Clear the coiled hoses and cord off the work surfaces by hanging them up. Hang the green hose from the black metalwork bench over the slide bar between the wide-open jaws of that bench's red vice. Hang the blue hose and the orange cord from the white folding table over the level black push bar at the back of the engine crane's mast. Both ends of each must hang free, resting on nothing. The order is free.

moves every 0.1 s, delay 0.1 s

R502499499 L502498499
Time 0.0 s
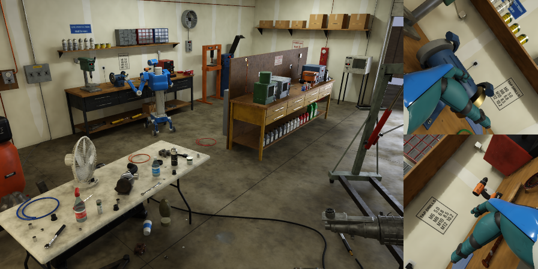C522 R216755999401483500500500600096t515488623i521606624m504606625e333807999 L127740999506483598600500494096t515512623i521394624m504394625e198816999

R502497499 L502497499
R501494500e500496500 L502494500e500496500
R501489500e500491500 L501489500e500491501
R502485500e501486499 L501485500e501486501
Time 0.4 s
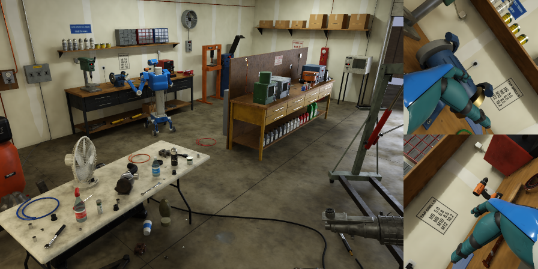C522 R216753999401483500500500600096t515488623i521606624m504606625e333805999 L127738999506483598600499494096t515512623i521394624m504394625e198814999

R502481499e501482499 L502481499e501482500
R502478499e500479500 L502477499e500479500
R501474499e499477502 L502473499e498477499
R501472500e498476503 L501472500e496476498
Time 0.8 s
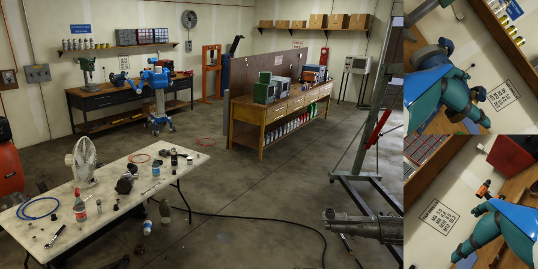C522 R216744999401483500500500600096t515488623i521606624m504606625e333796999 L127729999506483598600499494096t515512623i521394624m504394625e198805999

R501473500e498477503 L501473500e497477498
R502476500e500478501 L502476499e499478499
R502477499e500479500 L502477499e501479500
R502478499e500479500 L502477499e500479500
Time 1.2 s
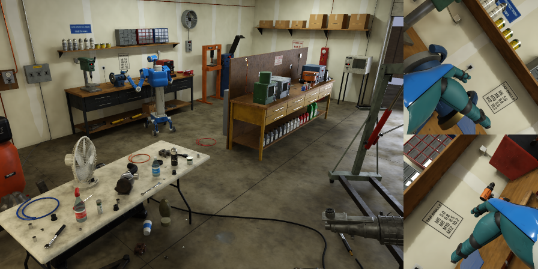C522 R216733999401483500500500600096t515488623i521606624m504606625e332787999 L127719999506483598600500494096t515512623i521394624m504394625e197795999

R501479499e500480500 L502479500e500480501
R501480500e500480499 L501479500e501480501
R501478500e500479499 L501478500e501479501
R502476499e500478500 L502476499e500478500
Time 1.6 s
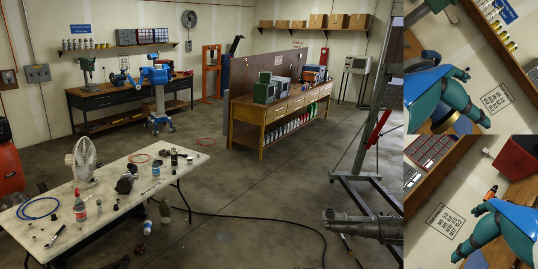C522 R216725999401483500500500600096t515488623i521606624m504606625e332778999 L126710999506483598600500494096t515512623i521394624m504394625e197787999

R502477499e500479500 L502477499e501479500
R502477499e500479500 L502477499e500479500
R502479500e500480500 L502478499e500480500
R501479500e500480500 L502479500e500480500
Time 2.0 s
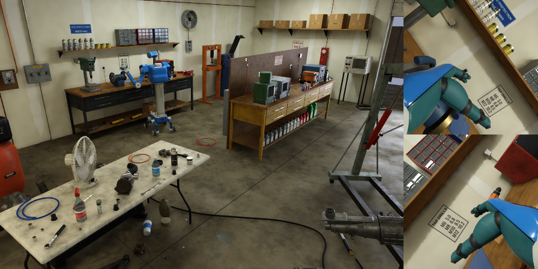C522 R216715999401483500500500600096t515488623i521606624m504606625e332769999 L127701999506483598600500494096t515512623i521394624m504394625e197777999

R501479500e500480500 L502479500e500480500
R502478499e500480500 L502478499e500480501
R502478499e500480500 L502478499e500480500
R502478499e500480500 L501478499e500480500
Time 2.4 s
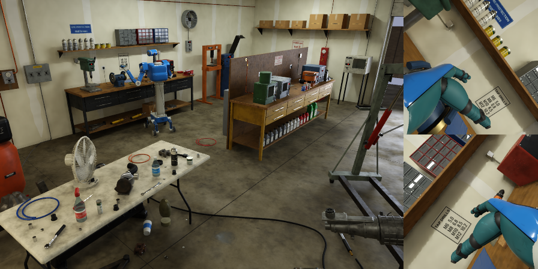C522 R216707999401483500500500600096t515488623i521606624m504606625e332760999 L127692999506483598600500494096t515512623i521394624m504394625e197769999

R502478499e500479500 L501478500e500479500
R502478500e500479500 L502478500e500479500
R501478500e500479500 L502477499e500479500
R501479500e500480499 L502478499e501480501
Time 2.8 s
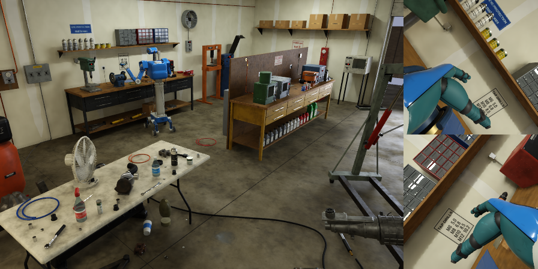C522 R216698999401483500500500600096t515488623i521606624m504606625e332751999 L127683999506483598600499494096t515512623i521394624m504394625e197760999

R502478499e500479499 L502478500e501479501
R502478499e501479499 L502478500e501479501
R502480499e501479498 L502479499e502480501
R502484500e502482497 L502483499e504482503
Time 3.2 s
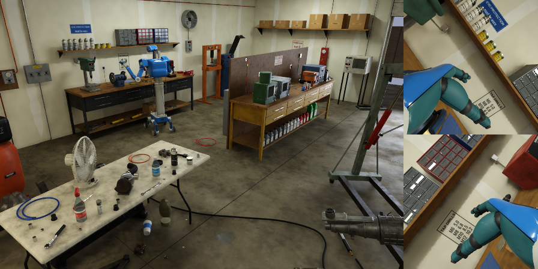C522 R216689999401483500500500600096t515488623i521606624m504606625e333742999 L127674999506483598600500494096t515512623i521394624m504394625e198751999

R502489500e502488498 L502488499e503488502
R502493500e500494500 L502492500e500494501
Le499498500
hold
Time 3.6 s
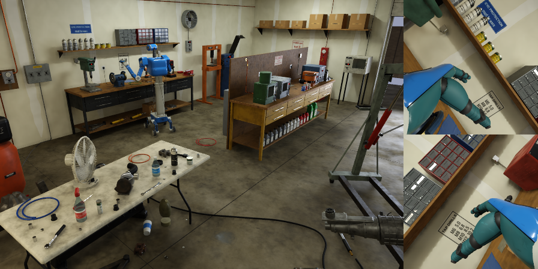C522 R216687999401483500500500600096t515488623i521606624m504606625e333739999 L127672999506483598600499494096t515512623i521394624m504394625e198748999

hold
L502498499
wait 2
Li498500500m500512501
Li496500500m500543488
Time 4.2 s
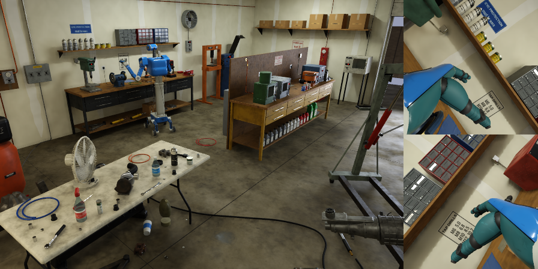C522 R216686999401483500500500600096t515488623i521606624m504606625e333739999 L127672999506483598600500494096t515512623i521394624m504396626e198748999

Li495500500m501559464
Lm502546454
Li498500500m502522464
hold
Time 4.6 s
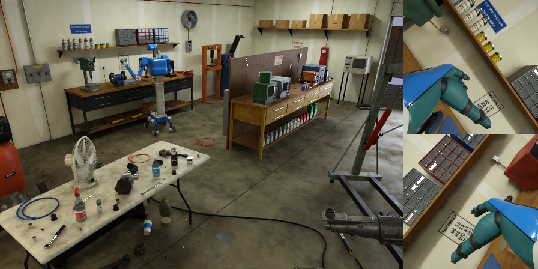C522 R216686999401483500500500600096t515488623i521606624m504606625e333739999 L127672999506483598600499494072t515512623i516396624m506455583e198748999

Lm500502493
Lm500500495
R508501502500500499500 L505506504498501501500t500490501i499511501
R520506506500501496500 L512523512494503502500t500488501
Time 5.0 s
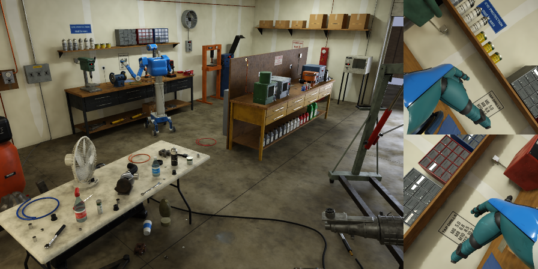C522 R217687999401484500500500600096t515488623i521606624m504606625e334738999 L127673999506484599600500494069t515510624i516397625m506456575e199748999

R530511511500502494500e536486500 L516537518491504503500t500487501i500513501
R532514517499502493500 L515543519489505503500t500488500i500512500
R530515519499501493500 L512544519489505503500t500487500i500513500
R530515519499502493500 L510546520489505503500t500487500i500512500
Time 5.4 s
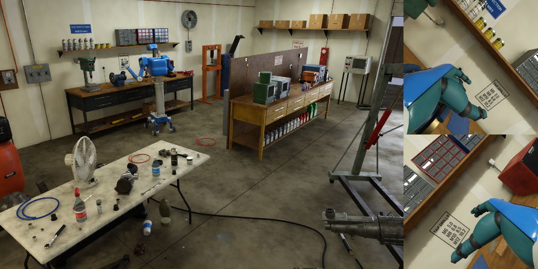C522 R229693999400493502502501600096t515488623i521606624m504606625e350732999 L132692999513499599599503487044t515494624i515415625m506456574e209752999

R530514517500502493500e537478495 L510546520489505502500t500488500i500512500
R531512515500502493500 L512545520489505502500t500489500i500510500
R532512513500502493500 L513544521490504502500t500491500i500505500e522503503
R533511511500501493500e532480485 L515543522490504503500t500501500i500503500e522495487
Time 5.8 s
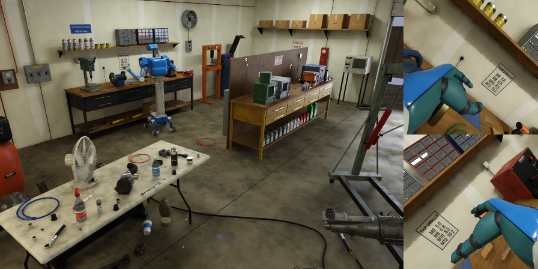C522 R242700999400504505505501600096t515488623i521606624m504606625e366722999 L137712999520514597598503480024t515480624i515427625m506456574e219755999

R534510510499501494500e530483482 L516541522491504503500t501490498i502514497m500500498e519487473
R535510509499502494500 L517541522491504502500t500498499i500504499m500501500e514483467
R535510507500502493500 L519541523491504502500t501483496i501515496m500500498e508481468
R535509506500502493500 L520541524490504502500t499502501i498494502m500500501e505485476
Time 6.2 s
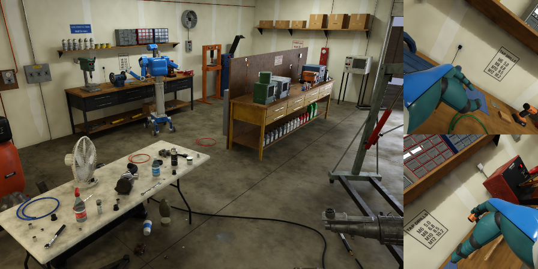C522 R256705999401514507507501600096t515488623i521606624m504606625e379713999 L145731999525528593596504473013t516474623i516435624m506457573e225749999

R535509505500502494500 L521539525491504502500e506494491
R535509503500501494500 L523537525491504502500i499491502e503495493
R535509502499501493500 L525536526491504502500e503498497
R535508500499502493500 L527535526491504502500e502499500
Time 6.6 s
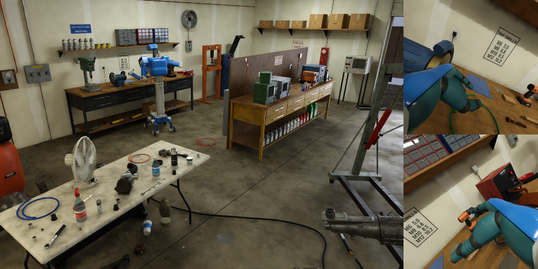C522 R272710999403523509509501600096t515488623i521606624m504606625e389699999 L155749999529541586594503467019t515477624i515430625m506456574e227746999

R535507498500502494500 L529533526491504502500e502501501
R536507497500502493500 L532531525491504502500e503501502
R535507495500502493500 L535529523492504502500e505502503
R534507492500502493500 L538525521493503502500e508501502
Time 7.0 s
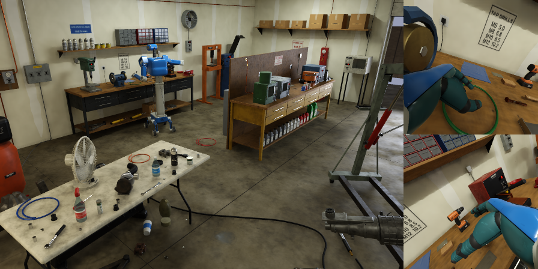C522 R287714999406533511512500599096t515488623i521606624m504606625e396688999 L169763999533552579592501461020t515477624i515429625m506456574e229747999

R534507490499502492500 L536527518494503501500e507500502
R534507491499502492500 L529533516496502501500e504501503
R527506494500501494500 L519531512e504503504
R513503497 L508516506
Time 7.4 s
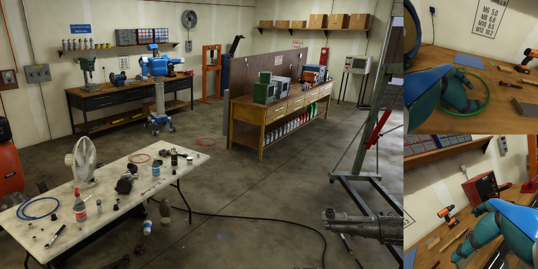C522 R301718999411543513515500599096t515488623i521606624m504606625e399678999 L182776999534557575591501459020t515477624i515429625m506456574e231747999

R502500499500500499500 L501504501
hold
hold
hold
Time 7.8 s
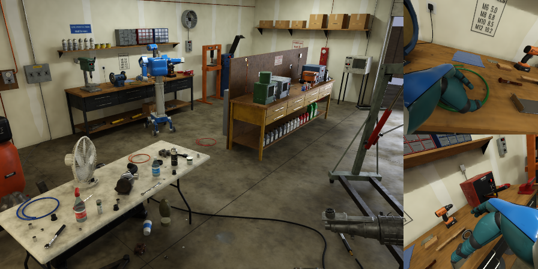C522 R302718999411543513515500599096t515488623i521606624m504606625e399677999 L182778999534557575591500459020t515477624i515429625m506456574e232748999

hold
R499498498 L498498498
hold
hold
hold
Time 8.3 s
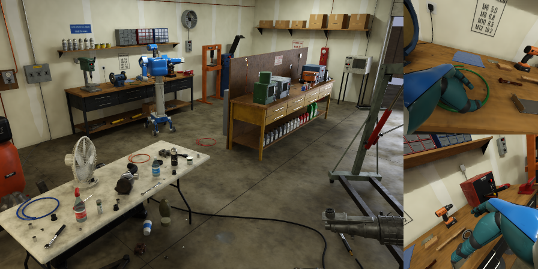C522 R302718999411543513515500599096t515488623i521606624m504606625e399677999 L182777999534557575591500459020t515477624i515429625m506456574e231747999

R499498498 L503516504499498500500e498501502
L506533508499496500500e498503505
L506534507500496500500e499504507
R499499500 L503527504e501504506
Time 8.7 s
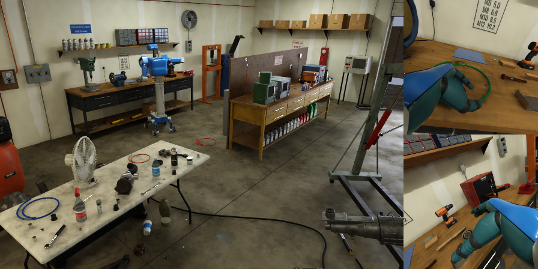C522 R302718999411543513515500599096t515488623i521606624m504606625e399677999 L184788999531558576593500462020t515477624i515429625m506456574e231748999

L501520501e499503505
L499514500e498502503
L499508499e498501501
Le499500500
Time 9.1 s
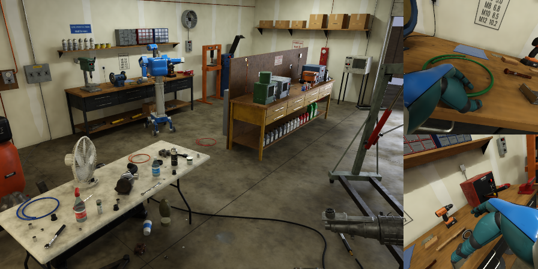C522 R302718999411543513515500599096t515488623i521606624m504606625e399677999 L184794999530557576593501463020t517478625i515429625m506456574e230749999

hold
hold
Lt498494500i499504500
hold
hold
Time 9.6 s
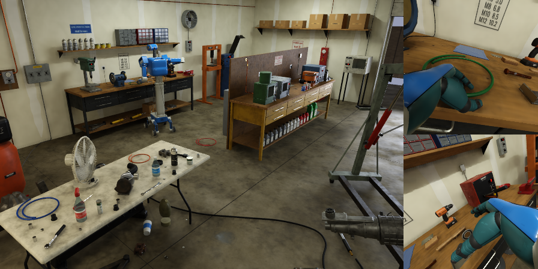C522 R302718999411543513515500599096t515488623i521606624m504606625e399677999 L184794999530557576593501463017t517475625i515430626m506456574e230749999

Lt499494500i500506500
L500503499499500499500
Lt499495500i500506500
Lt499495499i500507499
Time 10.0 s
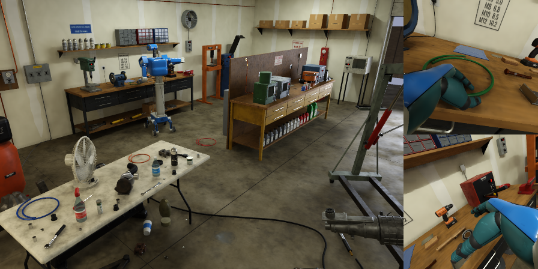C522 R302718999411543513515500599096t515488623i521606624m504606625e399677999 L184794999530557577593501463010t517469625i516433626m506456574e230749999

Lt498495499i500507499
Lt498495499i500508499
hold
Lt498497500i500505500
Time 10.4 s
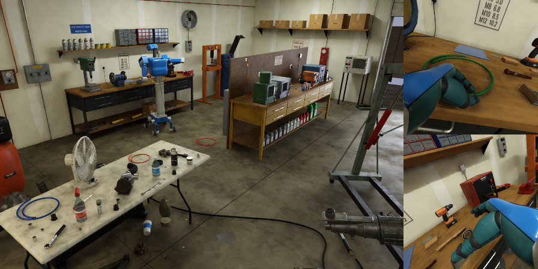C522 R302718999411543513515500599096t515488623i521606624m504606625e399677999 L184794999530557576593501463002t517465624i516439626m506456574e230749999

Lt498497500i500505500
Lt498496500i500506500
Lt498496500i500507500
Lt499494500i501508499
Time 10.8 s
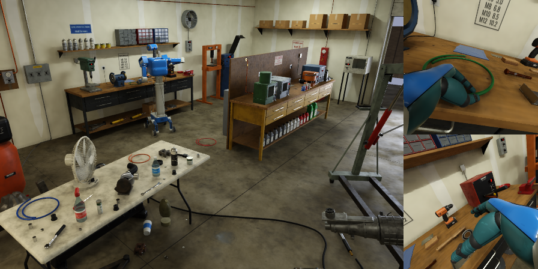C522 R302718999411543513515500599096t515488623i521606624m504606625e399677999 L184794999530557577593501463000t517464625i516443627m506456574e230749999

Lt499496499i501505499
Lt499489497i502510497m500500499
Lt499485495i502515495m500500497
L501502499t499482494i502518494
L501496499m500500497
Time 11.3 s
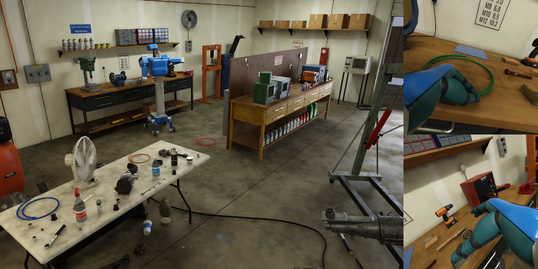C522 R302718999411543513515500599096t515488623i521606624m504606625e399677999 L184794999530557576593501463000t516464626i516445627m506456572e230749999

L501489499m500500497
L499477500m500500497e505499499
L496468501t500485495i502512496m500500497e498498497
L492462503500499499500t499488496i501509497m500500497e493500499
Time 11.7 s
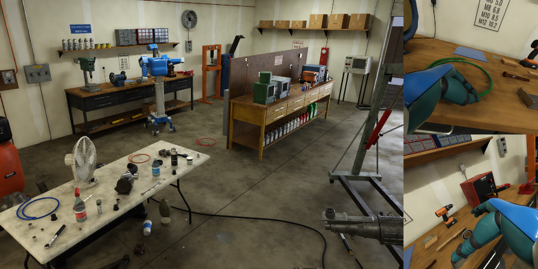C522 R302718999411543513515500599096t515488623i521606624m504606625e399677999 L183785999530558576593500463000t516465626i516446626m506456568e231749999

L488458505m500500497
L484459507500500500500i502510497m500499498
L480461509i502510497
L475463512t499488497
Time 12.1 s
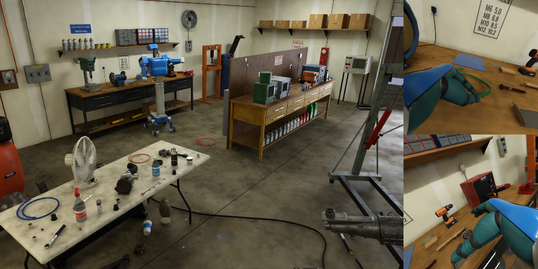C522 R302718999411543513515500599096t515488623i521606624m504606625e399677999 L177768999530558576593499464000t517466626i516446626m506456565e225751999

L472465514
L472465514
L474465513
L476463513
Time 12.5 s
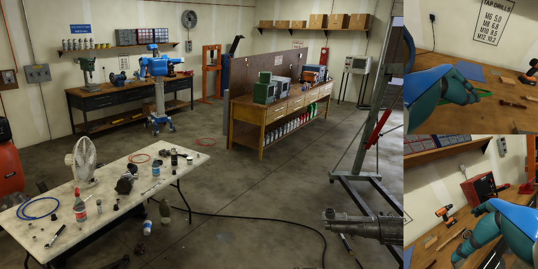C522 R302718999411543513515500599096t515488623i521606624m504606625e399677999 L166754999530558576593499464000t517465626i517445627m506455565e211755999

L479461513
L485460516501499500500
L492461519501498500500
L499462524501498500500
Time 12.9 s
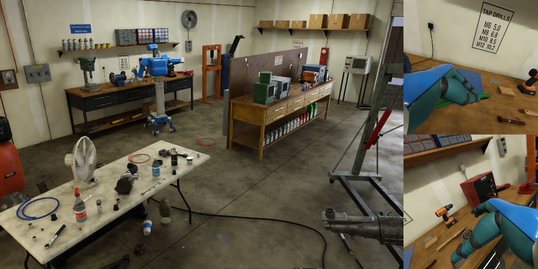C522 R302718999411543513515500599096t515488623i521606624m504606625e399677999 L159737999529557577594499465000t517465626i517445627m506455565e198756999

L506464527502497500500
L513468528503497499500
L518470528503497499500e493500542
L523472527503496499500e497499541
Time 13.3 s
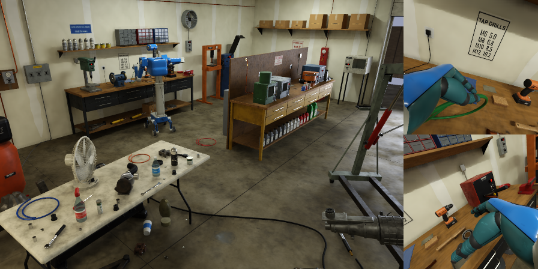C522 R302718999411543513515500599096t515488623i521606624m504606625e399677999 L164724999527554580595499469000t517465626i517445627m506455565e192756999

L526473525503496499500
L529472521503496499500
L531472517503496500500e499494534
L531472516503496500500e492490531
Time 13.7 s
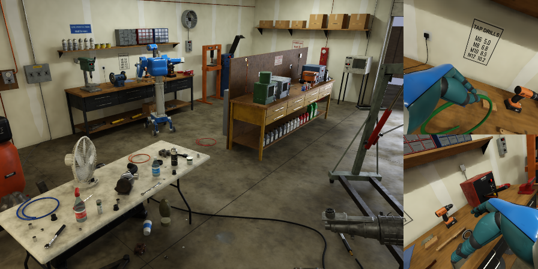C522 R302718999411543513515500599096t515488623i521606624m504606625e399677999 L176712999522551583597499475000t516465626i517445627m506455565e193755999

L527474516504496499500e496490533
L516483510e501494523
L505494502
hold
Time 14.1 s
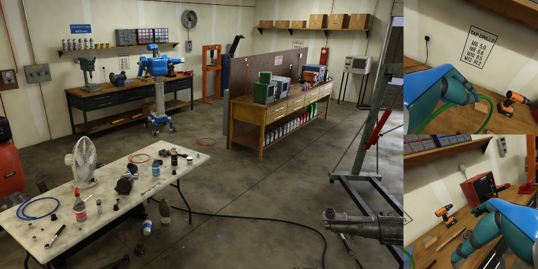C522 R302718999411543513515500599096t515488623i521606624m504606625e399677999 L183705999519548586598499478000t516465626i517445627m506455565e192752999

hold
hold
hold
hold
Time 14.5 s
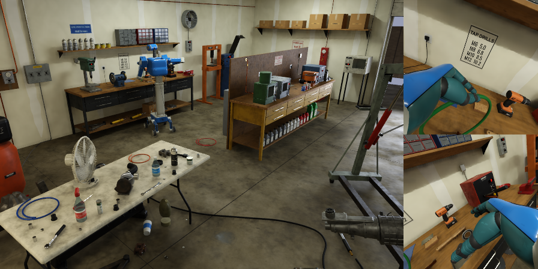C522 R302718999411543513515500599096t515488623i521606624m504606625e399677999 L183705999520547586598499478000t516465626i517445627m506455565e192752999

hold
hold
hold
hold
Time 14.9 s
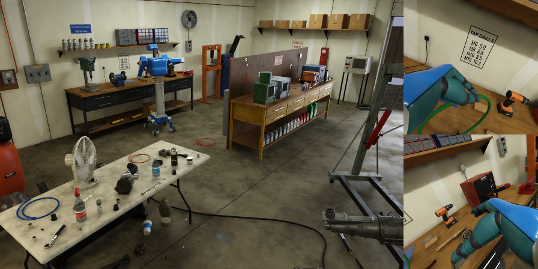C522 R302718999411543513515500599096t515488623i521606624m504606625e399677999 L183705999520548586598499478000t516465626i517445627m506455565e192752999

hold
hold
hold
hold
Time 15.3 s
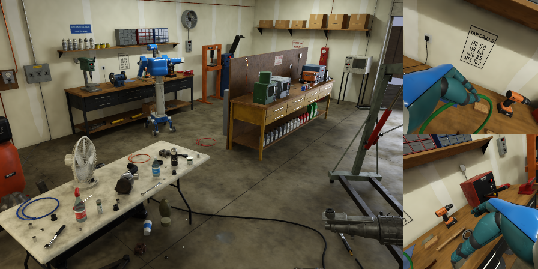C522 R302718999411543513515500599096t515488623i521606624m504606625e399677999 L183705999520548586598499478000t516465626i517445627m506455565e192752999

hold
hold
hold
hold
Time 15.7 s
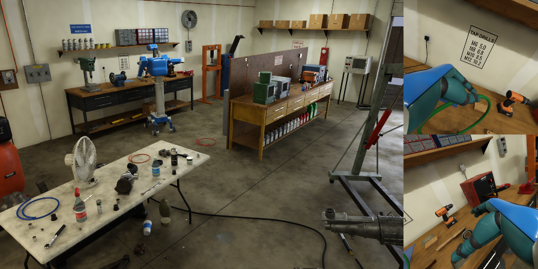C522 R302718999411543513515500599096t515488623i521606624m504606625e399677999 L183705999520548586598499478000t516465626i517445627m506455565e192752999

hold
hold
hold
hold
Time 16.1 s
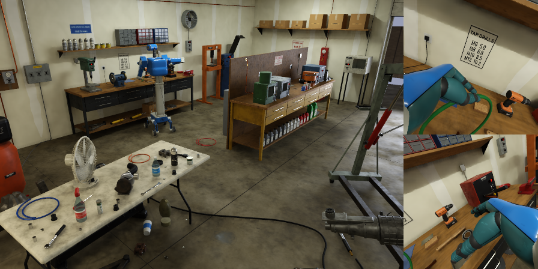C522 R302718999411543513515500599096t515488623i521606624m504606625e399677999 L183705999520548586598499478000t516465626i517445627m506455565e192752999

hold
hold
hold
hold
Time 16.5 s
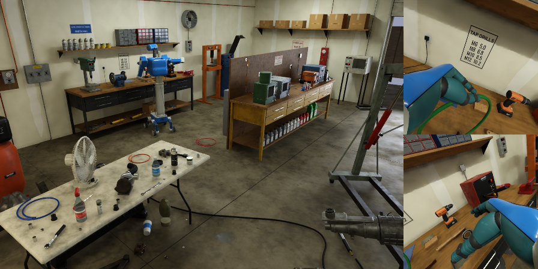C522 R302718999411543513515500599096t515488623i521606624m504606625e399677999 L183705999520548586598499478000t516465626i517445627m506455565e192752999

hold
hold
hold
hold
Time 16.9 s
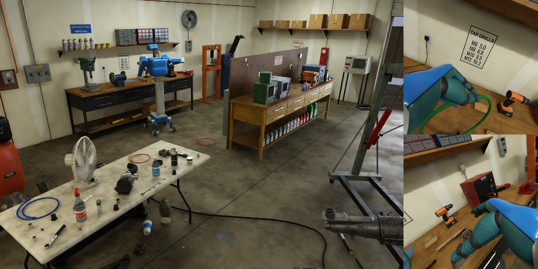C522 R302718999411543513515500599096t515488623i521606624m504606625e399677999 L183705999520548586598499478000t516465626i517445627m506455565e192752999

hold
hold
hold
hold
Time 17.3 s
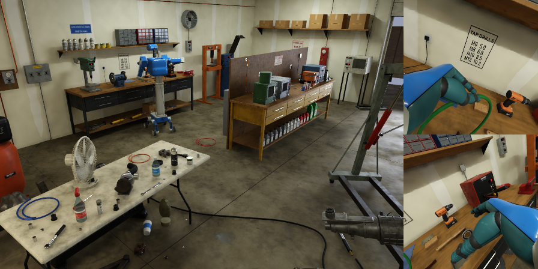C522 R302718999411543513515500599096t515488623i521606624m504606625e399677999 L183705999520548586598499478000t516465626i517445627m506455565e192752999

hold
hold
hold
hold
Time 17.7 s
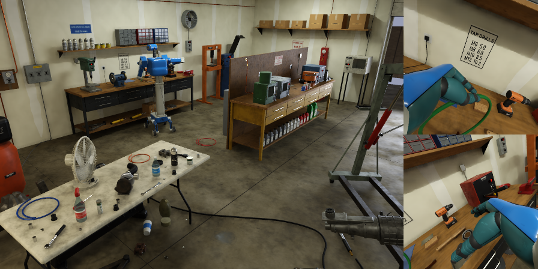C522 R302718999411543513515500599096t515488623i521606624m504606625e399677999 L183705999520548586598499478000t516465626i517445627m506455565e192752999

hold
hold
hold
hold
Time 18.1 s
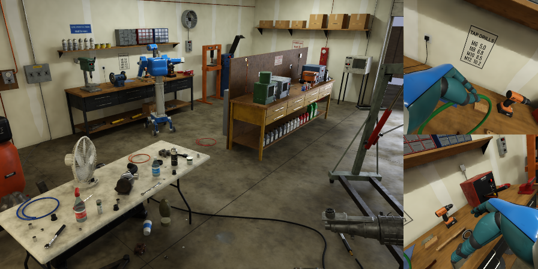C522 R302718999411543513515500599096t515488623i521606624m504606625e399677999 L183705999520548586598499478000t516465626i517445627m506455565e192752999

hold
hold
hold
hold
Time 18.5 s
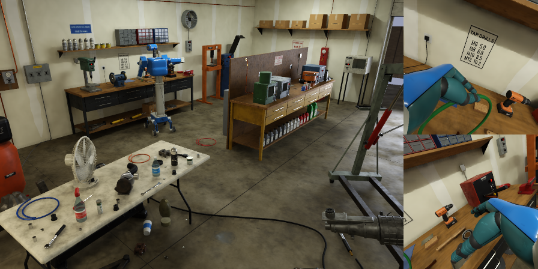C522 R302718999411543513515500599096t515488623i521606624m504606625e399677999 L183705999520548586598499478000t516465626i517445627m506455565e192752999

hold
hold
hold
hold
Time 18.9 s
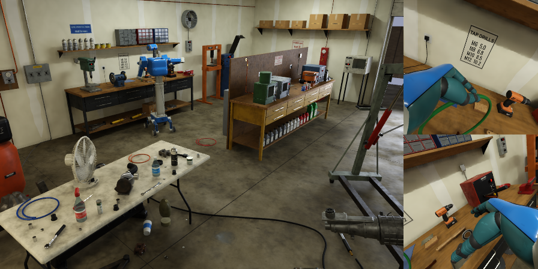C522 R302718999411543513515500599096t515488623i521606624m504606625e399677999 L183705999520548586598499478000t516465626i517445627m506455565e192752999

hold
hold
hold
hold
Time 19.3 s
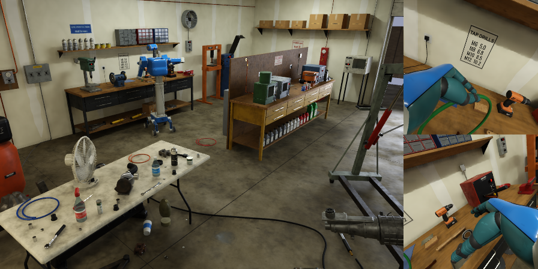C522 R302718999411543513515500599096t515488623i521606624m504606625e399677999 L183705999520548586598499478000t516465626i517445627m506455565e192752999

hold
hold
hold
hold
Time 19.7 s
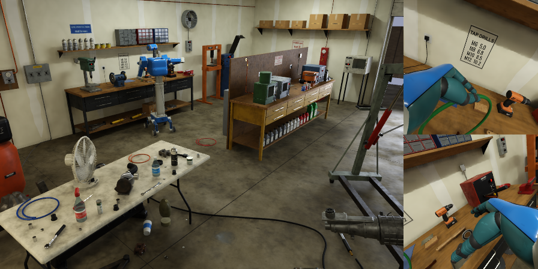C522 R302718999411543513515500599096t515488623i521606624m504606625e399677999 L183705999520548586598499478000t516465626i517445627m506455565e192752999

hold
hold
hold
hold
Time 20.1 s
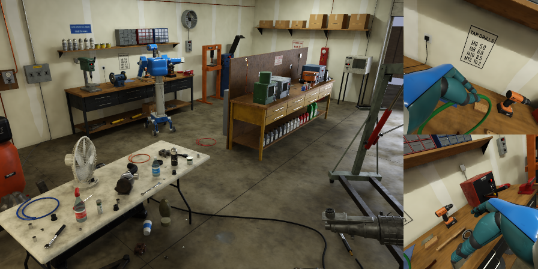C522 R302718999411543513515500599096t515488623i521606624m504606625e399677999 L183705999520548586598499478000t516465626i517445627m506455565e192752999

hold
hold
hold
hold
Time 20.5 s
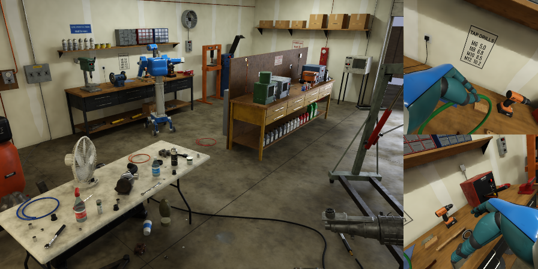C522 R302718999411543513515500599096t515488623i521606624m504606625e399677999 L183705999520548586598499478000t516465626i517445627m506455565e192752999

hold
hold
hold
hold
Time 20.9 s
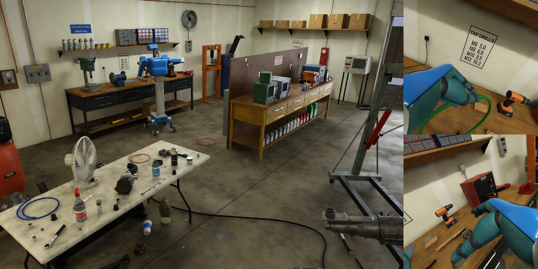C522 R302718999411543513515500599096t515488623i521606624m504606625e399677999 L183705999520548586598499478000t516465626i517445627m506455565e192752999

hold
B498500500
B490499501
B478497502
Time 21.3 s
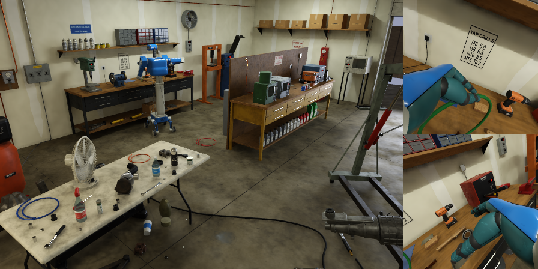C522 R302718999411544513515500599096t515488623i521606624m504606625e400677999 L183706999520548586598499478000t516465626i517445627m506455565e193752999

B465495502
B455494503
B447494504
B442493504
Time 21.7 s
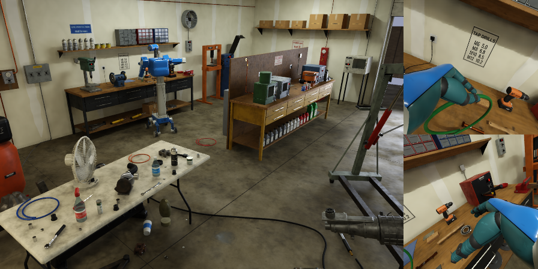C522 R313718999411544512514500599096t515488623i521606624m504606625e411677999 L194705999519548586598499479000t516465626i517445627m506455565e204752999

B439492504
B438492504
B440493504
B445494504
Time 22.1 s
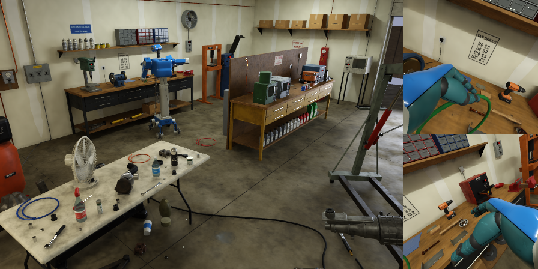C522 R328718999411543511512500599096t515488623i521606624m504606625e427677999 L210705999518548586598500480000t516465626i517445627m506455565e221752999

B452494504
B462495503
B474497502
B486499501
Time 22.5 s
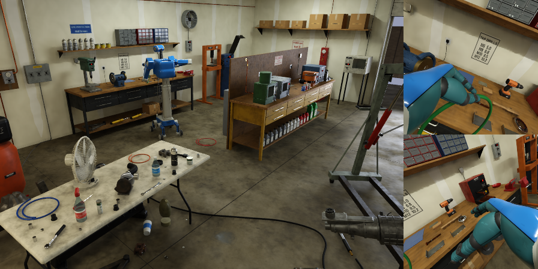C522 R338717999410543511512499599096t515488623i521606624m504606625e437677999 L220704999517547587598500481000t516465626i517445627m506455565e231752999

B496498499
B503492497
L498500502 B506483494
B509475491
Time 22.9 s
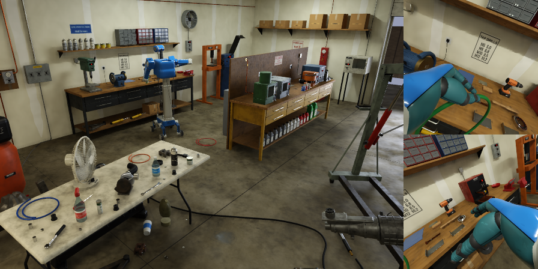C522 R339717999411544512512499599096t515488623i521606624m504606625e441677999 L221706999518547586598499480000t516465626i517445627m506455565e234752999

B511467488
B513459485
B515453482
B517447480
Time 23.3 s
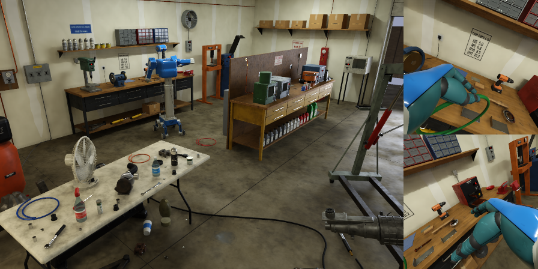C522 R359718999411544516517500599096t515488623i521606624m504606625e455677999 L240705999522547585597499476000t516465626i517445627m506455565e247752999

B518443479
B519439477
R501499498500500500500 B519437476
R502499498 B520435476
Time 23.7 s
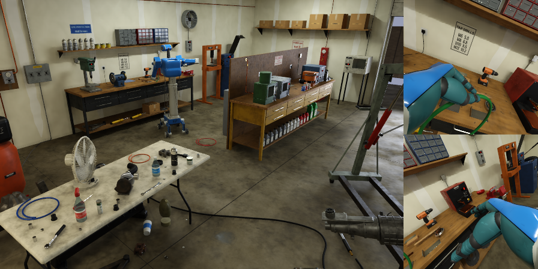C522 R388718999413544522524500597096t515488623i521606624m504606625e479677999 L267705999528547584595499469000t516465626i517445627m506455565e268752999

B520435476
B520434476
B519437476
B518442478
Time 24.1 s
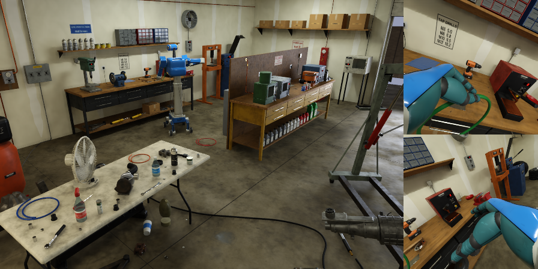C522 R422718999414544528531500595096t515488623i521606624m504606625e504677999 L300705999533548581593500462000t516465626i517445627m506455565e293752999

B517445480
B516450481
B514457483
B511465487
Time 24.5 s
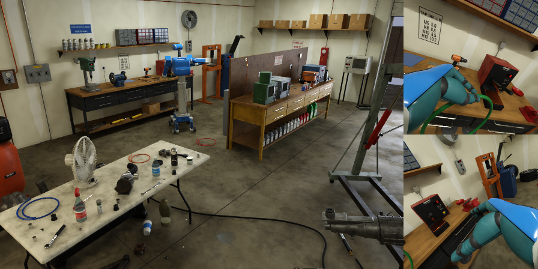C522 R449718999416543533536500593096t515488623i521606624m504606625e524677999 L326705999538548579590500457000t516465626i517445627m506455565e313752999

B509472490
R495496496 B506480492
B504489495
B502495498
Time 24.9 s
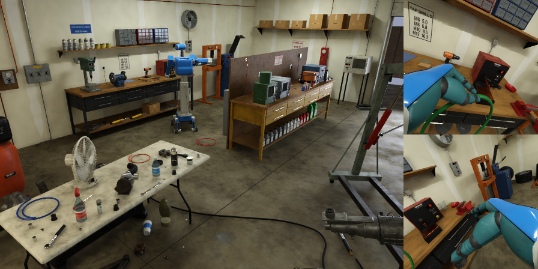C522 R460718999417543535539500592096t515488623i521606624m504606625e533677999 L338705999540548578589500455000t516465626i517445627m506455565e322752999

B505495498
B510491495
B517484491
B523478488
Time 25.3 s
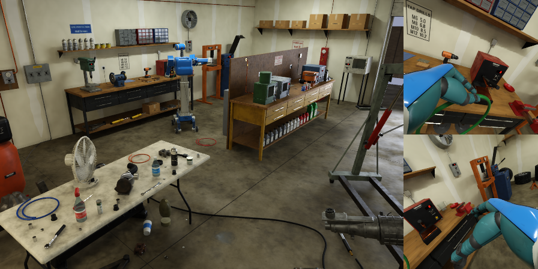C522 R462717999418544536540499592096t515488623i521606624m504606625e536677999 L339705999542547578588499453000t516465626i517445627m506455565e325752999

B528473486
B533468483
B537464481
B542460478
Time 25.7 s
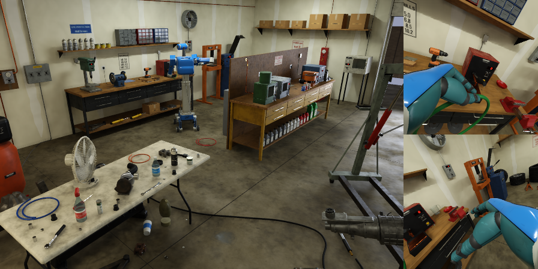C522 R481718999420544540545500589096t515488623i521606624m504606625e547677999 L358705999545547575586499449000t516465626i517445627m506455565e338752999

B545457476
B546455476
B549453475
B550452474
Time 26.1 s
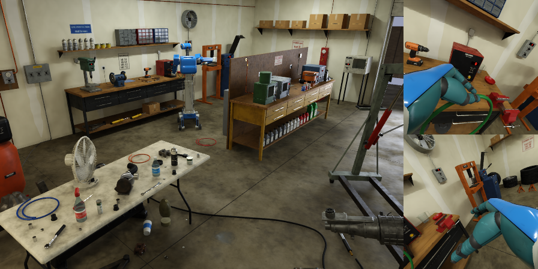C522 R505718999423544546551500586096t515488623i521606624m504606625e563677999 L383705999551547572582499443000t516465626i517445627m506455565e357752999

B549451474
B548453475
B547454475
B545456476
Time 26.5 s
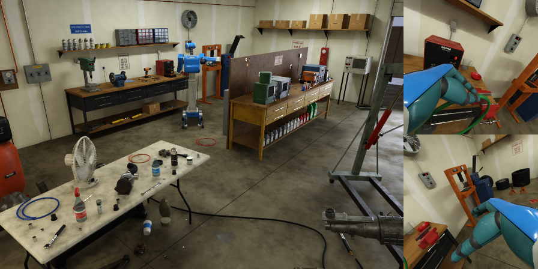C522 R534718999427544552558500581096t515488623i521606624m504606625e582677999 L414705999556548568577499436000t516465626i517445627m506455565e379752999

B541460478
B538464480
B534467482
B529472485
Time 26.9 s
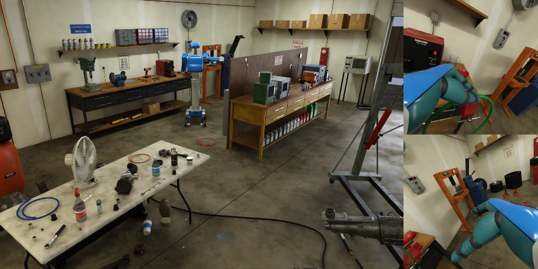C522 R557718999430544557563500578096t515488623i521606624m504606625e597677999 L439705999560548564573499432000t516465626i517445627m506455565e398752999

B523478488
B518484491
B511489494
B505495497
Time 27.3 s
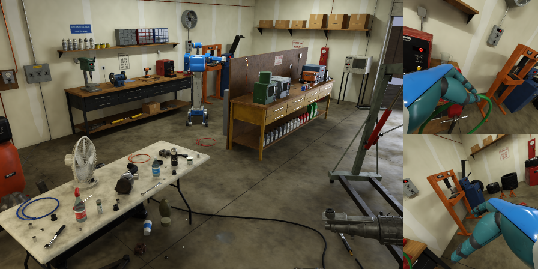C522 R569718999432544559565500576096t515488623i521606624m504606625e604677999 L452705999562548562571500429000t516465626i517445627m506455565e408752999

hold
hold
hold
hold
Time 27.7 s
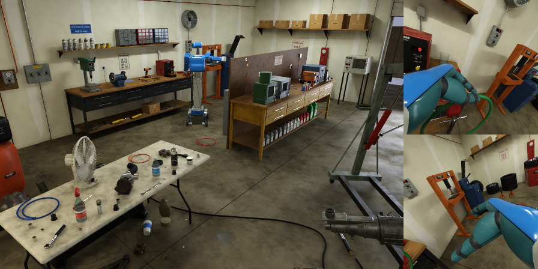C522 R567718999432544559565500576096t515488623i521606624m504606625e605677999 L450705999562547562571499429000t516465626i517445627m506455565e408752999

hold
hold
hold
hold
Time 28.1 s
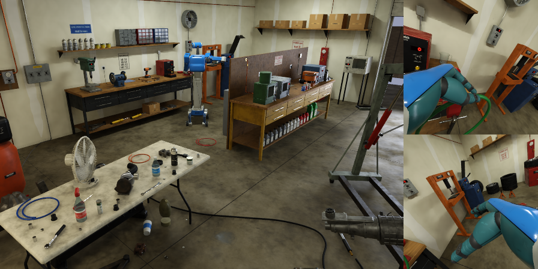C522 R568718999432544559565500576096t515488623i521606624m504606625e605677999 L451705999562548562571499429000t516465626i517445627m506455565e409752999

hold
hold
hold
hold
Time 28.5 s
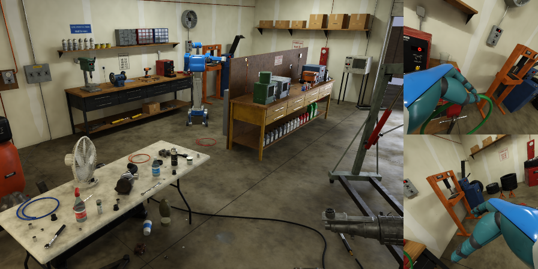C522 R568718999432544559565500576096t515488623i521606624m504606625e605677999 L451705999562548562571499429000t516465626i517445627m506455565e408752999

hold
hold
hold
hold
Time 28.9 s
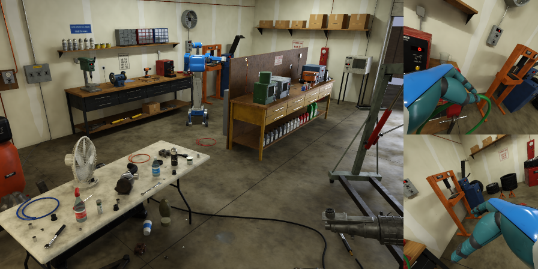C522 R568718999432544559565500576096t515488623i521606624m504606625e605677999 L451705999562548562571499429000t516465626i517445627m506455565e408752999

hold
hold
hold
hold
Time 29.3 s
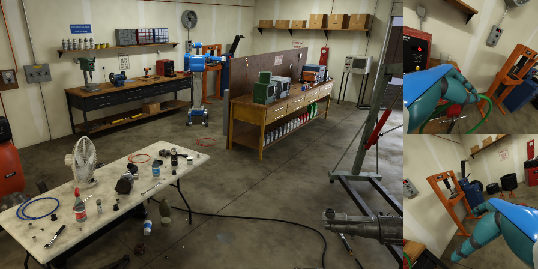C522 R568718999432544559565500576096t515488623i521606624m504606625e605677999 L451705999562548562571499429000t516465626i517445627m506455565e408752999

hold
hold
hold
hold
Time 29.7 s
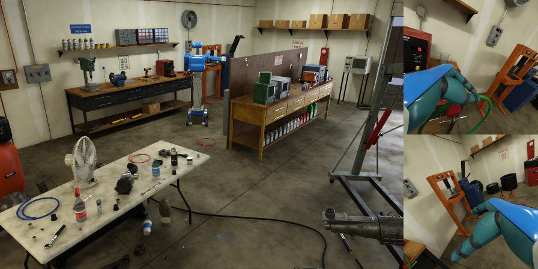C522 R568718999432544559565500576096t515488623i521606624m504606625e605677999 L451705999562548562571499429000t516465626i517445627m506455565e408752999

hold
hold
L503516502500498500500e492503491
L506533505500497501500e492508480
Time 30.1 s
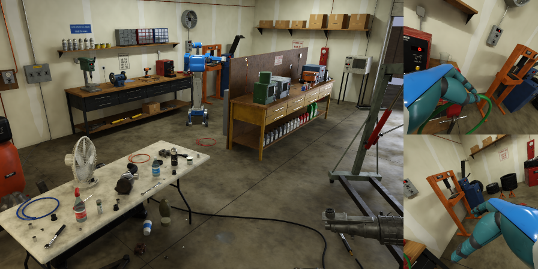C522 R568718999432544559565500576096t515488623i521606624m504606625e605677999 L452708999562548563572499430000t516465626i517445627m506455565e407752999

L507541506499497501500e493509476
L508541506499496500500e495507479
L508542506500496500500e499507480
L506540507500496501500e503507482
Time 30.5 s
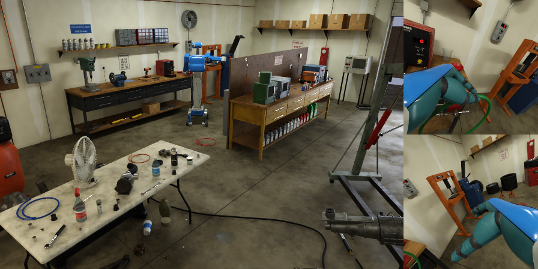C522 R568718999432544559565500576096t515488623i521606624m504606625e605677999 L455726999558549566575500434000t516465626i517445627m506455565e405756999

L501538511499496501500e503504487
L494533517499497500500e499502493
L482523523500498500500e497500499
L472512527i501510497e494498505
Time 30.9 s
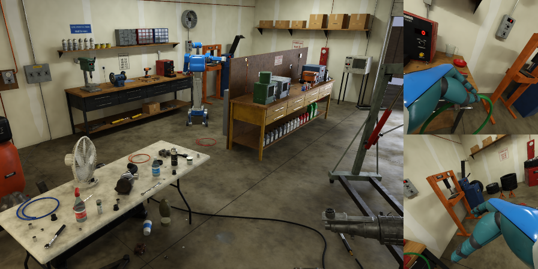C522 R568718999432544559565500576096t515488623i521606624m504606625e605677999 L453740999554550568578500438000t516465626i517445627m506455565e405757999

L468505528t499486496i501512496e489494511
L466501528t500485496i502513496m500500499e484492515
L466499528t500483495i502514495m500500498e482490516
L466500528t500487496i502510497e483489516
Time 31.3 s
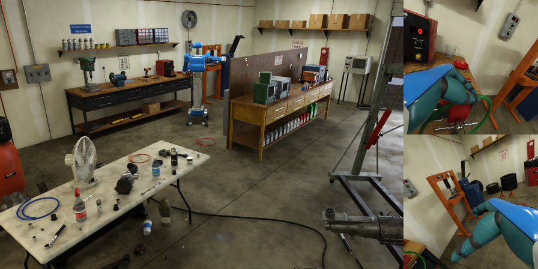C522 R568718999432544559565500576096t515488623i521606624m504606625e605677999 L440742999554550568578500438000t516465626i516446626m506455565e399754999

L467500527t500488496m500501500e484488516
L466501526m500500501e484488515
L466506523t500487496i502511496e485490511
L466513517t499487496i501509497e486492505
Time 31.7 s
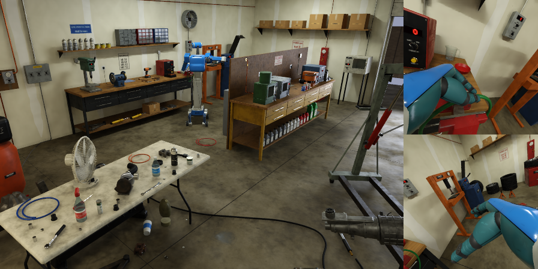C522 R568718999432544559565500576096t515488623i521606624m504606625e605677999 L426744999554550568578500438000t516465626i517446626m506456565e392749999

L472523505e489498494
L479531493t499488497e493505483
L485537487m500500501e498508479
L489537487e502508481
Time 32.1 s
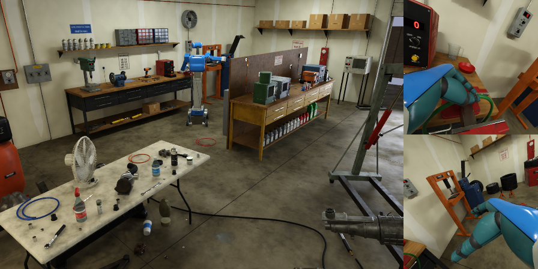C522 R568718999432544559565500576096t515488623i521606624m504606625e605677999 L416757999554550568578500438000t516464626i516445627m506455565e389750999

L494534491e505507486
L497528495e506506492
L499521498t500488496i502511496
L499517498i502511497
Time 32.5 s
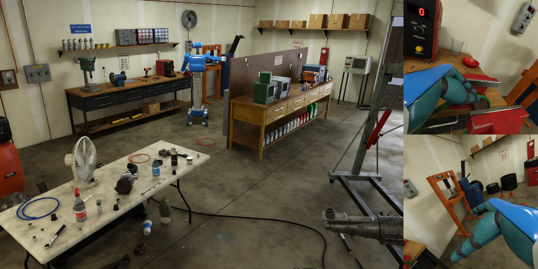C522 R568718999432544559565500576096t515488623i521606624m504606625e605677999 L415770999554550568578500438000t516464626i516445627m506455566e391752999

L499514498
L499512499
L499506499t499488497
L499501499
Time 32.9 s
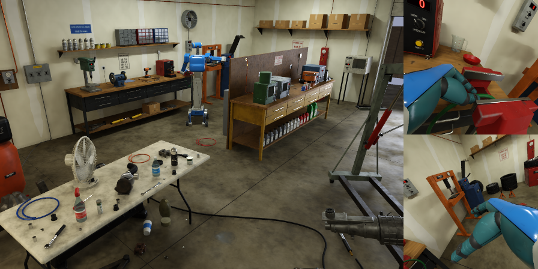C522 R568718999432544559565500576096t515488623i521606624m504606625e605677999 L415775999554550568578500438000t516465626i517446626m506455566e393753999

L499499499
hold
hold
hold
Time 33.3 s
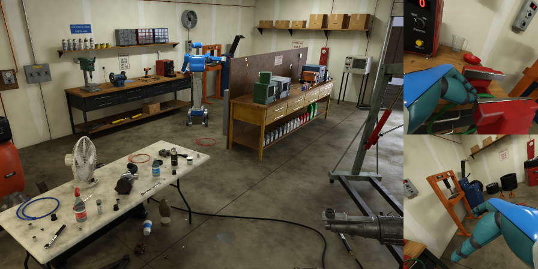C522 R568718999432544559565500576096t515488623i521606624m504606625e605677999 L415775999554550568578500438000t516465626i517446626m506455566e393753999

L500498499
hold
L500498499
hold
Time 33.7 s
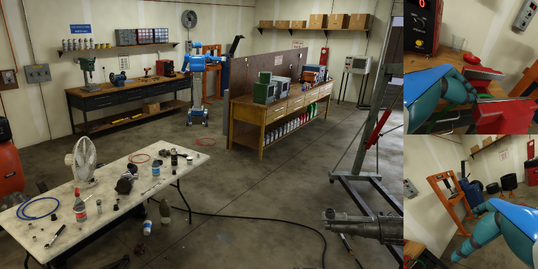C522 R568718999432544559565500576096t515488623i521606624m504606625e605677999 L415775999554550568578500438000t516465626i517446626m506455566e393753999

hold
hold
hold
hold
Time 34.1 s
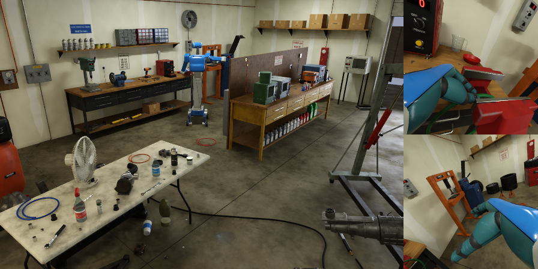C522 R568718999432544559565500576096t515488623i521606624m504606625e605677999 L415775999554550568578500438000t516465626i517446626m506455566e393753999

hold
hold
hold
hold
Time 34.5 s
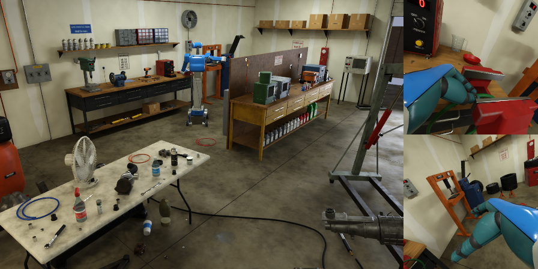C522 R568718999432544559565500576096t515488623i521606624m504606625e605677999 L415775999554550568578500438000t516465626i517446626m506455566e393753999

hold
hold
hold
hold
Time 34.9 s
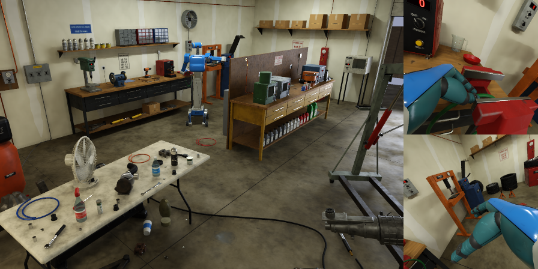C522 R568718999432544559565500576096t515488623i521606624m504606625e605677999 L415775999554550568578500438000t516465626i517446626m506455566e393753999

hold
hold
hold
hold
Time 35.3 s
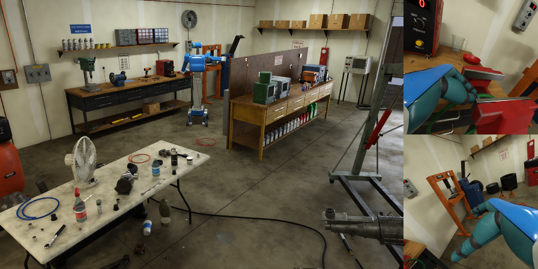C522 R568718999432544559565500576096t515488623i521606624m504606625e605677999 L415775999554550568578500438000t516465626i517446626m506455566e393753999

Lt500489497i501508498m500501501
Lt499495498i500502499m500501504
Lt499503498i498492500m500500506
Lt499505498i498490499m500500506
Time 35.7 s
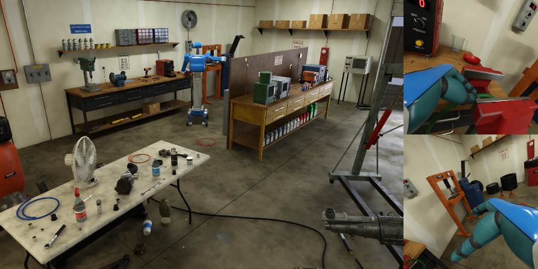C522 R568718999432544559565500576096t515488623i521606624m504606625e605677999 L415775999554550568578500438000t516466626i517446626m506456569e393753999

Lt499505498i498486499m500500505
Lt499504499i499490499
Lt500502500i500497499
hold
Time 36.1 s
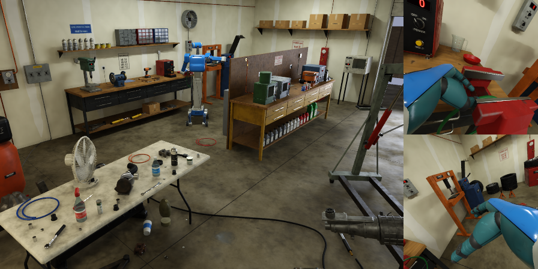C522 R568718999432544559565500576096t515488623i521606624m504606625e605677999 L415775999554550568578500438008t515469624i515435626m506456574e393753999

L498497497
L495493494
L492489490
L490487487
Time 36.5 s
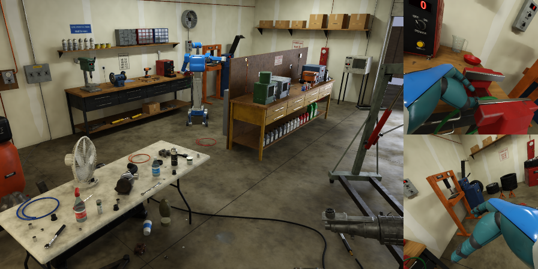C522 R568718999432544559565500576096t515488623i521606624m504606625e605677999 L413773999554550568578500438009t515470624i515436625m506456574e391753999

L488483482
L489476476e481496481
L493470470e482496477
L502466467e488498476
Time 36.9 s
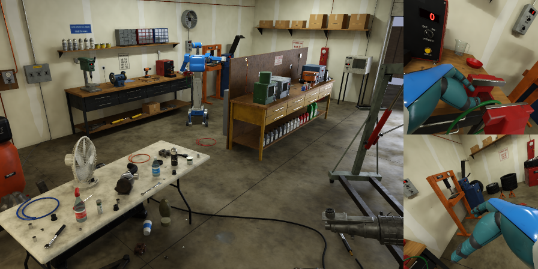C522 R568718999432544559565500576096t515488623i521606624m504606625e605677999 L409764999554550568578500438009t515470624i515436625m506456574e384752999

L511465465e494500478
L517464464e498502480
L519465464e499501483
L519466464499502500500
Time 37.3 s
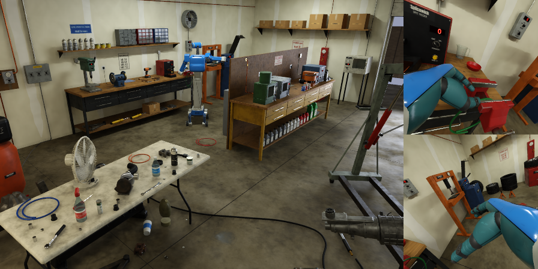C522 R568718999432544559565500576096t515488623i521606624m504606625e605677999 L415749999554550568578500438009t515470624i515436625m506456574e382752999

L517469462499505500500
L512471459498509501500
L507478465498509502500
L503489480
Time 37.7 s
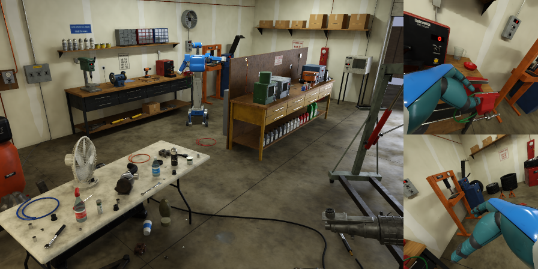C522 R568718999432544559565500576096t515488623i521606624m504606625e605677999 L422737999559553561572500431009t515470624i515436625m506456574e376749999

L500497495
hold
hold
hold
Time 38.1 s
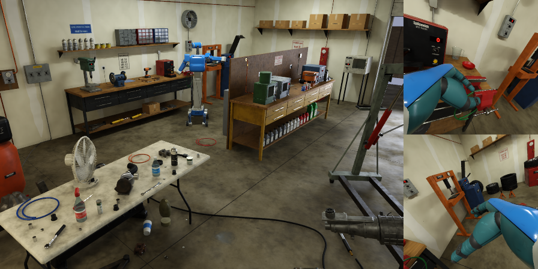C522 R568718999432544559565500576096t515488623i521606624m504606625e605677999 L422737999560553560571500430009t515470624i515436625m506456574e376749999

hold
hold
hold
B498502504
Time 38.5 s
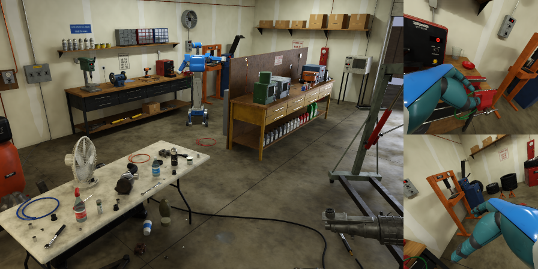C522 R568718999432544559565500576096t515488623i521606624m504606625e605677999 L422737999560553560571500430009t515470624i515436625m506456574e376749999

B494506512
B490511521
B486515530
B481520539
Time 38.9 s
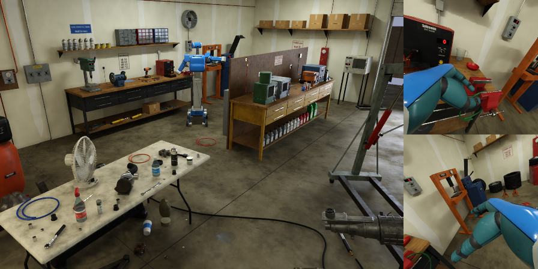C522 R558718999428543554561500580096t515488623i521606624m504606625e601677999 L411737999556553564575500434009t515470624i515436625m506456574e370749999

B477524547
B473527554
B470530561
B467532567
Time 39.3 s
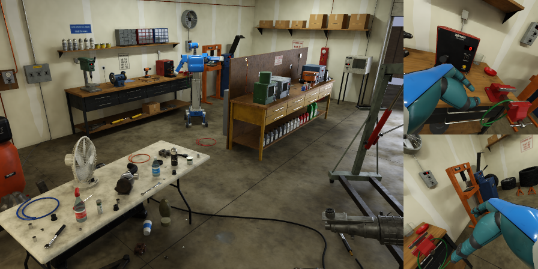C522 R526718999420544542547500588096t515488623i521606624m504606625e590677999 L378737999544553572585500448009t515470624i515436625m506456574e358748999

B465534570
B462536574
B460538579
B460538579
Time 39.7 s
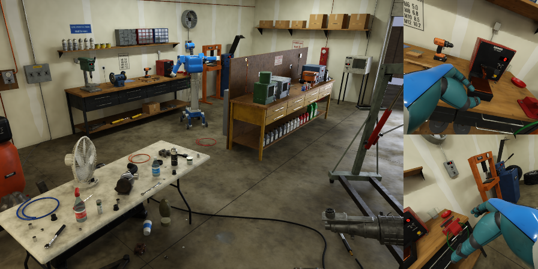C522 R485718999413544523525500597096t515488623i521606624m504606625e573677999 L342737999527553580595500468009t515470624i515436625m506456574e350749999

B460539580
B460538579
B460538579
B462536576
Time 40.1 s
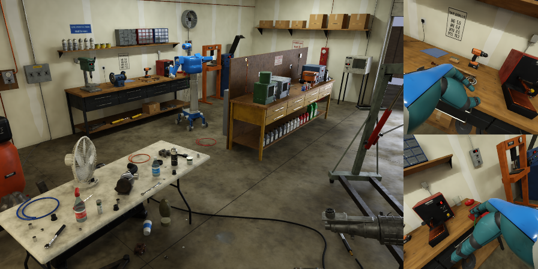C522 R443718999410544501501500600096t515488623i521606624m504606625e552677999 L314737999507553585600500492009t515470624i515436625m506456574e353749999

B464534572
B467532566
B470530560
B474527554
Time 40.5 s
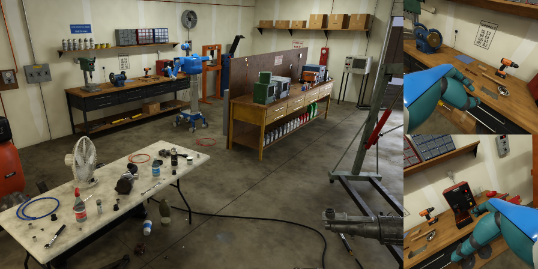C522 R412718999412544483481500598096t515488623i521606624m504606625e534677999 L301737999489553584599500513009t515470624i515436625m506456574e363749999

B477523547
B481519539
B485515531
B490511521
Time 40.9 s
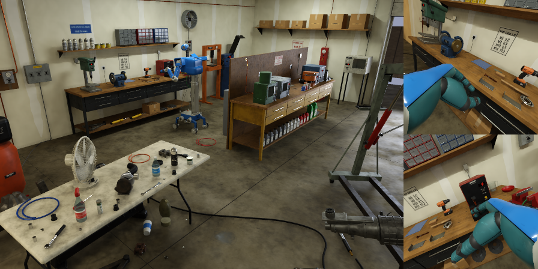C522 R397717999415544472469500595096t515488623i521606624m504606625e523677999 L299737999479553582597500525009t515470624i515436625m506456574e373749999

B494506512
B499503506
B503504507
B506509515
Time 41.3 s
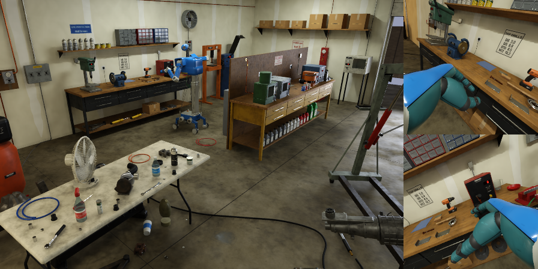C522 R393718999415544469466500594096t515488623i521606624m504606625e519677999 L299737999476553582596500528009t515470624i515436625m506456574e375749999

B508515524
B511521533
B514527541
B517532550
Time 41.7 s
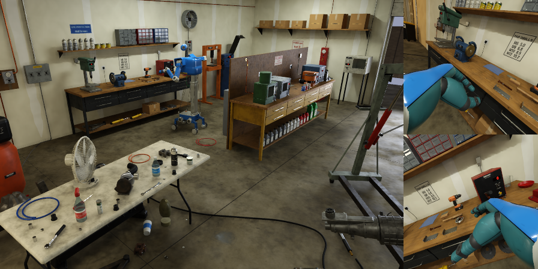C522 R372718999419543461457500590096t515488623i521606624m504606625e499677999 L289736999468553578593500538009t515470624i515436625m506456574e374748999

B518535557
B520539563
B522543568
B523546573
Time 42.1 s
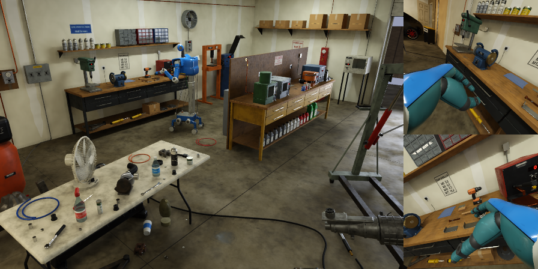C522 R332718999428543446440500580096t515488623i521606624m504606625e461677999 L275737999454553571584500555009t515470624i515436625m506456574e376748999

B523547576
B524549579
B524550580
B524550579
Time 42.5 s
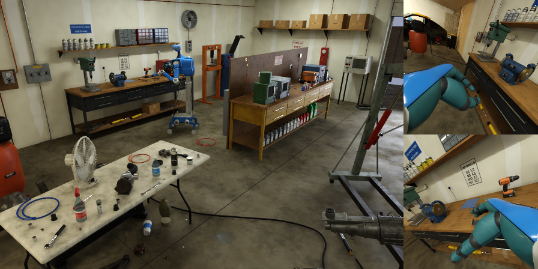C522 R292718999443544430423500563096t515488623i521606624m504606625e416677999 L269737999438553558569500573009t515470624i515436625m506456574e385748999

B524550579
B523548576
B523547575
B522543569
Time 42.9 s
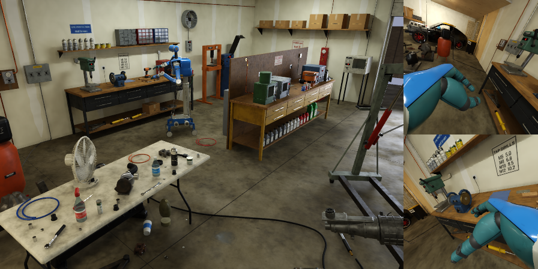C522 R264718999461544419410500543096t515488623i521606624m504606625e375677999 L276737999426553542549500587009t515470624i515436625m506456574e398749999

B520540565
B518536558
B517532551
B514527543
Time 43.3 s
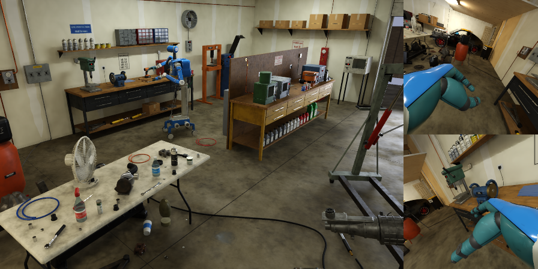C522 R251718999476544413404500527096t515488623i521606624m504606625e347677999 L290737999420553528533500594009t515470624i515436625m506456574e412749999

B512522536
B509516527
B506511518
B503506509
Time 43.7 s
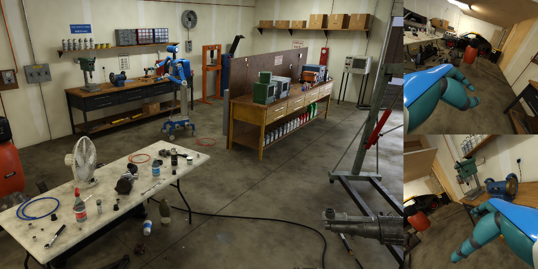C522 R247718999484544412402500518096t515488623i521606624m504606625e336677999 L299737999418553521524500597009t515470624i515436625m506456574e420749999

B503502506
B507502511
B513505521
B519509532
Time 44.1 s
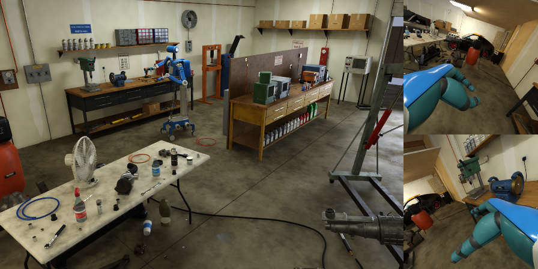C522 R245718999487543411401500514096t515488623i521606624m504606625e328677999 L301736999417553517520501598009t515470624i515436625m506456574e421749999

B525511542
B530514551
B535516559
B538518566
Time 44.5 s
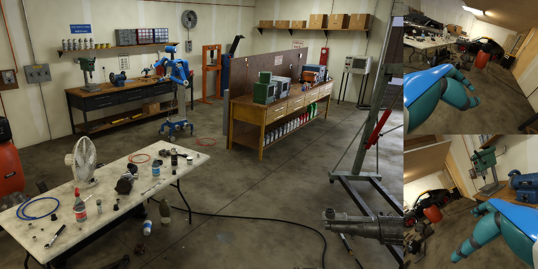C522 R234718999501543410400500499096t515488623i521606624m504606625e303677999 L311737999415553504505500600009t515470624i515436625m506456574e427748999

B542519572
B543520575
B545521578
B545522578
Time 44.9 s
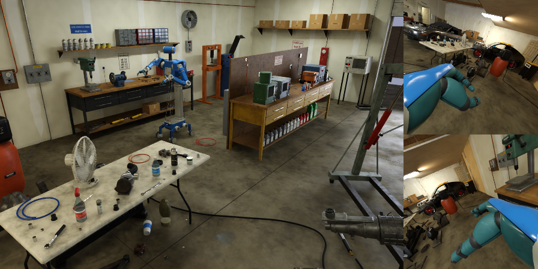C522 R229718999522543413403500476096t515488623i521606624m504606625e271677999 L333737999417553485482500598009t515470624i515436625m506456574e437748999

B544522576
B543521575
B540519570
B539518566
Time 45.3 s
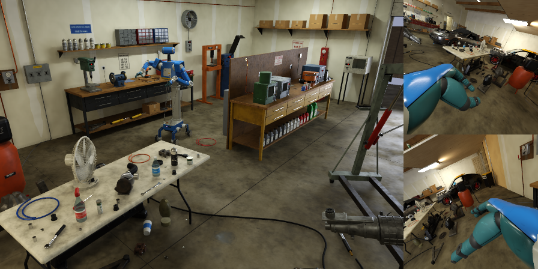C522 R237718999541544420411500454096t515488623i521606624m504606625e249677999 L362737999422553467460500592009t515470624i515436625m506456574e448748999

B534516558
B528513550
B524510541
B519508531
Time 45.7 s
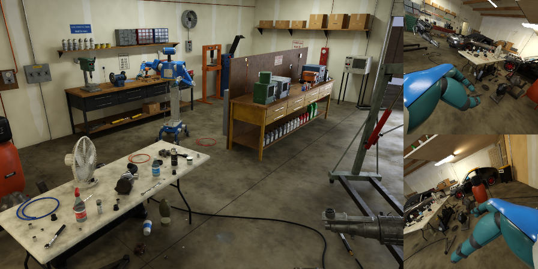C522 R248718999553544428419500441096t515488623i521606624m504606625e240677999 L385737999428553455446500584009t515470624i515436625m506456574e455749999

B512505520
B505502510
hold
hold
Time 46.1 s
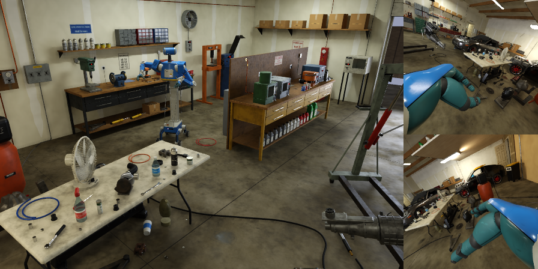C522 R252718999556544430422500438096t515488623i521606624m504606625e239677999 L391737999430553452443500582009t515470624i515436625m506456574e457749999

hold
hold
hold
hold
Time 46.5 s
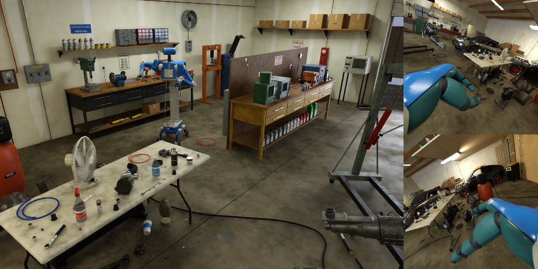C522 R252718999556544429422500438096t515488623i521606624m504606625e239677999 L390737999430553452443500582009t515470624i515436625m506456574e457749999

hold
hold
hold
hold
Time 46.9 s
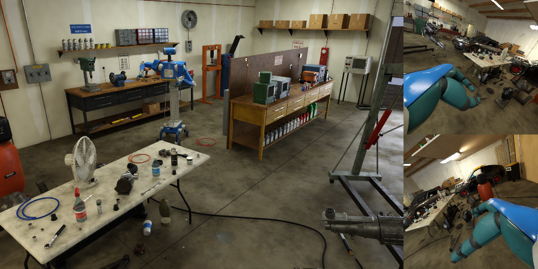C522 R252718999556544429422500438096t515488623i521606624m504606625e239677999 L390737999430553452443500582009t515470624i515436625m506456574e457749999

hold
B503502500
B508504501
B513507502
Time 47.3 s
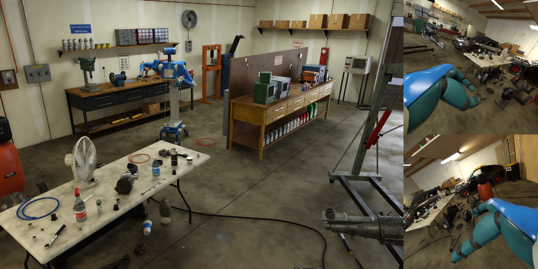C522 R252718999556543429422500438096t515488623i521606624m504606625e239677999 L391736999430553452443500582009t515470624i515436625m506456574e457749999

B517509502
B522511502
B527513503
B531516504
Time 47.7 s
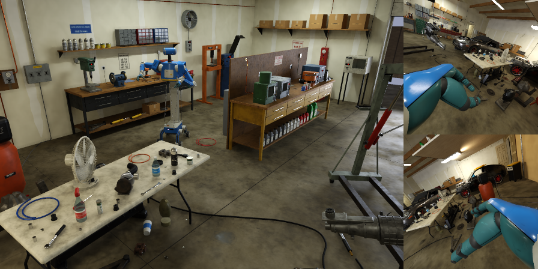C522 R255718999557543430422500437096t515488623i521606624m504606625e241677999 L394737999431553451442500582009t515470624i515436625m506456574e460749999

B535519504
B540521505
B543522505
B546524505
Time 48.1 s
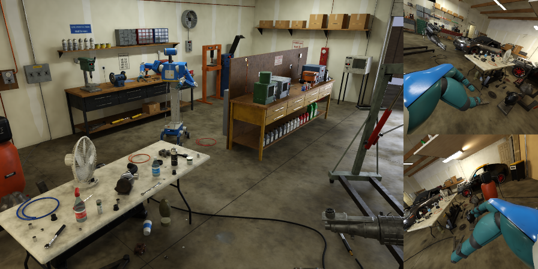C522 R261718999558543431423500436096t515488623i521606624m504606625e246677999 L401737999431553450441500581009t515470624i515436625m506456574e465749999

B549526506
B552527507
B555528507
B558530507
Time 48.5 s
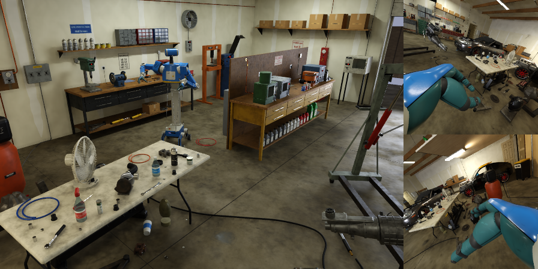C522 R270718999559543432424500435096t515488623i521606624m504606625e252677999 L411737999432553449440500580009t515470624i515436625m506456574e473749999

B559531507
B562532507
B563533507
B564534507
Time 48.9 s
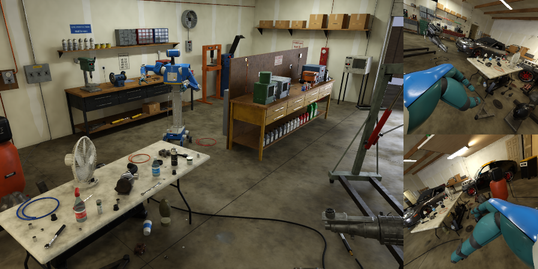C522 R281718999560544433426500433096t515488623i521606624m504606625e259677999 L422737999434553447438500578009t515470624i515436625m506456574e482749999

B565534508
B566534508
B564534508
B565534508
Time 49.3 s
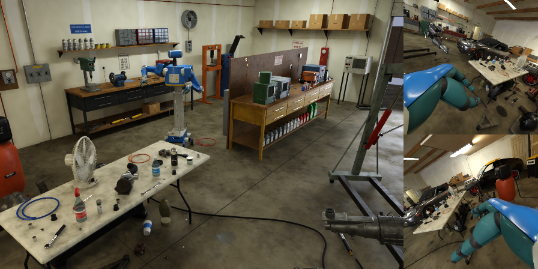C522 R293718999562544435428500431096t515488623i521606624m504606625e269677999 L436737999435553446436500577009t515470624i515436625m506456574e493749999

B564533507
B563532507
B561532507
B558531507
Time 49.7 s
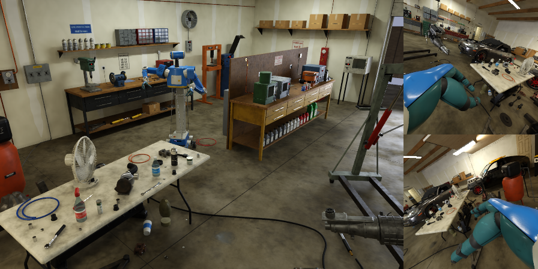C522 R305718999563544436429500430096t515488623i521606624m504606625e278677999 L449737999436553444434500575009t515470624i515436625m506456574e504749999

B557530507
B555529507
B552527506
B549525506
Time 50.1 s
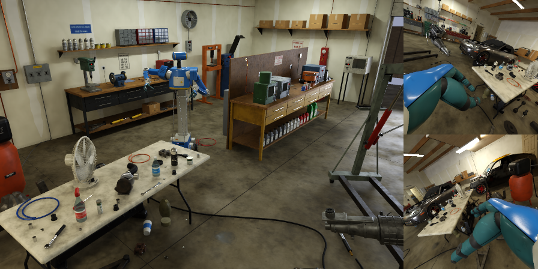C522 R317718999565544437430500428096t515488623i521606624m504606625e287677999 L462737999437553443433500574009t515470624i515436625m506456574e514749999

B546523506
B541521505
B538520504
B533518504
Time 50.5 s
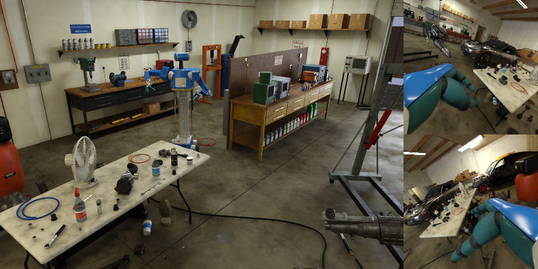C522 R327718999566544439432500427096t515488623i521606624m504606625e295677999 L472737999438553442432500573009t515470624i515436625m506456574e522749999

B529515503
B525513503
B520511503
B516508502
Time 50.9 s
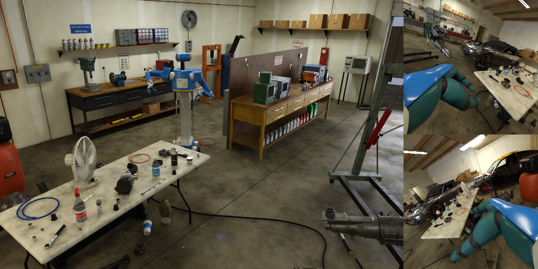C522 R333718999566544439432500426096t515488623i521606624m504606625e299677999 L478737999439553442431500572009t515470624i515436625m506456574e527749999

B511505501
B506503501
B503502500
B504502500
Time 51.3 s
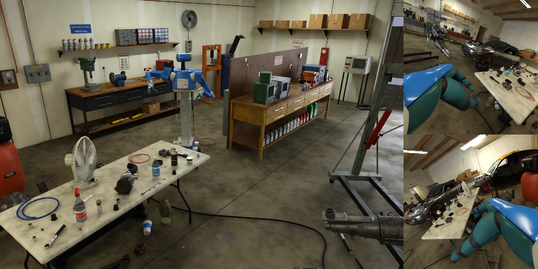C522 R334718999566544439433500426096t515488623i521606624m504606625e301677999 L480737999439553441431500572009t515470624i515436625m506456574e529749999

B509505500
B516509500
B522512501
B528515501
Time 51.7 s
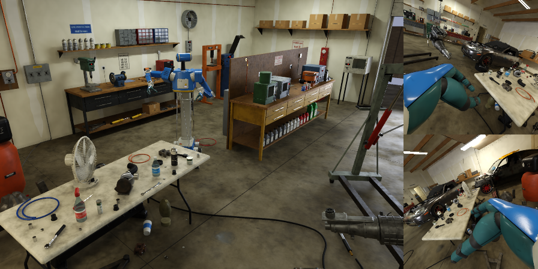C522 R336718999567543439433500426096t515488623i521606624m504606625e304677999 L482736999439553441431501572009t515470624i515436625m506456574e532749999

B532518501
B537520501
B542522501
B546525502
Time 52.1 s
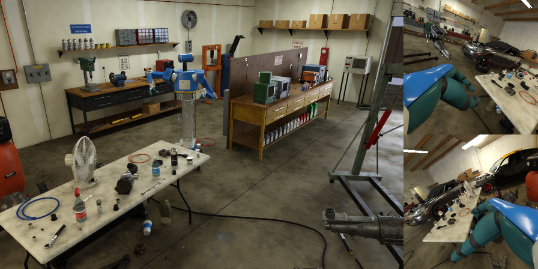C522 R345718999567543439433500426096t515488623i521606624m504606625e311677999 L491737999439553441430500572009t515470624i515436625m506456574e539749999

B550527502
B554529502
B557531502
B559532502
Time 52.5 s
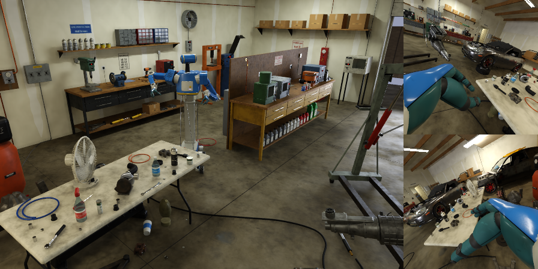C522 R356718999567543440433500425096t515488623i521606624m504606625e322677999 L502737999440553441430500571009t515470624i515436625m506456574e550749999

B560532502
B562534502
B562534502
B562534502
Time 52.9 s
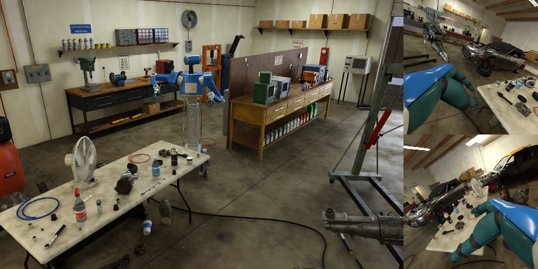C522 R370718999567544440434500425096t515488623i521606624m504606625e335677999 L516737999440553440430500571009t515470624i515436625m506456574e563749999

B562533502
B561533502
B561533502
B558532502
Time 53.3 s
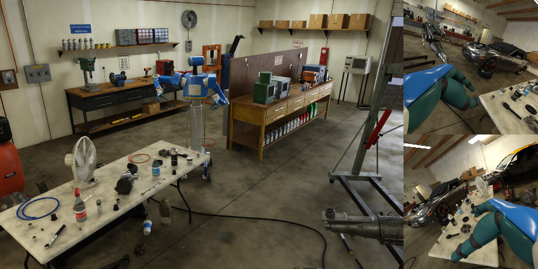C522 R384718999568544441434500425096t515488623i521606624m504606625e348677999 L530737999440553440429500571009t515470624i515436625m506456574e577749999

B555530502
B553529502
B550527502
B544524501
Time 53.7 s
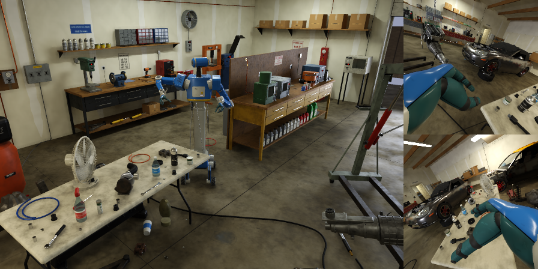C522 R397718999568544441435500424096t515488623i521606624m504606625e359677999 L543737999440553440429500570009t515470624i515436625m506456574e588749999

B540522501
B536520501
B531516501
B525513501
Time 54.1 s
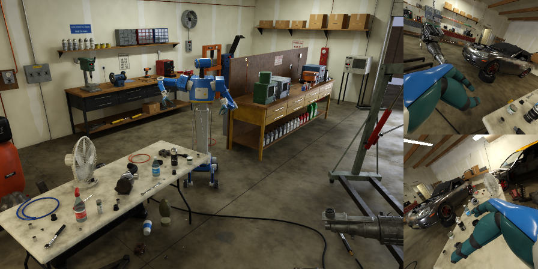C522 R405718999568544442435500424096t515488623i521606624m504606625e367677999 L551737999441553440429500570009t515470624i515436625m506456574e596749999

B520511501
B514508501
B508504500
B504501500
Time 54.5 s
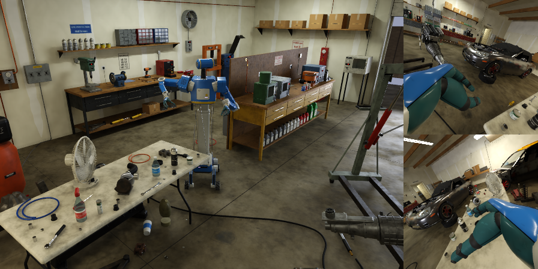C522 R409718999568544442435500424096t515488623i521606624m504606625e370677999 L555737998441553439428500570009t515470624i515436625m506456574e599749999

B507499500
B516498500
B527497500
B536496501
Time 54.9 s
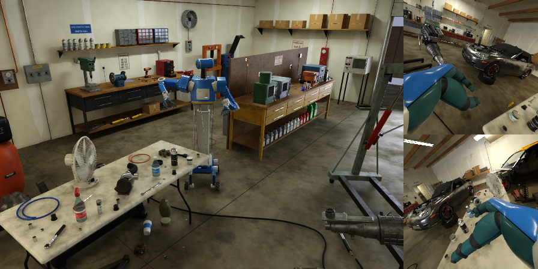C522 R407717999568543441435499424096t515488623i521606624m504606625e369677999 L553736994441552439428500570009t515470624i515436625m506456574e598749999

B545496501
B553495501
B559494501
B561493501
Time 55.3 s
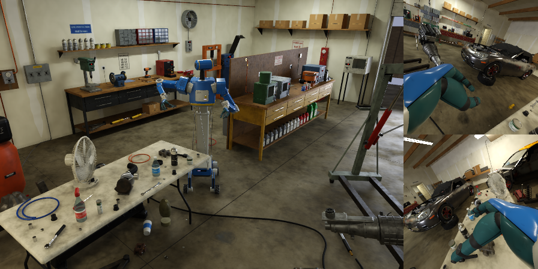C522 R404718995569544442435500424096t515488623i521606624m504606625e366677999 L551737970441553439428500569009t515470624i515436625m506456574e595749999

B564493501
B566493500
B565493500
B563493501
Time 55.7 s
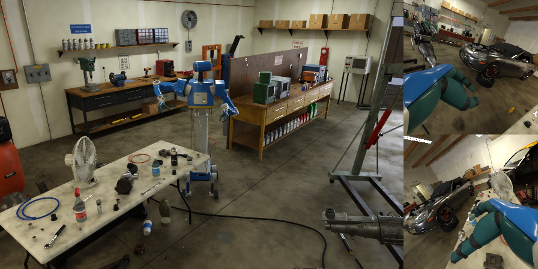C522 R400718966569544442435500424096t515488623i521606624m504606625e362677999 L546737941441553439428500569009t515470624i515436625m506456574e591749999

B558494501
B553495501
B546495501
B536496501
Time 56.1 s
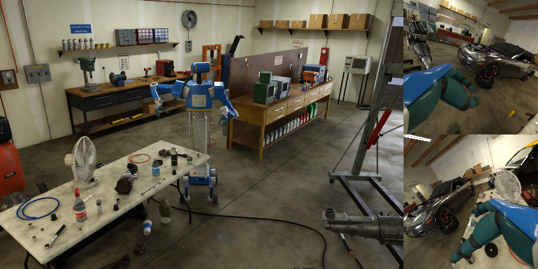C522 R397718941569544442436500423096t515488623i521606624m504606625e358677999 L543737917441553439428500569009t515470624i515436625m506456574e588749999

B526497500
B517498500
hold
hold
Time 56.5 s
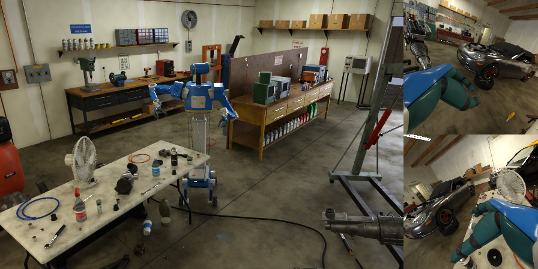C522 R395718933569544442436500423096t515488623i521606624m504606625e357677999 L542737909441553439428500569009t515470624i515436625m506456574e586749999

hold
hold
hold
hold
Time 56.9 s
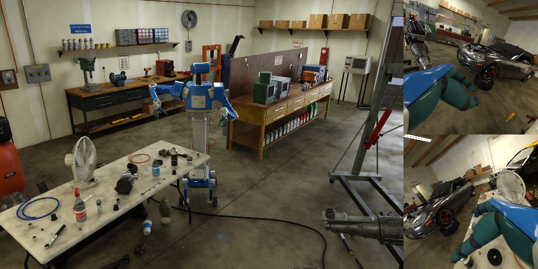C522 R396718935569544442436500423096t515488623i521606624m504606625e357677999 L542737910441553439428500569009t515470624i515436625m506456574e586749999

hold
hold
hold
L501499502
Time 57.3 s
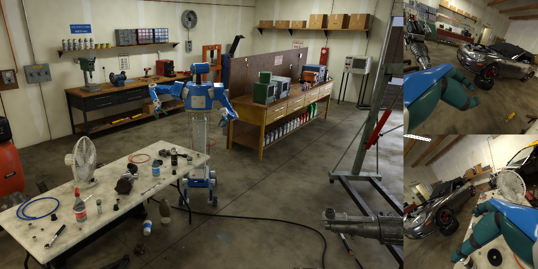C522 R396718934569544442436500423096t515488623i521606624m504606625e357677999 L542737910441553439428500569009t515470624i515436625m506456574e586749999

R501503501e500505500 L501504501e500505500
R501512500e500513500 L501512500e500513500
R501520500e500521500 L501520500e500520501
R500523501e500525500 L500524501e499522502
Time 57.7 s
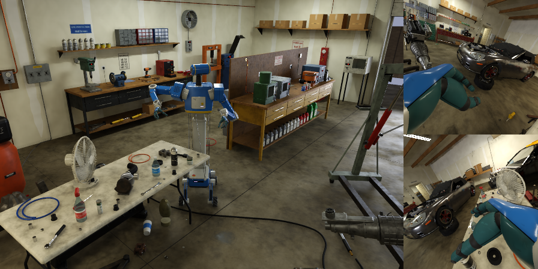C522 R396723934569544442436500423096t515488623i521606624m504606625e357682999 L542742910441553439428500569009t515470624i515436625m506456574e586753999

R500524501e500525500 L500524501e499522503
R501521501e500523500 L501521501e499521501
R501518501e500520500 L501518501e500520500
R501514501e500515500 L501514501e502520497
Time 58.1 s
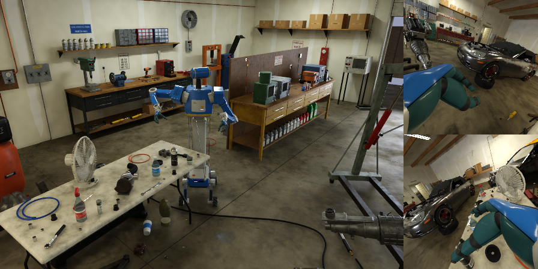C522 R396733934569544442436500423096t515488623i521606624m504606625e357692999 L542752910441553439428500569009t515470624i515436625m506456574e586763999

L501507501e502514496
hold
hold
hold
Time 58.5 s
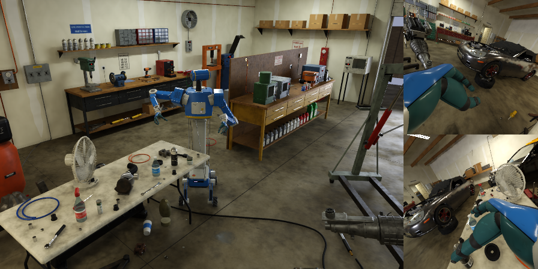C522 R396735934569544442436500423096t515488623i521606624m504606625e357694999 L542754910441553439428500569009t515470624i515436625m506456574e586766999

hold
hold
Ri499500500m500495500
R501499501i497500500m500471496
Ri495500500m501446477
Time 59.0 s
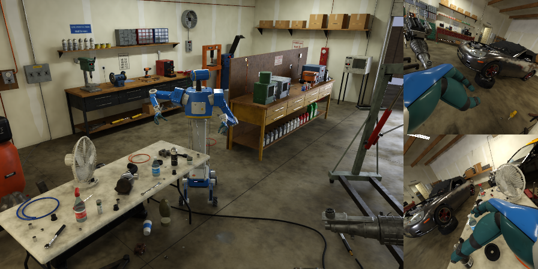C522 R396735934569544442436500423096t515488623i520606624m504598625e357694999 L542754910441553439428500569009t515470624i515436625m506456574e586766999

Ri495500500m502446460
Rm502467454
Rm501488469
hold
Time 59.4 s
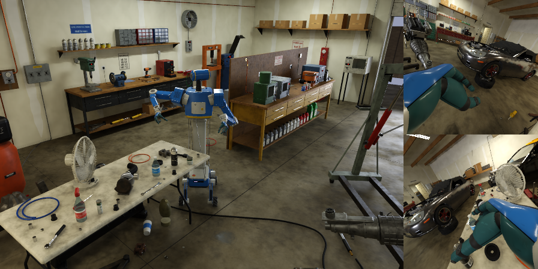C522 R396735934569544442436500423072t515488623i515605624m506544578e357694999 L542754910441553439428500569009t515470624i515436625m506456574e586766999

hold
hold
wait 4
R492513498501508500500t500511502i500483502e501524502 Le499500500
R484527494502516501500e503546501
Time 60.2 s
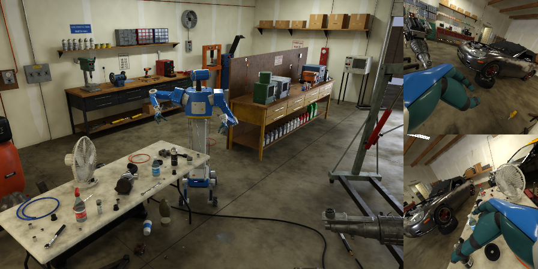C522 R395736934568544441435500424071t515488623i515605624m506543574e357698999 L542754910441553439428500569009t515470624i515436625m506456574e586766999

R482533492503519501500t500513501i500485501
R483533493503519501500t500510500i500490500
R486531495503519500500t500509500i500490500
R489529496503519500500t500510500i500489500
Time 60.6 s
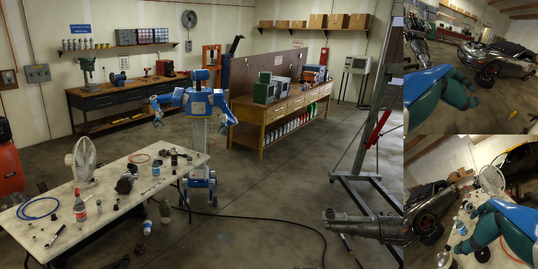C522 R387750930550547427417502445046t515503625i515585626m506543574e360720999 L542754910441553439428500569009t515470624i515436625m506456574e586766999

R491527497504519501500t500510500i500489500e511540489
R491525498504518501500t500509500i500495500e512536488
R491526499503519501500t500508500i500494500e516538488
R490526498503519501500t500509500
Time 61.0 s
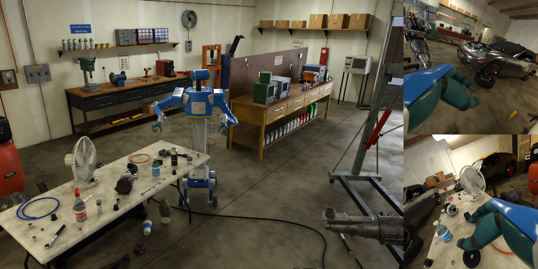C522 R381763928528551419405504470030t515514625i515575626m506543574e366737999 L542754910441553439428500569009t515470624i515436625m506456574e586766999

R489526497503518501500t500502499i500493499
R489527495503519500500t501514497i502483496m500500497
R489527495503519500500t500503500i499500500m501500500e520532478
R488528494503519501500m500500501e519528476
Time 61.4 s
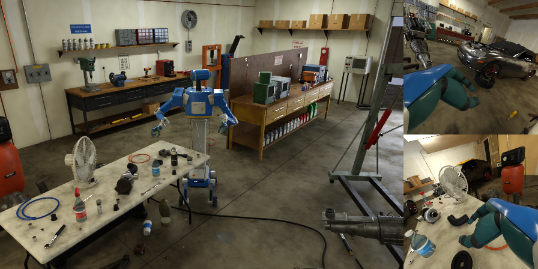C522 R375775926504555416400504498014t516524624i516563624m506543573e375752999 L542754910441553439428500569009t515470624i515436625m506456574e586766999

R487528494503519501500e521526475
R487529494504519501500i500504500e522525473
R487531493504519500500t500499500e522522472
R486534492503518500500e522520470
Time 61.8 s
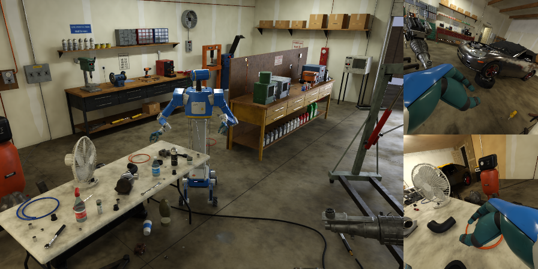C522 R369788924480559421403502526019t515523625i515571625m506543575e384763999 L542754910441553439428500569009t515470624i515436625m506456574e586766999

R486541490502517501500e522517469
R486547488502514501500e521514468
R487549486502509500500e518509470 L500498501
R490546487e513505475
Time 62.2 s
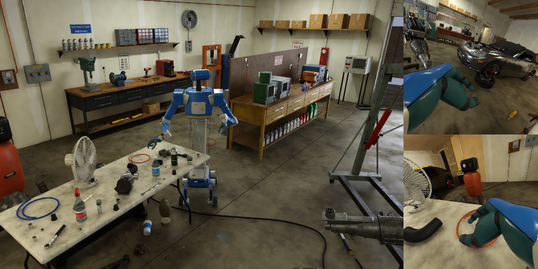C522 R362807919463561430412500547020t515522625i515571625m506543575e393769999 L542754910441553439428500569009t515470624i515436625m506456574e586766999

R495529492500501500500e507503485
R498509499
hold
R500498502
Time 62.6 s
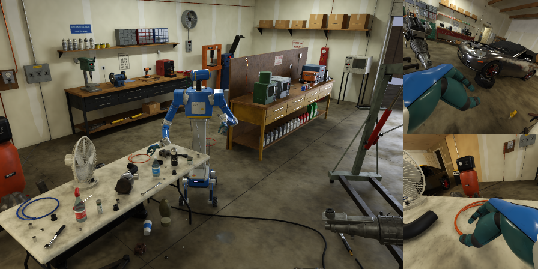C522 R360818916462561431413500548020t515522625i515571625m506543575e394770999 L542754910441553439428500569009t515470624i515436625m506456574e586766999

hold
hold
R499499500
hold
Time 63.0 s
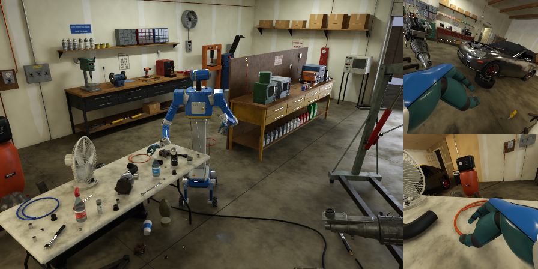C522 R360818916462561431412500548020t515522625i515571625m506543575e394770999 L542754910441553439428500569009t515470624i515436625m506456574e586766999

hold
hold
R493515498e510504494
R487530496e515505487
R489533497
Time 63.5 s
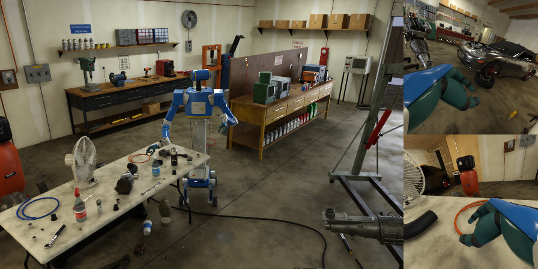C522 R357822915462561431413500549020t515522625i515571625m506543575e398771999 L542754910441553439428500569009t515470624i515436625m506456574e586766999

R494525498500501500500e512503487
R498520500e514504490
R500513500e510503493
R500507502e505501496
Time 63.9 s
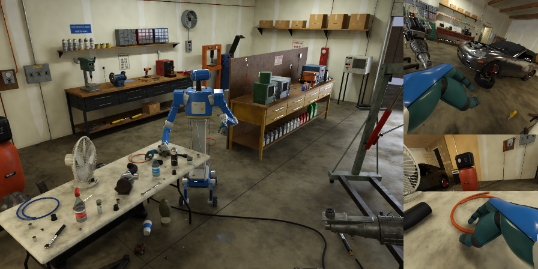C522 R355833914461562431413500549020t515522625i515571625m506543575e402772999 L542754910441553439428500569009t515470624i515436625m506456574e586766999

hold
R500502501
Rt497500499i499500500
Rt498506499i499496500
hold
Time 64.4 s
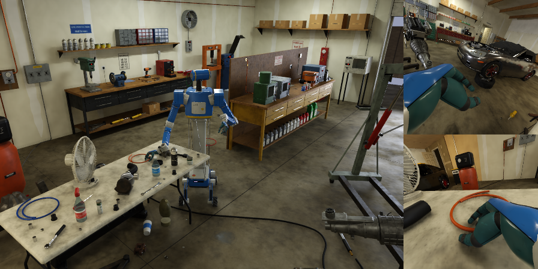C522 R355834914461561431413500549020t517522624i516571625m506543575e403772999 L543754910441553439428500569009t515470624i515436625m506456574e586766999

Rt498504500
Rt499503500i500495500
Rt499503500
Ri500495500
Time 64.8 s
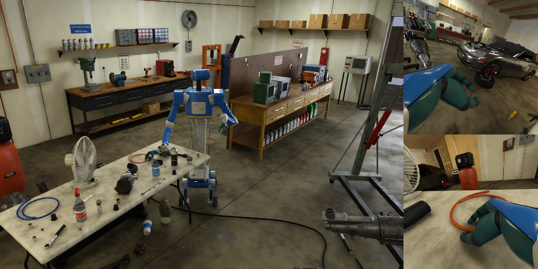C522 R355834914461561431413500549014t516527624i516569626m506543575e403772999 L543754910441553439428500569009t515470624i515436625m506456574e586766999

Rt499503500i500494500
Rt498503500
Rt499503500i500493499
Rt499499500i500493499
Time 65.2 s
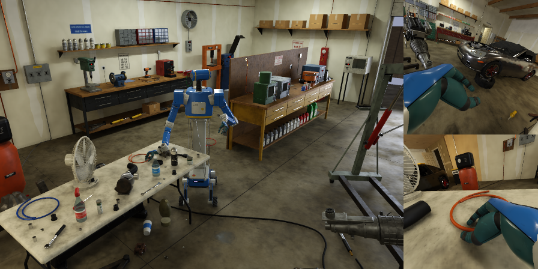C522 R355834914461561431413500549009t517530624i516564626m506543575e403772999 L543754910441553439428500569009t515470624i515436625m506456574e586766999

Ri500493500
hold
Ri500495500
Ri500493499
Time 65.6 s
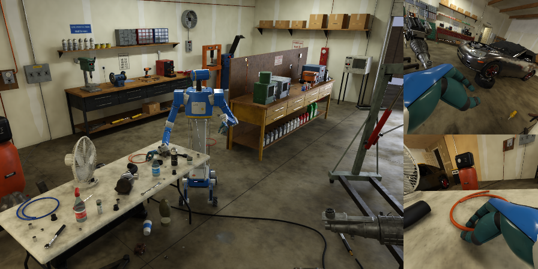C522 R355834914461561431413500549006t517529624i516558626m506543575e403772999 L543754910441553439428500569009t515470624i515436625m506456574e586766999

Ri500493499
Ri500493499
Ri501494499
Ri501495498
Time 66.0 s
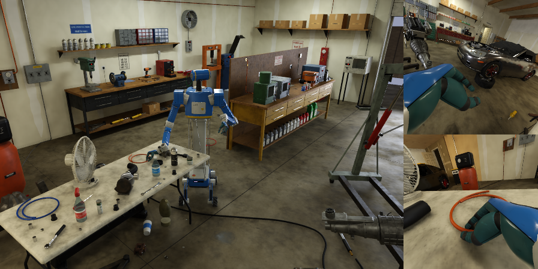C522 R355834914461561431413500549003t517529624i517552626m506543575e403772999 L543754910441553439428500569009t515470624i515436625m506456574e586766999

Rt499504500m500500499
Rt499509498i501492497m500500497
R501500501t499512497i502488496
R500495501500500498500m500500497
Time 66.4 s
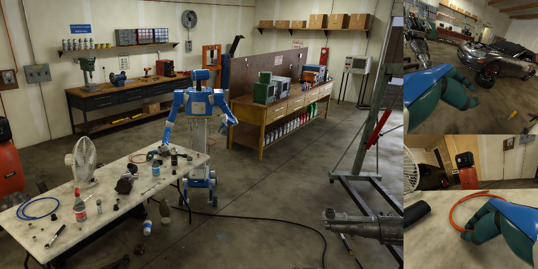C522 R355834914461561431413500549002t517531624i517551625m506543573e403772999 L543754910441553439428500569009t515470624i515436625m506456574e586766999

R499487501499500496500t499512497i502488495m500500497
R496477502498500494500m500500497
R494470504496499492500t499509498i501492497m500500497
R490463505495499491500t499507499i501493498m500500497
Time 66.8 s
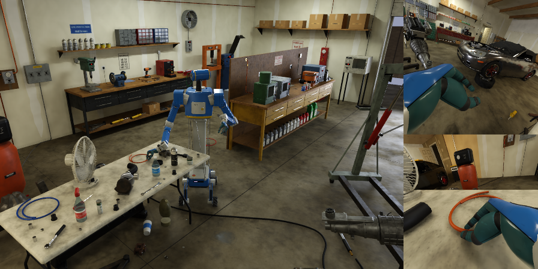C522 R354828914465562430413507549001t517531624i517551625m506543569e400772999 L542754910441553439428500569009t515470624i515436625m506456574e586766999

R486459507494500489500t499508498i502491497m500500497e482494521
R484459508494500489500t499508498e481492520
R483459508494500489500t499510498i501491497m500501498e482491518
R484459508494500490500t499511497i501490496m500501498e483491514
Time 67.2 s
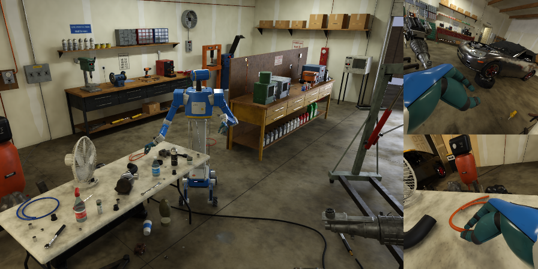C522 R349811917475561424416525547001t517530625i518550625m506543566e393769999 L542754910441553439428500569009t515470624i515436625m506456574e586766999

R485458508495500492500t499510498i501491497e484491512
R490457507496498493500t499508498i501492497e485490510
R497456504496497494500e486490508
R507458500497495495500m500500501e488492505
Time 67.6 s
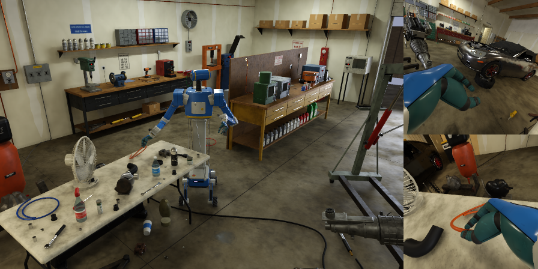C522 R344793919484558420419538544002t517531625i517551625m506544564e386765999 L542754910441553439428500569009t515470624i515436625m506456574e586766999

R516460497497492497500e490493503
R522462495498490498500e491494501
R526465493498490499500e492494498
R528467492498490500500
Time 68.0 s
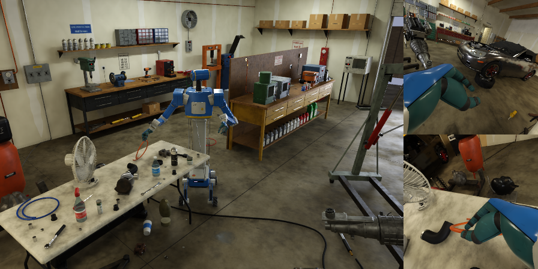C522 R351777918496555417416543533002t516531625i517551626m506544565e382762999 L542754910441553439428500569009t515470624i515436625m506456574e586766999

R529468492498489500500m500500501
R529467492498489500500
R529467492499489500500e491493489
R529468492499489500500e491492488
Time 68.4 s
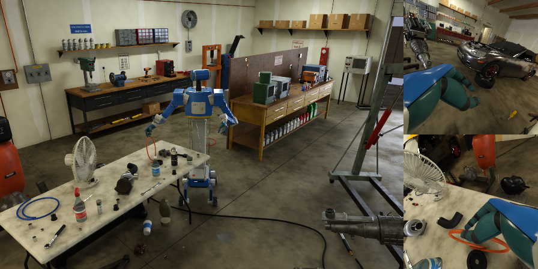C522 R364763914509553416412544518002t516531625i517551625m506544566e379760999 L542754910441553439428500569009t515470624i515436625m506456574e586766999

R529468492498489499500e492493486
R529468493498489499500
R529467492499489500500
R529468492499489500500
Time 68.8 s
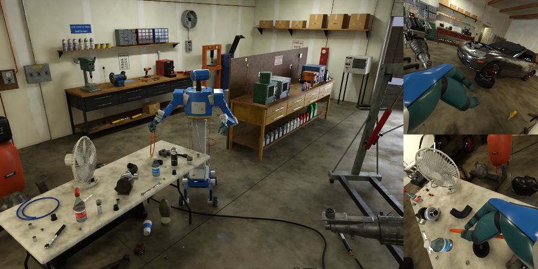C522 R377750910523551417411545503002t516531625i517551625m506544566e376757999 L542754910441553439428500569009t515470624i515436625m506456574e586766999

R529469492498489500500
R529468492498489500500e495490477
R529467492499489499500e494488474
R529467492498489499500e497488472
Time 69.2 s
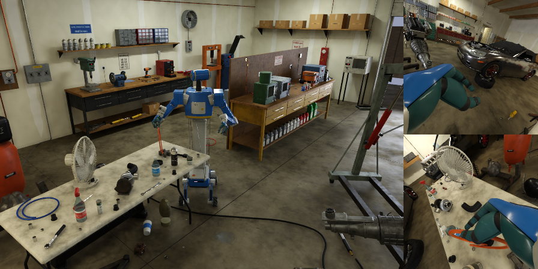C522 R390737906536550421411544488002t516531625i517551625m506544566e374753999 L542754910441553439428500569009t515470624i515436625m506456574e586766999

R529468492498489500500e498488472
R529467492498489500500
R530467492499489500500
R529468492499489500500
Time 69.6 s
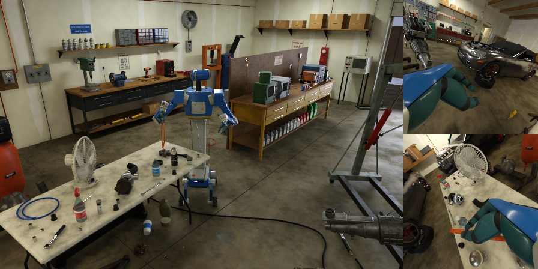C522 R402724902548548427414544473002t516531625i517551625m506544566e374747995 L542754910441553439428500569009t515470624i515436625m506456574e586766999

R529468491498489499500
R529468491498489499500
R530467492498489500500
R529467492498490500500
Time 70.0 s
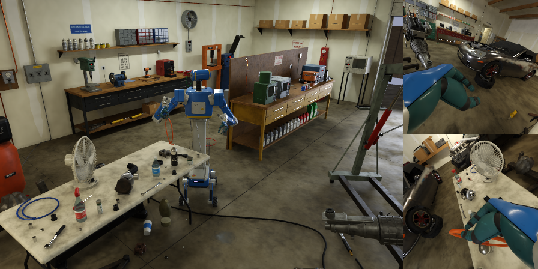C522 R415710898560546434420544459002t516531625i517551625m506544566e376740981 L542754910441553439428500569009t515470624i515436625m506456574e586766999

R527470493499491500500
R517480496499494500500
hold
R500498502
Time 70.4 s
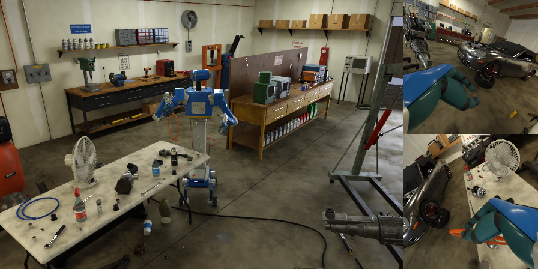C522 R425701895566546441425543450002t516531625i517551625m506544566e379735973 L542754910441553439428500569009t515470624i515436625m506456574e586766999

hold
hold
hold
hold
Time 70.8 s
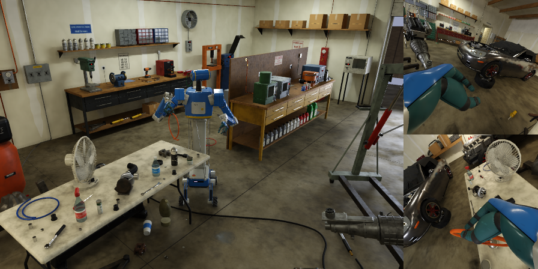C522 R425701896566545440425543449002t516531625i517551625m506544566e379735974 L542754910441553439428500569009t515470624i515436625m506456574e586766999

hold
hold
hold
hold
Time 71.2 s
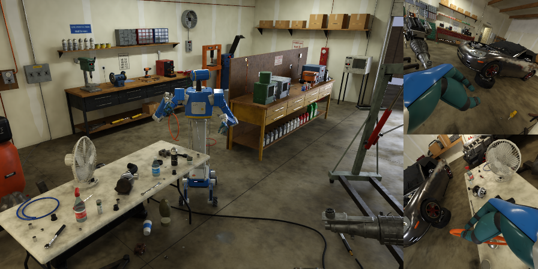C522 R425701896566545440425543449002t516531625i517551625m506544566e379735974 L542754910441553439428500569009t515470624i515436625m506456574e586766999

hold
hold
hold
hold
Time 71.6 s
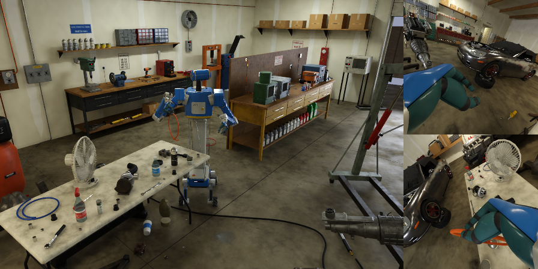C522 R425701896566545440425543450002t516531625i517551625m506544566e379735974 L542754910441553439428500569009t515470624i515436625m506456574e586766999

hold
hold
hold
hold
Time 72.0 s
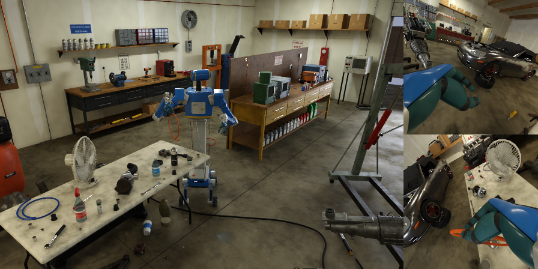C522 R425701896566545440425543450002t516531625i517551625m506544566e379735974 L542754910441553439428500569009t515470624i515436625m506456574e586766999

hold
hold
hold
hold
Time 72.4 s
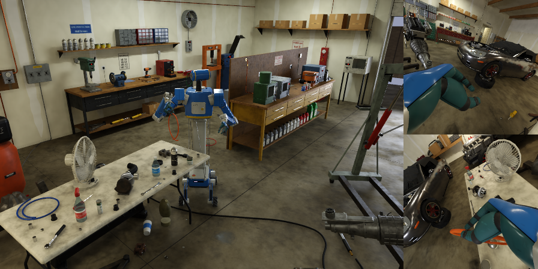C522 R425701896566545440425543450002t516531625i517551625m506544566e379735974 L542754910441553439428500569009t515470624i515436625m506456574e586766999

hold
hold
hold
hold
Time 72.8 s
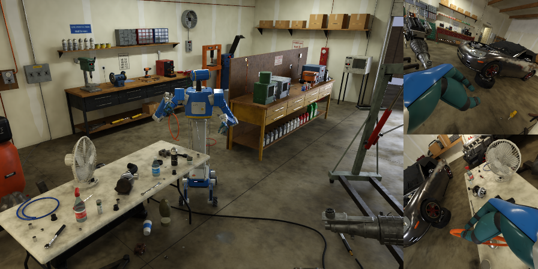C522 R425701896566545440425543450002t516531625i517551625m506544566e379735974 L542754910441553439428500569009t515470624i515436625m506456574e586766999

hold
B501505505
B502514515
R504498501 B502525525
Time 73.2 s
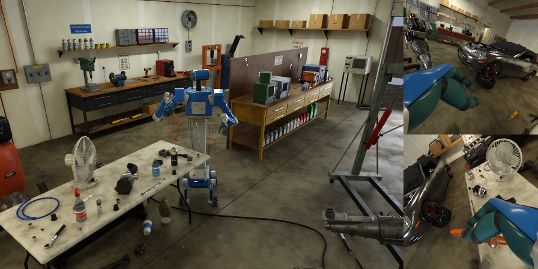C522 R428701894568545442427543448002t516531625i517551625m506544566e383735971 L546754911443553437426501568009t515470624i515436625m506456574e589766999

B503534535
B504544545
B505551553
B505558561
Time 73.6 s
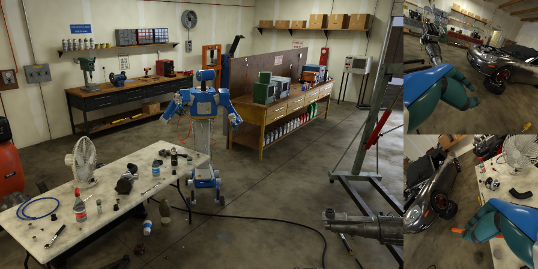C522 R468701886575545452434543438002t516531625i517551625m506544566e413735955 L582754918452553430418500557009t515470624i515436625m506456574e609766999

R504497502500500500500 B505561564
B505564567
B504566569
B504565568
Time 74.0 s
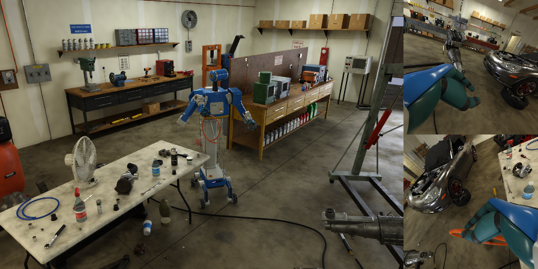C522 R529701883583545468448543426002t516531625i517551625m506544566e459735940 L634755938467553422408500539009t515470624i515436625m506456574e635766999

B505562566
B505558562
B504551554
B504545547
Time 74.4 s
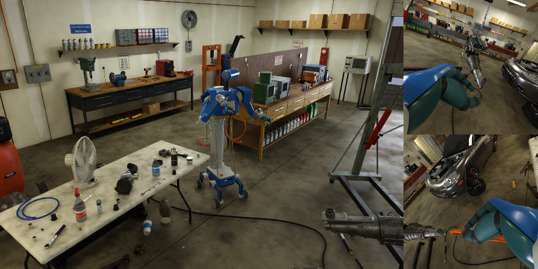C522 R585701892587546484462543418002t516531625i517551625m506544566e504735934 L678755965482553417402499521009t515470624i515436625m506456574e654766999

B503537538
B502526528
B502516517
B502506507
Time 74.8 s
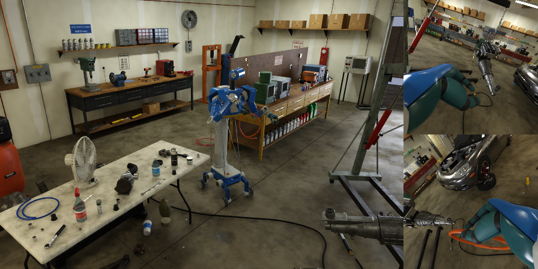C522 R611700901589546492470543415002t516531625i517551625m506544566e525736935 L696755982489553416401499512009t515470624i515436625m506456574e662766999

B504499505
B511495510
B519492518
B526490525
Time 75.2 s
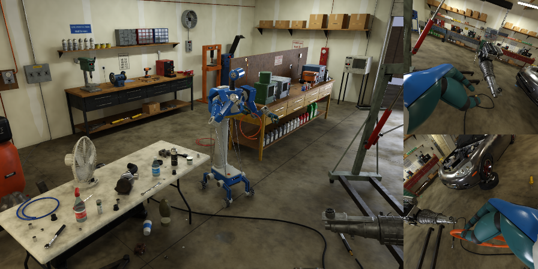C522 R614700897589545495473543414002t516531625i517551625m506544566e531736929 L697754981493553415400500509009t515470624i515436625m506456574e661766999

B532489532
B539487539
B545484545
B551482551
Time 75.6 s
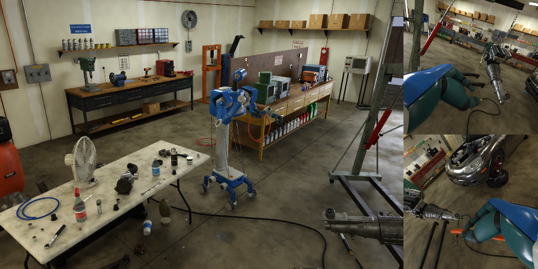C522 R639700886589545505483543411002t516531625i517551625m506544566e551735908 L711754979502553415400500497009t515470624i515436625m506456574e661766999

B556481555
B559480558
B562479562
B564479564
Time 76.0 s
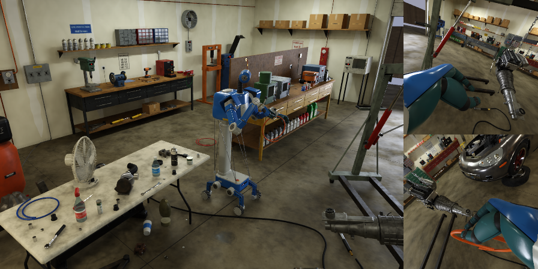C522 R676701873587545521500543410002t516531625i517551625m506544566e586735880 L730754978517553417402500479009t515470624i515436625m506456574e661766999

B566479565
B567478567
B566478566
B565478564
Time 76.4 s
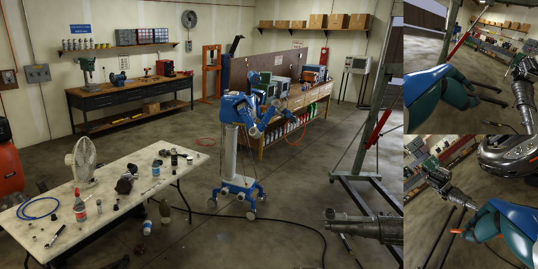C522 R720701868580545539518543412002t516531625i517551625m506544566e631735857 L752754982534553422408500460009t515470624i515436625m506456574e664766999

B563479562
B561480561
B556482556
B552483552
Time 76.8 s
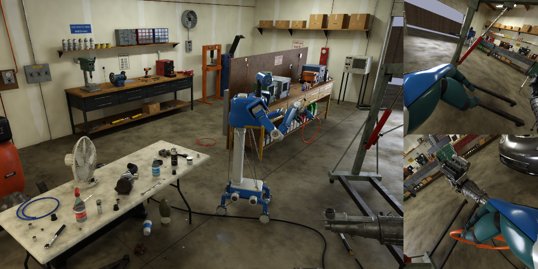C522 R761701872572545553534544417002t516531625i517551625m506544566e675735844 L772754990548553430417500444009t515470624i515436625m506456574e669766999

B547484547
B542485542
B534487534
B528489529
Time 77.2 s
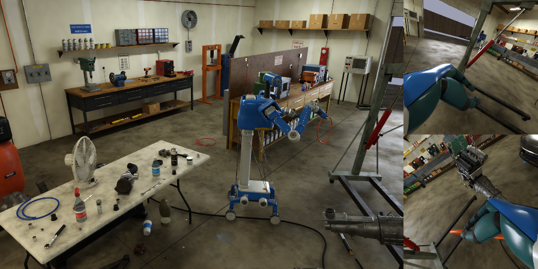C522 R789701879564545562544543422002t516531625i517551625m506544566e707735840 L784755997556553437425500434009t515470624i515436625m506456574e673766999

B521492522
B514495514
B507498507
B501498503
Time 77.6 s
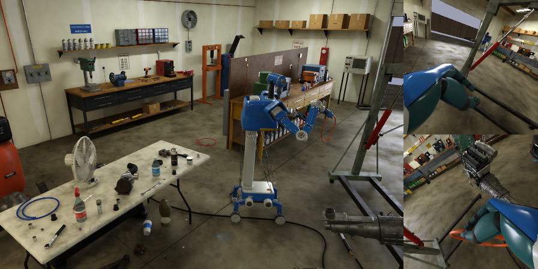C522 R799701882561545565548544424002t516531625i517551625m506544566e719735840 L788755999559553440429500430009t515470624i515436625m506456574e675766999

B496496503
B491492506
B487489509
B485485512
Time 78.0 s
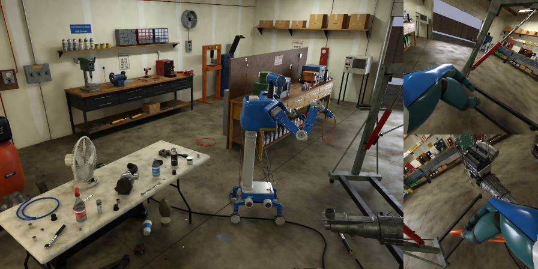C522 R796700884560546566550543425002t516531625i517551625m506544566e717735838 L784755999560553440430500429009t515470624i515436625m506456574e669766999

B481481516
B478478518
R497499497 B474475521
B471471524
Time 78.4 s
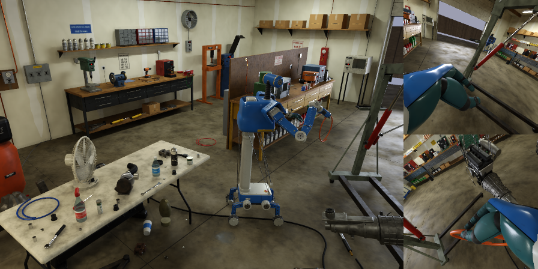C522 R790701882557545569554543427002t516531625i517551625m506544566e713735832 L771755999564553444434500425009t515470624i515436625m506456574e654766999

B468468527
B466465529
B463462531
B460459534
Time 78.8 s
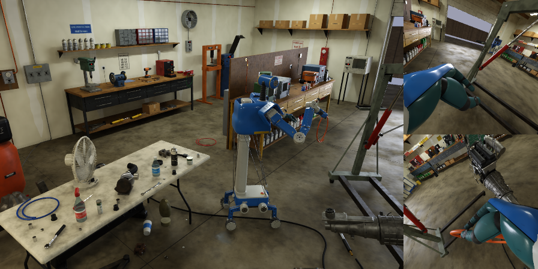C522 R779701880550545574560543432002t516531625i517551625m506544566e708735823 L750755994568553450441500419009t515470624i515436625m506456574e631766999

B458457536
B456455537
B454453538
B453452540
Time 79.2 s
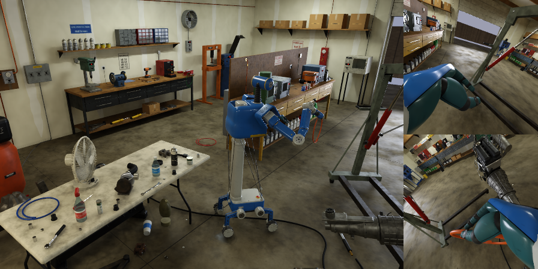C522 R766701875542545579567543440002t516531625i517551625m506544566e702735811 L724754986574553458450500413009t515470624i515436625m506456574e602766999

B452450541
B451448542
B450448543
B450447543
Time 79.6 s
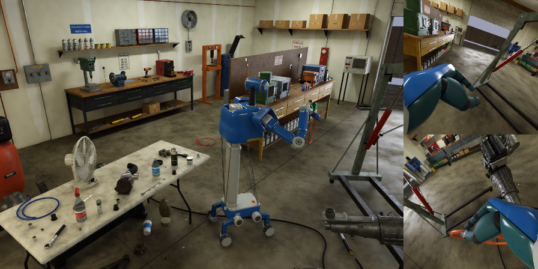C522 R752701868531545584574543449002t516531625i517551625m506544566e697735797 L696754973579553468462500407009t515470624i515436625m506456574e574766971

B450447543
B450448543
B449447543
B450448543
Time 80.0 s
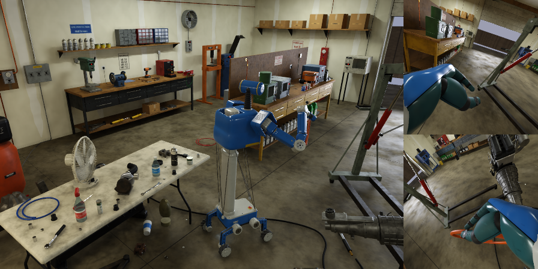C522 R739701859520545587580543459002t516531625i517551625m506544566e694735781 L670754955582553478475500403009t515470624i515436625m506456574e549766938

B450449542
B451450541
B454452540
B454452539
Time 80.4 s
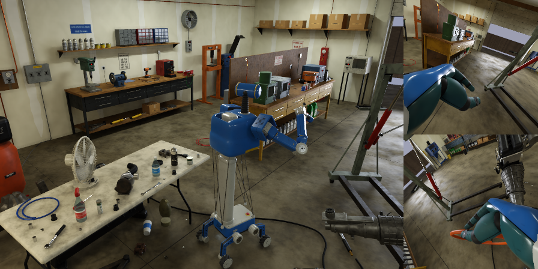C522 R727700849508545589585543470002t516531625i517551625m506544566e692735766 L646754935584553489487500401009t515470624i515436625m506456574e528766902

B457455537
B458457536
B460459534
B463462531
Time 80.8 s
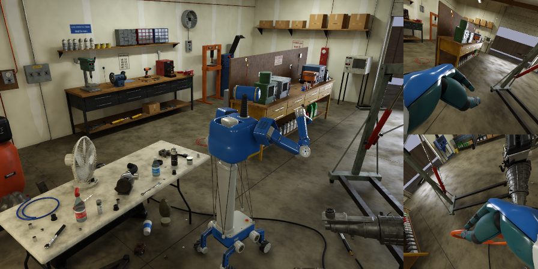C522 R719701839499545589588543480002t516531625i517551625m506544566e693735753 L629754916585553499498500400009t515470624i515436625m506456574e515766871

B465464529
B468468527
B471471525
B474474522
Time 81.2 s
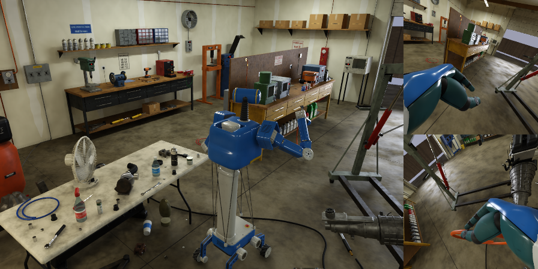C522 R713701831491545589589543487002t516531625i517551625m506544566e694735743 L617754900585553506507500400009t515470624i515436625m506456574e507766845

B478478518
B481481515
B485485513
B488489510
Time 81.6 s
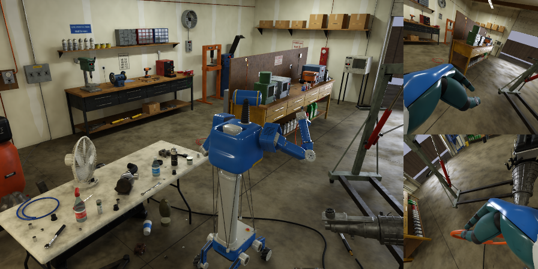C522 R710701825486545588590543492002t516531625i517551625m506544566e696735737 L610754889584553510512500401009t515470624i515436625m506456574e504766830

B492492507
B496495504
hold
hold
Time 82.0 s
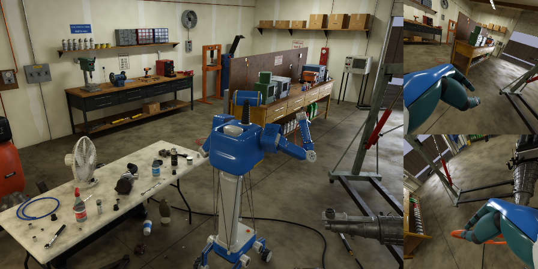C522 R709701824485545588590543493002t516531625i517551625m506544566e696735736 L609754887584553511513500401009t515470624i515436625m506456574e503766825

hold
hold
hold
hold
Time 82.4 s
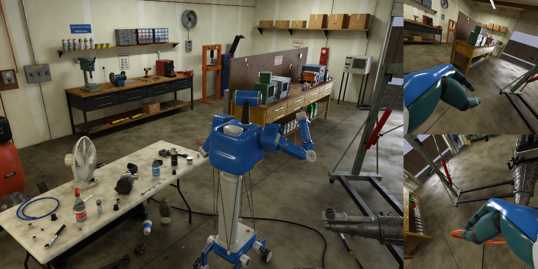C522 R709701825485545588590543493002t516531625i517551625m506544566e696735736 L609754887584553511513500401009t515470624i515436625m506456574e503766825

hold
hold
hold
hold
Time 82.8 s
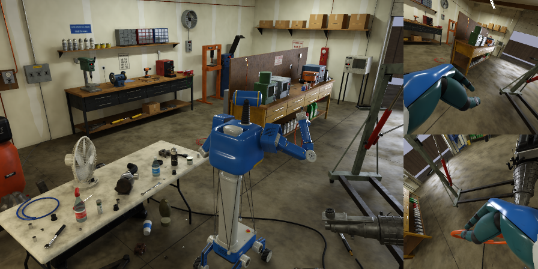C522 R709701825485545588590543493002t516531625i517551625m506544566e696735735 L609754887584553511513500401009t515470624i515436625m506456574e503766825

hold
hold
hold
hold
B497500500
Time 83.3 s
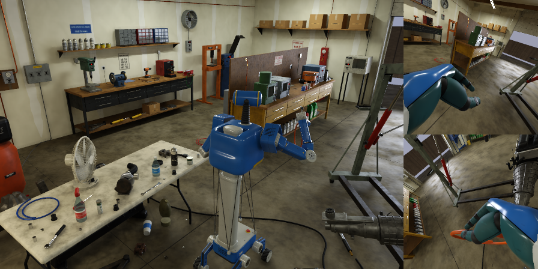C522 R709701825485545588590543493002t516531625i517551625m506544566e696735736 L609754887584553511513500401009t515470624i515436625m506456574e503766825

B493500500
B489500500
B485500500
B481501501
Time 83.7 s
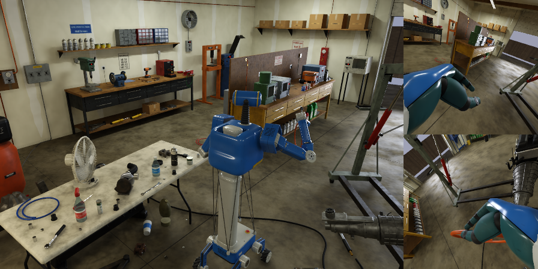C522 R707701823485545588590543493002t516531625i517551625m506544566e693735732 L607755885584553511513500401009t515470624i515436625m506456574e500766822

B477501501
B473501500
B469500500
B465501501
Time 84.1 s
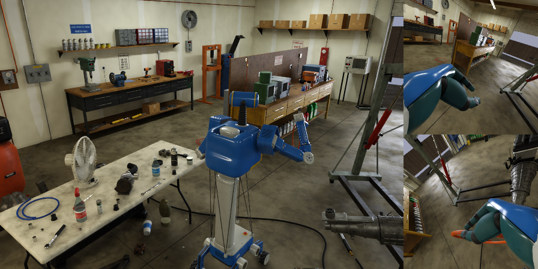C522 R700701815485545588590543493002t516531625i517551625m506544566e685735724 L599755877584553511513500401009t515470624i515436625m506456574e492766813

B461501501
B458501501
B455501501
B450501501
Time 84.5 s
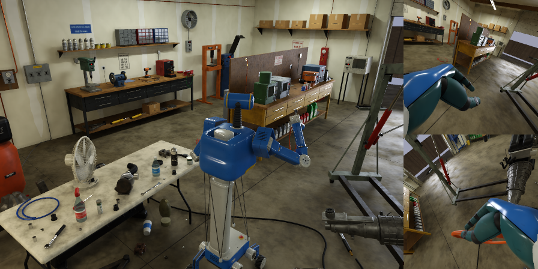C522 R688701802485545588590543493002t516531625i517551625m506544566e673735710 L587754864584553512514500401009t515470624i515436625m506456574e479766799

B448501501
B447501501
B443501501
B440501501
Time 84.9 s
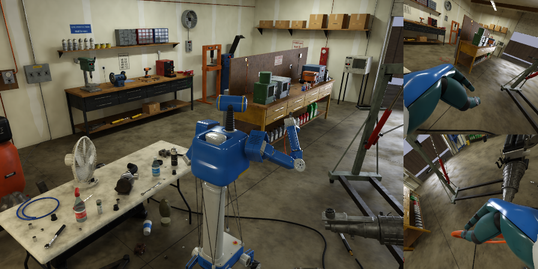C522 R672701785485545588590543493002t516531625i517551625m506544566e657735693 L571754846584553512514500401009t515470624i515436625m506456574e463766781

B438501502
B435502502
B434502501
B431502501
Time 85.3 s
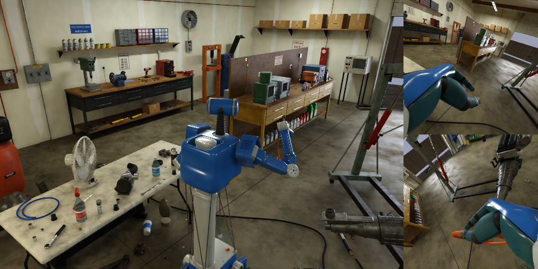C522 R653701764484545588590543494002t516531625i517551625m506544566e638735672 L552754826584553512514500401009t515470624i515436625m506456574e444766759

B430501501
B428501502
B427501502
B428502501
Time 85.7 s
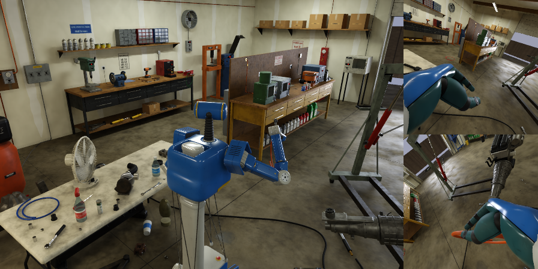C522 R632701741484545588590543494002t516531625i517551625m506544566e618735649 L530754802584553513515500401009t515470624i515436625m506456574e423766736

B425502501
B425502502
B427502502
B426502501
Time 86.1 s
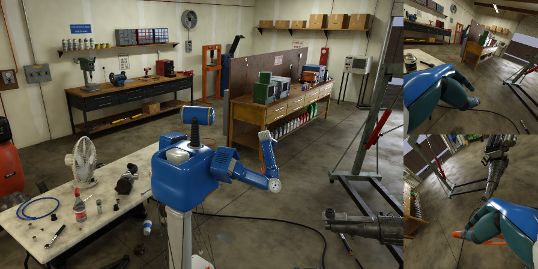C522 R610701717483545588590543495002t516531625i517551625m506544566e596735625 L508754777584553513515500401009t515470624i515436625m506456574e401766710

B426501501
B426501502
B427501502
B428502501
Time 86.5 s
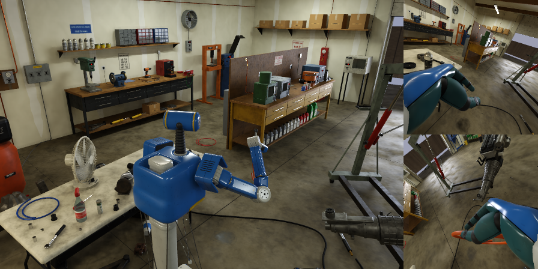C522 R588701693483545588590543495002t516531625i517551625m506544566e575735600 L486754753584553513516500401009t515470624i515436625m506456574e379766685

B429502501
B432502502
B433501502
B435501501
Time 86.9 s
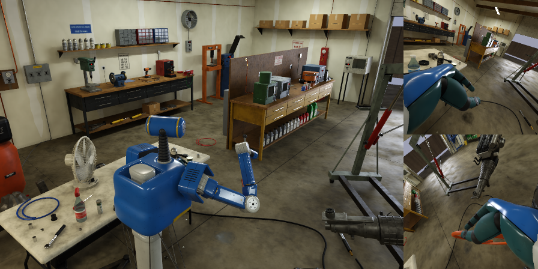C522 R567701670483545587590543496002t516531625i517551625m506544566e555735578 L465754729584553514516500401009t515470624i515436625m506456574e359766661

B436501501
B439502501
B441502501
B445501501
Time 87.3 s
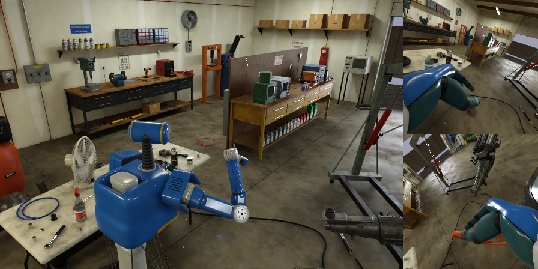C522 R549701649482545587590543496002t516531625i517551625m506544566e537735557 L446754708584553514517500401009t515470624i515436625m506456574e341766641

B446501501
B451501501
B453501501
B457501501
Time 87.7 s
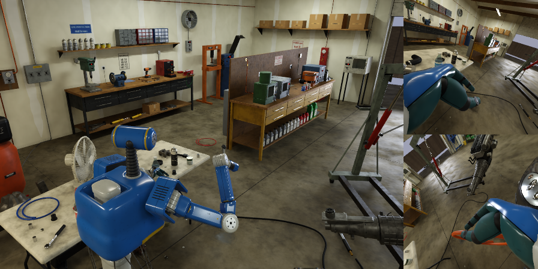C522 R534701632482545587590543496002t516531625i517551625m506544566e523735540 L431754690584553514517500401009t515470624i515436625m506456574e326766623

B460501501
B463501501
B467501501
B471501501
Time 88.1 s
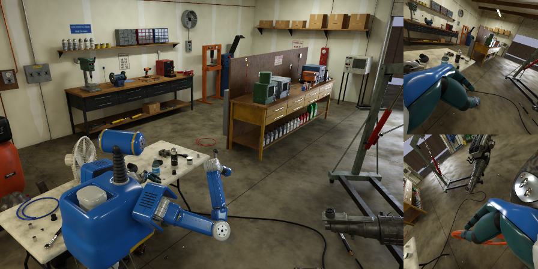C522 R523701619482545587590543496002t516531625i517551625m506544566e512735528 L420754677584553515517500401009t515470624i515436625m506456574e316766610

B475500500
B479500500
B483500501
B487500500
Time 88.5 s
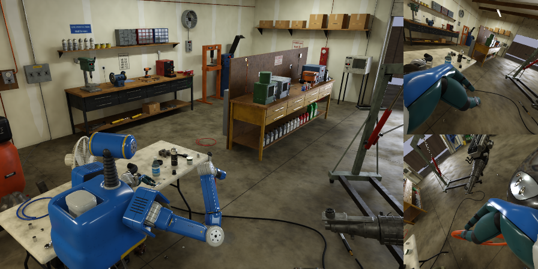C522 R516701611482545587590543497002t516531625i517551625m506544566e506735521 L413754669584553515517500402009t515470624i515436625m506456574e309766603

B491500500
hold
hold
hold
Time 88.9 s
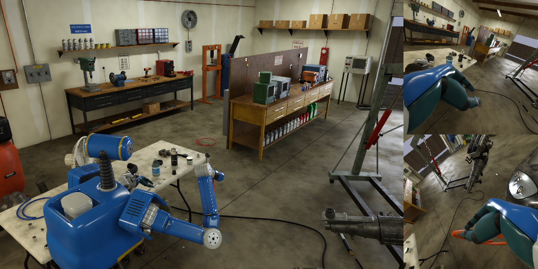C522 R514700608482545587590543497002t516531625i517551625m506544566e505735519 L411754667584553515517500402009t515470624i515436625m506456574e308766601

hold
hold
hold
hold
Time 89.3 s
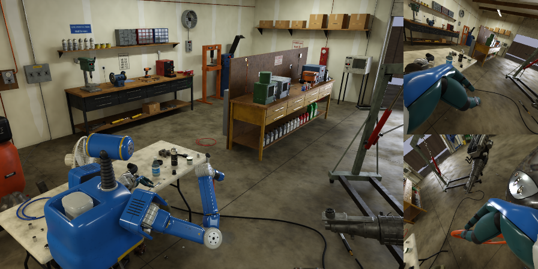C522 R514701609482545587590543497002t516531625i517551625m506544566e505735519 L411754667584553515517500402009t515470624i515436625m506456574e308766601

hold
hold
hold
hold
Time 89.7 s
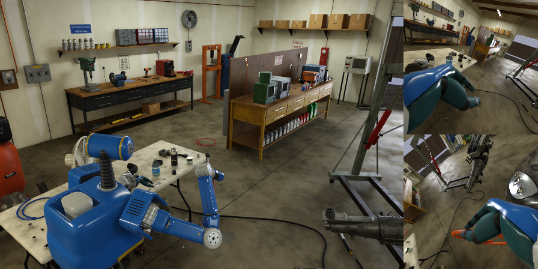C522 R514701609482545587590543497002t516531625i517551625m506544566e505735519 L411754667584553515517500402009t515470624i515436625m506456574e308766601

hold
hold
hold
hold
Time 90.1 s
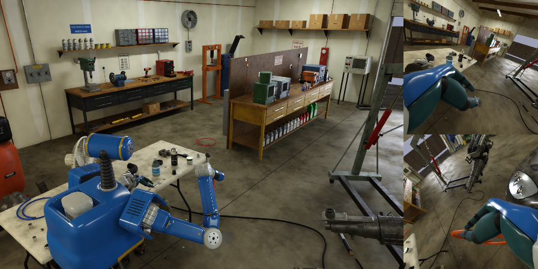C522 R514701609482545587590543497002t516531625i517551625m506544566e505735519 L411754667584553515517500402009t515470624i515436625m506456574e308766601

hold
hold
hold
hold
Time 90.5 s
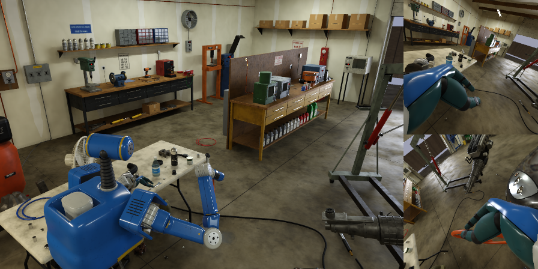C522 R514701609482545587590543497002t516531625i517551625m506544566e505735519 L411754667584553515517500402009t515470624i515436625m506456574e308766601

hold
hold
hold
hold
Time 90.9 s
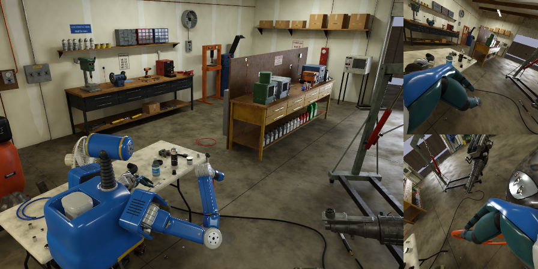C522 R514701609482545587590543497002t516531625i517551625m506544566e505735519 L411754667584553515517500402009t515470624i515436625m506456574e308766601

hold
L477499504500495500500t500507500i500492500
L456500511500490500500
L448502517500489500500e474490478
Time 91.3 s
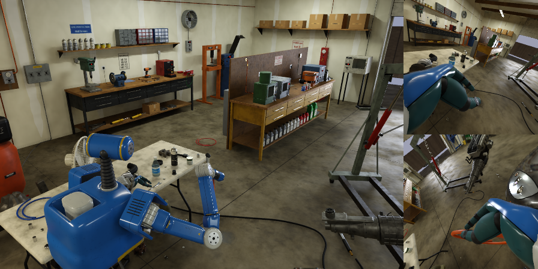C522 R514701609481545587590543497002t516531625i517551625m506544566e505735519 L402755670582553520524500403016t515475624i516431625m506456574e303765596

L450506522500489500500t500503500e477489482
L452507524500490500500
L452506522500490500500
L450503517501490500500
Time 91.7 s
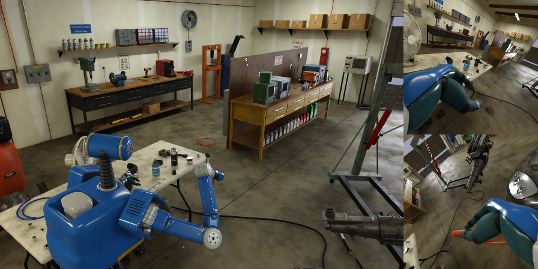C522 R514701609482545587590543497002t516531625i517551625m506544566e505735519 L381757680578553532538499408020t515477624i516428625m506456574e294760588

L447500511501490500500e481488478
L446498507500490500500e481485478
L445496505500490500500e483485477
L445495503500490500500e485485475
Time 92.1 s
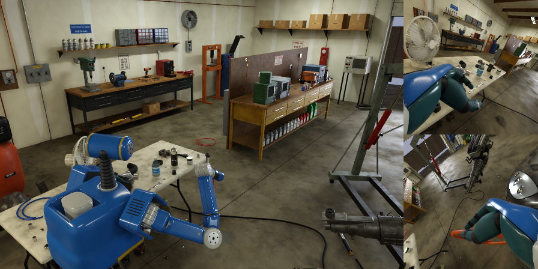C522 R514701609482545587590543497002t516531625i517551625m506544566e505735519 L358757685573553543551500414020t515477624i516428625m506456574e286754578

L446494501500490500500e486485475
L447492499501490500500e488485475
L446490497501490500500
L446489494500490500500
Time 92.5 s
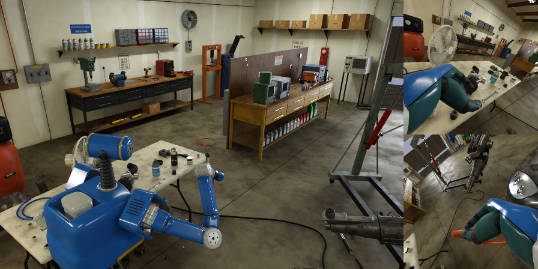C522 R514701609482545587590543497002t516531625i517551625m506544566e505736519 L334755685566553554563500422020t515477624i516428625m506456574e280747567

L448488492500490500500
L447487490500489500500
L448485488500488500500e496484475
L449485486500488500500e497485476
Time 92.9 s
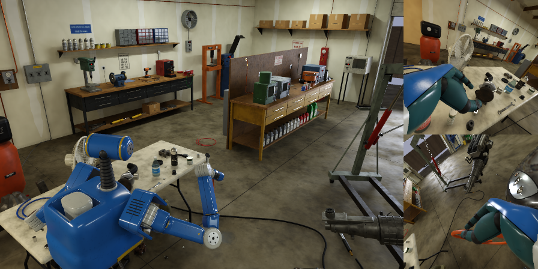C522 R514701609482545587590543497002t516531625i517551625m506544566e505735519 L312749682557553563574499433020t515477624i516428625m506456574e277740557

L450486485500488501500e504494477
L449489486500487501500e510505481
L449492489500487500500e514513488
L448498496499489500500e508510497
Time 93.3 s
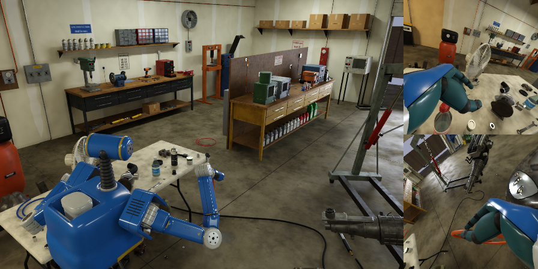C522 R514701609482545587590543497002t516531625i517551625m506544566e505735519 L289745677544553572585500448020t515477624i516428625m506456574e280740548

L447502503499490501500e500502504
L447504506499490501500e495498508
L446505507499490501500e493497510
L447505507499491501500
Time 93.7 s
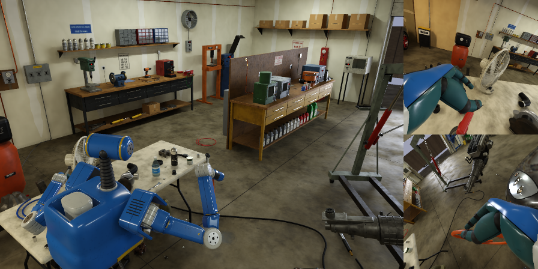C522 R514701609481545587590543497002t516531625i517551625m506544566e505736519 L266747679533555577592500461020t515478624i516428625m506456574e279739551

L447504507499491500500
L447506507499490500500
L449509508499490501500
L451515511499491501500e495501523
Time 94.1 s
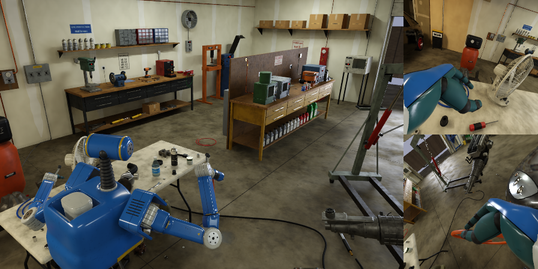C522 R514701609482545587590543497002t516531625i517551625m506544566e505736519 L243750683522557579596499473020t515478624i516428625m506456574e276738558

L454521515499492501500e496502528
L460529518498493501500e499506532
L466535520498494501500e502509535
L473539522498495501500e505511537
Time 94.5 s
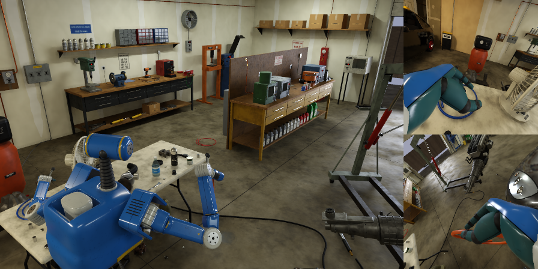C522 R514701609482545587590543497002t516531625i517551625m506544566e505735519 L225763691514559580598499483020t515478624i516428625m506456574e275740571

L478541523498495501500e507511540
L479543523498495501500
L481540522498496501500
L489525514
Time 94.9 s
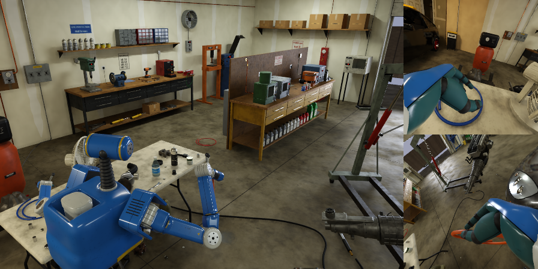C522 R514701609482545587590543497002t516531625i517551625m506544566e505735519 L215781701509561579599500489020t515478624i516428625m506456574e278743589

L497508504
hold
hold
hold
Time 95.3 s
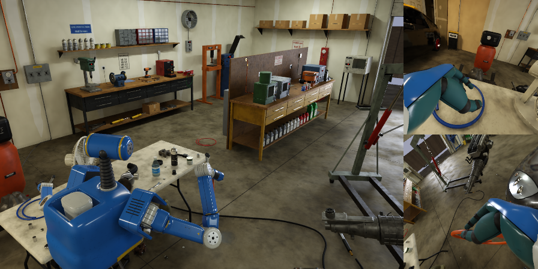C522 R514701609482545587590543497002t516531625i517551625m506544566e505736519 L214783702508562578599500489020t515478624i516428625m506456574e279743592

hold
hold
L501498499
hold
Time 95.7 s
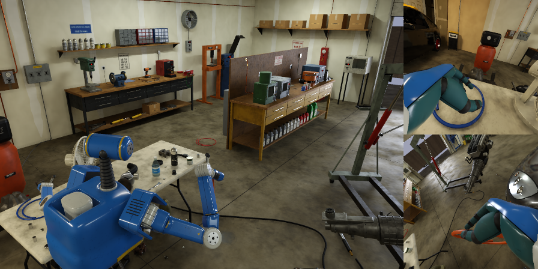C522 R514701609482545587590543497002t516531625i517551625m506544566e505736519 L214783702508562578599500489020t515478624i516428625m506456574e279743592

L501498498
hold
hold
hold
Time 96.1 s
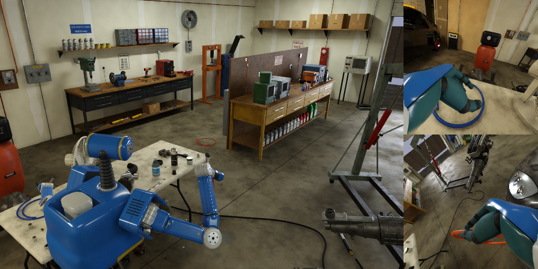C522 R514701609482545587590543497002t516531625i517551625m506544566e505736519 L215783702508562578599500489020t515478624i516428625m506456574e279743591

hold
R500500498 L500499498
R500505498e500506500 L500504498e500505500
R500511498e500513501 L500511498e500512500
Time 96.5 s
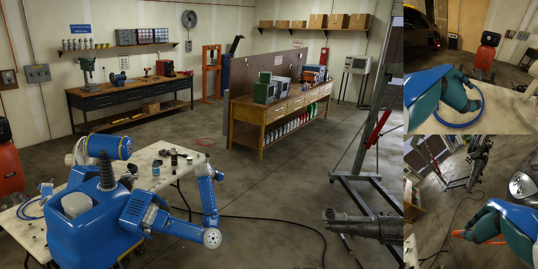C522 R514702609482545587590543497002t516531625i517551625m506544566e505737519 L215784702508562578599500489020t515478624i516428625m506456574e279744591

R500518498e500519500 L500517499e500518501
R501523499e499523498 L500523500e501521502
R501525499e499524498 L501525499e501523502
R500521498e499522500 L500520499e501522501
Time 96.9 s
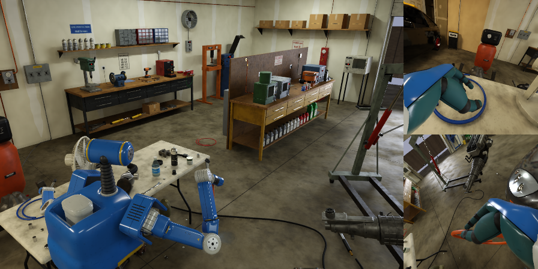C522 R514711609482545587590543497002t516531625i517551625m506544566e504746518 L215794702508562578599500489020t515478624i516428625m506456574e279753592

R500519498e500521501 L500518498e500521500
R500519498e500520501 L500518498e500520500
R500519498e500520500 L500519498e500520500
R500519498e500520500 L500519499e500520501
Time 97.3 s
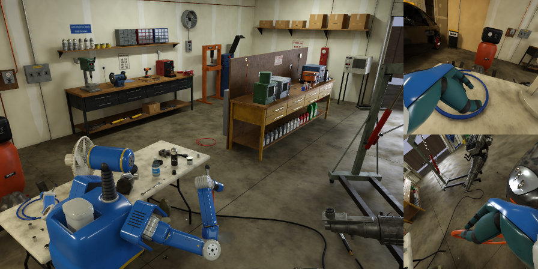C522 R514721609482545587590543497002t516531625i517551625m506544566e504755518 L215803702508562578599500489020t515478624i516428625m506456574e279762592

R500518498e501519501 L500517499e500520500
R500519498e500520501 L500518499e500521500
R500519498e500521501 L500519499e500521500
R501519498e501520501 L500518499e500521500
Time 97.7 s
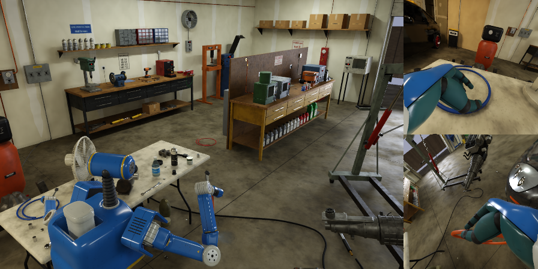C522 R514729609482545587590543497002t516531625i517551625m506544566e504764518 L215812702508562578599500489020t515478624i516428625m506456574e279771592

R501516499e502518502 L500515499e499520499
R500510499e502512503 L500509498e498515498
hold
hold
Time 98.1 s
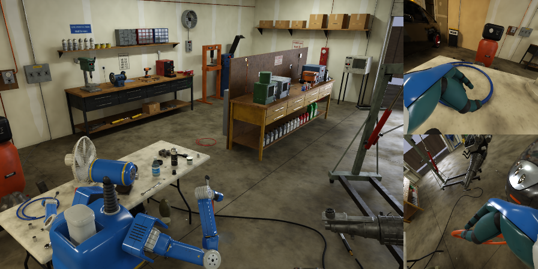C522 R514734609482545587590543497002t516531625i517551625m506544566e505769519 L215817702508562578599500490020t515478624i516428625m506456574e278777591

hold
L501499499
hold
hold
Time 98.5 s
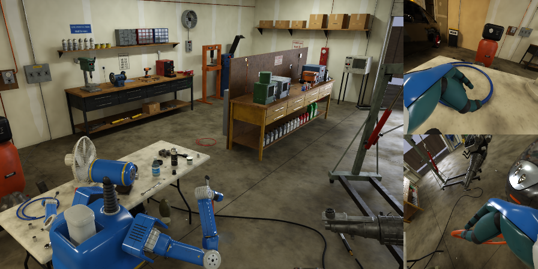C522 R514734609482545587590543497002t516531625i517551625m506544566e505769519 L215817702508562578599500489020t515478624i516428625m506456574e279777591

hold
hold
L500515508499497500500
L500530517497495500500
L501533517497496500500
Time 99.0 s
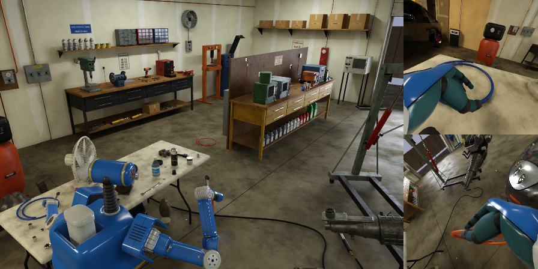C522 R514734609482545587590543497002t516531625i517551625m506544566e505769519 L215823706506563577600500493020t515478624i516428625m506456574e282779599

L501527509498497500500
L500520502
L500513499
L500506498
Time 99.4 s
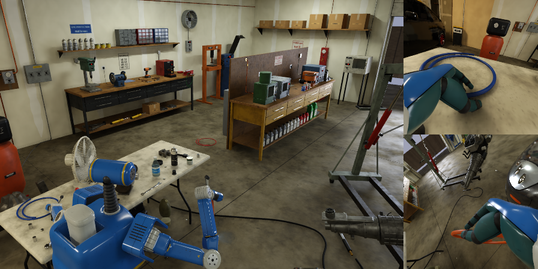C522 R514734609482545587590543497002t516531625i517551625m506544566e505769519 L214833708504564577600500496020t516478624i516428625m506456574e286779608

hold
hold
Li499501500
Lt498501500
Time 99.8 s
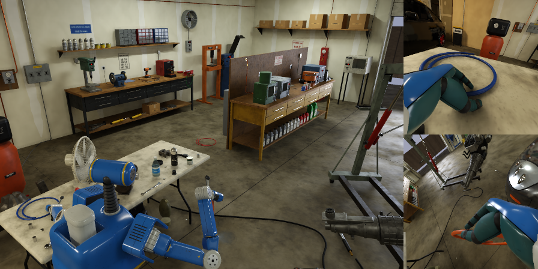C522 R514734609482545587590543497002t516531625i517551625m506544566e505769519 L215833708503564577600500496020t516477624i516428625m506456574e287779608

hold
Lt498500500
Lt499496500i500505500
hold
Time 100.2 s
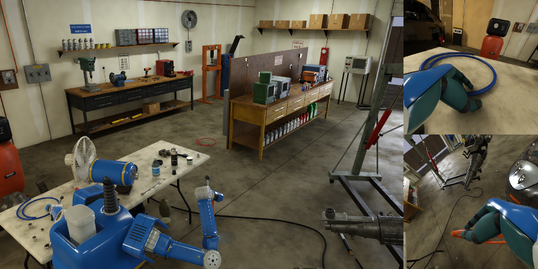C522 R514734609482545587590543497002t516531625i517551625m506544566e505769519 L215833708503564577600500496020t516477624i515428625m506456574e287779608

Lt499496500
Lt499496500i500505500
Lt499496500i500505500
Lt499496500
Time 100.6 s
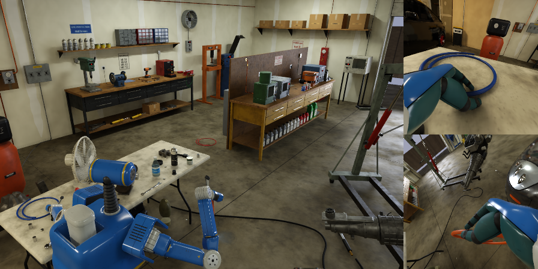C522 R514734609482545587590543497002t516531625i517551625m506544566e505769519 L215833708503564577600500496013t516472624i516434626m506456574e287779608

Lt499496500i500505500
Lt499496500i500505500
Lt499496500i500506500
Lt499495500i500507500
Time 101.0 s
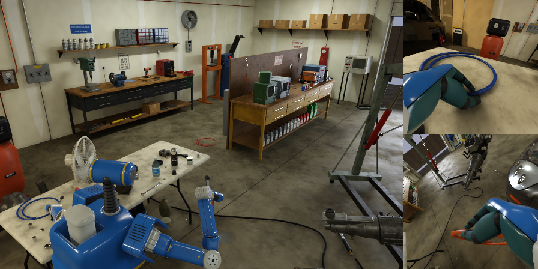C522 R514734609482545587590543497002t516531625i517551625m506544566e505769519 L215833708503564577600500496006t516468625i516438626m506456574e287779608

Lt499495500i500507500
Lt499495500i501507500
Lt499494499i500506499
Lt499492499i500502499
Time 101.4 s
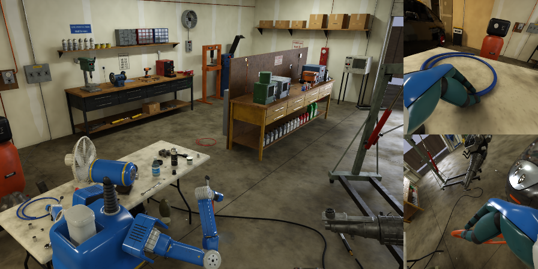C522 R514734609482545587590543497002t516531625i517551625m506544566e505769519 L214833708503564577600500496002t516467626i516443627m506456574e286779608

Lt499495498i501506498
Lt500491497i502511497m500500499
Lt500487496i502517495m500500497
R499498499 Lt500484495i502518494
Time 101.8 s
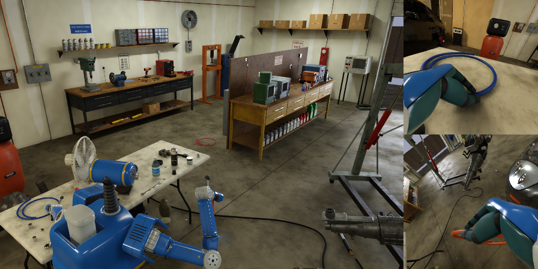C522 R514734609482545587590543497002t516531625i517551625m506544566e505769519 L214833708503564577600500496002t516467625i516443627m506456573e286779608

L501498499500500499500m500500497
L501492499499500498500m500500497
L499482499500500496500m500500497
L498471499500500494500m500500497
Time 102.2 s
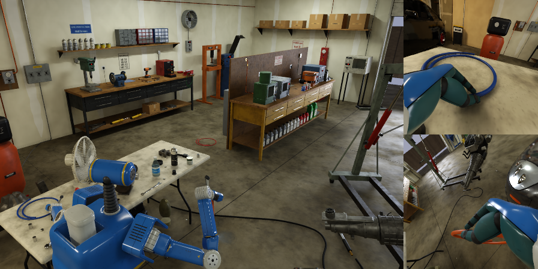C522 R514734609482545587590543497002t516531625i517551625m506544566e505769519 L214830709505564576600497496002t516467625i516444627m506456569e285778606

L497463498500500493500m500500497
L496457499500501491500m500500497
L495455499499501489500m500500497
L494453500499500489500m500500497
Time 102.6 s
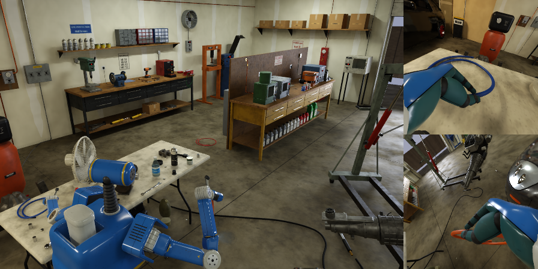C522 R514734609482545587590543497002t516531625i517551625m506544566e505769519 L213814708514564576599484496002t516467625i516444627m506456566e278771602

L494454500500500489500e486473503
L493454500500500490500m500499498
L493454499500500491500
L494455499500501491500
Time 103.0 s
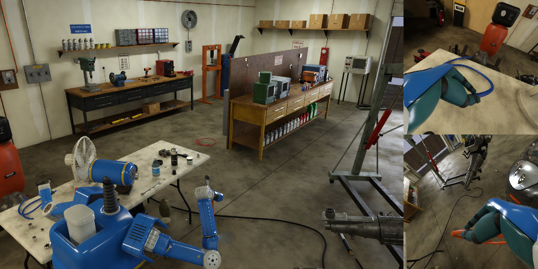C522 R514734609482545587590543497002t516531625i517551625m506544566e505769519 L210795709523561576595469496002t516467625i516444627m506455563e273760604

L496455498500501493500
L499455498501500494500
L503455496502500495500
L507455493503500496500
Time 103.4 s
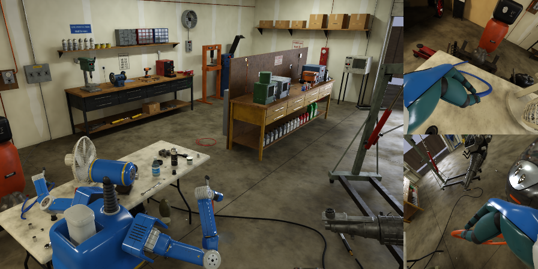C522 R514734609482545587590543497002t516531625i517551625m506544566e505769519 L210776709530558576591460495002t516467625i516444627m506455563e271750605

L510457491503500497500
L512457490504501498500
L514458490505501499500e493493482
L516459489505500499500i503516494
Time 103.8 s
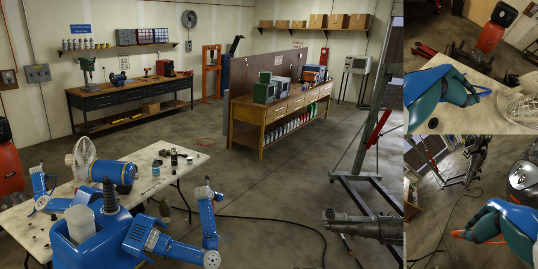C522 R514734609482545587590543497002t516531625i517551625m506544566e505769519 L215758705532552579590458492002t516467625i516444627m506455563e267747598

L518460489505501499500
L518460488506501499500
L517459488506501499500
L517459489505501500500
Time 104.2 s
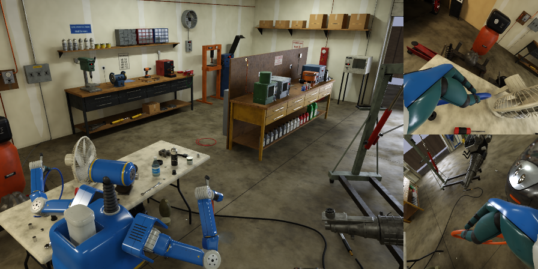C522 R514734609482545587590543497002t516531625i517551625m506544566e505769519 L222742701533546583590457488002t516467625i516444626m506455563e266746592

L513469491504501500500
L506486495
hold
hold
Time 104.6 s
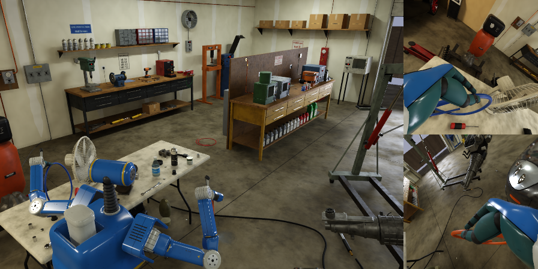C522 R514734609482545587590543497002t516531625i517551625m506544566e505769519 L226734699533543584590458486002t516467625i516444626m506455563e265746590

hold
hold
L500497498
hold
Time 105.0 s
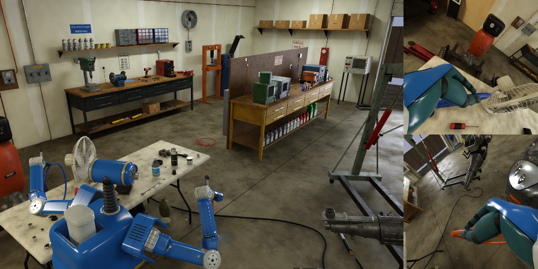C522 R514734609482545587590543497002t516531625i517551625m506544566e505769519 L226734699533543584590458486002t516467625i516444626m506455563e265745590

hold
hold
hold
hold
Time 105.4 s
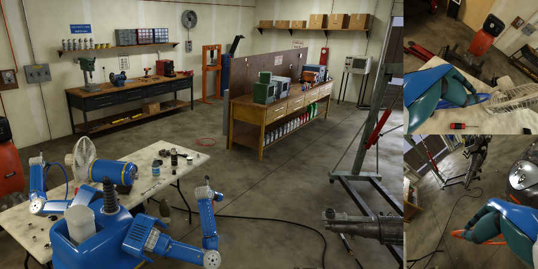C522 R514734609482545587590543497002t516531625i517551625m506544566e505769519 L226734699533543584590458486002t516467625i516444626m506455563e265745590

R501498498 L500497497
R501495498e500497501 L500494497e499495498
R500491498e500493501 L500491498e499491499
R500488498e500489500 L501487499e500488500
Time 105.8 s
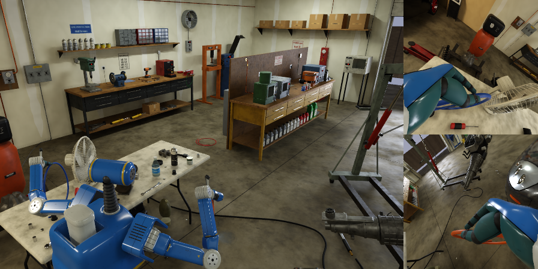C522 R514733609482545587590543497002t516531625i517551625m506544566e505768519 L225732699533543584590458486002t516467625i516444626m506455563e265743590

R500485498e500485500 L500484498e500486500
R500481498e500482500 L500480498e500482500
R500478498e500479501 L500477498e500480501
R500474498e501477502 L501473498e500478502
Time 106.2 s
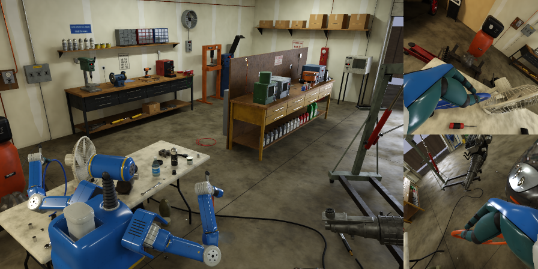C522 R514725609482545587590543497002t516531625i517551625m506544566e505760519 L225725699533543584590458486002t516467625i516444626m506455563e265736590

R500474499e501476503 L500473498e500477501
R501475499e501476502 L500474498e500477501
R501477498e500478501 L500476498e500478500
R500478498e500479500 L501477498e500479500
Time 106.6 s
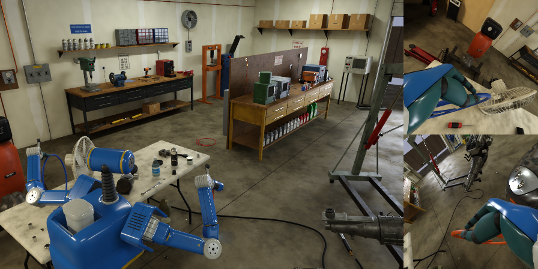C522 R514715609482545587590543497002t516531625i517551625m506544566e505750520 L225714699533543584590458486002t516467625i516444626m506455563e265726590

R500478498e500479500 L500477498e500480500
R500477498e500479501 L500477498e500479501
R500477498e500478501 L500476498e500478501
R500478498e500479500 L501477498e500479500
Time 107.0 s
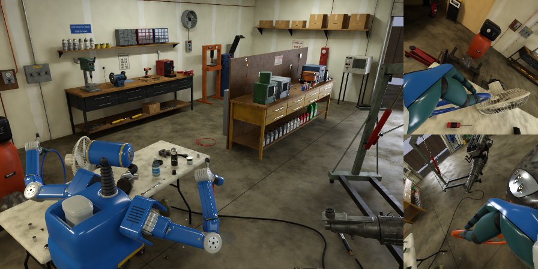C522 R514706609482545587590543497002t516531625i517551625m506544566e505741520 L225705699533543584590458486002t516467625i516444626m506455563e265717590

R501479498e500480499 L501478498e500480500
R501478498e500480500 L500477498e500480500
R500478498e500479500 L500477498e500479501
R500477498e500479501 L500476498e500478501
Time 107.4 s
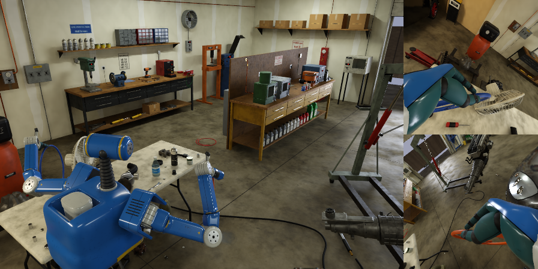C522 R514697609482545587590543497002t516531625i517551625m506544566e505732520 L226696699533543584590458486002t516467625i516444626m506455563e265708590

R500478498e500479500 L500477498e500479500
R500479498e500480500 L500478498e500480500
R501479498e500480500 L501478498e500480500
R501479497e500480500 L501478498e500480500
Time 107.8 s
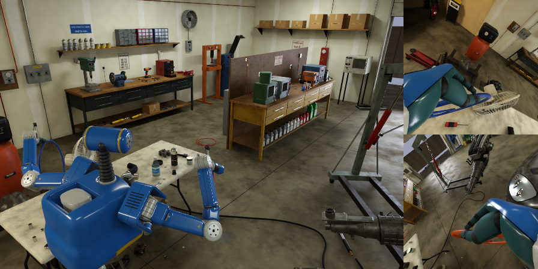C522 R514688609482545587590543497002t516531625i517551625m506544566e505723520 L225687699533543584590458486002t516467625i516444626m506455563e265699590

R500479498e500480500 L500478498e500480500
R500478498e500479501 L500477498e500480501
R500478498e500479501 L500477498e500479500
R500479498e500480500 L500478498e500480500
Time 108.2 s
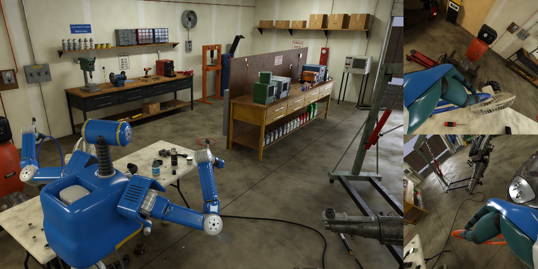C522 R514679609482545587590543497002t516531625i517551625m506544566e505714520 L225679699533543584590458486002t516467625i516444626m506455563e265691590

R500479498e500480501 L500478498e500480500
R501479497e500480501 L501478498e500481500
R501480497e500481500 L501479498e500482500
R501482498e499482500 L500481497e500483500
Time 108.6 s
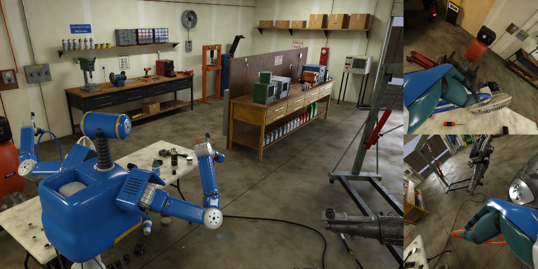C522 R514671609482545587590543497002t516531625i517551625m506544566e505706520 L226670699533543584590458486002t516467625i516444626m506455563e265682590

R500479498e500480501 L500478497e500480500
R500479498e500480501 L500478498e500480500
R500479498e500480500 L500479498e500481501
R500479498e500480500 L501478498e500480501
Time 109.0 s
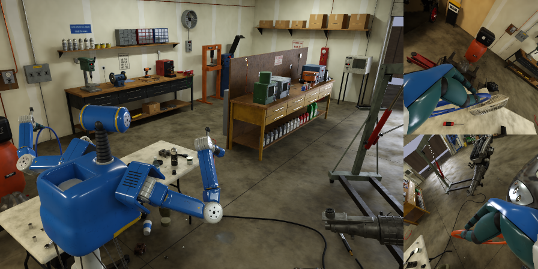C522 R514662609482545587590543497002t516531625i517551625m506544566e505698520 L225662699533543584590458486002t516467625i516444626m506455563e265674590

R500479498e500480500 L501478498e500480500
R501478497e500480501 L501477498e500480500
R501479497e500481501 L500478497e500481500
R500480498e500481500 L500479497e500481500
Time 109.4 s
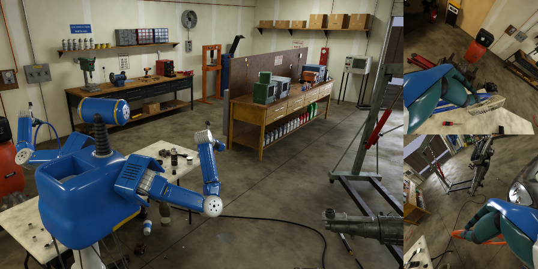C522 R514654609482545587590543497002t516531625i517551625m506544566e505689520 L226654699533543584590458486002t516467625i516444626m506455563e265665590

R500483498e499483498 L500482498e500483499
R500487498e498486497 L500486498e501485499
R500490498e498490499 L500490498e500490499
L501494497
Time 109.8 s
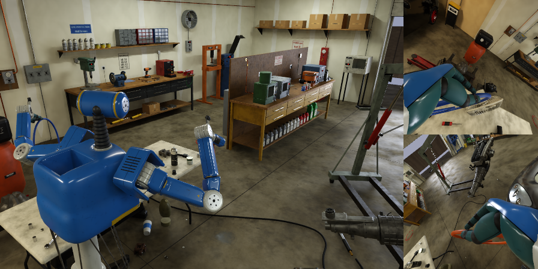C522 R514648609482545587590543497002t516531625i517551625m506544566e505683519 L225648699533543584590458486002t516467625i516444626m506455563e265659590

hold
R501498498
hold
L500497498
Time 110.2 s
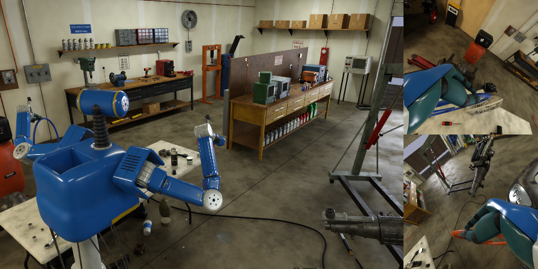C522 R514648609482545587590543497002t516531625i517551625m506544566e505683519 L226648699533543584590458486002t516467625i516444626m506455563e265659590

hold
hold
hold
hold
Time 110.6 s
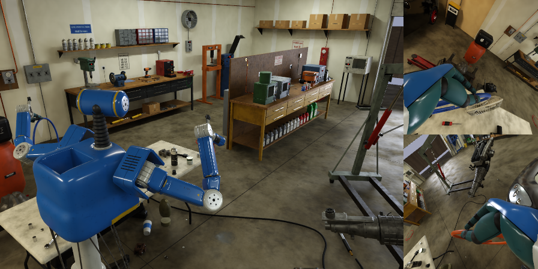C522 R514648609482545587590543497002t516531625i517551625m506544566e505683519 L225648699533543584590458486002t516467625i516444626m506455563e265659590

hold
hold
hold
hold
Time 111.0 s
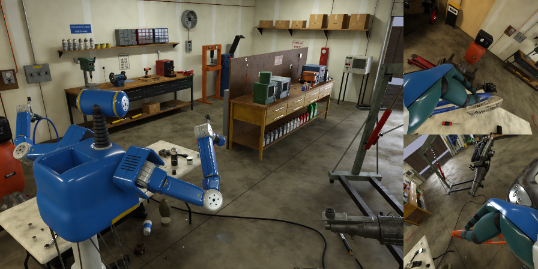C522 R514648609482545587590543497002t516531625i517551625m506544566e505683519 L225648699533543584590458486002t516467625i516444626m506455563e265659590

hold
hold
hold
hold
L521501499501503500500
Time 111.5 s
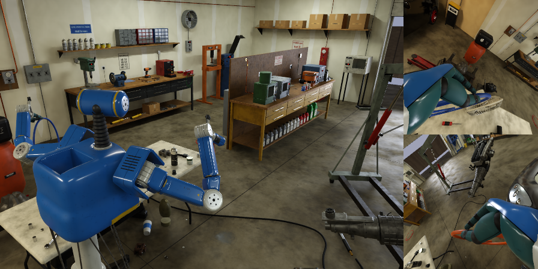C522 R514648609482545587590543497002t516531625i517551625m506544566e505683519 L225648699533543584590458486002t516467625i516444626m506455563e265659590

L541504499501507499500
L550506499501509499500
L551505500501510499500
L550506500502510500500
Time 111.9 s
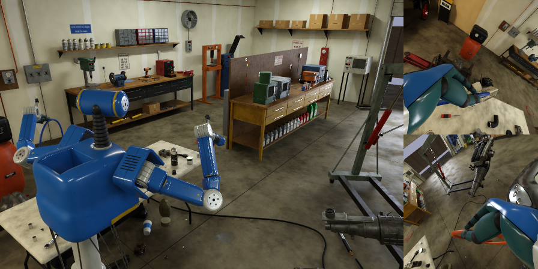C522 R514648609482545587590543497002t516531625i517551625m506544566e505683519 L245651700543541580587457476002t516467625i516444626m506455563e266666587

L549506500502510500500e503511495
L548506500501510499500
L549506500501510499500
L548506500501510499500
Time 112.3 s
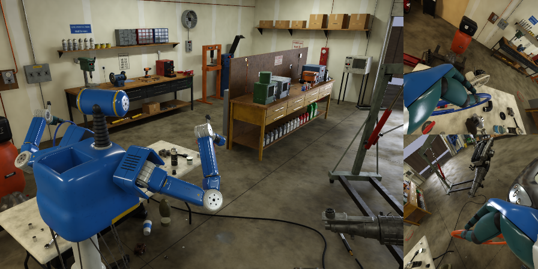C522 R514648609482545587590543497002t516531625i517551625m506544566e505683519 L266654700554540574583458463002t516467625i516444626m506455563e268671585

L549506500501510499500
L549506500501510499500
L549506500501510499500e502506503
L549507500501510500500e502504504
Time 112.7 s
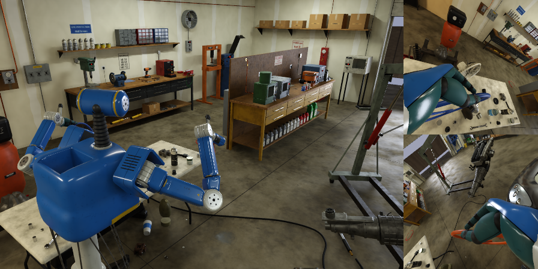C522 R514648609482545587590543497002t516531625i517551625m506544566e505683519 L288658701564538566576457451002t516467625i516444626m506455563e269675586

L548507499501509500500e503506505
L548509497501509499500e504507506
L547512496501509500500
L546515495500508500500
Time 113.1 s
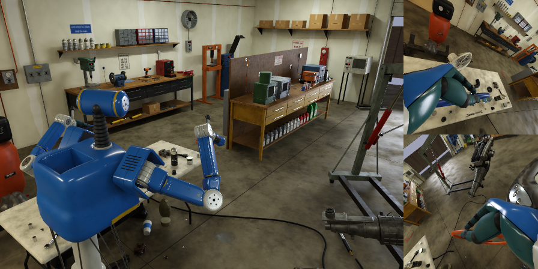C522 R514648609482545587590543497002t516531625i517551625m506544566e505683519 L309663701573537558569458441002t516467625i516444626m506455563e271678588

L546516494500508500500
L545519493500508500500
L544520492500508501500
L543520491500507501500e504505506
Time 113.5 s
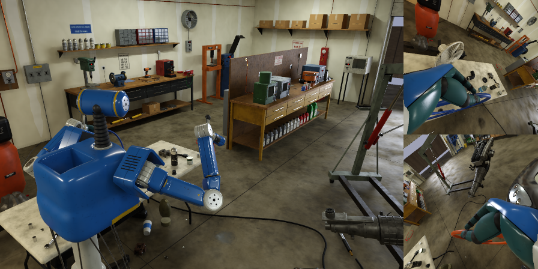C522 R514648609482545587590543497002t516531625i517551625m506544566e505683519 L328672698578538549562458433002t516467625i516444626m506455563e273682591

L544521491499507501500
L544521491499507500500
L544521492499508500500
L544522493500508501500
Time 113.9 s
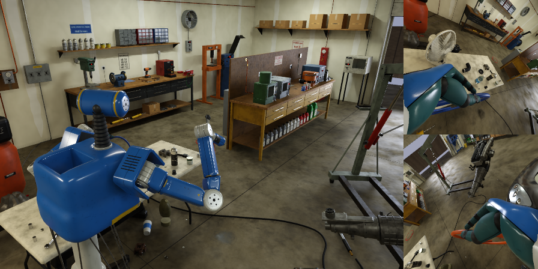C522 R514648609482545587590543497002t516531625i517551625m506544566e505683519 L347682695583539540555458428002t516467625i516444626m506455563e276685595

L544522493500507501500
L544522492499507501500e511510516
L543521491499507501500e512508517
L543520491500507501500e514511517
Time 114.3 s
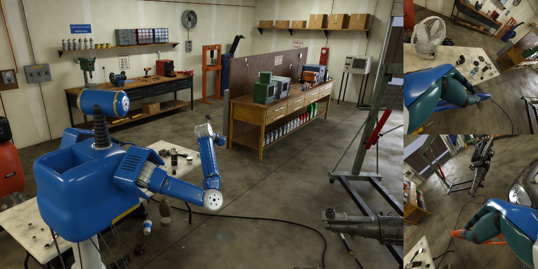C522 R514648609482545587590543497002t516531625i517551625m506544566e505683519 L367692692586541531548458423002t516467625i516444626m506455563e281689602

L543520490500507500500e517513517
L543519489499507500500
L544518487499508500500
L545515485500508501500
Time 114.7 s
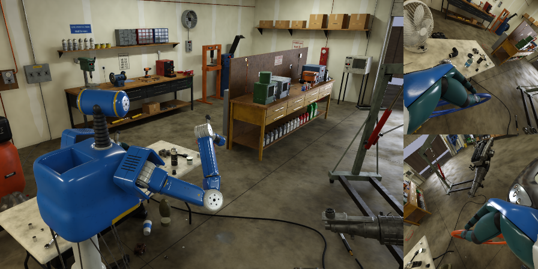C522 R514648609482545587590543497002t516531625i517551625m506544566e505683519 L386701688588542521539458418002t516467625i516444626m506455563e289695609

L545513482500508501500
L544509480500507500500e524513514
L543507478500507500500
L543505476500508500500
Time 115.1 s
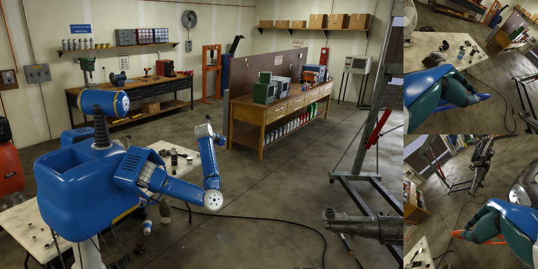C522 R514648609482545587590543497002t516531625i517551625m506544566e505683519 L405706680590542512531458414002t516467625i516445626m506455563e300702614

L540503476500507500500
L525501484500504500500
L508499493500502500500
hold
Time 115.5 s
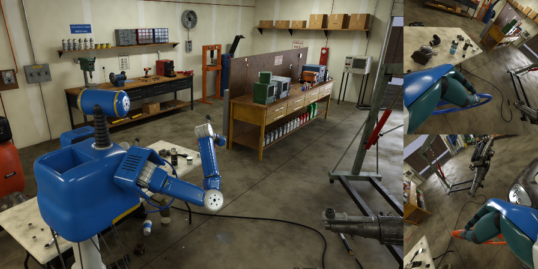C522 R514648609482545587590543497002t516531625i517551625m506544566e505683519 L417708673590543506525458413002t516467625i516445626m506455563e307706617

hold
hold
hold
L498499500
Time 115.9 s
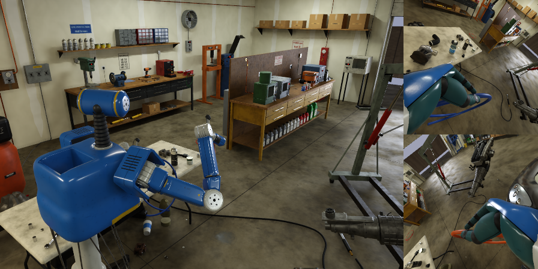C522 R514648609482545587590543497002t516531625i517551625m506544566e505683519 L416708673590542505525458413002t516467625i516445626m506455563e307706617

L498499500
hold
hold
hold
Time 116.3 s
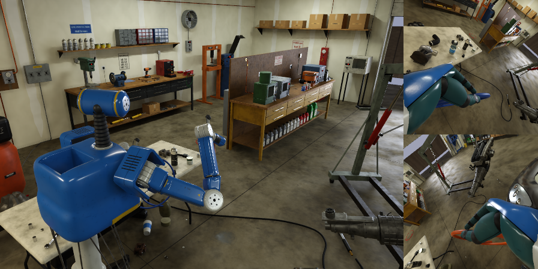C522 R514648609482545587590543497002t516531625i517551625m506544566e505683519 L416708673590542505525458413002t516467625i516445626m506455563e307705616

hold
hold
hold
hold
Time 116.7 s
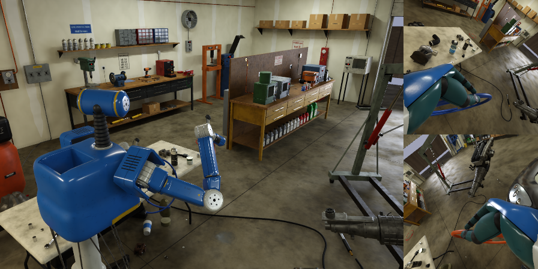C522 R514648609482545587590543497002t516531625i517551625m506544566e505683519 L416708673590542505525458413002t516467625i516445626m506455563e307705616

L499498499
hold
hold
hold
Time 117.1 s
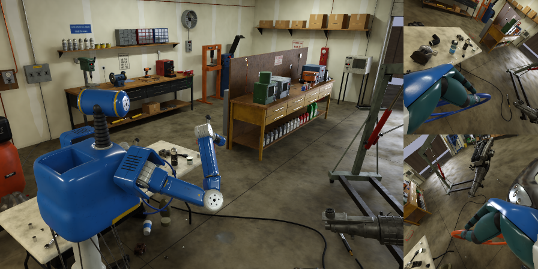C522 R514648609482545587590543497002t516531625i517551625m506544566e505683519 L416708673590542505525458413002t516467625i516445626m506455563e307705616

hold
hold
hold
hold
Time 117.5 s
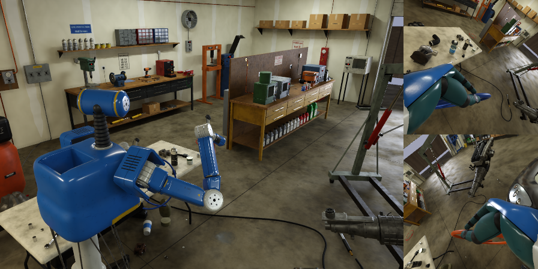C522 R514648609482545587590543497002t516531625i517551625m506544566e505683519 L416708673590542505525458413002t516467625i516445626m506455563e307705616

hold
hold
hold
hold
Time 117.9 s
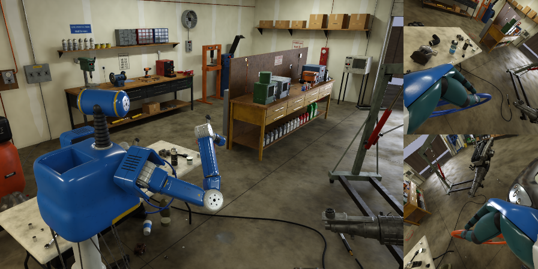C522 R514648609482545587590543497002t516531625i517551625m506544566e505683519 L416708673590542505525458413002t516467625i516445626m506455563e307705616

hold
hold
hold
hold
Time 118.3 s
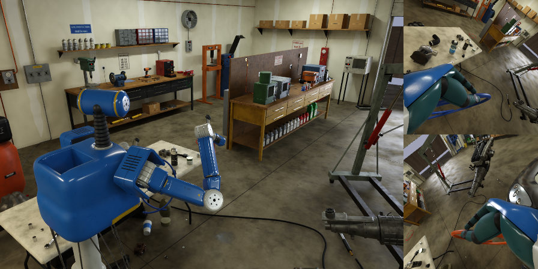C522 R514648609482545587590543497002t516531625i517551625m506544566e505683519 L416708673590542505525458413002t516467625i516445626m506455563e307705616

hold
hold
hold
hold
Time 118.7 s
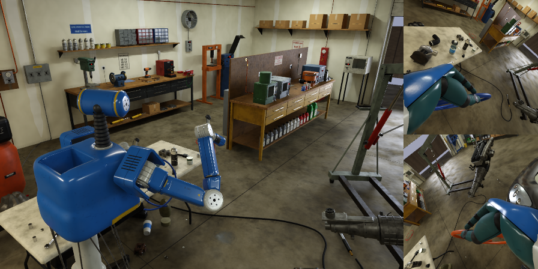C522 R514648609482545587590543497002t516531625i517551625m506544566e505683519 L416708673590542505525458413002t516467625i516445626m506455563e307705616

hold
hold
hold
hold
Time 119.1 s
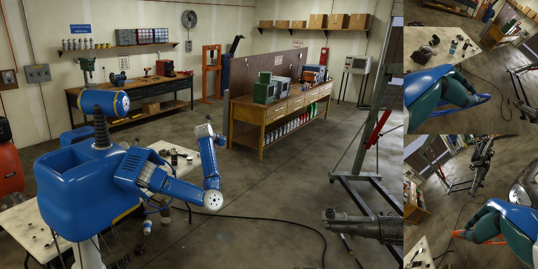C522 R514648609482545587590543497002t516531625i517551625m506544566e505683519 L416708673590542505525458413002t516467625i516445626m506455563e307705616

hold
hold
hold
hold
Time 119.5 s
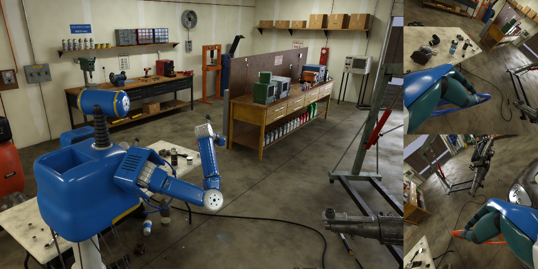C522 R514648609482545587590543497002t516531625i517551625m506544566e505683519 L416708673590542505525458413002t516467625i516445626m506455563e307705616

hold
hold
hold
hold
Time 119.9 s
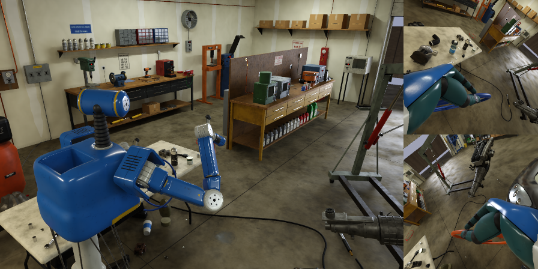C522 R514648609482545587590543497002t516531625i517551625m506544566e505683519 L416708673590542505525458413002t516467625i516445626m506455563e307705616

hold
hold
hold
hold
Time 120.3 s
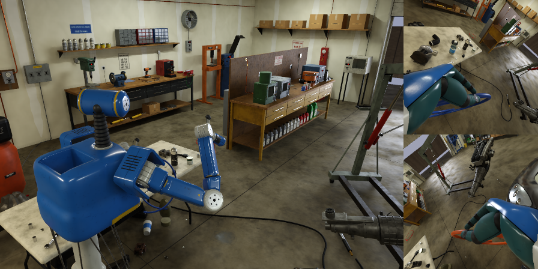C522 R514648609482545587590543497002t516531625i517551625m506544566e505683519 L416708673590542505525458413002t516467625i516445626m506455563e307705616

hold
hold
hold
hold
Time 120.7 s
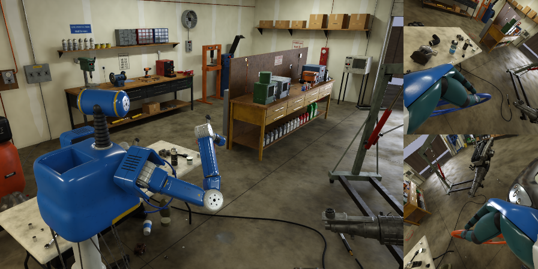C522 R514648609482545587590543497002t516531625i517551625m506544566e505683519 L416708673590542505525458413002t516467625i516445626m506455563e307705616

B501500500
B504500500
B509500500
B513500500
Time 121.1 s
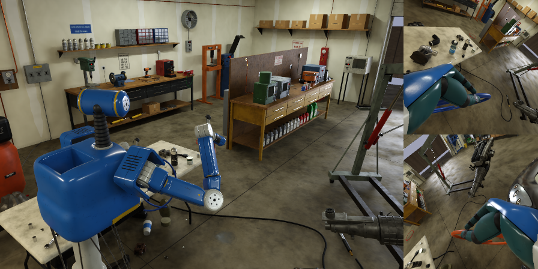C522 R515648610482545587590543497002t516531625i517551625m506544566e506683521 L416707674590542505525458412002t516467625i516445626m506455563e308705618

B517500500
B521499500
B525499500
B529500500
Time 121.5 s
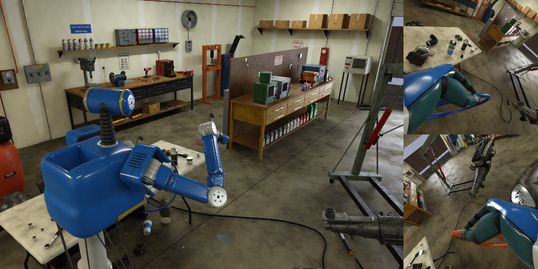C522 R521648617482545587590543497002t516531625i517551625m506544566e512683528 L423708682590542505525458413002t516467625i516445626m506455563e314705625

B532500500
B536499500
B540499500
B544500500
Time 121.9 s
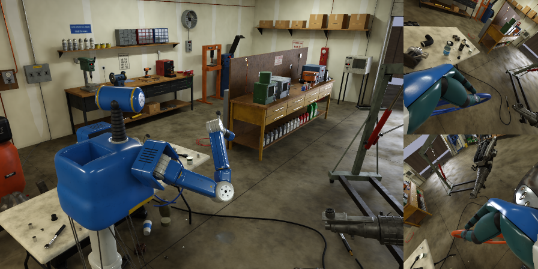C522 R530648629482545587590543497002t516531625i517551625m506544566e522683540 L432707694590542505525458413002t516467625i516445626m506455563e324705637

B547500500
B549499499
B553499499
B555499500
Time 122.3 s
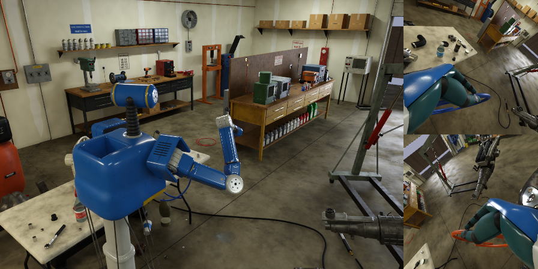C522 R545648646482545587590543496002t516531625i517551625m506544566e535683556 L447708711590542505524458413002t516467625i516445626m506455563e337705654

B559499500
B561499500
B562499500
B565499500
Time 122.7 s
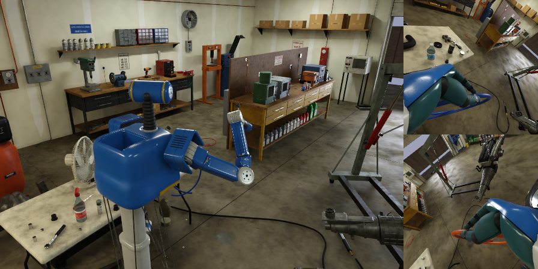C522 R562648667482545587590543496002t516531625i517551625m506544566e552683577 L464708732590542505525458413002t516467625i516445626m506455563e354705675

B567499500
B568499500
B571499499
B571499499
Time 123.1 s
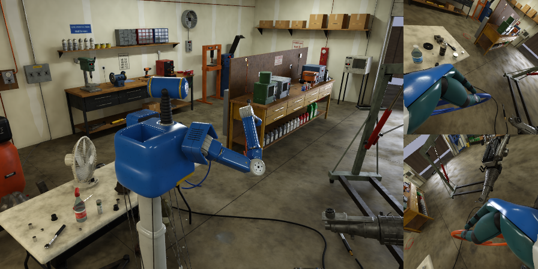C522 R581648690482545587590543496002t516531625i517551625m506544566e572683601 L483708755590542505524458412002t516467625i516445626m506455563e374705699

R500499499 B572499500
B573499500
B574499500
B575499500
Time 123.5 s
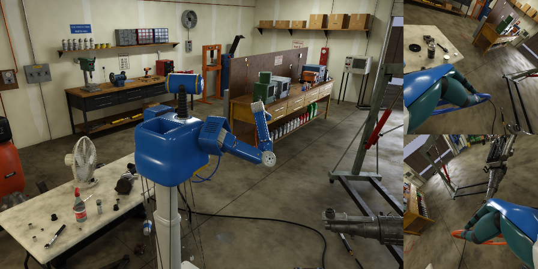C522 R602648716482545587590543496002t516531625i517551625m506544566e592683626 L504708780590542505524458412002t516467625i516445626m506455563e394705724

B574499500
B575499500
B575499500
B572499499
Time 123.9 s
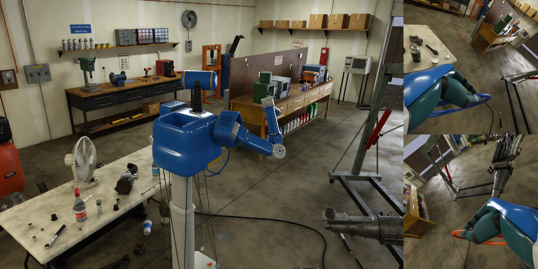C522 R623648741482545587590543496002t516531625i517551625m506544566e613683651 L525708806590543505524458413002t516467625i516445626m506455563e415705750

B573498499
B573499500
B571499500
B568499500
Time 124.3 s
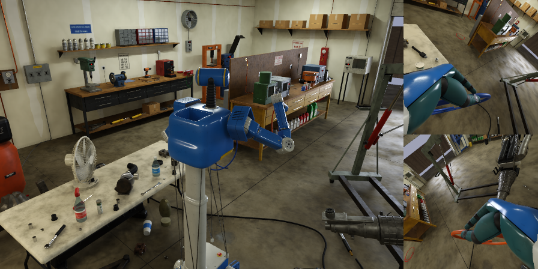C522 R643648766482545587590543496002t516531625i517551625m506544566e633683676 L546708831590543505524458412002t516467625i516445626m506455563e436705774

B568499500
B565499500
B564499500
B561499500
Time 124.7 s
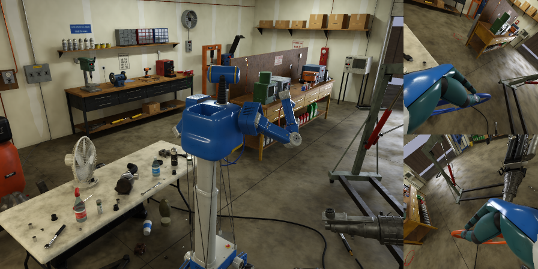C522 R662648789482545587590543496002t516531625i517551625m506544566e652683698 L564708853590543505524458412002t516467625i516445626m506455563e454705797

B559499499
B555499499
B553499500
B551499500
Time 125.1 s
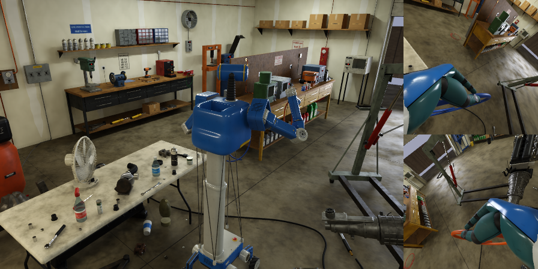C522 R678648808482545587590543496002t516531625i517551625m506544566e668683717 L580708873590543505524458412002t516467625i516445626m506455563e470705816

B548499500
B544500500
B539500500
B537500500
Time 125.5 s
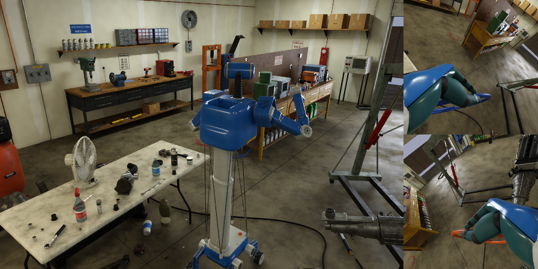C522 R691649823482545587590543496002t516531625i517551625m506544566e681683733 L593708888590543505524458412002t516467625i516445626m506455563e483705831

B534499500
B529499500
B525499500
B521500500
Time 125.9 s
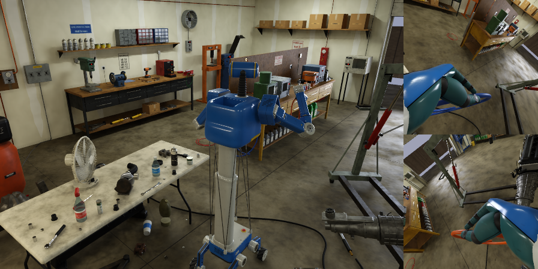C522 R699648833482545587590543496002t516531625i517551625m506544566e689683743 L602708898590543505524458412002t516467625i516445626m506455563e491705842

B518500500
B514500500
B509500500
B505500500
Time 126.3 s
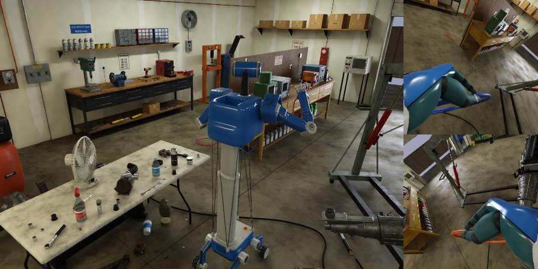C522 R703648838482545587590543496002t516531625i517551625m506544566e693683748 L606708903590543505524458412002t516467625i516445626m506455563e495705847

hold
B503500500
B506500500
B510501500
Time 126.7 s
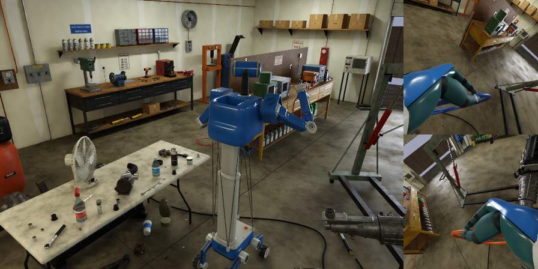C522 R703648838482545587590543496002t516531625i517551625m506544566e694683749 L606707903590542505524458412002t516467625i516445626m506455563e497705848

B514501500
B517501500
B521502501
B525502501
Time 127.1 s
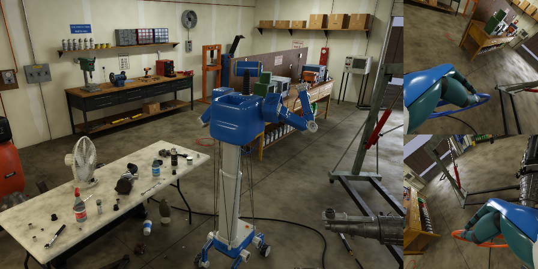C522 R708648846482545587590543496002t516531625i517551625m506544566e698683756 L610708910590543505524458412002t516467625i516445626m506455563e501705854

B528502501
B531502501
B535503501
B538503501
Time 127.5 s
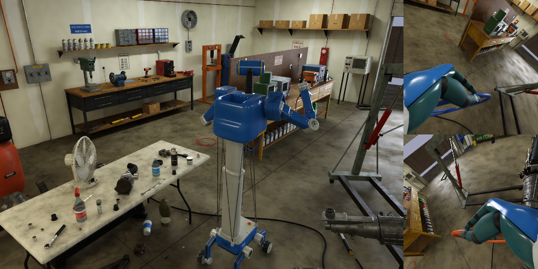C522 R715648857482545587590543497002t516531625i517551625m506544566e706683768 L617707922590542505524458412002t516467625i516445626m506455563e508705866

B541503501
B544504501
B548504501
B550504501
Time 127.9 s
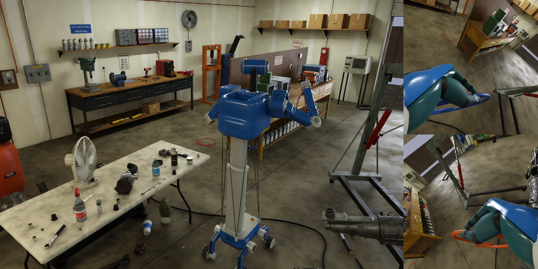C522 R726648874481545587590543497002t516531625i517551625m506544566e717683784 L628707938590542505525458413002t516467625i516445626m506455563e519705882

B552504501
B556504502
B558504502
B560505502
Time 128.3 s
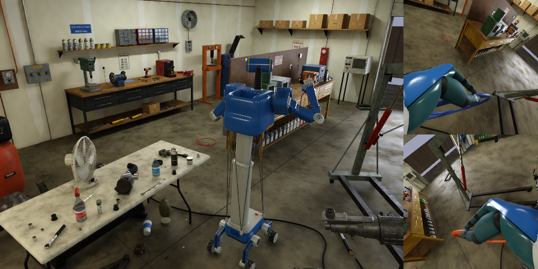C522 R739648895481545587590543497002t516531625i517551625m506544566e731683805 L641708958590542506525458413002t516467625i516445626m506455563e532705901

B562505502
B564505501
B566505501
B567505502
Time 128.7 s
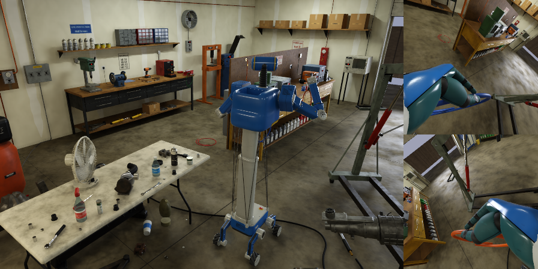C522 R755648919481545587590543498002t516531625i517551625m506544566e746683829 L656708983590543506526458413002t516467625i516445626m506455563e547705925

B570506502
B571506502
B571506502
B573505502
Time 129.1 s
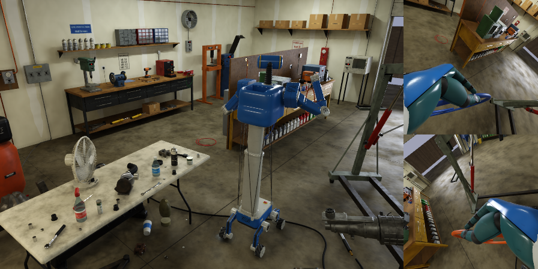C522 R771648946480545587590543498002t516531625i517551625m506544566e764683856 L672708999590542507526458413002t516467625i516445626m506455563e564705950

B574506502
B574506502
B575506502
B575505502
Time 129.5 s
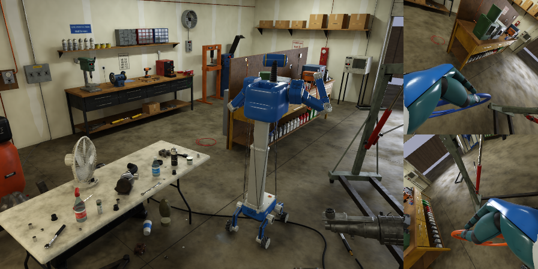C522 R789648975480545587590543499002t516531625i517551625m506544566e782683885 L689708999590543507527458413002t516467625i516445626m506455563e581705978

B575506502
B575506502
B575506502
B574506502
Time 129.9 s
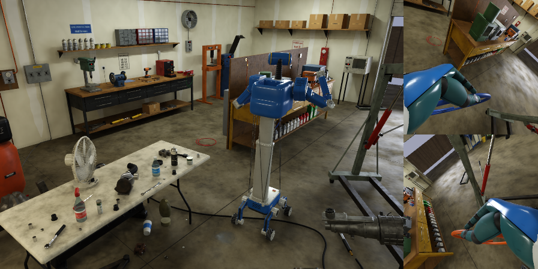C522 R806648999479545587590543499002t516531625i517551625m506544566e800683914 L706708999590543508527458413002t516467625i516445626m506455563e599705999

B573506502
B573506502
B572505502
B570505502
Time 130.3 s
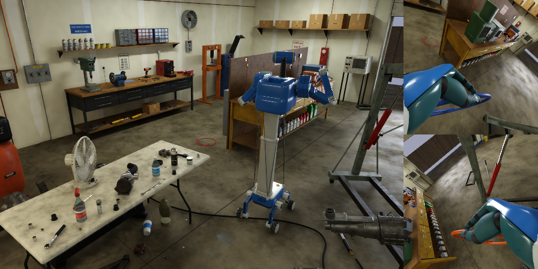C522 R823648999478545587590543500002t516531625i517551625m506544566e817683942 L722708999590542508528458413002t516467625i516445626m506455563e615705999

B568505502
B567506502
B566505502
B563505502
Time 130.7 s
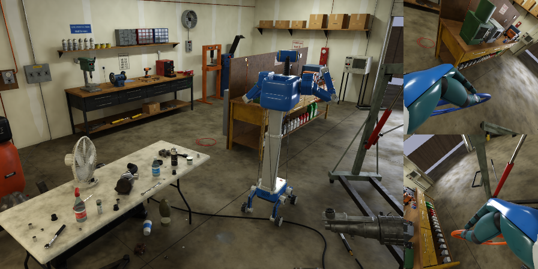C522 R838648999478545586590543500002t516531625i517551625m506544566e833683968 L738708999590543509528458414002t516467625i516445626m506455563e630705999

B562505501
B559505501
B557504502
B555504502
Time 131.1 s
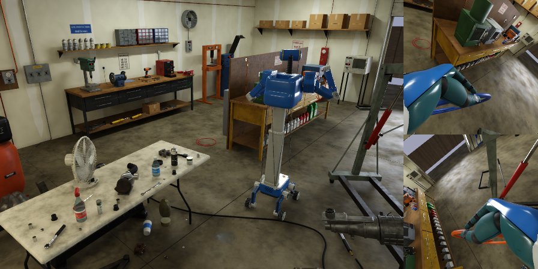C522 R852648999478545586590543501002t516531625i517551625m506544566e847683992 L751708999590542509529458414002t516467625i516445626m506455563e644705999

B551504501
B548504501
B546504501
B543503501
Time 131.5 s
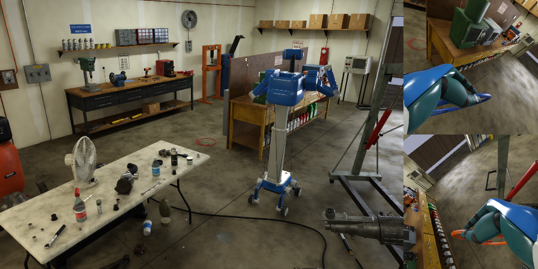C522 R863648999477545586590543501002t516531625i517551625m506544566e858683999 L762708999590543510529458414002t516467625i516445626m506455563e655705999

B541503501
B537503501
B533503501
B531502501
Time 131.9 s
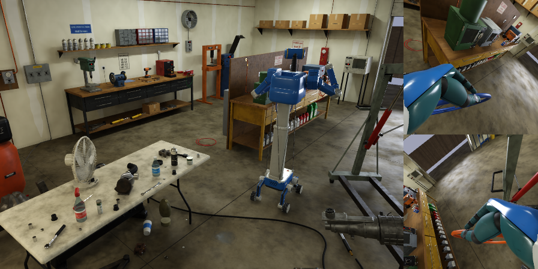C522 R871648999477545586590543501002t516531625i517551625m506544566e867683999 L770708999590543510529458414002t516467625i516445626m506455563e663705999

B527502501
B523502501
B520502501
B516501500
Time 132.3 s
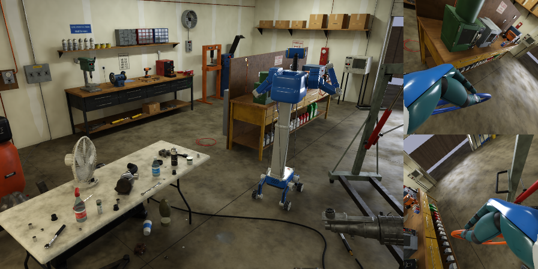C522 R876648999477545586590543502002t516531625i517551625m506544566e872683999 L775708999590543510530458414002t516467625i516445626m506455563e669705999

B512501500
B509501500
B505500500
B502500500
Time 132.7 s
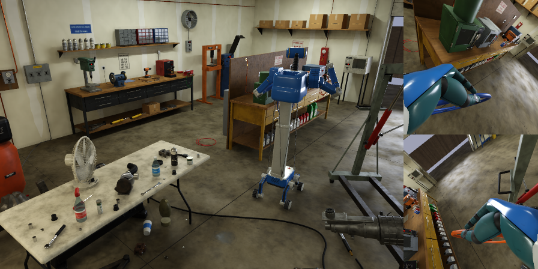C522 R879648999477545586590543502002t516531625i517551625m506544566e874683999 L777708999590543510529458414002t516467625i516445626m506455563e671705999

B503501500
B507502499
B511502497
B515503496
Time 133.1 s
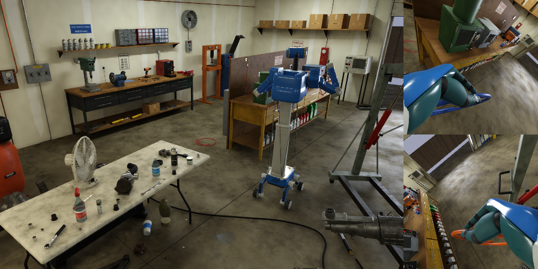C522 R879648999477545586590543501002t516531625i517551625m506544566e875683999 L778707999590542510529458414002t516467625i516445626m506455563e672705999

B519505495
B523506494
B528507494
B532507493
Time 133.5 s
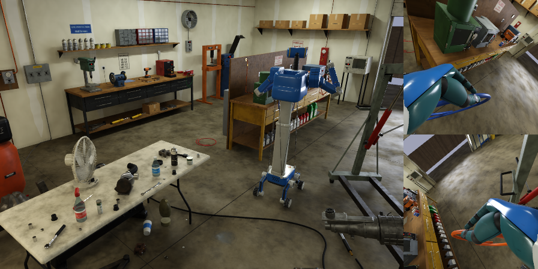C522 R885648999478545587590543500002t516531625i517551625m506544566e879683999 L785708999590543508528458413002t516467625i516445626m506455563e678705999

B535508491
B539509490
B543510490
B546511489
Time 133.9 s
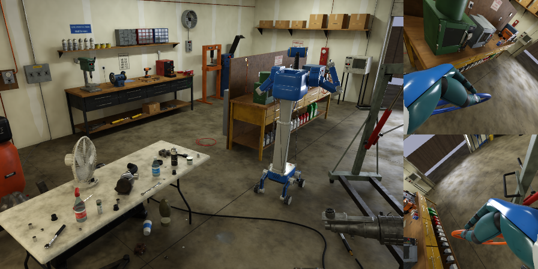C522 R894648999481545587590543497002t516531625i517551625m506544566e886683999 L796707999590542506525458413002t516467625i516445626m506455563e687705999

B548511489
B552512488
B555513487
B558513486
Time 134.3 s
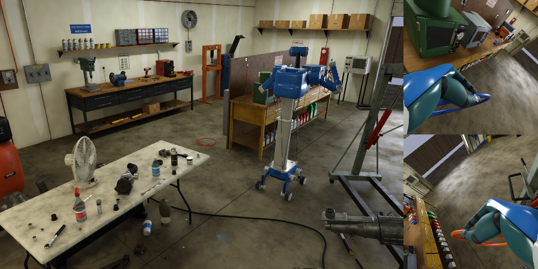C522 R907648999484545588590543494002t516531625i517551625m506544566e895683999 L811708999591542502522458412002t516467625i516445626m506455563e700705999

B560513485
B562514485
B564515485
B567516484
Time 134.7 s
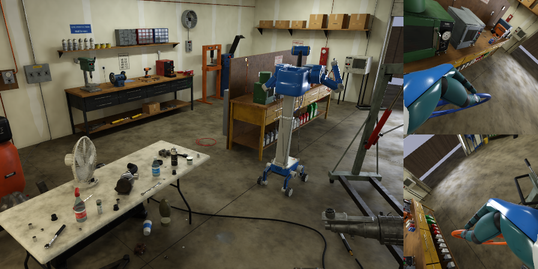C522 R924648999488545588590543490002t516531625i517551625m506544566e908683999 L831708999591542498518458411002t516467625i516445626m506455563e718705999

B569516484
B570516484
B569516483
B571516483
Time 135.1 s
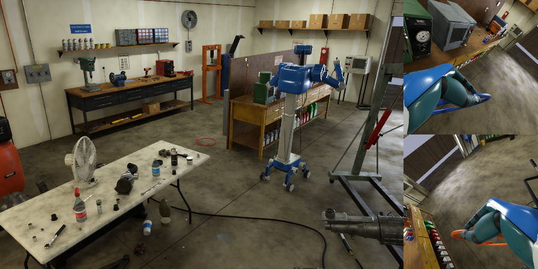C522 R943648999493545589589543485002t516531625i517551625m506544566e922683999 L854708999590543493513458410002t516467625i516445626m506455563e739705999

B572516483
B572516483
B571516483
B573516482
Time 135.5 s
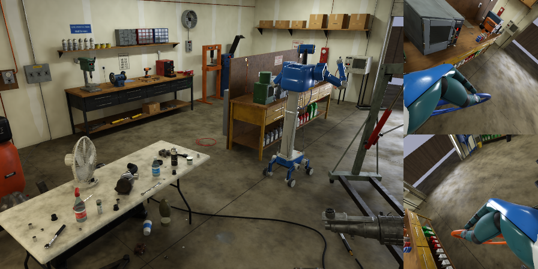C522 R964648999498545589588543480002t516531625i517551625m506544566e939683999 L879708999590542489508458410002t516467625i516445626m506455563e762705999

B572516483
B572516483
B571516483
B569516483
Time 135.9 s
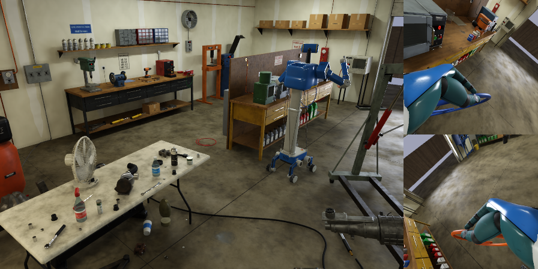C522 R987648999502545589587543476002t516531625i517551625m506544566e957683999 L906708999589543484504458409002t516467625i516445626m506455563e787705999

B569516484
B566515485
B564515485
B562514485
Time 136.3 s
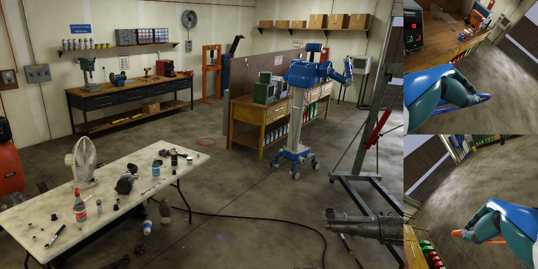C522 R999648999507545589586543471002t516531625i517551625m506544566e974683999 L932708999588543480499458409002t516467625i516445626m506455563e811705999

B560513485
B557513486
B554513487
B553512487
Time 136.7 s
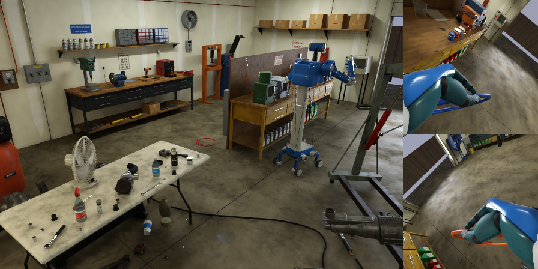C522 R999648999511545589584543468002t516531625i517551625m506544566e990683999 L955708999587543476495458409002t516467625i516445626m506455563e833705999

B549511488
B546511489
B542510490
B539509491
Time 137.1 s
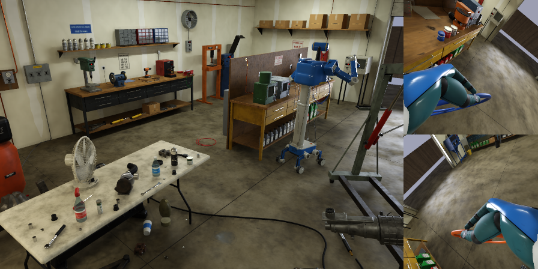C522 R999648999514545588583543465002t516531625i517551625m506544566e999683999 L974708999586543473492458410002t516467625i516445626m506455563e852705999

B535508492
B531507493
B528507493
B524506494
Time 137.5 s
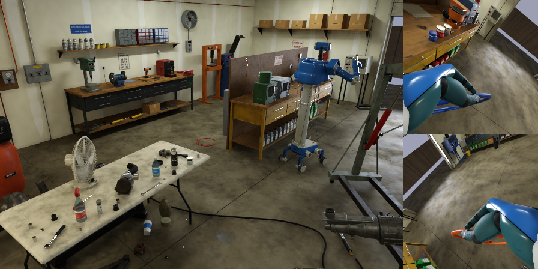C522 R999648999516545588582543463002t516531625i517551625m506544566e999683999 L988708999586543471490458410002t516467625i516445626m506455563e865705999

B520505495
B515503496
B512503497
B507502499
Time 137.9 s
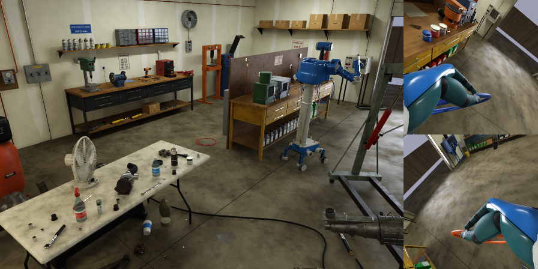C522 R999648999517545588582543462002t516531625i517551625m506544566e999683999 L995708999585543470489458410002t516467625i516445626m506455563e872705999

B503501499
B503502496
B506507488
B510513479
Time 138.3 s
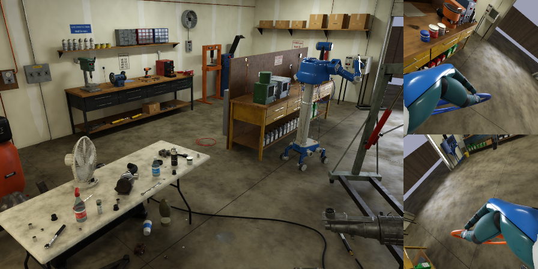C522 R999648999519545587581543461002t516531625i517551625m506544566e999683999 L997707999585542468487458410002t516467625i516445626m506455563e875705999

B515519470
B520524462
B525528454
B529532446
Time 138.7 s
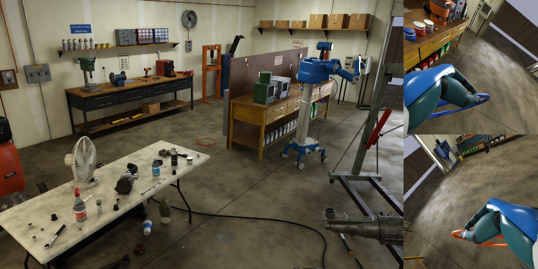C522 R999648999528545585576543452002t516531625i517551625m506544566e999683999 L999707999581543459477458412002t516467625i516445626m506455563e890705999

B533536439
B536540433
B539542428
B541544425
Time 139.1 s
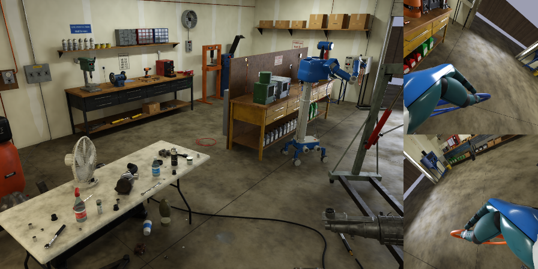C522 R999648999545545577565543437002t516531625i517551625m506544566e999683999 L999707999571542443460458419002t516467625i516445626m506455563e922705999

B542545422
B544546420
B545547419
Rt500508498 B543547421
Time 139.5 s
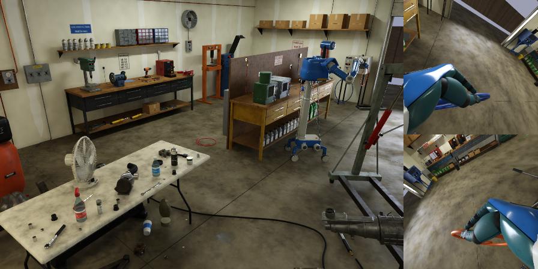C522 R999648999562545564548543423002t516531625i517551625m506544566e996683999 L999708999555542428441458431002t516467625i516445626m506455563e966705999

B542546422
B541544424
L498498498 B539541429
B536539434
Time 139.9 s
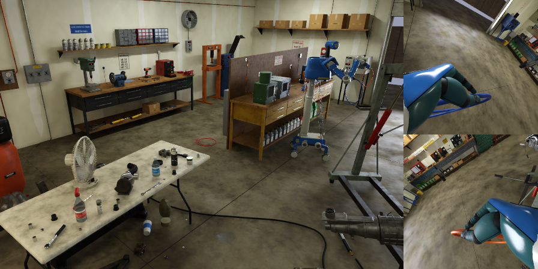C522 R999648999575545548529543414002t516531625i517551625m506544566e989683999 L999708999537542417427458446002t516467625i516445626m506455563e999705999

B534537438
B529533445
B526529451
B521524460
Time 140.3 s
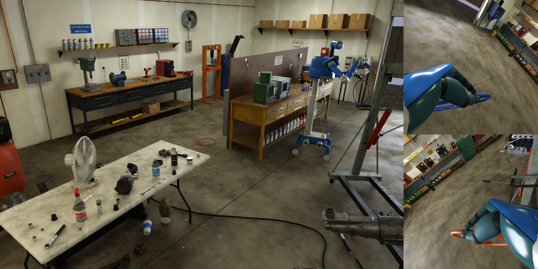C522 R999648999582545534513543411002t516531625i517551625m506544566e984683999 L999708999521542412419458460002t516467625i516445626m506455563e999706999

B516519469
B511514477
B507508486
B503504494
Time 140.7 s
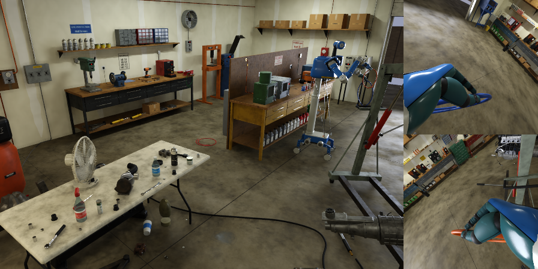C522 R999648999585545528506543410002t516531625i517551625m506544566e983683999 L999708999515542411416458466002t516467625i516445626m506455563e999706999

B501502494
B501504487
B501507478
B501510469
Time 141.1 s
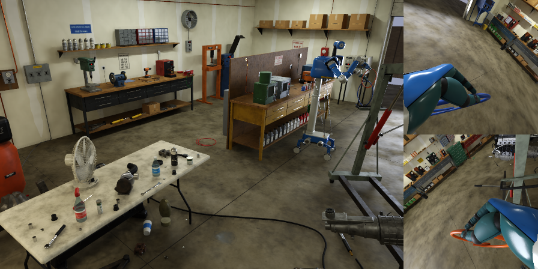C522 R999648999586545524503543410002t516531625i517551625m506544566e979683999 L999707999511543410414458469002t516467625i516445626m506455563e999705999

B502513460
B503515453
B504517446
B504519439
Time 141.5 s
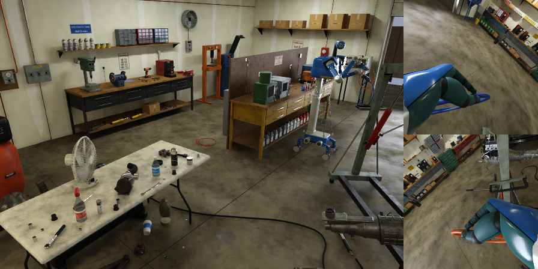C522 R999648999588545512490543410002t516531625i517551625m506544566e966683999 L999708999498543410411458482002t516467625i516445626m506455563e999705999

B505521433
B506522429
B506523425
B505524422
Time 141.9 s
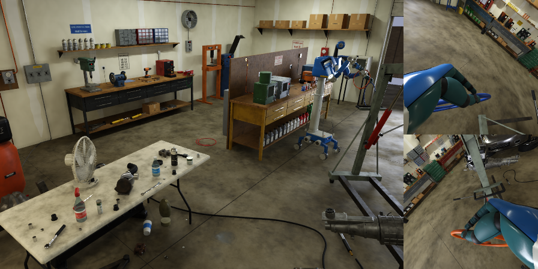C522 R999648999589545492471543415002t516531625i517551625m506544566e948683999 L999708999479542412409458502002t516467625i516445626m506455563e999705999

B506525420
B506525420
B506525420
B506525421
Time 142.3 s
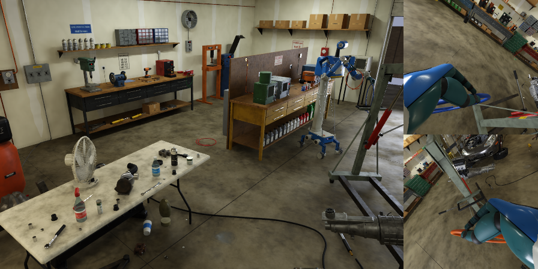C522 R999648999584545471451543424002t516531625i517551625m506544566e931683999 L999708999458542420412458524002t516467625i516445626m506455563e999705999

B506524424
B505522429
B505521432
B504519438
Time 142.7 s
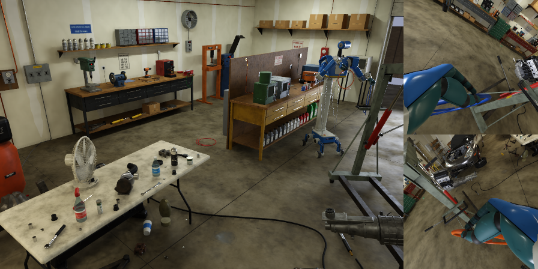C522 R979648999576545453435543437002t516531625i517551625m506544566e920683999 L999708999441542431420458543002t516467626i516445626m506455563e999705999

B504517445
B504516451
B503513460
B502510468
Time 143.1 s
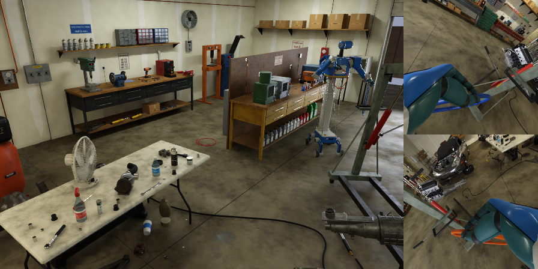C522 R963648999568545442426543448002t516531625i517551625m506544566e916683999 L999708999431542441427458554002t516467626i516445626m506455563e999705999

B501507476
B500505485
hold
hold
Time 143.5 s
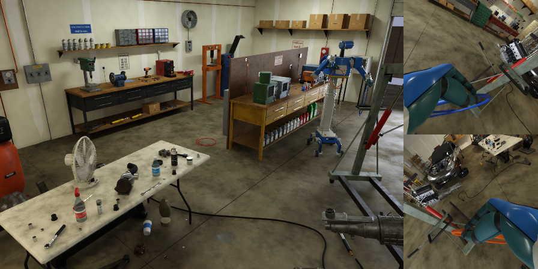C522 R958648999565545439424543452002t516531625i517551625m506544566e915683999 L999708999428542445430458558002t516467626i516445626m506455563e999705999

hold
hold
hold
hold
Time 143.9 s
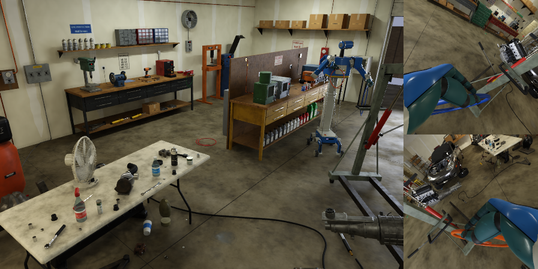C522 R958648999565545439424543452002t516531625i517551625m506544566e915683999 L999708999428542445430458558002t516467626i516445626m506455563e999705999

hold
hold
hold
hold
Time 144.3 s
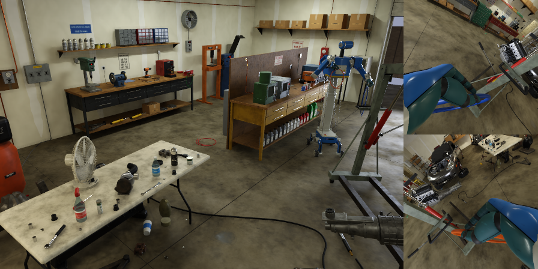C522 R958648999565545439424543452002t516531625i517551625m506544566e915683999 L999708999428542444430458558002t516467626i516445626m506455563e999705999

hold
hold
hold
hold
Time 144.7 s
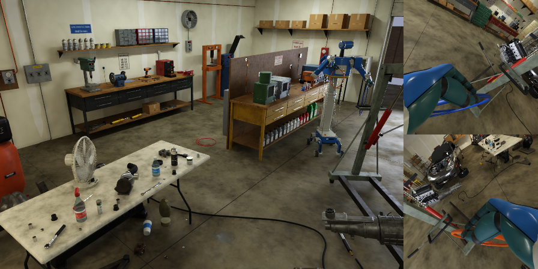C522 R958648999565545439424543452002t516531625i517551625m506544566e915683999 L999708999428542444430458558002t516467626i516445626m506455563e999705999

hold
hold
hold
hold
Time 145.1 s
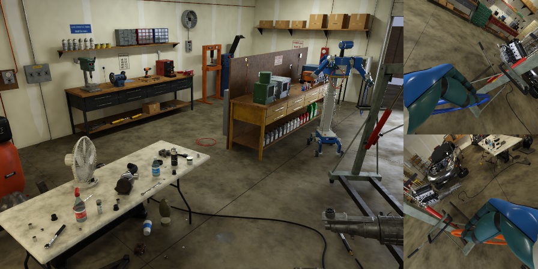C522 R958648999565545439424543452002t516531625i517551625m506544566e915683999 L999708999428542444430458558002t516467626i516445626m506455563e999705999

hold
hold
hold
hold
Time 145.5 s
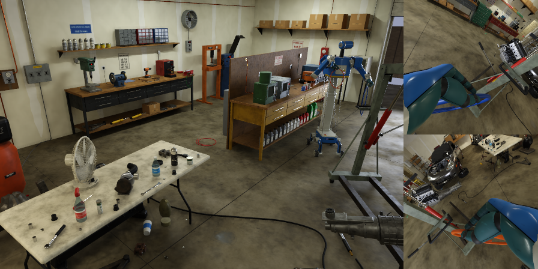C522 R958648999565545439424543452002t516531625i517551625m506544566e915683999 L999708999428542444430458558002t516467626i516445626m506455563e999705999

hold
hold
hold
hold
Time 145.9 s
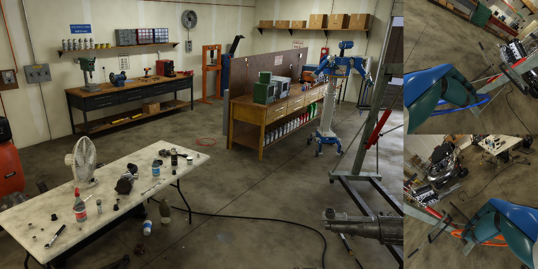C522 R958648999565545439424543452002t516531625i517551625m506544566e915683999 L999708999428542444430458558002t516467626i516445626m506455563e999705999

hold
hold
hold
hold
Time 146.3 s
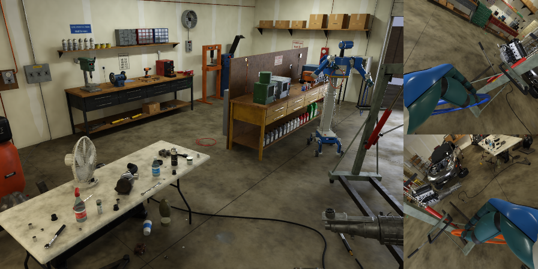C522 R958648999565545439424543452002t516531625i517551625m506544566e915683999 L999708999428542444430458558002t516467626i516445626m506455563e999705999

hold
hold
hold
hold
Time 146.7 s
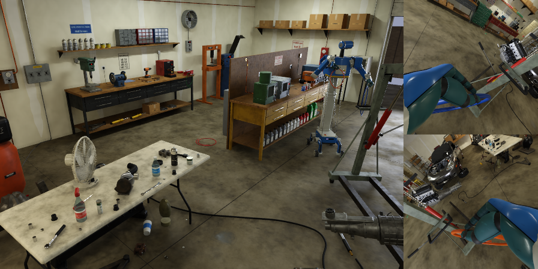C522 R958648999565545439424543452002t516531625i517551625m506544566e915683999 L999708999428542444430458558002t516467626i516445626m506455563e999705999

hold
hold
hold
hold
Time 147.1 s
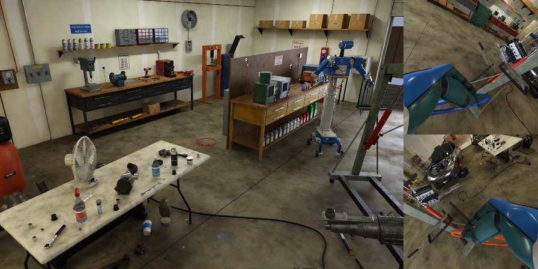C522 R958648999565545439424543452002t516531625i517551625m506544566e915683999 L999708999428542444430458558002t516467626i516445626m506455563e999705999

hold
hold
hold
hold
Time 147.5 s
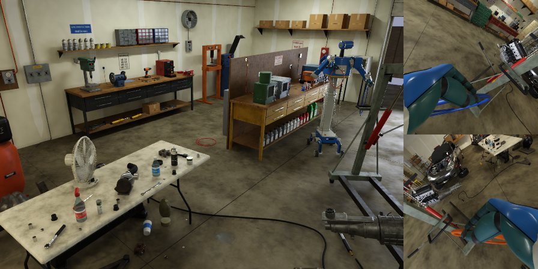C522 R958648999565545439424543452002t516531625i517551625m506544566e915683999 L999708999428542444430458558002t516467626i516445626m506455563e999705999

hold
hold
hold
hold
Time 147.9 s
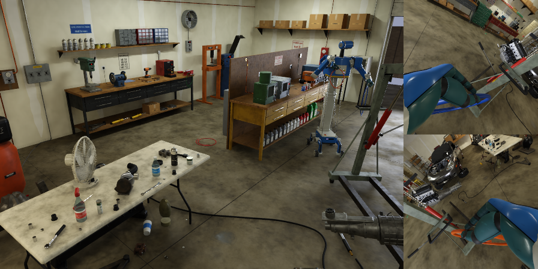C522 R958648999565545439424543452002t516531625i517551625m506544566e915683999 L999708999428542444430458558002t516467626i516445626m506455563e999705999

hold
hold
hold
hold
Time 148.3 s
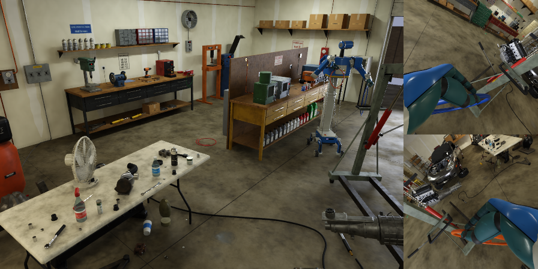C522 R958648999565545439424543452002t516531625i517551625m506544566e915683999 L999708999428542444430458558002t516467626i516445626m506455563e999705999

hold
hold
hold
hold
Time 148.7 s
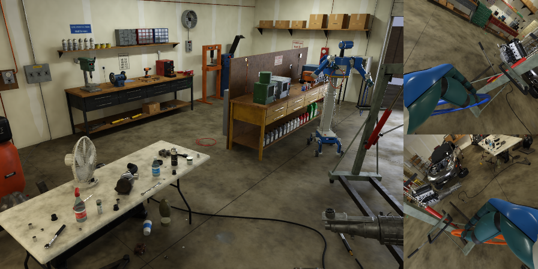C522 R958648999565545439424543452002t516531625i517551625m506544566e915683999 L999708999428542444430458558002t516467626i516445626m506455563e999705999

hold
hold
hold
hold
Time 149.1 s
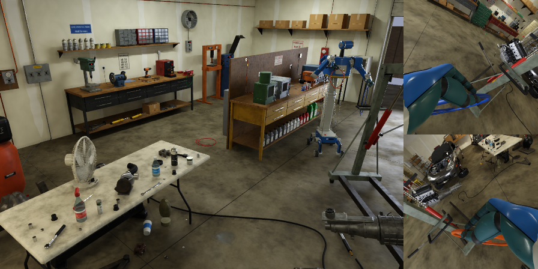C522 R958648999565545439424543452002t516531625i517551625m506544566e915683999 L999708999428542444430458558002t516467626i516445626m506455563e999705999

hold
hold
hold
hold
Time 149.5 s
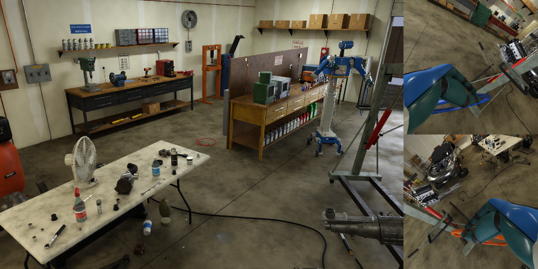C522 R958648999565545439424543452002t516531625i517551625m506544566e915683999 L999708999428542444430458558002t516467626i516445626m506455563e999705999

hold
hold
hold
hold
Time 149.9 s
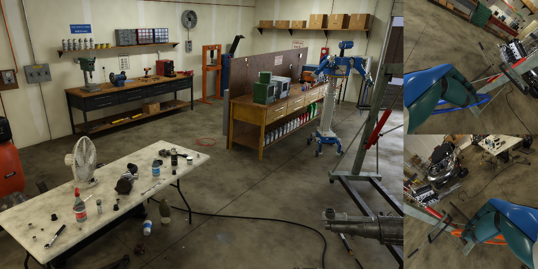C522 R958648999565545439424543452002t516531625i517551625m506544566e915683999 L999708999428542444430458558002t516467626i516445626m506455563e999705999

hold
hold
hold
hold
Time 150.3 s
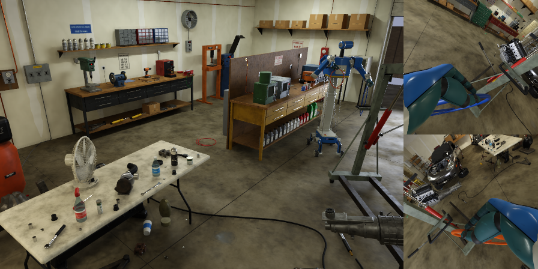C522 R958648999565545439424543452002t516531625i517551625m506544566e915683999 L999708999428542444430458558002t516467626i516445626m506455563e999705999

hold
hold
hold
hold
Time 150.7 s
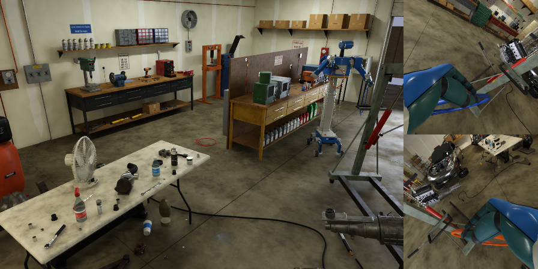C522 R958648999565545439424543452002t516531625i517551625m506544566e915683999 L999708999428542444430458558002t516467626i516445626m506455563e999705999

hold
hold
hold
hold
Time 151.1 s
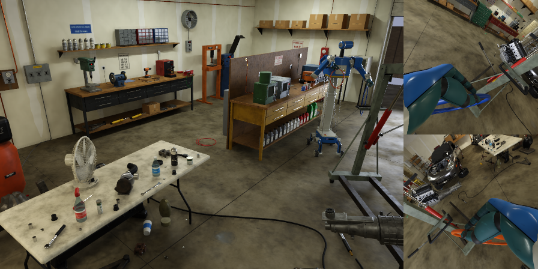C522 R958648999565545439424543452002t516531625i517551625m506544566e915683999 L999708999428542444430458558002t516467626i516445626m506455563e999705999

hold
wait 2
R493507510499497499500 L494482500
R486516519499494499500 L488465497499501501500
R481520523499493499500 L485457496499502501500
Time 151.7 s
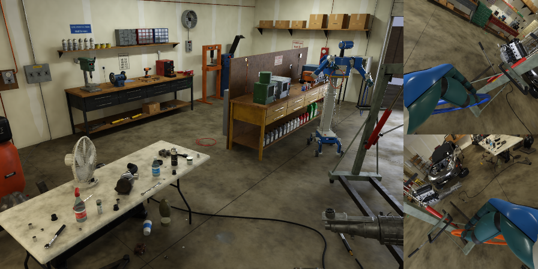C522 R956651999567544440426544449002t516531625i517551625m506544566e913687999 L999703999428542445430458558002t516467626i516445626m506455563e999705999

R481519523498493499500 L484457496499502501500e501489467
R482519522498492498500 L485457496499502501500
R483519521499492498500 L486458496499502501500
R484520521499493499500 L486459497499502501500
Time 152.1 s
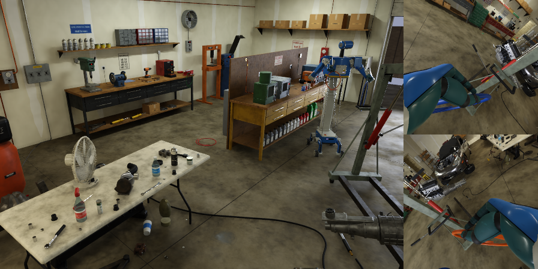C522 R949659999574542447433544440002t516531625i517551625m506544566e912696999 L999686999426540446433458561002t516467626i516445626m506455563e999700999

R484520521498493499500t500509497i502490496m500500499 L486458497499502501500
R484519521498492499500t500507498i501491497 L487458498498502501500e494483465
R484519522499492498500 L487457498498502501500e494480465
R484520522499493498500t500508498 L486458498499502501500e491479465
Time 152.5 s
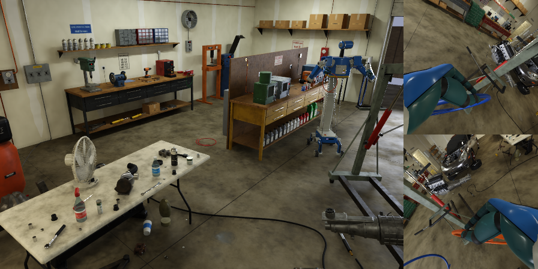C522 R942668999580539455440543432002t516531625i517551625m506544565e913704999 L999668999424538447435458563002t516467625i516445626m506455563e999693999

R483520522499493499500 L486458497499502501500e489478466
R483520521499492499500 L486459497499502502500e488477468
R484519522499492499500t500510498i501491497 L486458497
R484519521498493499500t500512497i502490496m500500499 L486458497499502501500
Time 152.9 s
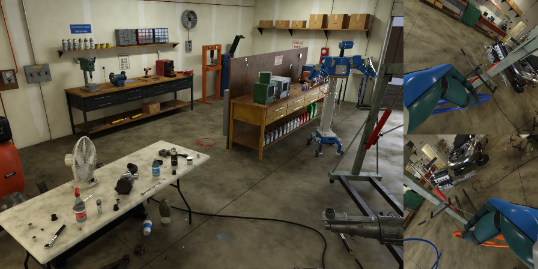C522 R935677999585537463449543426002t516530625i517550625m506544565e917708999 L999651999422536449438458566002t516467625i516445626m506455563e999683999

R484519521498493499500t500513497i502488496m500500498 L487458497499502501500
R484520522499492498500t500511497i502489496 L487457497498502501500
R486518520499493499500t500512497i502488496 L488461498
R492510513499496499500t501514496i503487495 L493475499499501501500
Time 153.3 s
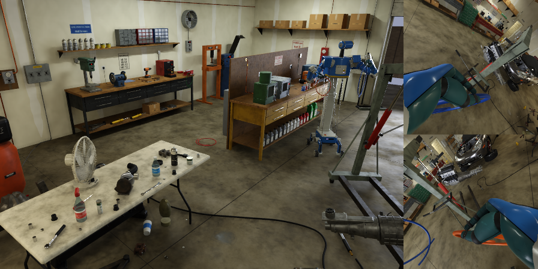C522 R928686999590534472459542420002t516530625i517549625m506544564e920710999 L999633999420535451440458568002t516467625i516445626m506455563e999671999

R498502506t501516496i503486494
Rt500513496i500488495
Rt501508498i497495498m500501499
Rt501508498i496494497
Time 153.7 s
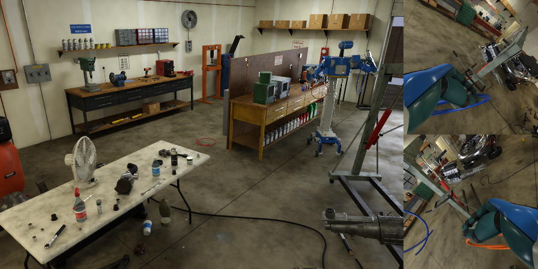C522 R926688999591533474461542418000t514537624i521544624m506544563e920710999 L999629999420534451440458568002t516467625i517445626m506455563e999670999

Rt503510497i501490495
R501499501i501494498
Ri501495498
Rt504512496
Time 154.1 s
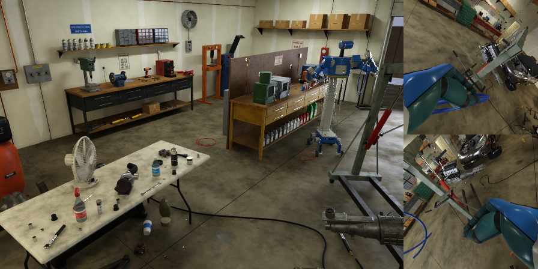C522 R927688999590534474461542418000t513535624i518544623m506545562e920710999 L999629999420534451440458568002t516467625i517445626m506455563e999670999

R501498502t503505499i500499500m500500499
Rt502502500i499502501m500499501
Ri500502501m500499503
Rt502502499m500499504
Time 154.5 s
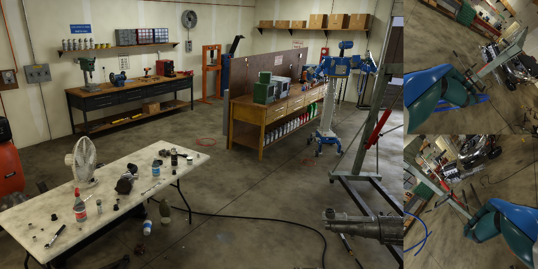C522 R927688999590534474461542418000t513536624i518547624m506545563e920710999 L999629999420534451440458568002t516467625i517445626m506455563e999670999

Rm500499504
hold
hold
Rm500500501
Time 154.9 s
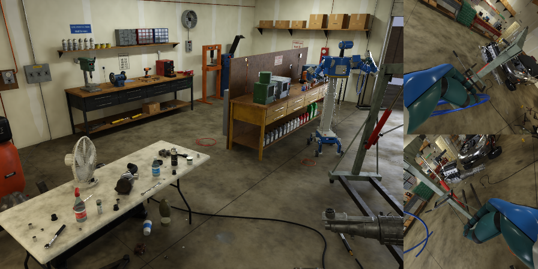C522 R927688999590534474461542418000t513536623i518547624m506544567e920710999 L999629999420534451440458568002t516467625i517445626m506455563e999670999

hold
hold
hold
Rt502503500
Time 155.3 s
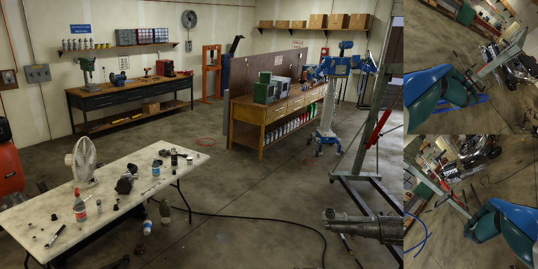C522 R927688999590534474461542418000t513536623i518547624m506544568e920710999 L999629999420534451440458568002t516467625i517445626m506455563e999670999

hold
Ri499499500
hold
hold
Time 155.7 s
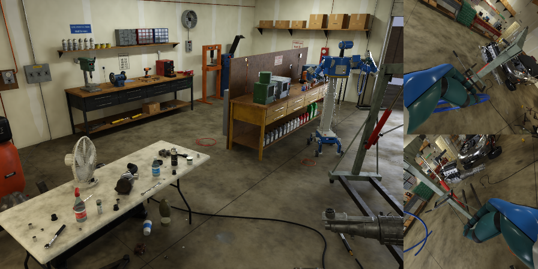C522 R927688999590534474461542418000t513536624i517548624m506544568e920710999 L999629999420534451440458568002t516467625i517445626m506455563e999670999

hold
hold
hold
hold
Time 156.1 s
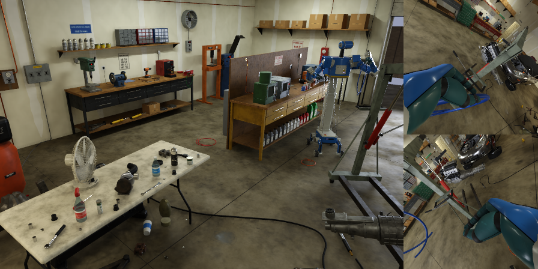C522 R927688999590534474461542418000t513536624i517548624m506544568e920710999 L999629999420534451440458568002t516467625i517445626m506455563e999670999

hold
B506501500
B500500500
hold
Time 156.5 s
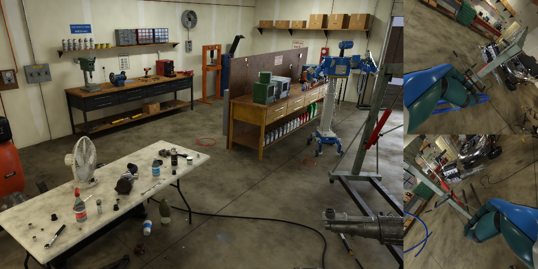C522 R927688999590534474461542418000t513536624i517548624m506544568e920710999 L999629999420534451440458569002t516467625i517445626m506455563e999670999

hold
hold
hold
hold
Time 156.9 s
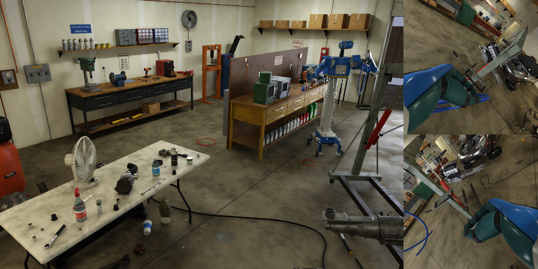C522 R927688999590534474461542418000t513536624i517548624m506544568e920710999 L999629999420534451440458568002t516467625i517445626m506455563e999670999

hold
hold
hold
hold
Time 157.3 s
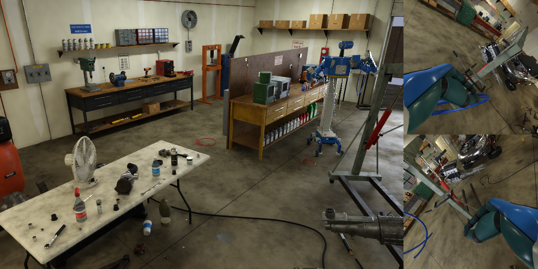C522 R927688999590534474461542418000t513536624i517548624m506544568e920710999 L999630999420534451440458568002t516467625i517445626m506455563e999670999

hold
hold
hold
hold
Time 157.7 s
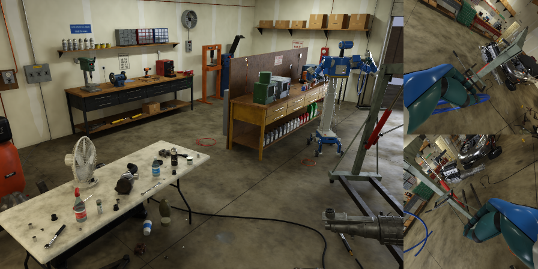C522 R927688999590534474461542418000t513536624i517548624m506544568e920710999 L999629999420534451440458568002t516467625i517445626m506455563e999670999

hold
hold
hold
hold
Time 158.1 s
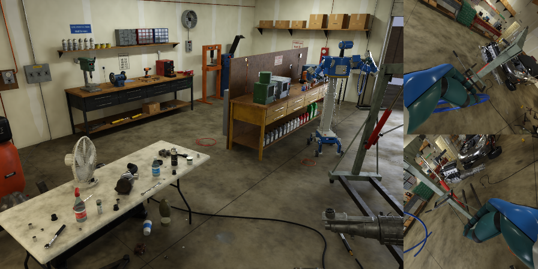C522 R927688999590534474461542418000t513536624i517548624m506544568e920710999 L999630999420534451440458568002t516467625i517445626m506455563e999670999

hold
hold
hold
hold
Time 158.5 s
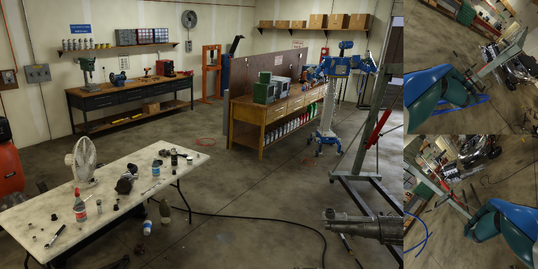C522 R927688999590534474461542418000t513536624i517548624m506544568e920710999 L999629999420534451440458568002t516467625i517445626m506455563e999670999

hold
hold
hold
hold
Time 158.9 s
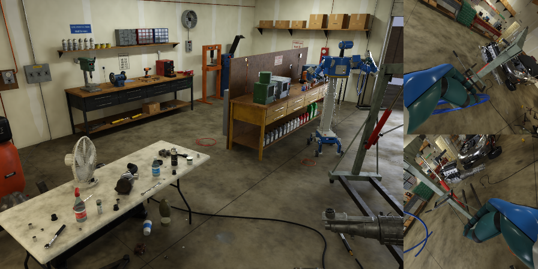C522 R927688999590534474461542418000t513536624i517548624m506544568e920710999 L999629999420534451440458568002t516467625i517445626m506455563e999670999

hold
hold
hold
hold
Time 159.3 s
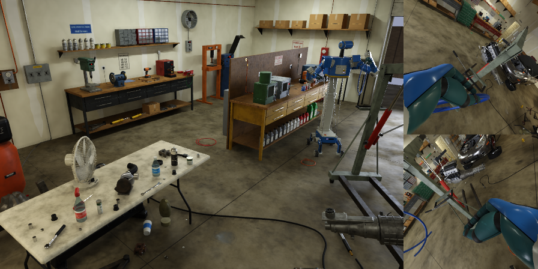C522 R927688999590534474461542418000t513536624i517548624m506544568e920710999 L999629999420534451440458568002t516467625i517445626m506455563e999670999

B506501500
B516504499
B526506499
B536508498
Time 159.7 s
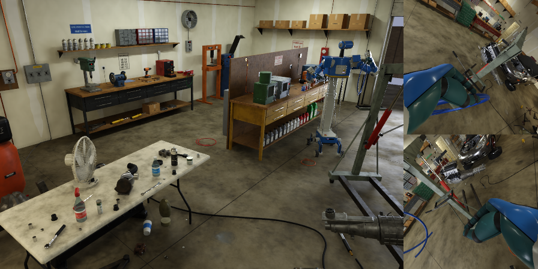C522 R927688999590533473461542418000t513536624i517548624m506544568e921710999 L999628999420534451440458569002t516467625i517445626m506455563e999670999

B546510498
B553512498
B558513497
B563514497
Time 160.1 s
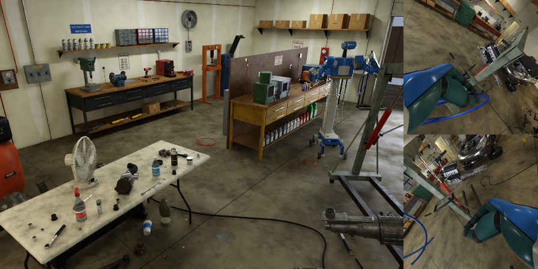C522 R930688999590534473460542419000t513536624i517548624m506544568e925710999 L999630999419534451441458569002t516467625i517445626m506455563e999670999

B563514497
B562514497
B559513497
B555512497
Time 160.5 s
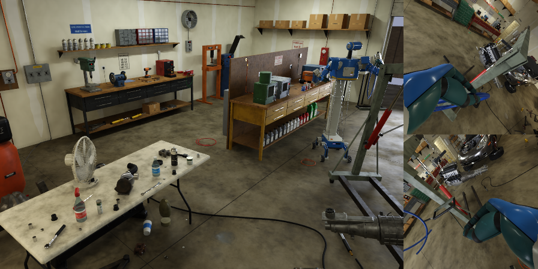C522 R933688999590534472459542419000t513536624i517548624m506544568e929710999 L999630999419534452442458569002t516467625i517445626m506455563e999670999

B549511498
B541509499
B530507499
B520505499
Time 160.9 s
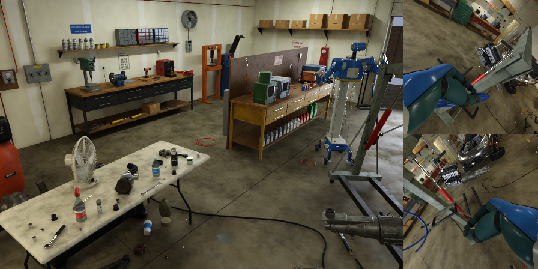C522 R935688999590534472459543419000t513536624i517548624m506544568e931710999 L999630999419534453442457570002t516467625i517445626m506455563e999670999

B509502499
hold
hold
hold
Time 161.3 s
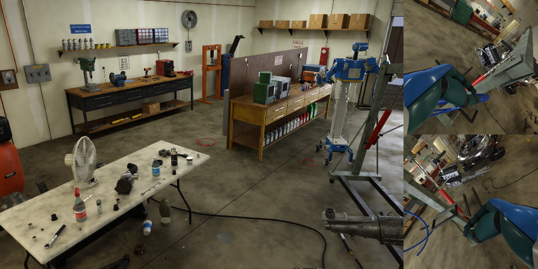C522 R936688999590534472459542419000t513536624i517548624m506544568e931710999 L999630999418534453442458570002t516467626i517445626m506455563e999670999

hold
hold
hold
hold
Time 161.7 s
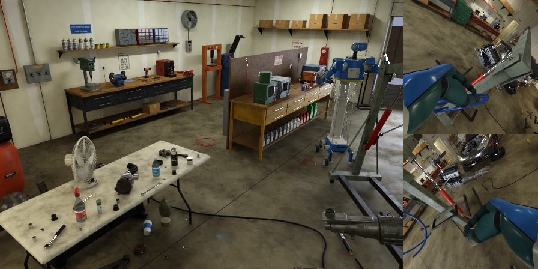C522 R935688999590534472459542419000t513536624i517548624m506544568e931710999 L999629999419534453442458570002t516467625i517445626m506455563e999670999

hold
hold
hold
hold
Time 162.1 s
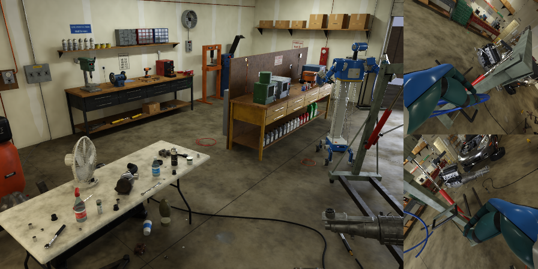C522 R936688999590534472459542419000t513536624i517548624m506544568e931710999 L999629999418534453442458570002t516467626i517445626m506455563e999670999

hold
hold
hold
hold
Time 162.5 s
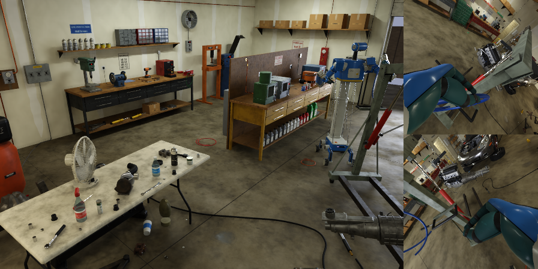C522 R935688999590534472459542419000t513536624i517548624m506544568e931710999 L999630999419534453442458570002t516467625i517445626m506455563e999670999

hold
hold
hold
hold
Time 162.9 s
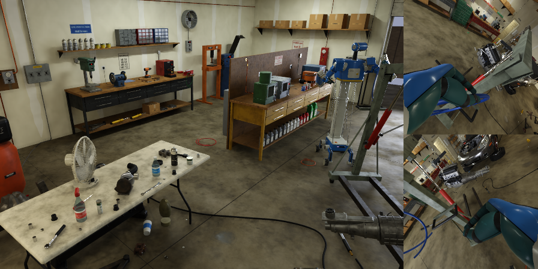C522 R935688999590534472459542419000t513536624i517548624m506544568e931710999 L999629999418534453442458570002t516467626i517445626m506455563e999670999

hold
hold
hold
hold
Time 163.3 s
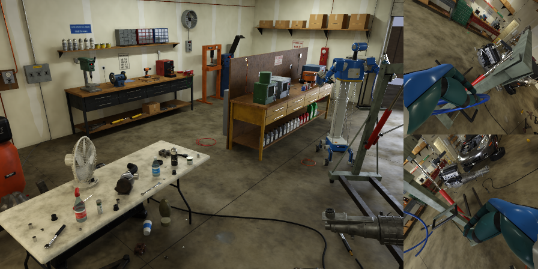C522 R935688999590534472459542419000t513536624i517548624m506544568e931710999 L999630999418534453442458570002t516467625i517445626m506455563e999670999

hold
hold
hold
hold
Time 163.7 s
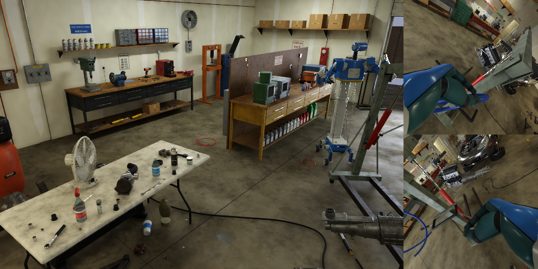C522 R935688999590534472459542419000t513536624i517548624m506544568e931710999 L999629999418534453442458570002t516467625i517445626m506455563e999670999

hold
hold
hold
hold
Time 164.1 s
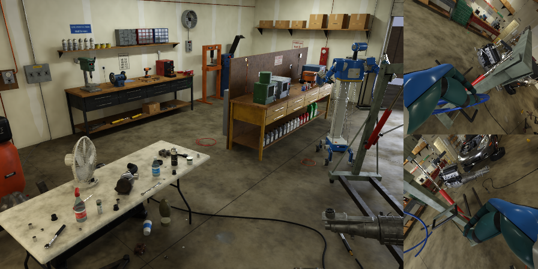C522 R935688999590534472459542419000t513536624i517548624m506544568e931710999 L999629999418534453442458570002t516467626i517445626m506455563e999670999

hold
hold
hold
hold
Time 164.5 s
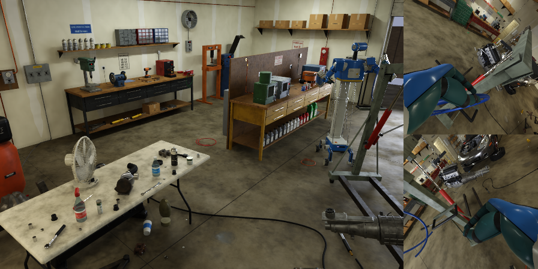C522 R935688999590534472459542419000t513536624i517548624m506544568e931710999 L999629999418534453442458570002t516467625i517445626m506455563e999670999

hold
hold
hold
hold
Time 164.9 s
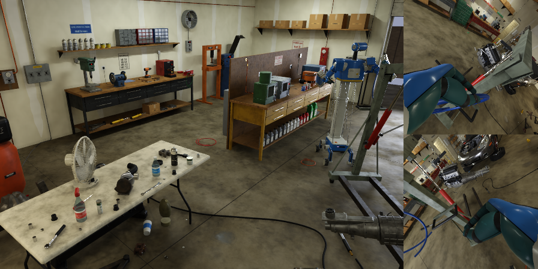C522 R935688999590534472459542419000t513536624i517548624m506544568e931710999 L999629999418534453442458570002t516467625i517445626m506455563e999670999

hold
hold
hold
hold
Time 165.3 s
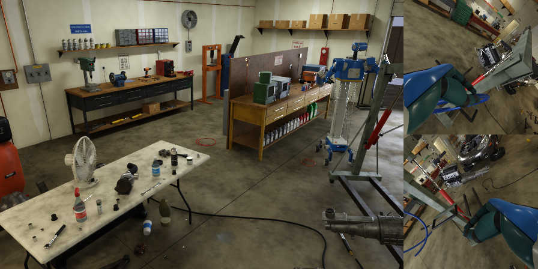C522 R935688999590534472459542419000t513536624i517548624m506544568e931710999 L999629999418534453442458570002t516467625i517445626m506455563e999670999

hold
hold
hold
hold
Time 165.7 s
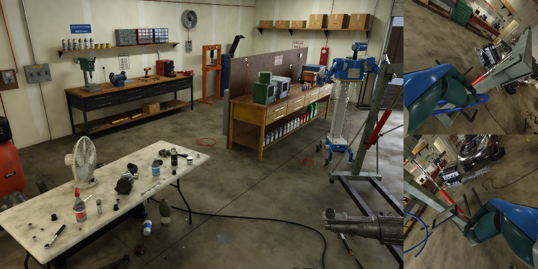C522 R935688999590534472459542419000t513536624i517548624m506544568e931710999 L999629999418534453442458570002t516467626i517445626m506455563e999670999

hold
hold
hold
hold
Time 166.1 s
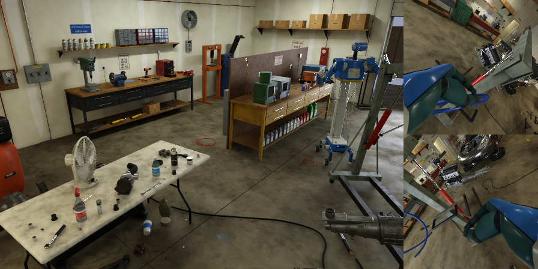C522 R935688999590534472459542419000t513536624i517548624m506544568e931710999 L999629999418534453442458570002t516467625i517445626m506455563e999670999

hold
hold
hold
L489500488500504500500
L478501474500508500500
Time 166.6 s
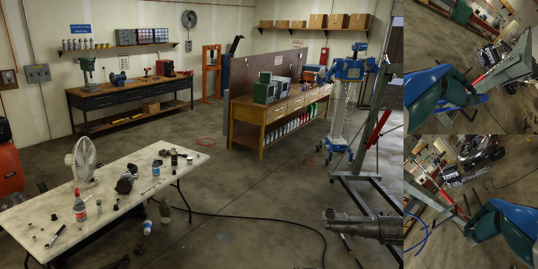C522 R935688999590534472459542419000t513536624i517548624m506544568e931710999 L999629999418534453443458570002t516467625i517445626m506455563e999670999

L472502468500510500500
L471502467500510500500
L471502468499510500500
L472502469499510501500
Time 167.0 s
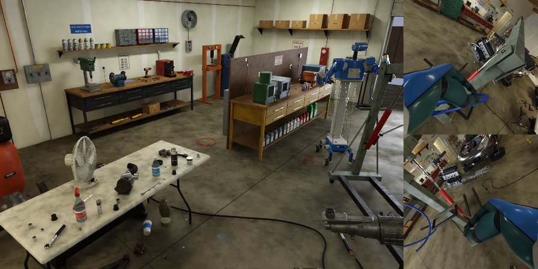C522 R935688999590534471459542419000t513536624i517548624m506544568e931710999 L999631999413535466453458578002t516467625i517445626m506455563e999668999

L473502470499510501500
L474501470499510500500
L473501469499510500500
L473502469500510501500
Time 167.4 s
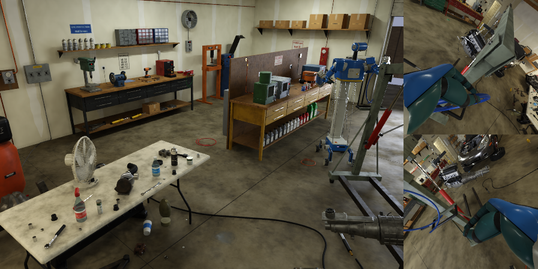C522 R935688999590534471459542419000t513536624i517548624m506544568e931710999 L999632999408534480466458584002t516467625i517445626m506455563e999664999

L475505468500512501500
L478508468499514500500
L484516474499514500500
L490523482499511501500
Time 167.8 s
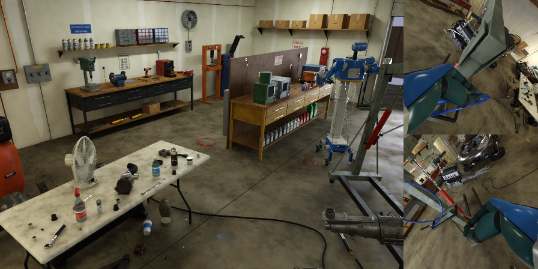C522 R935688999590534471459542419000t513536624i517548624m506544568e931710999 L999636999406534498482458589002t516467625i517445626m506455563e999657999

L497524490499507501500
L501522497
L502519502500500500500
L502518503
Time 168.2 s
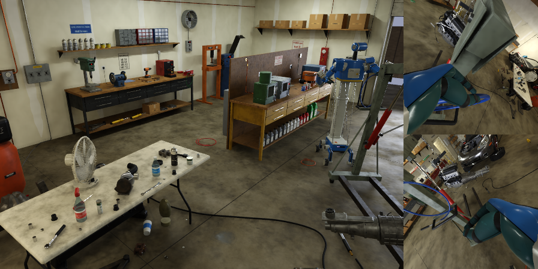C522 R935688999590534472459542419000t513536624i517548624m506544568e931710999 L999647999406534506491458590002t516467625i517445626m506455563e999660999

L502517502
L502516501
L501509501
hold
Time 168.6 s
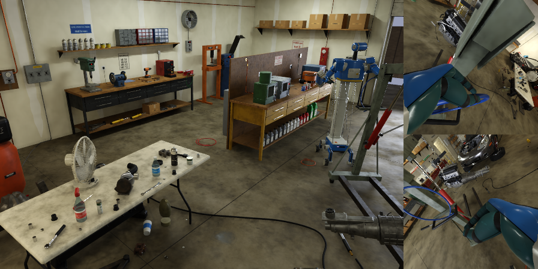C522 R935688999590534472459542419000t513536624i517548624m506544568e931710999 L999654999406534506490458590002t516467625i517445626m506455563e999664999

hold
L502498503
hold
hold
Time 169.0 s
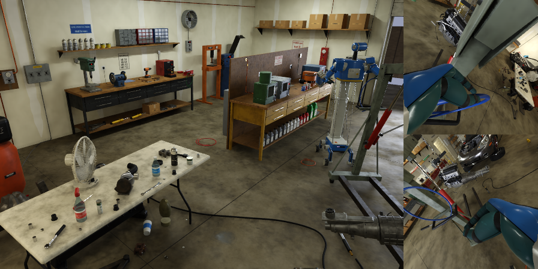C522 R935688999590534472459542419000t513536624i517548624m506544568e931710999 L999655999406534506490458590002t516467625i517445626m506455563e999664999

hold
hold
hold
hold
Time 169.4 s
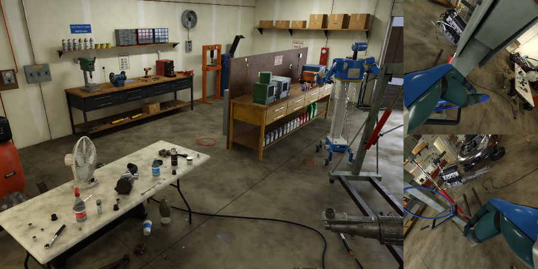C522 R935688999590534472459542419000t513536624i517548624m506544568e931710999 L999655999406534506490458590002t516467625i517445626m506455563e999664999

hold
hold
hold
hold
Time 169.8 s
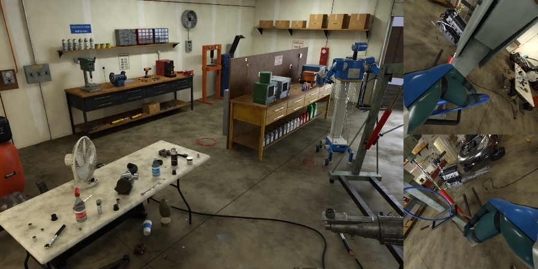C522 R935688999590534472459542419000t513536624i517548624m506544568e931710999 L999655999406534506490458590002t516467625i517445626m506455563e999664999

hold
hold
hold
hold
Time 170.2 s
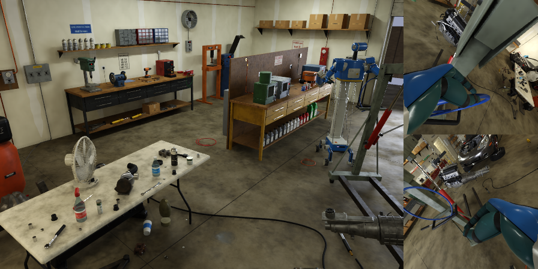C522 R935688999590534472459542419000t513536624i517548624m506544568e931710999 L999655999406534506490458590002t516467625i517445626m506455563e999664999

hold
hold
hold
L502498502500499500500
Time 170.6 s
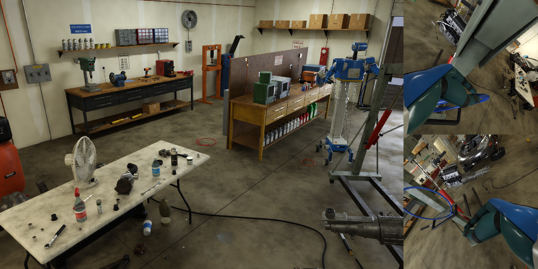C522 R935688999590534472459542419000t513536624i517548624m506544568e931710999 L999655999406534506490458590002t516467625i517445626m506455563e999664999

L501498505500493500500
L500499509500487500500e510512504
L500499512500485500500
L500498513500485501500
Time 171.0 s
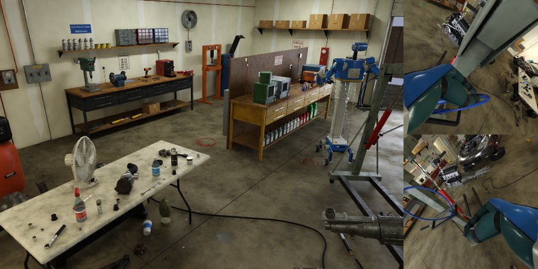C522 R935688999590534472459542419000t513536624i517548624m506544568e931710999 L999655999406535494479458588002t516467625i517445626m506455563e999669999

L499498512500484501500
L499499511500484500500
L498498511500484500500
L498499511500484500500
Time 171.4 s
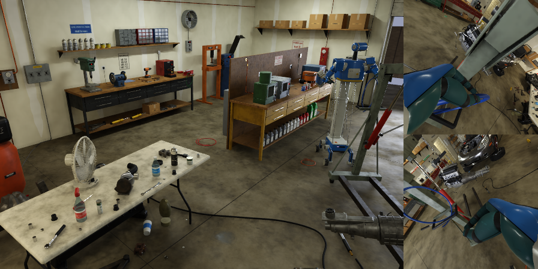C522 R935688999590534472459542419000t513536624i517548624m506544568e931710999 L999655999410534472459458581002t516467625i517445626m506455563e999673999

L498500515500485500500
L499500520500485500500
L499501526500486500500
L500502530500488500500
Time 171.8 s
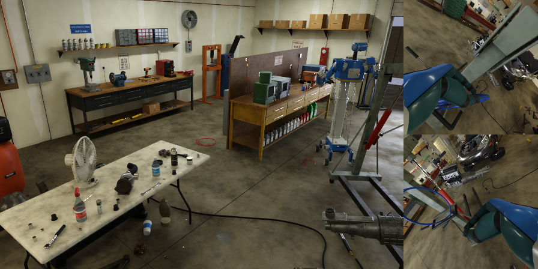C522 R935688999590534472459542419000t513536624i517548624m506544568e931710999 L999655999419534453442458570002t516467625i517445626m506455563e999678999

L500503531500490500500e496509505
L499503532500491500500e496509505
L500504531501492500500e494509505
L501504531501493500500e494508504
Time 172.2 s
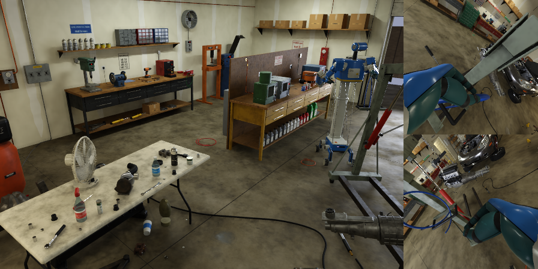C522 R935688999590534472459542419000t513536624i517548624m506544568e931710999 L999657999427533441432458560002t516467625i517445626m506455563e999682999

L502505531500494500500
L503505531500494500500
L504504530500496500500
L505505529500497499500
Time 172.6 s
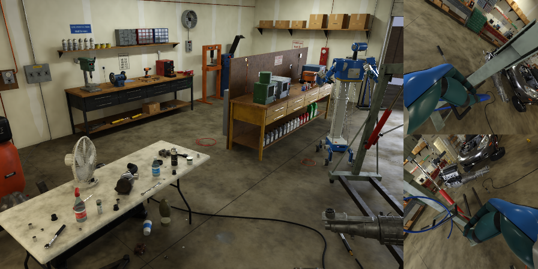C522 R935688999590534472459542419000t513536624i517548624m506544568e931710999 L999660999433533434427457553002t516467625i517445626m506455563e999687999

L506505529500497500500e501507505
L506504528501498500500e502506504
L505502518
hold
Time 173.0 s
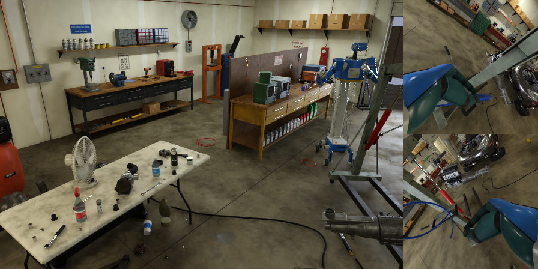C522 R935688999590534472459542419000t513536624i517548624m506544568e931710999 L999662999435534432425458551002t516467625i517445626m506455563e999690999

hold
hold
hold
L501498502500499500500
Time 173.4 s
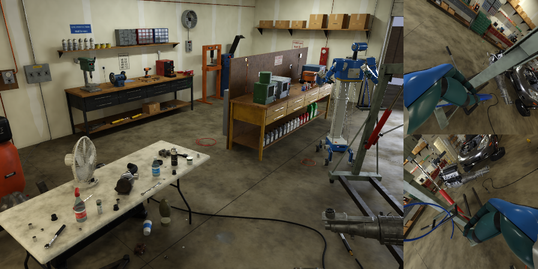C522 R935688999590534472459542419000t513536624i517548624m506544568e931710999 L999662999435534432425458551002t516467625i517445626m506455563e999690999

L503494507499500501500
L506486515497502502500
L509480520497502502500
L510478522497502502500
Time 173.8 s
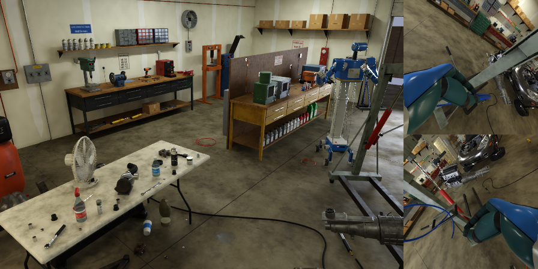C522 R935688999590534472459542419000t513536624i517548624m506544568e931710999 L999659999434531432426458553002t516467625i517445626m506455563e999690999

L509479522496503503500e503496497
L508480520496503503500e508490494
L507480519497502503500e531460478
L508480520497502502500e543439472
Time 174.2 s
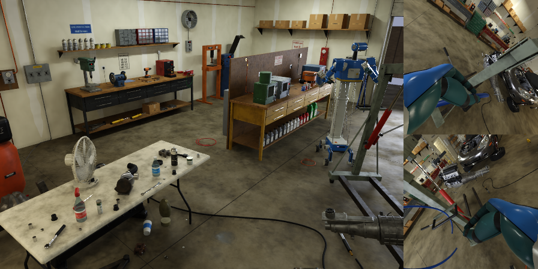C522 R935688999590534472459542419000t513536624i517548624m506544568e931710999 L999651999430525433430457557002t516467625i517445626m506455563e999682999

L511483518498502502500e535446481
L508490511e515474493
L503495505
hold
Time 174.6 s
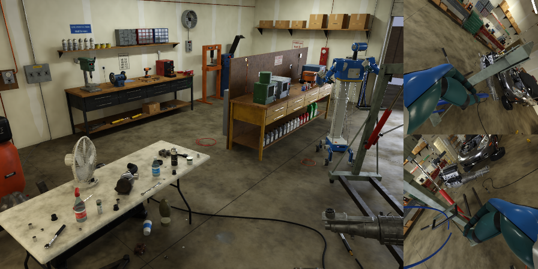C522 R936688999590534472459542419000t513536624i517548624m506544568e931710999 L999645999428522434432457560002t516466625i517445626m506455563e999668999

hold
hold
L502499501499500500500
hold
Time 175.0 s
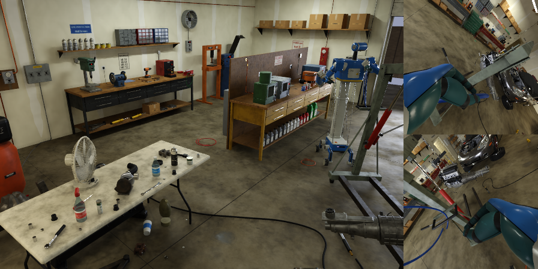C522 R935688999590534472459542419000t513536624i517548624m506544568e931710999 L999645999428522434432457560001t516466625i517445626m506455563e999668999

hold
L502498502
hold
hold
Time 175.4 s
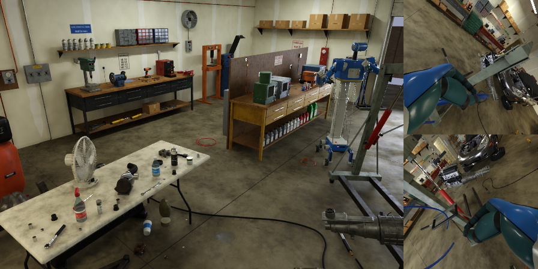C522 R935688999590534472459542419000t513536624i517548624m506544568e931710999 L999645999428522434432458560001t516466625i517445626m506455563e999668999

hold
hold
hold
hold
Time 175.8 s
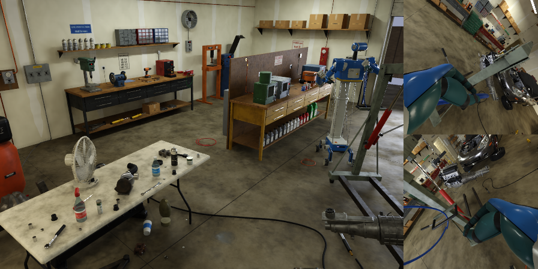C522 R935688999590534472459542419000t513536624i517548624m506544568e931710999 L999645999428522434432458560001t516466625i517445626m506455563e999668999

hold
hold
hold
hold
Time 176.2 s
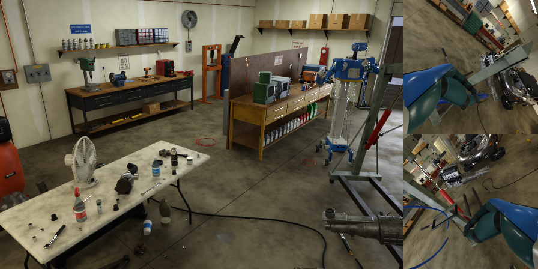C522 R935688999590534472459542419000t513536624i517548624m506544568e931710999 L999645999428522434432458560001t516466625i517445626m506455563e999668999

hold
hold
hold
hold
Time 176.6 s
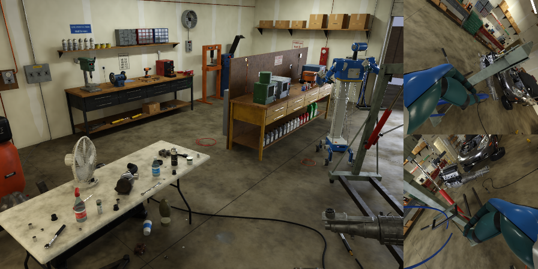C522 R935688999590534472459542419000t513536624i517548624m506544568e931710999 L999645999428522434432458560001t516466625i517445626m506455563e999668999

hold
hold
hold
hold
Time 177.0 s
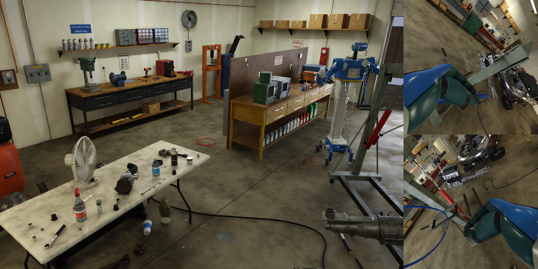C522 R935688999590534472459542419000t513536624i517548624m506544568e931710999 L999645999428522434432458560001t516466625i517445626m506455563e999668999

hold
hold
L498513492501499499500e497515505
L495527483502498498500e495533511
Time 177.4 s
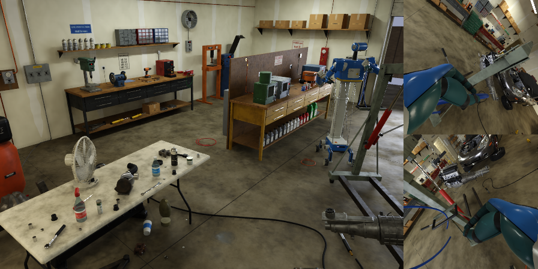C522 R935688999590534472459542419000t513536624i517548624m506544568e931710999 L999646999428522434432458560001t516466625i517445626m506455563e999670999

L495534478502498498500e491541517
L495533477502498498500e489538518
L494532477503497498500e487533517
L493531477503497498500e484530517
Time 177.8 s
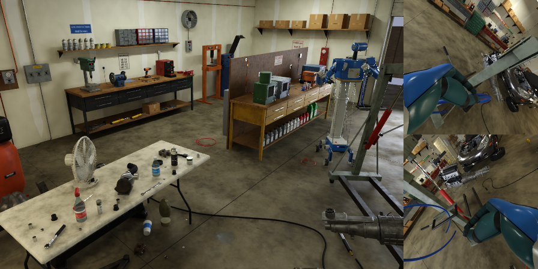C522 R935688999590534472459542419000t513536624i517548624m506544568e931710999 L999661999431527433429458556001t516466625i517445626m506455563e999686999

L493530476503497498500e481528517
L493529475503497498500e478525517
L492529474503496498500e479518514
L492529475503496498500e484509507
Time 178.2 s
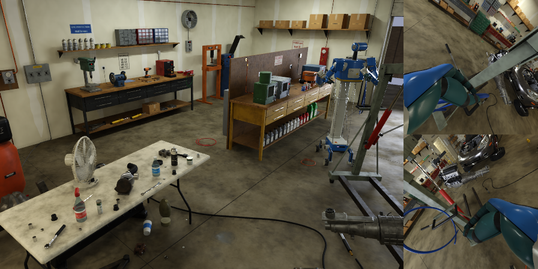C522 R935688999590534471459542419000t513536624i517548624m506544568e931710999 L999675999435533431425458550001t516466625i517445626m506455563e999697999

L492532478503497498500e489504504
L492534482502497498500e491504503
L491536488502498499500e492505505
L491538493502499499500e493507507
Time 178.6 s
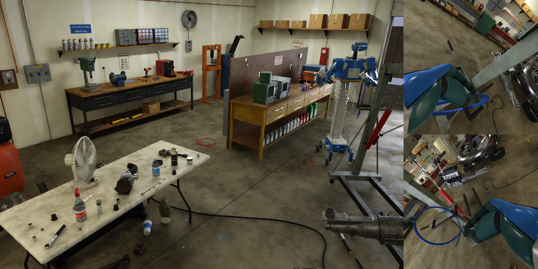C522 R935688999590534472459542419000t513536624i517548624m506544568e931710999 L999690999440538430421459545001t516466625i517445626m506455563e999699999

L492539495501499499500e493508508
L493539496501498500500e490511511
L494539496502499500500
L495539497502499499500
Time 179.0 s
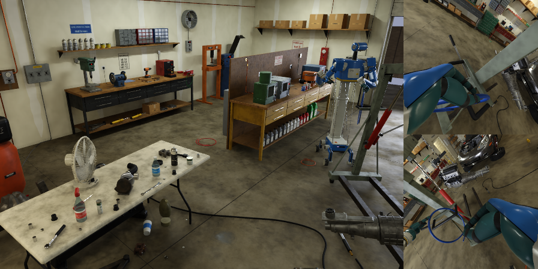C522 R935688999590534472459542419000t513536624i517548624m506544568e931710999 L999707999442541430420458542001t516466625i517445626m506455563e999703999

L497540496502498499500
L497540496502498499500
L497540496502498499500e490502504
L497536495501498500500e489499502
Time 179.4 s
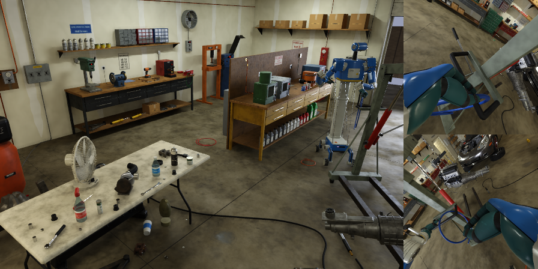C522 R935688999590534471459542419000t513536624i517548624m506544568e931710999 L999726999444544430418458539001t515466625i517445626m506455563e999705999

L498530495501497500500e488498501
L499523496500497500500
L499517496500497500500
L500512498
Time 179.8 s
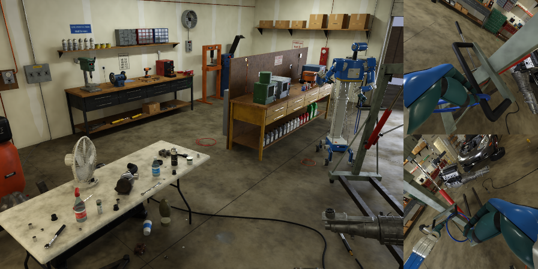C522 R935688999590534472459542419000t513536624i517548624m506544568e931710999 L999738999447545428416458535001t515466625i517445626m506455563e999705999

L500506499500499500500
hold
hold
hold
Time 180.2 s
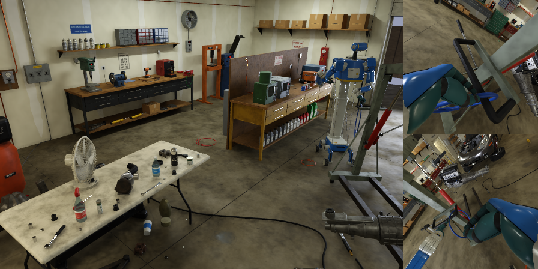C522 R935688999590534472459542419000t513536624i517548624m506544568e931710999 L999741999448545427416458534001t515466625i517445626m506455563e999705999

hold
hold
hold
hold
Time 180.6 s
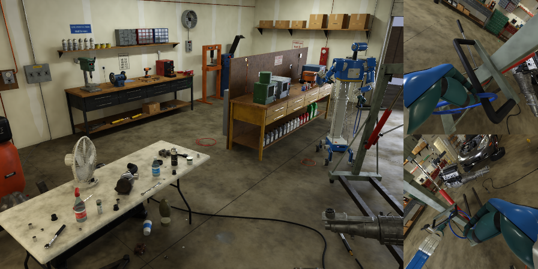C522 R935688999590534472459542419000t513536624i517548624m506544568e931710999 L999741999448545427416458534001t515466625i517445626m506455563e999705999

hold
hold
hold
hold
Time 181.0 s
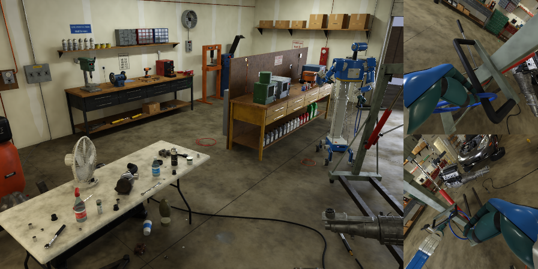C522 R935688999590534472459542419000t513536624i517548624m506544568e931710999 L999741999448545427416458534001t515466625i517445626m506455563e999705999

hold
hold
hold
hold
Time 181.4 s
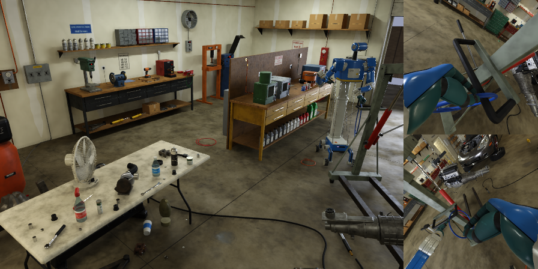C522 R935688999590534472459542419000t513536624i517548624m506544568e931710999 L999741999448545427416458534001t515466625i517445626m506455563e999705999

hold
hold
hold
hold
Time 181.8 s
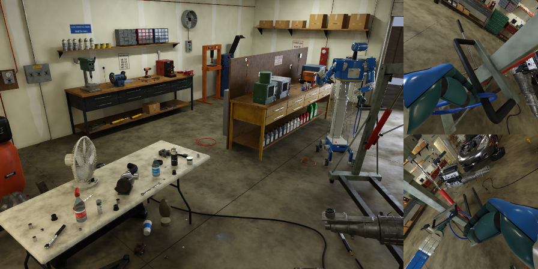C522 R935688999590534472459542419000t513536624i517548624m506544568e931710999 L999741999448545427416458534001t515466625i517445626m506455563e999705999

hold
hold
hold
hold
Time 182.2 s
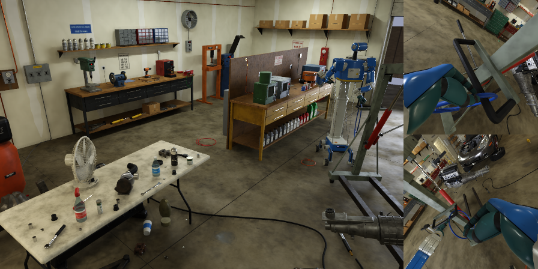C522 R935688999590534472459542419000t513536624i517548624m506544568e931710999 L999741999448545427416458534001t515466625i517445626m506455563e999705999

hold
hold
Lt501487496i502511496m500500501
Lt500497498i500500499m500501505
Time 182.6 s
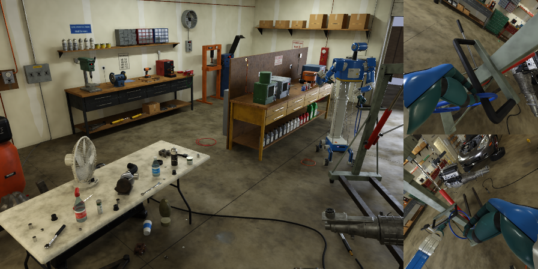C522 R935688999590534472459542419000t513536624i517548624m506544568e931710999 L999741999448545427416458534001t515466625i517445626m506455563e999705999

Lt500506499i499489500m500501509
Lt499508499i498487499m500500508
Lt499509500i498487499m500500506
Lt500505500i499494499m500501503
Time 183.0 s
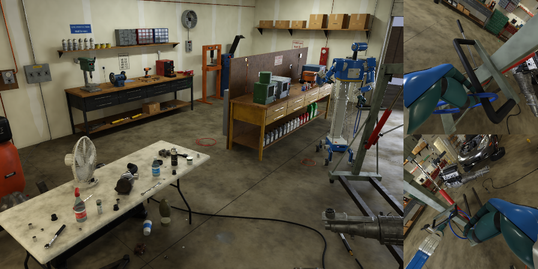C522 R935688999590534472459542419000t513536624i517548624m506544568e931710999 L999741999448545427416458534011t515472624i516435626m506456571e999705999

Lm500500502
Lm500500501
L504496504
L508492508
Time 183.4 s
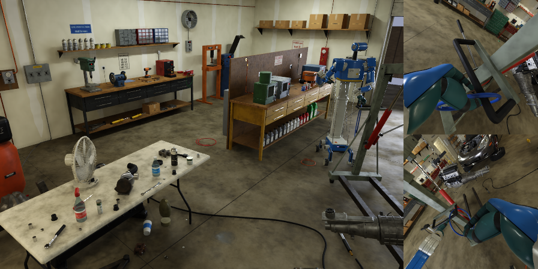C522 R935688999590534472459542419000t513536624i517548624m506544568e931710999 L999741999448545427416458534016t515475624i515431625m506456574e999705999

L512488512
L515485514
L521482517499502499500
L529477520498503497500e535508506
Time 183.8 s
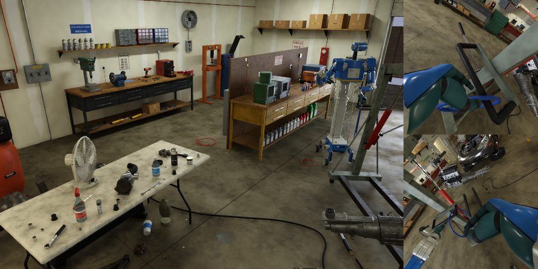C522 R935688999590534472459542419000t513536624i517548624m506544568e931710999 L999736999448545427416459534016t515475624i515431625m506456574e999709999

L536475523496505495500e541509511
L540475524495507494500e539515524
L544475524494509493500e538516532
L547475523493509492500
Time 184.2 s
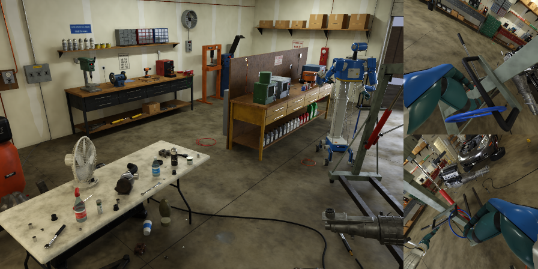C522 R935688999590534472459542419000t513536624i517548624m506544568e931710999 L999726999445545430416467544016t515475624i515431625m506456574e999714999

L547475522492510491500
L547476521493510491500
L547478521493510491500e559484518
L547480521493511492500e561477520
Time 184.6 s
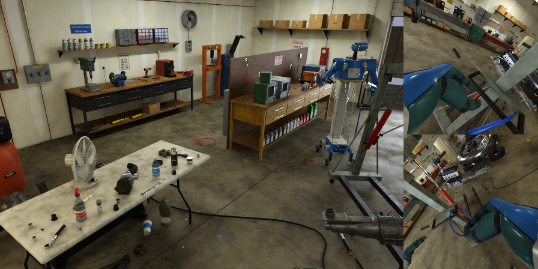C522 R935688999590534472459542419000t513536624i517548624m506544568e931710999 L999716999441546433421483558016t515475624i515431625m506456574e999711999

L549481521493511493500e563470526
L550485522494511495500e562463533
L551491521495512497500e560454538
L552497518496512499500e554448542
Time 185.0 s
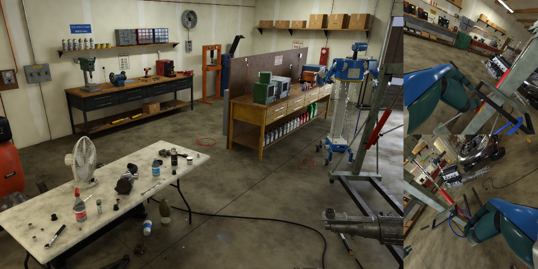C522 R935688999590534472459542419000t513536624i517548624m506544568e931710999 L999710999435546439430496572016t515475624i515431625m506456574e999695999

L552500519497512500500
L551501522498512501500e532451551
L549501525498513502500e520463558
L548500527498513503500e511469556
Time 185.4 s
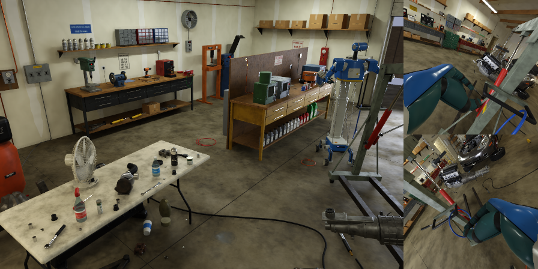C522 R936688999590534472459542419000t513536624i517548624m506544568e931710999 L999710999425543451445499583016t515475624i515431625m506456574e999675999

L548500526498512503500
L549502524498512502500
L549504522498512502500
L549504522498512503500
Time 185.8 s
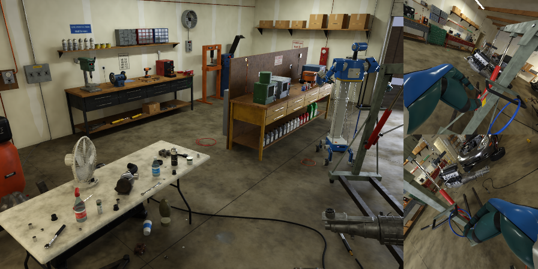C522 R936688999590534471459542419000t513536624i517548624m506544568e931710999 L999711999415540465461499592016t515475624i515431625m506456574e999664999

L534502516499509503500
L514500507
hold
hold
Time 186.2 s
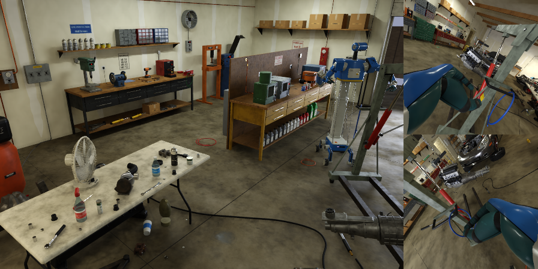C522 R936688999590534472459542419000t513536624i517548624m506544568e931710999 L999712999411537473471499596016t515475624i515431625m506456574e999663999

L498499501
L499499501
hold
L498500500
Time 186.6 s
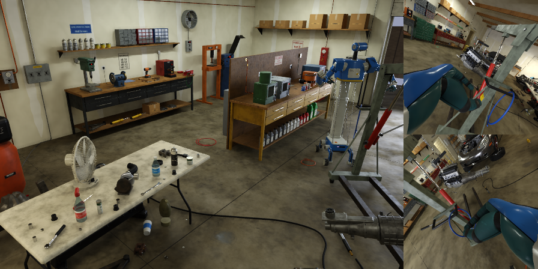C522 R936688999590534472459542419000t513536624i517548624m506544568e931710999 L999712999411537473471499596016t515475624i515431625m506456574e999663999

hold
hold
hold
R495517508498497503500i500499500
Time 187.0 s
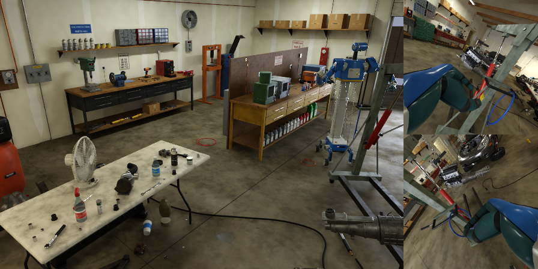C522 R936688999590534472459542419000t513536624i517548624m506544568e931710999 L999712999411537473471499596016t515475624i515431625m506456574e999663999

R491536516496494506500t502498500i499505501m500500502
R490543520495493507500t502491500i498517502m500500505
R489542520495493507500t502486501i499517501m500500506
R489544520495493507500i498521501
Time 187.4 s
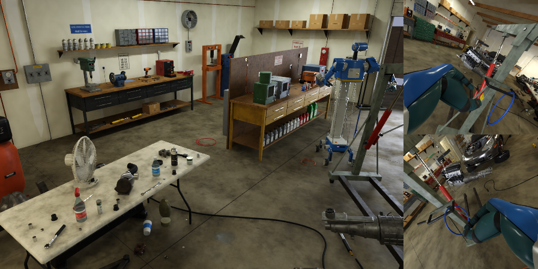C522 R932703999589540477462534414003t515532624i516556626m506544571e938713999 L999712999411537473471499596016t515475624i515431625m506456574e999663999

R490543519495492507500t500493500i499512499
R490543519495492508500
R489543519495493508500
R489543519496493507500
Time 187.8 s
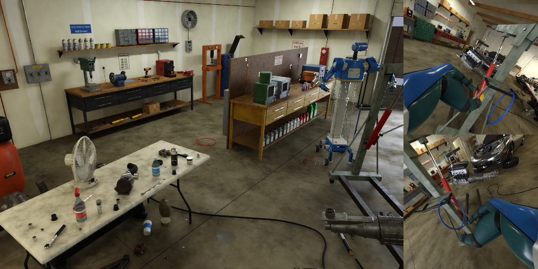C522 R928722999586548483469524408019t515523624i515571626m506544574e942714999 L999712999411537473471499596016t515475624i515431625m506456574e999663999

R490543519496492507500e507503503
R490543519495492508500
R490543519495493508500
R490543519496493508500
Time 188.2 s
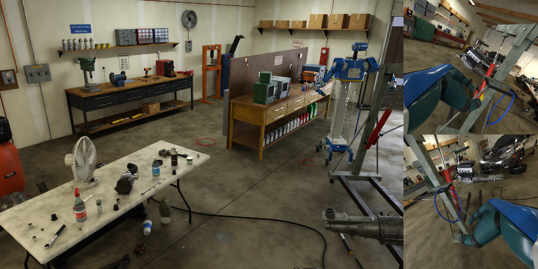C522 R923741999582555489478514404020t515523624i515571625m506544574e945715999 L999712999411537473471499596016t515475624i515431625m506456574e999663999

R490543519496493508500
R489542519495492508500
R489543519495492508500
R490543519495493508500
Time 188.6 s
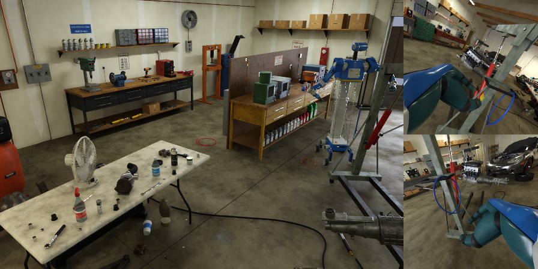C522 R919761999577564494487505401020t515523624i515571625m506544574e944715999 L999712999411537473471499596016t515475624i515431625m506456574e999663999

R491540518496493507500
R494524511498496505500
hold
R500500501
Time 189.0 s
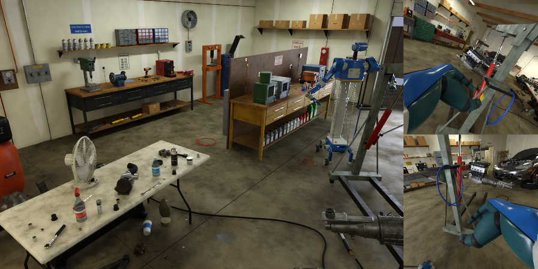C522 R916775999572569496494500400020t515523624i515571625m506544574e942715999 L999712999411537473471499596016t515475624i515431625m506456574e999663999

hold
hold
R500500500 L500500501
R500503500e500505498 L500503501e500505500
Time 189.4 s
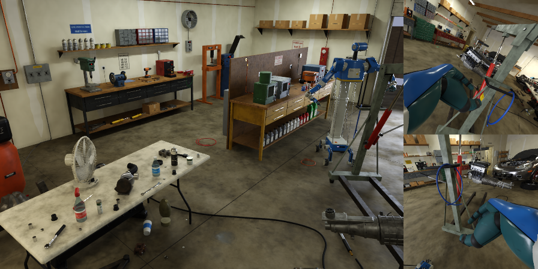C522 R916775999572570496494500400020t515523624i515571625m506544574e942715999 L999712999411537473471499596016t515475624i515431625m506456574e999663999

R500507500e500509499 L500507501e500509500
R500511501e500513500 L500510500e500512500
R500513501e499515500 L500513500e500514500
R500516501e499518499 L500516501e500517500
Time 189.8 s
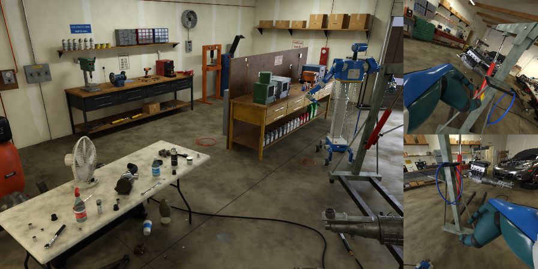C522 R916779999572570496494500400020t515523624i515571625m506544574e943720999 L999716999411537473471499596016t515475624i515431625m506456574e999668999

R500520500e499520498 L500520501e500520500
R500522500e499520498 L499522501e500522500
R500523501e499520497 L499523501e499523499
R499521501e499519498 L500521501e500521500
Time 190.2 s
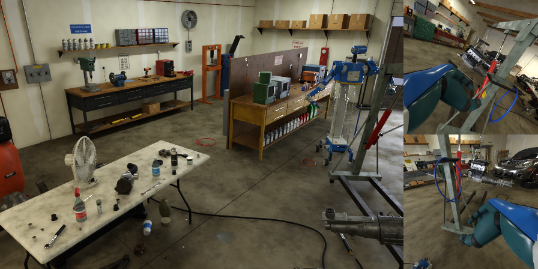C522 R916788999572570496494500400020t515523624i515571625m506544574e943728999 L999726999411537473471499596016t515475624i515431625m506456574e999677999

R500519501e499520499 L500518501e500520500
R500518501e499520500 L500517501e500519500
R500518501e499519500 L499518501e500519500
R500517501e499519500 L499517501e500519499
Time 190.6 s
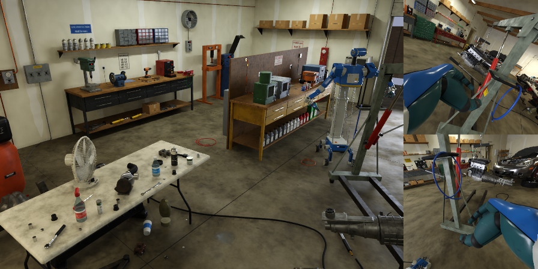C522 R916797999572570496494500400020t515523624i515571625m506544574e942736999 L999734999411537473471499596016t515475624i515431625m506456574e999686999

R500517500e499519500 L500517500e500518500
R500518500e499519499 L500518500e500519499
R499518501e499519499 L500518501e500519500
R500518501e500520500 L500518501e500519500
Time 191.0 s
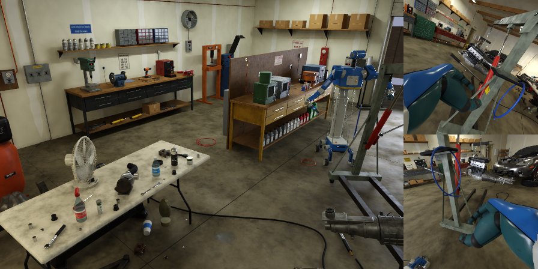C522 R916805999572570496494500400020t515523624i515571625m506544574e942744999 L999743999411537473471499596016t515475624i515431625m506456574e999694999

R500518501e500520500 L500517501e500519500
R500518501e499519500 L500517501e500519500
R500518500e499519499 L499518501e500519500
R500517500e499519500 L499517500e500519500
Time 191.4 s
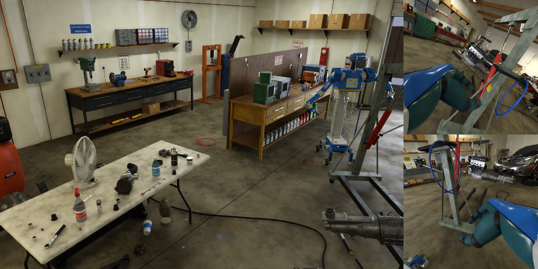C522 R916813999572570496494500400020t515523624i515571625m506544574e942753999 L999751999411537473471499596016t515475624i515431625m506456574e999702999

R500517500e500519500 L500517500e500519500
R500518501e499520500 L500518501e500519500
R500519501e499520499 L500519501e500520500
R500517501e499519500 L500517501e501518500
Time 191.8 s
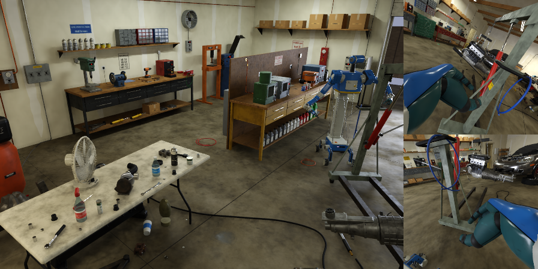C522 R916821999572570496494500400020t515523624i515571625m506544574e942761999 L999759999411537473471499596016t515475624i515431625m506456574e999710999

R499518501e499519500 L500517500e500518499
R500519501e499520499 L500518500e500519500
R500519500e500520499 L500519501e500520500
R500517500e500520500 L500517501e500518500
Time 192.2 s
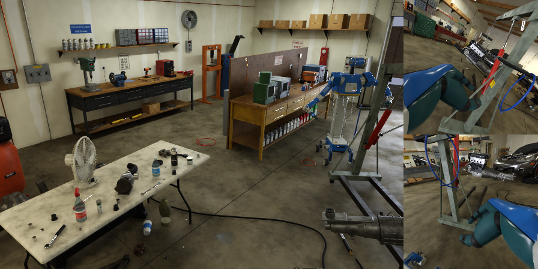C522 R916830999572569496494500400020t515523624i515571625m506544574e943769999 L999767999411537473471499596016t515475624i515431625m506456574e999719999

R500519500e499520499 L499519501e500520500
R500520501e499520499 L499520501e500521500
R500518501e499520500 L500518500e500520500
R500518501e499520500 L500518500e500519500
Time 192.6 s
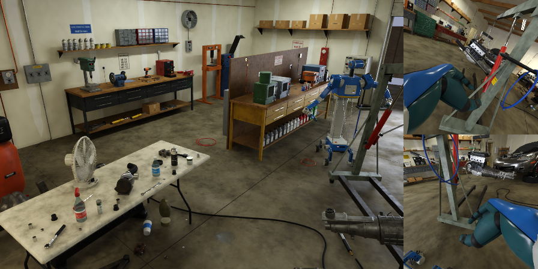C522 R916838999572570496494500400020t515523624i515571625m506544574e942778999 L999776999411537473471499596016t515475624i515431625m506456574e999727999

R500518500e499520500 L500517501e500519500
R500518500e499520500 L500517501e500519500
R500519500e499520499 L500519501e500520500
R500518501e500520500 L500519501e500519499
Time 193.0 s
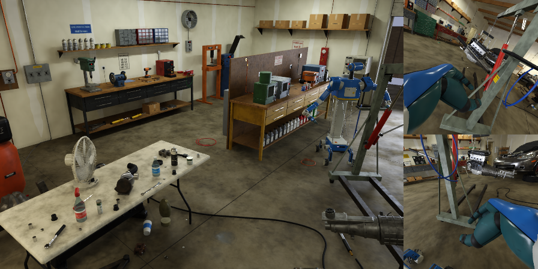C522 R916846999572570496494500400020t515523624i515571625m506544574e942786999 L999784999411537473471499596016t515475624i515431625m506456574e999735999

R500518501e500520500 L500518500e500519500
R500519501e499520500 L500518500e500519500
R500519500e499520499 L500518501e500520500
R500518500e499520500 L500518501e500519500
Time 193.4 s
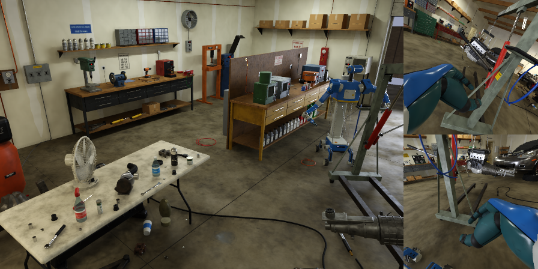C522 R916855999572570496494500400020t515523624i515571625m506544574e942794999 L999792999411537473471499596016t515475624i515431625m506456574e999744999

R500518500e499520500 L499518501e500519500
R500520501e499520499 L499519500e500520500
R499519501e500520499 L500519500e500520500
R500518500e500520499 L500518500e500519500
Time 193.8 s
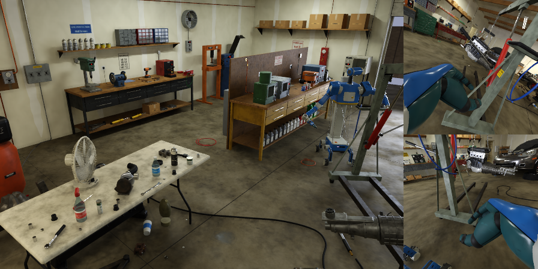C522 R916863999572570496494500400020t515523624i515571625m506544574e942803999 L999801999411537473471499596016t515475624i515431625m506456574e999752999

R500518500e499520500 L500518501e500519500
R500517501e499520501 L500517501e500518500
R500515501e500520502 L500514501e501517500
R500512500e500518502 L500511501e501514500
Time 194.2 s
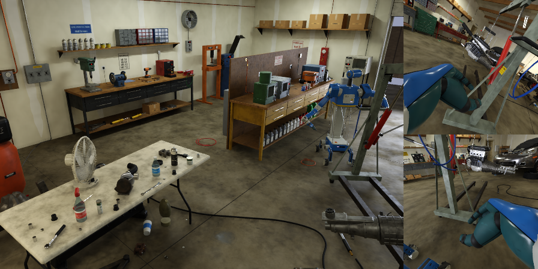C522 R916871999572570496494500400020t515523624i515571625m506544574e943811999 L999809999411537473471499596016t515475624i515431625m506456574e999760999

R500509500e500513501 L500509501e501511500
R500505500e499507500 L500505500e500507500
Re499502499
hold
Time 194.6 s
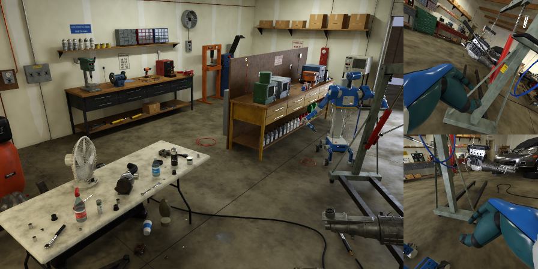C522 R916874999572570496494500400020t515523624i515571625m506544574e943815999 L999812999411537473471499596016t515475624i515431625m506456574e999763999

hold
hold
hold
R500501501 L500501501
R500504501e500505500 L500504501e500505500
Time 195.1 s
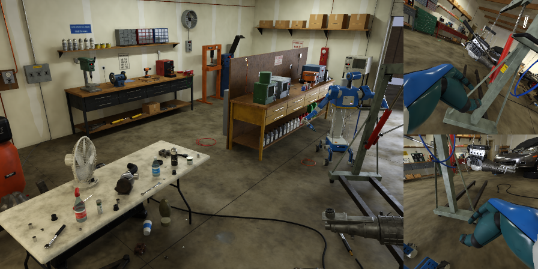C522 R916875999572570496494500400020t515523624i515571625m506544574e943815999 L999812999411537473471499596016t515475624i515431625m506456574e999763999

R500507500e500509500 L500507500e500508500
R500510500e499513500 L500510500e501511500
R500513501e499515500 L500513500e500514500
R500517501e499518500 L500516501e500518500
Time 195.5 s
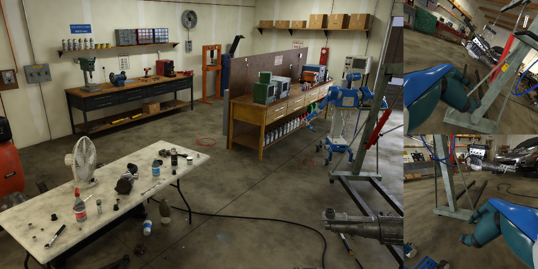C522 R916879999572570496494500400020t515523624i515571625m506544574e943820999 L999817999411537473471499596016t515475624i515431625m506456574e999768999

R500519500e499520499 L500519501e500520500
R500522500e499521498 L499522501e500522500
R500525500e499521496 L500525500e499525499
R500522500e499520497 L500522500e500522499
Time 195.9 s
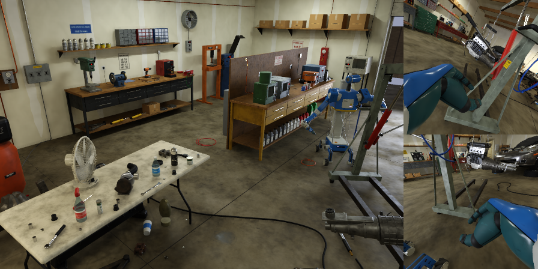C522 R916889999572570496494500400020t515523624i515571625m506544574e943828999 L999827999411537473471499596016t515475624i515431625m506456574e999777999

R500520501e499520499 L500520501e500521500
R500519501e499520500 L499518501e500520500
R500520501e499520500 L500519501e500520500
R500518500e499520500 L500518500e500519500
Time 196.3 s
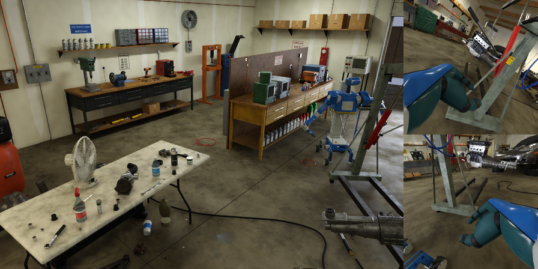C522 R916898999572570496494500400020t515523624i515571625m506544574e942837999 L999836999411537473471499596016t515475624i515431625m506456574e999786999

R500518500e500520499 L500518500e500520500
R500518501e500520499 L500518500e500519500
R500518501e499519500 L500517501e500518500
R500518500e499519500 L499517501e500518500
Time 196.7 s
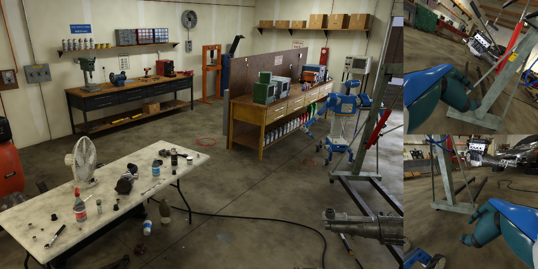C522 R916906999572570496494500400020t515523624i515571625m506544574e943845999 L999844999411537473471499596016t515475624i515431625m506456574e999794999

R500518500e499520500 L499518500e500519500
R500518500e499520500 L500518500e500520500
R500518501e499520500 L500518500e500520500
R500519501e500520499 L500519501e500519500
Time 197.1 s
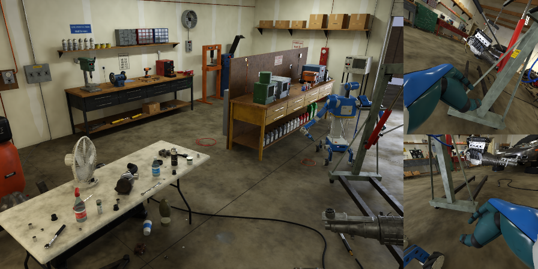C522 R916915999572570496494500400020t515523624i515571625m506544574e942853999 L999852999411537473471499596016t515475624i515431625m506456574e999803999

R500519500e499520499 L500519501e500519500
R500519500e499520499 L500519500e500520500
R499518500e499520499 L500518500e500520500
R500519500e499520499 L500519501e500520500
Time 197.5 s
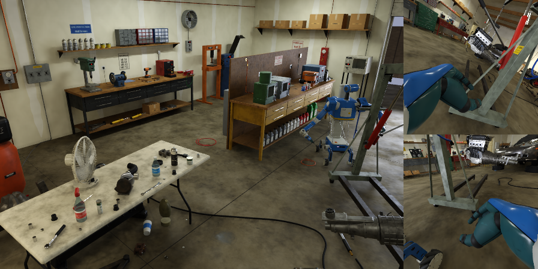C522 R916923999572570496494500400020t515523624i515571625m506544574e942862999 L999861999411537473471499596016t515475624i515431625m506456574e999811999

R500518500e500520500 L500517501e500519500
R500518501e500520501 L500517500e500519500
R500518501e499520500 L500518500e500519499
R500519500e499520500 L500519500e500520500
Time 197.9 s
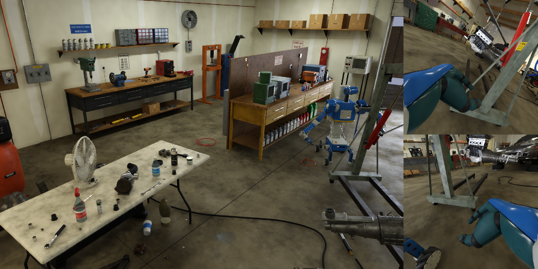C522 R916931999572570496494500400020t515523624i515571625m506544574e943870999 L999869999411537473471499596016t515475624i515431625m506456574e999819999

R500520500e499520499 L500520501e500521500
R500518500e500520500 L500518501e500519500
R500519500e500520499 L500519500e500520500
R500519501e499520499 L499519500e500520499
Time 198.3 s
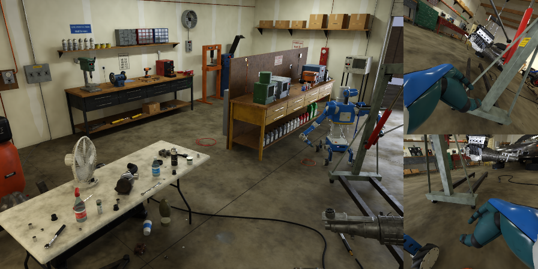C522 R916940999572570496494500400020t515523624i515571625m506544574e942879999 L999878999411537473471499596016t515475624i515431625m506456574e999828999

R500519501e499520500 L500519500e500520500
R500518500e499520500 L500517500e500519500
R500519500e499520499 L500518501e500519500
R500518500e500520500 L500518501e500519500
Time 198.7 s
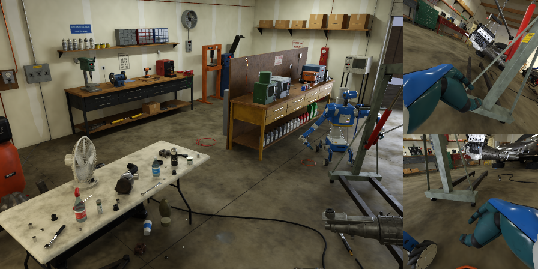C522 R916949999572570496494500400020t515523624i515571625m506544574e942887999 L999886999411537473471499596016t515475624i515431625m506456574e999836999

R500518500e500520500 L500518500e500519500
R500518500e499520500 L500518500e500519500
R500519500e499520499 L499519500e500520500
R500519501e499520500 L500519501e500520500
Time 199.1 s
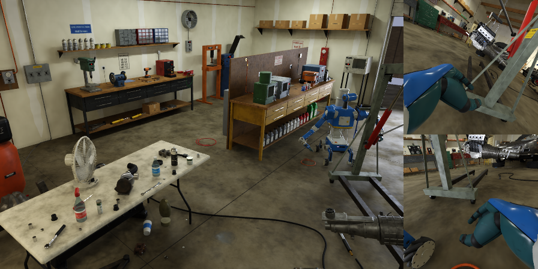C522 R916957999572570496494500400020t515523624i515571625m506544574e942896999 L999895999411537473471499596016t515475624i515431625m506456574e999845999

R500518500e500520500 L500518501e500519500
R500519500e499520500 L500518500e500520500
R500520500e499520499 L500519500e500521500
R500519501e500520499 L500519500e500520500
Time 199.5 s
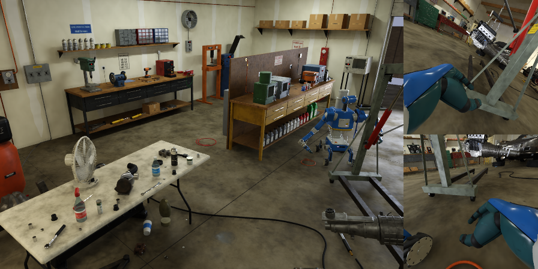C522 R916966999572570496494500400020t515523624i515571625m506544574e942904999 L999903999411537473471499596016t515475624i515431625m506456574e999853999

R500518500e500520500 L500518501e500519500
R500516500e500520501 L500516500e501517500
R500513500e500519503 L500512500e501515500
R500510500e500515502 L500510500e501512500
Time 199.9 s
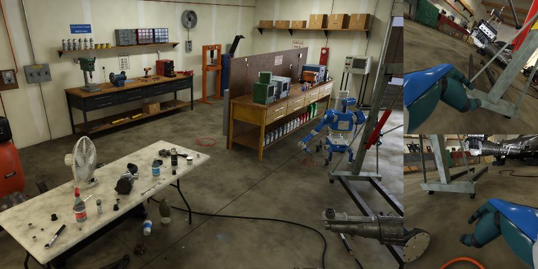C522 R916973999572570496494500400020t515523624i515571625m506544574e943913999 L999910999411537473471499596016t515475624i515431625m506456574e999861999

R500506500e500509501 L500506501e500507500
Re499504499 Le500504500
L500500500
hold
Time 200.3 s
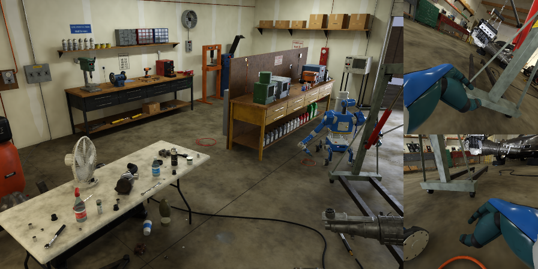C522 R916974999572570496494500400020t515523624i515571625m506544574e943915999 L999912999411537473471499596016t515475624i515431625m506456574e999863999

L500500500
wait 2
R500502500e499503500 L500501500e500502500
R500508500e499508500 L500507500e500508500
R500515500e499516499 L500515500e500515500
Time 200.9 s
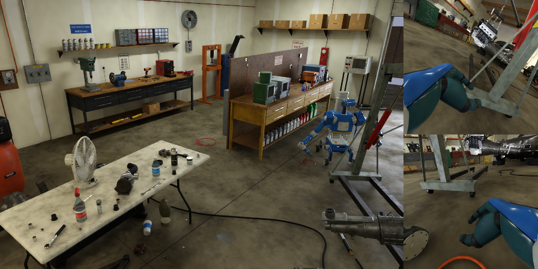C522 R916976999572570496494500400020t515523624i515571625m506544574e943916999 L999914999411537473471499596016t515475624i515431625m506456574e999865999

R500521500e499520498 L500521501e500521500
R500524500e499521497 L500524501e499524500
R500522500e499520498 L500522500e499523500
R500520501e500520499 L500520500e500521500
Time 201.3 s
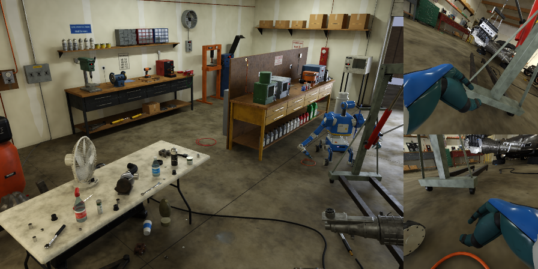C522 R916986999572570496494500400020t515523624i515571625m506544574e942925999 L999924999411537473471499596016t515475624i515431625m506456574e999874999

R500518501e500520500 L500518500e500519500
R500518500e499520500 L499518500e500519500
R500519500e499520500 L499518500e500519500
R500519500e499520500 L500518501e500519500
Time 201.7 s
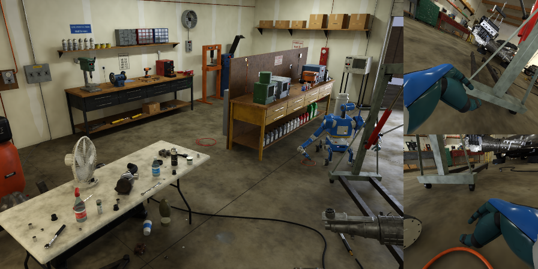C522 R916995999572570496494500400020t515523624i515571625m506544574e942933999 L999932999411537473471499596016t515475624i515431625m506456574e999883999

R500519500e500520500 L500519501e500520500
R500517500e500521501 L500517500e500519500
R500511500e500518503 L500511500e501514500
Re500510502 Le501506500
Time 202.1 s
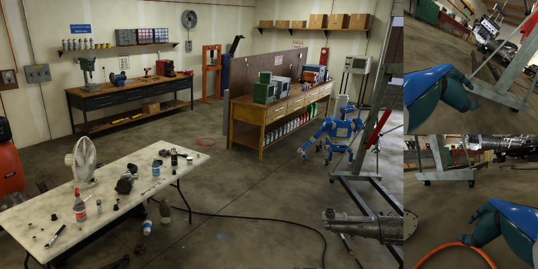C522 R916999999572570496494500400020t515523624i515571625m506544574e943942999 L999939999411537473471499596016t515475624i515431625m506456574e999890999

hold
hold
hold
hold
R506517500500498500500
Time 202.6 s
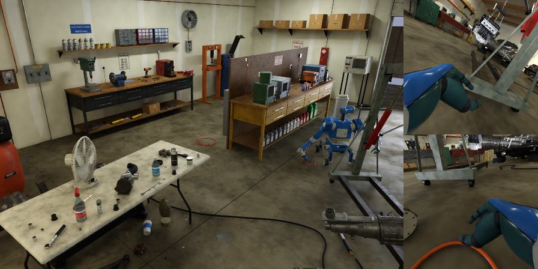C522 R916999999572570496494500400020t515523624i515571625m506544574e943942999 L999939999411537473471499596016t515475624i515431625m506456574e999890999

R511534500500496500500
R510536501
R506528501500498500500
R503521500
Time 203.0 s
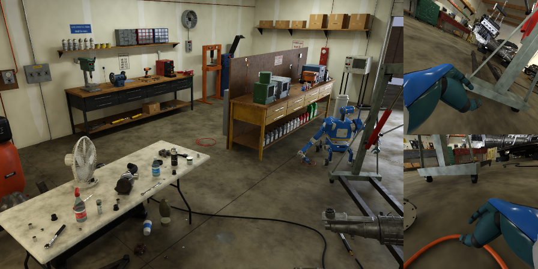C522 R919999999572569499498500400020t515523624i515571625m506544574e942943999 L999939999411537473471499596016t515475624i515431625m506456574e999890999

R500515499 L500499500
R499508500
hold
hold
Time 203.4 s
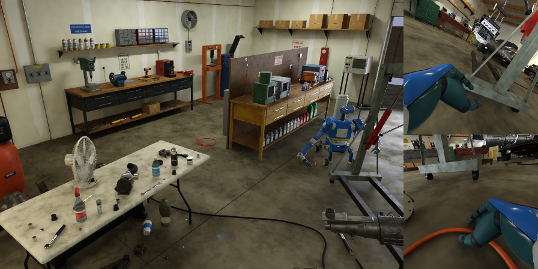C522 R919999999572569499499500400020t517522624i516570625m506544574e940943999 L999940999411537473471499596016t515475624i515431625m506456574e999890999

Rt498505500i499497500
hold
Ri499496500
Rt498506500i499495500
hold
Rt498507499i499494499
Rt498507499i499493499
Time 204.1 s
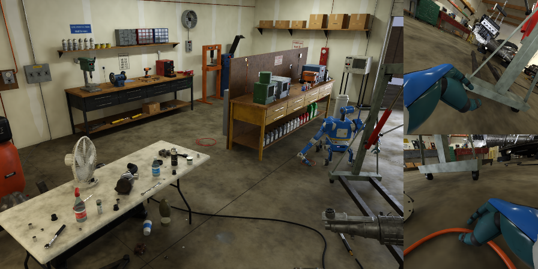C522 R919999999572569499499499400017t518524625i516568626m506544574e940943999 L999940999411537473471499596016t515475624i515431625m506456574e999890999

Rt497507499i499493499
hold
Rt498505500i499493499
Rt498505500i500492499
Rt498506499i500491499
Rt498507499i500490499
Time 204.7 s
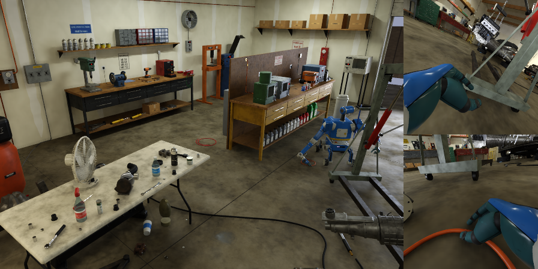C522 R919999999572569498499499400012t517529625i516567627m506544574e940943999 L999940999411537473471499596016t515475624i515431625m506456574e999890999

Rt498508499i500489499
Ri500488499
Rt498505500i500487498
Rt499505500i501485497
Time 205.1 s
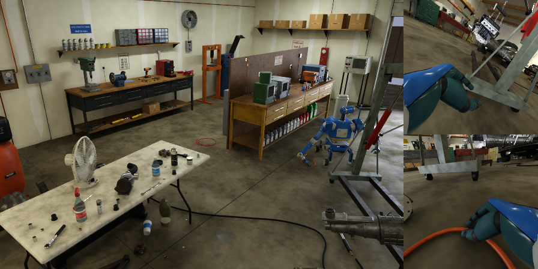C522 R919999999572569498499498400004t516535625i516564628m506544574e940943999 L999940999411537473471499596016t515475624i515431625m506456574e999890999

Rt499506499i501484496
Rt498507499
Rt498504499i500491498
Rt499509497i502486496m500500499
Rt500513495i503480494m500500497
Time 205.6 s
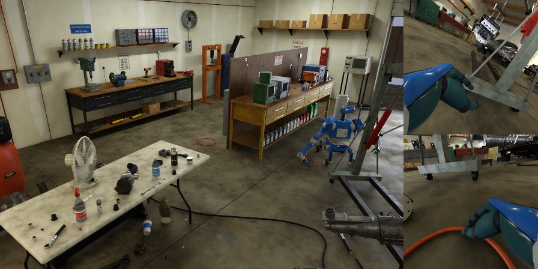C522 R919999999572569499499499400000t517537625i516559627m506544574e940943999 L999940999411537473471499596016t515475624i515431625m506456574e999890999

R502504503t500515495i503479493
R502498503499500500500m500500497
R503489504497500500500m500500497
R501477505494501500500m500500497
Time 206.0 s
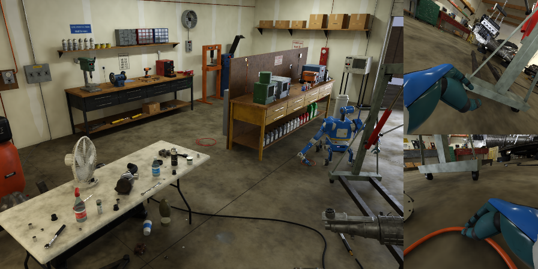C522 R920999999572569497499497400000t517537625i517556627m506544570e942943999 L999939999411537473471499596016t515475624i515431625m506456574e999890999

R500468507492501501500t499512496i501486495m500500497
R500462510490500500500t499511497i501487496m500500497
R501458513488500500500t499512496i501485495m500500497
R501457515487500500500t500513496i503483495m500500497
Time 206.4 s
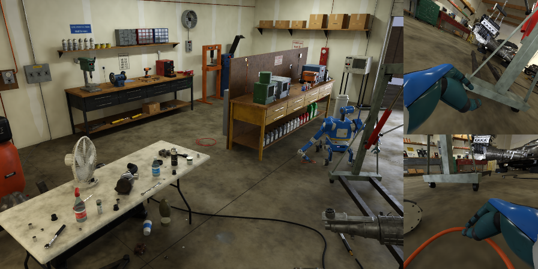C522 R920999999571569487498484401000t516537625i516557627m506544566e947944999 L999939999411537473471499596016t515475624i515431625m506456574e999890999

R501456516487500499500t500514495i503483494m500500497
R501456516489500499500t500516495i503482494m500501498
R501455516490500499500i502483494m500501498
R503455511491501499500
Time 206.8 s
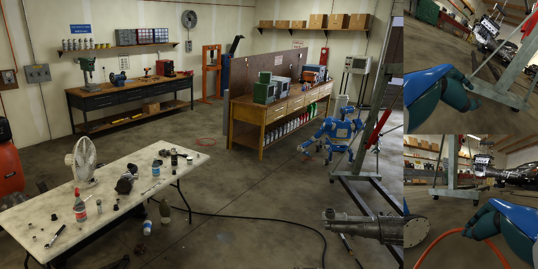C522 R920983999571567476498468405000t516536625i516554626m506545563e952942999 L999939999411537473471499596016t515475624i515431625m506456574e999890999

R506456505491502499500
R510458494493505498500
R513462483495507497500
R516467476496509497500t500515495i503485495e518502507
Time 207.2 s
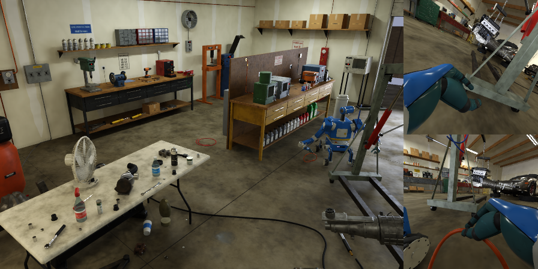C522 R924965999570563465492459409000t516536626i516554626m506545563e959942999 L999939999411537473471499596016t515475624i515431625m506456574e999890999

R518471471497510497500t500514496i502487496e514498511
R519474468498511497500t500515495i502485495e509495513
R519475467498511497500t500516495i502484495e506494514
R519476468498511497500i503483494e505495510
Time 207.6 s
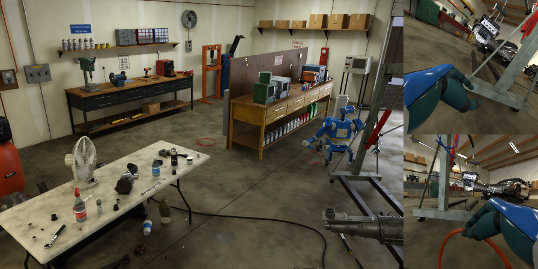C522 R932954999566559453476457413000t516536625i516555626m506545563e963941999 L999940999411537473471499596016t515475624i515431625m506456574e999890999

R519476467498511497500t500516495e502496508
R519476467498511497500e500496506
R519476467498511497500e502501500
R519476468498511497500t499518494e505505493
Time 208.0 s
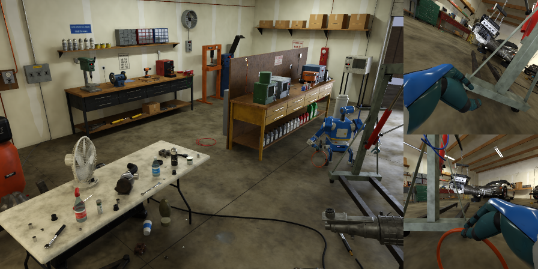C522 R940944999560555442461456419000t517535626i519552626m506545563e964939999 L999939999411537473471499596016t515475624i515431625m506456574e999890999

R519476467499511498500t500519494i500485494
R519476467499511498500i500485494e497506488
R519476467498511497500e496508484
R519475467498511497500t503520494e501512477
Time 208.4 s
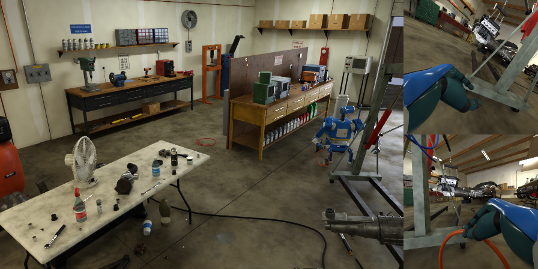C522 R948934999552552432447457427000t513535626i517548624m506545563e963943999 L999940999411537473471499596016t515475624i515431625m506456574e999890999

R519475466498511497500e509516468
R519476467499511497500e515517462
R518477470499510498500e516516460
R510485482499507499500e511509475
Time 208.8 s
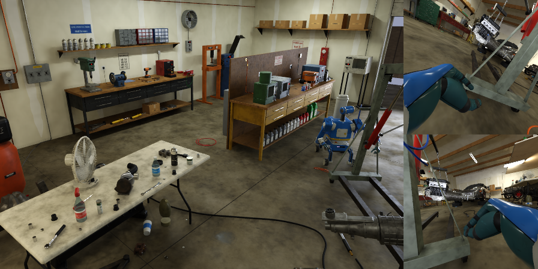C522 R956923999543549424435458437000t512538625i518545624m506545563e968949999 L999940999411537473471499596016t515475624i515431625m506456574e999890999

R503494493t503505500i499505502m500499504e504503490
Rm500499507e500500499
Rm500499508
Rt503505499m500500507
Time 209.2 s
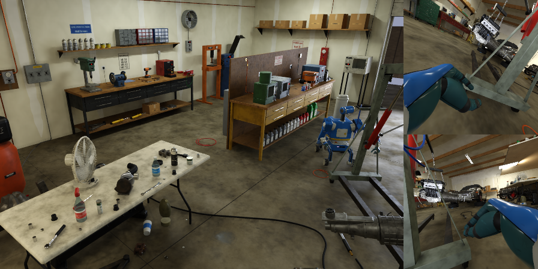C522 R957922999541548422433458439000t512539626i517550625m506544569e969950999 L999940999411537473471499596016t515475624i515431625m506456574e999890999

hold
Rm500500503
R499500500
Rt502504499
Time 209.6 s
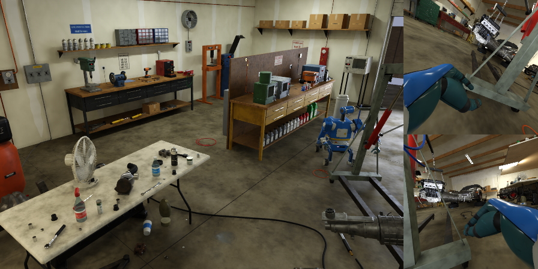C522 R956922999541548422433458439000t513540625i517551625m506544573e969950999 L999940999411537473471499596016t515475624i515431625m506456574e999890999

R499500500t502504498
hold
Ri501499499m500500499
Rt503505498i501498499
Rt502505499m500500498
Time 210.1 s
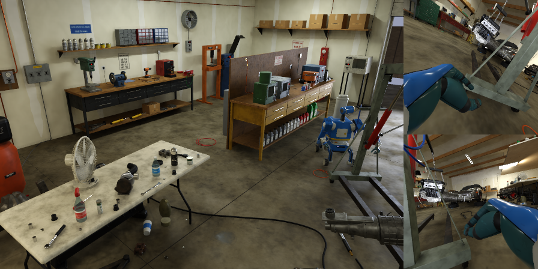C522 R956922999541548422433457439000t513539625i517550625m506544573e969950999 L999940999411537473471499596016t515475624i515431625m506456574e999890999

Rt502503500i500503501m500500499
Rt502503499m500500501
Rt502503499
Rt502505498i500500499
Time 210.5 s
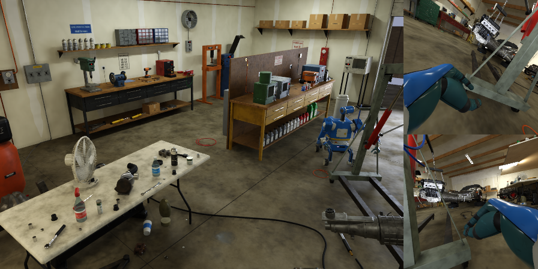C522 R956922999541548423433458439000t513539625i518551626m506543573e969950999 L999940999411537473471499596016t515475624i515431625m506456574e999890999

Rt502506498i500497498m500500499
R496504501501499499500m500500498
R484521502503498497500t502499500i500506501m500500499e477492513
R472537502505498495500t501489500i498517502m500500501e465487519
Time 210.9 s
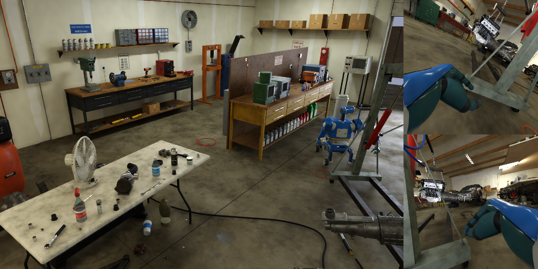C522 R955924999542549423434459437000t513539625i518549625m506544572e965949999 L999940999411537473471499596016t515475624i515431625m506456574e999890999

R466543503506498494500t502484500i499517501m500500502e462484518
R466543503507497494500i498519500m500500502e462483513
R468543503507497494500i499510499e461481510
R467544502507497493500e459478506
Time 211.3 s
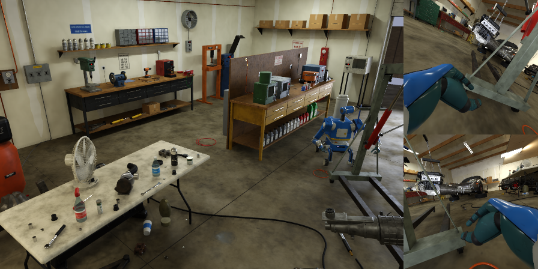C522 R942943999549552430433471431016t515525625i516567626m506543574e948941999 L999940999411537473471499596016t515475624i515431625m506456574e999890999

R468543503506497493500t500499500e458476502
R467544503506498494500i499501500e457473497
R467544503507498494500t500501500e466479491
R466543502507498494500e486496484
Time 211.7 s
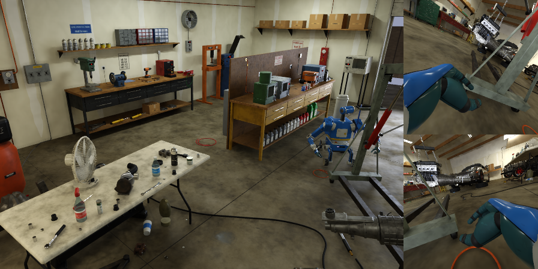C522 R928962999557553437434484427019t515523625i515570626m506543574e931931999 L999939999411537473471499596016t515475624i515431625m506456574e999890999

R468544502506498494500
R473545501505498495500
R480549499505498496500
R487551497504498497500
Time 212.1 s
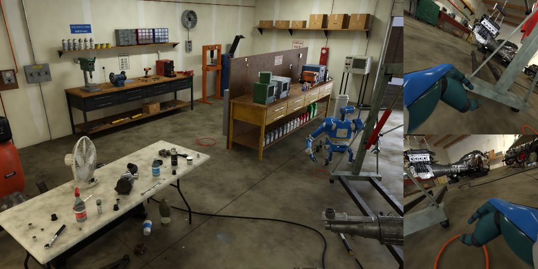C522 R915982999564553444436496423018t515524625i515571626m506543574e934938999 L999939999411537473471499596016t515475624i515431625m506456574e999890999

R497552494503499498500
R504546494
R504526496
R501507499
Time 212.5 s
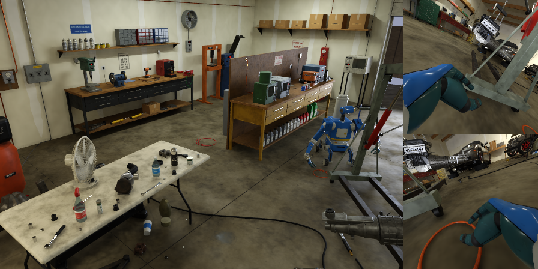C522 R915999999566552446437500422018t515524625i515571626m506543574e940943999 L999940999411537473471499596016t515475624i515431625m506456574e999890999

hold
hold
hold
hold
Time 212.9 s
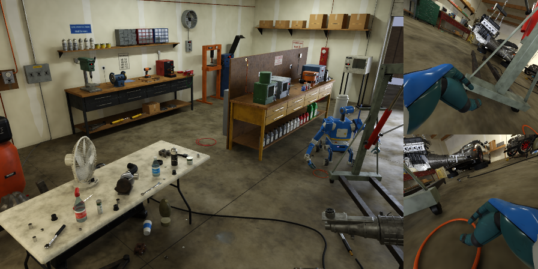C522 R915999999566553446437500423018t515524625i515571626m506543574e940943999 L999940999411537473471499596016t515475624i515431625m506456574e999890999

R500498500
hold
hold
hold
B506501500
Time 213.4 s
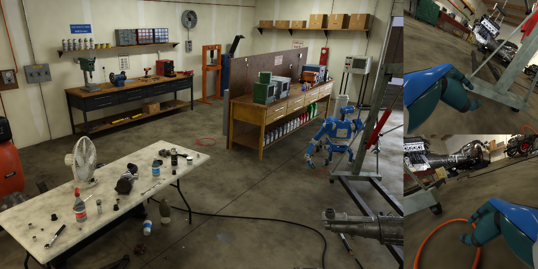C522 R915999999566553446437500423018t515524625i515571626m506543574e940943999 L999940999411537473471499596016t515475624i515431625m506456574e999890999

B519503500
B534505500
B545507500
B550508500
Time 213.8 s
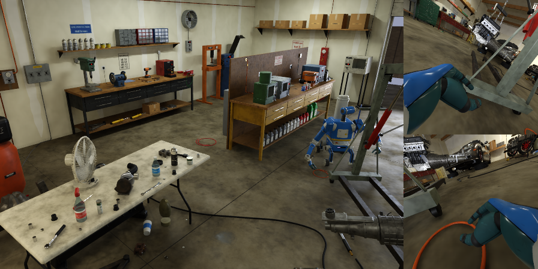C522 R915999999566553446437500423018t515524625i515571626m506543574e941943999 L999939999411537473470499596016t515475624i515431625m506456574e999890999

B550508500
B543506500
B532504500
B516502500
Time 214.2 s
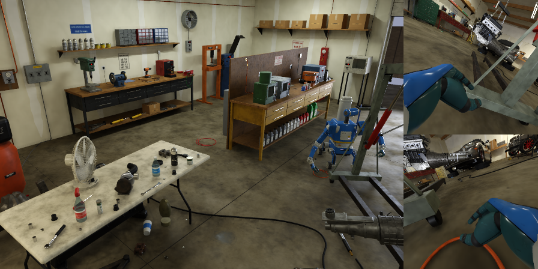C522 R917999999566553447437500423018t515524625i515571626m506543574e942943999 L999940999411537473471499596016t515475624i515431625m506456574e999890999

hold
hold
hold
hold
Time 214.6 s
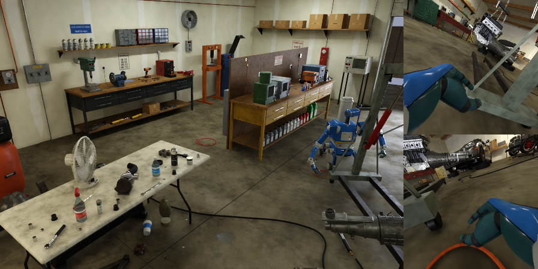C522 R917999999566553447437500423018t515524625i515571626m506543574e942943999 L999940999411537473471499596016t515475624i515431625m506456574e999890999

hold
R503515498500499500500
R507530495
R508532496500499500500
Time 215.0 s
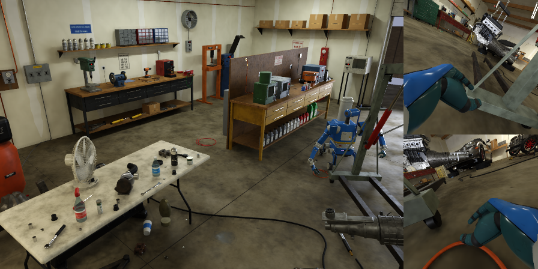C522 R918999999566553447437500422018t515524625i515571626m506543574e944944999 L999940999411537473471499596016t515475624i515431625m506456574e999890999

R504524498500499500500
R501519499
R500514499
R500507500
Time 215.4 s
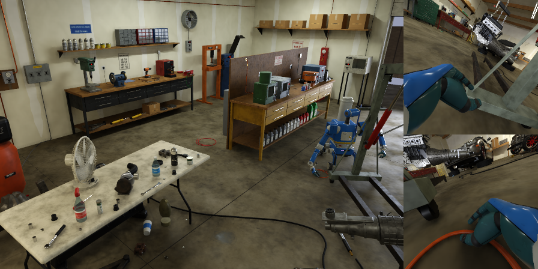C522 R919999999567553447438500421018t515524625i515571626m506543574e945944999 L999940999411537473471499596016t515475624i515431625m506456574e999890999

hold
hold
R500501500
Ri500499500
Rt499501500
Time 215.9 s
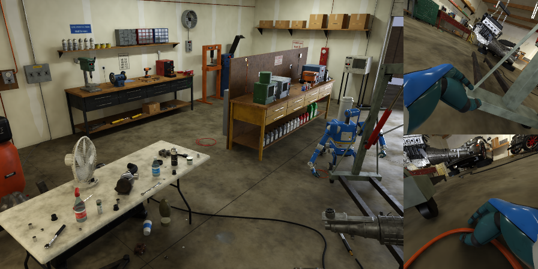C522 R919999999567553448438500421018t516524625i515570626m506543574e945944999 L999940999411537473471499596016t515475624i515431625m506456574e999890999

Ri500499499
R501501500
Ri499499499
R501501500t498506499i499497500
Rt499506500
hold
Rt499505500i500496500
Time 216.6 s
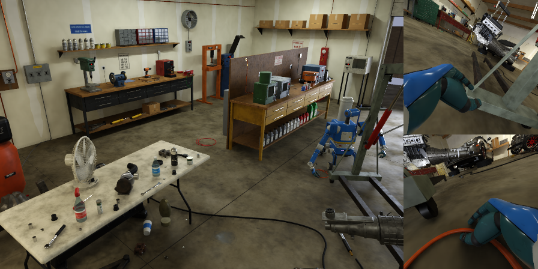C522 R919999999567553448438500421014t516527625i515568625m506543574e945944999 L999940999411537473471499596016t515475624i515431625m506456574e999890999

Rt499505500i500495500
Rt499506500
Rt499506500i500494500
Rt499506499i500493499
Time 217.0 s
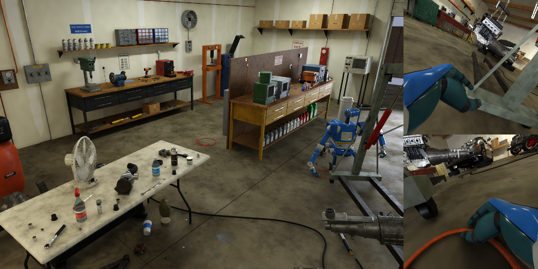C522 R919999999566553447438500422008t516532625i515567626m506543574e945944999 L999940999411537473471499596016t515475624i515431625m506456574e999890999

Rt499507499i501492499
Rt499506499i501491499
hold
Rt498505500i500495500
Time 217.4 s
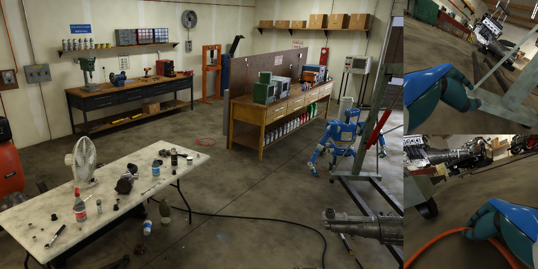C522 R919999999567553448438500421000t517537625i516560626m506543574e945944999 L999940999411537473471499596016t515475624i515431625m506456574e999890999

Rt498506500i500494500
Rt498507499
Rt499509499i501492499
Rt499507498i501495498
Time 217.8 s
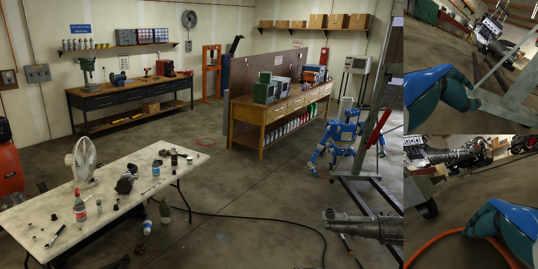C522 R919999999567553448438500421000t516537626i516557627m506543574e945944999 L999940999411537473471499596016t515475624i515431625m506456574e999890999

Rt499511496i501491497m500500499
Rt499515495i502487496m500500497
hold
Rm500500497
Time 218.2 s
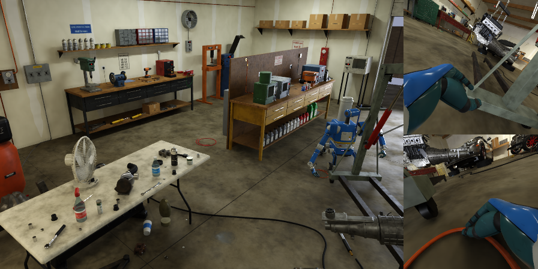C522 R919999999566553447438500422000t517537626i516556627m506544572e945944999 L999940999411537473471499596016t515475624i515431625m506456574e999890999

Rm500500497
Rm500500497
Rm500500497
R503501501m500500497
R503495501497499502500m500500497
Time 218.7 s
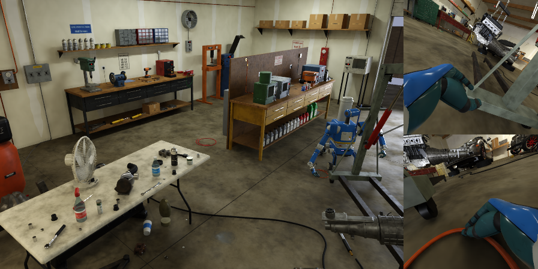C522 R919999999566553447438500422000t516537626i516556627m506544568e945944999 L999940999411537473471499596016t515475624i515431625m506456574e999890999

R504488501494499504500m500500497
R503479502491500506500t499514496i502489497m500500497
R504473504488500509500t499512497i501492498m500501499
R504471506486500510500m500501501
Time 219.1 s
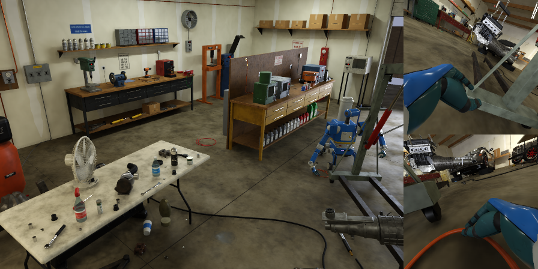C522 R920999999562553442440484422000t516536627i516555627m506544564e949947999 L999940999411537473471499596016t515475624i515431625m506456574e999890999

R505471507486500510500t499513496i501492497m500500502
R506472509485500510500t499514496i501490497
R507472509485500511500t499515496i502489497
R507472510485500511500t499515496i502488496m500500499e517504515
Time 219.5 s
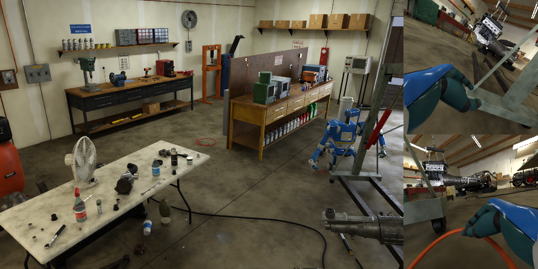C522 R922999999553549431444459428000t516536626i516555627m506544566e958950999 L999940999411537473471499596016t515475624i515431625m506456574e999890999

R507471511485500510500t499517495i502488496m500501498
R507470512485500510500
R508469511485500511500m500501498
R508467513485500511500
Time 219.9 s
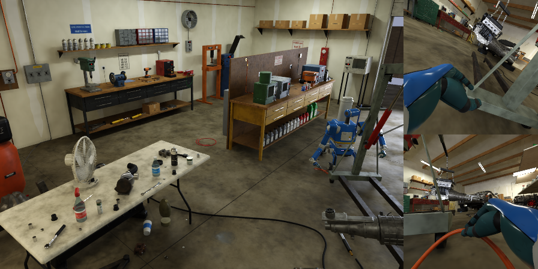C522 R925986999546541421453436439000t516536627i516554626m506545564e965951999 L999940999411537473471499596016t515475624i515431625m506456574e999890999

R508466513486499510500
R508465513487499509500
R508464511488500508500
R508463511489500507500e511499512
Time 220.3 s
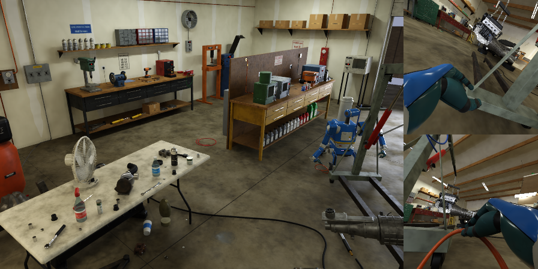C522 R929971999541532414463420453000t516536627i516554626m506545563e972952999 L999940999411537473471499596016t515475624i515431625m506456574e999890999

R506462510490500506500t499516495i501490497
R506463509492499506500t499515496i501491497m500500501
R506463509492499506500t499514496i501492498
R505462509492500505500t499513497i501493498m500499502
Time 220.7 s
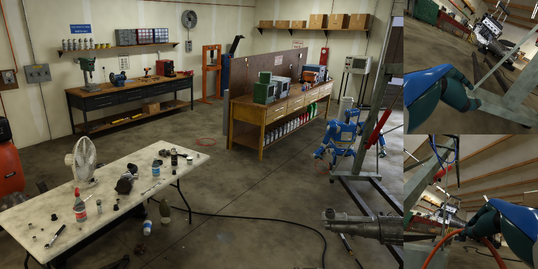C522 R931955999538525411472411463000t516536627i516554626m506545564e976951999 L999940999411537473471499596016t515475624i515431625m506456574e999890999

R505461508493500504500m500499503
R505462508494500504500m500499503
R505465508494500505500
R503478505t499513496i501491497
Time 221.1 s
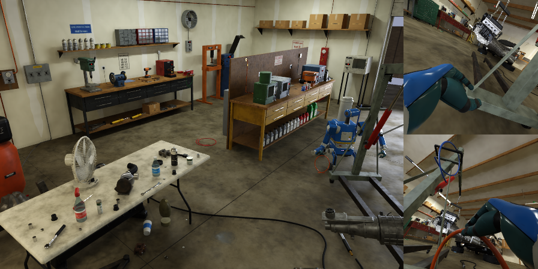C522 R933939999536520409478407471000t516536627i516555626m506544567e978950999 L999940999411537473471499596016t515475624i515431625m506456574e999890999

R501491501t499516496i502489497
Rt499515496m500500499
R499499500499500500500t499514496i501491497m501500500
hold
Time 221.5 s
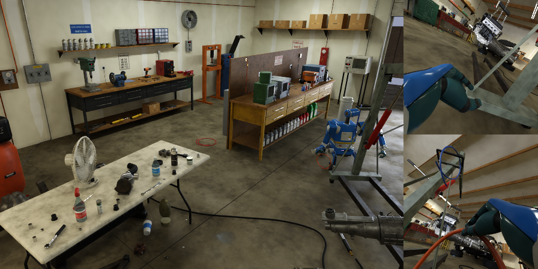C522 R934937999536519409479406472000t517537627i516556627m506544567e979950999 L999940999411537473471499596016t515475624i515431625m506456574e999890999

Rm500500501
R500500500i502489497
hold
hold
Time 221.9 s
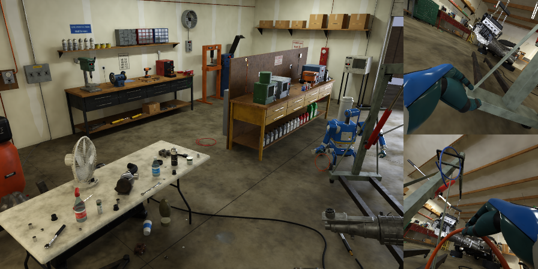C522 R933937999536518409479406473000t516537627i516556627m506544568e979950999 L999940999411537473471499596016t515475624i515431625m506456574e999890999

hold
hold
hold
hold
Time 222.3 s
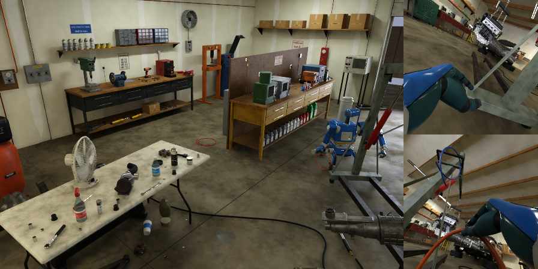C522 R933937999536518409479406473000t517537627i516555627m506544568e979950999 L999940999411537473471499596016t515475624i515431625m506456574e999890999

hold
hold
hold
hold
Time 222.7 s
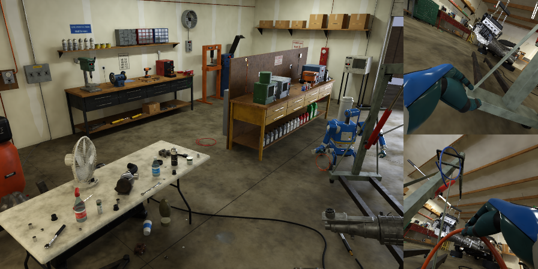C522 R933937999536518409479406473000t517537627i516555627m506544568e979950999 L999940999411537473471499596016t515475624i515431625m506456574e999890999

hold
hold
hold
hold
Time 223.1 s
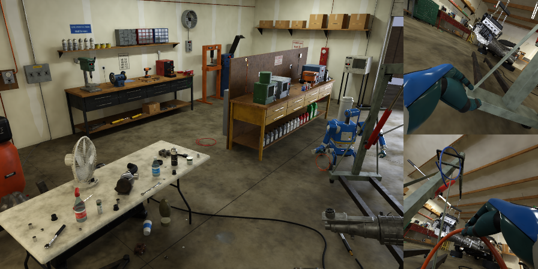C522 R933937999536518409479406473000t517537627i516555627m506544568e979950999 L999940999411537473471499596016t515475624i515431625m506456574e999890999

hold
hold
hold
hold
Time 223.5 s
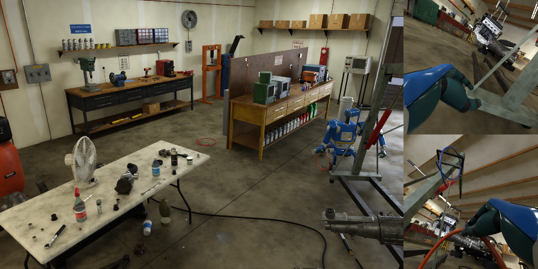C522 R933937999536518409479406473000t517537627i516555627m506544568e979950999 L999940999411537473471499596016t515475624i515431625m506456574e999890999

hold
hold
hold
hold
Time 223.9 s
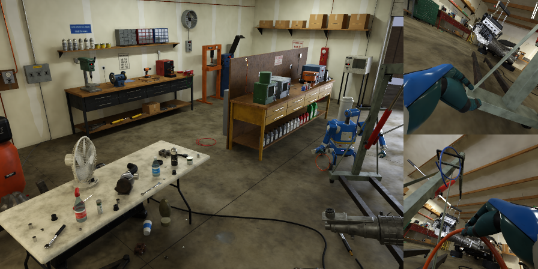C522 R933937999536518409479406473000t517537627i516555627m506544568e979950999 L999940999411537473471499596016t515475624i515431625m506456574e999890999

hold
hold
hold
hold
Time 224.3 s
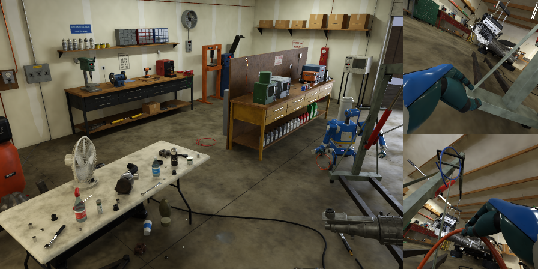C522 R933937999536518409479406473000t517537627i516555627m506544568e979950999 L999940999411537473471499596016t515475624i515431625m506456574e999890999

hold
hold
hold
hold
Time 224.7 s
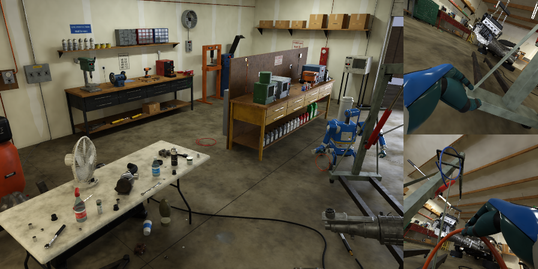C522 R933937999536518409479406473000t517537627i516555627m506544568e979950999 L999940999411537473471499596016t515475624i515431625m506456574e999890999

hold
hold
hold
hold
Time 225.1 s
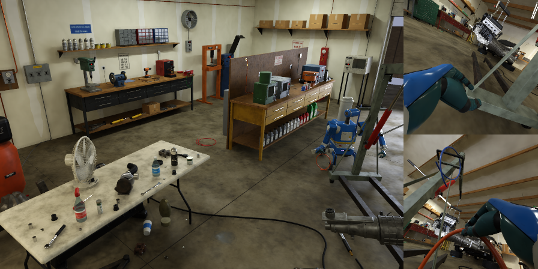C522 R933937999536518409479406473000t517537627i516555627m506544568e979950999 L999940999411537473471499596016t515475624i515431625m506456574e999890999

B498500500
B489498500
B474496500
B460494501
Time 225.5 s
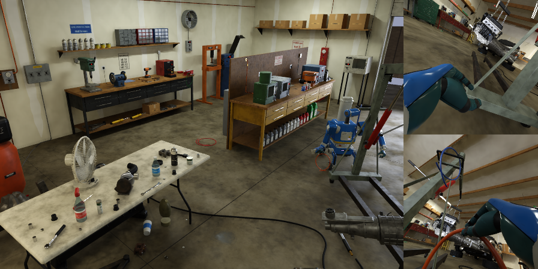C522 R933937999536519409479406473000t517537627i516555627m506544568e978950999 L999940999411537473471499596016t515475624i515431625m506456574e999890999

B452493501
B449493501
B452494501
B461495501
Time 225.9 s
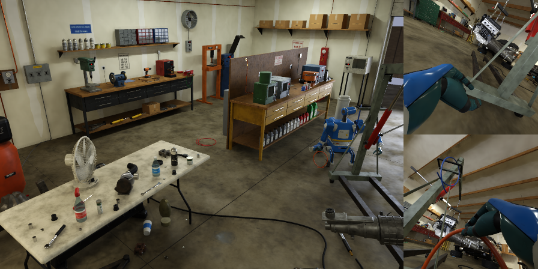C522 R932937999537518409479406473000t517537627i516555627m506544568e977950999 L999939999411537473470499595016t515475624i515431625m506456574e999890999

B474496500
B490498500
hold
hold
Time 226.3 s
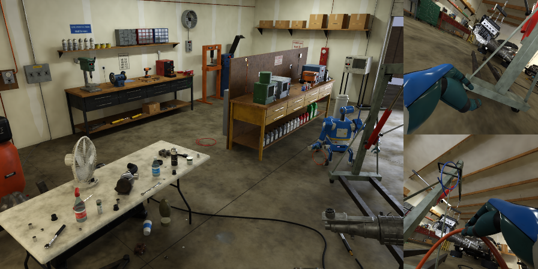C522 R932937999537518409479406473000t517537627i516555627m506544568e977950999 L999940999411537472470499595016t515475624i515431625m506456574e999890999

hold
hold
hold
hold
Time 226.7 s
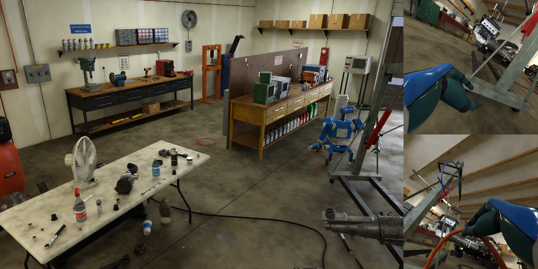C522 R932937999537518409479406473000t517537627i516555627m506544568e977950999 L999940999411537473470499595016t515475624i515431625m506456574e999890999

hold
hold
hold
hold
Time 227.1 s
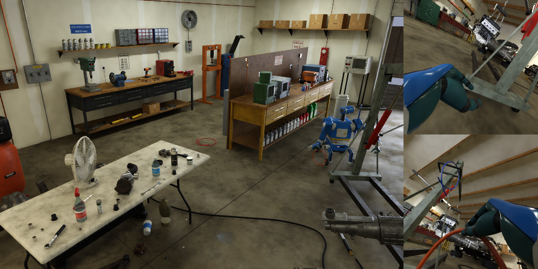C522 R932937999537518409479406473000t517537627i516555627m506544568e977950999 L999940999411537473470499595016t515475624i515431625m506456574e999890999

hold
hold
hold
hold
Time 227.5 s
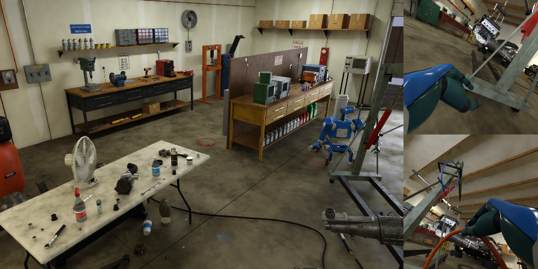C522 R932937999537518409479406473000t517537627i516555627m506544568e977950999 L999940999411537473470499595016t515475624i515431625m506456574e999890999

hold
hold
hold
hold
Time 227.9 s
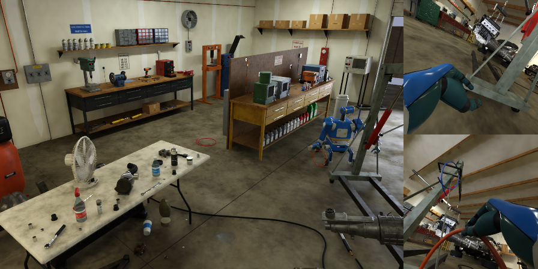C522 R932937999537518409479406473000t517537627i516555627m506544568e977950999 L999940999411537473470499595016t515475624i515431625m506456574e999890999

R500497500 L500496500
R500494500e500495500 L500493500e500495500
R500490500e500490500 L499490500e500491500
R499487501e500486500 L499487501e500488500
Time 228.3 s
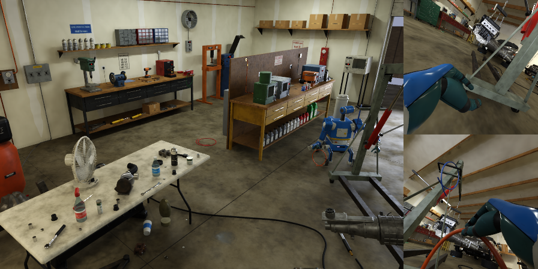C522 R932935999537518409479406473000t517537627i516555627m506544568e977948999 L999937999411537473470499595016t515475624i515431625m506456574e999888999

R499484501e500484500 L500484501e500485500
R500481500e500481500 L500480500e500482500
R500479500e500480500 L500478500e500479500
R500475500e500479500 L500474500e501477500
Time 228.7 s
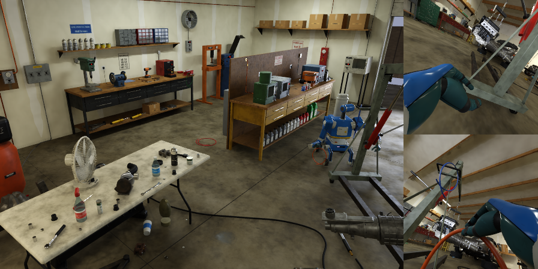C522 R932927999537518409479406473000t517537627i516555627m506544568e977941999 L999929999411537473470499595016t515475624i515431625m506456574e999880999

R499473500e499479501 L500472500e501475501
R499475500e500479501 L499474500e501476500
R500478501e500479500 L499477501e500478500
R500480501e501480500 L500480501e500481500
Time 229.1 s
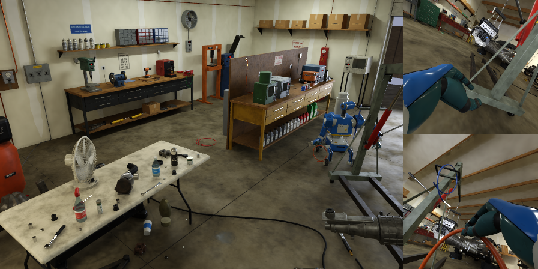C522 R932917999537519409479406473000t517537627i516555627m506544568e976932999 L999919999411537473470499595016t515475624i515431625m506456574e999870999

R500479500e500480500 L500479500e500481500
R500479500e500480500 L499478500e500480500
R500480500e500480500 L499479500e500481500
R499479501e500480500 L500478501e500480500
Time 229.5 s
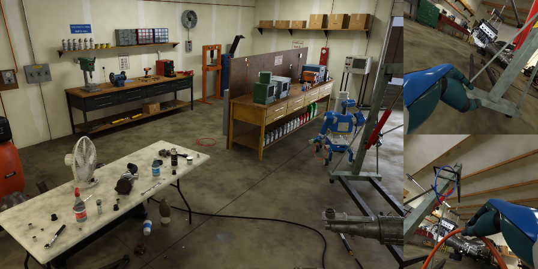C522 R932908999537518409479406473000t517537627i516555627m506544568e977923999 L999910999411537473470499595016t515475624i515431625m506456574e999861999

R499479500e500480500 L500479501e500480500
R500480500e500480499 L499479500e500481500
R500479500e500480500 L499478500e500480500
R500478501e500480500 L500478500e500479500
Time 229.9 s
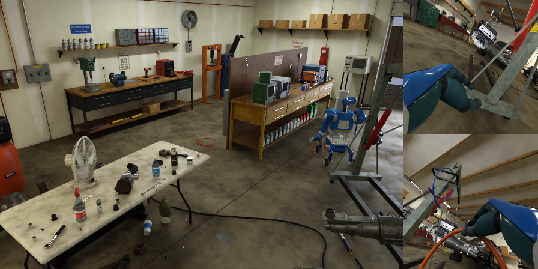C522 R932899999537518409479406473000t517537627i516555627m506544568e977914999 L999902999411537472470499595016t515475624i515431625m506456574e999853999

R499479501e500480500 L500479501e500480500
R499479500e500479500 L500479500e500480500
R500479500e500479500 L500478500e500480500
R500479500e500479500 L499478500e500480500
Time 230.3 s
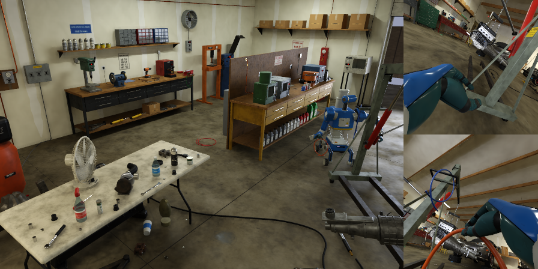C522 R932891999537518409479406473000t517537627i516555627m506544568e976906999 L999893999411537473470499595016t515475624i515431625m506456574e999844999

R500480501e501479500 L499478501e500480500
R499478501e500479500 L499477501e500478500
R499477500e500479500 L500477501e500478500
R499478500e500479500 L500478500e500480500
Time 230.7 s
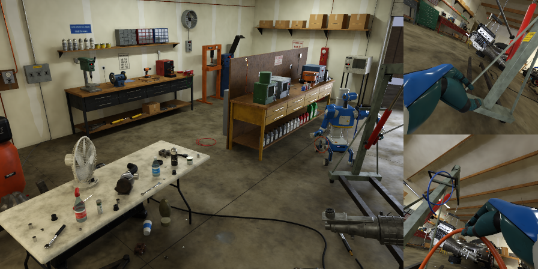C522 R932882999537518409479406473000t517537627i516555627m506544568e976897999 L999884999411537473470499595016t515475624i515431625m506456574e999835999

R500478500e500479500 L500477500e500479500
R500479501e500479500 L499478500e500479500
R500479501e500479500 L499479500e500480500
R499478500e500479500 L500478501e500480500
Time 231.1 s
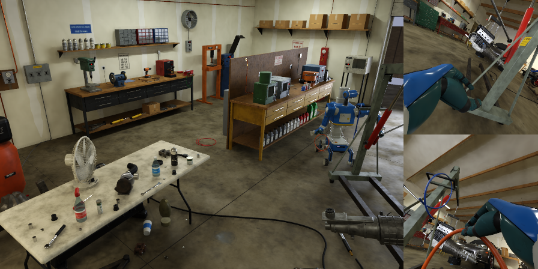C522 R932873999537518409479406473000t517537627i516555627m506544568e977887999 L999875999411537473470499595016t515475624i515431625m506456574e999826999

R499479500e500479499 L500478501e500479500
R500478500e500479499 L499477500e500479500
R500478501e500479500 L499477500e500479500
R500478501e500479500 L500477501e500479500
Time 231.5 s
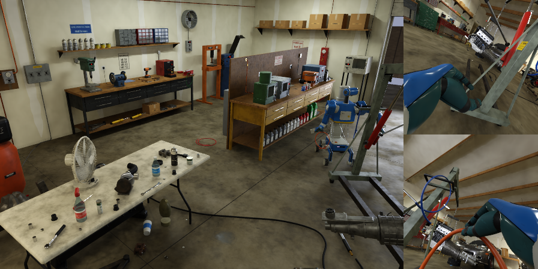C522 R932864999537518409479406473000t517537627i516555627m506544568e977879999 L999866999411537473470499595016t515475624i515431625m506456574e999817999

R499479501e500479500 L500478501e500479500
R499478500e500479500 L499478500e500479500
R499477500e500479500 L499477500e500479500
R500478500e500479500 L499477500e500479500
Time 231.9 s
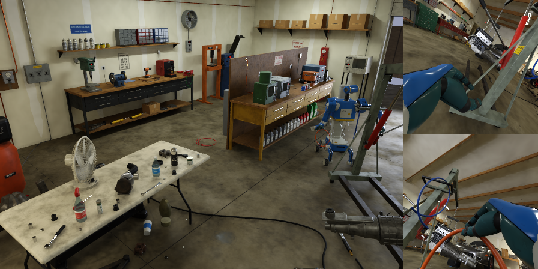C522 R932855999537519409479406473000t517537627i516555627m506544568e977869999 L999857999411537472470499595016t515475624i515431625m506456574e999808999

R500479501e500479500 L500479501e500480500
R499479501e500479500 L500478501e500479500
R499478500e500479500 L499477501e500479500
R499478500e500479500 L499478500e500479500
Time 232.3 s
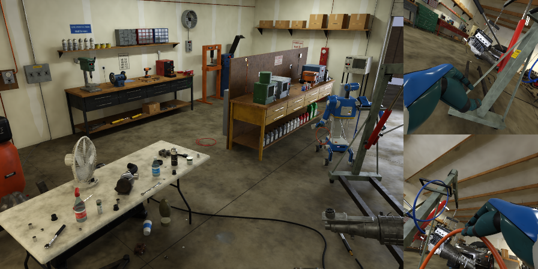C522 R932846999537518409479406473000t517537627i516555627m506544568e977860999 L999848999411537473470499595016t515475624i515431625m506456574e999799999

R500480500e501479499 L500480500e500481500
R500483501e501479499 L500483500e499483500
R499487501e501483499 L499486501e499486500
R499491501e500489500 L499489501e500490500
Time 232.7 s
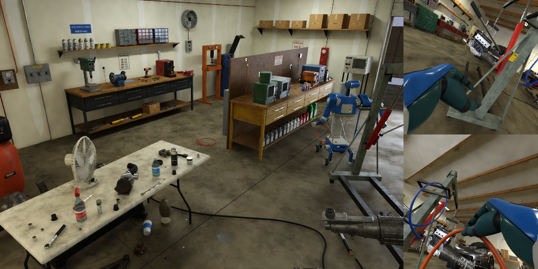C522 R932839999537519409479406473000t517537627i516555627m506544568e977852999 L999841999411537473470499595016t515475624i515431625m506456574e999792999

R500493500e500494500 L500492500
hold
hold
hold
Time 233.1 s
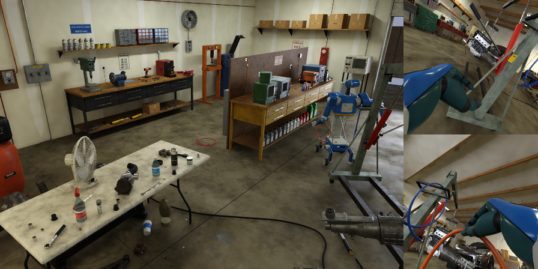C522 R932837999537519409479406473000t517537627i516555627m506544568e977850999 L999840999411537473470499595016t515475624i515431625m506456574e999790999

hold
hold
hold
R499498501
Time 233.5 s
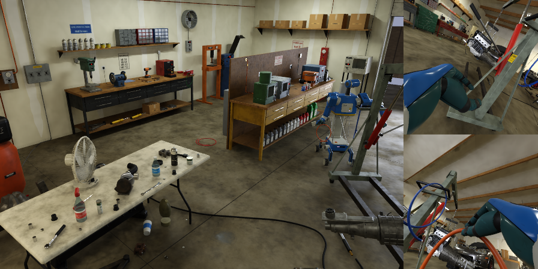C522 R932837999537518409479406473000t517537627i516555627m506544568e977850999 L999840999411537473470499595016t515475624i515431625m506456574e999790999

R499496501 L499496501
R499493501e500494500 L499493501e500494500
R499490500e500490500 L499489501e500491500
R499487500e500486499 L499486500e500488500
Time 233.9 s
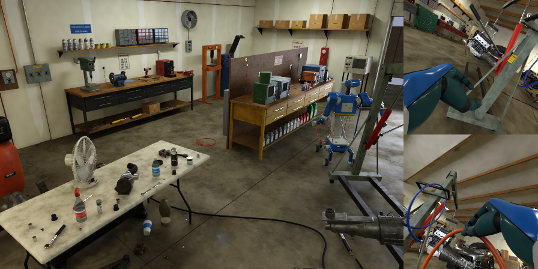C522 R932835999537518409479406473000t517537627i516555627m506544568e977848999 L999837999411537473470499595016t515475624i515431625m506456574e999788999

R500484500e500484500 L500483500e500485500
R500480501e500481500 L500480500e500481500
R499478501e500480500 L499478501e500479500
R499475501e500479500 L499474501e501476500
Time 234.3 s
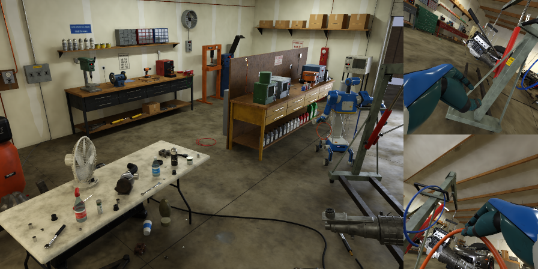C522 R932827999537518409479406473000t517537627i516555627m506544568e977841999 L999829999411537473470499595016t515475624i515431625m506456574e999780999

R499474500e499479501 L499473501e501475501
R499475501e499479501 L499474501e500477500
R499477501e500479500 L499476501e500479500
R500478501e501479500 L500477500e500479500
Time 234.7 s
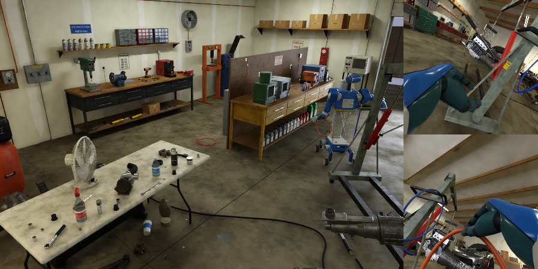C522 R932817999537519409479406473000t517537627i516555627m506544568e976832999 L999819999411537473470499595016t515475624i515431625m506456574e999770999

R500479500e500479500 L500478500e500479500
R499479500e500479500 L499478501e500480500
R499478501e500479500 L499478501e500479500
R499479501e500479500 L499478501e500480500
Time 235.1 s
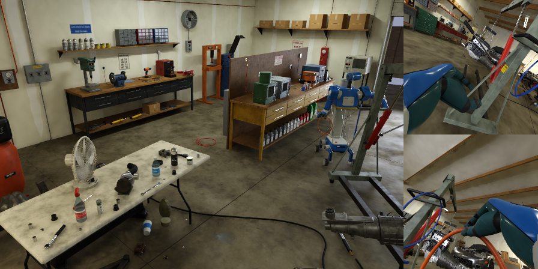C522 R932808999537518409479406473000t517537627i516555627m506544568e977822999 L999810999411537473470499595016t515475624i515431625m506456574e999761999

R499478501e500479500 L499477500e500479500
R499479500e500479500 L499478500e500480500
R500478500e500479500 L499477500e500478500
R500478501e500479500 L500478501e500479500
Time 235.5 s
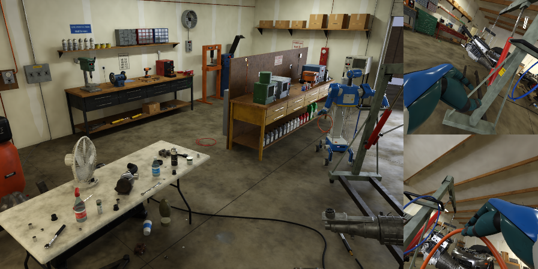C522 R932798999537518409479406473000t517537627i516555627m506544568e976813999 L999801999411537472470499595016t515475624i515431625m506456574e999752999

R499479501e501480500 L500479501e500480500
R499479501e500480500 L499479501e500480500
R499479500e500480500 L499479501e500480500
R499479501e500479500 L499478501e500480500
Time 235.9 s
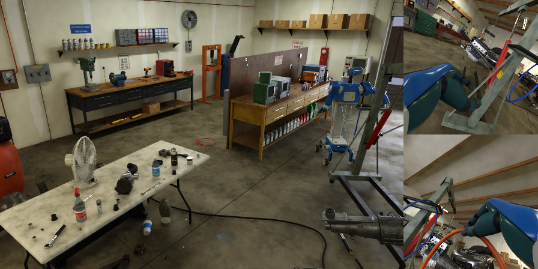C522 R932790999537518409479406473000t517537627i516555627m506544568e977805999 L999792999411537473470499595016t515475624i515431625m506456574e999743999

R499478501e500479500 L499476501e500479500
R499478501e500479500 L499477500e500479500
R499478500e500479500 L499478500e500479500
R500479500e500479500 L499479501e500480500
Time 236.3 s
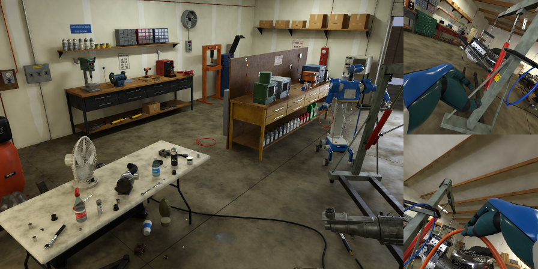C522 R932781999537519409479406473000t517537627i516555627m506544568e976796999 L999783999411537473470499595016t515475624i515431625m506456574e999734999

R500478501e500480500 L499478501e500479500
R499478501e500480500 L500477501e500479500
R499479501e500480500 L500478501e500480500
R499480501e500480500 L499479501e500481500
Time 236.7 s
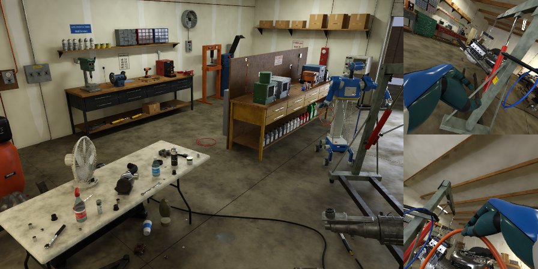C522 R932772999537519409479406473000t517537627i516555627m506544568e976787999 L999774999411537473470499595016t515475624i515431625m506456574e999725999

R499480501e500480500 L499480500e500481500
R499479501e500480500 L499478500e500480500
R499480500e500480499 L499479501e500480500
R499480500e500480499 L499479501e500480500
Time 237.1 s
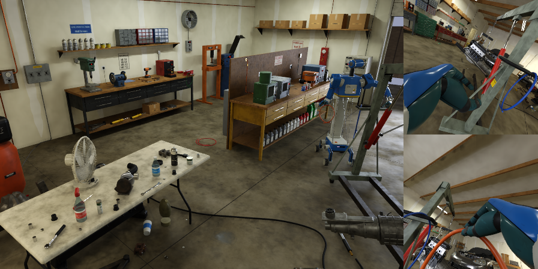C522 R932764999537519409479406473000t517537627i516555627m506544568e976778999 L999766999411537473470499595016t515475624i515431625m506456574e999717999

R499479501e500480500 L499479501e500480500
R499479501e500480500 L499479501e500480500
R499478501e500479500 L499478501e500479500
R499479501e500479500 L499478501e500480500
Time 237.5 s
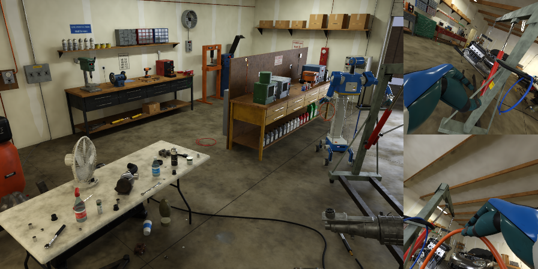C522 R932755999537518409479406473000t517537627i516555627m506544568e976770999 L999757999411537473470499595016t515475624i515431625m506456574e999708999

R499478501e500479500 L499477500e500479500
R500479501e500479500 L499477500e500479500
R499478501e500479500 L499478501e500479500
R499479501e500479500 L499478501e500480500
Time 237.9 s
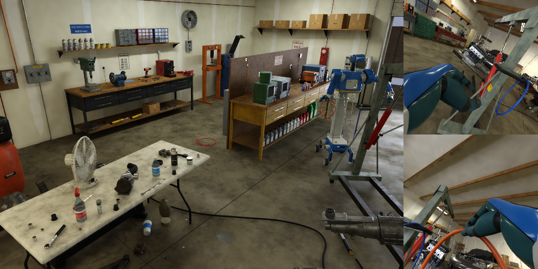C522 R932746999537519409479406473000t517537627i516555627m506544568e977761999 L999748999411537473470499595016t515475624i515431625m506456574e999699999

R499480500e500479499 L499480501e500481500
R499483500e501479499 L499482501e499483500
R499486501e501482499 L499485501e499486500
R499490501e501489500 L500490501e500490500
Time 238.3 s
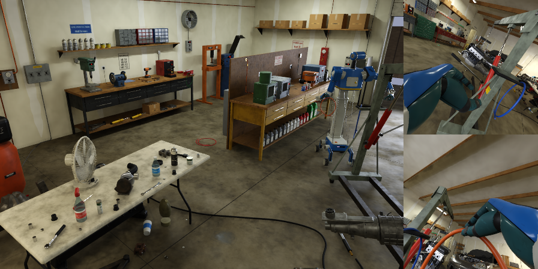C522 R932739999537519409479406473000t517537627i516555627m506544568e977752999 L999741999411537473470499595016t515475624i515431625m506456574e999692999

R500493501e500494500 L500493500
L499495500
R499497501
L499498501
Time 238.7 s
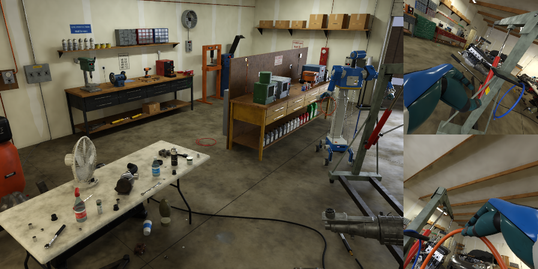C522 R932737999537518409479406473000t517537627i516555627m506544568e977750999 L999740999411537473470499595016t515475624i515431625m506456574e999690999

hold
R499499501
R500498500
R508488496500502500500e501498508
R518476492500503500500e500495517
R523470491500504500500e498493522
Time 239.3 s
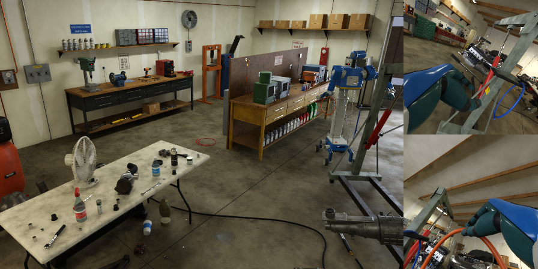C522 R935734999535519408479406473000t517537627i516555627m506544568e977749999 L999740999411537473470499595016t515475624i515431625m506456574e999690999

R524469491499504500500e495493520
R524470490499504500500e499495513
R523470489500504500500e502498507
R522471488500505500500e495498506
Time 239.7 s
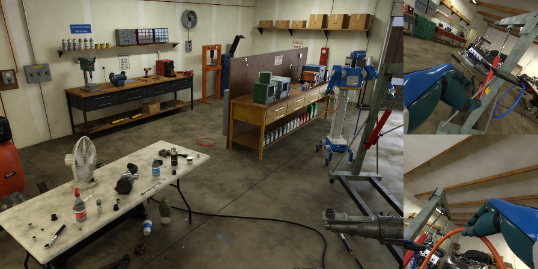C522 R945722999530518406477406474000t517537627i516555627m506544568e976747999 L999740999411537473470499595016t515475624i515431625m506456574e999690999

R523472485499505500500e488498504
R520478480499504499500e487501493
R517482473500505499500e487505482
R517485469500505500500e484506477
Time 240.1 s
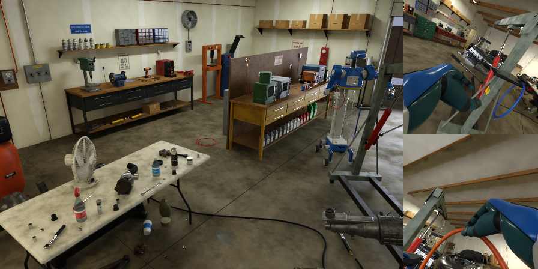C522 R954711999523518404475406476000t517537627i516555627m506544568e970748999 L999740999411537473470499595016t515475624i515431625m506456574e999690999

R518485469500504500500t499514496i501490497
R521485471500504500500t499515496i501489497
R524484475500504500500t499516496i502488496m500500499
R527484479500504500500t499517495i502487496m500500498
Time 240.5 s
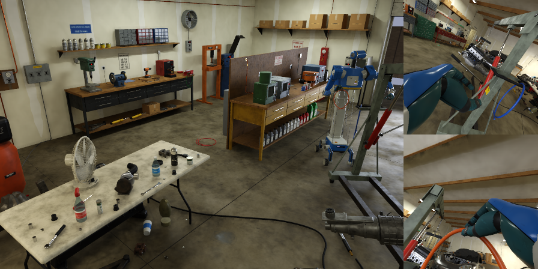C522 R963705999517518403474406478000t516537627i516555627m506544568e960749999 L999740999411537473470499595016t515475624i515431625m506456574e999690999

R528485481500504500500
R530485484500504500500t500517495i503485495m500500497
R532484487500504500500
R534483490500504500500m500501498
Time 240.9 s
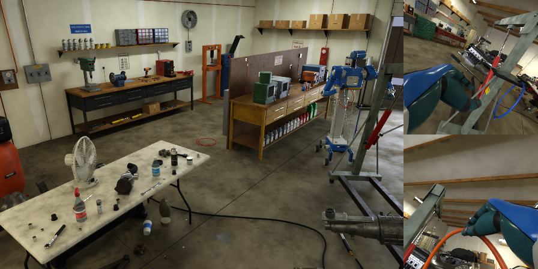C522 R976699999511518402472406480000t517538627i517556627m506544565e954749999 L999740999411537473470499595016t515475624i515431625m506456574e999690999

R535482493500505500500t499517495i501485495e518506470
R535482497500505500500t498514496i500488496e526506474
R535482501500504500500t498512497i500489497m500500501e528505477
R535481505500505500500m500499503e520502475
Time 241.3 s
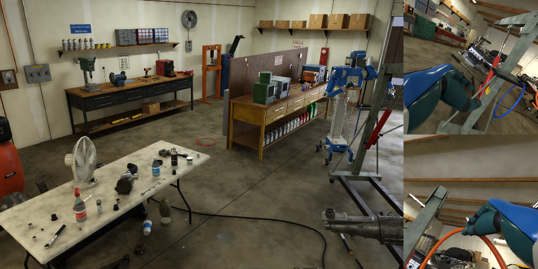C522 R991692999504518402471406481000t516538627i516556627m506545563e964751999 L999740999411537473470499595016t515475624i515431625m506456574e999690999

R534480508500506500500e511498470
R531479510500506500500m500499503e508495466
R531480510500507500500t500514496i502489497e510494463
R532484503500507500500t500515496i502488497e514490458
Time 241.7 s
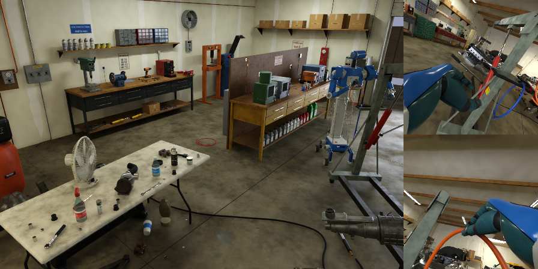C522 R999684999495518402469406484000t516537627i516556627m506544567e968750999 L999740999411537473470499595016t515475624i515431625m506456574e999690999

R535488495500507500500t500514496i502489497e517486454
R536490489500506500500t500515496i502488497m500501499e518482453
R534492488500506500500t500515496i502487496e518480456
R522495492t500516495i502486495m500501498e513486472
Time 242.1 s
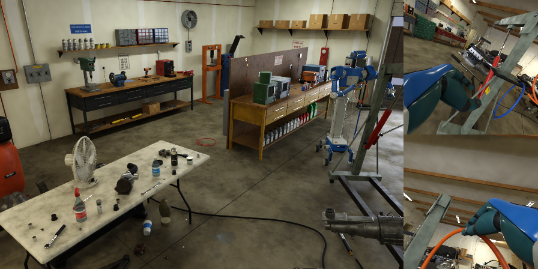C522 R999680999485518403468406487000t516538627i517556627m506544567e976742999 L999740999411537473470499595016t515475624i515431625m506456574e999690999

Rt500517495i502485495m500500498
R498498502500500500500t499515496i501486496m500500498
Rt499512497i501488497
Rm500500501
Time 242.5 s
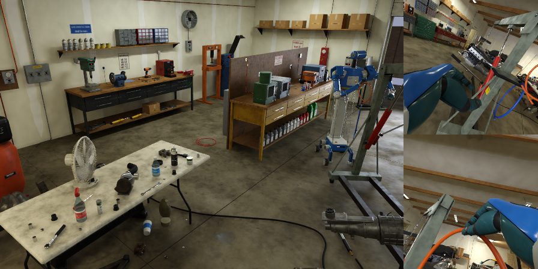C522 R999679999482518403468406488000t516538627i516556627m506544565e977741999 L999740999411537473470499595016t515475624i515431625m506456574e999690999

Rm500500502
Ri502489497m500499503
R500498501
hold
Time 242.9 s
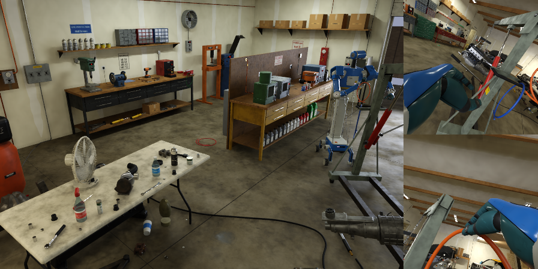C522 R999679999482518403468406488000t516538627i516557627m506544567e977741999 L999740999411537473470499595016t515475624i515431625m506456574e999690999

hold
hold
hold
hold
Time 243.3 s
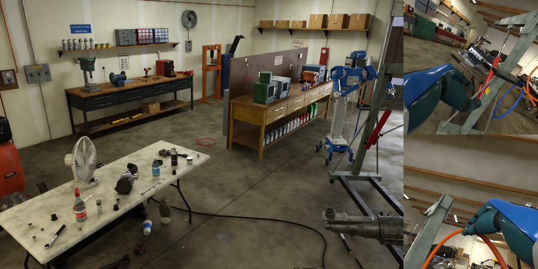C522 R999679999482518403468406488000t516538627i516556627m506543567e977741999 L999740999411537473470499595016t515475624i515431625m506456574e999690999

hold
hold
hold
hold
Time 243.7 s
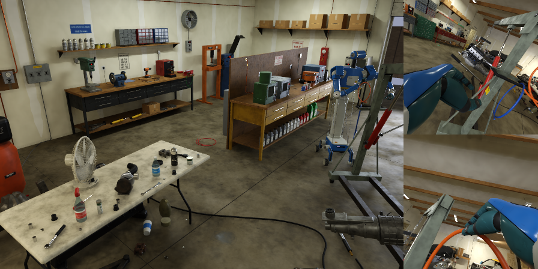C522 R999679999482518403468406488000t516538627i516556627m506543567e977741999 L999740999411537473470499595016t515475624i515431625m506456574e999690999

hold
hold
hold
hold
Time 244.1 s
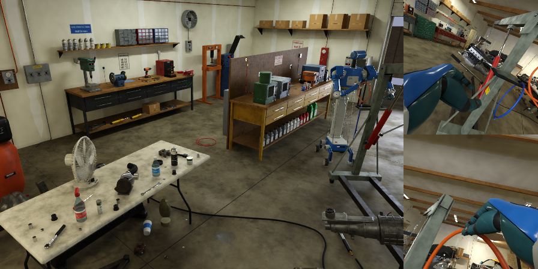C522 R999679999482518403468406488000t516538627i516556627m506543567e977741999 L999740999411537473470499595016t515475624i515431625m506456574e999690999

hold
hold
hold
hold
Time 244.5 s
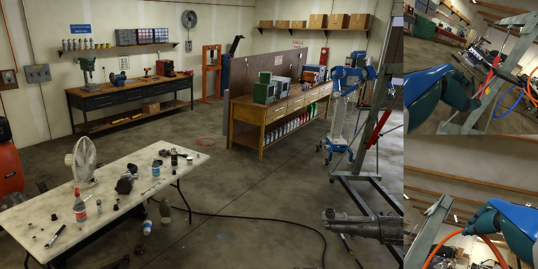C522 R999679999482518403468406488000t516538627i516556627m506543567e977741999 L999740999411537473470499595016t515475624i515431625m506456574e999690999

hold
hold
hold
R502508495e494495493
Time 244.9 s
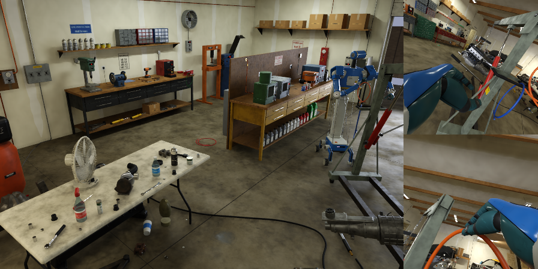C522 R999679999482518403468406488000t516538627i516556627m506543567e977741999 L999740999411537473470499595016t515475624i515431625m506456574e999690999

R505516489e490492488
R505519485e494494491
R505520485e500497496
R506519485
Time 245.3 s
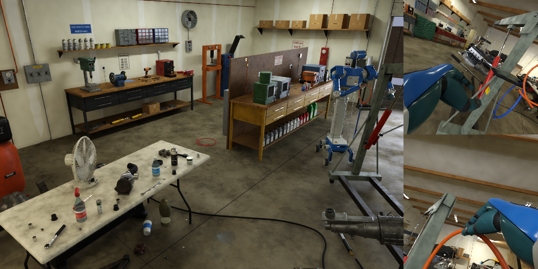C522 R999686999482518403468406488000t516538627i516556627m506543568e974739999 L999740999411537473470499595016t515475624i515431625m506456574e999690999

R507516484
R507512481
R506508479
R505505477
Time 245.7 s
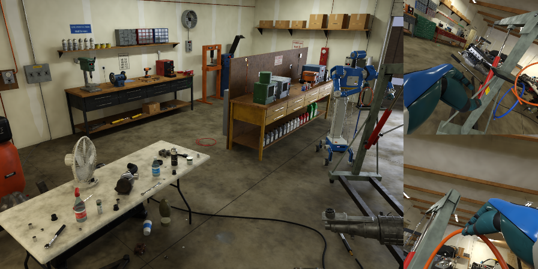C522 R999693999482518403468406488000t516538627i516556627m506543568e977737999 L999740999411537473470499595016t515475624i515431625m506456574e999690999

R504502475
R504500475
R504499476e508488484
R503498476
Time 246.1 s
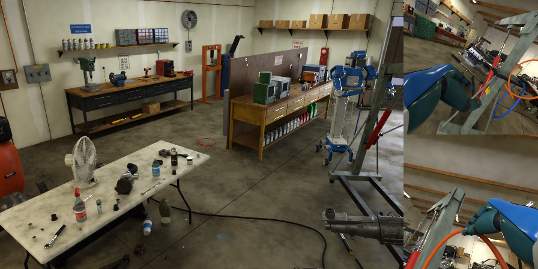C522 R999695999482518403468406488000t516538627i516556627m506543568e981733999 L999740999411537473470499595016t515475624i515431625m506456574e999690999

R503498475
R502498475
R502498475
R502498475
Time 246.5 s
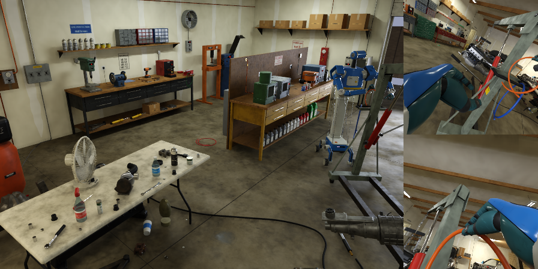C522 R999695999482518403468406488000t516538627i516556627m506543568e985728999 L999740999411537473470499595016t515475624i515431625m506456574e999690999

R502497475
R501496475t499513496i501488496
R501496475t500514496i502487496e510479485
R500495475i502488496e510478485
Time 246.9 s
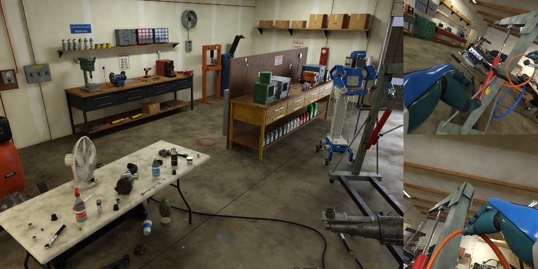C522 R999694999482518403468406488000t516538627i516557627m506544568e989720999 L999740999411537473470499595016t515475624i515431625m506456574e999690999

R499494476t500514496i502487496m500501499e509476484
R500494475t500515496i502486496e510472483
R499493475t500516495m500501498e512469483
R499493475i503485495m500500497e515468486
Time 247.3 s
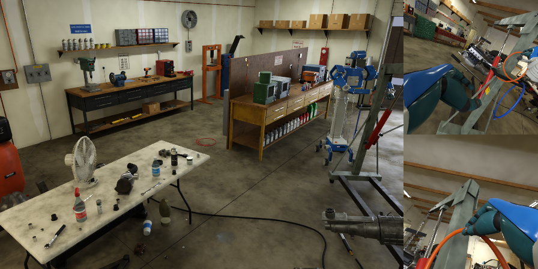C522 R999692999482518403468406489000t516538627i516556627m506544567e993709999 L999740999411537473470499595016t515475624i515431625m506456574e999690999

R499493477m500500497e518468488
R499495487
R499497497
R498498502
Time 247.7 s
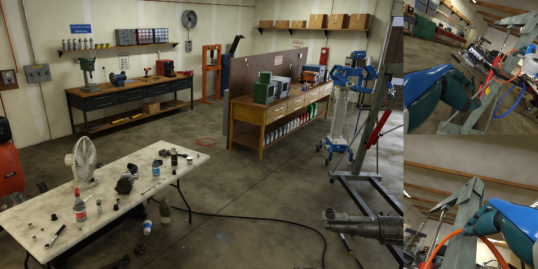C522 R999691999482518403468406488000t515537627i518551626m506544564e998701999 L999740999411537473470499595016t515475624i515431625m506456574e999690999

Rt502512497i500496498m500500501
Rt503512497i500495498m500500502
Rt503514497i500494498
Rt503505499i499503501m500500502
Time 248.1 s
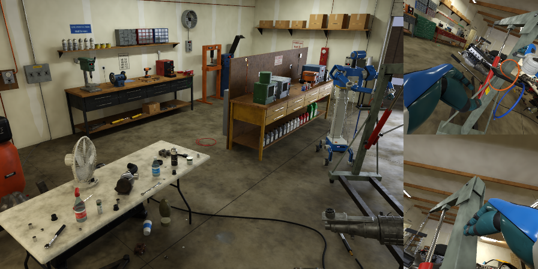C522 R999691999482518403468406488000t512540626i518547624m506544565e997701999 L999740999411537473470499595016t515475624i515431625m506456574e999690999

Rt503504498i499503501m500499504
Rm500499506
Rm500499506
Rt502505498i500497499m500500504
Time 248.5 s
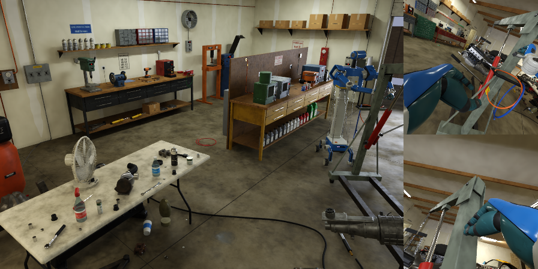C522 R999691999482518403468406488000t513540625i517551626m506543570e997701999 L999740999411537473470499595016t515475624i515431625m506456574e999690999

Rt503506498i501496499m500500501
hold
Rt503507499m500500498
Rt502506498i500497499
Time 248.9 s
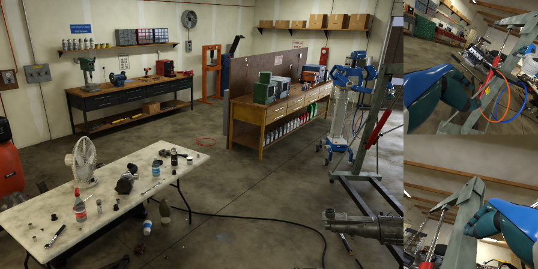C522 R999691999482518403468406488000t513540625i517551625m506543572e997701999 L999740999411537473470499595016t515475624i515431625m506456574e999690999

Rt502505498i500498499
Rt502504498i500499499m500500501
Rt502503499
Rt502503500i500503501m500500502
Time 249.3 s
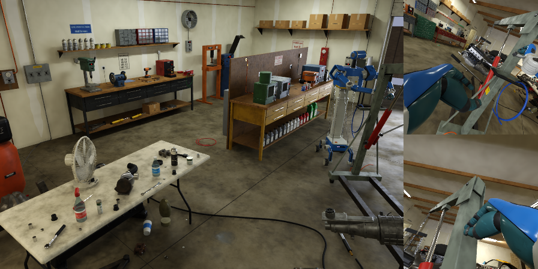C522 R999691999482518403468406488000t513539625i517549625m506543571e997701999 L999740999411537473470499595016t515475624i515431625m506456574e999690999

Rt502503499m500500502
Rm500500502
Rt502505498i500499499
Rt502506498i501497499m500500499
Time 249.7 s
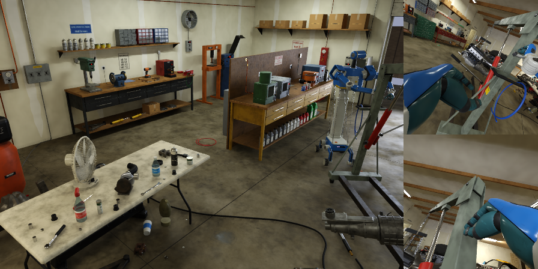C522 R999691999482518403468406488000t513540625i517551626m506543573e997701999 L999740999411537473470499595016t515475624i515431625m506456574e999690999

Rm500500497
Rt502503499i500502500m500500498
Rm500501500
Rt501503499m500500502
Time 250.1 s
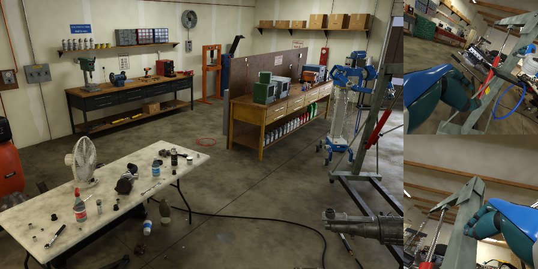C522 R999691999482518403468406488000t513539624i518550625m506543571e997701999 L999740999411537473470499595016t515475624i515431625m506456574e999690999

hold
hold
hold
hold
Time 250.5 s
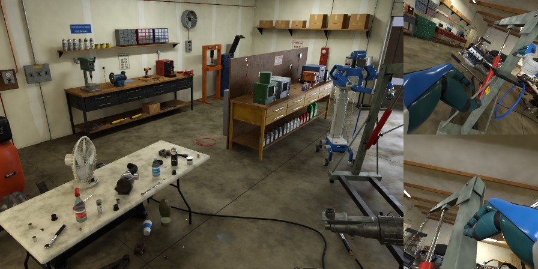C522 R999691999482518403468406488000t513539624i518550625m506543573e997701999 L999740999411537473470499595016t515475624i515431625m506456574e999690999

hold
hold
hold
hold
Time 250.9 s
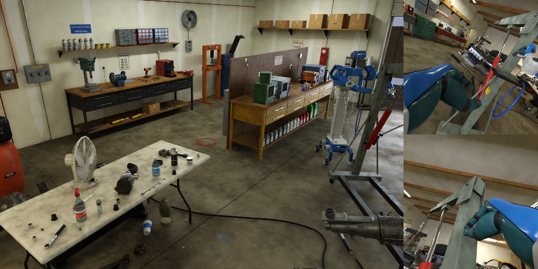C522 R999691999482518403468406488000t513539624i518550625m506543573e997701999 L999740999411537473470499595016t515475624i515431625m506456574e999690999

Rt501503499
hold
hold
hold
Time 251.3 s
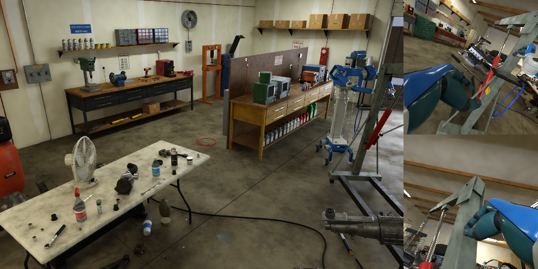C522 R999691999482518403468406488000t513539624i518550625m506543573e997701999 L999740999411537473470499595016t515475624i515431625m506456574e999690999

hold
hold
hold
Rm500500499
hold
hold
hold
hold
hold
hold
hold
hold
hold
hold
hold
hold
hold
hold
hold
hold
Rt501503499
hold
hold
Ri500503500
hold
hold
hold
hold
hold
hold
hold
hold
hold
hold
hold
hold
Ri500503500
hold
hold
hold
hold
hold
hold
hold
hold
hold
hold
hold
hold
hold
hold
Ri500503500
Ri500503500
Ri500503500
Ri500503500
Ri500503500
Ri500503500
Ri500503500
Ri500503500
Ri500503500
Ri500503500
Ri500503500
Ri500503500
Rm500500499
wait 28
Ri500502500
hold
hold
hold
hold
hold
hold
hold
Ri500503500
hold
hold
hold
hold
hold
hold
hold
hold
hold
hold
hold
hold
hold
hold
hold
hold
hold
R497497519 L494502500500498499500
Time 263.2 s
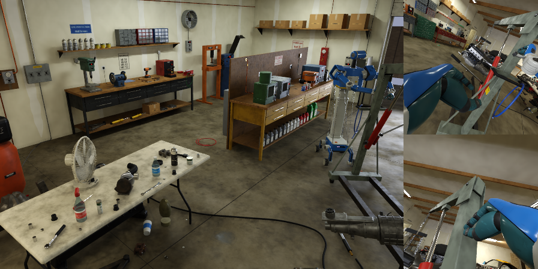C522 R999691999482518403468406488000t513539624i519549625m506543571e997701999 L999740999411537473470499595016t515475624i515431625m506456574e999690999

R495496536t501499499i500506501m500500501 L489505499501495499500
R492495546499499500500t501489500i499516502m500500502e464531511 L485507499501494499500
R490493552499499500500t501482500i499524502m500500503e466529514 L484508498501493498500
R491494554500499500500t500482500i497521500e471527516 L483509497500493498500
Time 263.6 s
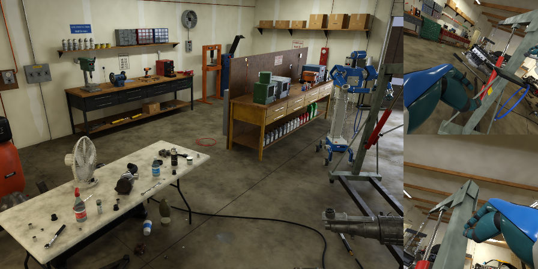C522 R999689999484518403468406488006t514530624i518560628m506543573e982714999 L999743999414539466462499593016t515475624i515431625m506456574e999694999

R492494555t500489500i497515499e475525518 L483509497501493498500
R492495555499499500500t500496500i498506498e477522518 L485510497501492498500
R489495555499499500500t501500500e476520519 L485510497501492498500
R483496553499498500500i500499499e473519521 L484510497501493498500
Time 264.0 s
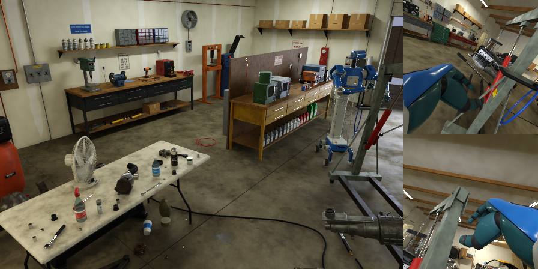C522 R999688999486518403468406487024t514520624i516573626m506543574e971724999 L999748999420541457452499588016t515475624i515431625m506456574e999702999

R476499550499497500500t501501500e467517523 L483509497501493498500
R468501547500496500500i500499500 L483510497501493498500
R462503542500494500500t500501500 L482509497501493499500
R457505537499493500500 L483510497501492498500
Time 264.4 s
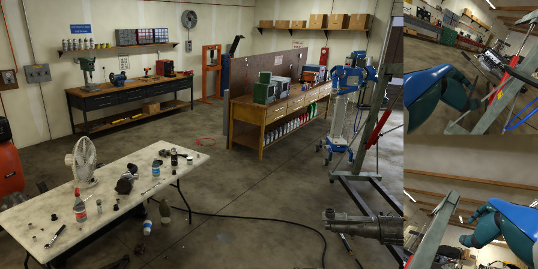C522 R999689999492519402469406484022t515521624i516573626m506543574e954730999 L999753999426544450443498582016t515475624i515431625m506456574e999712999

R453506532499493500500t500501500i499499500e443497537 L483510497501492498500
R452509527500493500500e441489540 L483510497501493498500
R451514520500492500500e441481544 L483510497501493498500
R452519513499492499500i500499500e446475546 L484510497501493498500
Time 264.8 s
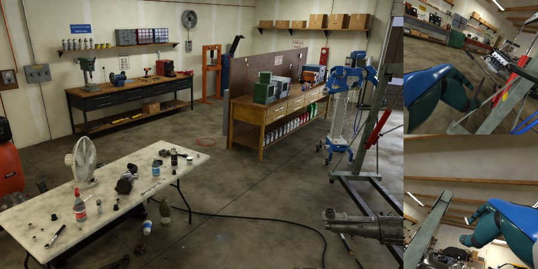C522 R999693999504519402471406481021t515522624i515572626m506543574e929726999 L999758999433547442434499575016t515475624i515431625m506456574e999723999

R451522510500492499500 L484511497501492499500e478524497
R451523511500493500500 L483512497501492499500
R452523514501494499500 L483512497501493499500
R454521519502494498500 L483513498501493499500
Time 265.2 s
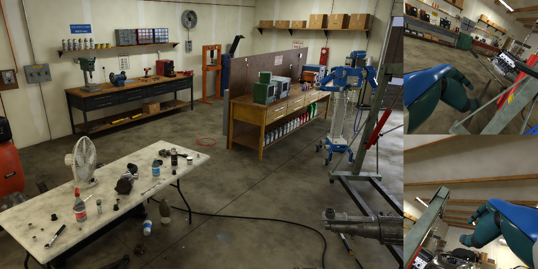C522 R978703999515519403473406478021t515522624i515572626m506543574e910712999 L999764999441549436426499568016t515475624i515431625m506456574e999733999

R456520524503494497500 L483513498501493499500
R459519528503495496500 L483513498501493499500
R461520532504495495500e485452529 L484514498501492499500e471519496
R464522533506494494500 L484513497501492499500e471517496
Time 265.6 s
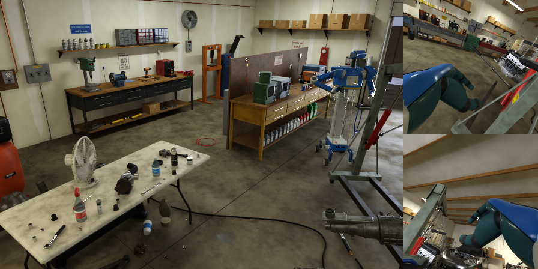C522 R960713999524523406470409470021t515522624i515572626m506543574e901692999 L999770999449550431419499559016t515475624i515431625m506456574e999742999

R467524532508494493500 L484513497501493499500
R468528528508494492500 L484514498502494499500
R466533522508494492500 L484514498501493499500
R468535514509494492500 L485514498501493499500
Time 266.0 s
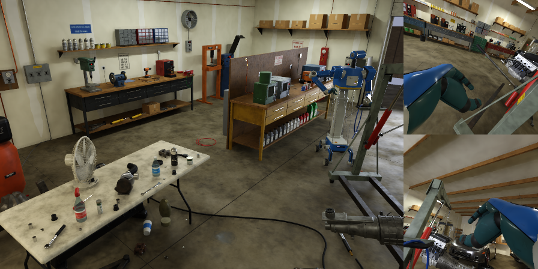C522 R946726999536530412464417457021t515522624i515572626m506543574e899677999 L999777999457552426414500550016t515475624i515431625m506456574e999748999

R473532510512494491500 L484515498501493500500
R480526507514494490500 L484515498501493500500e477506492
R489516504515494490500 L485514498501494500500e486505486
R498508500515494490500 L486514499501494500500e491505482
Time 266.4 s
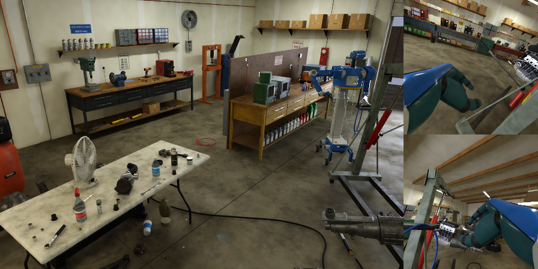C522 R937738999549540423458433439021t515522624i515572626m506543574e899673999 L999783999465554423409500542016t515475624i515431625m506456574e999751999

R505502498515495491500 L486515499501493500500e492504480
R508500497515495491500 L486515498501493500500e488504481
R507499497515495491500 L485514498501493500500e481504485
R506499497515495491500 L484514498502494499500
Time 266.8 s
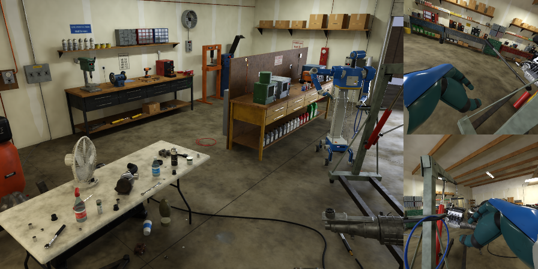C522 R940739999561548437456455423021t515522624i515572626m506543574e899665999 L999790999473555421405499532016t515475624i515431625m506456574e999753999

R506499497515495491500 L484514498502494499500
R507499497515495490500 L484515499501493500500
R507500497516495490500 L484514499501493500500
R507500497516495491500 L484514499501494500500e478499484
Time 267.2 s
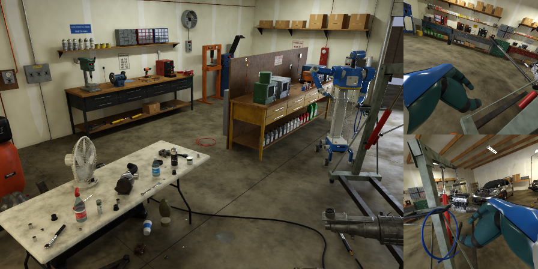C522 R942740999573551454457481412021t515522624i515572626m506543574e900660999 L999797999481556420403500523016t515475624i515431625m506456574e999753999

R507500497515495491500 L485514498501494500500e484498478
R506499497512496493500 L489511498501495500500e488498479
L495505499e493499489
Le497500497
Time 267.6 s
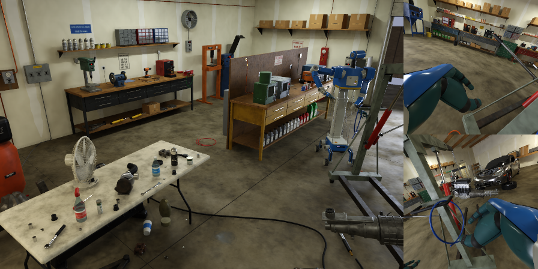C522 R944741999580550466461500408021t515522624i515572626m506543574e900659999 L999802999487557419401500516016t515475624i515431625m506456574e999753999

R502498503500500500500
L502498502500500500500
hold
hold
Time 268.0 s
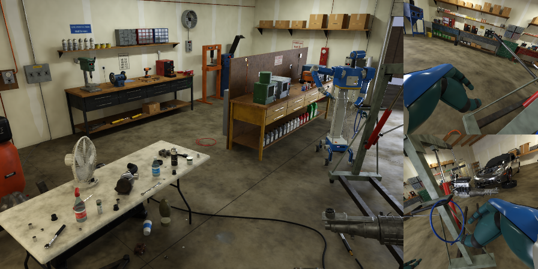C522 R944740999580550466461500408021t515522624i515572626m506543574e900658999 L999802999487557419401500516016t515475624i515431625m506456574e999753999

hold
R502499501 L502499501
R503498501
L502499501
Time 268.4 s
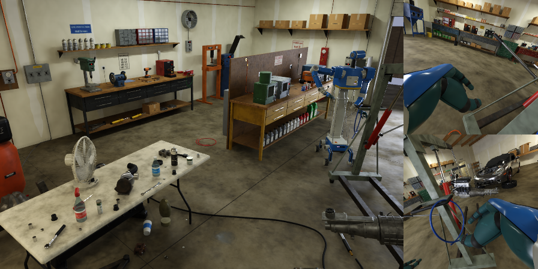C522 R945741999580550466461500408021t515522624i515572626m506543574e900659999 L999802999487557419401500516016t515475624i515431625m506456574e999753999

hold
hold
R501499501
R501501501 L501501501
R501505501e500506500 L501505501e500506499
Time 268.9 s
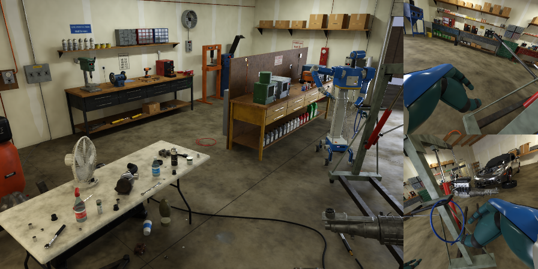C522 R945741999580550466461500408021t515522624i515572626m506543574e900659999 L999802999487557419401500516016t515475624i515431625m506456574e999753999

R501508501e500510500 L501508501e500511499
R502511501e500512500 L501511501e500515500
R502514501e500515500 L501514501e499516500
R501517501e500519500 L501518501e499519499
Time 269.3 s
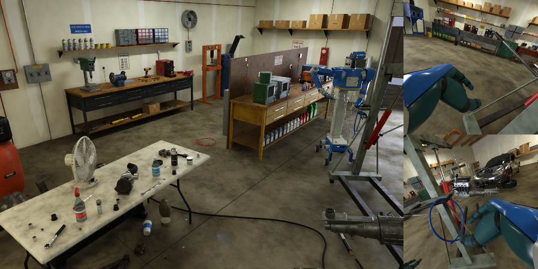C522 R945746999580550466461500408021t515522624i515572626m506543574e900665999 L999807999487557419401500516016t515475624i515431625m506456574e999758999

R501519501e500522500 L501520500e499520499
R501522501e499525500 L501523500e498521498
R501524501e499527500 L501524501e498521498
R501523501e499524500 L501522501e499520499
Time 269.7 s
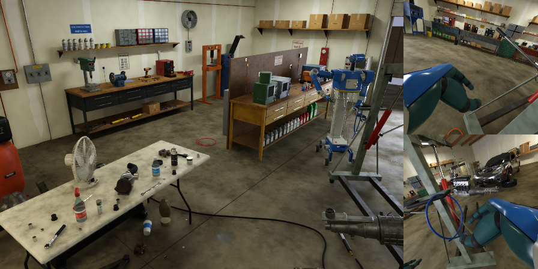C522 R945755999580550466461500408021t515522624i515572626m506543574e900675999 L999817999487557419401500516016t515475624i515431625m506456574e999767999

R502519502e500521500 L501520501e499520499
R502517501e500520500 L501518501e499520499
R502518501e500520500 L501518501e499520499
R501517501e500520500 L501518501e499520500
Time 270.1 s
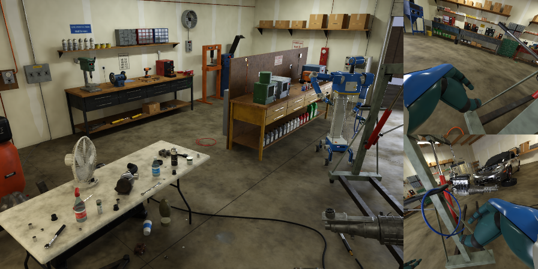C522 R945764999580550466461500408021t515522624i515572626m506543574e900684999 L999826999487557419401500516016t515475624i515431625m506456574e999776999

R501518501e500520500 L501519501e499520500
R501518501e500520500 L501518501e499520500
R502517501e500519500 L501517501e499520499
R502519501e500521500 L501519501e499520499
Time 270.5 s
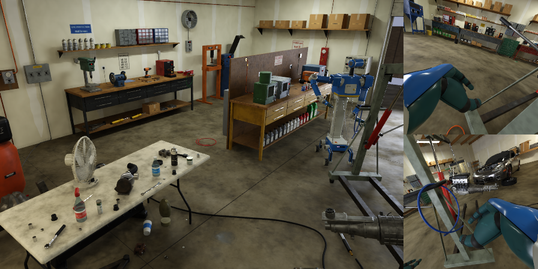C522 R945773999580550466461500408021t515522624i515572626m506543574e900692999 L999834999487557419401500516016t515475624i515431625m506456574e999784999

R501519501e500521500 L501520501e499520499
R501518501e500520500 L500519500e499520499
R501518501e500520500 L500518500e499521499
R501518501e500520500 L501518501e500521500
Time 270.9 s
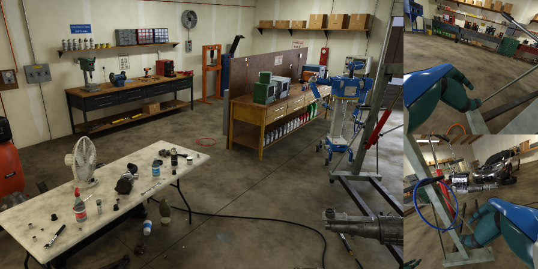C522 R945782999580550466461500408021t515522624i515572626m506543574e900701999 L999843999487557419401500516016t515475624i515431625m506456574e999793999

R501518501e500520500 L501518501e500520500
R502518501e500520500 L501519501e499520499
R502521501e500523500 L501521501e499521499
R501520501e500522500 L501520500e499521499
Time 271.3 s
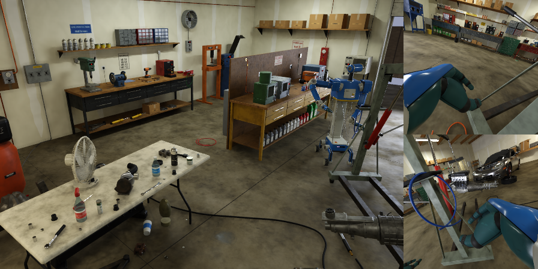C522 R945790999580550466461500408021t515522624i515572626m506543574e900710999 L999852999487557419401500516016t515475624i515431625m506456574e999802999

R501519501e500520500 L501519500e499521499
R501517501e500519500 L501518501e499521500
R501519501e500522500 L501520501e499521500
R501520501e500522500 L501520501e499521499
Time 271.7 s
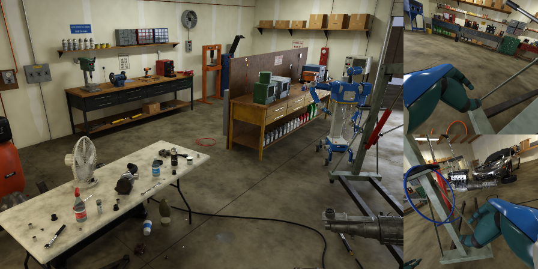C522 R945799999580550466461500408021t515522624i515572626m506543574e900719999 L999861999487557419401500516016t515475624i515431625m506456574e999811999

R501519501e500521500 L500519500e499521499
R501519501e500521500 L500519500e499521499
R501519501e500521500 L501519501e500521500
R501519500e500521500 L501520501e500521500
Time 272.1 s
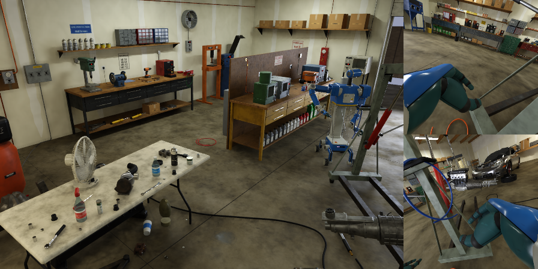C522 R945809999580550466461500408021t515522624i515572626m506543574e900728999 L999870999487557419401500516016t515475624i515431625m506456574e999820999

R501519500e500521500 L501520501e499521499
R501520501e500522500 L501520500e499521499
R501519501e500521500 L501519501e499521499
R501518501e500520500 L500518501e499520500
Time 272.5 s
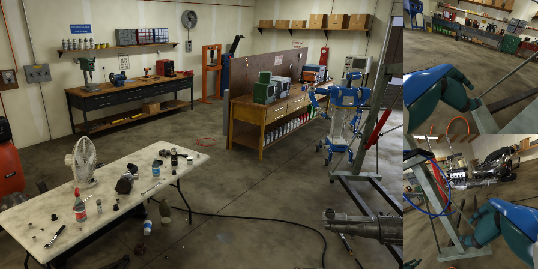C522 R945817999580550466461500408021t515522624i515572626m506543574e900737999 L999879999487557419401500516016t515475624i515431625m506456574e999829999

R501519501e500521500 L500520501e499520499
R501519501e500521500 L501520500e499520499
R501518501e500521500 L501519500e500521499
R502518501e500520500 L501518501e500521500
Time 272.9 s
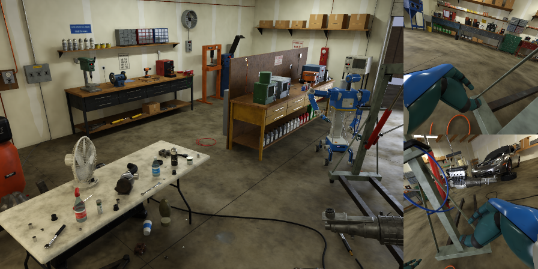C522 R945826999580550466461500408021t515522624i515572626m506543574e900745999 L999888999487557419401500516016t515475624i515431625m506456574e999838999

R502519501e500521500 L501518501e499520500
R501518500e500521500 L501519501e499520500
R500517501e500519500 L500518500e499521500
R501515501e501516500 L500516500e500521500
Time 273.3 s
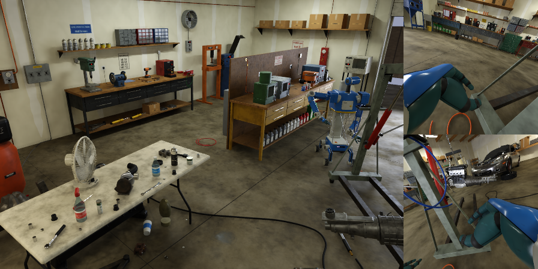C522 R945835999580550466461500408021t515522624i515572626m506543574e900754999 L999896999487557419401500516016t515475624i515431625m506456574e999846999

R501512501e501514499 L501512501e501519501
R501508500e501511500 L501509501e500514501
R501505501e500507500 L500505500e499508500
L500502500
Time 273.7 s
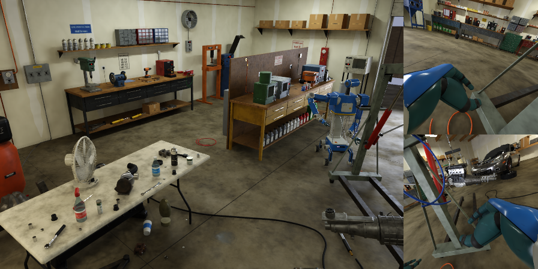C522 R945840999580550466461500408021t515522624i515572626m506543574e900758999 L999901999487557419401500516016t515475624i515431625m506456574e999853999

hold
hold
hold
R501500500
R501503500e500505500 L501503501e500504499
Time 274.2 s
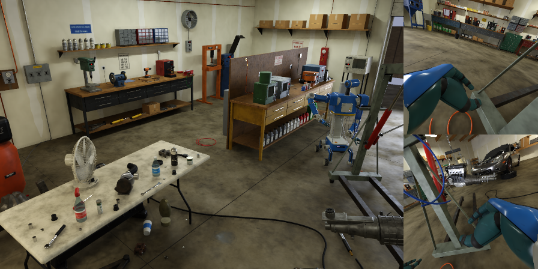C522 R945840999580550466461500408021t515522624i515572626m506543574e900758999 L999902999487557419401500516016t515475624i515431625m506456574e999853999

R501508501e500510500 L501508501e500509499
R501513501e500515500 L501514500e499515499
R500517501e500520500 L500518500e499519499
R500522500e499524500 L500522500e499521499
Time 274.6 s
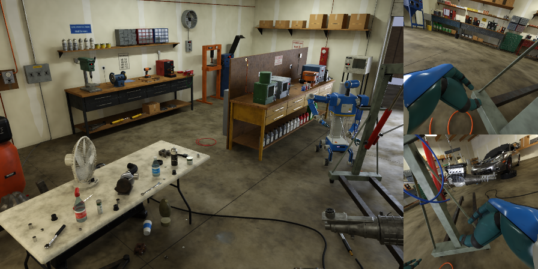C522 R945845999580550466461500408021t515522624i515572626m506543574e900764999 L999907999487557419401500516016t515475624i515431625m506456574e999858999

R501525500e499528500 L500525501e498521498
R501522500e499525500 L500522501e499520499
R501519501e500521500 L501519500e499520499
R501518501e500520500 L501519500e499520499
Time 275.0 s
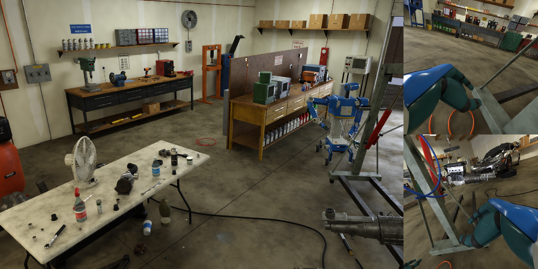C522 R945856999580550466461500408021t515522624i515572626m506543574e900775999 L999917999487557419401500516016t515475624i515431625m506456574e999867999

R501519501e500521500 L501520501e499520499
R501519501e500520500 L500519501e500520500
R501519501e500521500 L501520501e500521500
R501518501e500521500 L501519500e500521500
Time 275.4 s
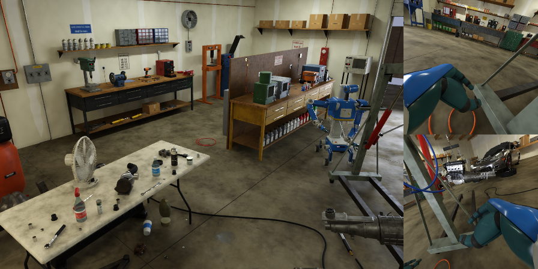C522 R945864999580550466461500408021t515522624i515572626m506543574e900784999 L999926999487557419401500516016t515475624i515431625m506456574e999876999

R501519501e500521500 L501519500e499520499
R501518500e500521500 L500519500e499520499
R501519500e500521500 L500519501e499521500
R501519501e500521500 L500519501e500521500
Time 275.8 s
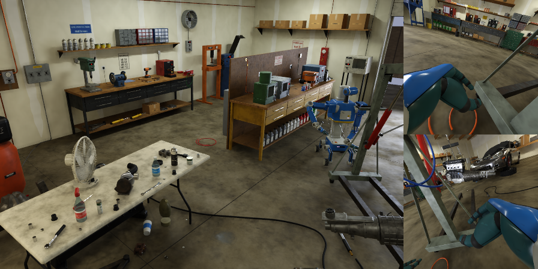C522 R945873999580550466461500408021t515522624i515572626m506543574e900792999 L999934999487557419401500516016t515475624i515431625m506456574e999885999

R501519501e500521500 L500519500e500521500
R500519501e500521500 L501520500e499521499
R500519500e500521500 L501520500e499521500
R501519500e500521500 L500519501e500521500
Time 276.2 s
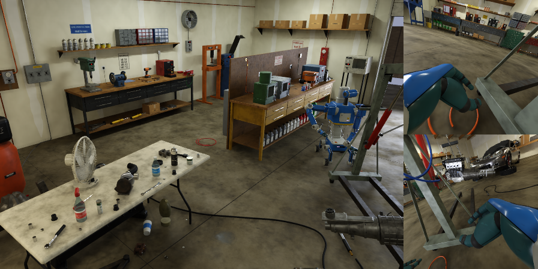C522 R945882999580550466461500408021t515522624i515572626m506543574e900801999 L999944999487557419401500516016t515475624i515431625m506456574e999894999

R501519501e500521500 L500519501e500521500
R501517501e500519500 L501518500e500521500
R501514500e501516500 L501515500e500521501
R501509500e501511500 L500509500e501517501
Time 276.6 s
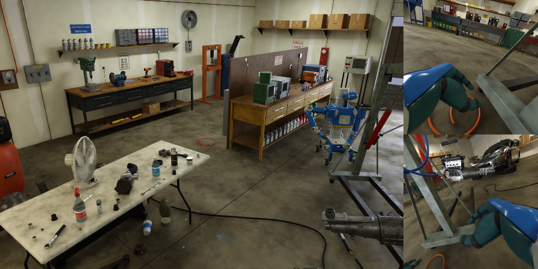C522 R945891999580550466461500408021t515522624i515572626m506543574e900809999 L999952999487557419401500516016t515475624i515431625m506456574e999903999

R500503501 L500503500
hold
hold
hold
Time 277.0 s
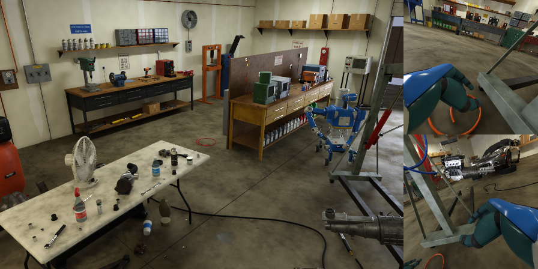C522 R945892999580550466461500408021t515522624i515572626m506543574e900810999 L999954999487557419401500516016t515475624i515431625m506456574e999905999

hold
R501499500 L518500489500504500500
L536500476500509500500
L545499470500511500500
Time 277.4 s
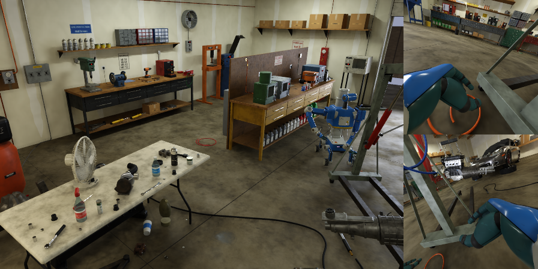C522 R945893999580550466461500408021t515522624i515572626m506543574e900811999 L999954999484557420402500520016t515475624i515431625m506456574e999905999

L543498471500511500500
L543499471500510500500e541495488
L543499471500510501500e540492485
L543499471500511501500e538490485
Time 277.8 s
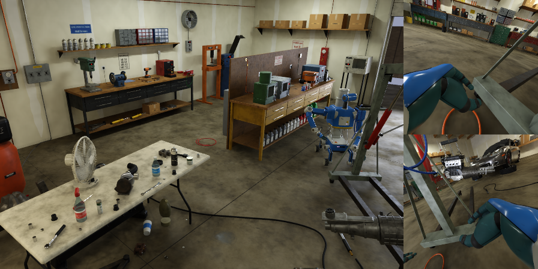C522 R945893999580550466461500408021t515522624i515572626m506543574e900811999 L999954999472558423406500535016t515475624i515431625m506456574e999903999

L542499472500511500500e535488484
L542498472499510500500e533486482
L540499474500510500500
L526498483
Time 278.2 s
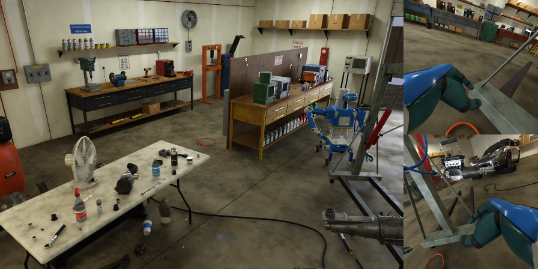C522 R945892999580550466461500408021t515522624i515572626m506543574e900811999 L999954999460557429413500549016t515475624i515431625m506456574e999897999

L509498494500502500500
L501499500
hold
hold
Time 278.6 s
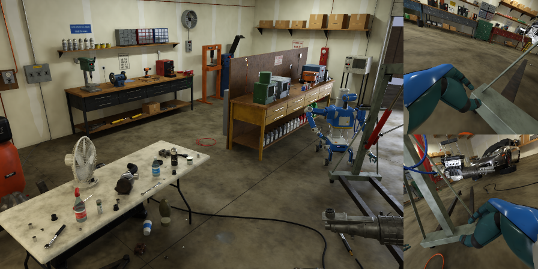C522 R945893999580550466461500408021t515522624i515572626m506543574e900811999 L999954999457558430415500553016t515475624i515431625m506456574e999896999

hold
L499499501
hold
L499499500
hold
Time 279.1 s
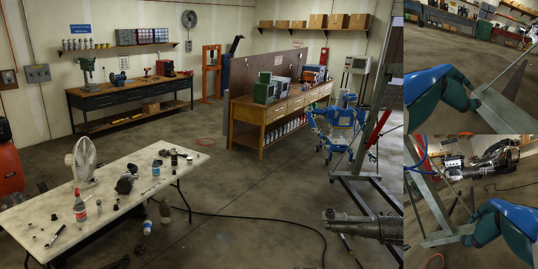C522 R945893999580550466461500408021t515522624i515572626m506543574e900811999 L999954999457558430415500553016t515475624i515431625m506456574e999896999

L500499500
hold
R500500501 L500500501
R500504501e500505500 L500504501e500505500
R501509500e500511500 L500510500e501511499
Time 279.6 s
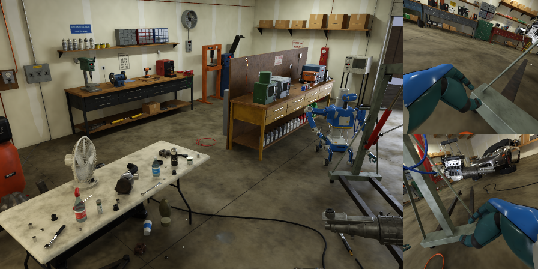C522 R945893999580550466461500408021t515522624i515572626m506543574e900812999 L999954999457558430415500553016t515475624i515431625m506456574e999897999

R501514500e500516500 L501516500e501517499
R501519501e500521500 L501520500e499520500
R500524501e499526500 L500524500e497522500
R500526500e499528500 L500526500e496523499
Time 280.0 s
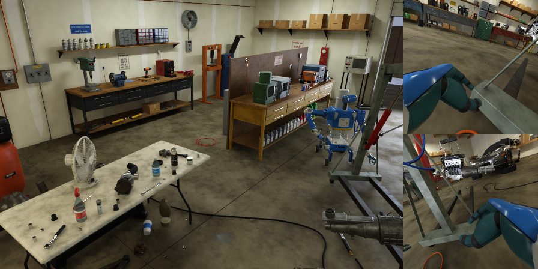C522 R945901999580550466461500408021t515522624i515572626m506543574e900821999 L999962999457558430415500553016t515475624i515431625m506456574e999905999

R500522500e500524500 L500522500e499522500
R501519501e500521500 L500519500e501521500
R501519501e500521500 L501520501e501522500
R501519500e500521500 L501520500e500521500
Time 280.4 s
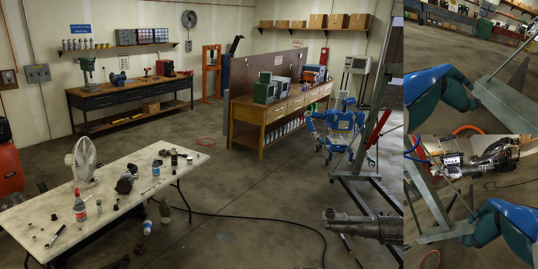C522 R945911999580550466461500408021t515522624i515572626m506543574e900830999 L999973999457558430415500553016t515475624i515431625m506456574e999915999

R500520500e500522500 L500520500e499521500
R500521500e500522500 L500520500e499521500
R501518500e500520500 L500519501e500520500
R501518501e500520500 L500519501e500520500
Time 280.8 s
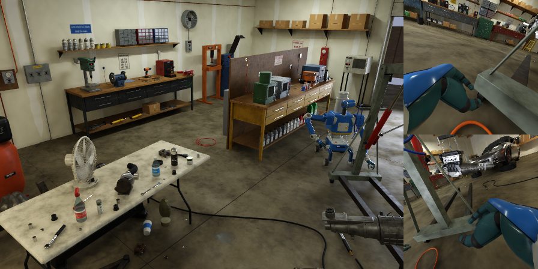C522 R945921999580550466461500408021t515522624i515572626m506543574e900840999 L999982999457558430415500553016t515475624i515431625m506456574e999924999

R500518501e500520500 L500519500e500520500
R500519500e500521500 L500519500e500521500
R501519500e500521500 L500519500e500521500
R501519501e500520500 L501519500e500521500
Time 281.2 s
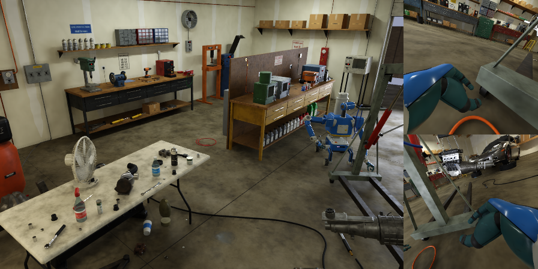C522 R945929999580550466461500408021t515522624i515572626m506543574e900849999 L999991999457558430415500553016t515475624i515431625m506456574e999933999

R500518501e500520500 L500519500e501520500
R500518500e500520500 L500519500e501521500
R500516500e501518500 L500516500e502520500
R501512500e501513500 L500512500e504518501
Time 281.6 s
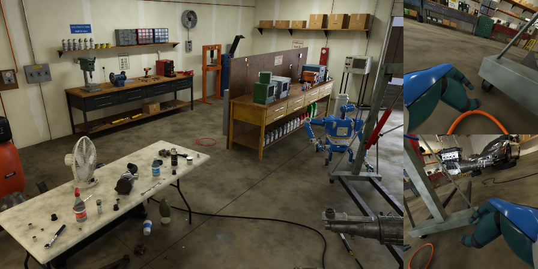C522 R945938999580550466461500408021t515522624i515572626m506543574e900857999 L999999999457558430415500553016t515475624i515431625m506456574e999942999

R500506501 L500506500e503511500
hold
L500499500
hold
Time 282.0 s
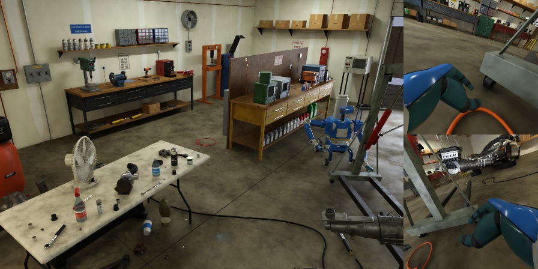C522 R945940999580550466461500408021t515522624i515572626m506543574e900858999 L999999999457558430415500552016t515475624i515431625m506456574e999944999

hold
hold
L497515496e480507498
L495531493e462512495
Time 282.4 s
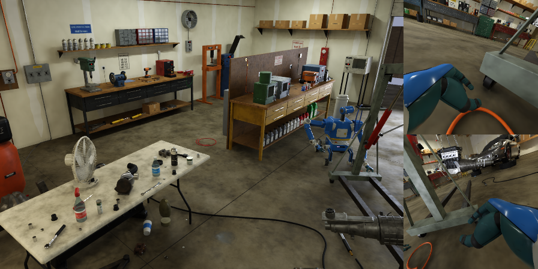C522 R945940999580550466461500408021t515522624i515572626m506543574e900858999 L999999999457557430415500553016t515475624i515431625m506456574e999945999

L494534496e460511494
L497526498e469507494
L499520499499500500500e478503493
L499515501e485501494
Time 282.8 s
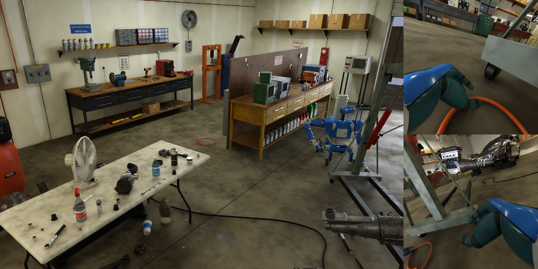C522 R945941999580550466461500408021t515522624i515572626m506543574e900858999 L999999999457557430415500553016t515475624i515431625m506456574e999949999

L499508501500500500500e491500496
hold
hold
Lt499497500i500502500
Lt500493499i501505499m500500498
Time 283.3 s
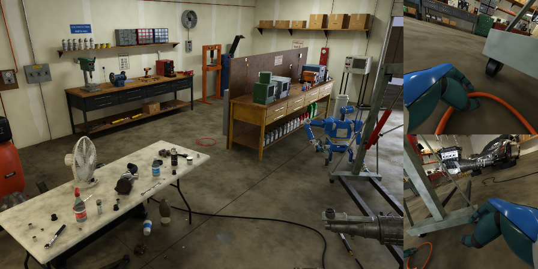C522 R945940999580550466461500408021t515522624i515572626m506543574e900858999 L999999999457557430415500553016t516475624i515431625m506456574e999949999

L500501500t500492498i501507499m500500497
Lt500492498m500500497
L500500500i500504499m500500497
Lm500500497
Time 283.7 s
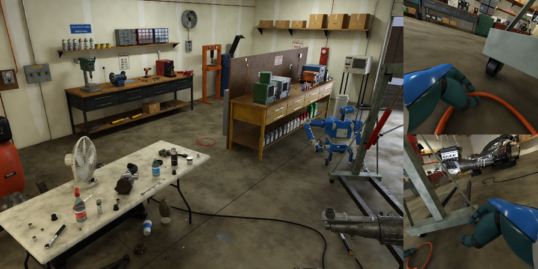C522 R945940999580550466461500408021t515522624i515572626m506543574e900858999 L999999999457557430415500553006t517467623i516437624m507456571e999949999

Lt499498500i500503499m500500497
Lt499498500m500500497
Li500502500m500500497
Lt499498500i500502500m500500497
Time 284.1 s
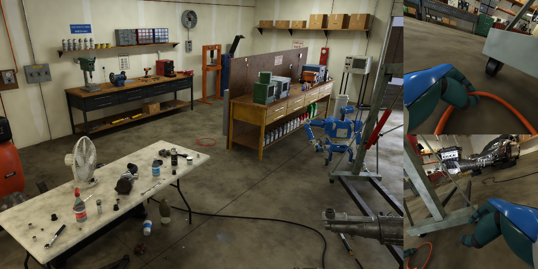C522 R945940999580550466461500408021t515522624i515572626m506543574e900858999 L999999999457557430415500553003t517466623i516439623m507456567e999949999

Lt499498500m500500497
Lt499497500i500502500m500500497
Li500502500m500499498
Lt499497499i500502500
Lt499496499i500504500m500499499
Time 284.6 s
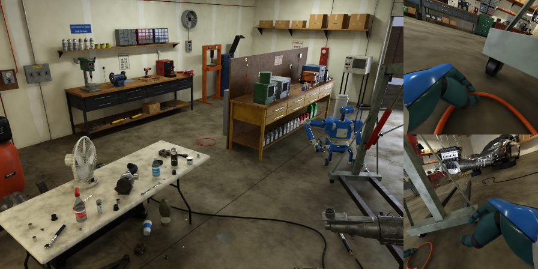C522 R945940999580550466461500408021t515522624i515572626m506543574e900858999 L999999999457557430415500553001t517464623i516442624m507455563e999949999

Lt499495499i500504499
Li500504499
Lt499494499i501505499
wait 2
Lt499494498i500506498
Lt499493498
hold
L500499500
L500496500499500499500
L499492500498500497500
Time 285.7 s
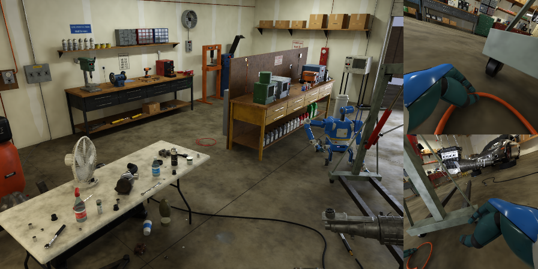C522 R945941999580550466461500408021t515522624i515572626m506543574e900858999 L999999999457557430415500553000t517463624i516442624m507455562e999949999

L499489500497500496500t499496499i500504499
L499488501497500496500t499499500i500501500m500500502
L499488501497500496500m500501503
L498488501497500495500i500502500m500501504
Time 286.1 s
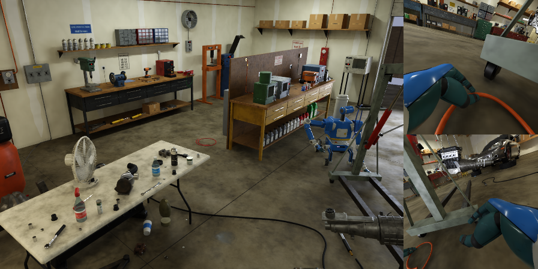C522 R945940999580550466461500408021t515522624i515572626m506543574e900858999 L999999999460557428415507553001t516464624i516441625m507455563e999949999

L497485502496500493500t499498499
L496481503494501491500t499497499m500500502
L496478504493500489500i500503499
L496476504492500488500e506501507
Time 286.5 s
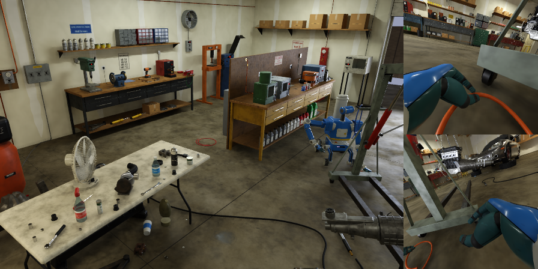C522 R945940999580550466461500408021t515522624i515572626m506543574e900858999 L999999999466556424417521552000t516464624i516441625m507456567e999950999

L494475504492500488500m500500501e511499503
L494476505492500487500e513497501
L493476505491500487500e513497499
L493475505491500487500e513497498
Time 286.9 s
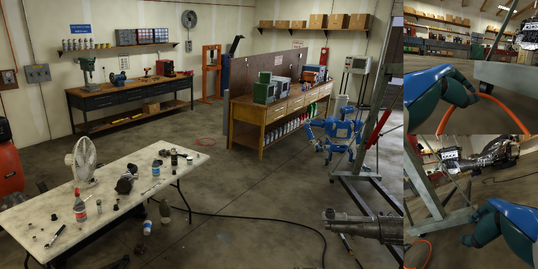C522 R945940999580550466461500408021t515522624i515572626m506543574e900858999 L999998999477553418423542548000t516464624i516442625m507456567e999949999

L493474506492500488500t500495499i501504499e513496498
R501498500 L493474506492500487500t499496499i500503499m500500499e512495497
L493474506492500487500t499497499e511496497
L492472506491501488500e510496498
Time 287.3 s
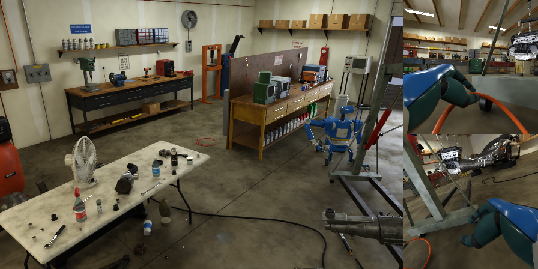C522 R945941999580550466461500408021t515522624i515572626m506543574e900859999 L999987999487546412433562542000t516463624i516441625m507456567e999948999

L491470507491501488500m499500501e511496497
L491469508492500488500e512495496
L491468508493500488500e511496498
L491467507493500489500e510496499
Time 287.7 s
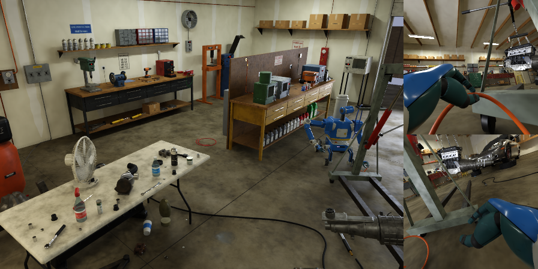C522 R945941999580550466461500408021t515522624i515572626m506543574e900858999 L999974999494537407446577534000t516464624i516442625m506456568e999946999

L492467507494500491500e511495498
L493466507494500492500e510495499
L492466507494500492500e508496501
L492467507495500493500
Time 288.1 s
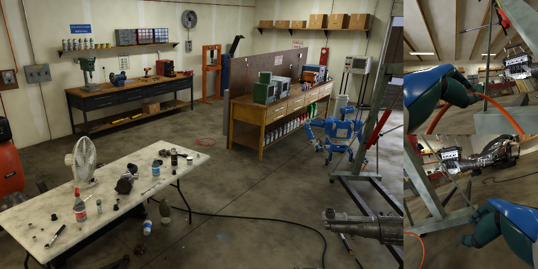C522 R945940999580550466461500408021t515522624i515572626m506543574e900858999 L999960999499529404458586527000t516464624i516442625m506456568e999944999

L492466507495500494500
L493466506496500494500
L493467506496500494500
L493469506496500494500
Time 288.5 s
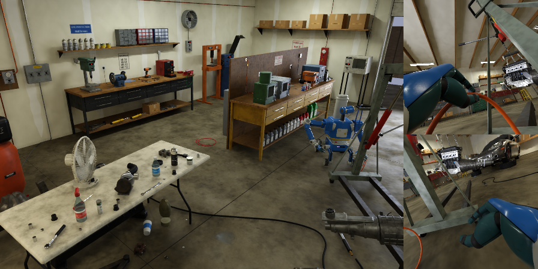C522 R945941999580550466461500408021t515522624i515572626m506543574e900859999 L999946999501523403466592522000t516464624i516442625m506456568e999943999

L496480505497501496500
L499492502
hold
hold
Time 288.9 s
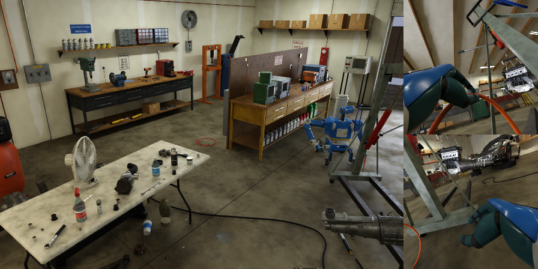C522 R945941999580550466461500408021t515522624i515572626m506543574e900859999 L999939999502520402471594519000t516464624i516442625m506456568e999943999

hold
hold
hold
L501498500
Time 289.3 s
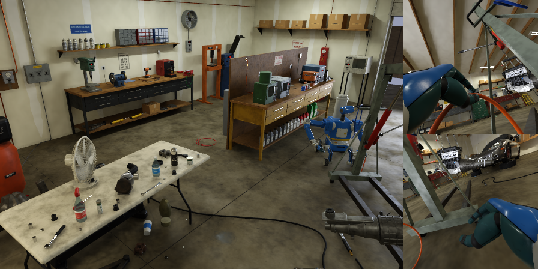C522 R945941999580550466461500408021t515522624i515572626m506543574e900858999 L999939999502520402471594519000t516464624i516442625m506456568e999943999

hold
hold
hold
hold
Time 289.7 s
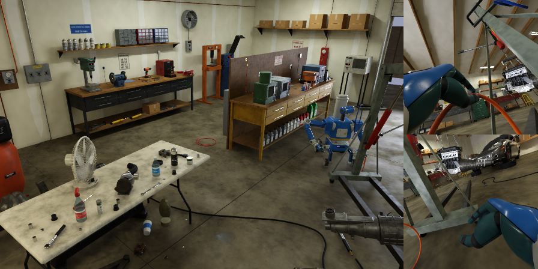C522 R945941999580550466461500408021t515522624i515572626m506543574e900858999 L999939999502520402471594519000t516464624i516442625m506456568e999943999

hold
hold
hold
hold
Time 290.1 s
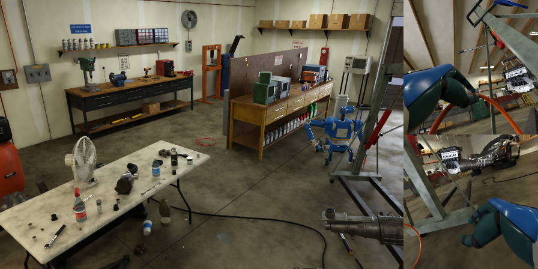C522 R945941999580550466461500408021t515522624i515572626m506543574e900858999 L999939999502520402471594519000t516464624i516442625m506456568e999943999

hold
hold
R500498500 L500498500
R500495500e500497500 L500495500e500496498
R500490500e500492500 L500491500e500492498
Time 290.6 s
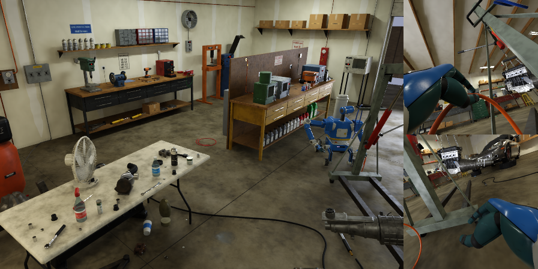C522 R945940999580550466461500408021t515522624i515572626m506543574e900858999 L999939999502520402471594519000t516464624i516442625m506456568e999942999

R501485501e500488500 L501486500e500487499
R501482501e500484500 L501483501e500483500
R500479500e500481500 L500479501e500480500
R500475500e500477500 L500475500e500479500
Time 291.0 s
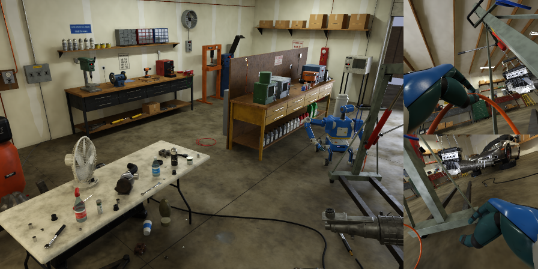C522 R945933999580550466461500408021t515522624i515572626m506543574e900851999 L999932999502520402471594519000t516464624i516442625m506456568e999935999

R500473501e501474500 L500472500e500479500
R501474501e501475500 L501474501e500479500
R501476500e500478500 L501477501e500479500
R501478500e500480500 L501479500e500479499
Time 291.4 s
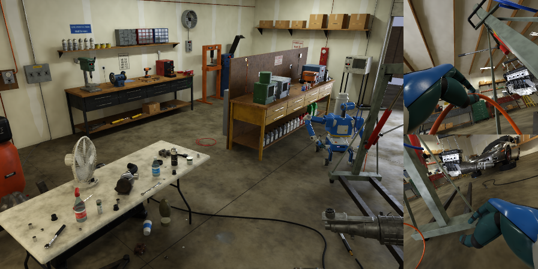C522 R945922999580550466461500408021t515522624i515572626m506543574e900840999 L999921999502520402471594519000t516464624i516442625m506456568e999926999

R500478500e500480500 L500478500e499480499
R500478500e500480500 L500478500e499480499
R500480501e500482500 L500480501e499480500
R501478501e500480500 L501479500e500479500
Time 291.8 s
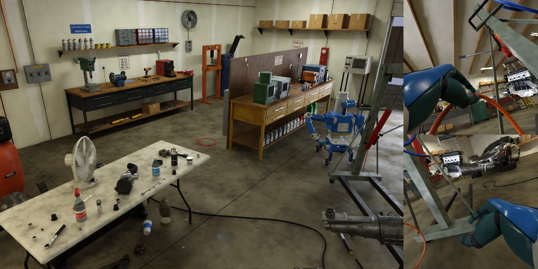C522 R945914999580550466461500408021t515522624i515572626m506543574e900832999 L999912999502520402471594519000t516464624i516442625m506456568e999917999

R501478501e500480500 L501479500e499479500
R501477500e500479500 L501477501e500479499
R500478500e500480500 L500477501e500479499
R500477501e500479500 L500477500e500479499
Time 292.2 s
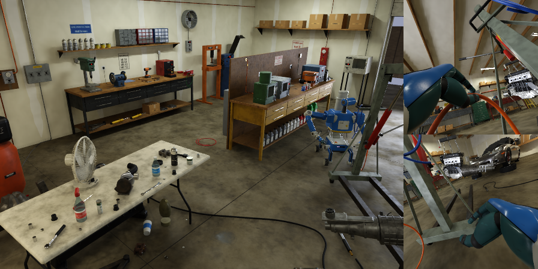C522 R945905999580550466461500408021t515522624i515572626m506543574e900823999 L999903999502520402471594519000t516464624i516442625m506456568e999908999

R501478501e500480500 L500479500e499480500
R501478500e500480500 L501479501e499480500
R501478500e500480500 L501479501e500480500
R500478500e500480500 L501478500e500479499
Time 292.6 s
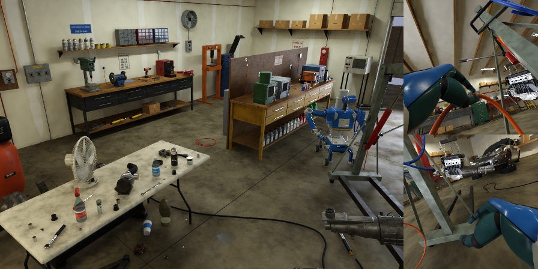C522 R945896999580550466461500408021t515522624i515572626m506543574e900814999 L999895999502520402471594519000t516464624i516442625m506456568e999900999

R500478501e500480500 L500478500e499479499
R501478501e500480500 L500478501e499479500
R501477501e500479500 L500477501e499479500
R501477500e500480500 L501478501e500479500
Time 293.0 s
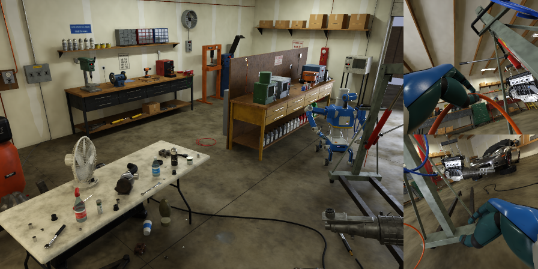C522 R945887999580550466461500408021t515522624i515572626m506543574e900805999 L999885999502520402471594519000t516464624i516442625m506456568e999890999

R500478500e500480500 L501478500e500479499
R500478501e500480500 L501478500e500479499
R501478501e500480500 L501478500e499479500
R501477501e500480500 L501478501e499479500
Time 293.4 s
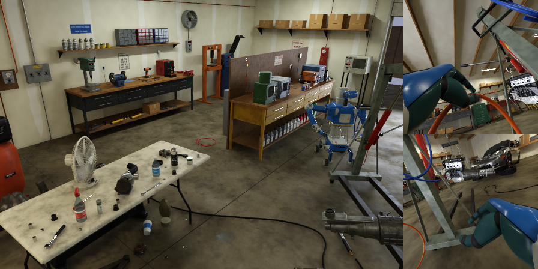C522 R945878999580550466461500408021t515522624i515572626m506543574e900796999 L999876999502520402471594519000t516464624i516442625m506456568e999881999

R501479500e499482500 L501480501e499480500
R500483500e499485500 L500483501e499480499
R500487500e499490500 L500488501e499484499
R501492501 L500492501e499492499
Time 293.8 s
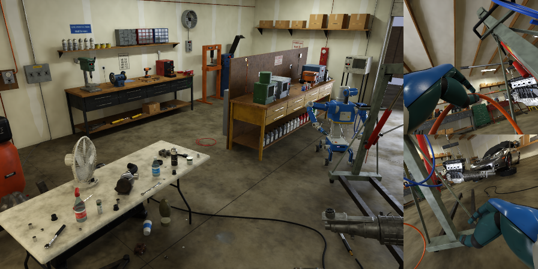C522 R945871999580550466461500408021t515522624i515572626m506543574e900789999 L999870999502520402471594519000t516464624i516442625m506456568e999873999

R501496501 L501496500
hold
hold
hold
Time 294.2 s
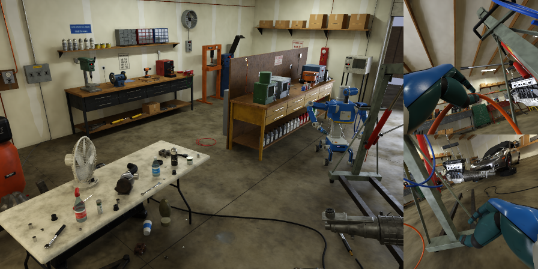C522 R945871999580550466461500408021t515522624i515572626m506543574e900789999 L999869999502520402471594519000t516464624i516442625m506456568e999873999

hold
hold
hold
hold
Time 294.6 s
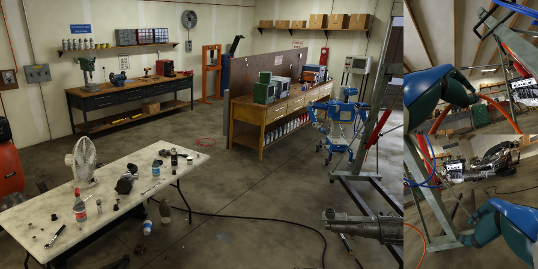C522 R945871999580550466461500408021t515522624i515572626m506543574e900789999 L999869999502520402471594519000t516464624i516442625m506456568e999873999

hold
hold
hold
hold
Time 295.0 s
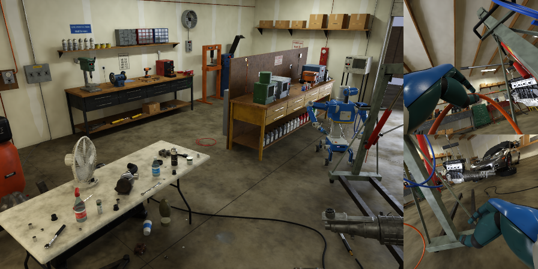C522 R945871999580550466461500408021t515522624i515572626m506543574e900789999 L999869999502520402471594519000t516464624i516442625m506456568e999873999

hold
hold
hold
hold
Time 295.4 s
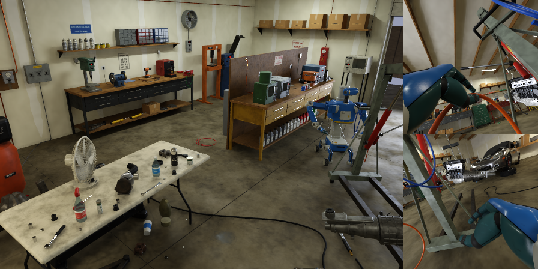C522 R945871999580550466461500408021t515522624i515572626m506543574e900789999 L999869999502520402471594519000t516464624i516442625m506456568e999873999

hold
hold
hold
hold
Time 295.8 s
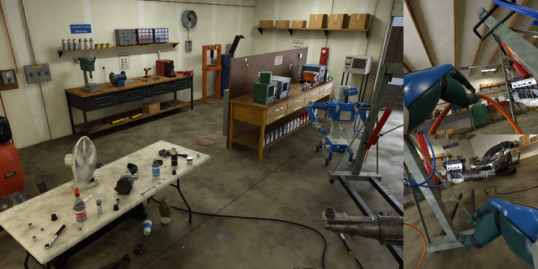C522 R945871999580550466461500408021t515522624i515572626m506543574e900789999 L999869999502520402471594519000t516464624i516442625m506456568e999873999

hold
hold
hold
hold
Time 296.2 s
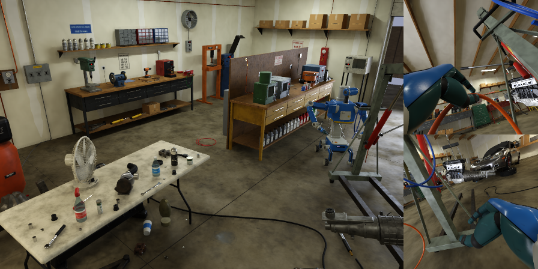C522 R945871999580550466461500408021t515522624i515572626m506543574e900789999 L999869999502520402471594519000t516464624i516442625m506456568e999873999

hold
hold
hold
hold
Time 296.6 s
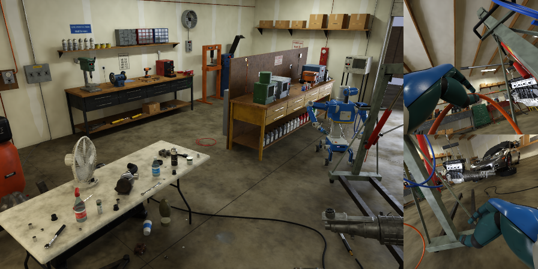C522 R945871999580550466461500408021t515522624i515572626m506543574e900789999 L999869999502520402471594519000t516464624i516442625m506456568e999873999

hold
hold
hold
hold
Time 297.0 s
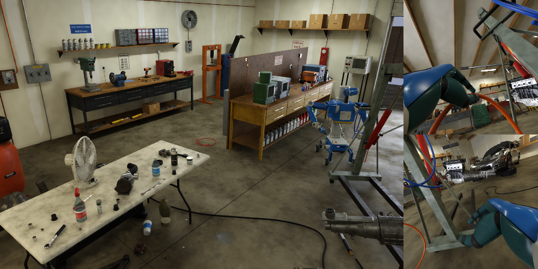C522 R945871999580550466461500408021t515522624i515572626m506543574e900789999 L999869999502520402471594519000t516464624i516442625m506456568e999873999

hold
hold
hold
hold
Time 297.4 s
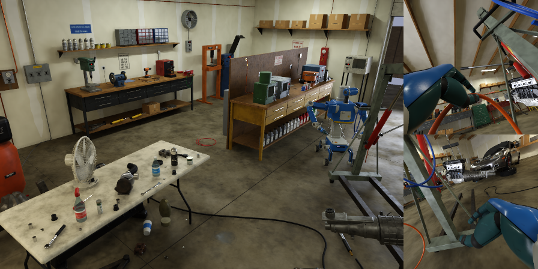C522 R945871999580550466461500408021t515522624i515572626m506543574e900789999 L999869999502520402471594519000t516464624i516442625m506456568e999873999

hold
hold
hold
hold
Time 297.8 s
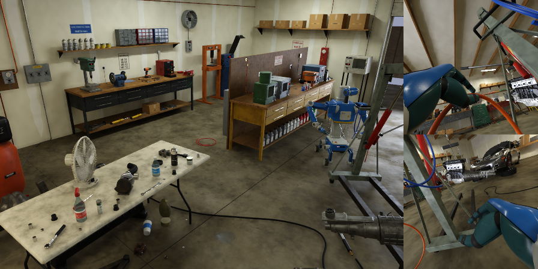C522 R945871999580550466461500408021t515522624i515572626m506543574e900789999 L999869999502520402471594519000t516464624i516442625m506456568e999873999

hold
hold
hold
hold
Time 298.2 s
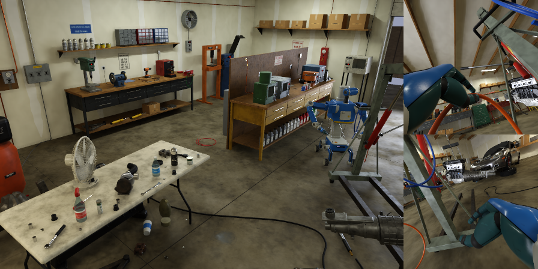C522 R945871999580550466461500408021t515522624i515572626m506543574e900789999 L999869999502520402471594519000t516464624i516442625m506456568e999873999

hold
hold
hold
hold
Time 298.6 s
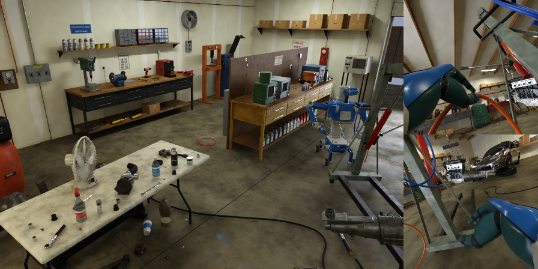C522 R945871999580550466461500408021t515522624i515572626m506543574e900789999 L999869999502520402471594519000t516464624i516442625m506456568e999873999

hold
hold
hold
hold
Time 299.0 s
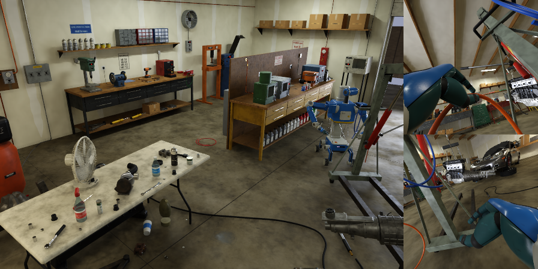C522 R945871999580550466461500408021t515522624i515572626m506543574e900789999 L999869999502520402471594519000t516464624i516442625m506456568e999873999

hold
hold
hold
hold
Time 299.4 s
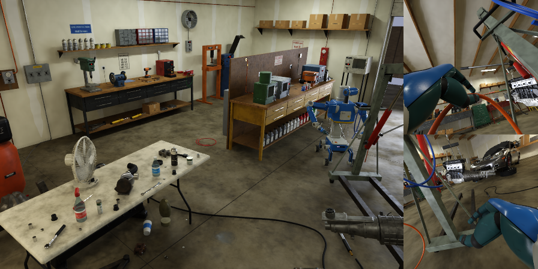C522 R945871999580550466461500408021t515522624i515572626m506543574e900789999 L999869999502520402471594519000t516464624i516442625m506456568e999873999

hold
hold
hold
hold
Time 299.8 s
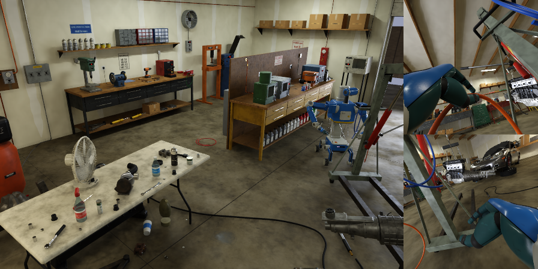C522 R945871999580550466461500408021t515522624i515572626m506543574e900789999 L999869999502520402471594519000t516464624i516442625m506456568e999873999

hold
hold
hold
hold
hold
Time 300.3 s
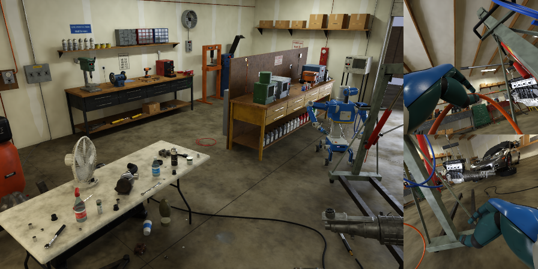C522 R945871999580550466461500408021t515522624i515572626m506543574e900789999 L999869999502520402471594519000t516464624i516442625m506456568e999873999

hold
hold
hold
hold
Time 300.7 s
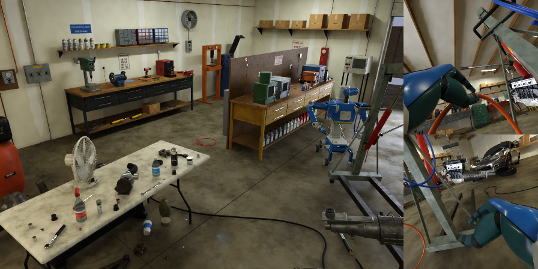C522 R945871999580550466461500408021t515522624i515572626m506543574e900789999 L999869999502520402471594519000t516464624i516442625m506456568e999873999

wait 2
R503499500 L500499502
R512499495500497501500 L495499505500505500500
R523500490500495501500 L490499509500510500500
R528501488500494501500 L488499510500512500500
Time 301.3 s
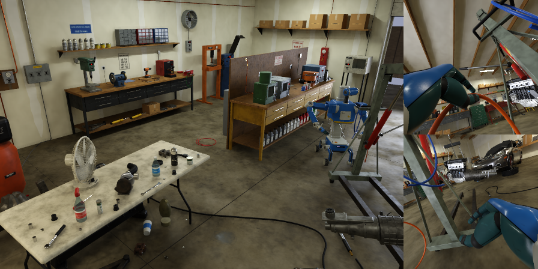C522 R950871999581551469465500406021t515522624i515572626m506543574e899792999 L999869999495520402472594521000t516464624i516442625m506456568e999872999

R529501488500493501500 L487499510500512500500
R528501488500493502500 L487498510499512500500
R529501488500493502500 L488498510499513500500
R529502489500494501500 L488499510500513500500
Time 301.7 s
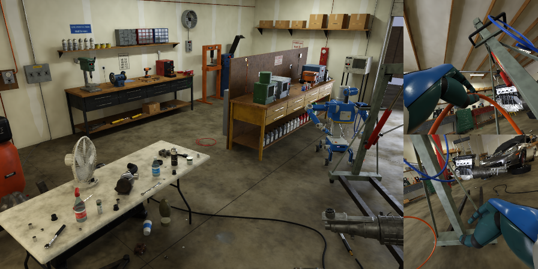C522 R962872999582552478474499403021t515522624i515572626m506543574e899802999 L999869999477520405477594525000t516464624i516442625m506456568e999868999

R529502488500494501500 L488499510500512501500
R528501488500493501500 L488498510500512500500
R528501488500493502500 L487499509500513500500
R528501488500494502500 L488499509500513500500
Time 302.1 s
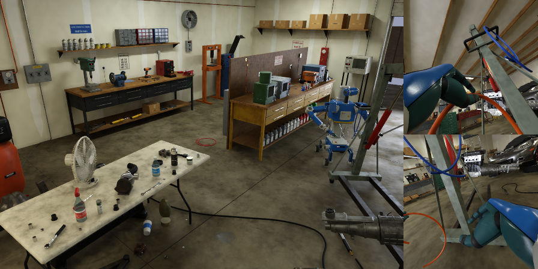C522 R974874999583553486484499401021t515522624i515572626m506543574e899809999 L999869999460520410482594529000t516464624i516442625m506456568e999865999

R529501488500494501500 L487498509499513500500
R528501488500493501500 L487498509499512500500
R529501488500493502500 L488499509500512500500
R529501488500494502500 L488499509500513500500
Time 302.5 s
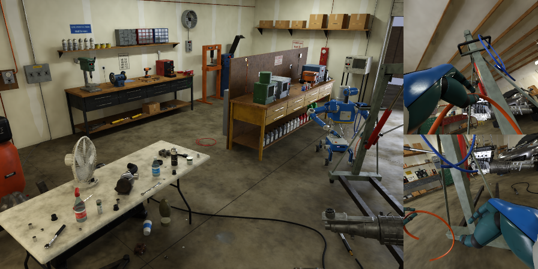C522 R986875999583555494494499400021t515522624i515572626m506543574e902813999 L999869999445520419487594532000t516464624i516442625m506456568e999861999

R529501488501494501500 L487498510500513500500
R528502488501494501500 L487498509500512500500
R528501488500493502500 L487499509500512500500
R528501488500493502500 L487498509500512500500
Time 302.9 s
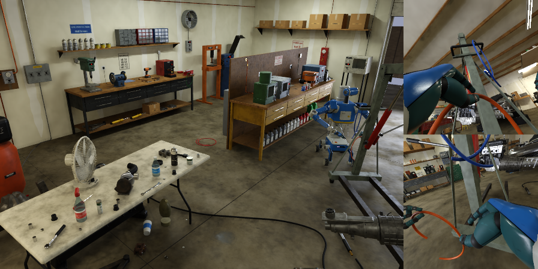C522 R999877999582556503503500400021t515522624i515572626m506543574e907813999 L999869999431520431493594534000t516464624i516442625m506456568e999857999

R526500489500494501500 L487498509500512500500
R516500493 L492499506500508500500
hold
R500498501
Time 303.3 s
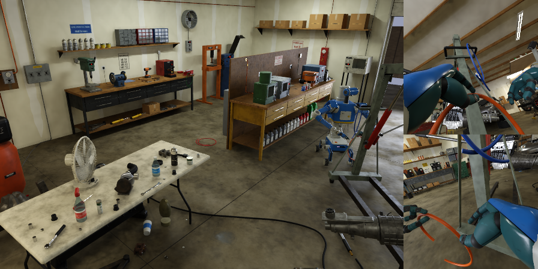C522 R999877999582557507509500400021t515522624i515572626m506543574e911812999 L999869999423520439497594534000t516464624i516442625m506456568e999855999

hold
hold
hold
hold
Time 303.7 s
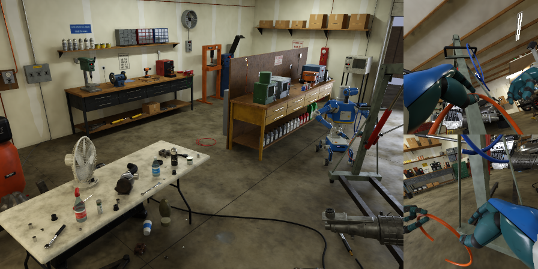C522 R999877999582557507509500400021t515522624i515572626m506543574e911812999 L999869999423520439497594534000t516464624i516442625m506456568e999855999

R499499501
hold
hold
hold
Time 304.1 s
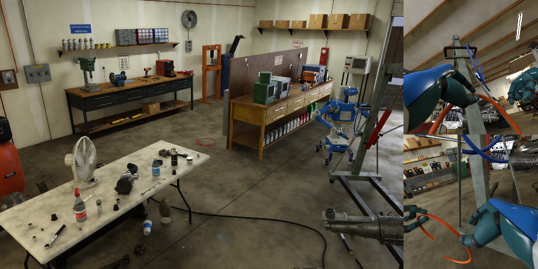C522 R999877999582557507509500400021t515522624i515572626m506543574e911812999 L999869999423520439497594534000t516464624i516442625m506456568e999855999

hold
hold
hold
hold
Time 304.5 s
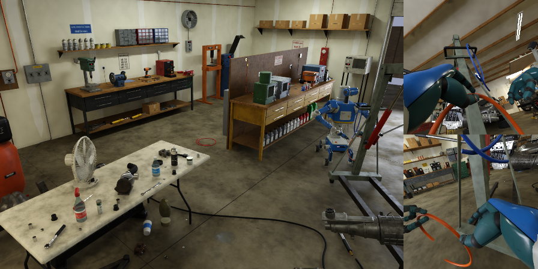C522 R999877999582557507509500400021t515522624i515572626m506543574e911812999 L999869999423520439497594534000t516464624i516442625m506456568e999855999

hold
hold
hold
hold
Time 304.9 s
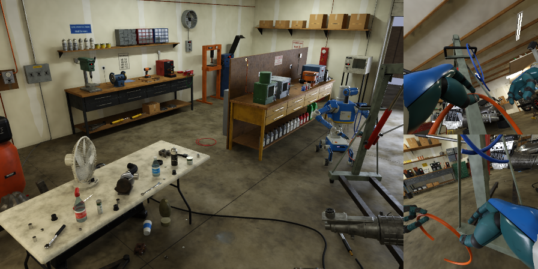C522 R999877999582557507509500400021t515522624i515572626m506543574e911812999 L999869999423520439497594534000t516464624i516442625m506456568e999855999

hold
hold
hold
hold
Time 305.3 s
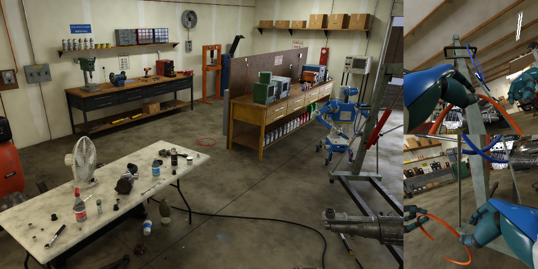C522 R999877999582557507509500400021t515522624i515572626m506543574e911812999 L999869999423520439497594534000t516464624i516442625m506456568e999855999

hold
hold
hold
hold
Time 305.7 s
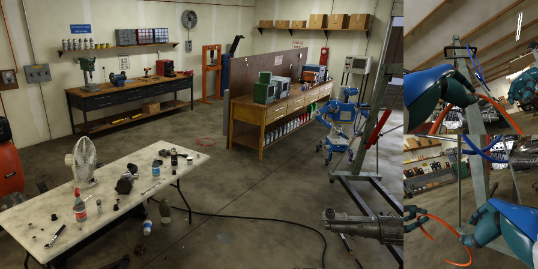C522 R999877999582557507509500400021t515522624i515572626m506543574e911812999 L999869999423520439497594534000t516464624i516442625m506456568e999855999

hold
hold
hold
hold
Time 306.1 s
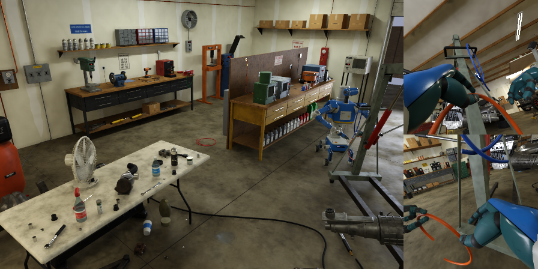C522 R999877999582557507509500400021t515522624i515572626m506543574e911812999 L999869999423520439497594534000t516464624i516442625m506456568e999855999

hold
hold
hold
hold
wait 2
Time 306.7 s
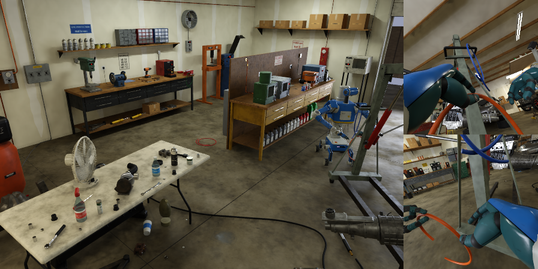C522 R999877999582557507509500400021t515522624i515572626m506543574e911812999 L999869999423520439497594534000t516464624i516442625m506456568e999855999

hold
hold
hold
hold
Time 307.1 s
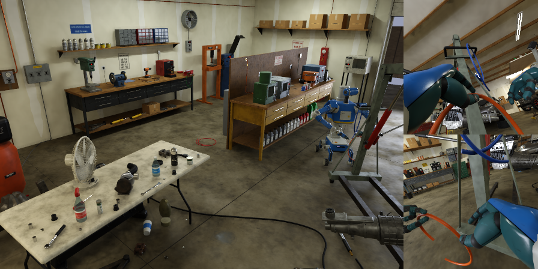C522 R999877999582557507509500400021t515522624i515572626m506543574e911812999 L999869999423520439497594534000t516464624i516442625m506456568e999855999

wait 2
R511506500t500504500i500495500
R522514499
R524517499t500504500 L500499500
R521514499499500500500t500501500i500497499
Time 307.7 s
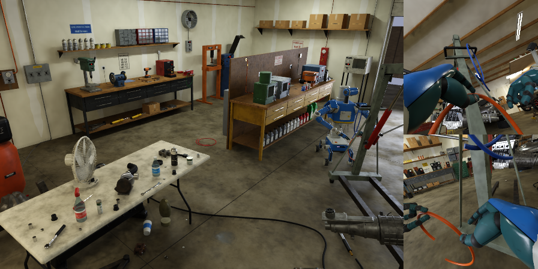C522 R999881999582557507509500400016t515525624i515568626m506543574e914823999 L999869999423520439497594534000t516464624i516442625m506456568e999855999

R517510500t501504499i501493498m500500499
R512507500t500501500i500497499m500501500
R510506501t500505499i500495499m500500498
R508505502t501508498i501493498m500500497
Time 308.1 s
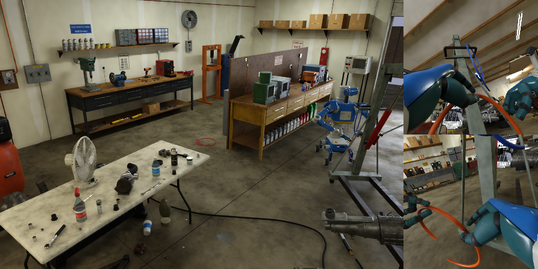C522 R999886999582557507509500400011t515527624i516563624m506544574e917832999 L999869999423520439497594534000t516464624i516442625m506456568e999855999

R505502502t501509498i501492498
Rt499497501i499506501m500500502
Rt499494502m500500502
Rt499493502i499509502m500500502
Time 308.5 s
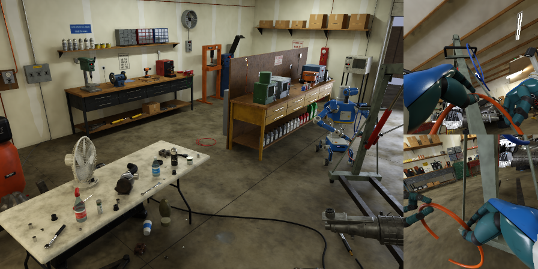C522 R999887999582557507509500400006t516532623i516561624m507543573e918834999 L999869999423520439497594534000t516464624i516442625m506456568e999855999

Rt500497501m500500501
Ri500501500
hold
hold
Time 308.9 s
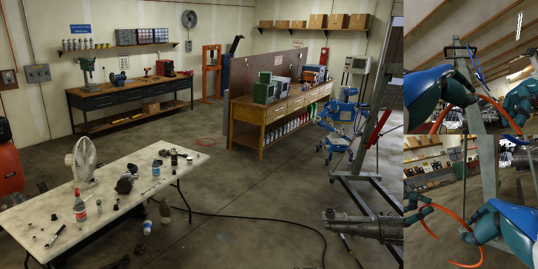C522 R999887999582557507509500400013t515527625i515567625m507543574e918834999 L999869999423520439497594534000t516464624i516442625m506456568e999855999

hold
hold
hold
hold
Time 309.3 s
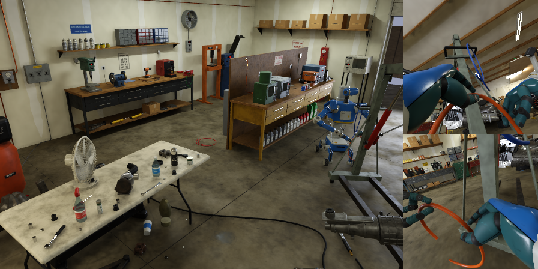C522 R999887999582557507509500400013t515527625i515566625m507543574e918834999 L999869999423520439497594534000t516464624i516442625m506456568e999855999

hold
hold
hold
hold
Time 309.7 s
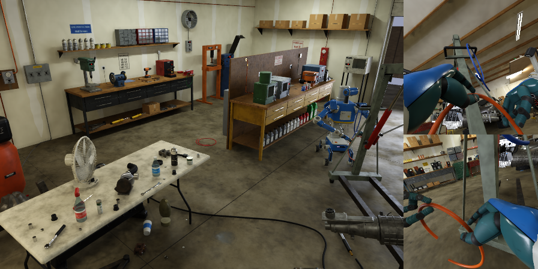C522 R999887999582557507509500400013t515527625i515566625m507543574e918834999 L999869999423520439497594534000t516464624i516442625m506456568e999855999

hold
hold
R500499500t500506500i500497501
hold
Rt500506500i500496501
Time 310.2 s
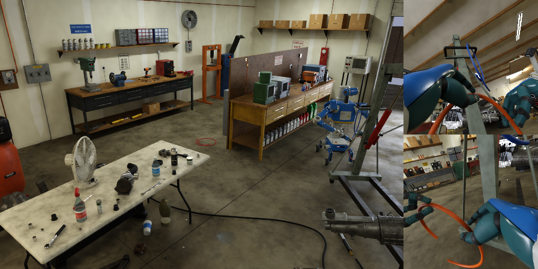C522 R999887999582557507509500400009t515531625i515565626m507543574e918834999 L999869999423520439497594534000t516464624i516442625m506456568e999855999

Rt500505500i500494500
Rt500505500i501493500
Rt500505500i501493500
Rt500505500i501493500
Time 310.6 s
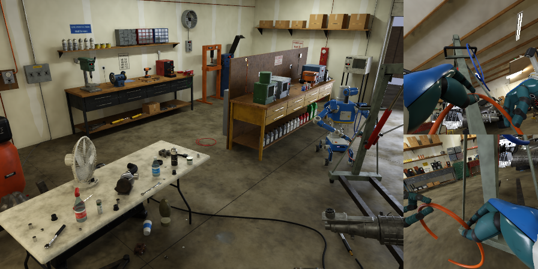C522 R999887999582557507509500400000t515536625i516558626m507543574e918834999 L999869999423520439497594534000t516464624i516442625m506456568e999855999

Rt500506499i501492499
Rt500508499i501491498
Rt500508498
Rt501513496i502488496m500500498
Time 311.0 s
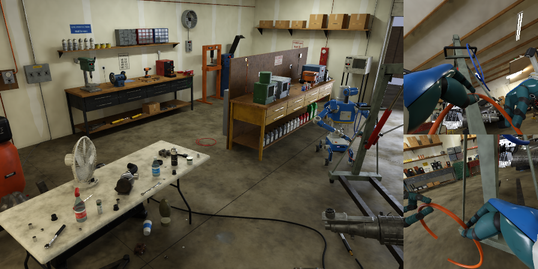C522 R999887999582557507509500400000t515535626i516557627m507543574e918834999 L999869999423520439497594534000t516464624i516442625m506456568e999855999

Rt501517494i503482494m500500497
Rt501518494i503482494m500500497
Rm500500497
Rm500500497
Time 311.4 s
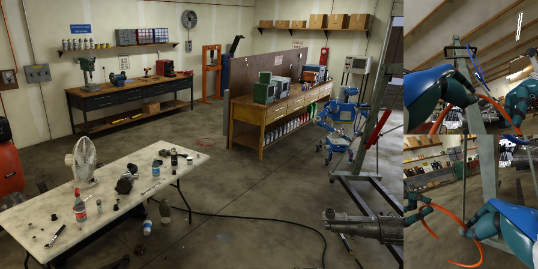C522 R999887999582557507509500400000t515535626i516555626m507544571e918834999 L999869999423520439497594534000t516464624i516442625m506456568e999855999

Rm500500497
Rm500500497
Rm500500497
Rm500500497
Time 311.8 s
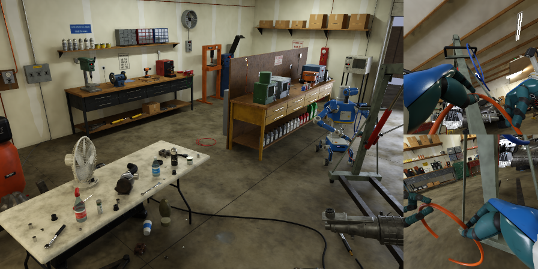C522 R999887999582557507509500400000t515535626i516555626m507544567e918834999 L999869999423520439497594534000t516464624i516442625m506456568e999855999

Rm500500497
Rm500500497
Rm500501498
hold
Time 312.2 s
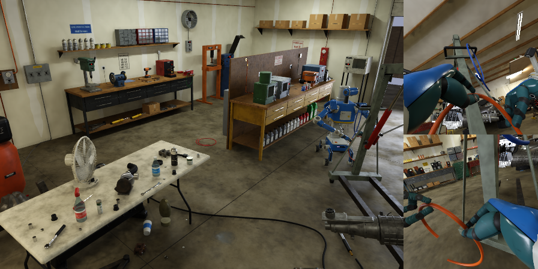C522 R999887999582557507509500400000t515535626i516555626m507544564e918834999 L999869999423520439497594534000t516464624i516442625m506456568e999855999

Rm500501499
hold
hold
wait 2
Li500502499
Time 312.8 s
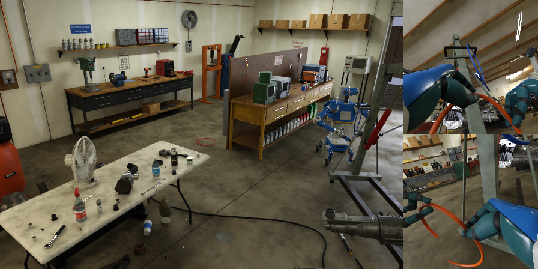C522 R999887999582557507509500400000t515535626i516555626m507545563e918834999 L999869999423520439497594534000t516464624i516442625m506456568e999855999

Lt500502500i500498500m500500502
Lt499508501i499492501m500499503
Lt499512501i499490501m500499504
Lt499511500m500500502
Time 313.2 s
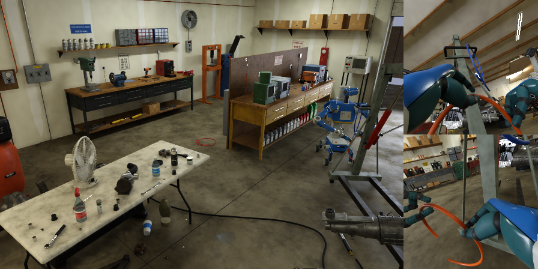C522 R999887999582557507509500400000t515535626i516555626m507545563e918834999 L999869999423520439497594534009t515470625i515436625m506455571e999855999

Lt500506500i500495500m500500502
hold
Lm500500502
hold
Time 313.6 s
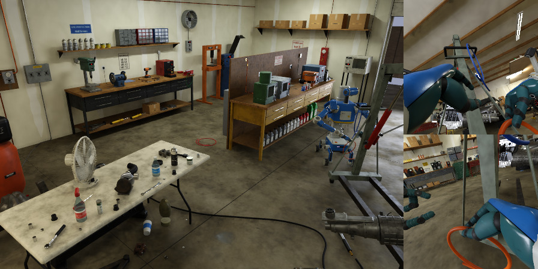C522 R999887999582557507509500400000t515535626i516554626m507545563e918834999 L999869999423520439497594534018t515476625i515431625m506455573e999855999

Lm500501501
Lm500501501
hold
L500501501
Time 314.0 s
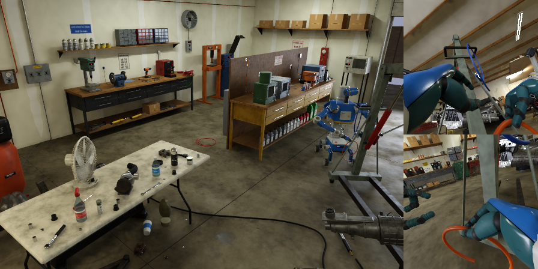C522 R999887999582557507509500400000t515535626i516554626m507545563e918834999 L999869999423520439497594534017t515476625i515431625m506456574e999855999

L500507501
L500513502
L500516502
L500517502
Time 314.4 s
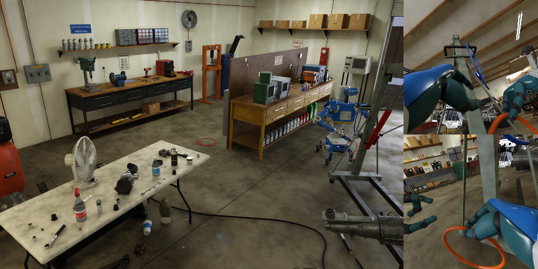C522 R999887999582557507509500400000t515535626i516554626m507545563e918834999 L999874999423520439497594534017t515476625i515431625m506456574e999856999

L500516503
L500516505500499501500
L501516506
L502515507501498500500
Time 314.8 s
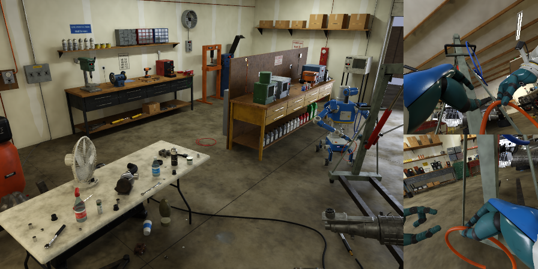C522 R999887999582557507509500400000t515535626i516554626m507545563e918834999 L999882999424519438496594534017t515476625i515431625m506456574e999859999

L503513509502498500500
L504512511502498500500
L506511512502497500500
L508510514502494500500
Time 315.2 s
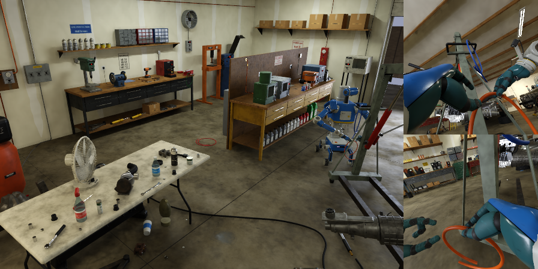C522 R999887999582557507509500400000t515535626i516554626m507545563e918834999 L999888999426521436495593537017t515476625i515431625m506456574e999861999

L512507517504490501500
R500498501 L516504520505487502500
L520500519506485503500
L523497514508485504500
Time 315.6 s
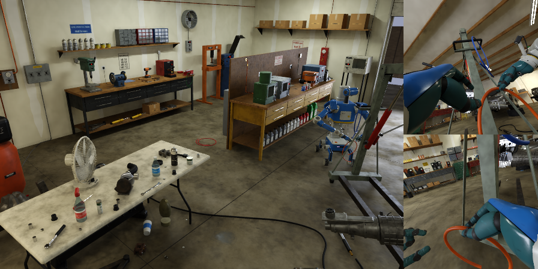C522 R999887999582557507509500400000t515535626i516554626m507545563e918834999 L999890999438524426485590542017t515476625i515431625m506456574e999863999

L527494506510486505500
L530492498511488507500
L532490492511489509500
L531488490511490509500
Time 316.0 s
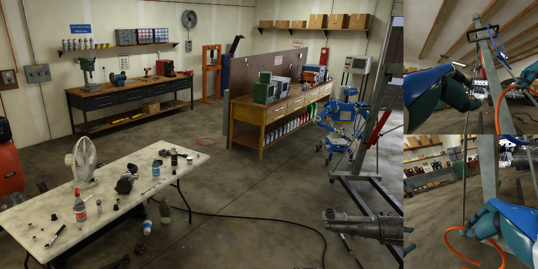C522 R999887999582557507509500400000t515535626i516554626m507545563e918834999 L999888999449532420468580551017t515476625i515431625m506456574e999861999

L531488489512490509500
L532488488512490509500
L533488488512490510500
L533487490512492511500
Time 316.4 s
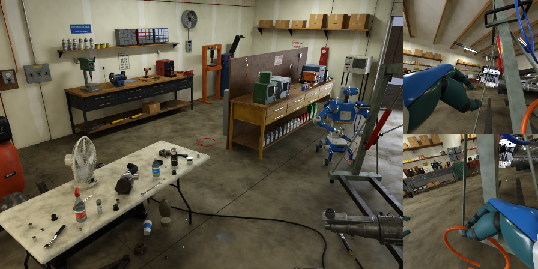C522 R999887999582557507509500400000t515535626i516554626m507545563e918834999 L999884999456540420451564559017t515476625i515431625m506456574e999856999

L532486493512494512500
L531487496512497512500e522469501
L529488498512499513500
L529489498512500514500e519466507
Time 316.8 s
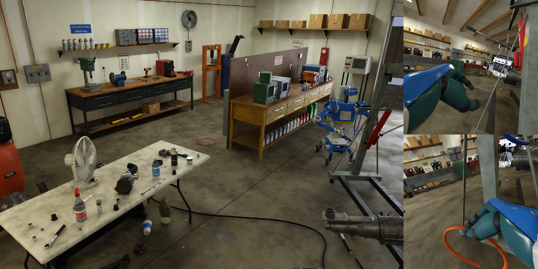C522 R999887999582557507509500400000t515535626i516554626m507545563e918834999 L999879999452546425438542566017t515476625i515431625m506456574e999843999

L529491497512500514500e513472515
L531491497511501514500e511473518
L531489500510504513500e511469520
L529487504509507512500e508469523
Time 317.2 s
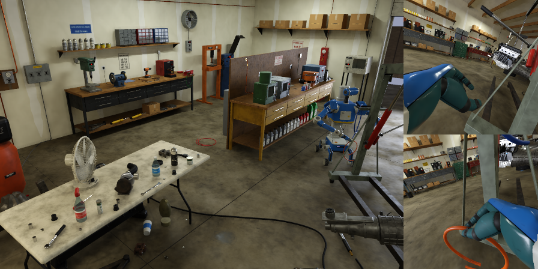C522 R999887999582557507509500400000t515535626i516554626m507545563e918834999 L999876999440547435434517573017t515476625i515431625m506456574e999830999

L524486508506511510500e503477529
L521488511503514508500e497490532
L520492510501516506500e492504530
L520495509501517505500e490513523
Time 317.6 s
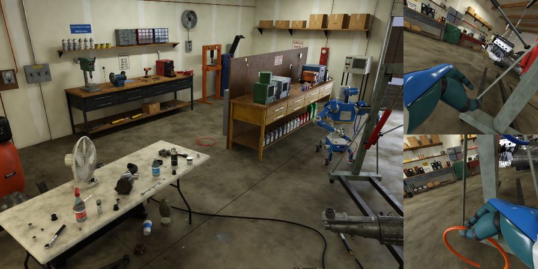C522 R999887999582557507509500400000t515535626i516554626m507545563e918834999 L999871999423542452448504586017t515476625i515431625m506456574e999824999

L520496508501518505500e492514513
L518496507500516505500e496509504
L509496504499509503500e499504499
Le500501499
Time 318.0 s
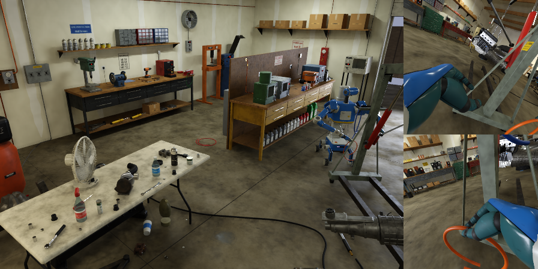C522 R999887999582557507509500400000t515535626i516554626m507545563e918834999 L999870999412537469467500594017t515476625i515431625m506456574e999828999

L499498501
hold
hold
hold
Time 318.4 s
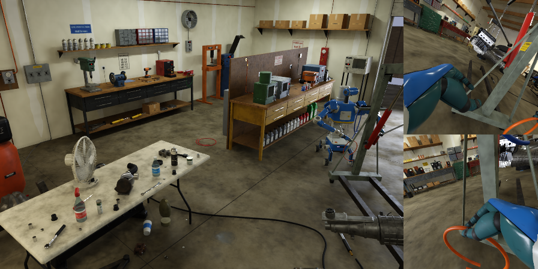C522 R999887999582557507509500400000t515535626i516554626m507545563e918834999 L999870999412537469467500594017t515476625i515431625m506456574e999828999

L498498502
hold
hold
hold
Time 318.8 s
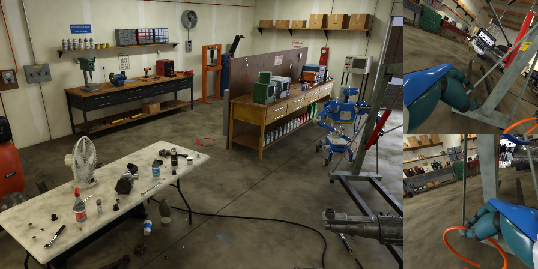C522 R999887999582557507509500400000t515535626i516554626m507545563e918834999 L999870999412537469467500594017t515476625i515431625m506456574e999828999

hold
hold
hold
hold
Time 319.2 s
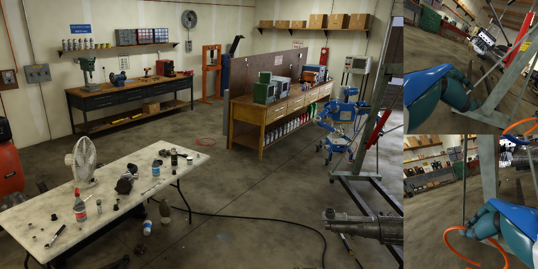C522 R999887999582557507509500400000t515535626i516554626m507545563e918834999 L999870999412537469467500594017t515476625i515431625m506456574e999828999

hold
hold
hold
hold
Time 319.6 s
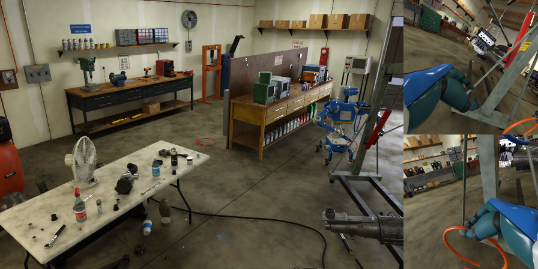C522 R999887999582557507509500400000t515535626i516554626m507545563e918834999 L999870999412537469467500594017t515476625i515431625m506456574e999828999

R503494502500505500500
R505488502500511500500
R503486502500514500500
R502485501499514500500
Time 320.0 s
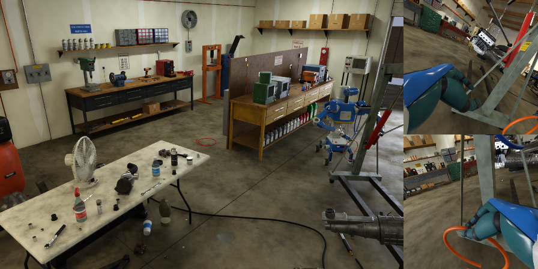C522 R999884999582557497497500400000t515535626i516554626m507545563e921847999 L999870999412537469467500594017t515476625i515431625m506456574e999828999

R504486501499515499500
R504486501499515499500
R504486502500514499500
R504486502500514499500e523524512
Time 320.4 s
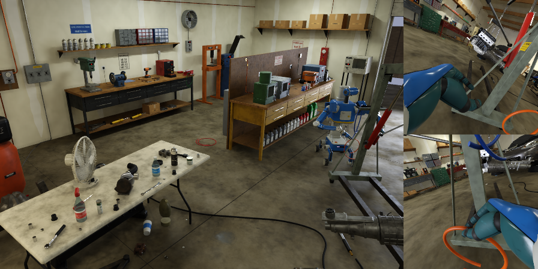C522 R999878999580557480475500403000t515535626i516554626m507545563e930861999 L999870999412537469467500594017t515476625i515431625m506456574e999828999

R505487502499514500500e525523510
R505487501499514500500e528522509
R505486501499514499500e529520507
R505486502500514499500e530518506
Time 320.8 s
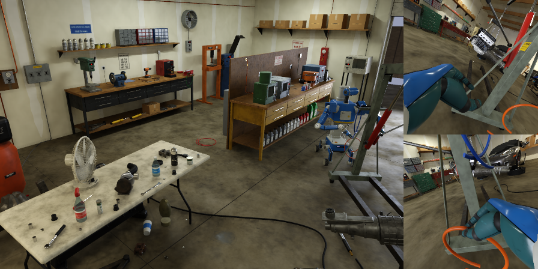C522 R999873999574556463456499410000t515535626i516554626m507545563e941871999 L999870999412537469467500594017t515476625i515431625m506456574e999828999

R504487502500514500500e530515503
R505487502499514500500e532514502
R505487501499514499500e532512500
R505486501500514499500e532510497
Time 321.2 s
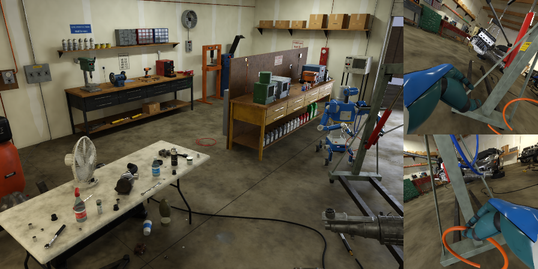C522 R999868999565555448438499421000t515535626i516554626m507545563e954877999 L999870999412537469467500594017t515476625i515431625m506456574e999828999

R505485501500514500500e532508495
R506486501499514500500e531505493
R506486501499514500500e525501488
R505487502500513499500e518497482
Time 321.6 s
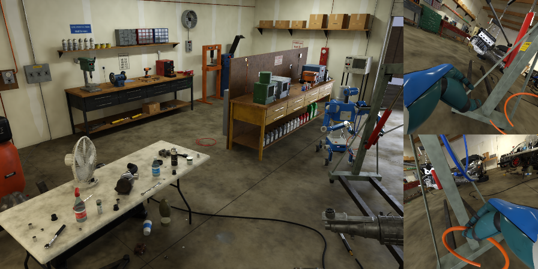C522 R999862999553555436423499436000t515535626i516555626m507545563e966879999 L999870999412537469467500594017t515476625i515431625m506456574e999828999

R503491501500509499500e510497486
hold
hold
hold
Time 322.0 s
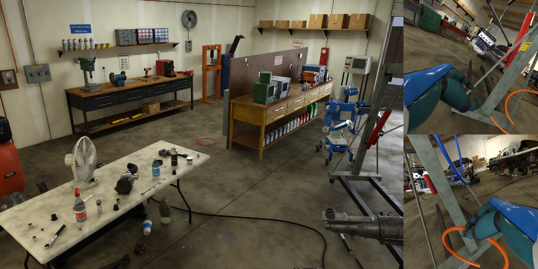C522 R999860999548554431418500442000t515535626i516555626m507545563e969878999 L999870999412537469467500594017t515476625i515431625m506456574e999828999

hold
hold
R499498501
R499496501 L500496500
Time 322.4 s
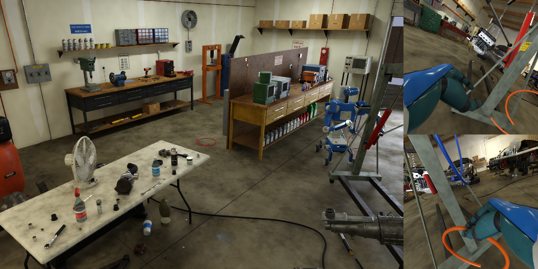C522 R999860999548554432418500442000t515535626i516555626m507545563e969878999 L999870999412537469467500594017t515476625i515431625m506456574e999828999

R499492501e500494500 L500492500e500495500
R500488501e500489500 L499489501e499491500
R500486501e500485500 L499486501e499488500
R499484501e500484500 L499483501e500485500
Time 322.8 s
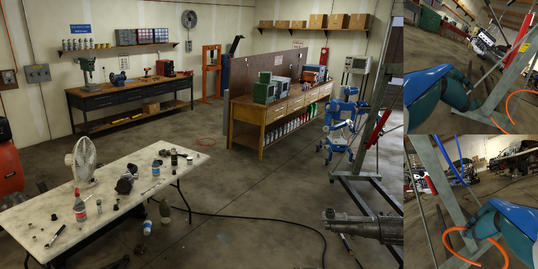C522 R999856999548554432418500442000t515535626i516555626m507545563e969874999 L999866999412537469467500594017t515476625i515431625m506456574e999824999

R499480500e500481500 L499479501e500481500
R499477501e501479500 L499477501e500479500
R500474501e502478499 L500474501e501477499
R499472501e503478497 L500472501e502474500
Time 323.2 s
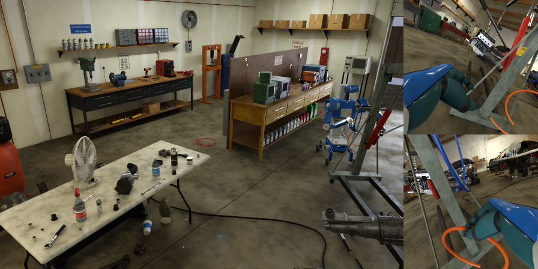C522 R999847999548555432418500442000t515535626i516555626m507545563e969866999 L999856999412537469467500594017t515476625i515431625m506456574e999815999

R499474500e502479498 L499474501e501477500
R499479501e500480500 L499478500e500481499
R499480501e500480500 L500479500e500482499
R499478501e500479499 L500478501e500480500
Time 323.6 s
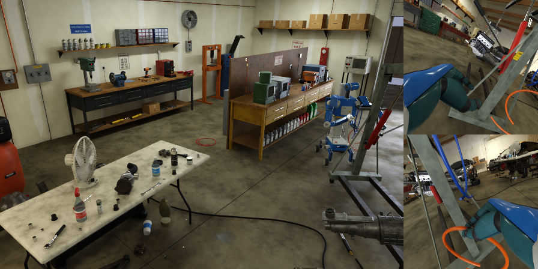C522 R999838999548555432418500442000t515535626i516555626m507545563e969857999 L999847999412537469467500594017t515476625i515431625m506456574e999805999

R500478501e501479499 L499478501e500480500
R500478501e501479499 L499477501e500480499
R499479501e501480500 L499478500e500480499
R499479501e500480500 L500480501e500481499
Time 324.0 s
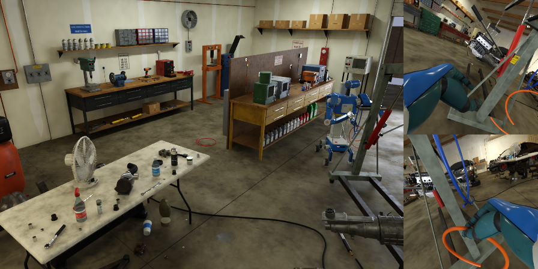C522 R999829999548555432418500442000t515535626i516555626m507545563e969848999 L999838999412537469467500594017t515476625i515431625m506456574e999796999

R499478501e501480500 L500478501e500481500
R499478501e501479499 L499478501e500481500
R499478501e500479500 L499478501e500481500
R499479501e500479500 L499479501e500481500
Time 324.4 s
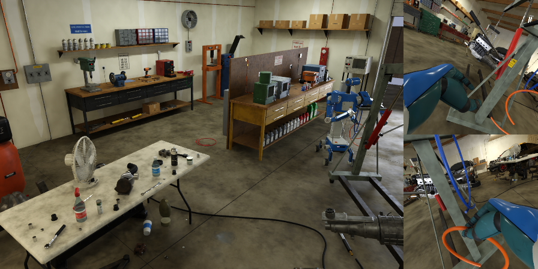C522 R999820999548555432418500442000t515535626i516555626m507545563e969839999 L999829999412537469467500594017t515476625i515431625m506456574e999788999

R499479501e500479500 L499478501e500480499
R499478501e501479499 L499477501e500479499
R500477501e501479499 L500477501e500479500
R500477501e501479500 L500478501e500480500
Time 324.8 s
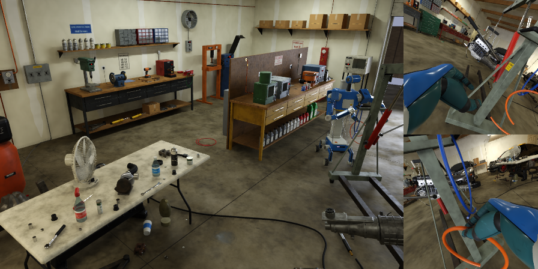C522 R999811999548555432418500442000t515535626i516555626m507545563e969830999 L999820999412537469467500594017t515476625i515431625m506456574e999778999

R499479501e501479500 L499479501e500481500
R499479500e500479500 L499478501e500481499
R499478501e501479499 L499477501e500480499
R499477501e501479499 L499477500e500480499
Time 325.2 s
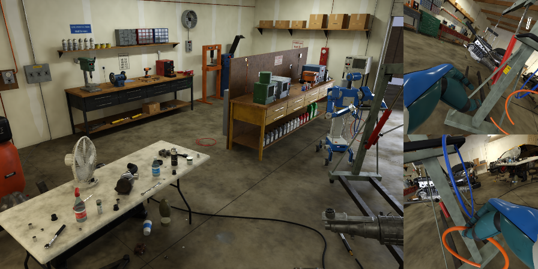C522 R999802999548555432418500442000t515535626i516555626m507545563e969821999 L999811999412537469467500594017t515476625i515431625m506456574e999770999

R499477501e501479500 L499477501e500480499
R499478501e501479500 L499477501e500479500
R499478501e500479500 L499478501e500480500
R499478501e501479499 L499478501e500480500
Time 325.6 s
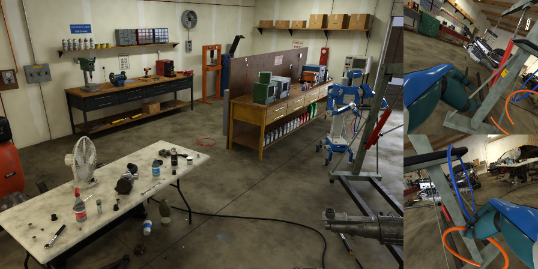C522 R999793999548555432418500442000t515535626i516555626m507545563e969812999 L999802999412537469467500594017t515476625i515431625m506456574e999761999

R499479501e500479500 L500478501e500481500
R499478501e500479500 L500478501e500480500
R499478501e501479500 L499478501e500480500
R499478501e501479500 L499478501e500480500
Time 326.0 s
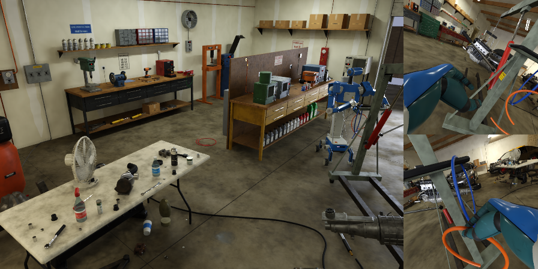C522 R999784999548555432418500442000t515535626i516555626m507545563e969803999 L999794999412537469467500594017t515476625i515431625m506456574e999752999

R499478501e501479499 L499477501e500480500
R499477501e501479499 L499476501e500479500
R499477501e501479499 L499477501e500479500
R499479501e500479500 L499479501e500480499
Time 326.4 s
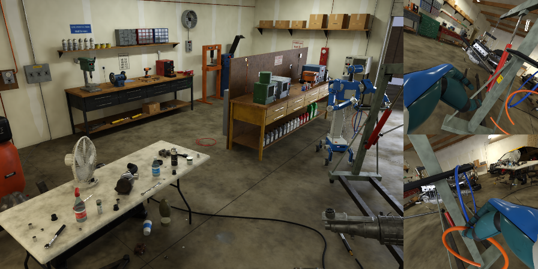C522 R999775999548555432418500442000t515535626i516555626m507545563e969795999 L999784999412537469467500594017t515476625i515431625m506456574e999743999

R499478501e500479500 L499478501e500480499
R499478502e501479500 L499478501e500480500
R499478502e501479500 L499478501e500481500
R500480501e500479500 L499479501e499481500
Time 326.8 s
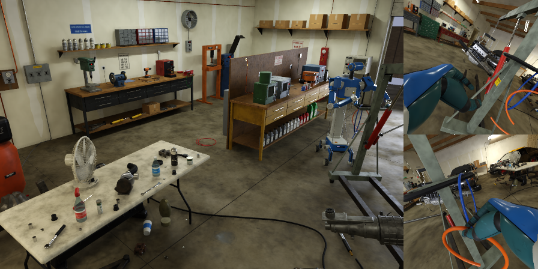C522 R999766999548555432418500442000t515535626i516555626m507545563e969785999 L999776999412537469467500594017t515476625i515431625m506456574e999734999

R499483501e499480501 L499483501e498484500
R499486501e499483502 L499486501e498487500
R499490501e500489501 L499490502e499491500
R499493501e501495499 L499493502e500495500
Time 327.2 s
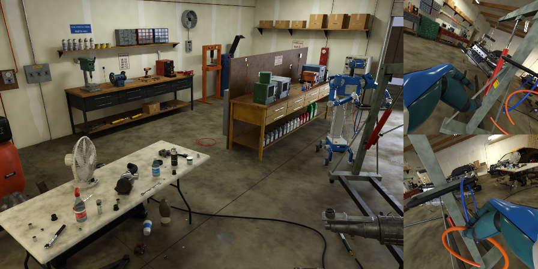C522 R999761999548555432418500442000t515535626i516555626m507545563e969778999 L999770999412537469467500594017t515476625i515431625m506456574e999728999

Le500498500
hold
hold
hold
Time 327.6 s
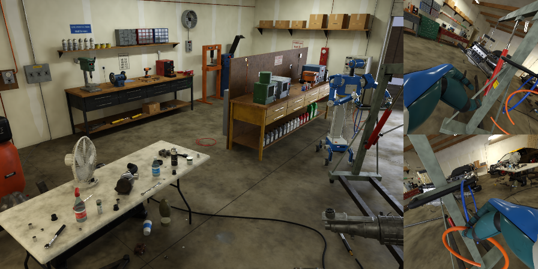C522 R999760999548555432418500442000t515535626i516555626m507545563e969778999 L999770999412537469467500594017t515476625i515431625m506456574e999728999

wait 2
R499497502 L499496501
R499493501e501495499 L499492501e500495499
R499487501e501488499 L499487501e500489499
R499482501e500482499 L499482501e500484499
R499477502e501480499 L499477501e500480500
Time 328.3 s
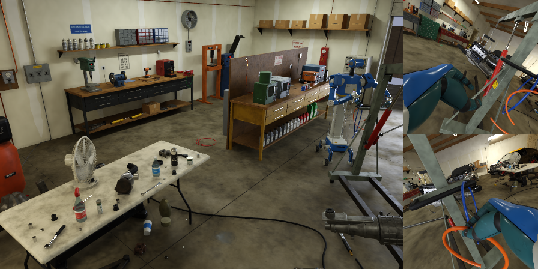C522 R999757999548555432418500442000t515535626i516555626m507545563e969774999 L999766999412537469467500594017t515476625i515431625m506456574e999723999

R499473502e503479497 L499473502e501476500
R499473501e503479497 L499474502e501476500
R499476501e501479499 L499476501e500478499
R499479501e500479500 L499478500e500480499
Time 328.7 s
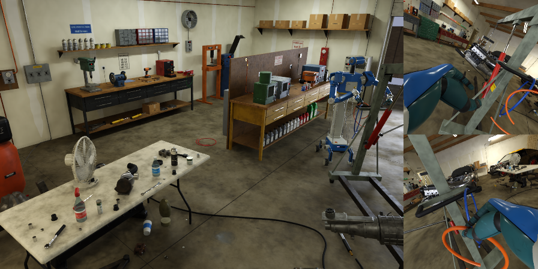C522 R999746999549555432418500442000t515535626i516555626m507545563e969765999 L999756999412537469467500594017t515476625i515431625m506456574e999713999

R499478501e500479500 L499477501e500480499
R499477501e501479499 L499477501e500479500
R499476502e501479499 L499476501e500479500
R499478502e501479500 L499478501e500480500
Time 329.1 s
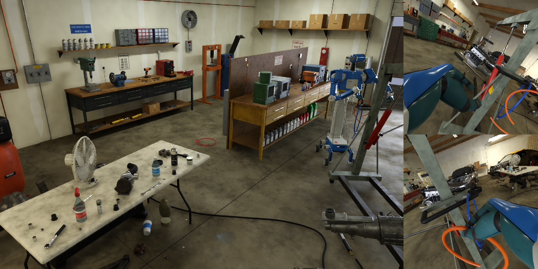C522 R999737999548555432418500442000t515535626i516555626m507545563e969756999 L999747999412537469467500594017t515476625i515431625m506456574e999704999

R499478501e501479500 L499478502e500480500
R499478501e501479500 L499477502e500479500
R499479501e500479500 L499478501e500480500
R498479501e500479500 L499479501e500481499
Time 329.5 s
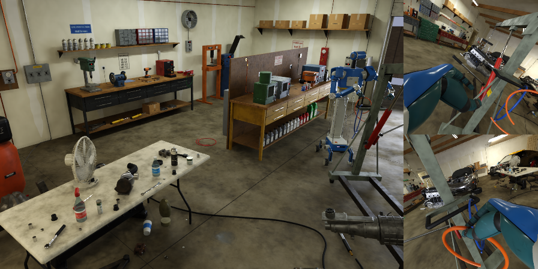C522 R999728999549554432418500442000t515535626i516555626m507545563e969747999 L999738999412537469467500594017t515476625i515431625m506456574e999695999

R498477501e500479499 L499477501e500480500
R499477502e501479499 L499477501e500480500
R499479502e501480500 L499479502e500481500
R499479501e501480500 L499478502e500480500
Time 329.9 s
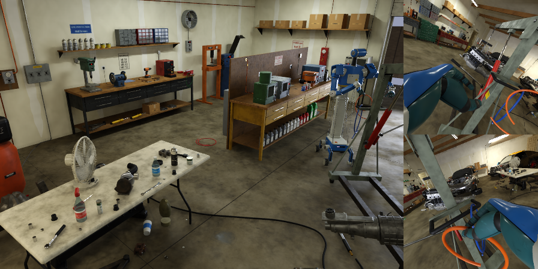C522 R999720999548555432418500442000t515535626i516555626m507545563e969738999 L999729999412537469467500594017t515476625i515431625m506456574e999686999

R499478501e501479499 L499478501e500480500
R499479502e500479500 L499479501e499481499
R499483502e499479502 L499483501e498484500
R499489501e499485502 L499488501e498489500
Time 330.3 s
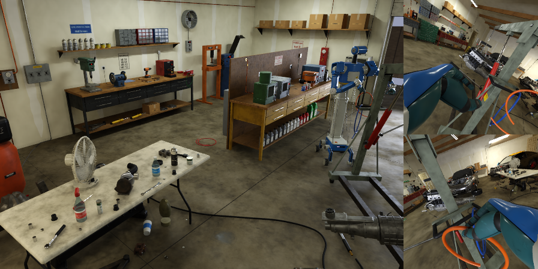C522 R999711999548554432418500442000t515535626i516555626m507545563e969729999 L999721999412537469467500594017t515476625i515431625m506456574e999678999

R499494501e500493501 Le499496500
L499497502
hold
hold
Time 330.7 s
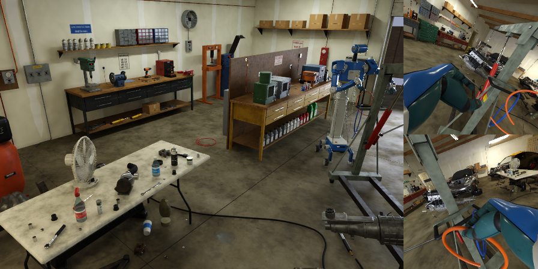C522 R999710999548555432418500442000t515535626i516555626m507545563e969727999 L999719999412537469467500594017t515476625i515431625m506456574e999677999

hold
hold
hold
R497487495500503500500e499493480
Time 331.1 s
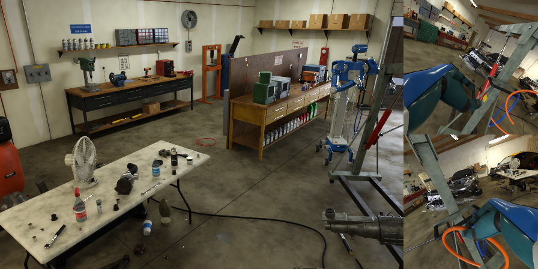C522 R999710999548555432418500442000t515535626i516555626m507545563e969727999 L999719999412537469467500594017t515476625i515431625m506456574e999677999

R496476489500506500500e497484461
R496471485500507500500e501480457
R496470484500508500500e510483465
R496471485500508500500e517486473
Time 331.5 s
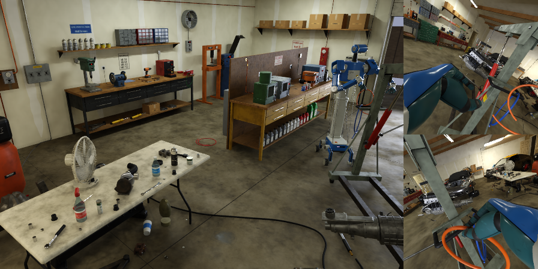C522 R999700999543554428414500449000t515535626i516555626m507545563e969720999 L999719999412537469467500594017t515476625i515431625m506456574e999677999

R497470486500507500500e519486476 L499498502
R496470487500507500500e518485476
R496471486499508500500
R498474483499507500500
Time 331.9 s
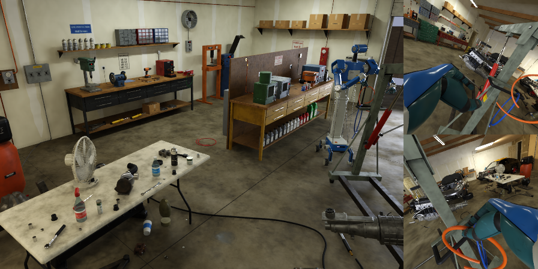C522 R999689999534555424409500459000t515535626i516555626m507545563e977714999 L999719999412537469467500594017t515476625i515431625m506456574e999677999

R501478479500506500500
R505486475500505500500
R509493472499504500500
R510497472499503500500e514483485
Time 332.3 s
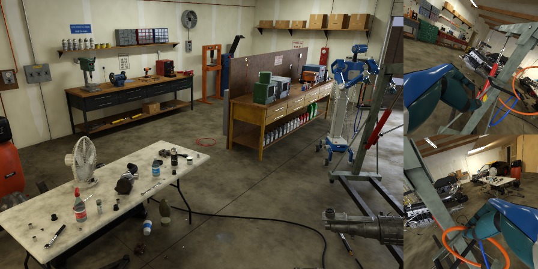C522 R999682999528555421406500467000t515535626i516555626m507545563e984708999 L999719999412537469467500594017t515476625i515431625m506456574e999677999

R511498472500503500500e513483485
R510499472500503500500e511481485
R511499472e507477482
R510499473499502500500e508477484
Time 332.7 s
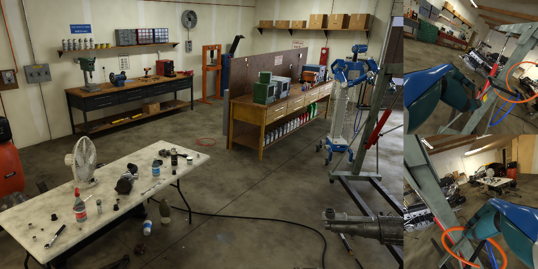C522 R999682999524555420404500471000t515535626i516555626m507545563e988699999 L999719999412537469467500594017t515476625i515431625m506456574e999677999

R509501473499502500500e509477485
R509505475e507478486
R506508478500501499500e506482489
R504509482e505485492
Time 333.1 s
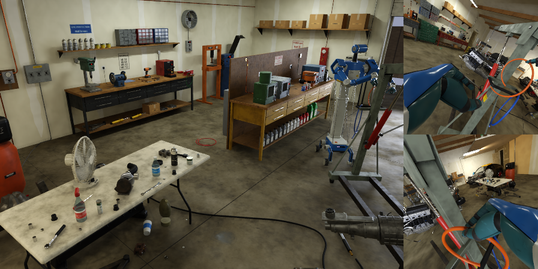C522 R999684999522554419404499474000t515535626i516555626m507545563e991690999 L999719999412537469467500594017t515476625i515431625m506456574e999677999

R503509486e502487493
R502511488e503490495
R501512490
R501514495
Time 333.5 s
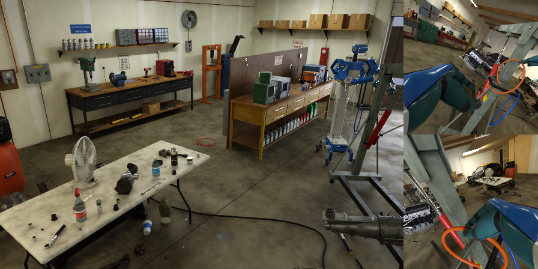C522 R999689999522554419403500474000t514535626i516555626m507545563e993687999 L999719999412537469467500594017t515476625i515431625m506456574e999677999

R499516501
R498517507
R496516510
R495513513
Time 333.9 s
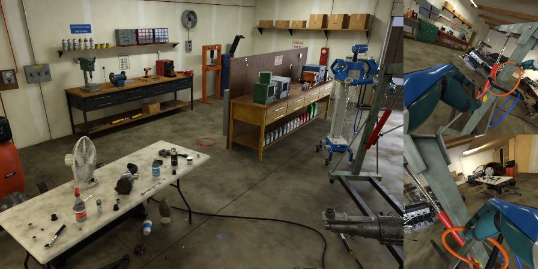C522 R999697999522555419403500474000t514535626i516555626m507545563e992691999 L999719999412537469467500594017t515476625i515431625m506456574e999677999

R494513514
R495512515
R495512515
R496512515
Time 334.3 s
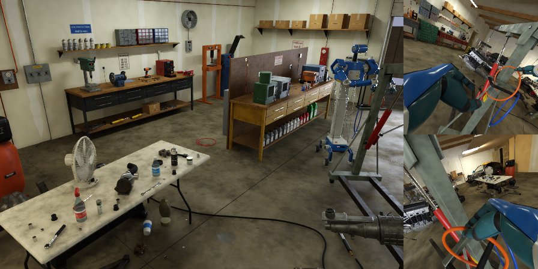C522 R999703999522554419403500474000t514535626i516555626m507545563e989697999 L999719999412537469467500594017t515476625i515431625m506456574e999677999

R496511514
R497506509
R497501504
hold
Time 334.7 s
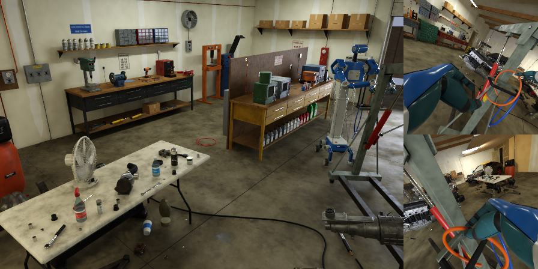C522 R999707999522554419403500474000t514535626i516555626m507545563e987700999 L999719999412537469467500594017t515476625i515431625m506456574e999677999

hold
hold
hold
hold
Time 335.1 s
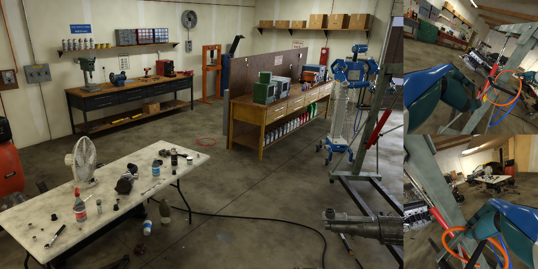C522 R999707999522554419403500474000t514535626i516555626m507545563e987700999 L999719999412537469467500594017t515476625i515431625m506456574e999677999

R498498502
hold
R498498502
hold
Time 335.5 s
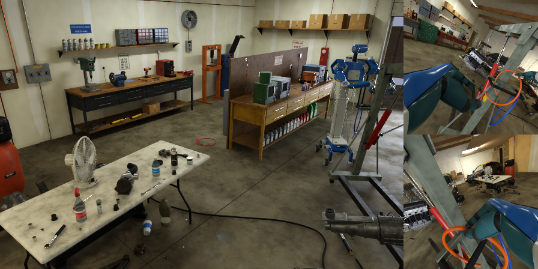C522 R999707999522554419403500474000t514535626i516555626m507545563e987700999 L999719999412537469467500594017t515476625i515431625m506456574e999677999

hold
hold
hold
hold
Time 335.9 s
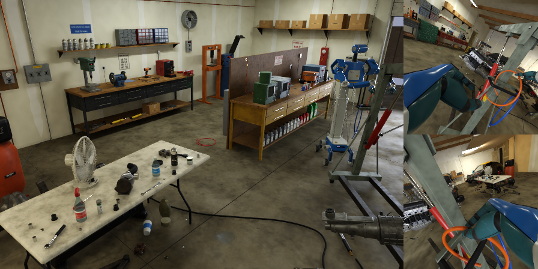C522 R999707999522554419403500474000t514535626i516555626m507545563e987700999 L999719999412537469467500594017t515476625i515431625m506456574e999677999

hold
hold
hold
hold
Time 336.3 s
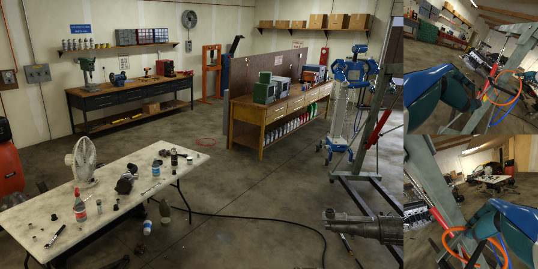C522 R999707999522554419403500474000t514535626i516555626m507545563e987700999 L999719999412537469467500594017t515476625i515431625m506456574e999677999

hold
hold
hold
hold
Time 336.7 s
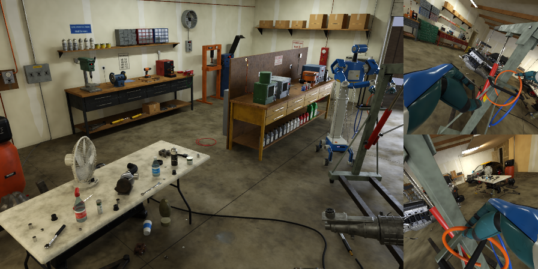C522 R999707999522554419403500474000t514535626i516555626m507545563e987700999 L999719999412537469467500594017t515476625i515431625m506456574e999677999

hold
hold
hold
hold
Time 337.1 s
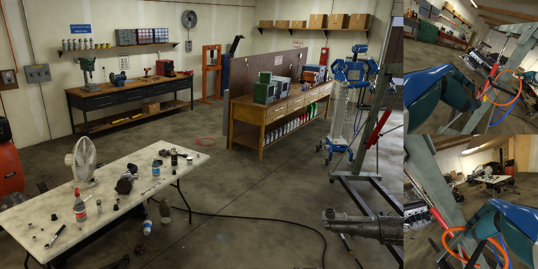C522 R999707999522554419403500474000t514535626i516555626m507545563e987700999 L999719999412537469467500594017t515476625i515431625m506456574e999677999

hold
hold
hold
hold
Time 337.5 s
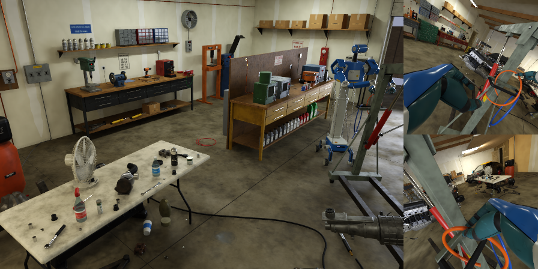C522 R999707999522554419403500474000t514535626i516555626m507545563e987700999 L999719999412537469467500594017t515476625i515431625m506456574e999677999

hold
hold
R498511505501500501500e498502501
R497523508502500501500e497507505
R497529508502500500500e499509508
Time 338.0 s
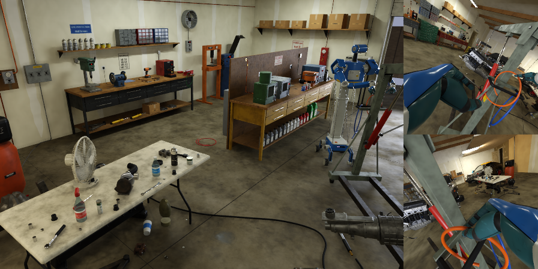C522 R999712999521556420403499474000t514535626i516555626m507545563e986702999 L999719999412537469467500594017t515476625i515431625m506456574e999677999

R498529506503500500500e502507507
R500529502503500501500
R501529498504500501500
R502528493504500501500
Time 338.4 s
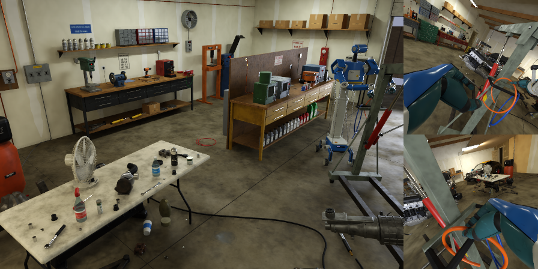C522 R999726999521560423403500474000t514535626i516555626m507545563e988704999 L999719999412537469467500594017t515476625i515431625m506456574e999677999

R502527489505500501500e513489493
R503523485505499501500e513480485
R504519483505499501500e517474483
R503514486504500501500e519476487
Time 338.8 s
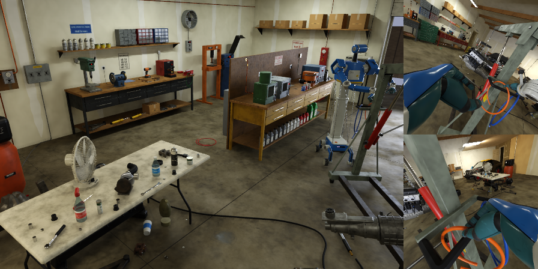C522 R999737999520566427404500474000t514535626i516555626m507545563e993697999 L999719999412537469467500594017t515476625i515431625m506456574e999677999

R502509489503500501500e519480490
R501507492e519484493
R501504494501500500500e518486497
R500502497t502514496i502487496e513491499
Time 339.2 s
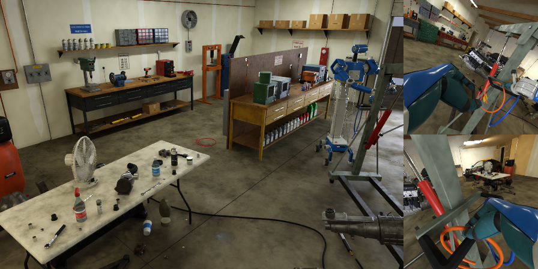C522 R999741999519568429403499474000t514535626i516555626m507545563e999690999 L999719999412537469467500594017t515476625i515431625m506456574e999677999

Rt501512497i501489497
Rt501513496m500500501
Ri502488496
Rt502516496i502487496
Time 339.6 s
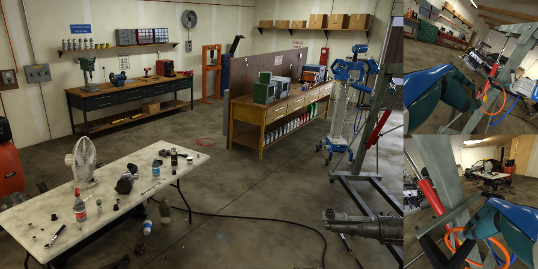C522 R999741999519568429404500474000t514534626i516554626m507545563e999689999 L999719999412537469467500594017t515476625i515431625m506456574e999677999

Rt502517495i503486495
Rt502519494i503485495m500500499
hold
Ri501483494
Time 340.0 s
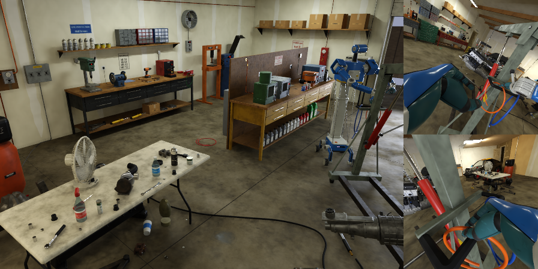C522 R999742999519568429403500474000t515535626i518554627m507545563e999690999 L999719999412537469467500594017t515476625i515431625m506456574e999677999

Rt500515496i500487496
Rt500512497i500491497m500500501
Ri502490497
Rt502515496i502488496
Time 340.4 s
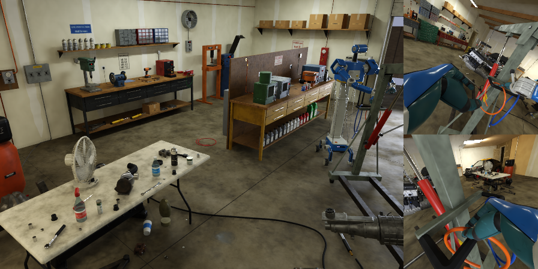C522 R999741999519568429403500474000t514534626i516554626m507545563e999689999 L999719999412537469467500594017t515476625i515431625m506456574e999677999

Rt502516495i502487495
Rt502517495i502485495
Rt502518494m500500499
Rt502519494i503484495
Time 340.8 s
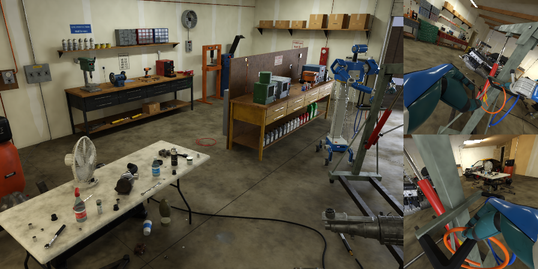C522 R999742999519568429403500474000t514535626i516554626m507545564e999689999 L999719999412537469467500594017t515476625i515431625m506456574e999677999

hold
hold
hold
hold
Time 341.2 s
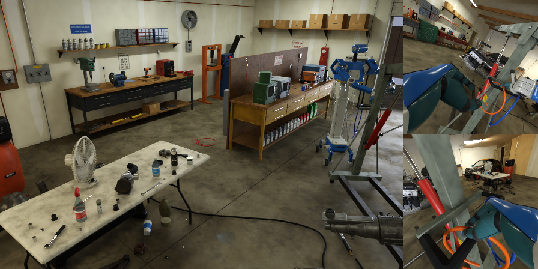C522 R999742999519568429404500474000t515535626i518555627m507545563e999690999 L999719999412537469467500594017t515476625i515431625m506456574e999677999

Rt501516495i501486495
Rt500512497i499489497
Rm500500501
Rm500500502
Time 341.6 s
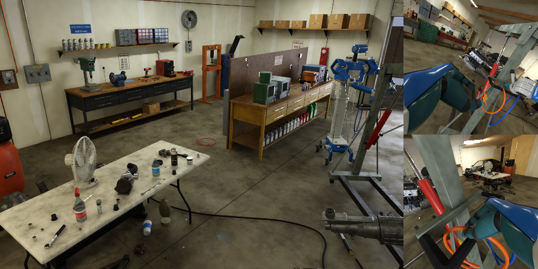C522 R999741999519568429403500474000t514535626i516555626m507545563e999689999 L999719999412537469467500594017t515476625i515431625m506456574e999677999

hold
Rt502515496i502488496
Rt502516495i503486495
Rt502517495i503485495m500500499
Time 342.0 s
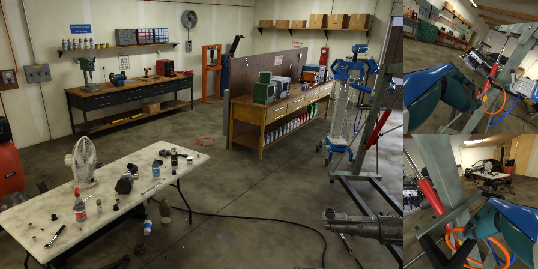C522 R999742999519568429403500474000t514534626i516554626m507545565e999689999 L999719999412537469467500594017t515476625i515431625m506456574e999677999

Rt502518494i503485495
Rt501519494i501484494m500500498
Ri501484494
Rt501515496i501488496
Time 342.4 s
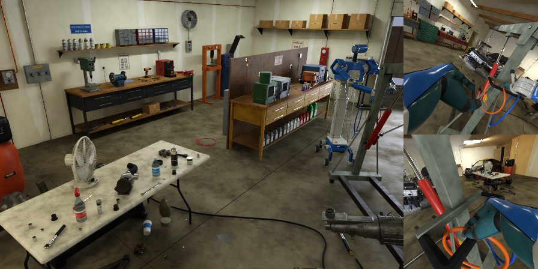C522 R999742999519568429404500474000t514535626i516555626m507545563e999689999 L999719999412537469467500594017t515476625i515431625m506456574e999677999

Rt502515495i503486495
Rt502517495i503484495
hold
Rt501516495
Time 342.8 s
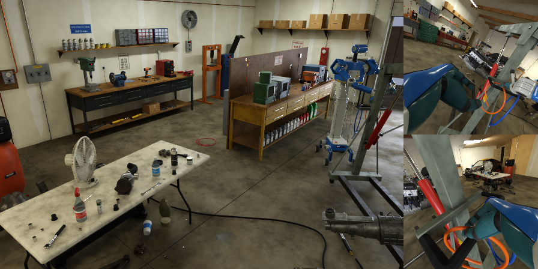C522 R999742999519568429403500474000t516536626i519555627m507545563e999690999 L999719999412537469467500594017t515476625i515431625m506456574e999677999

Rt500512496i499488496
Rt500511497i499489497m500500501
Rm500500502
Rt501513496i501488496
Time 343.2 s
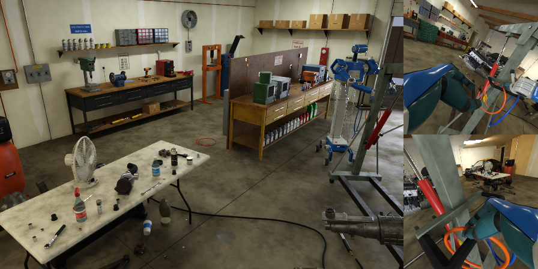C522 R999742999519568429403500474000t514534626i516555626m507545563e999689999 L999719999412537469467500594017t515476625i515431625m506456574e999677999

Rt502515496i502488496
Rt501516495i502487496
Rt502518495i503486496m500500499
Rt502519494i503485495
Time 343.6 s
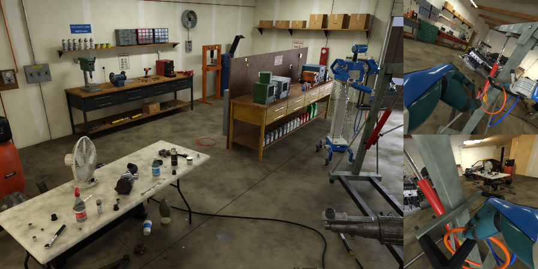C522 R999742999519568429403500474000t515535626i516554626m507545564e999689999 L999719999412537469467500594017t515476625i515431625m506456574e999677999

Rt502519494i503484494
Rt501518494i501484494m500500499
Rt501515495i500487495
Rt500511497i499489497
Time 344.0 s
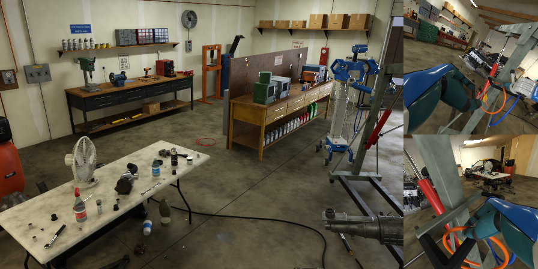C522 R999742999519568429404500474000t515536626i517556627m507545563e999690999 L999719999412537469467500594017t515476625i515431625m506456574e999677999

Rm500500501
Rm500500502
Rt502512497
Rt501513496i502486496
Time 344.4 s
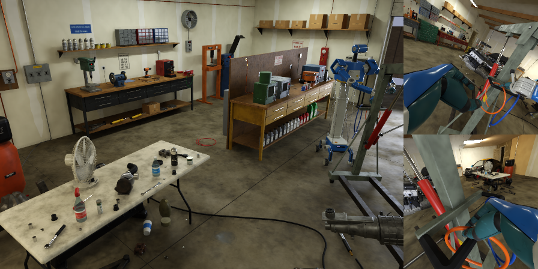C522 R999742999519568429403500474000t514536626i516556627m507545565e999689999 L999719999412537469467500594017t515476625i515431625m506456574e999677999

Rt502514496i503485495m500500499
Rt502516495i503484495
Ri503483494
Rt502518494m500500499
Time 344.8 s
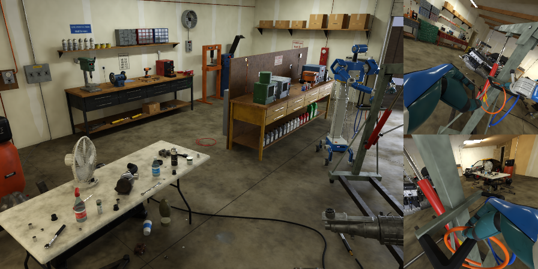C522 R999742999519568429403500474000t515535626i517555627m507545564e999690999 L999719999412537469467500594017t515476625i515431625m506456574e999677999

Ri502483494
hold
hold
hold
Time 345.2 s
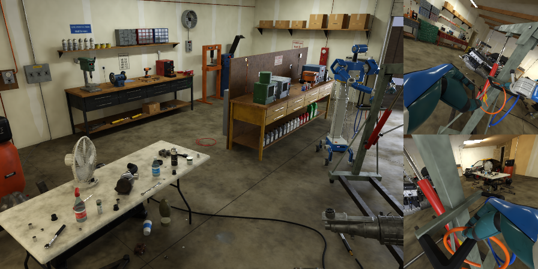C522 R999742999519568429403500474000t515535626i517554626m507545563e999690999 L999719999412537469467500594017t515476625i515431625m506456574e999677999

hold
hold
hold
hold
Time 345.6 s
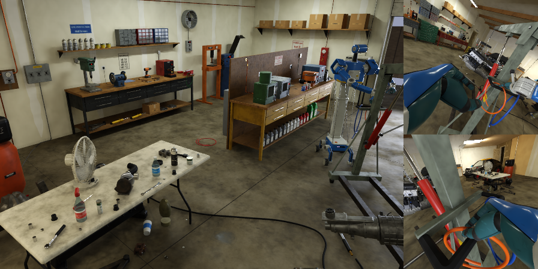C522 R999742999519568429403500474000t515535626i517554626m507545563e999690999 L999719999412537469467500594017t515476625i515431625m506456574e999677999

hold
hold
hold
hold
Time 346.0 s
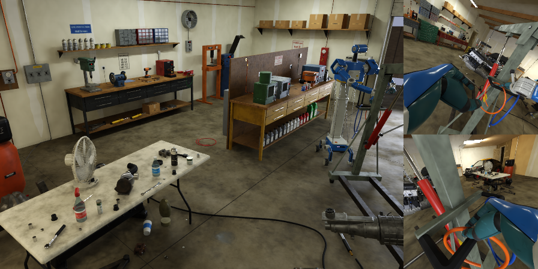C522 R999742999519568429403500474000t515535626i517554626m507545563e999690999 L999719999412537469467500594017t515476625i515431625m506456574e999677999

hold
hold
hold
hold
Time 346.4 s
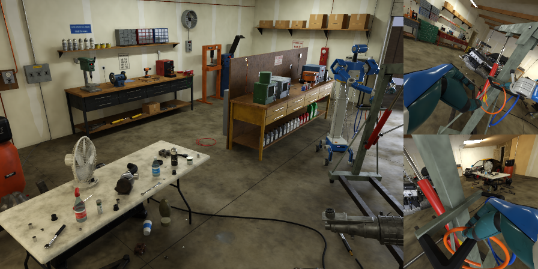C522 R999742999519568429403500474000t515535626i517554626m507545563e999690999 L999719999412537469467500594017t515476625i515431625m506456574e999677999

hold
hold
hold
hold
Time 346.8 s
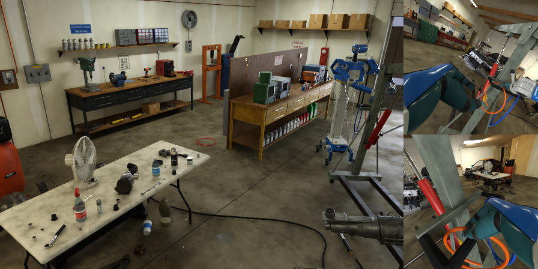C522 R999742999519568429404500474000t515535626i517554626m507545563e999690999 L999719999412537469467500594017t515476625i515431625m506456574e999677999

hold
hold
hold
hold
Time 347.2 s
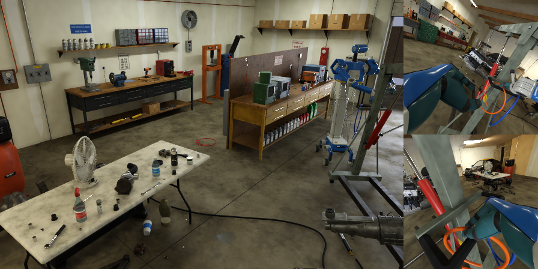C522 R999742999519568429403500474000t515535626i517554626m507545563e999690999 L999719999412537469467500594017t515476625i515431625m506456574e999677999

Rt501516495i502486495
Rt501507497i500496498m500499504
Rt501495498i499511500m500499509
Rt501490499i499515500m500500508
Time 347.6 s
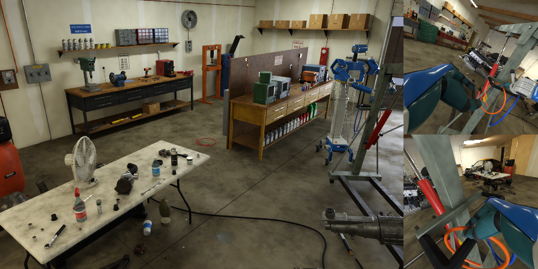C522 R999742999519568429403500474000t514535625i516557627m507544567e999689999 L999719999412537469467500594017t515476625i515431625m506456574e999677999

Rt501488499i499513498m500500506
Rt499489500i499507499m500499503
Rt499492500i500501499m499500502
Rm499500502
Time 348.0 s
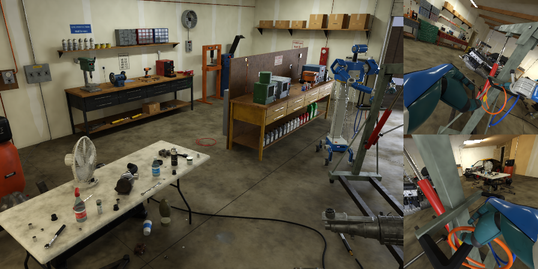C522 R999742999519568429403500474017t516524624i515569625m507543573e999690999 L999719999412537469467500594017t515476625i515431625m506456574e999677999

Rt498496500
Rm500500501
R498496503t498498500
R498492506t497499501
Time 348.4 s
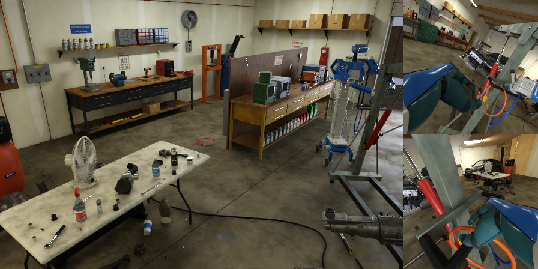C522 R999741999519568429404500474019t516522624i515569625m506543574e999690999 L999719999412537469467500594017t515476625i515431625m506456574e999677999

R496488508e486500496
R496486509t500503500
R495483511t501504500
R494479517
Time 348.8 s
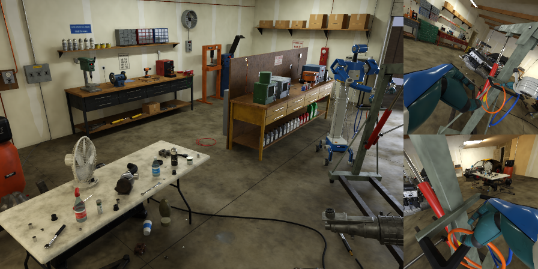C522 R999736999519568429403500474018t514523624i515569625m506543574e993691999 L999719999412537469467500594017t515476625i515431625m506456574e999677999

R490474523499499499500
R484471532497499499500
R479471539496498499500
R476472543495498498500
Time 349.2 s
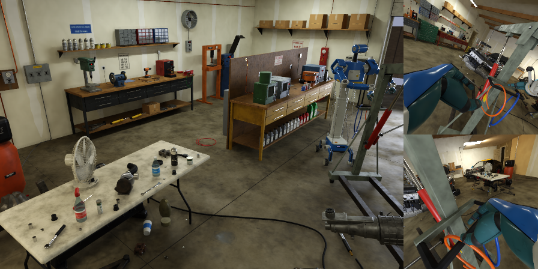C522 R999725999521565427404500472016t515525624i515569625m506543574e976696999 L999719999412537469467500594017t515476625i515431625m506456574e999677999

R473476545494497498500
R470479545494497498500e460523527
R466483542494496498500e460522531
R461487538495495498500e452512532
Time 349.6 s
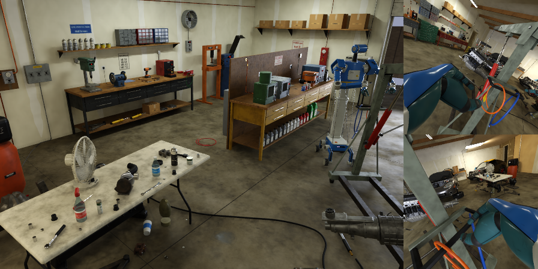C522 R999716999527558424406500467016t515525624i515569625m506543574e957704999 L999719999412537469467500594017t515476625i515431625m506456574e999677999

R456491534496493498500e445502533
R451496530497492499500e440495537
R448499527497492499500e439488542
R448500525498492499500e441479545
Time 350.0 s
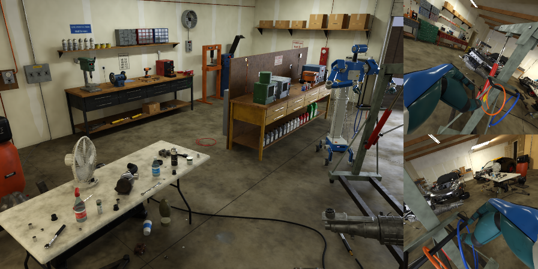C522 R999714999537554424410500457016t515525624i515569625m506543574e932702999 L999719999412537469467500594017t515476625i515431625m506456574e999677999

R447500524498491499500e443471550
R449501524498491499500e449469556
R449501524498491499500e459472565
R449500525498491499500e469472571
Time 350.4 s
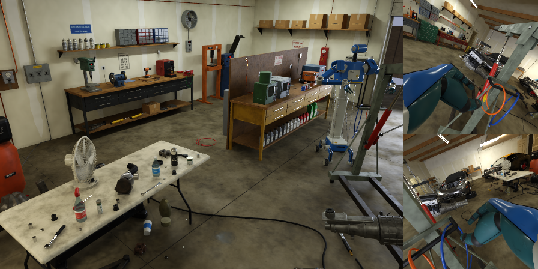C522 R979715999547552429417501445016t515525624i515569625m506543574e910690999 L999719999412537469467500594017t515476625i515431625m506456574e999677999

R460499521498493499500e480476557
R479499512e491487530
R495499503
hold
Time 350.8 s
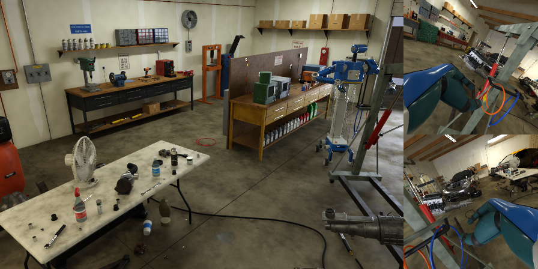C522 R968714999552550431420500440016t515525624i515569625m506543574e905683999 L999718999412537469467501594017t515476625i515431625m506456574e999677999

hold
hold
hold
R500499502
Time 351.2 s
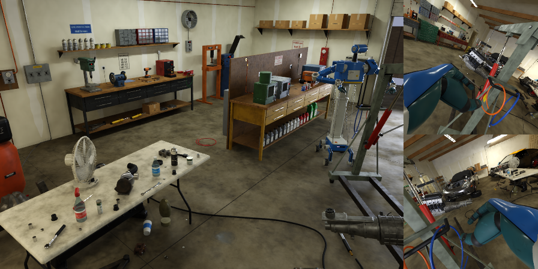C522 R969715999552550431420500440016t515525624i515569625m506543574e905684999 L999719999412537469467500594017t515476625i515431625m506456574e999677999

hold
hold
hold
hold
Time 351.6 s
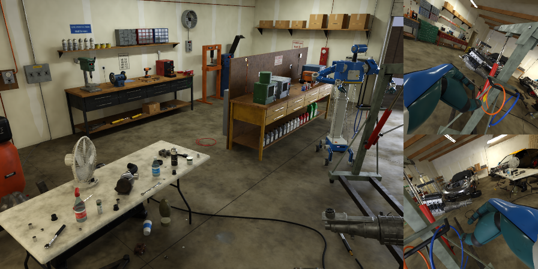C522 R969715999552550431420500440016t515525624i515569625m506543574e905684999 L999719999412537469467500594017t515476625i515431625m506456574e999677999

hold
hold
hold
hold
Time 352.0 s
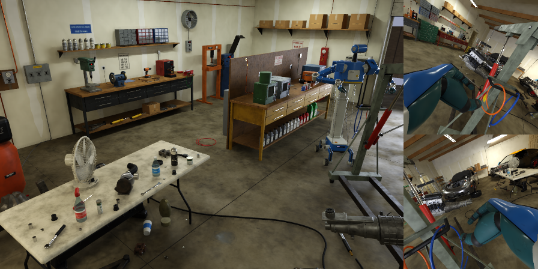C522 R969715999552550431420500440016t515525624i515569625m506543574e905684999 L999719999412537469467500594017t515476625i515431625m506456574e999677999

hold
hold
hold
hold
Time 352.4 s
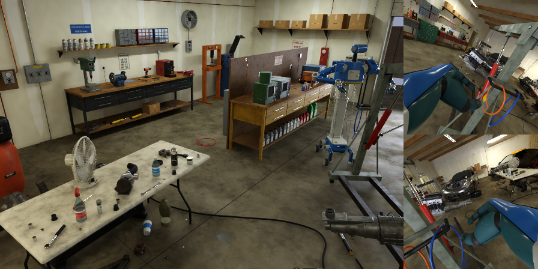C522 R969715999552550431420500440016t515525624i515569625m506543574e905684999 L999719999412537469467500594017t515476625i515431625m506456574e999677999

done
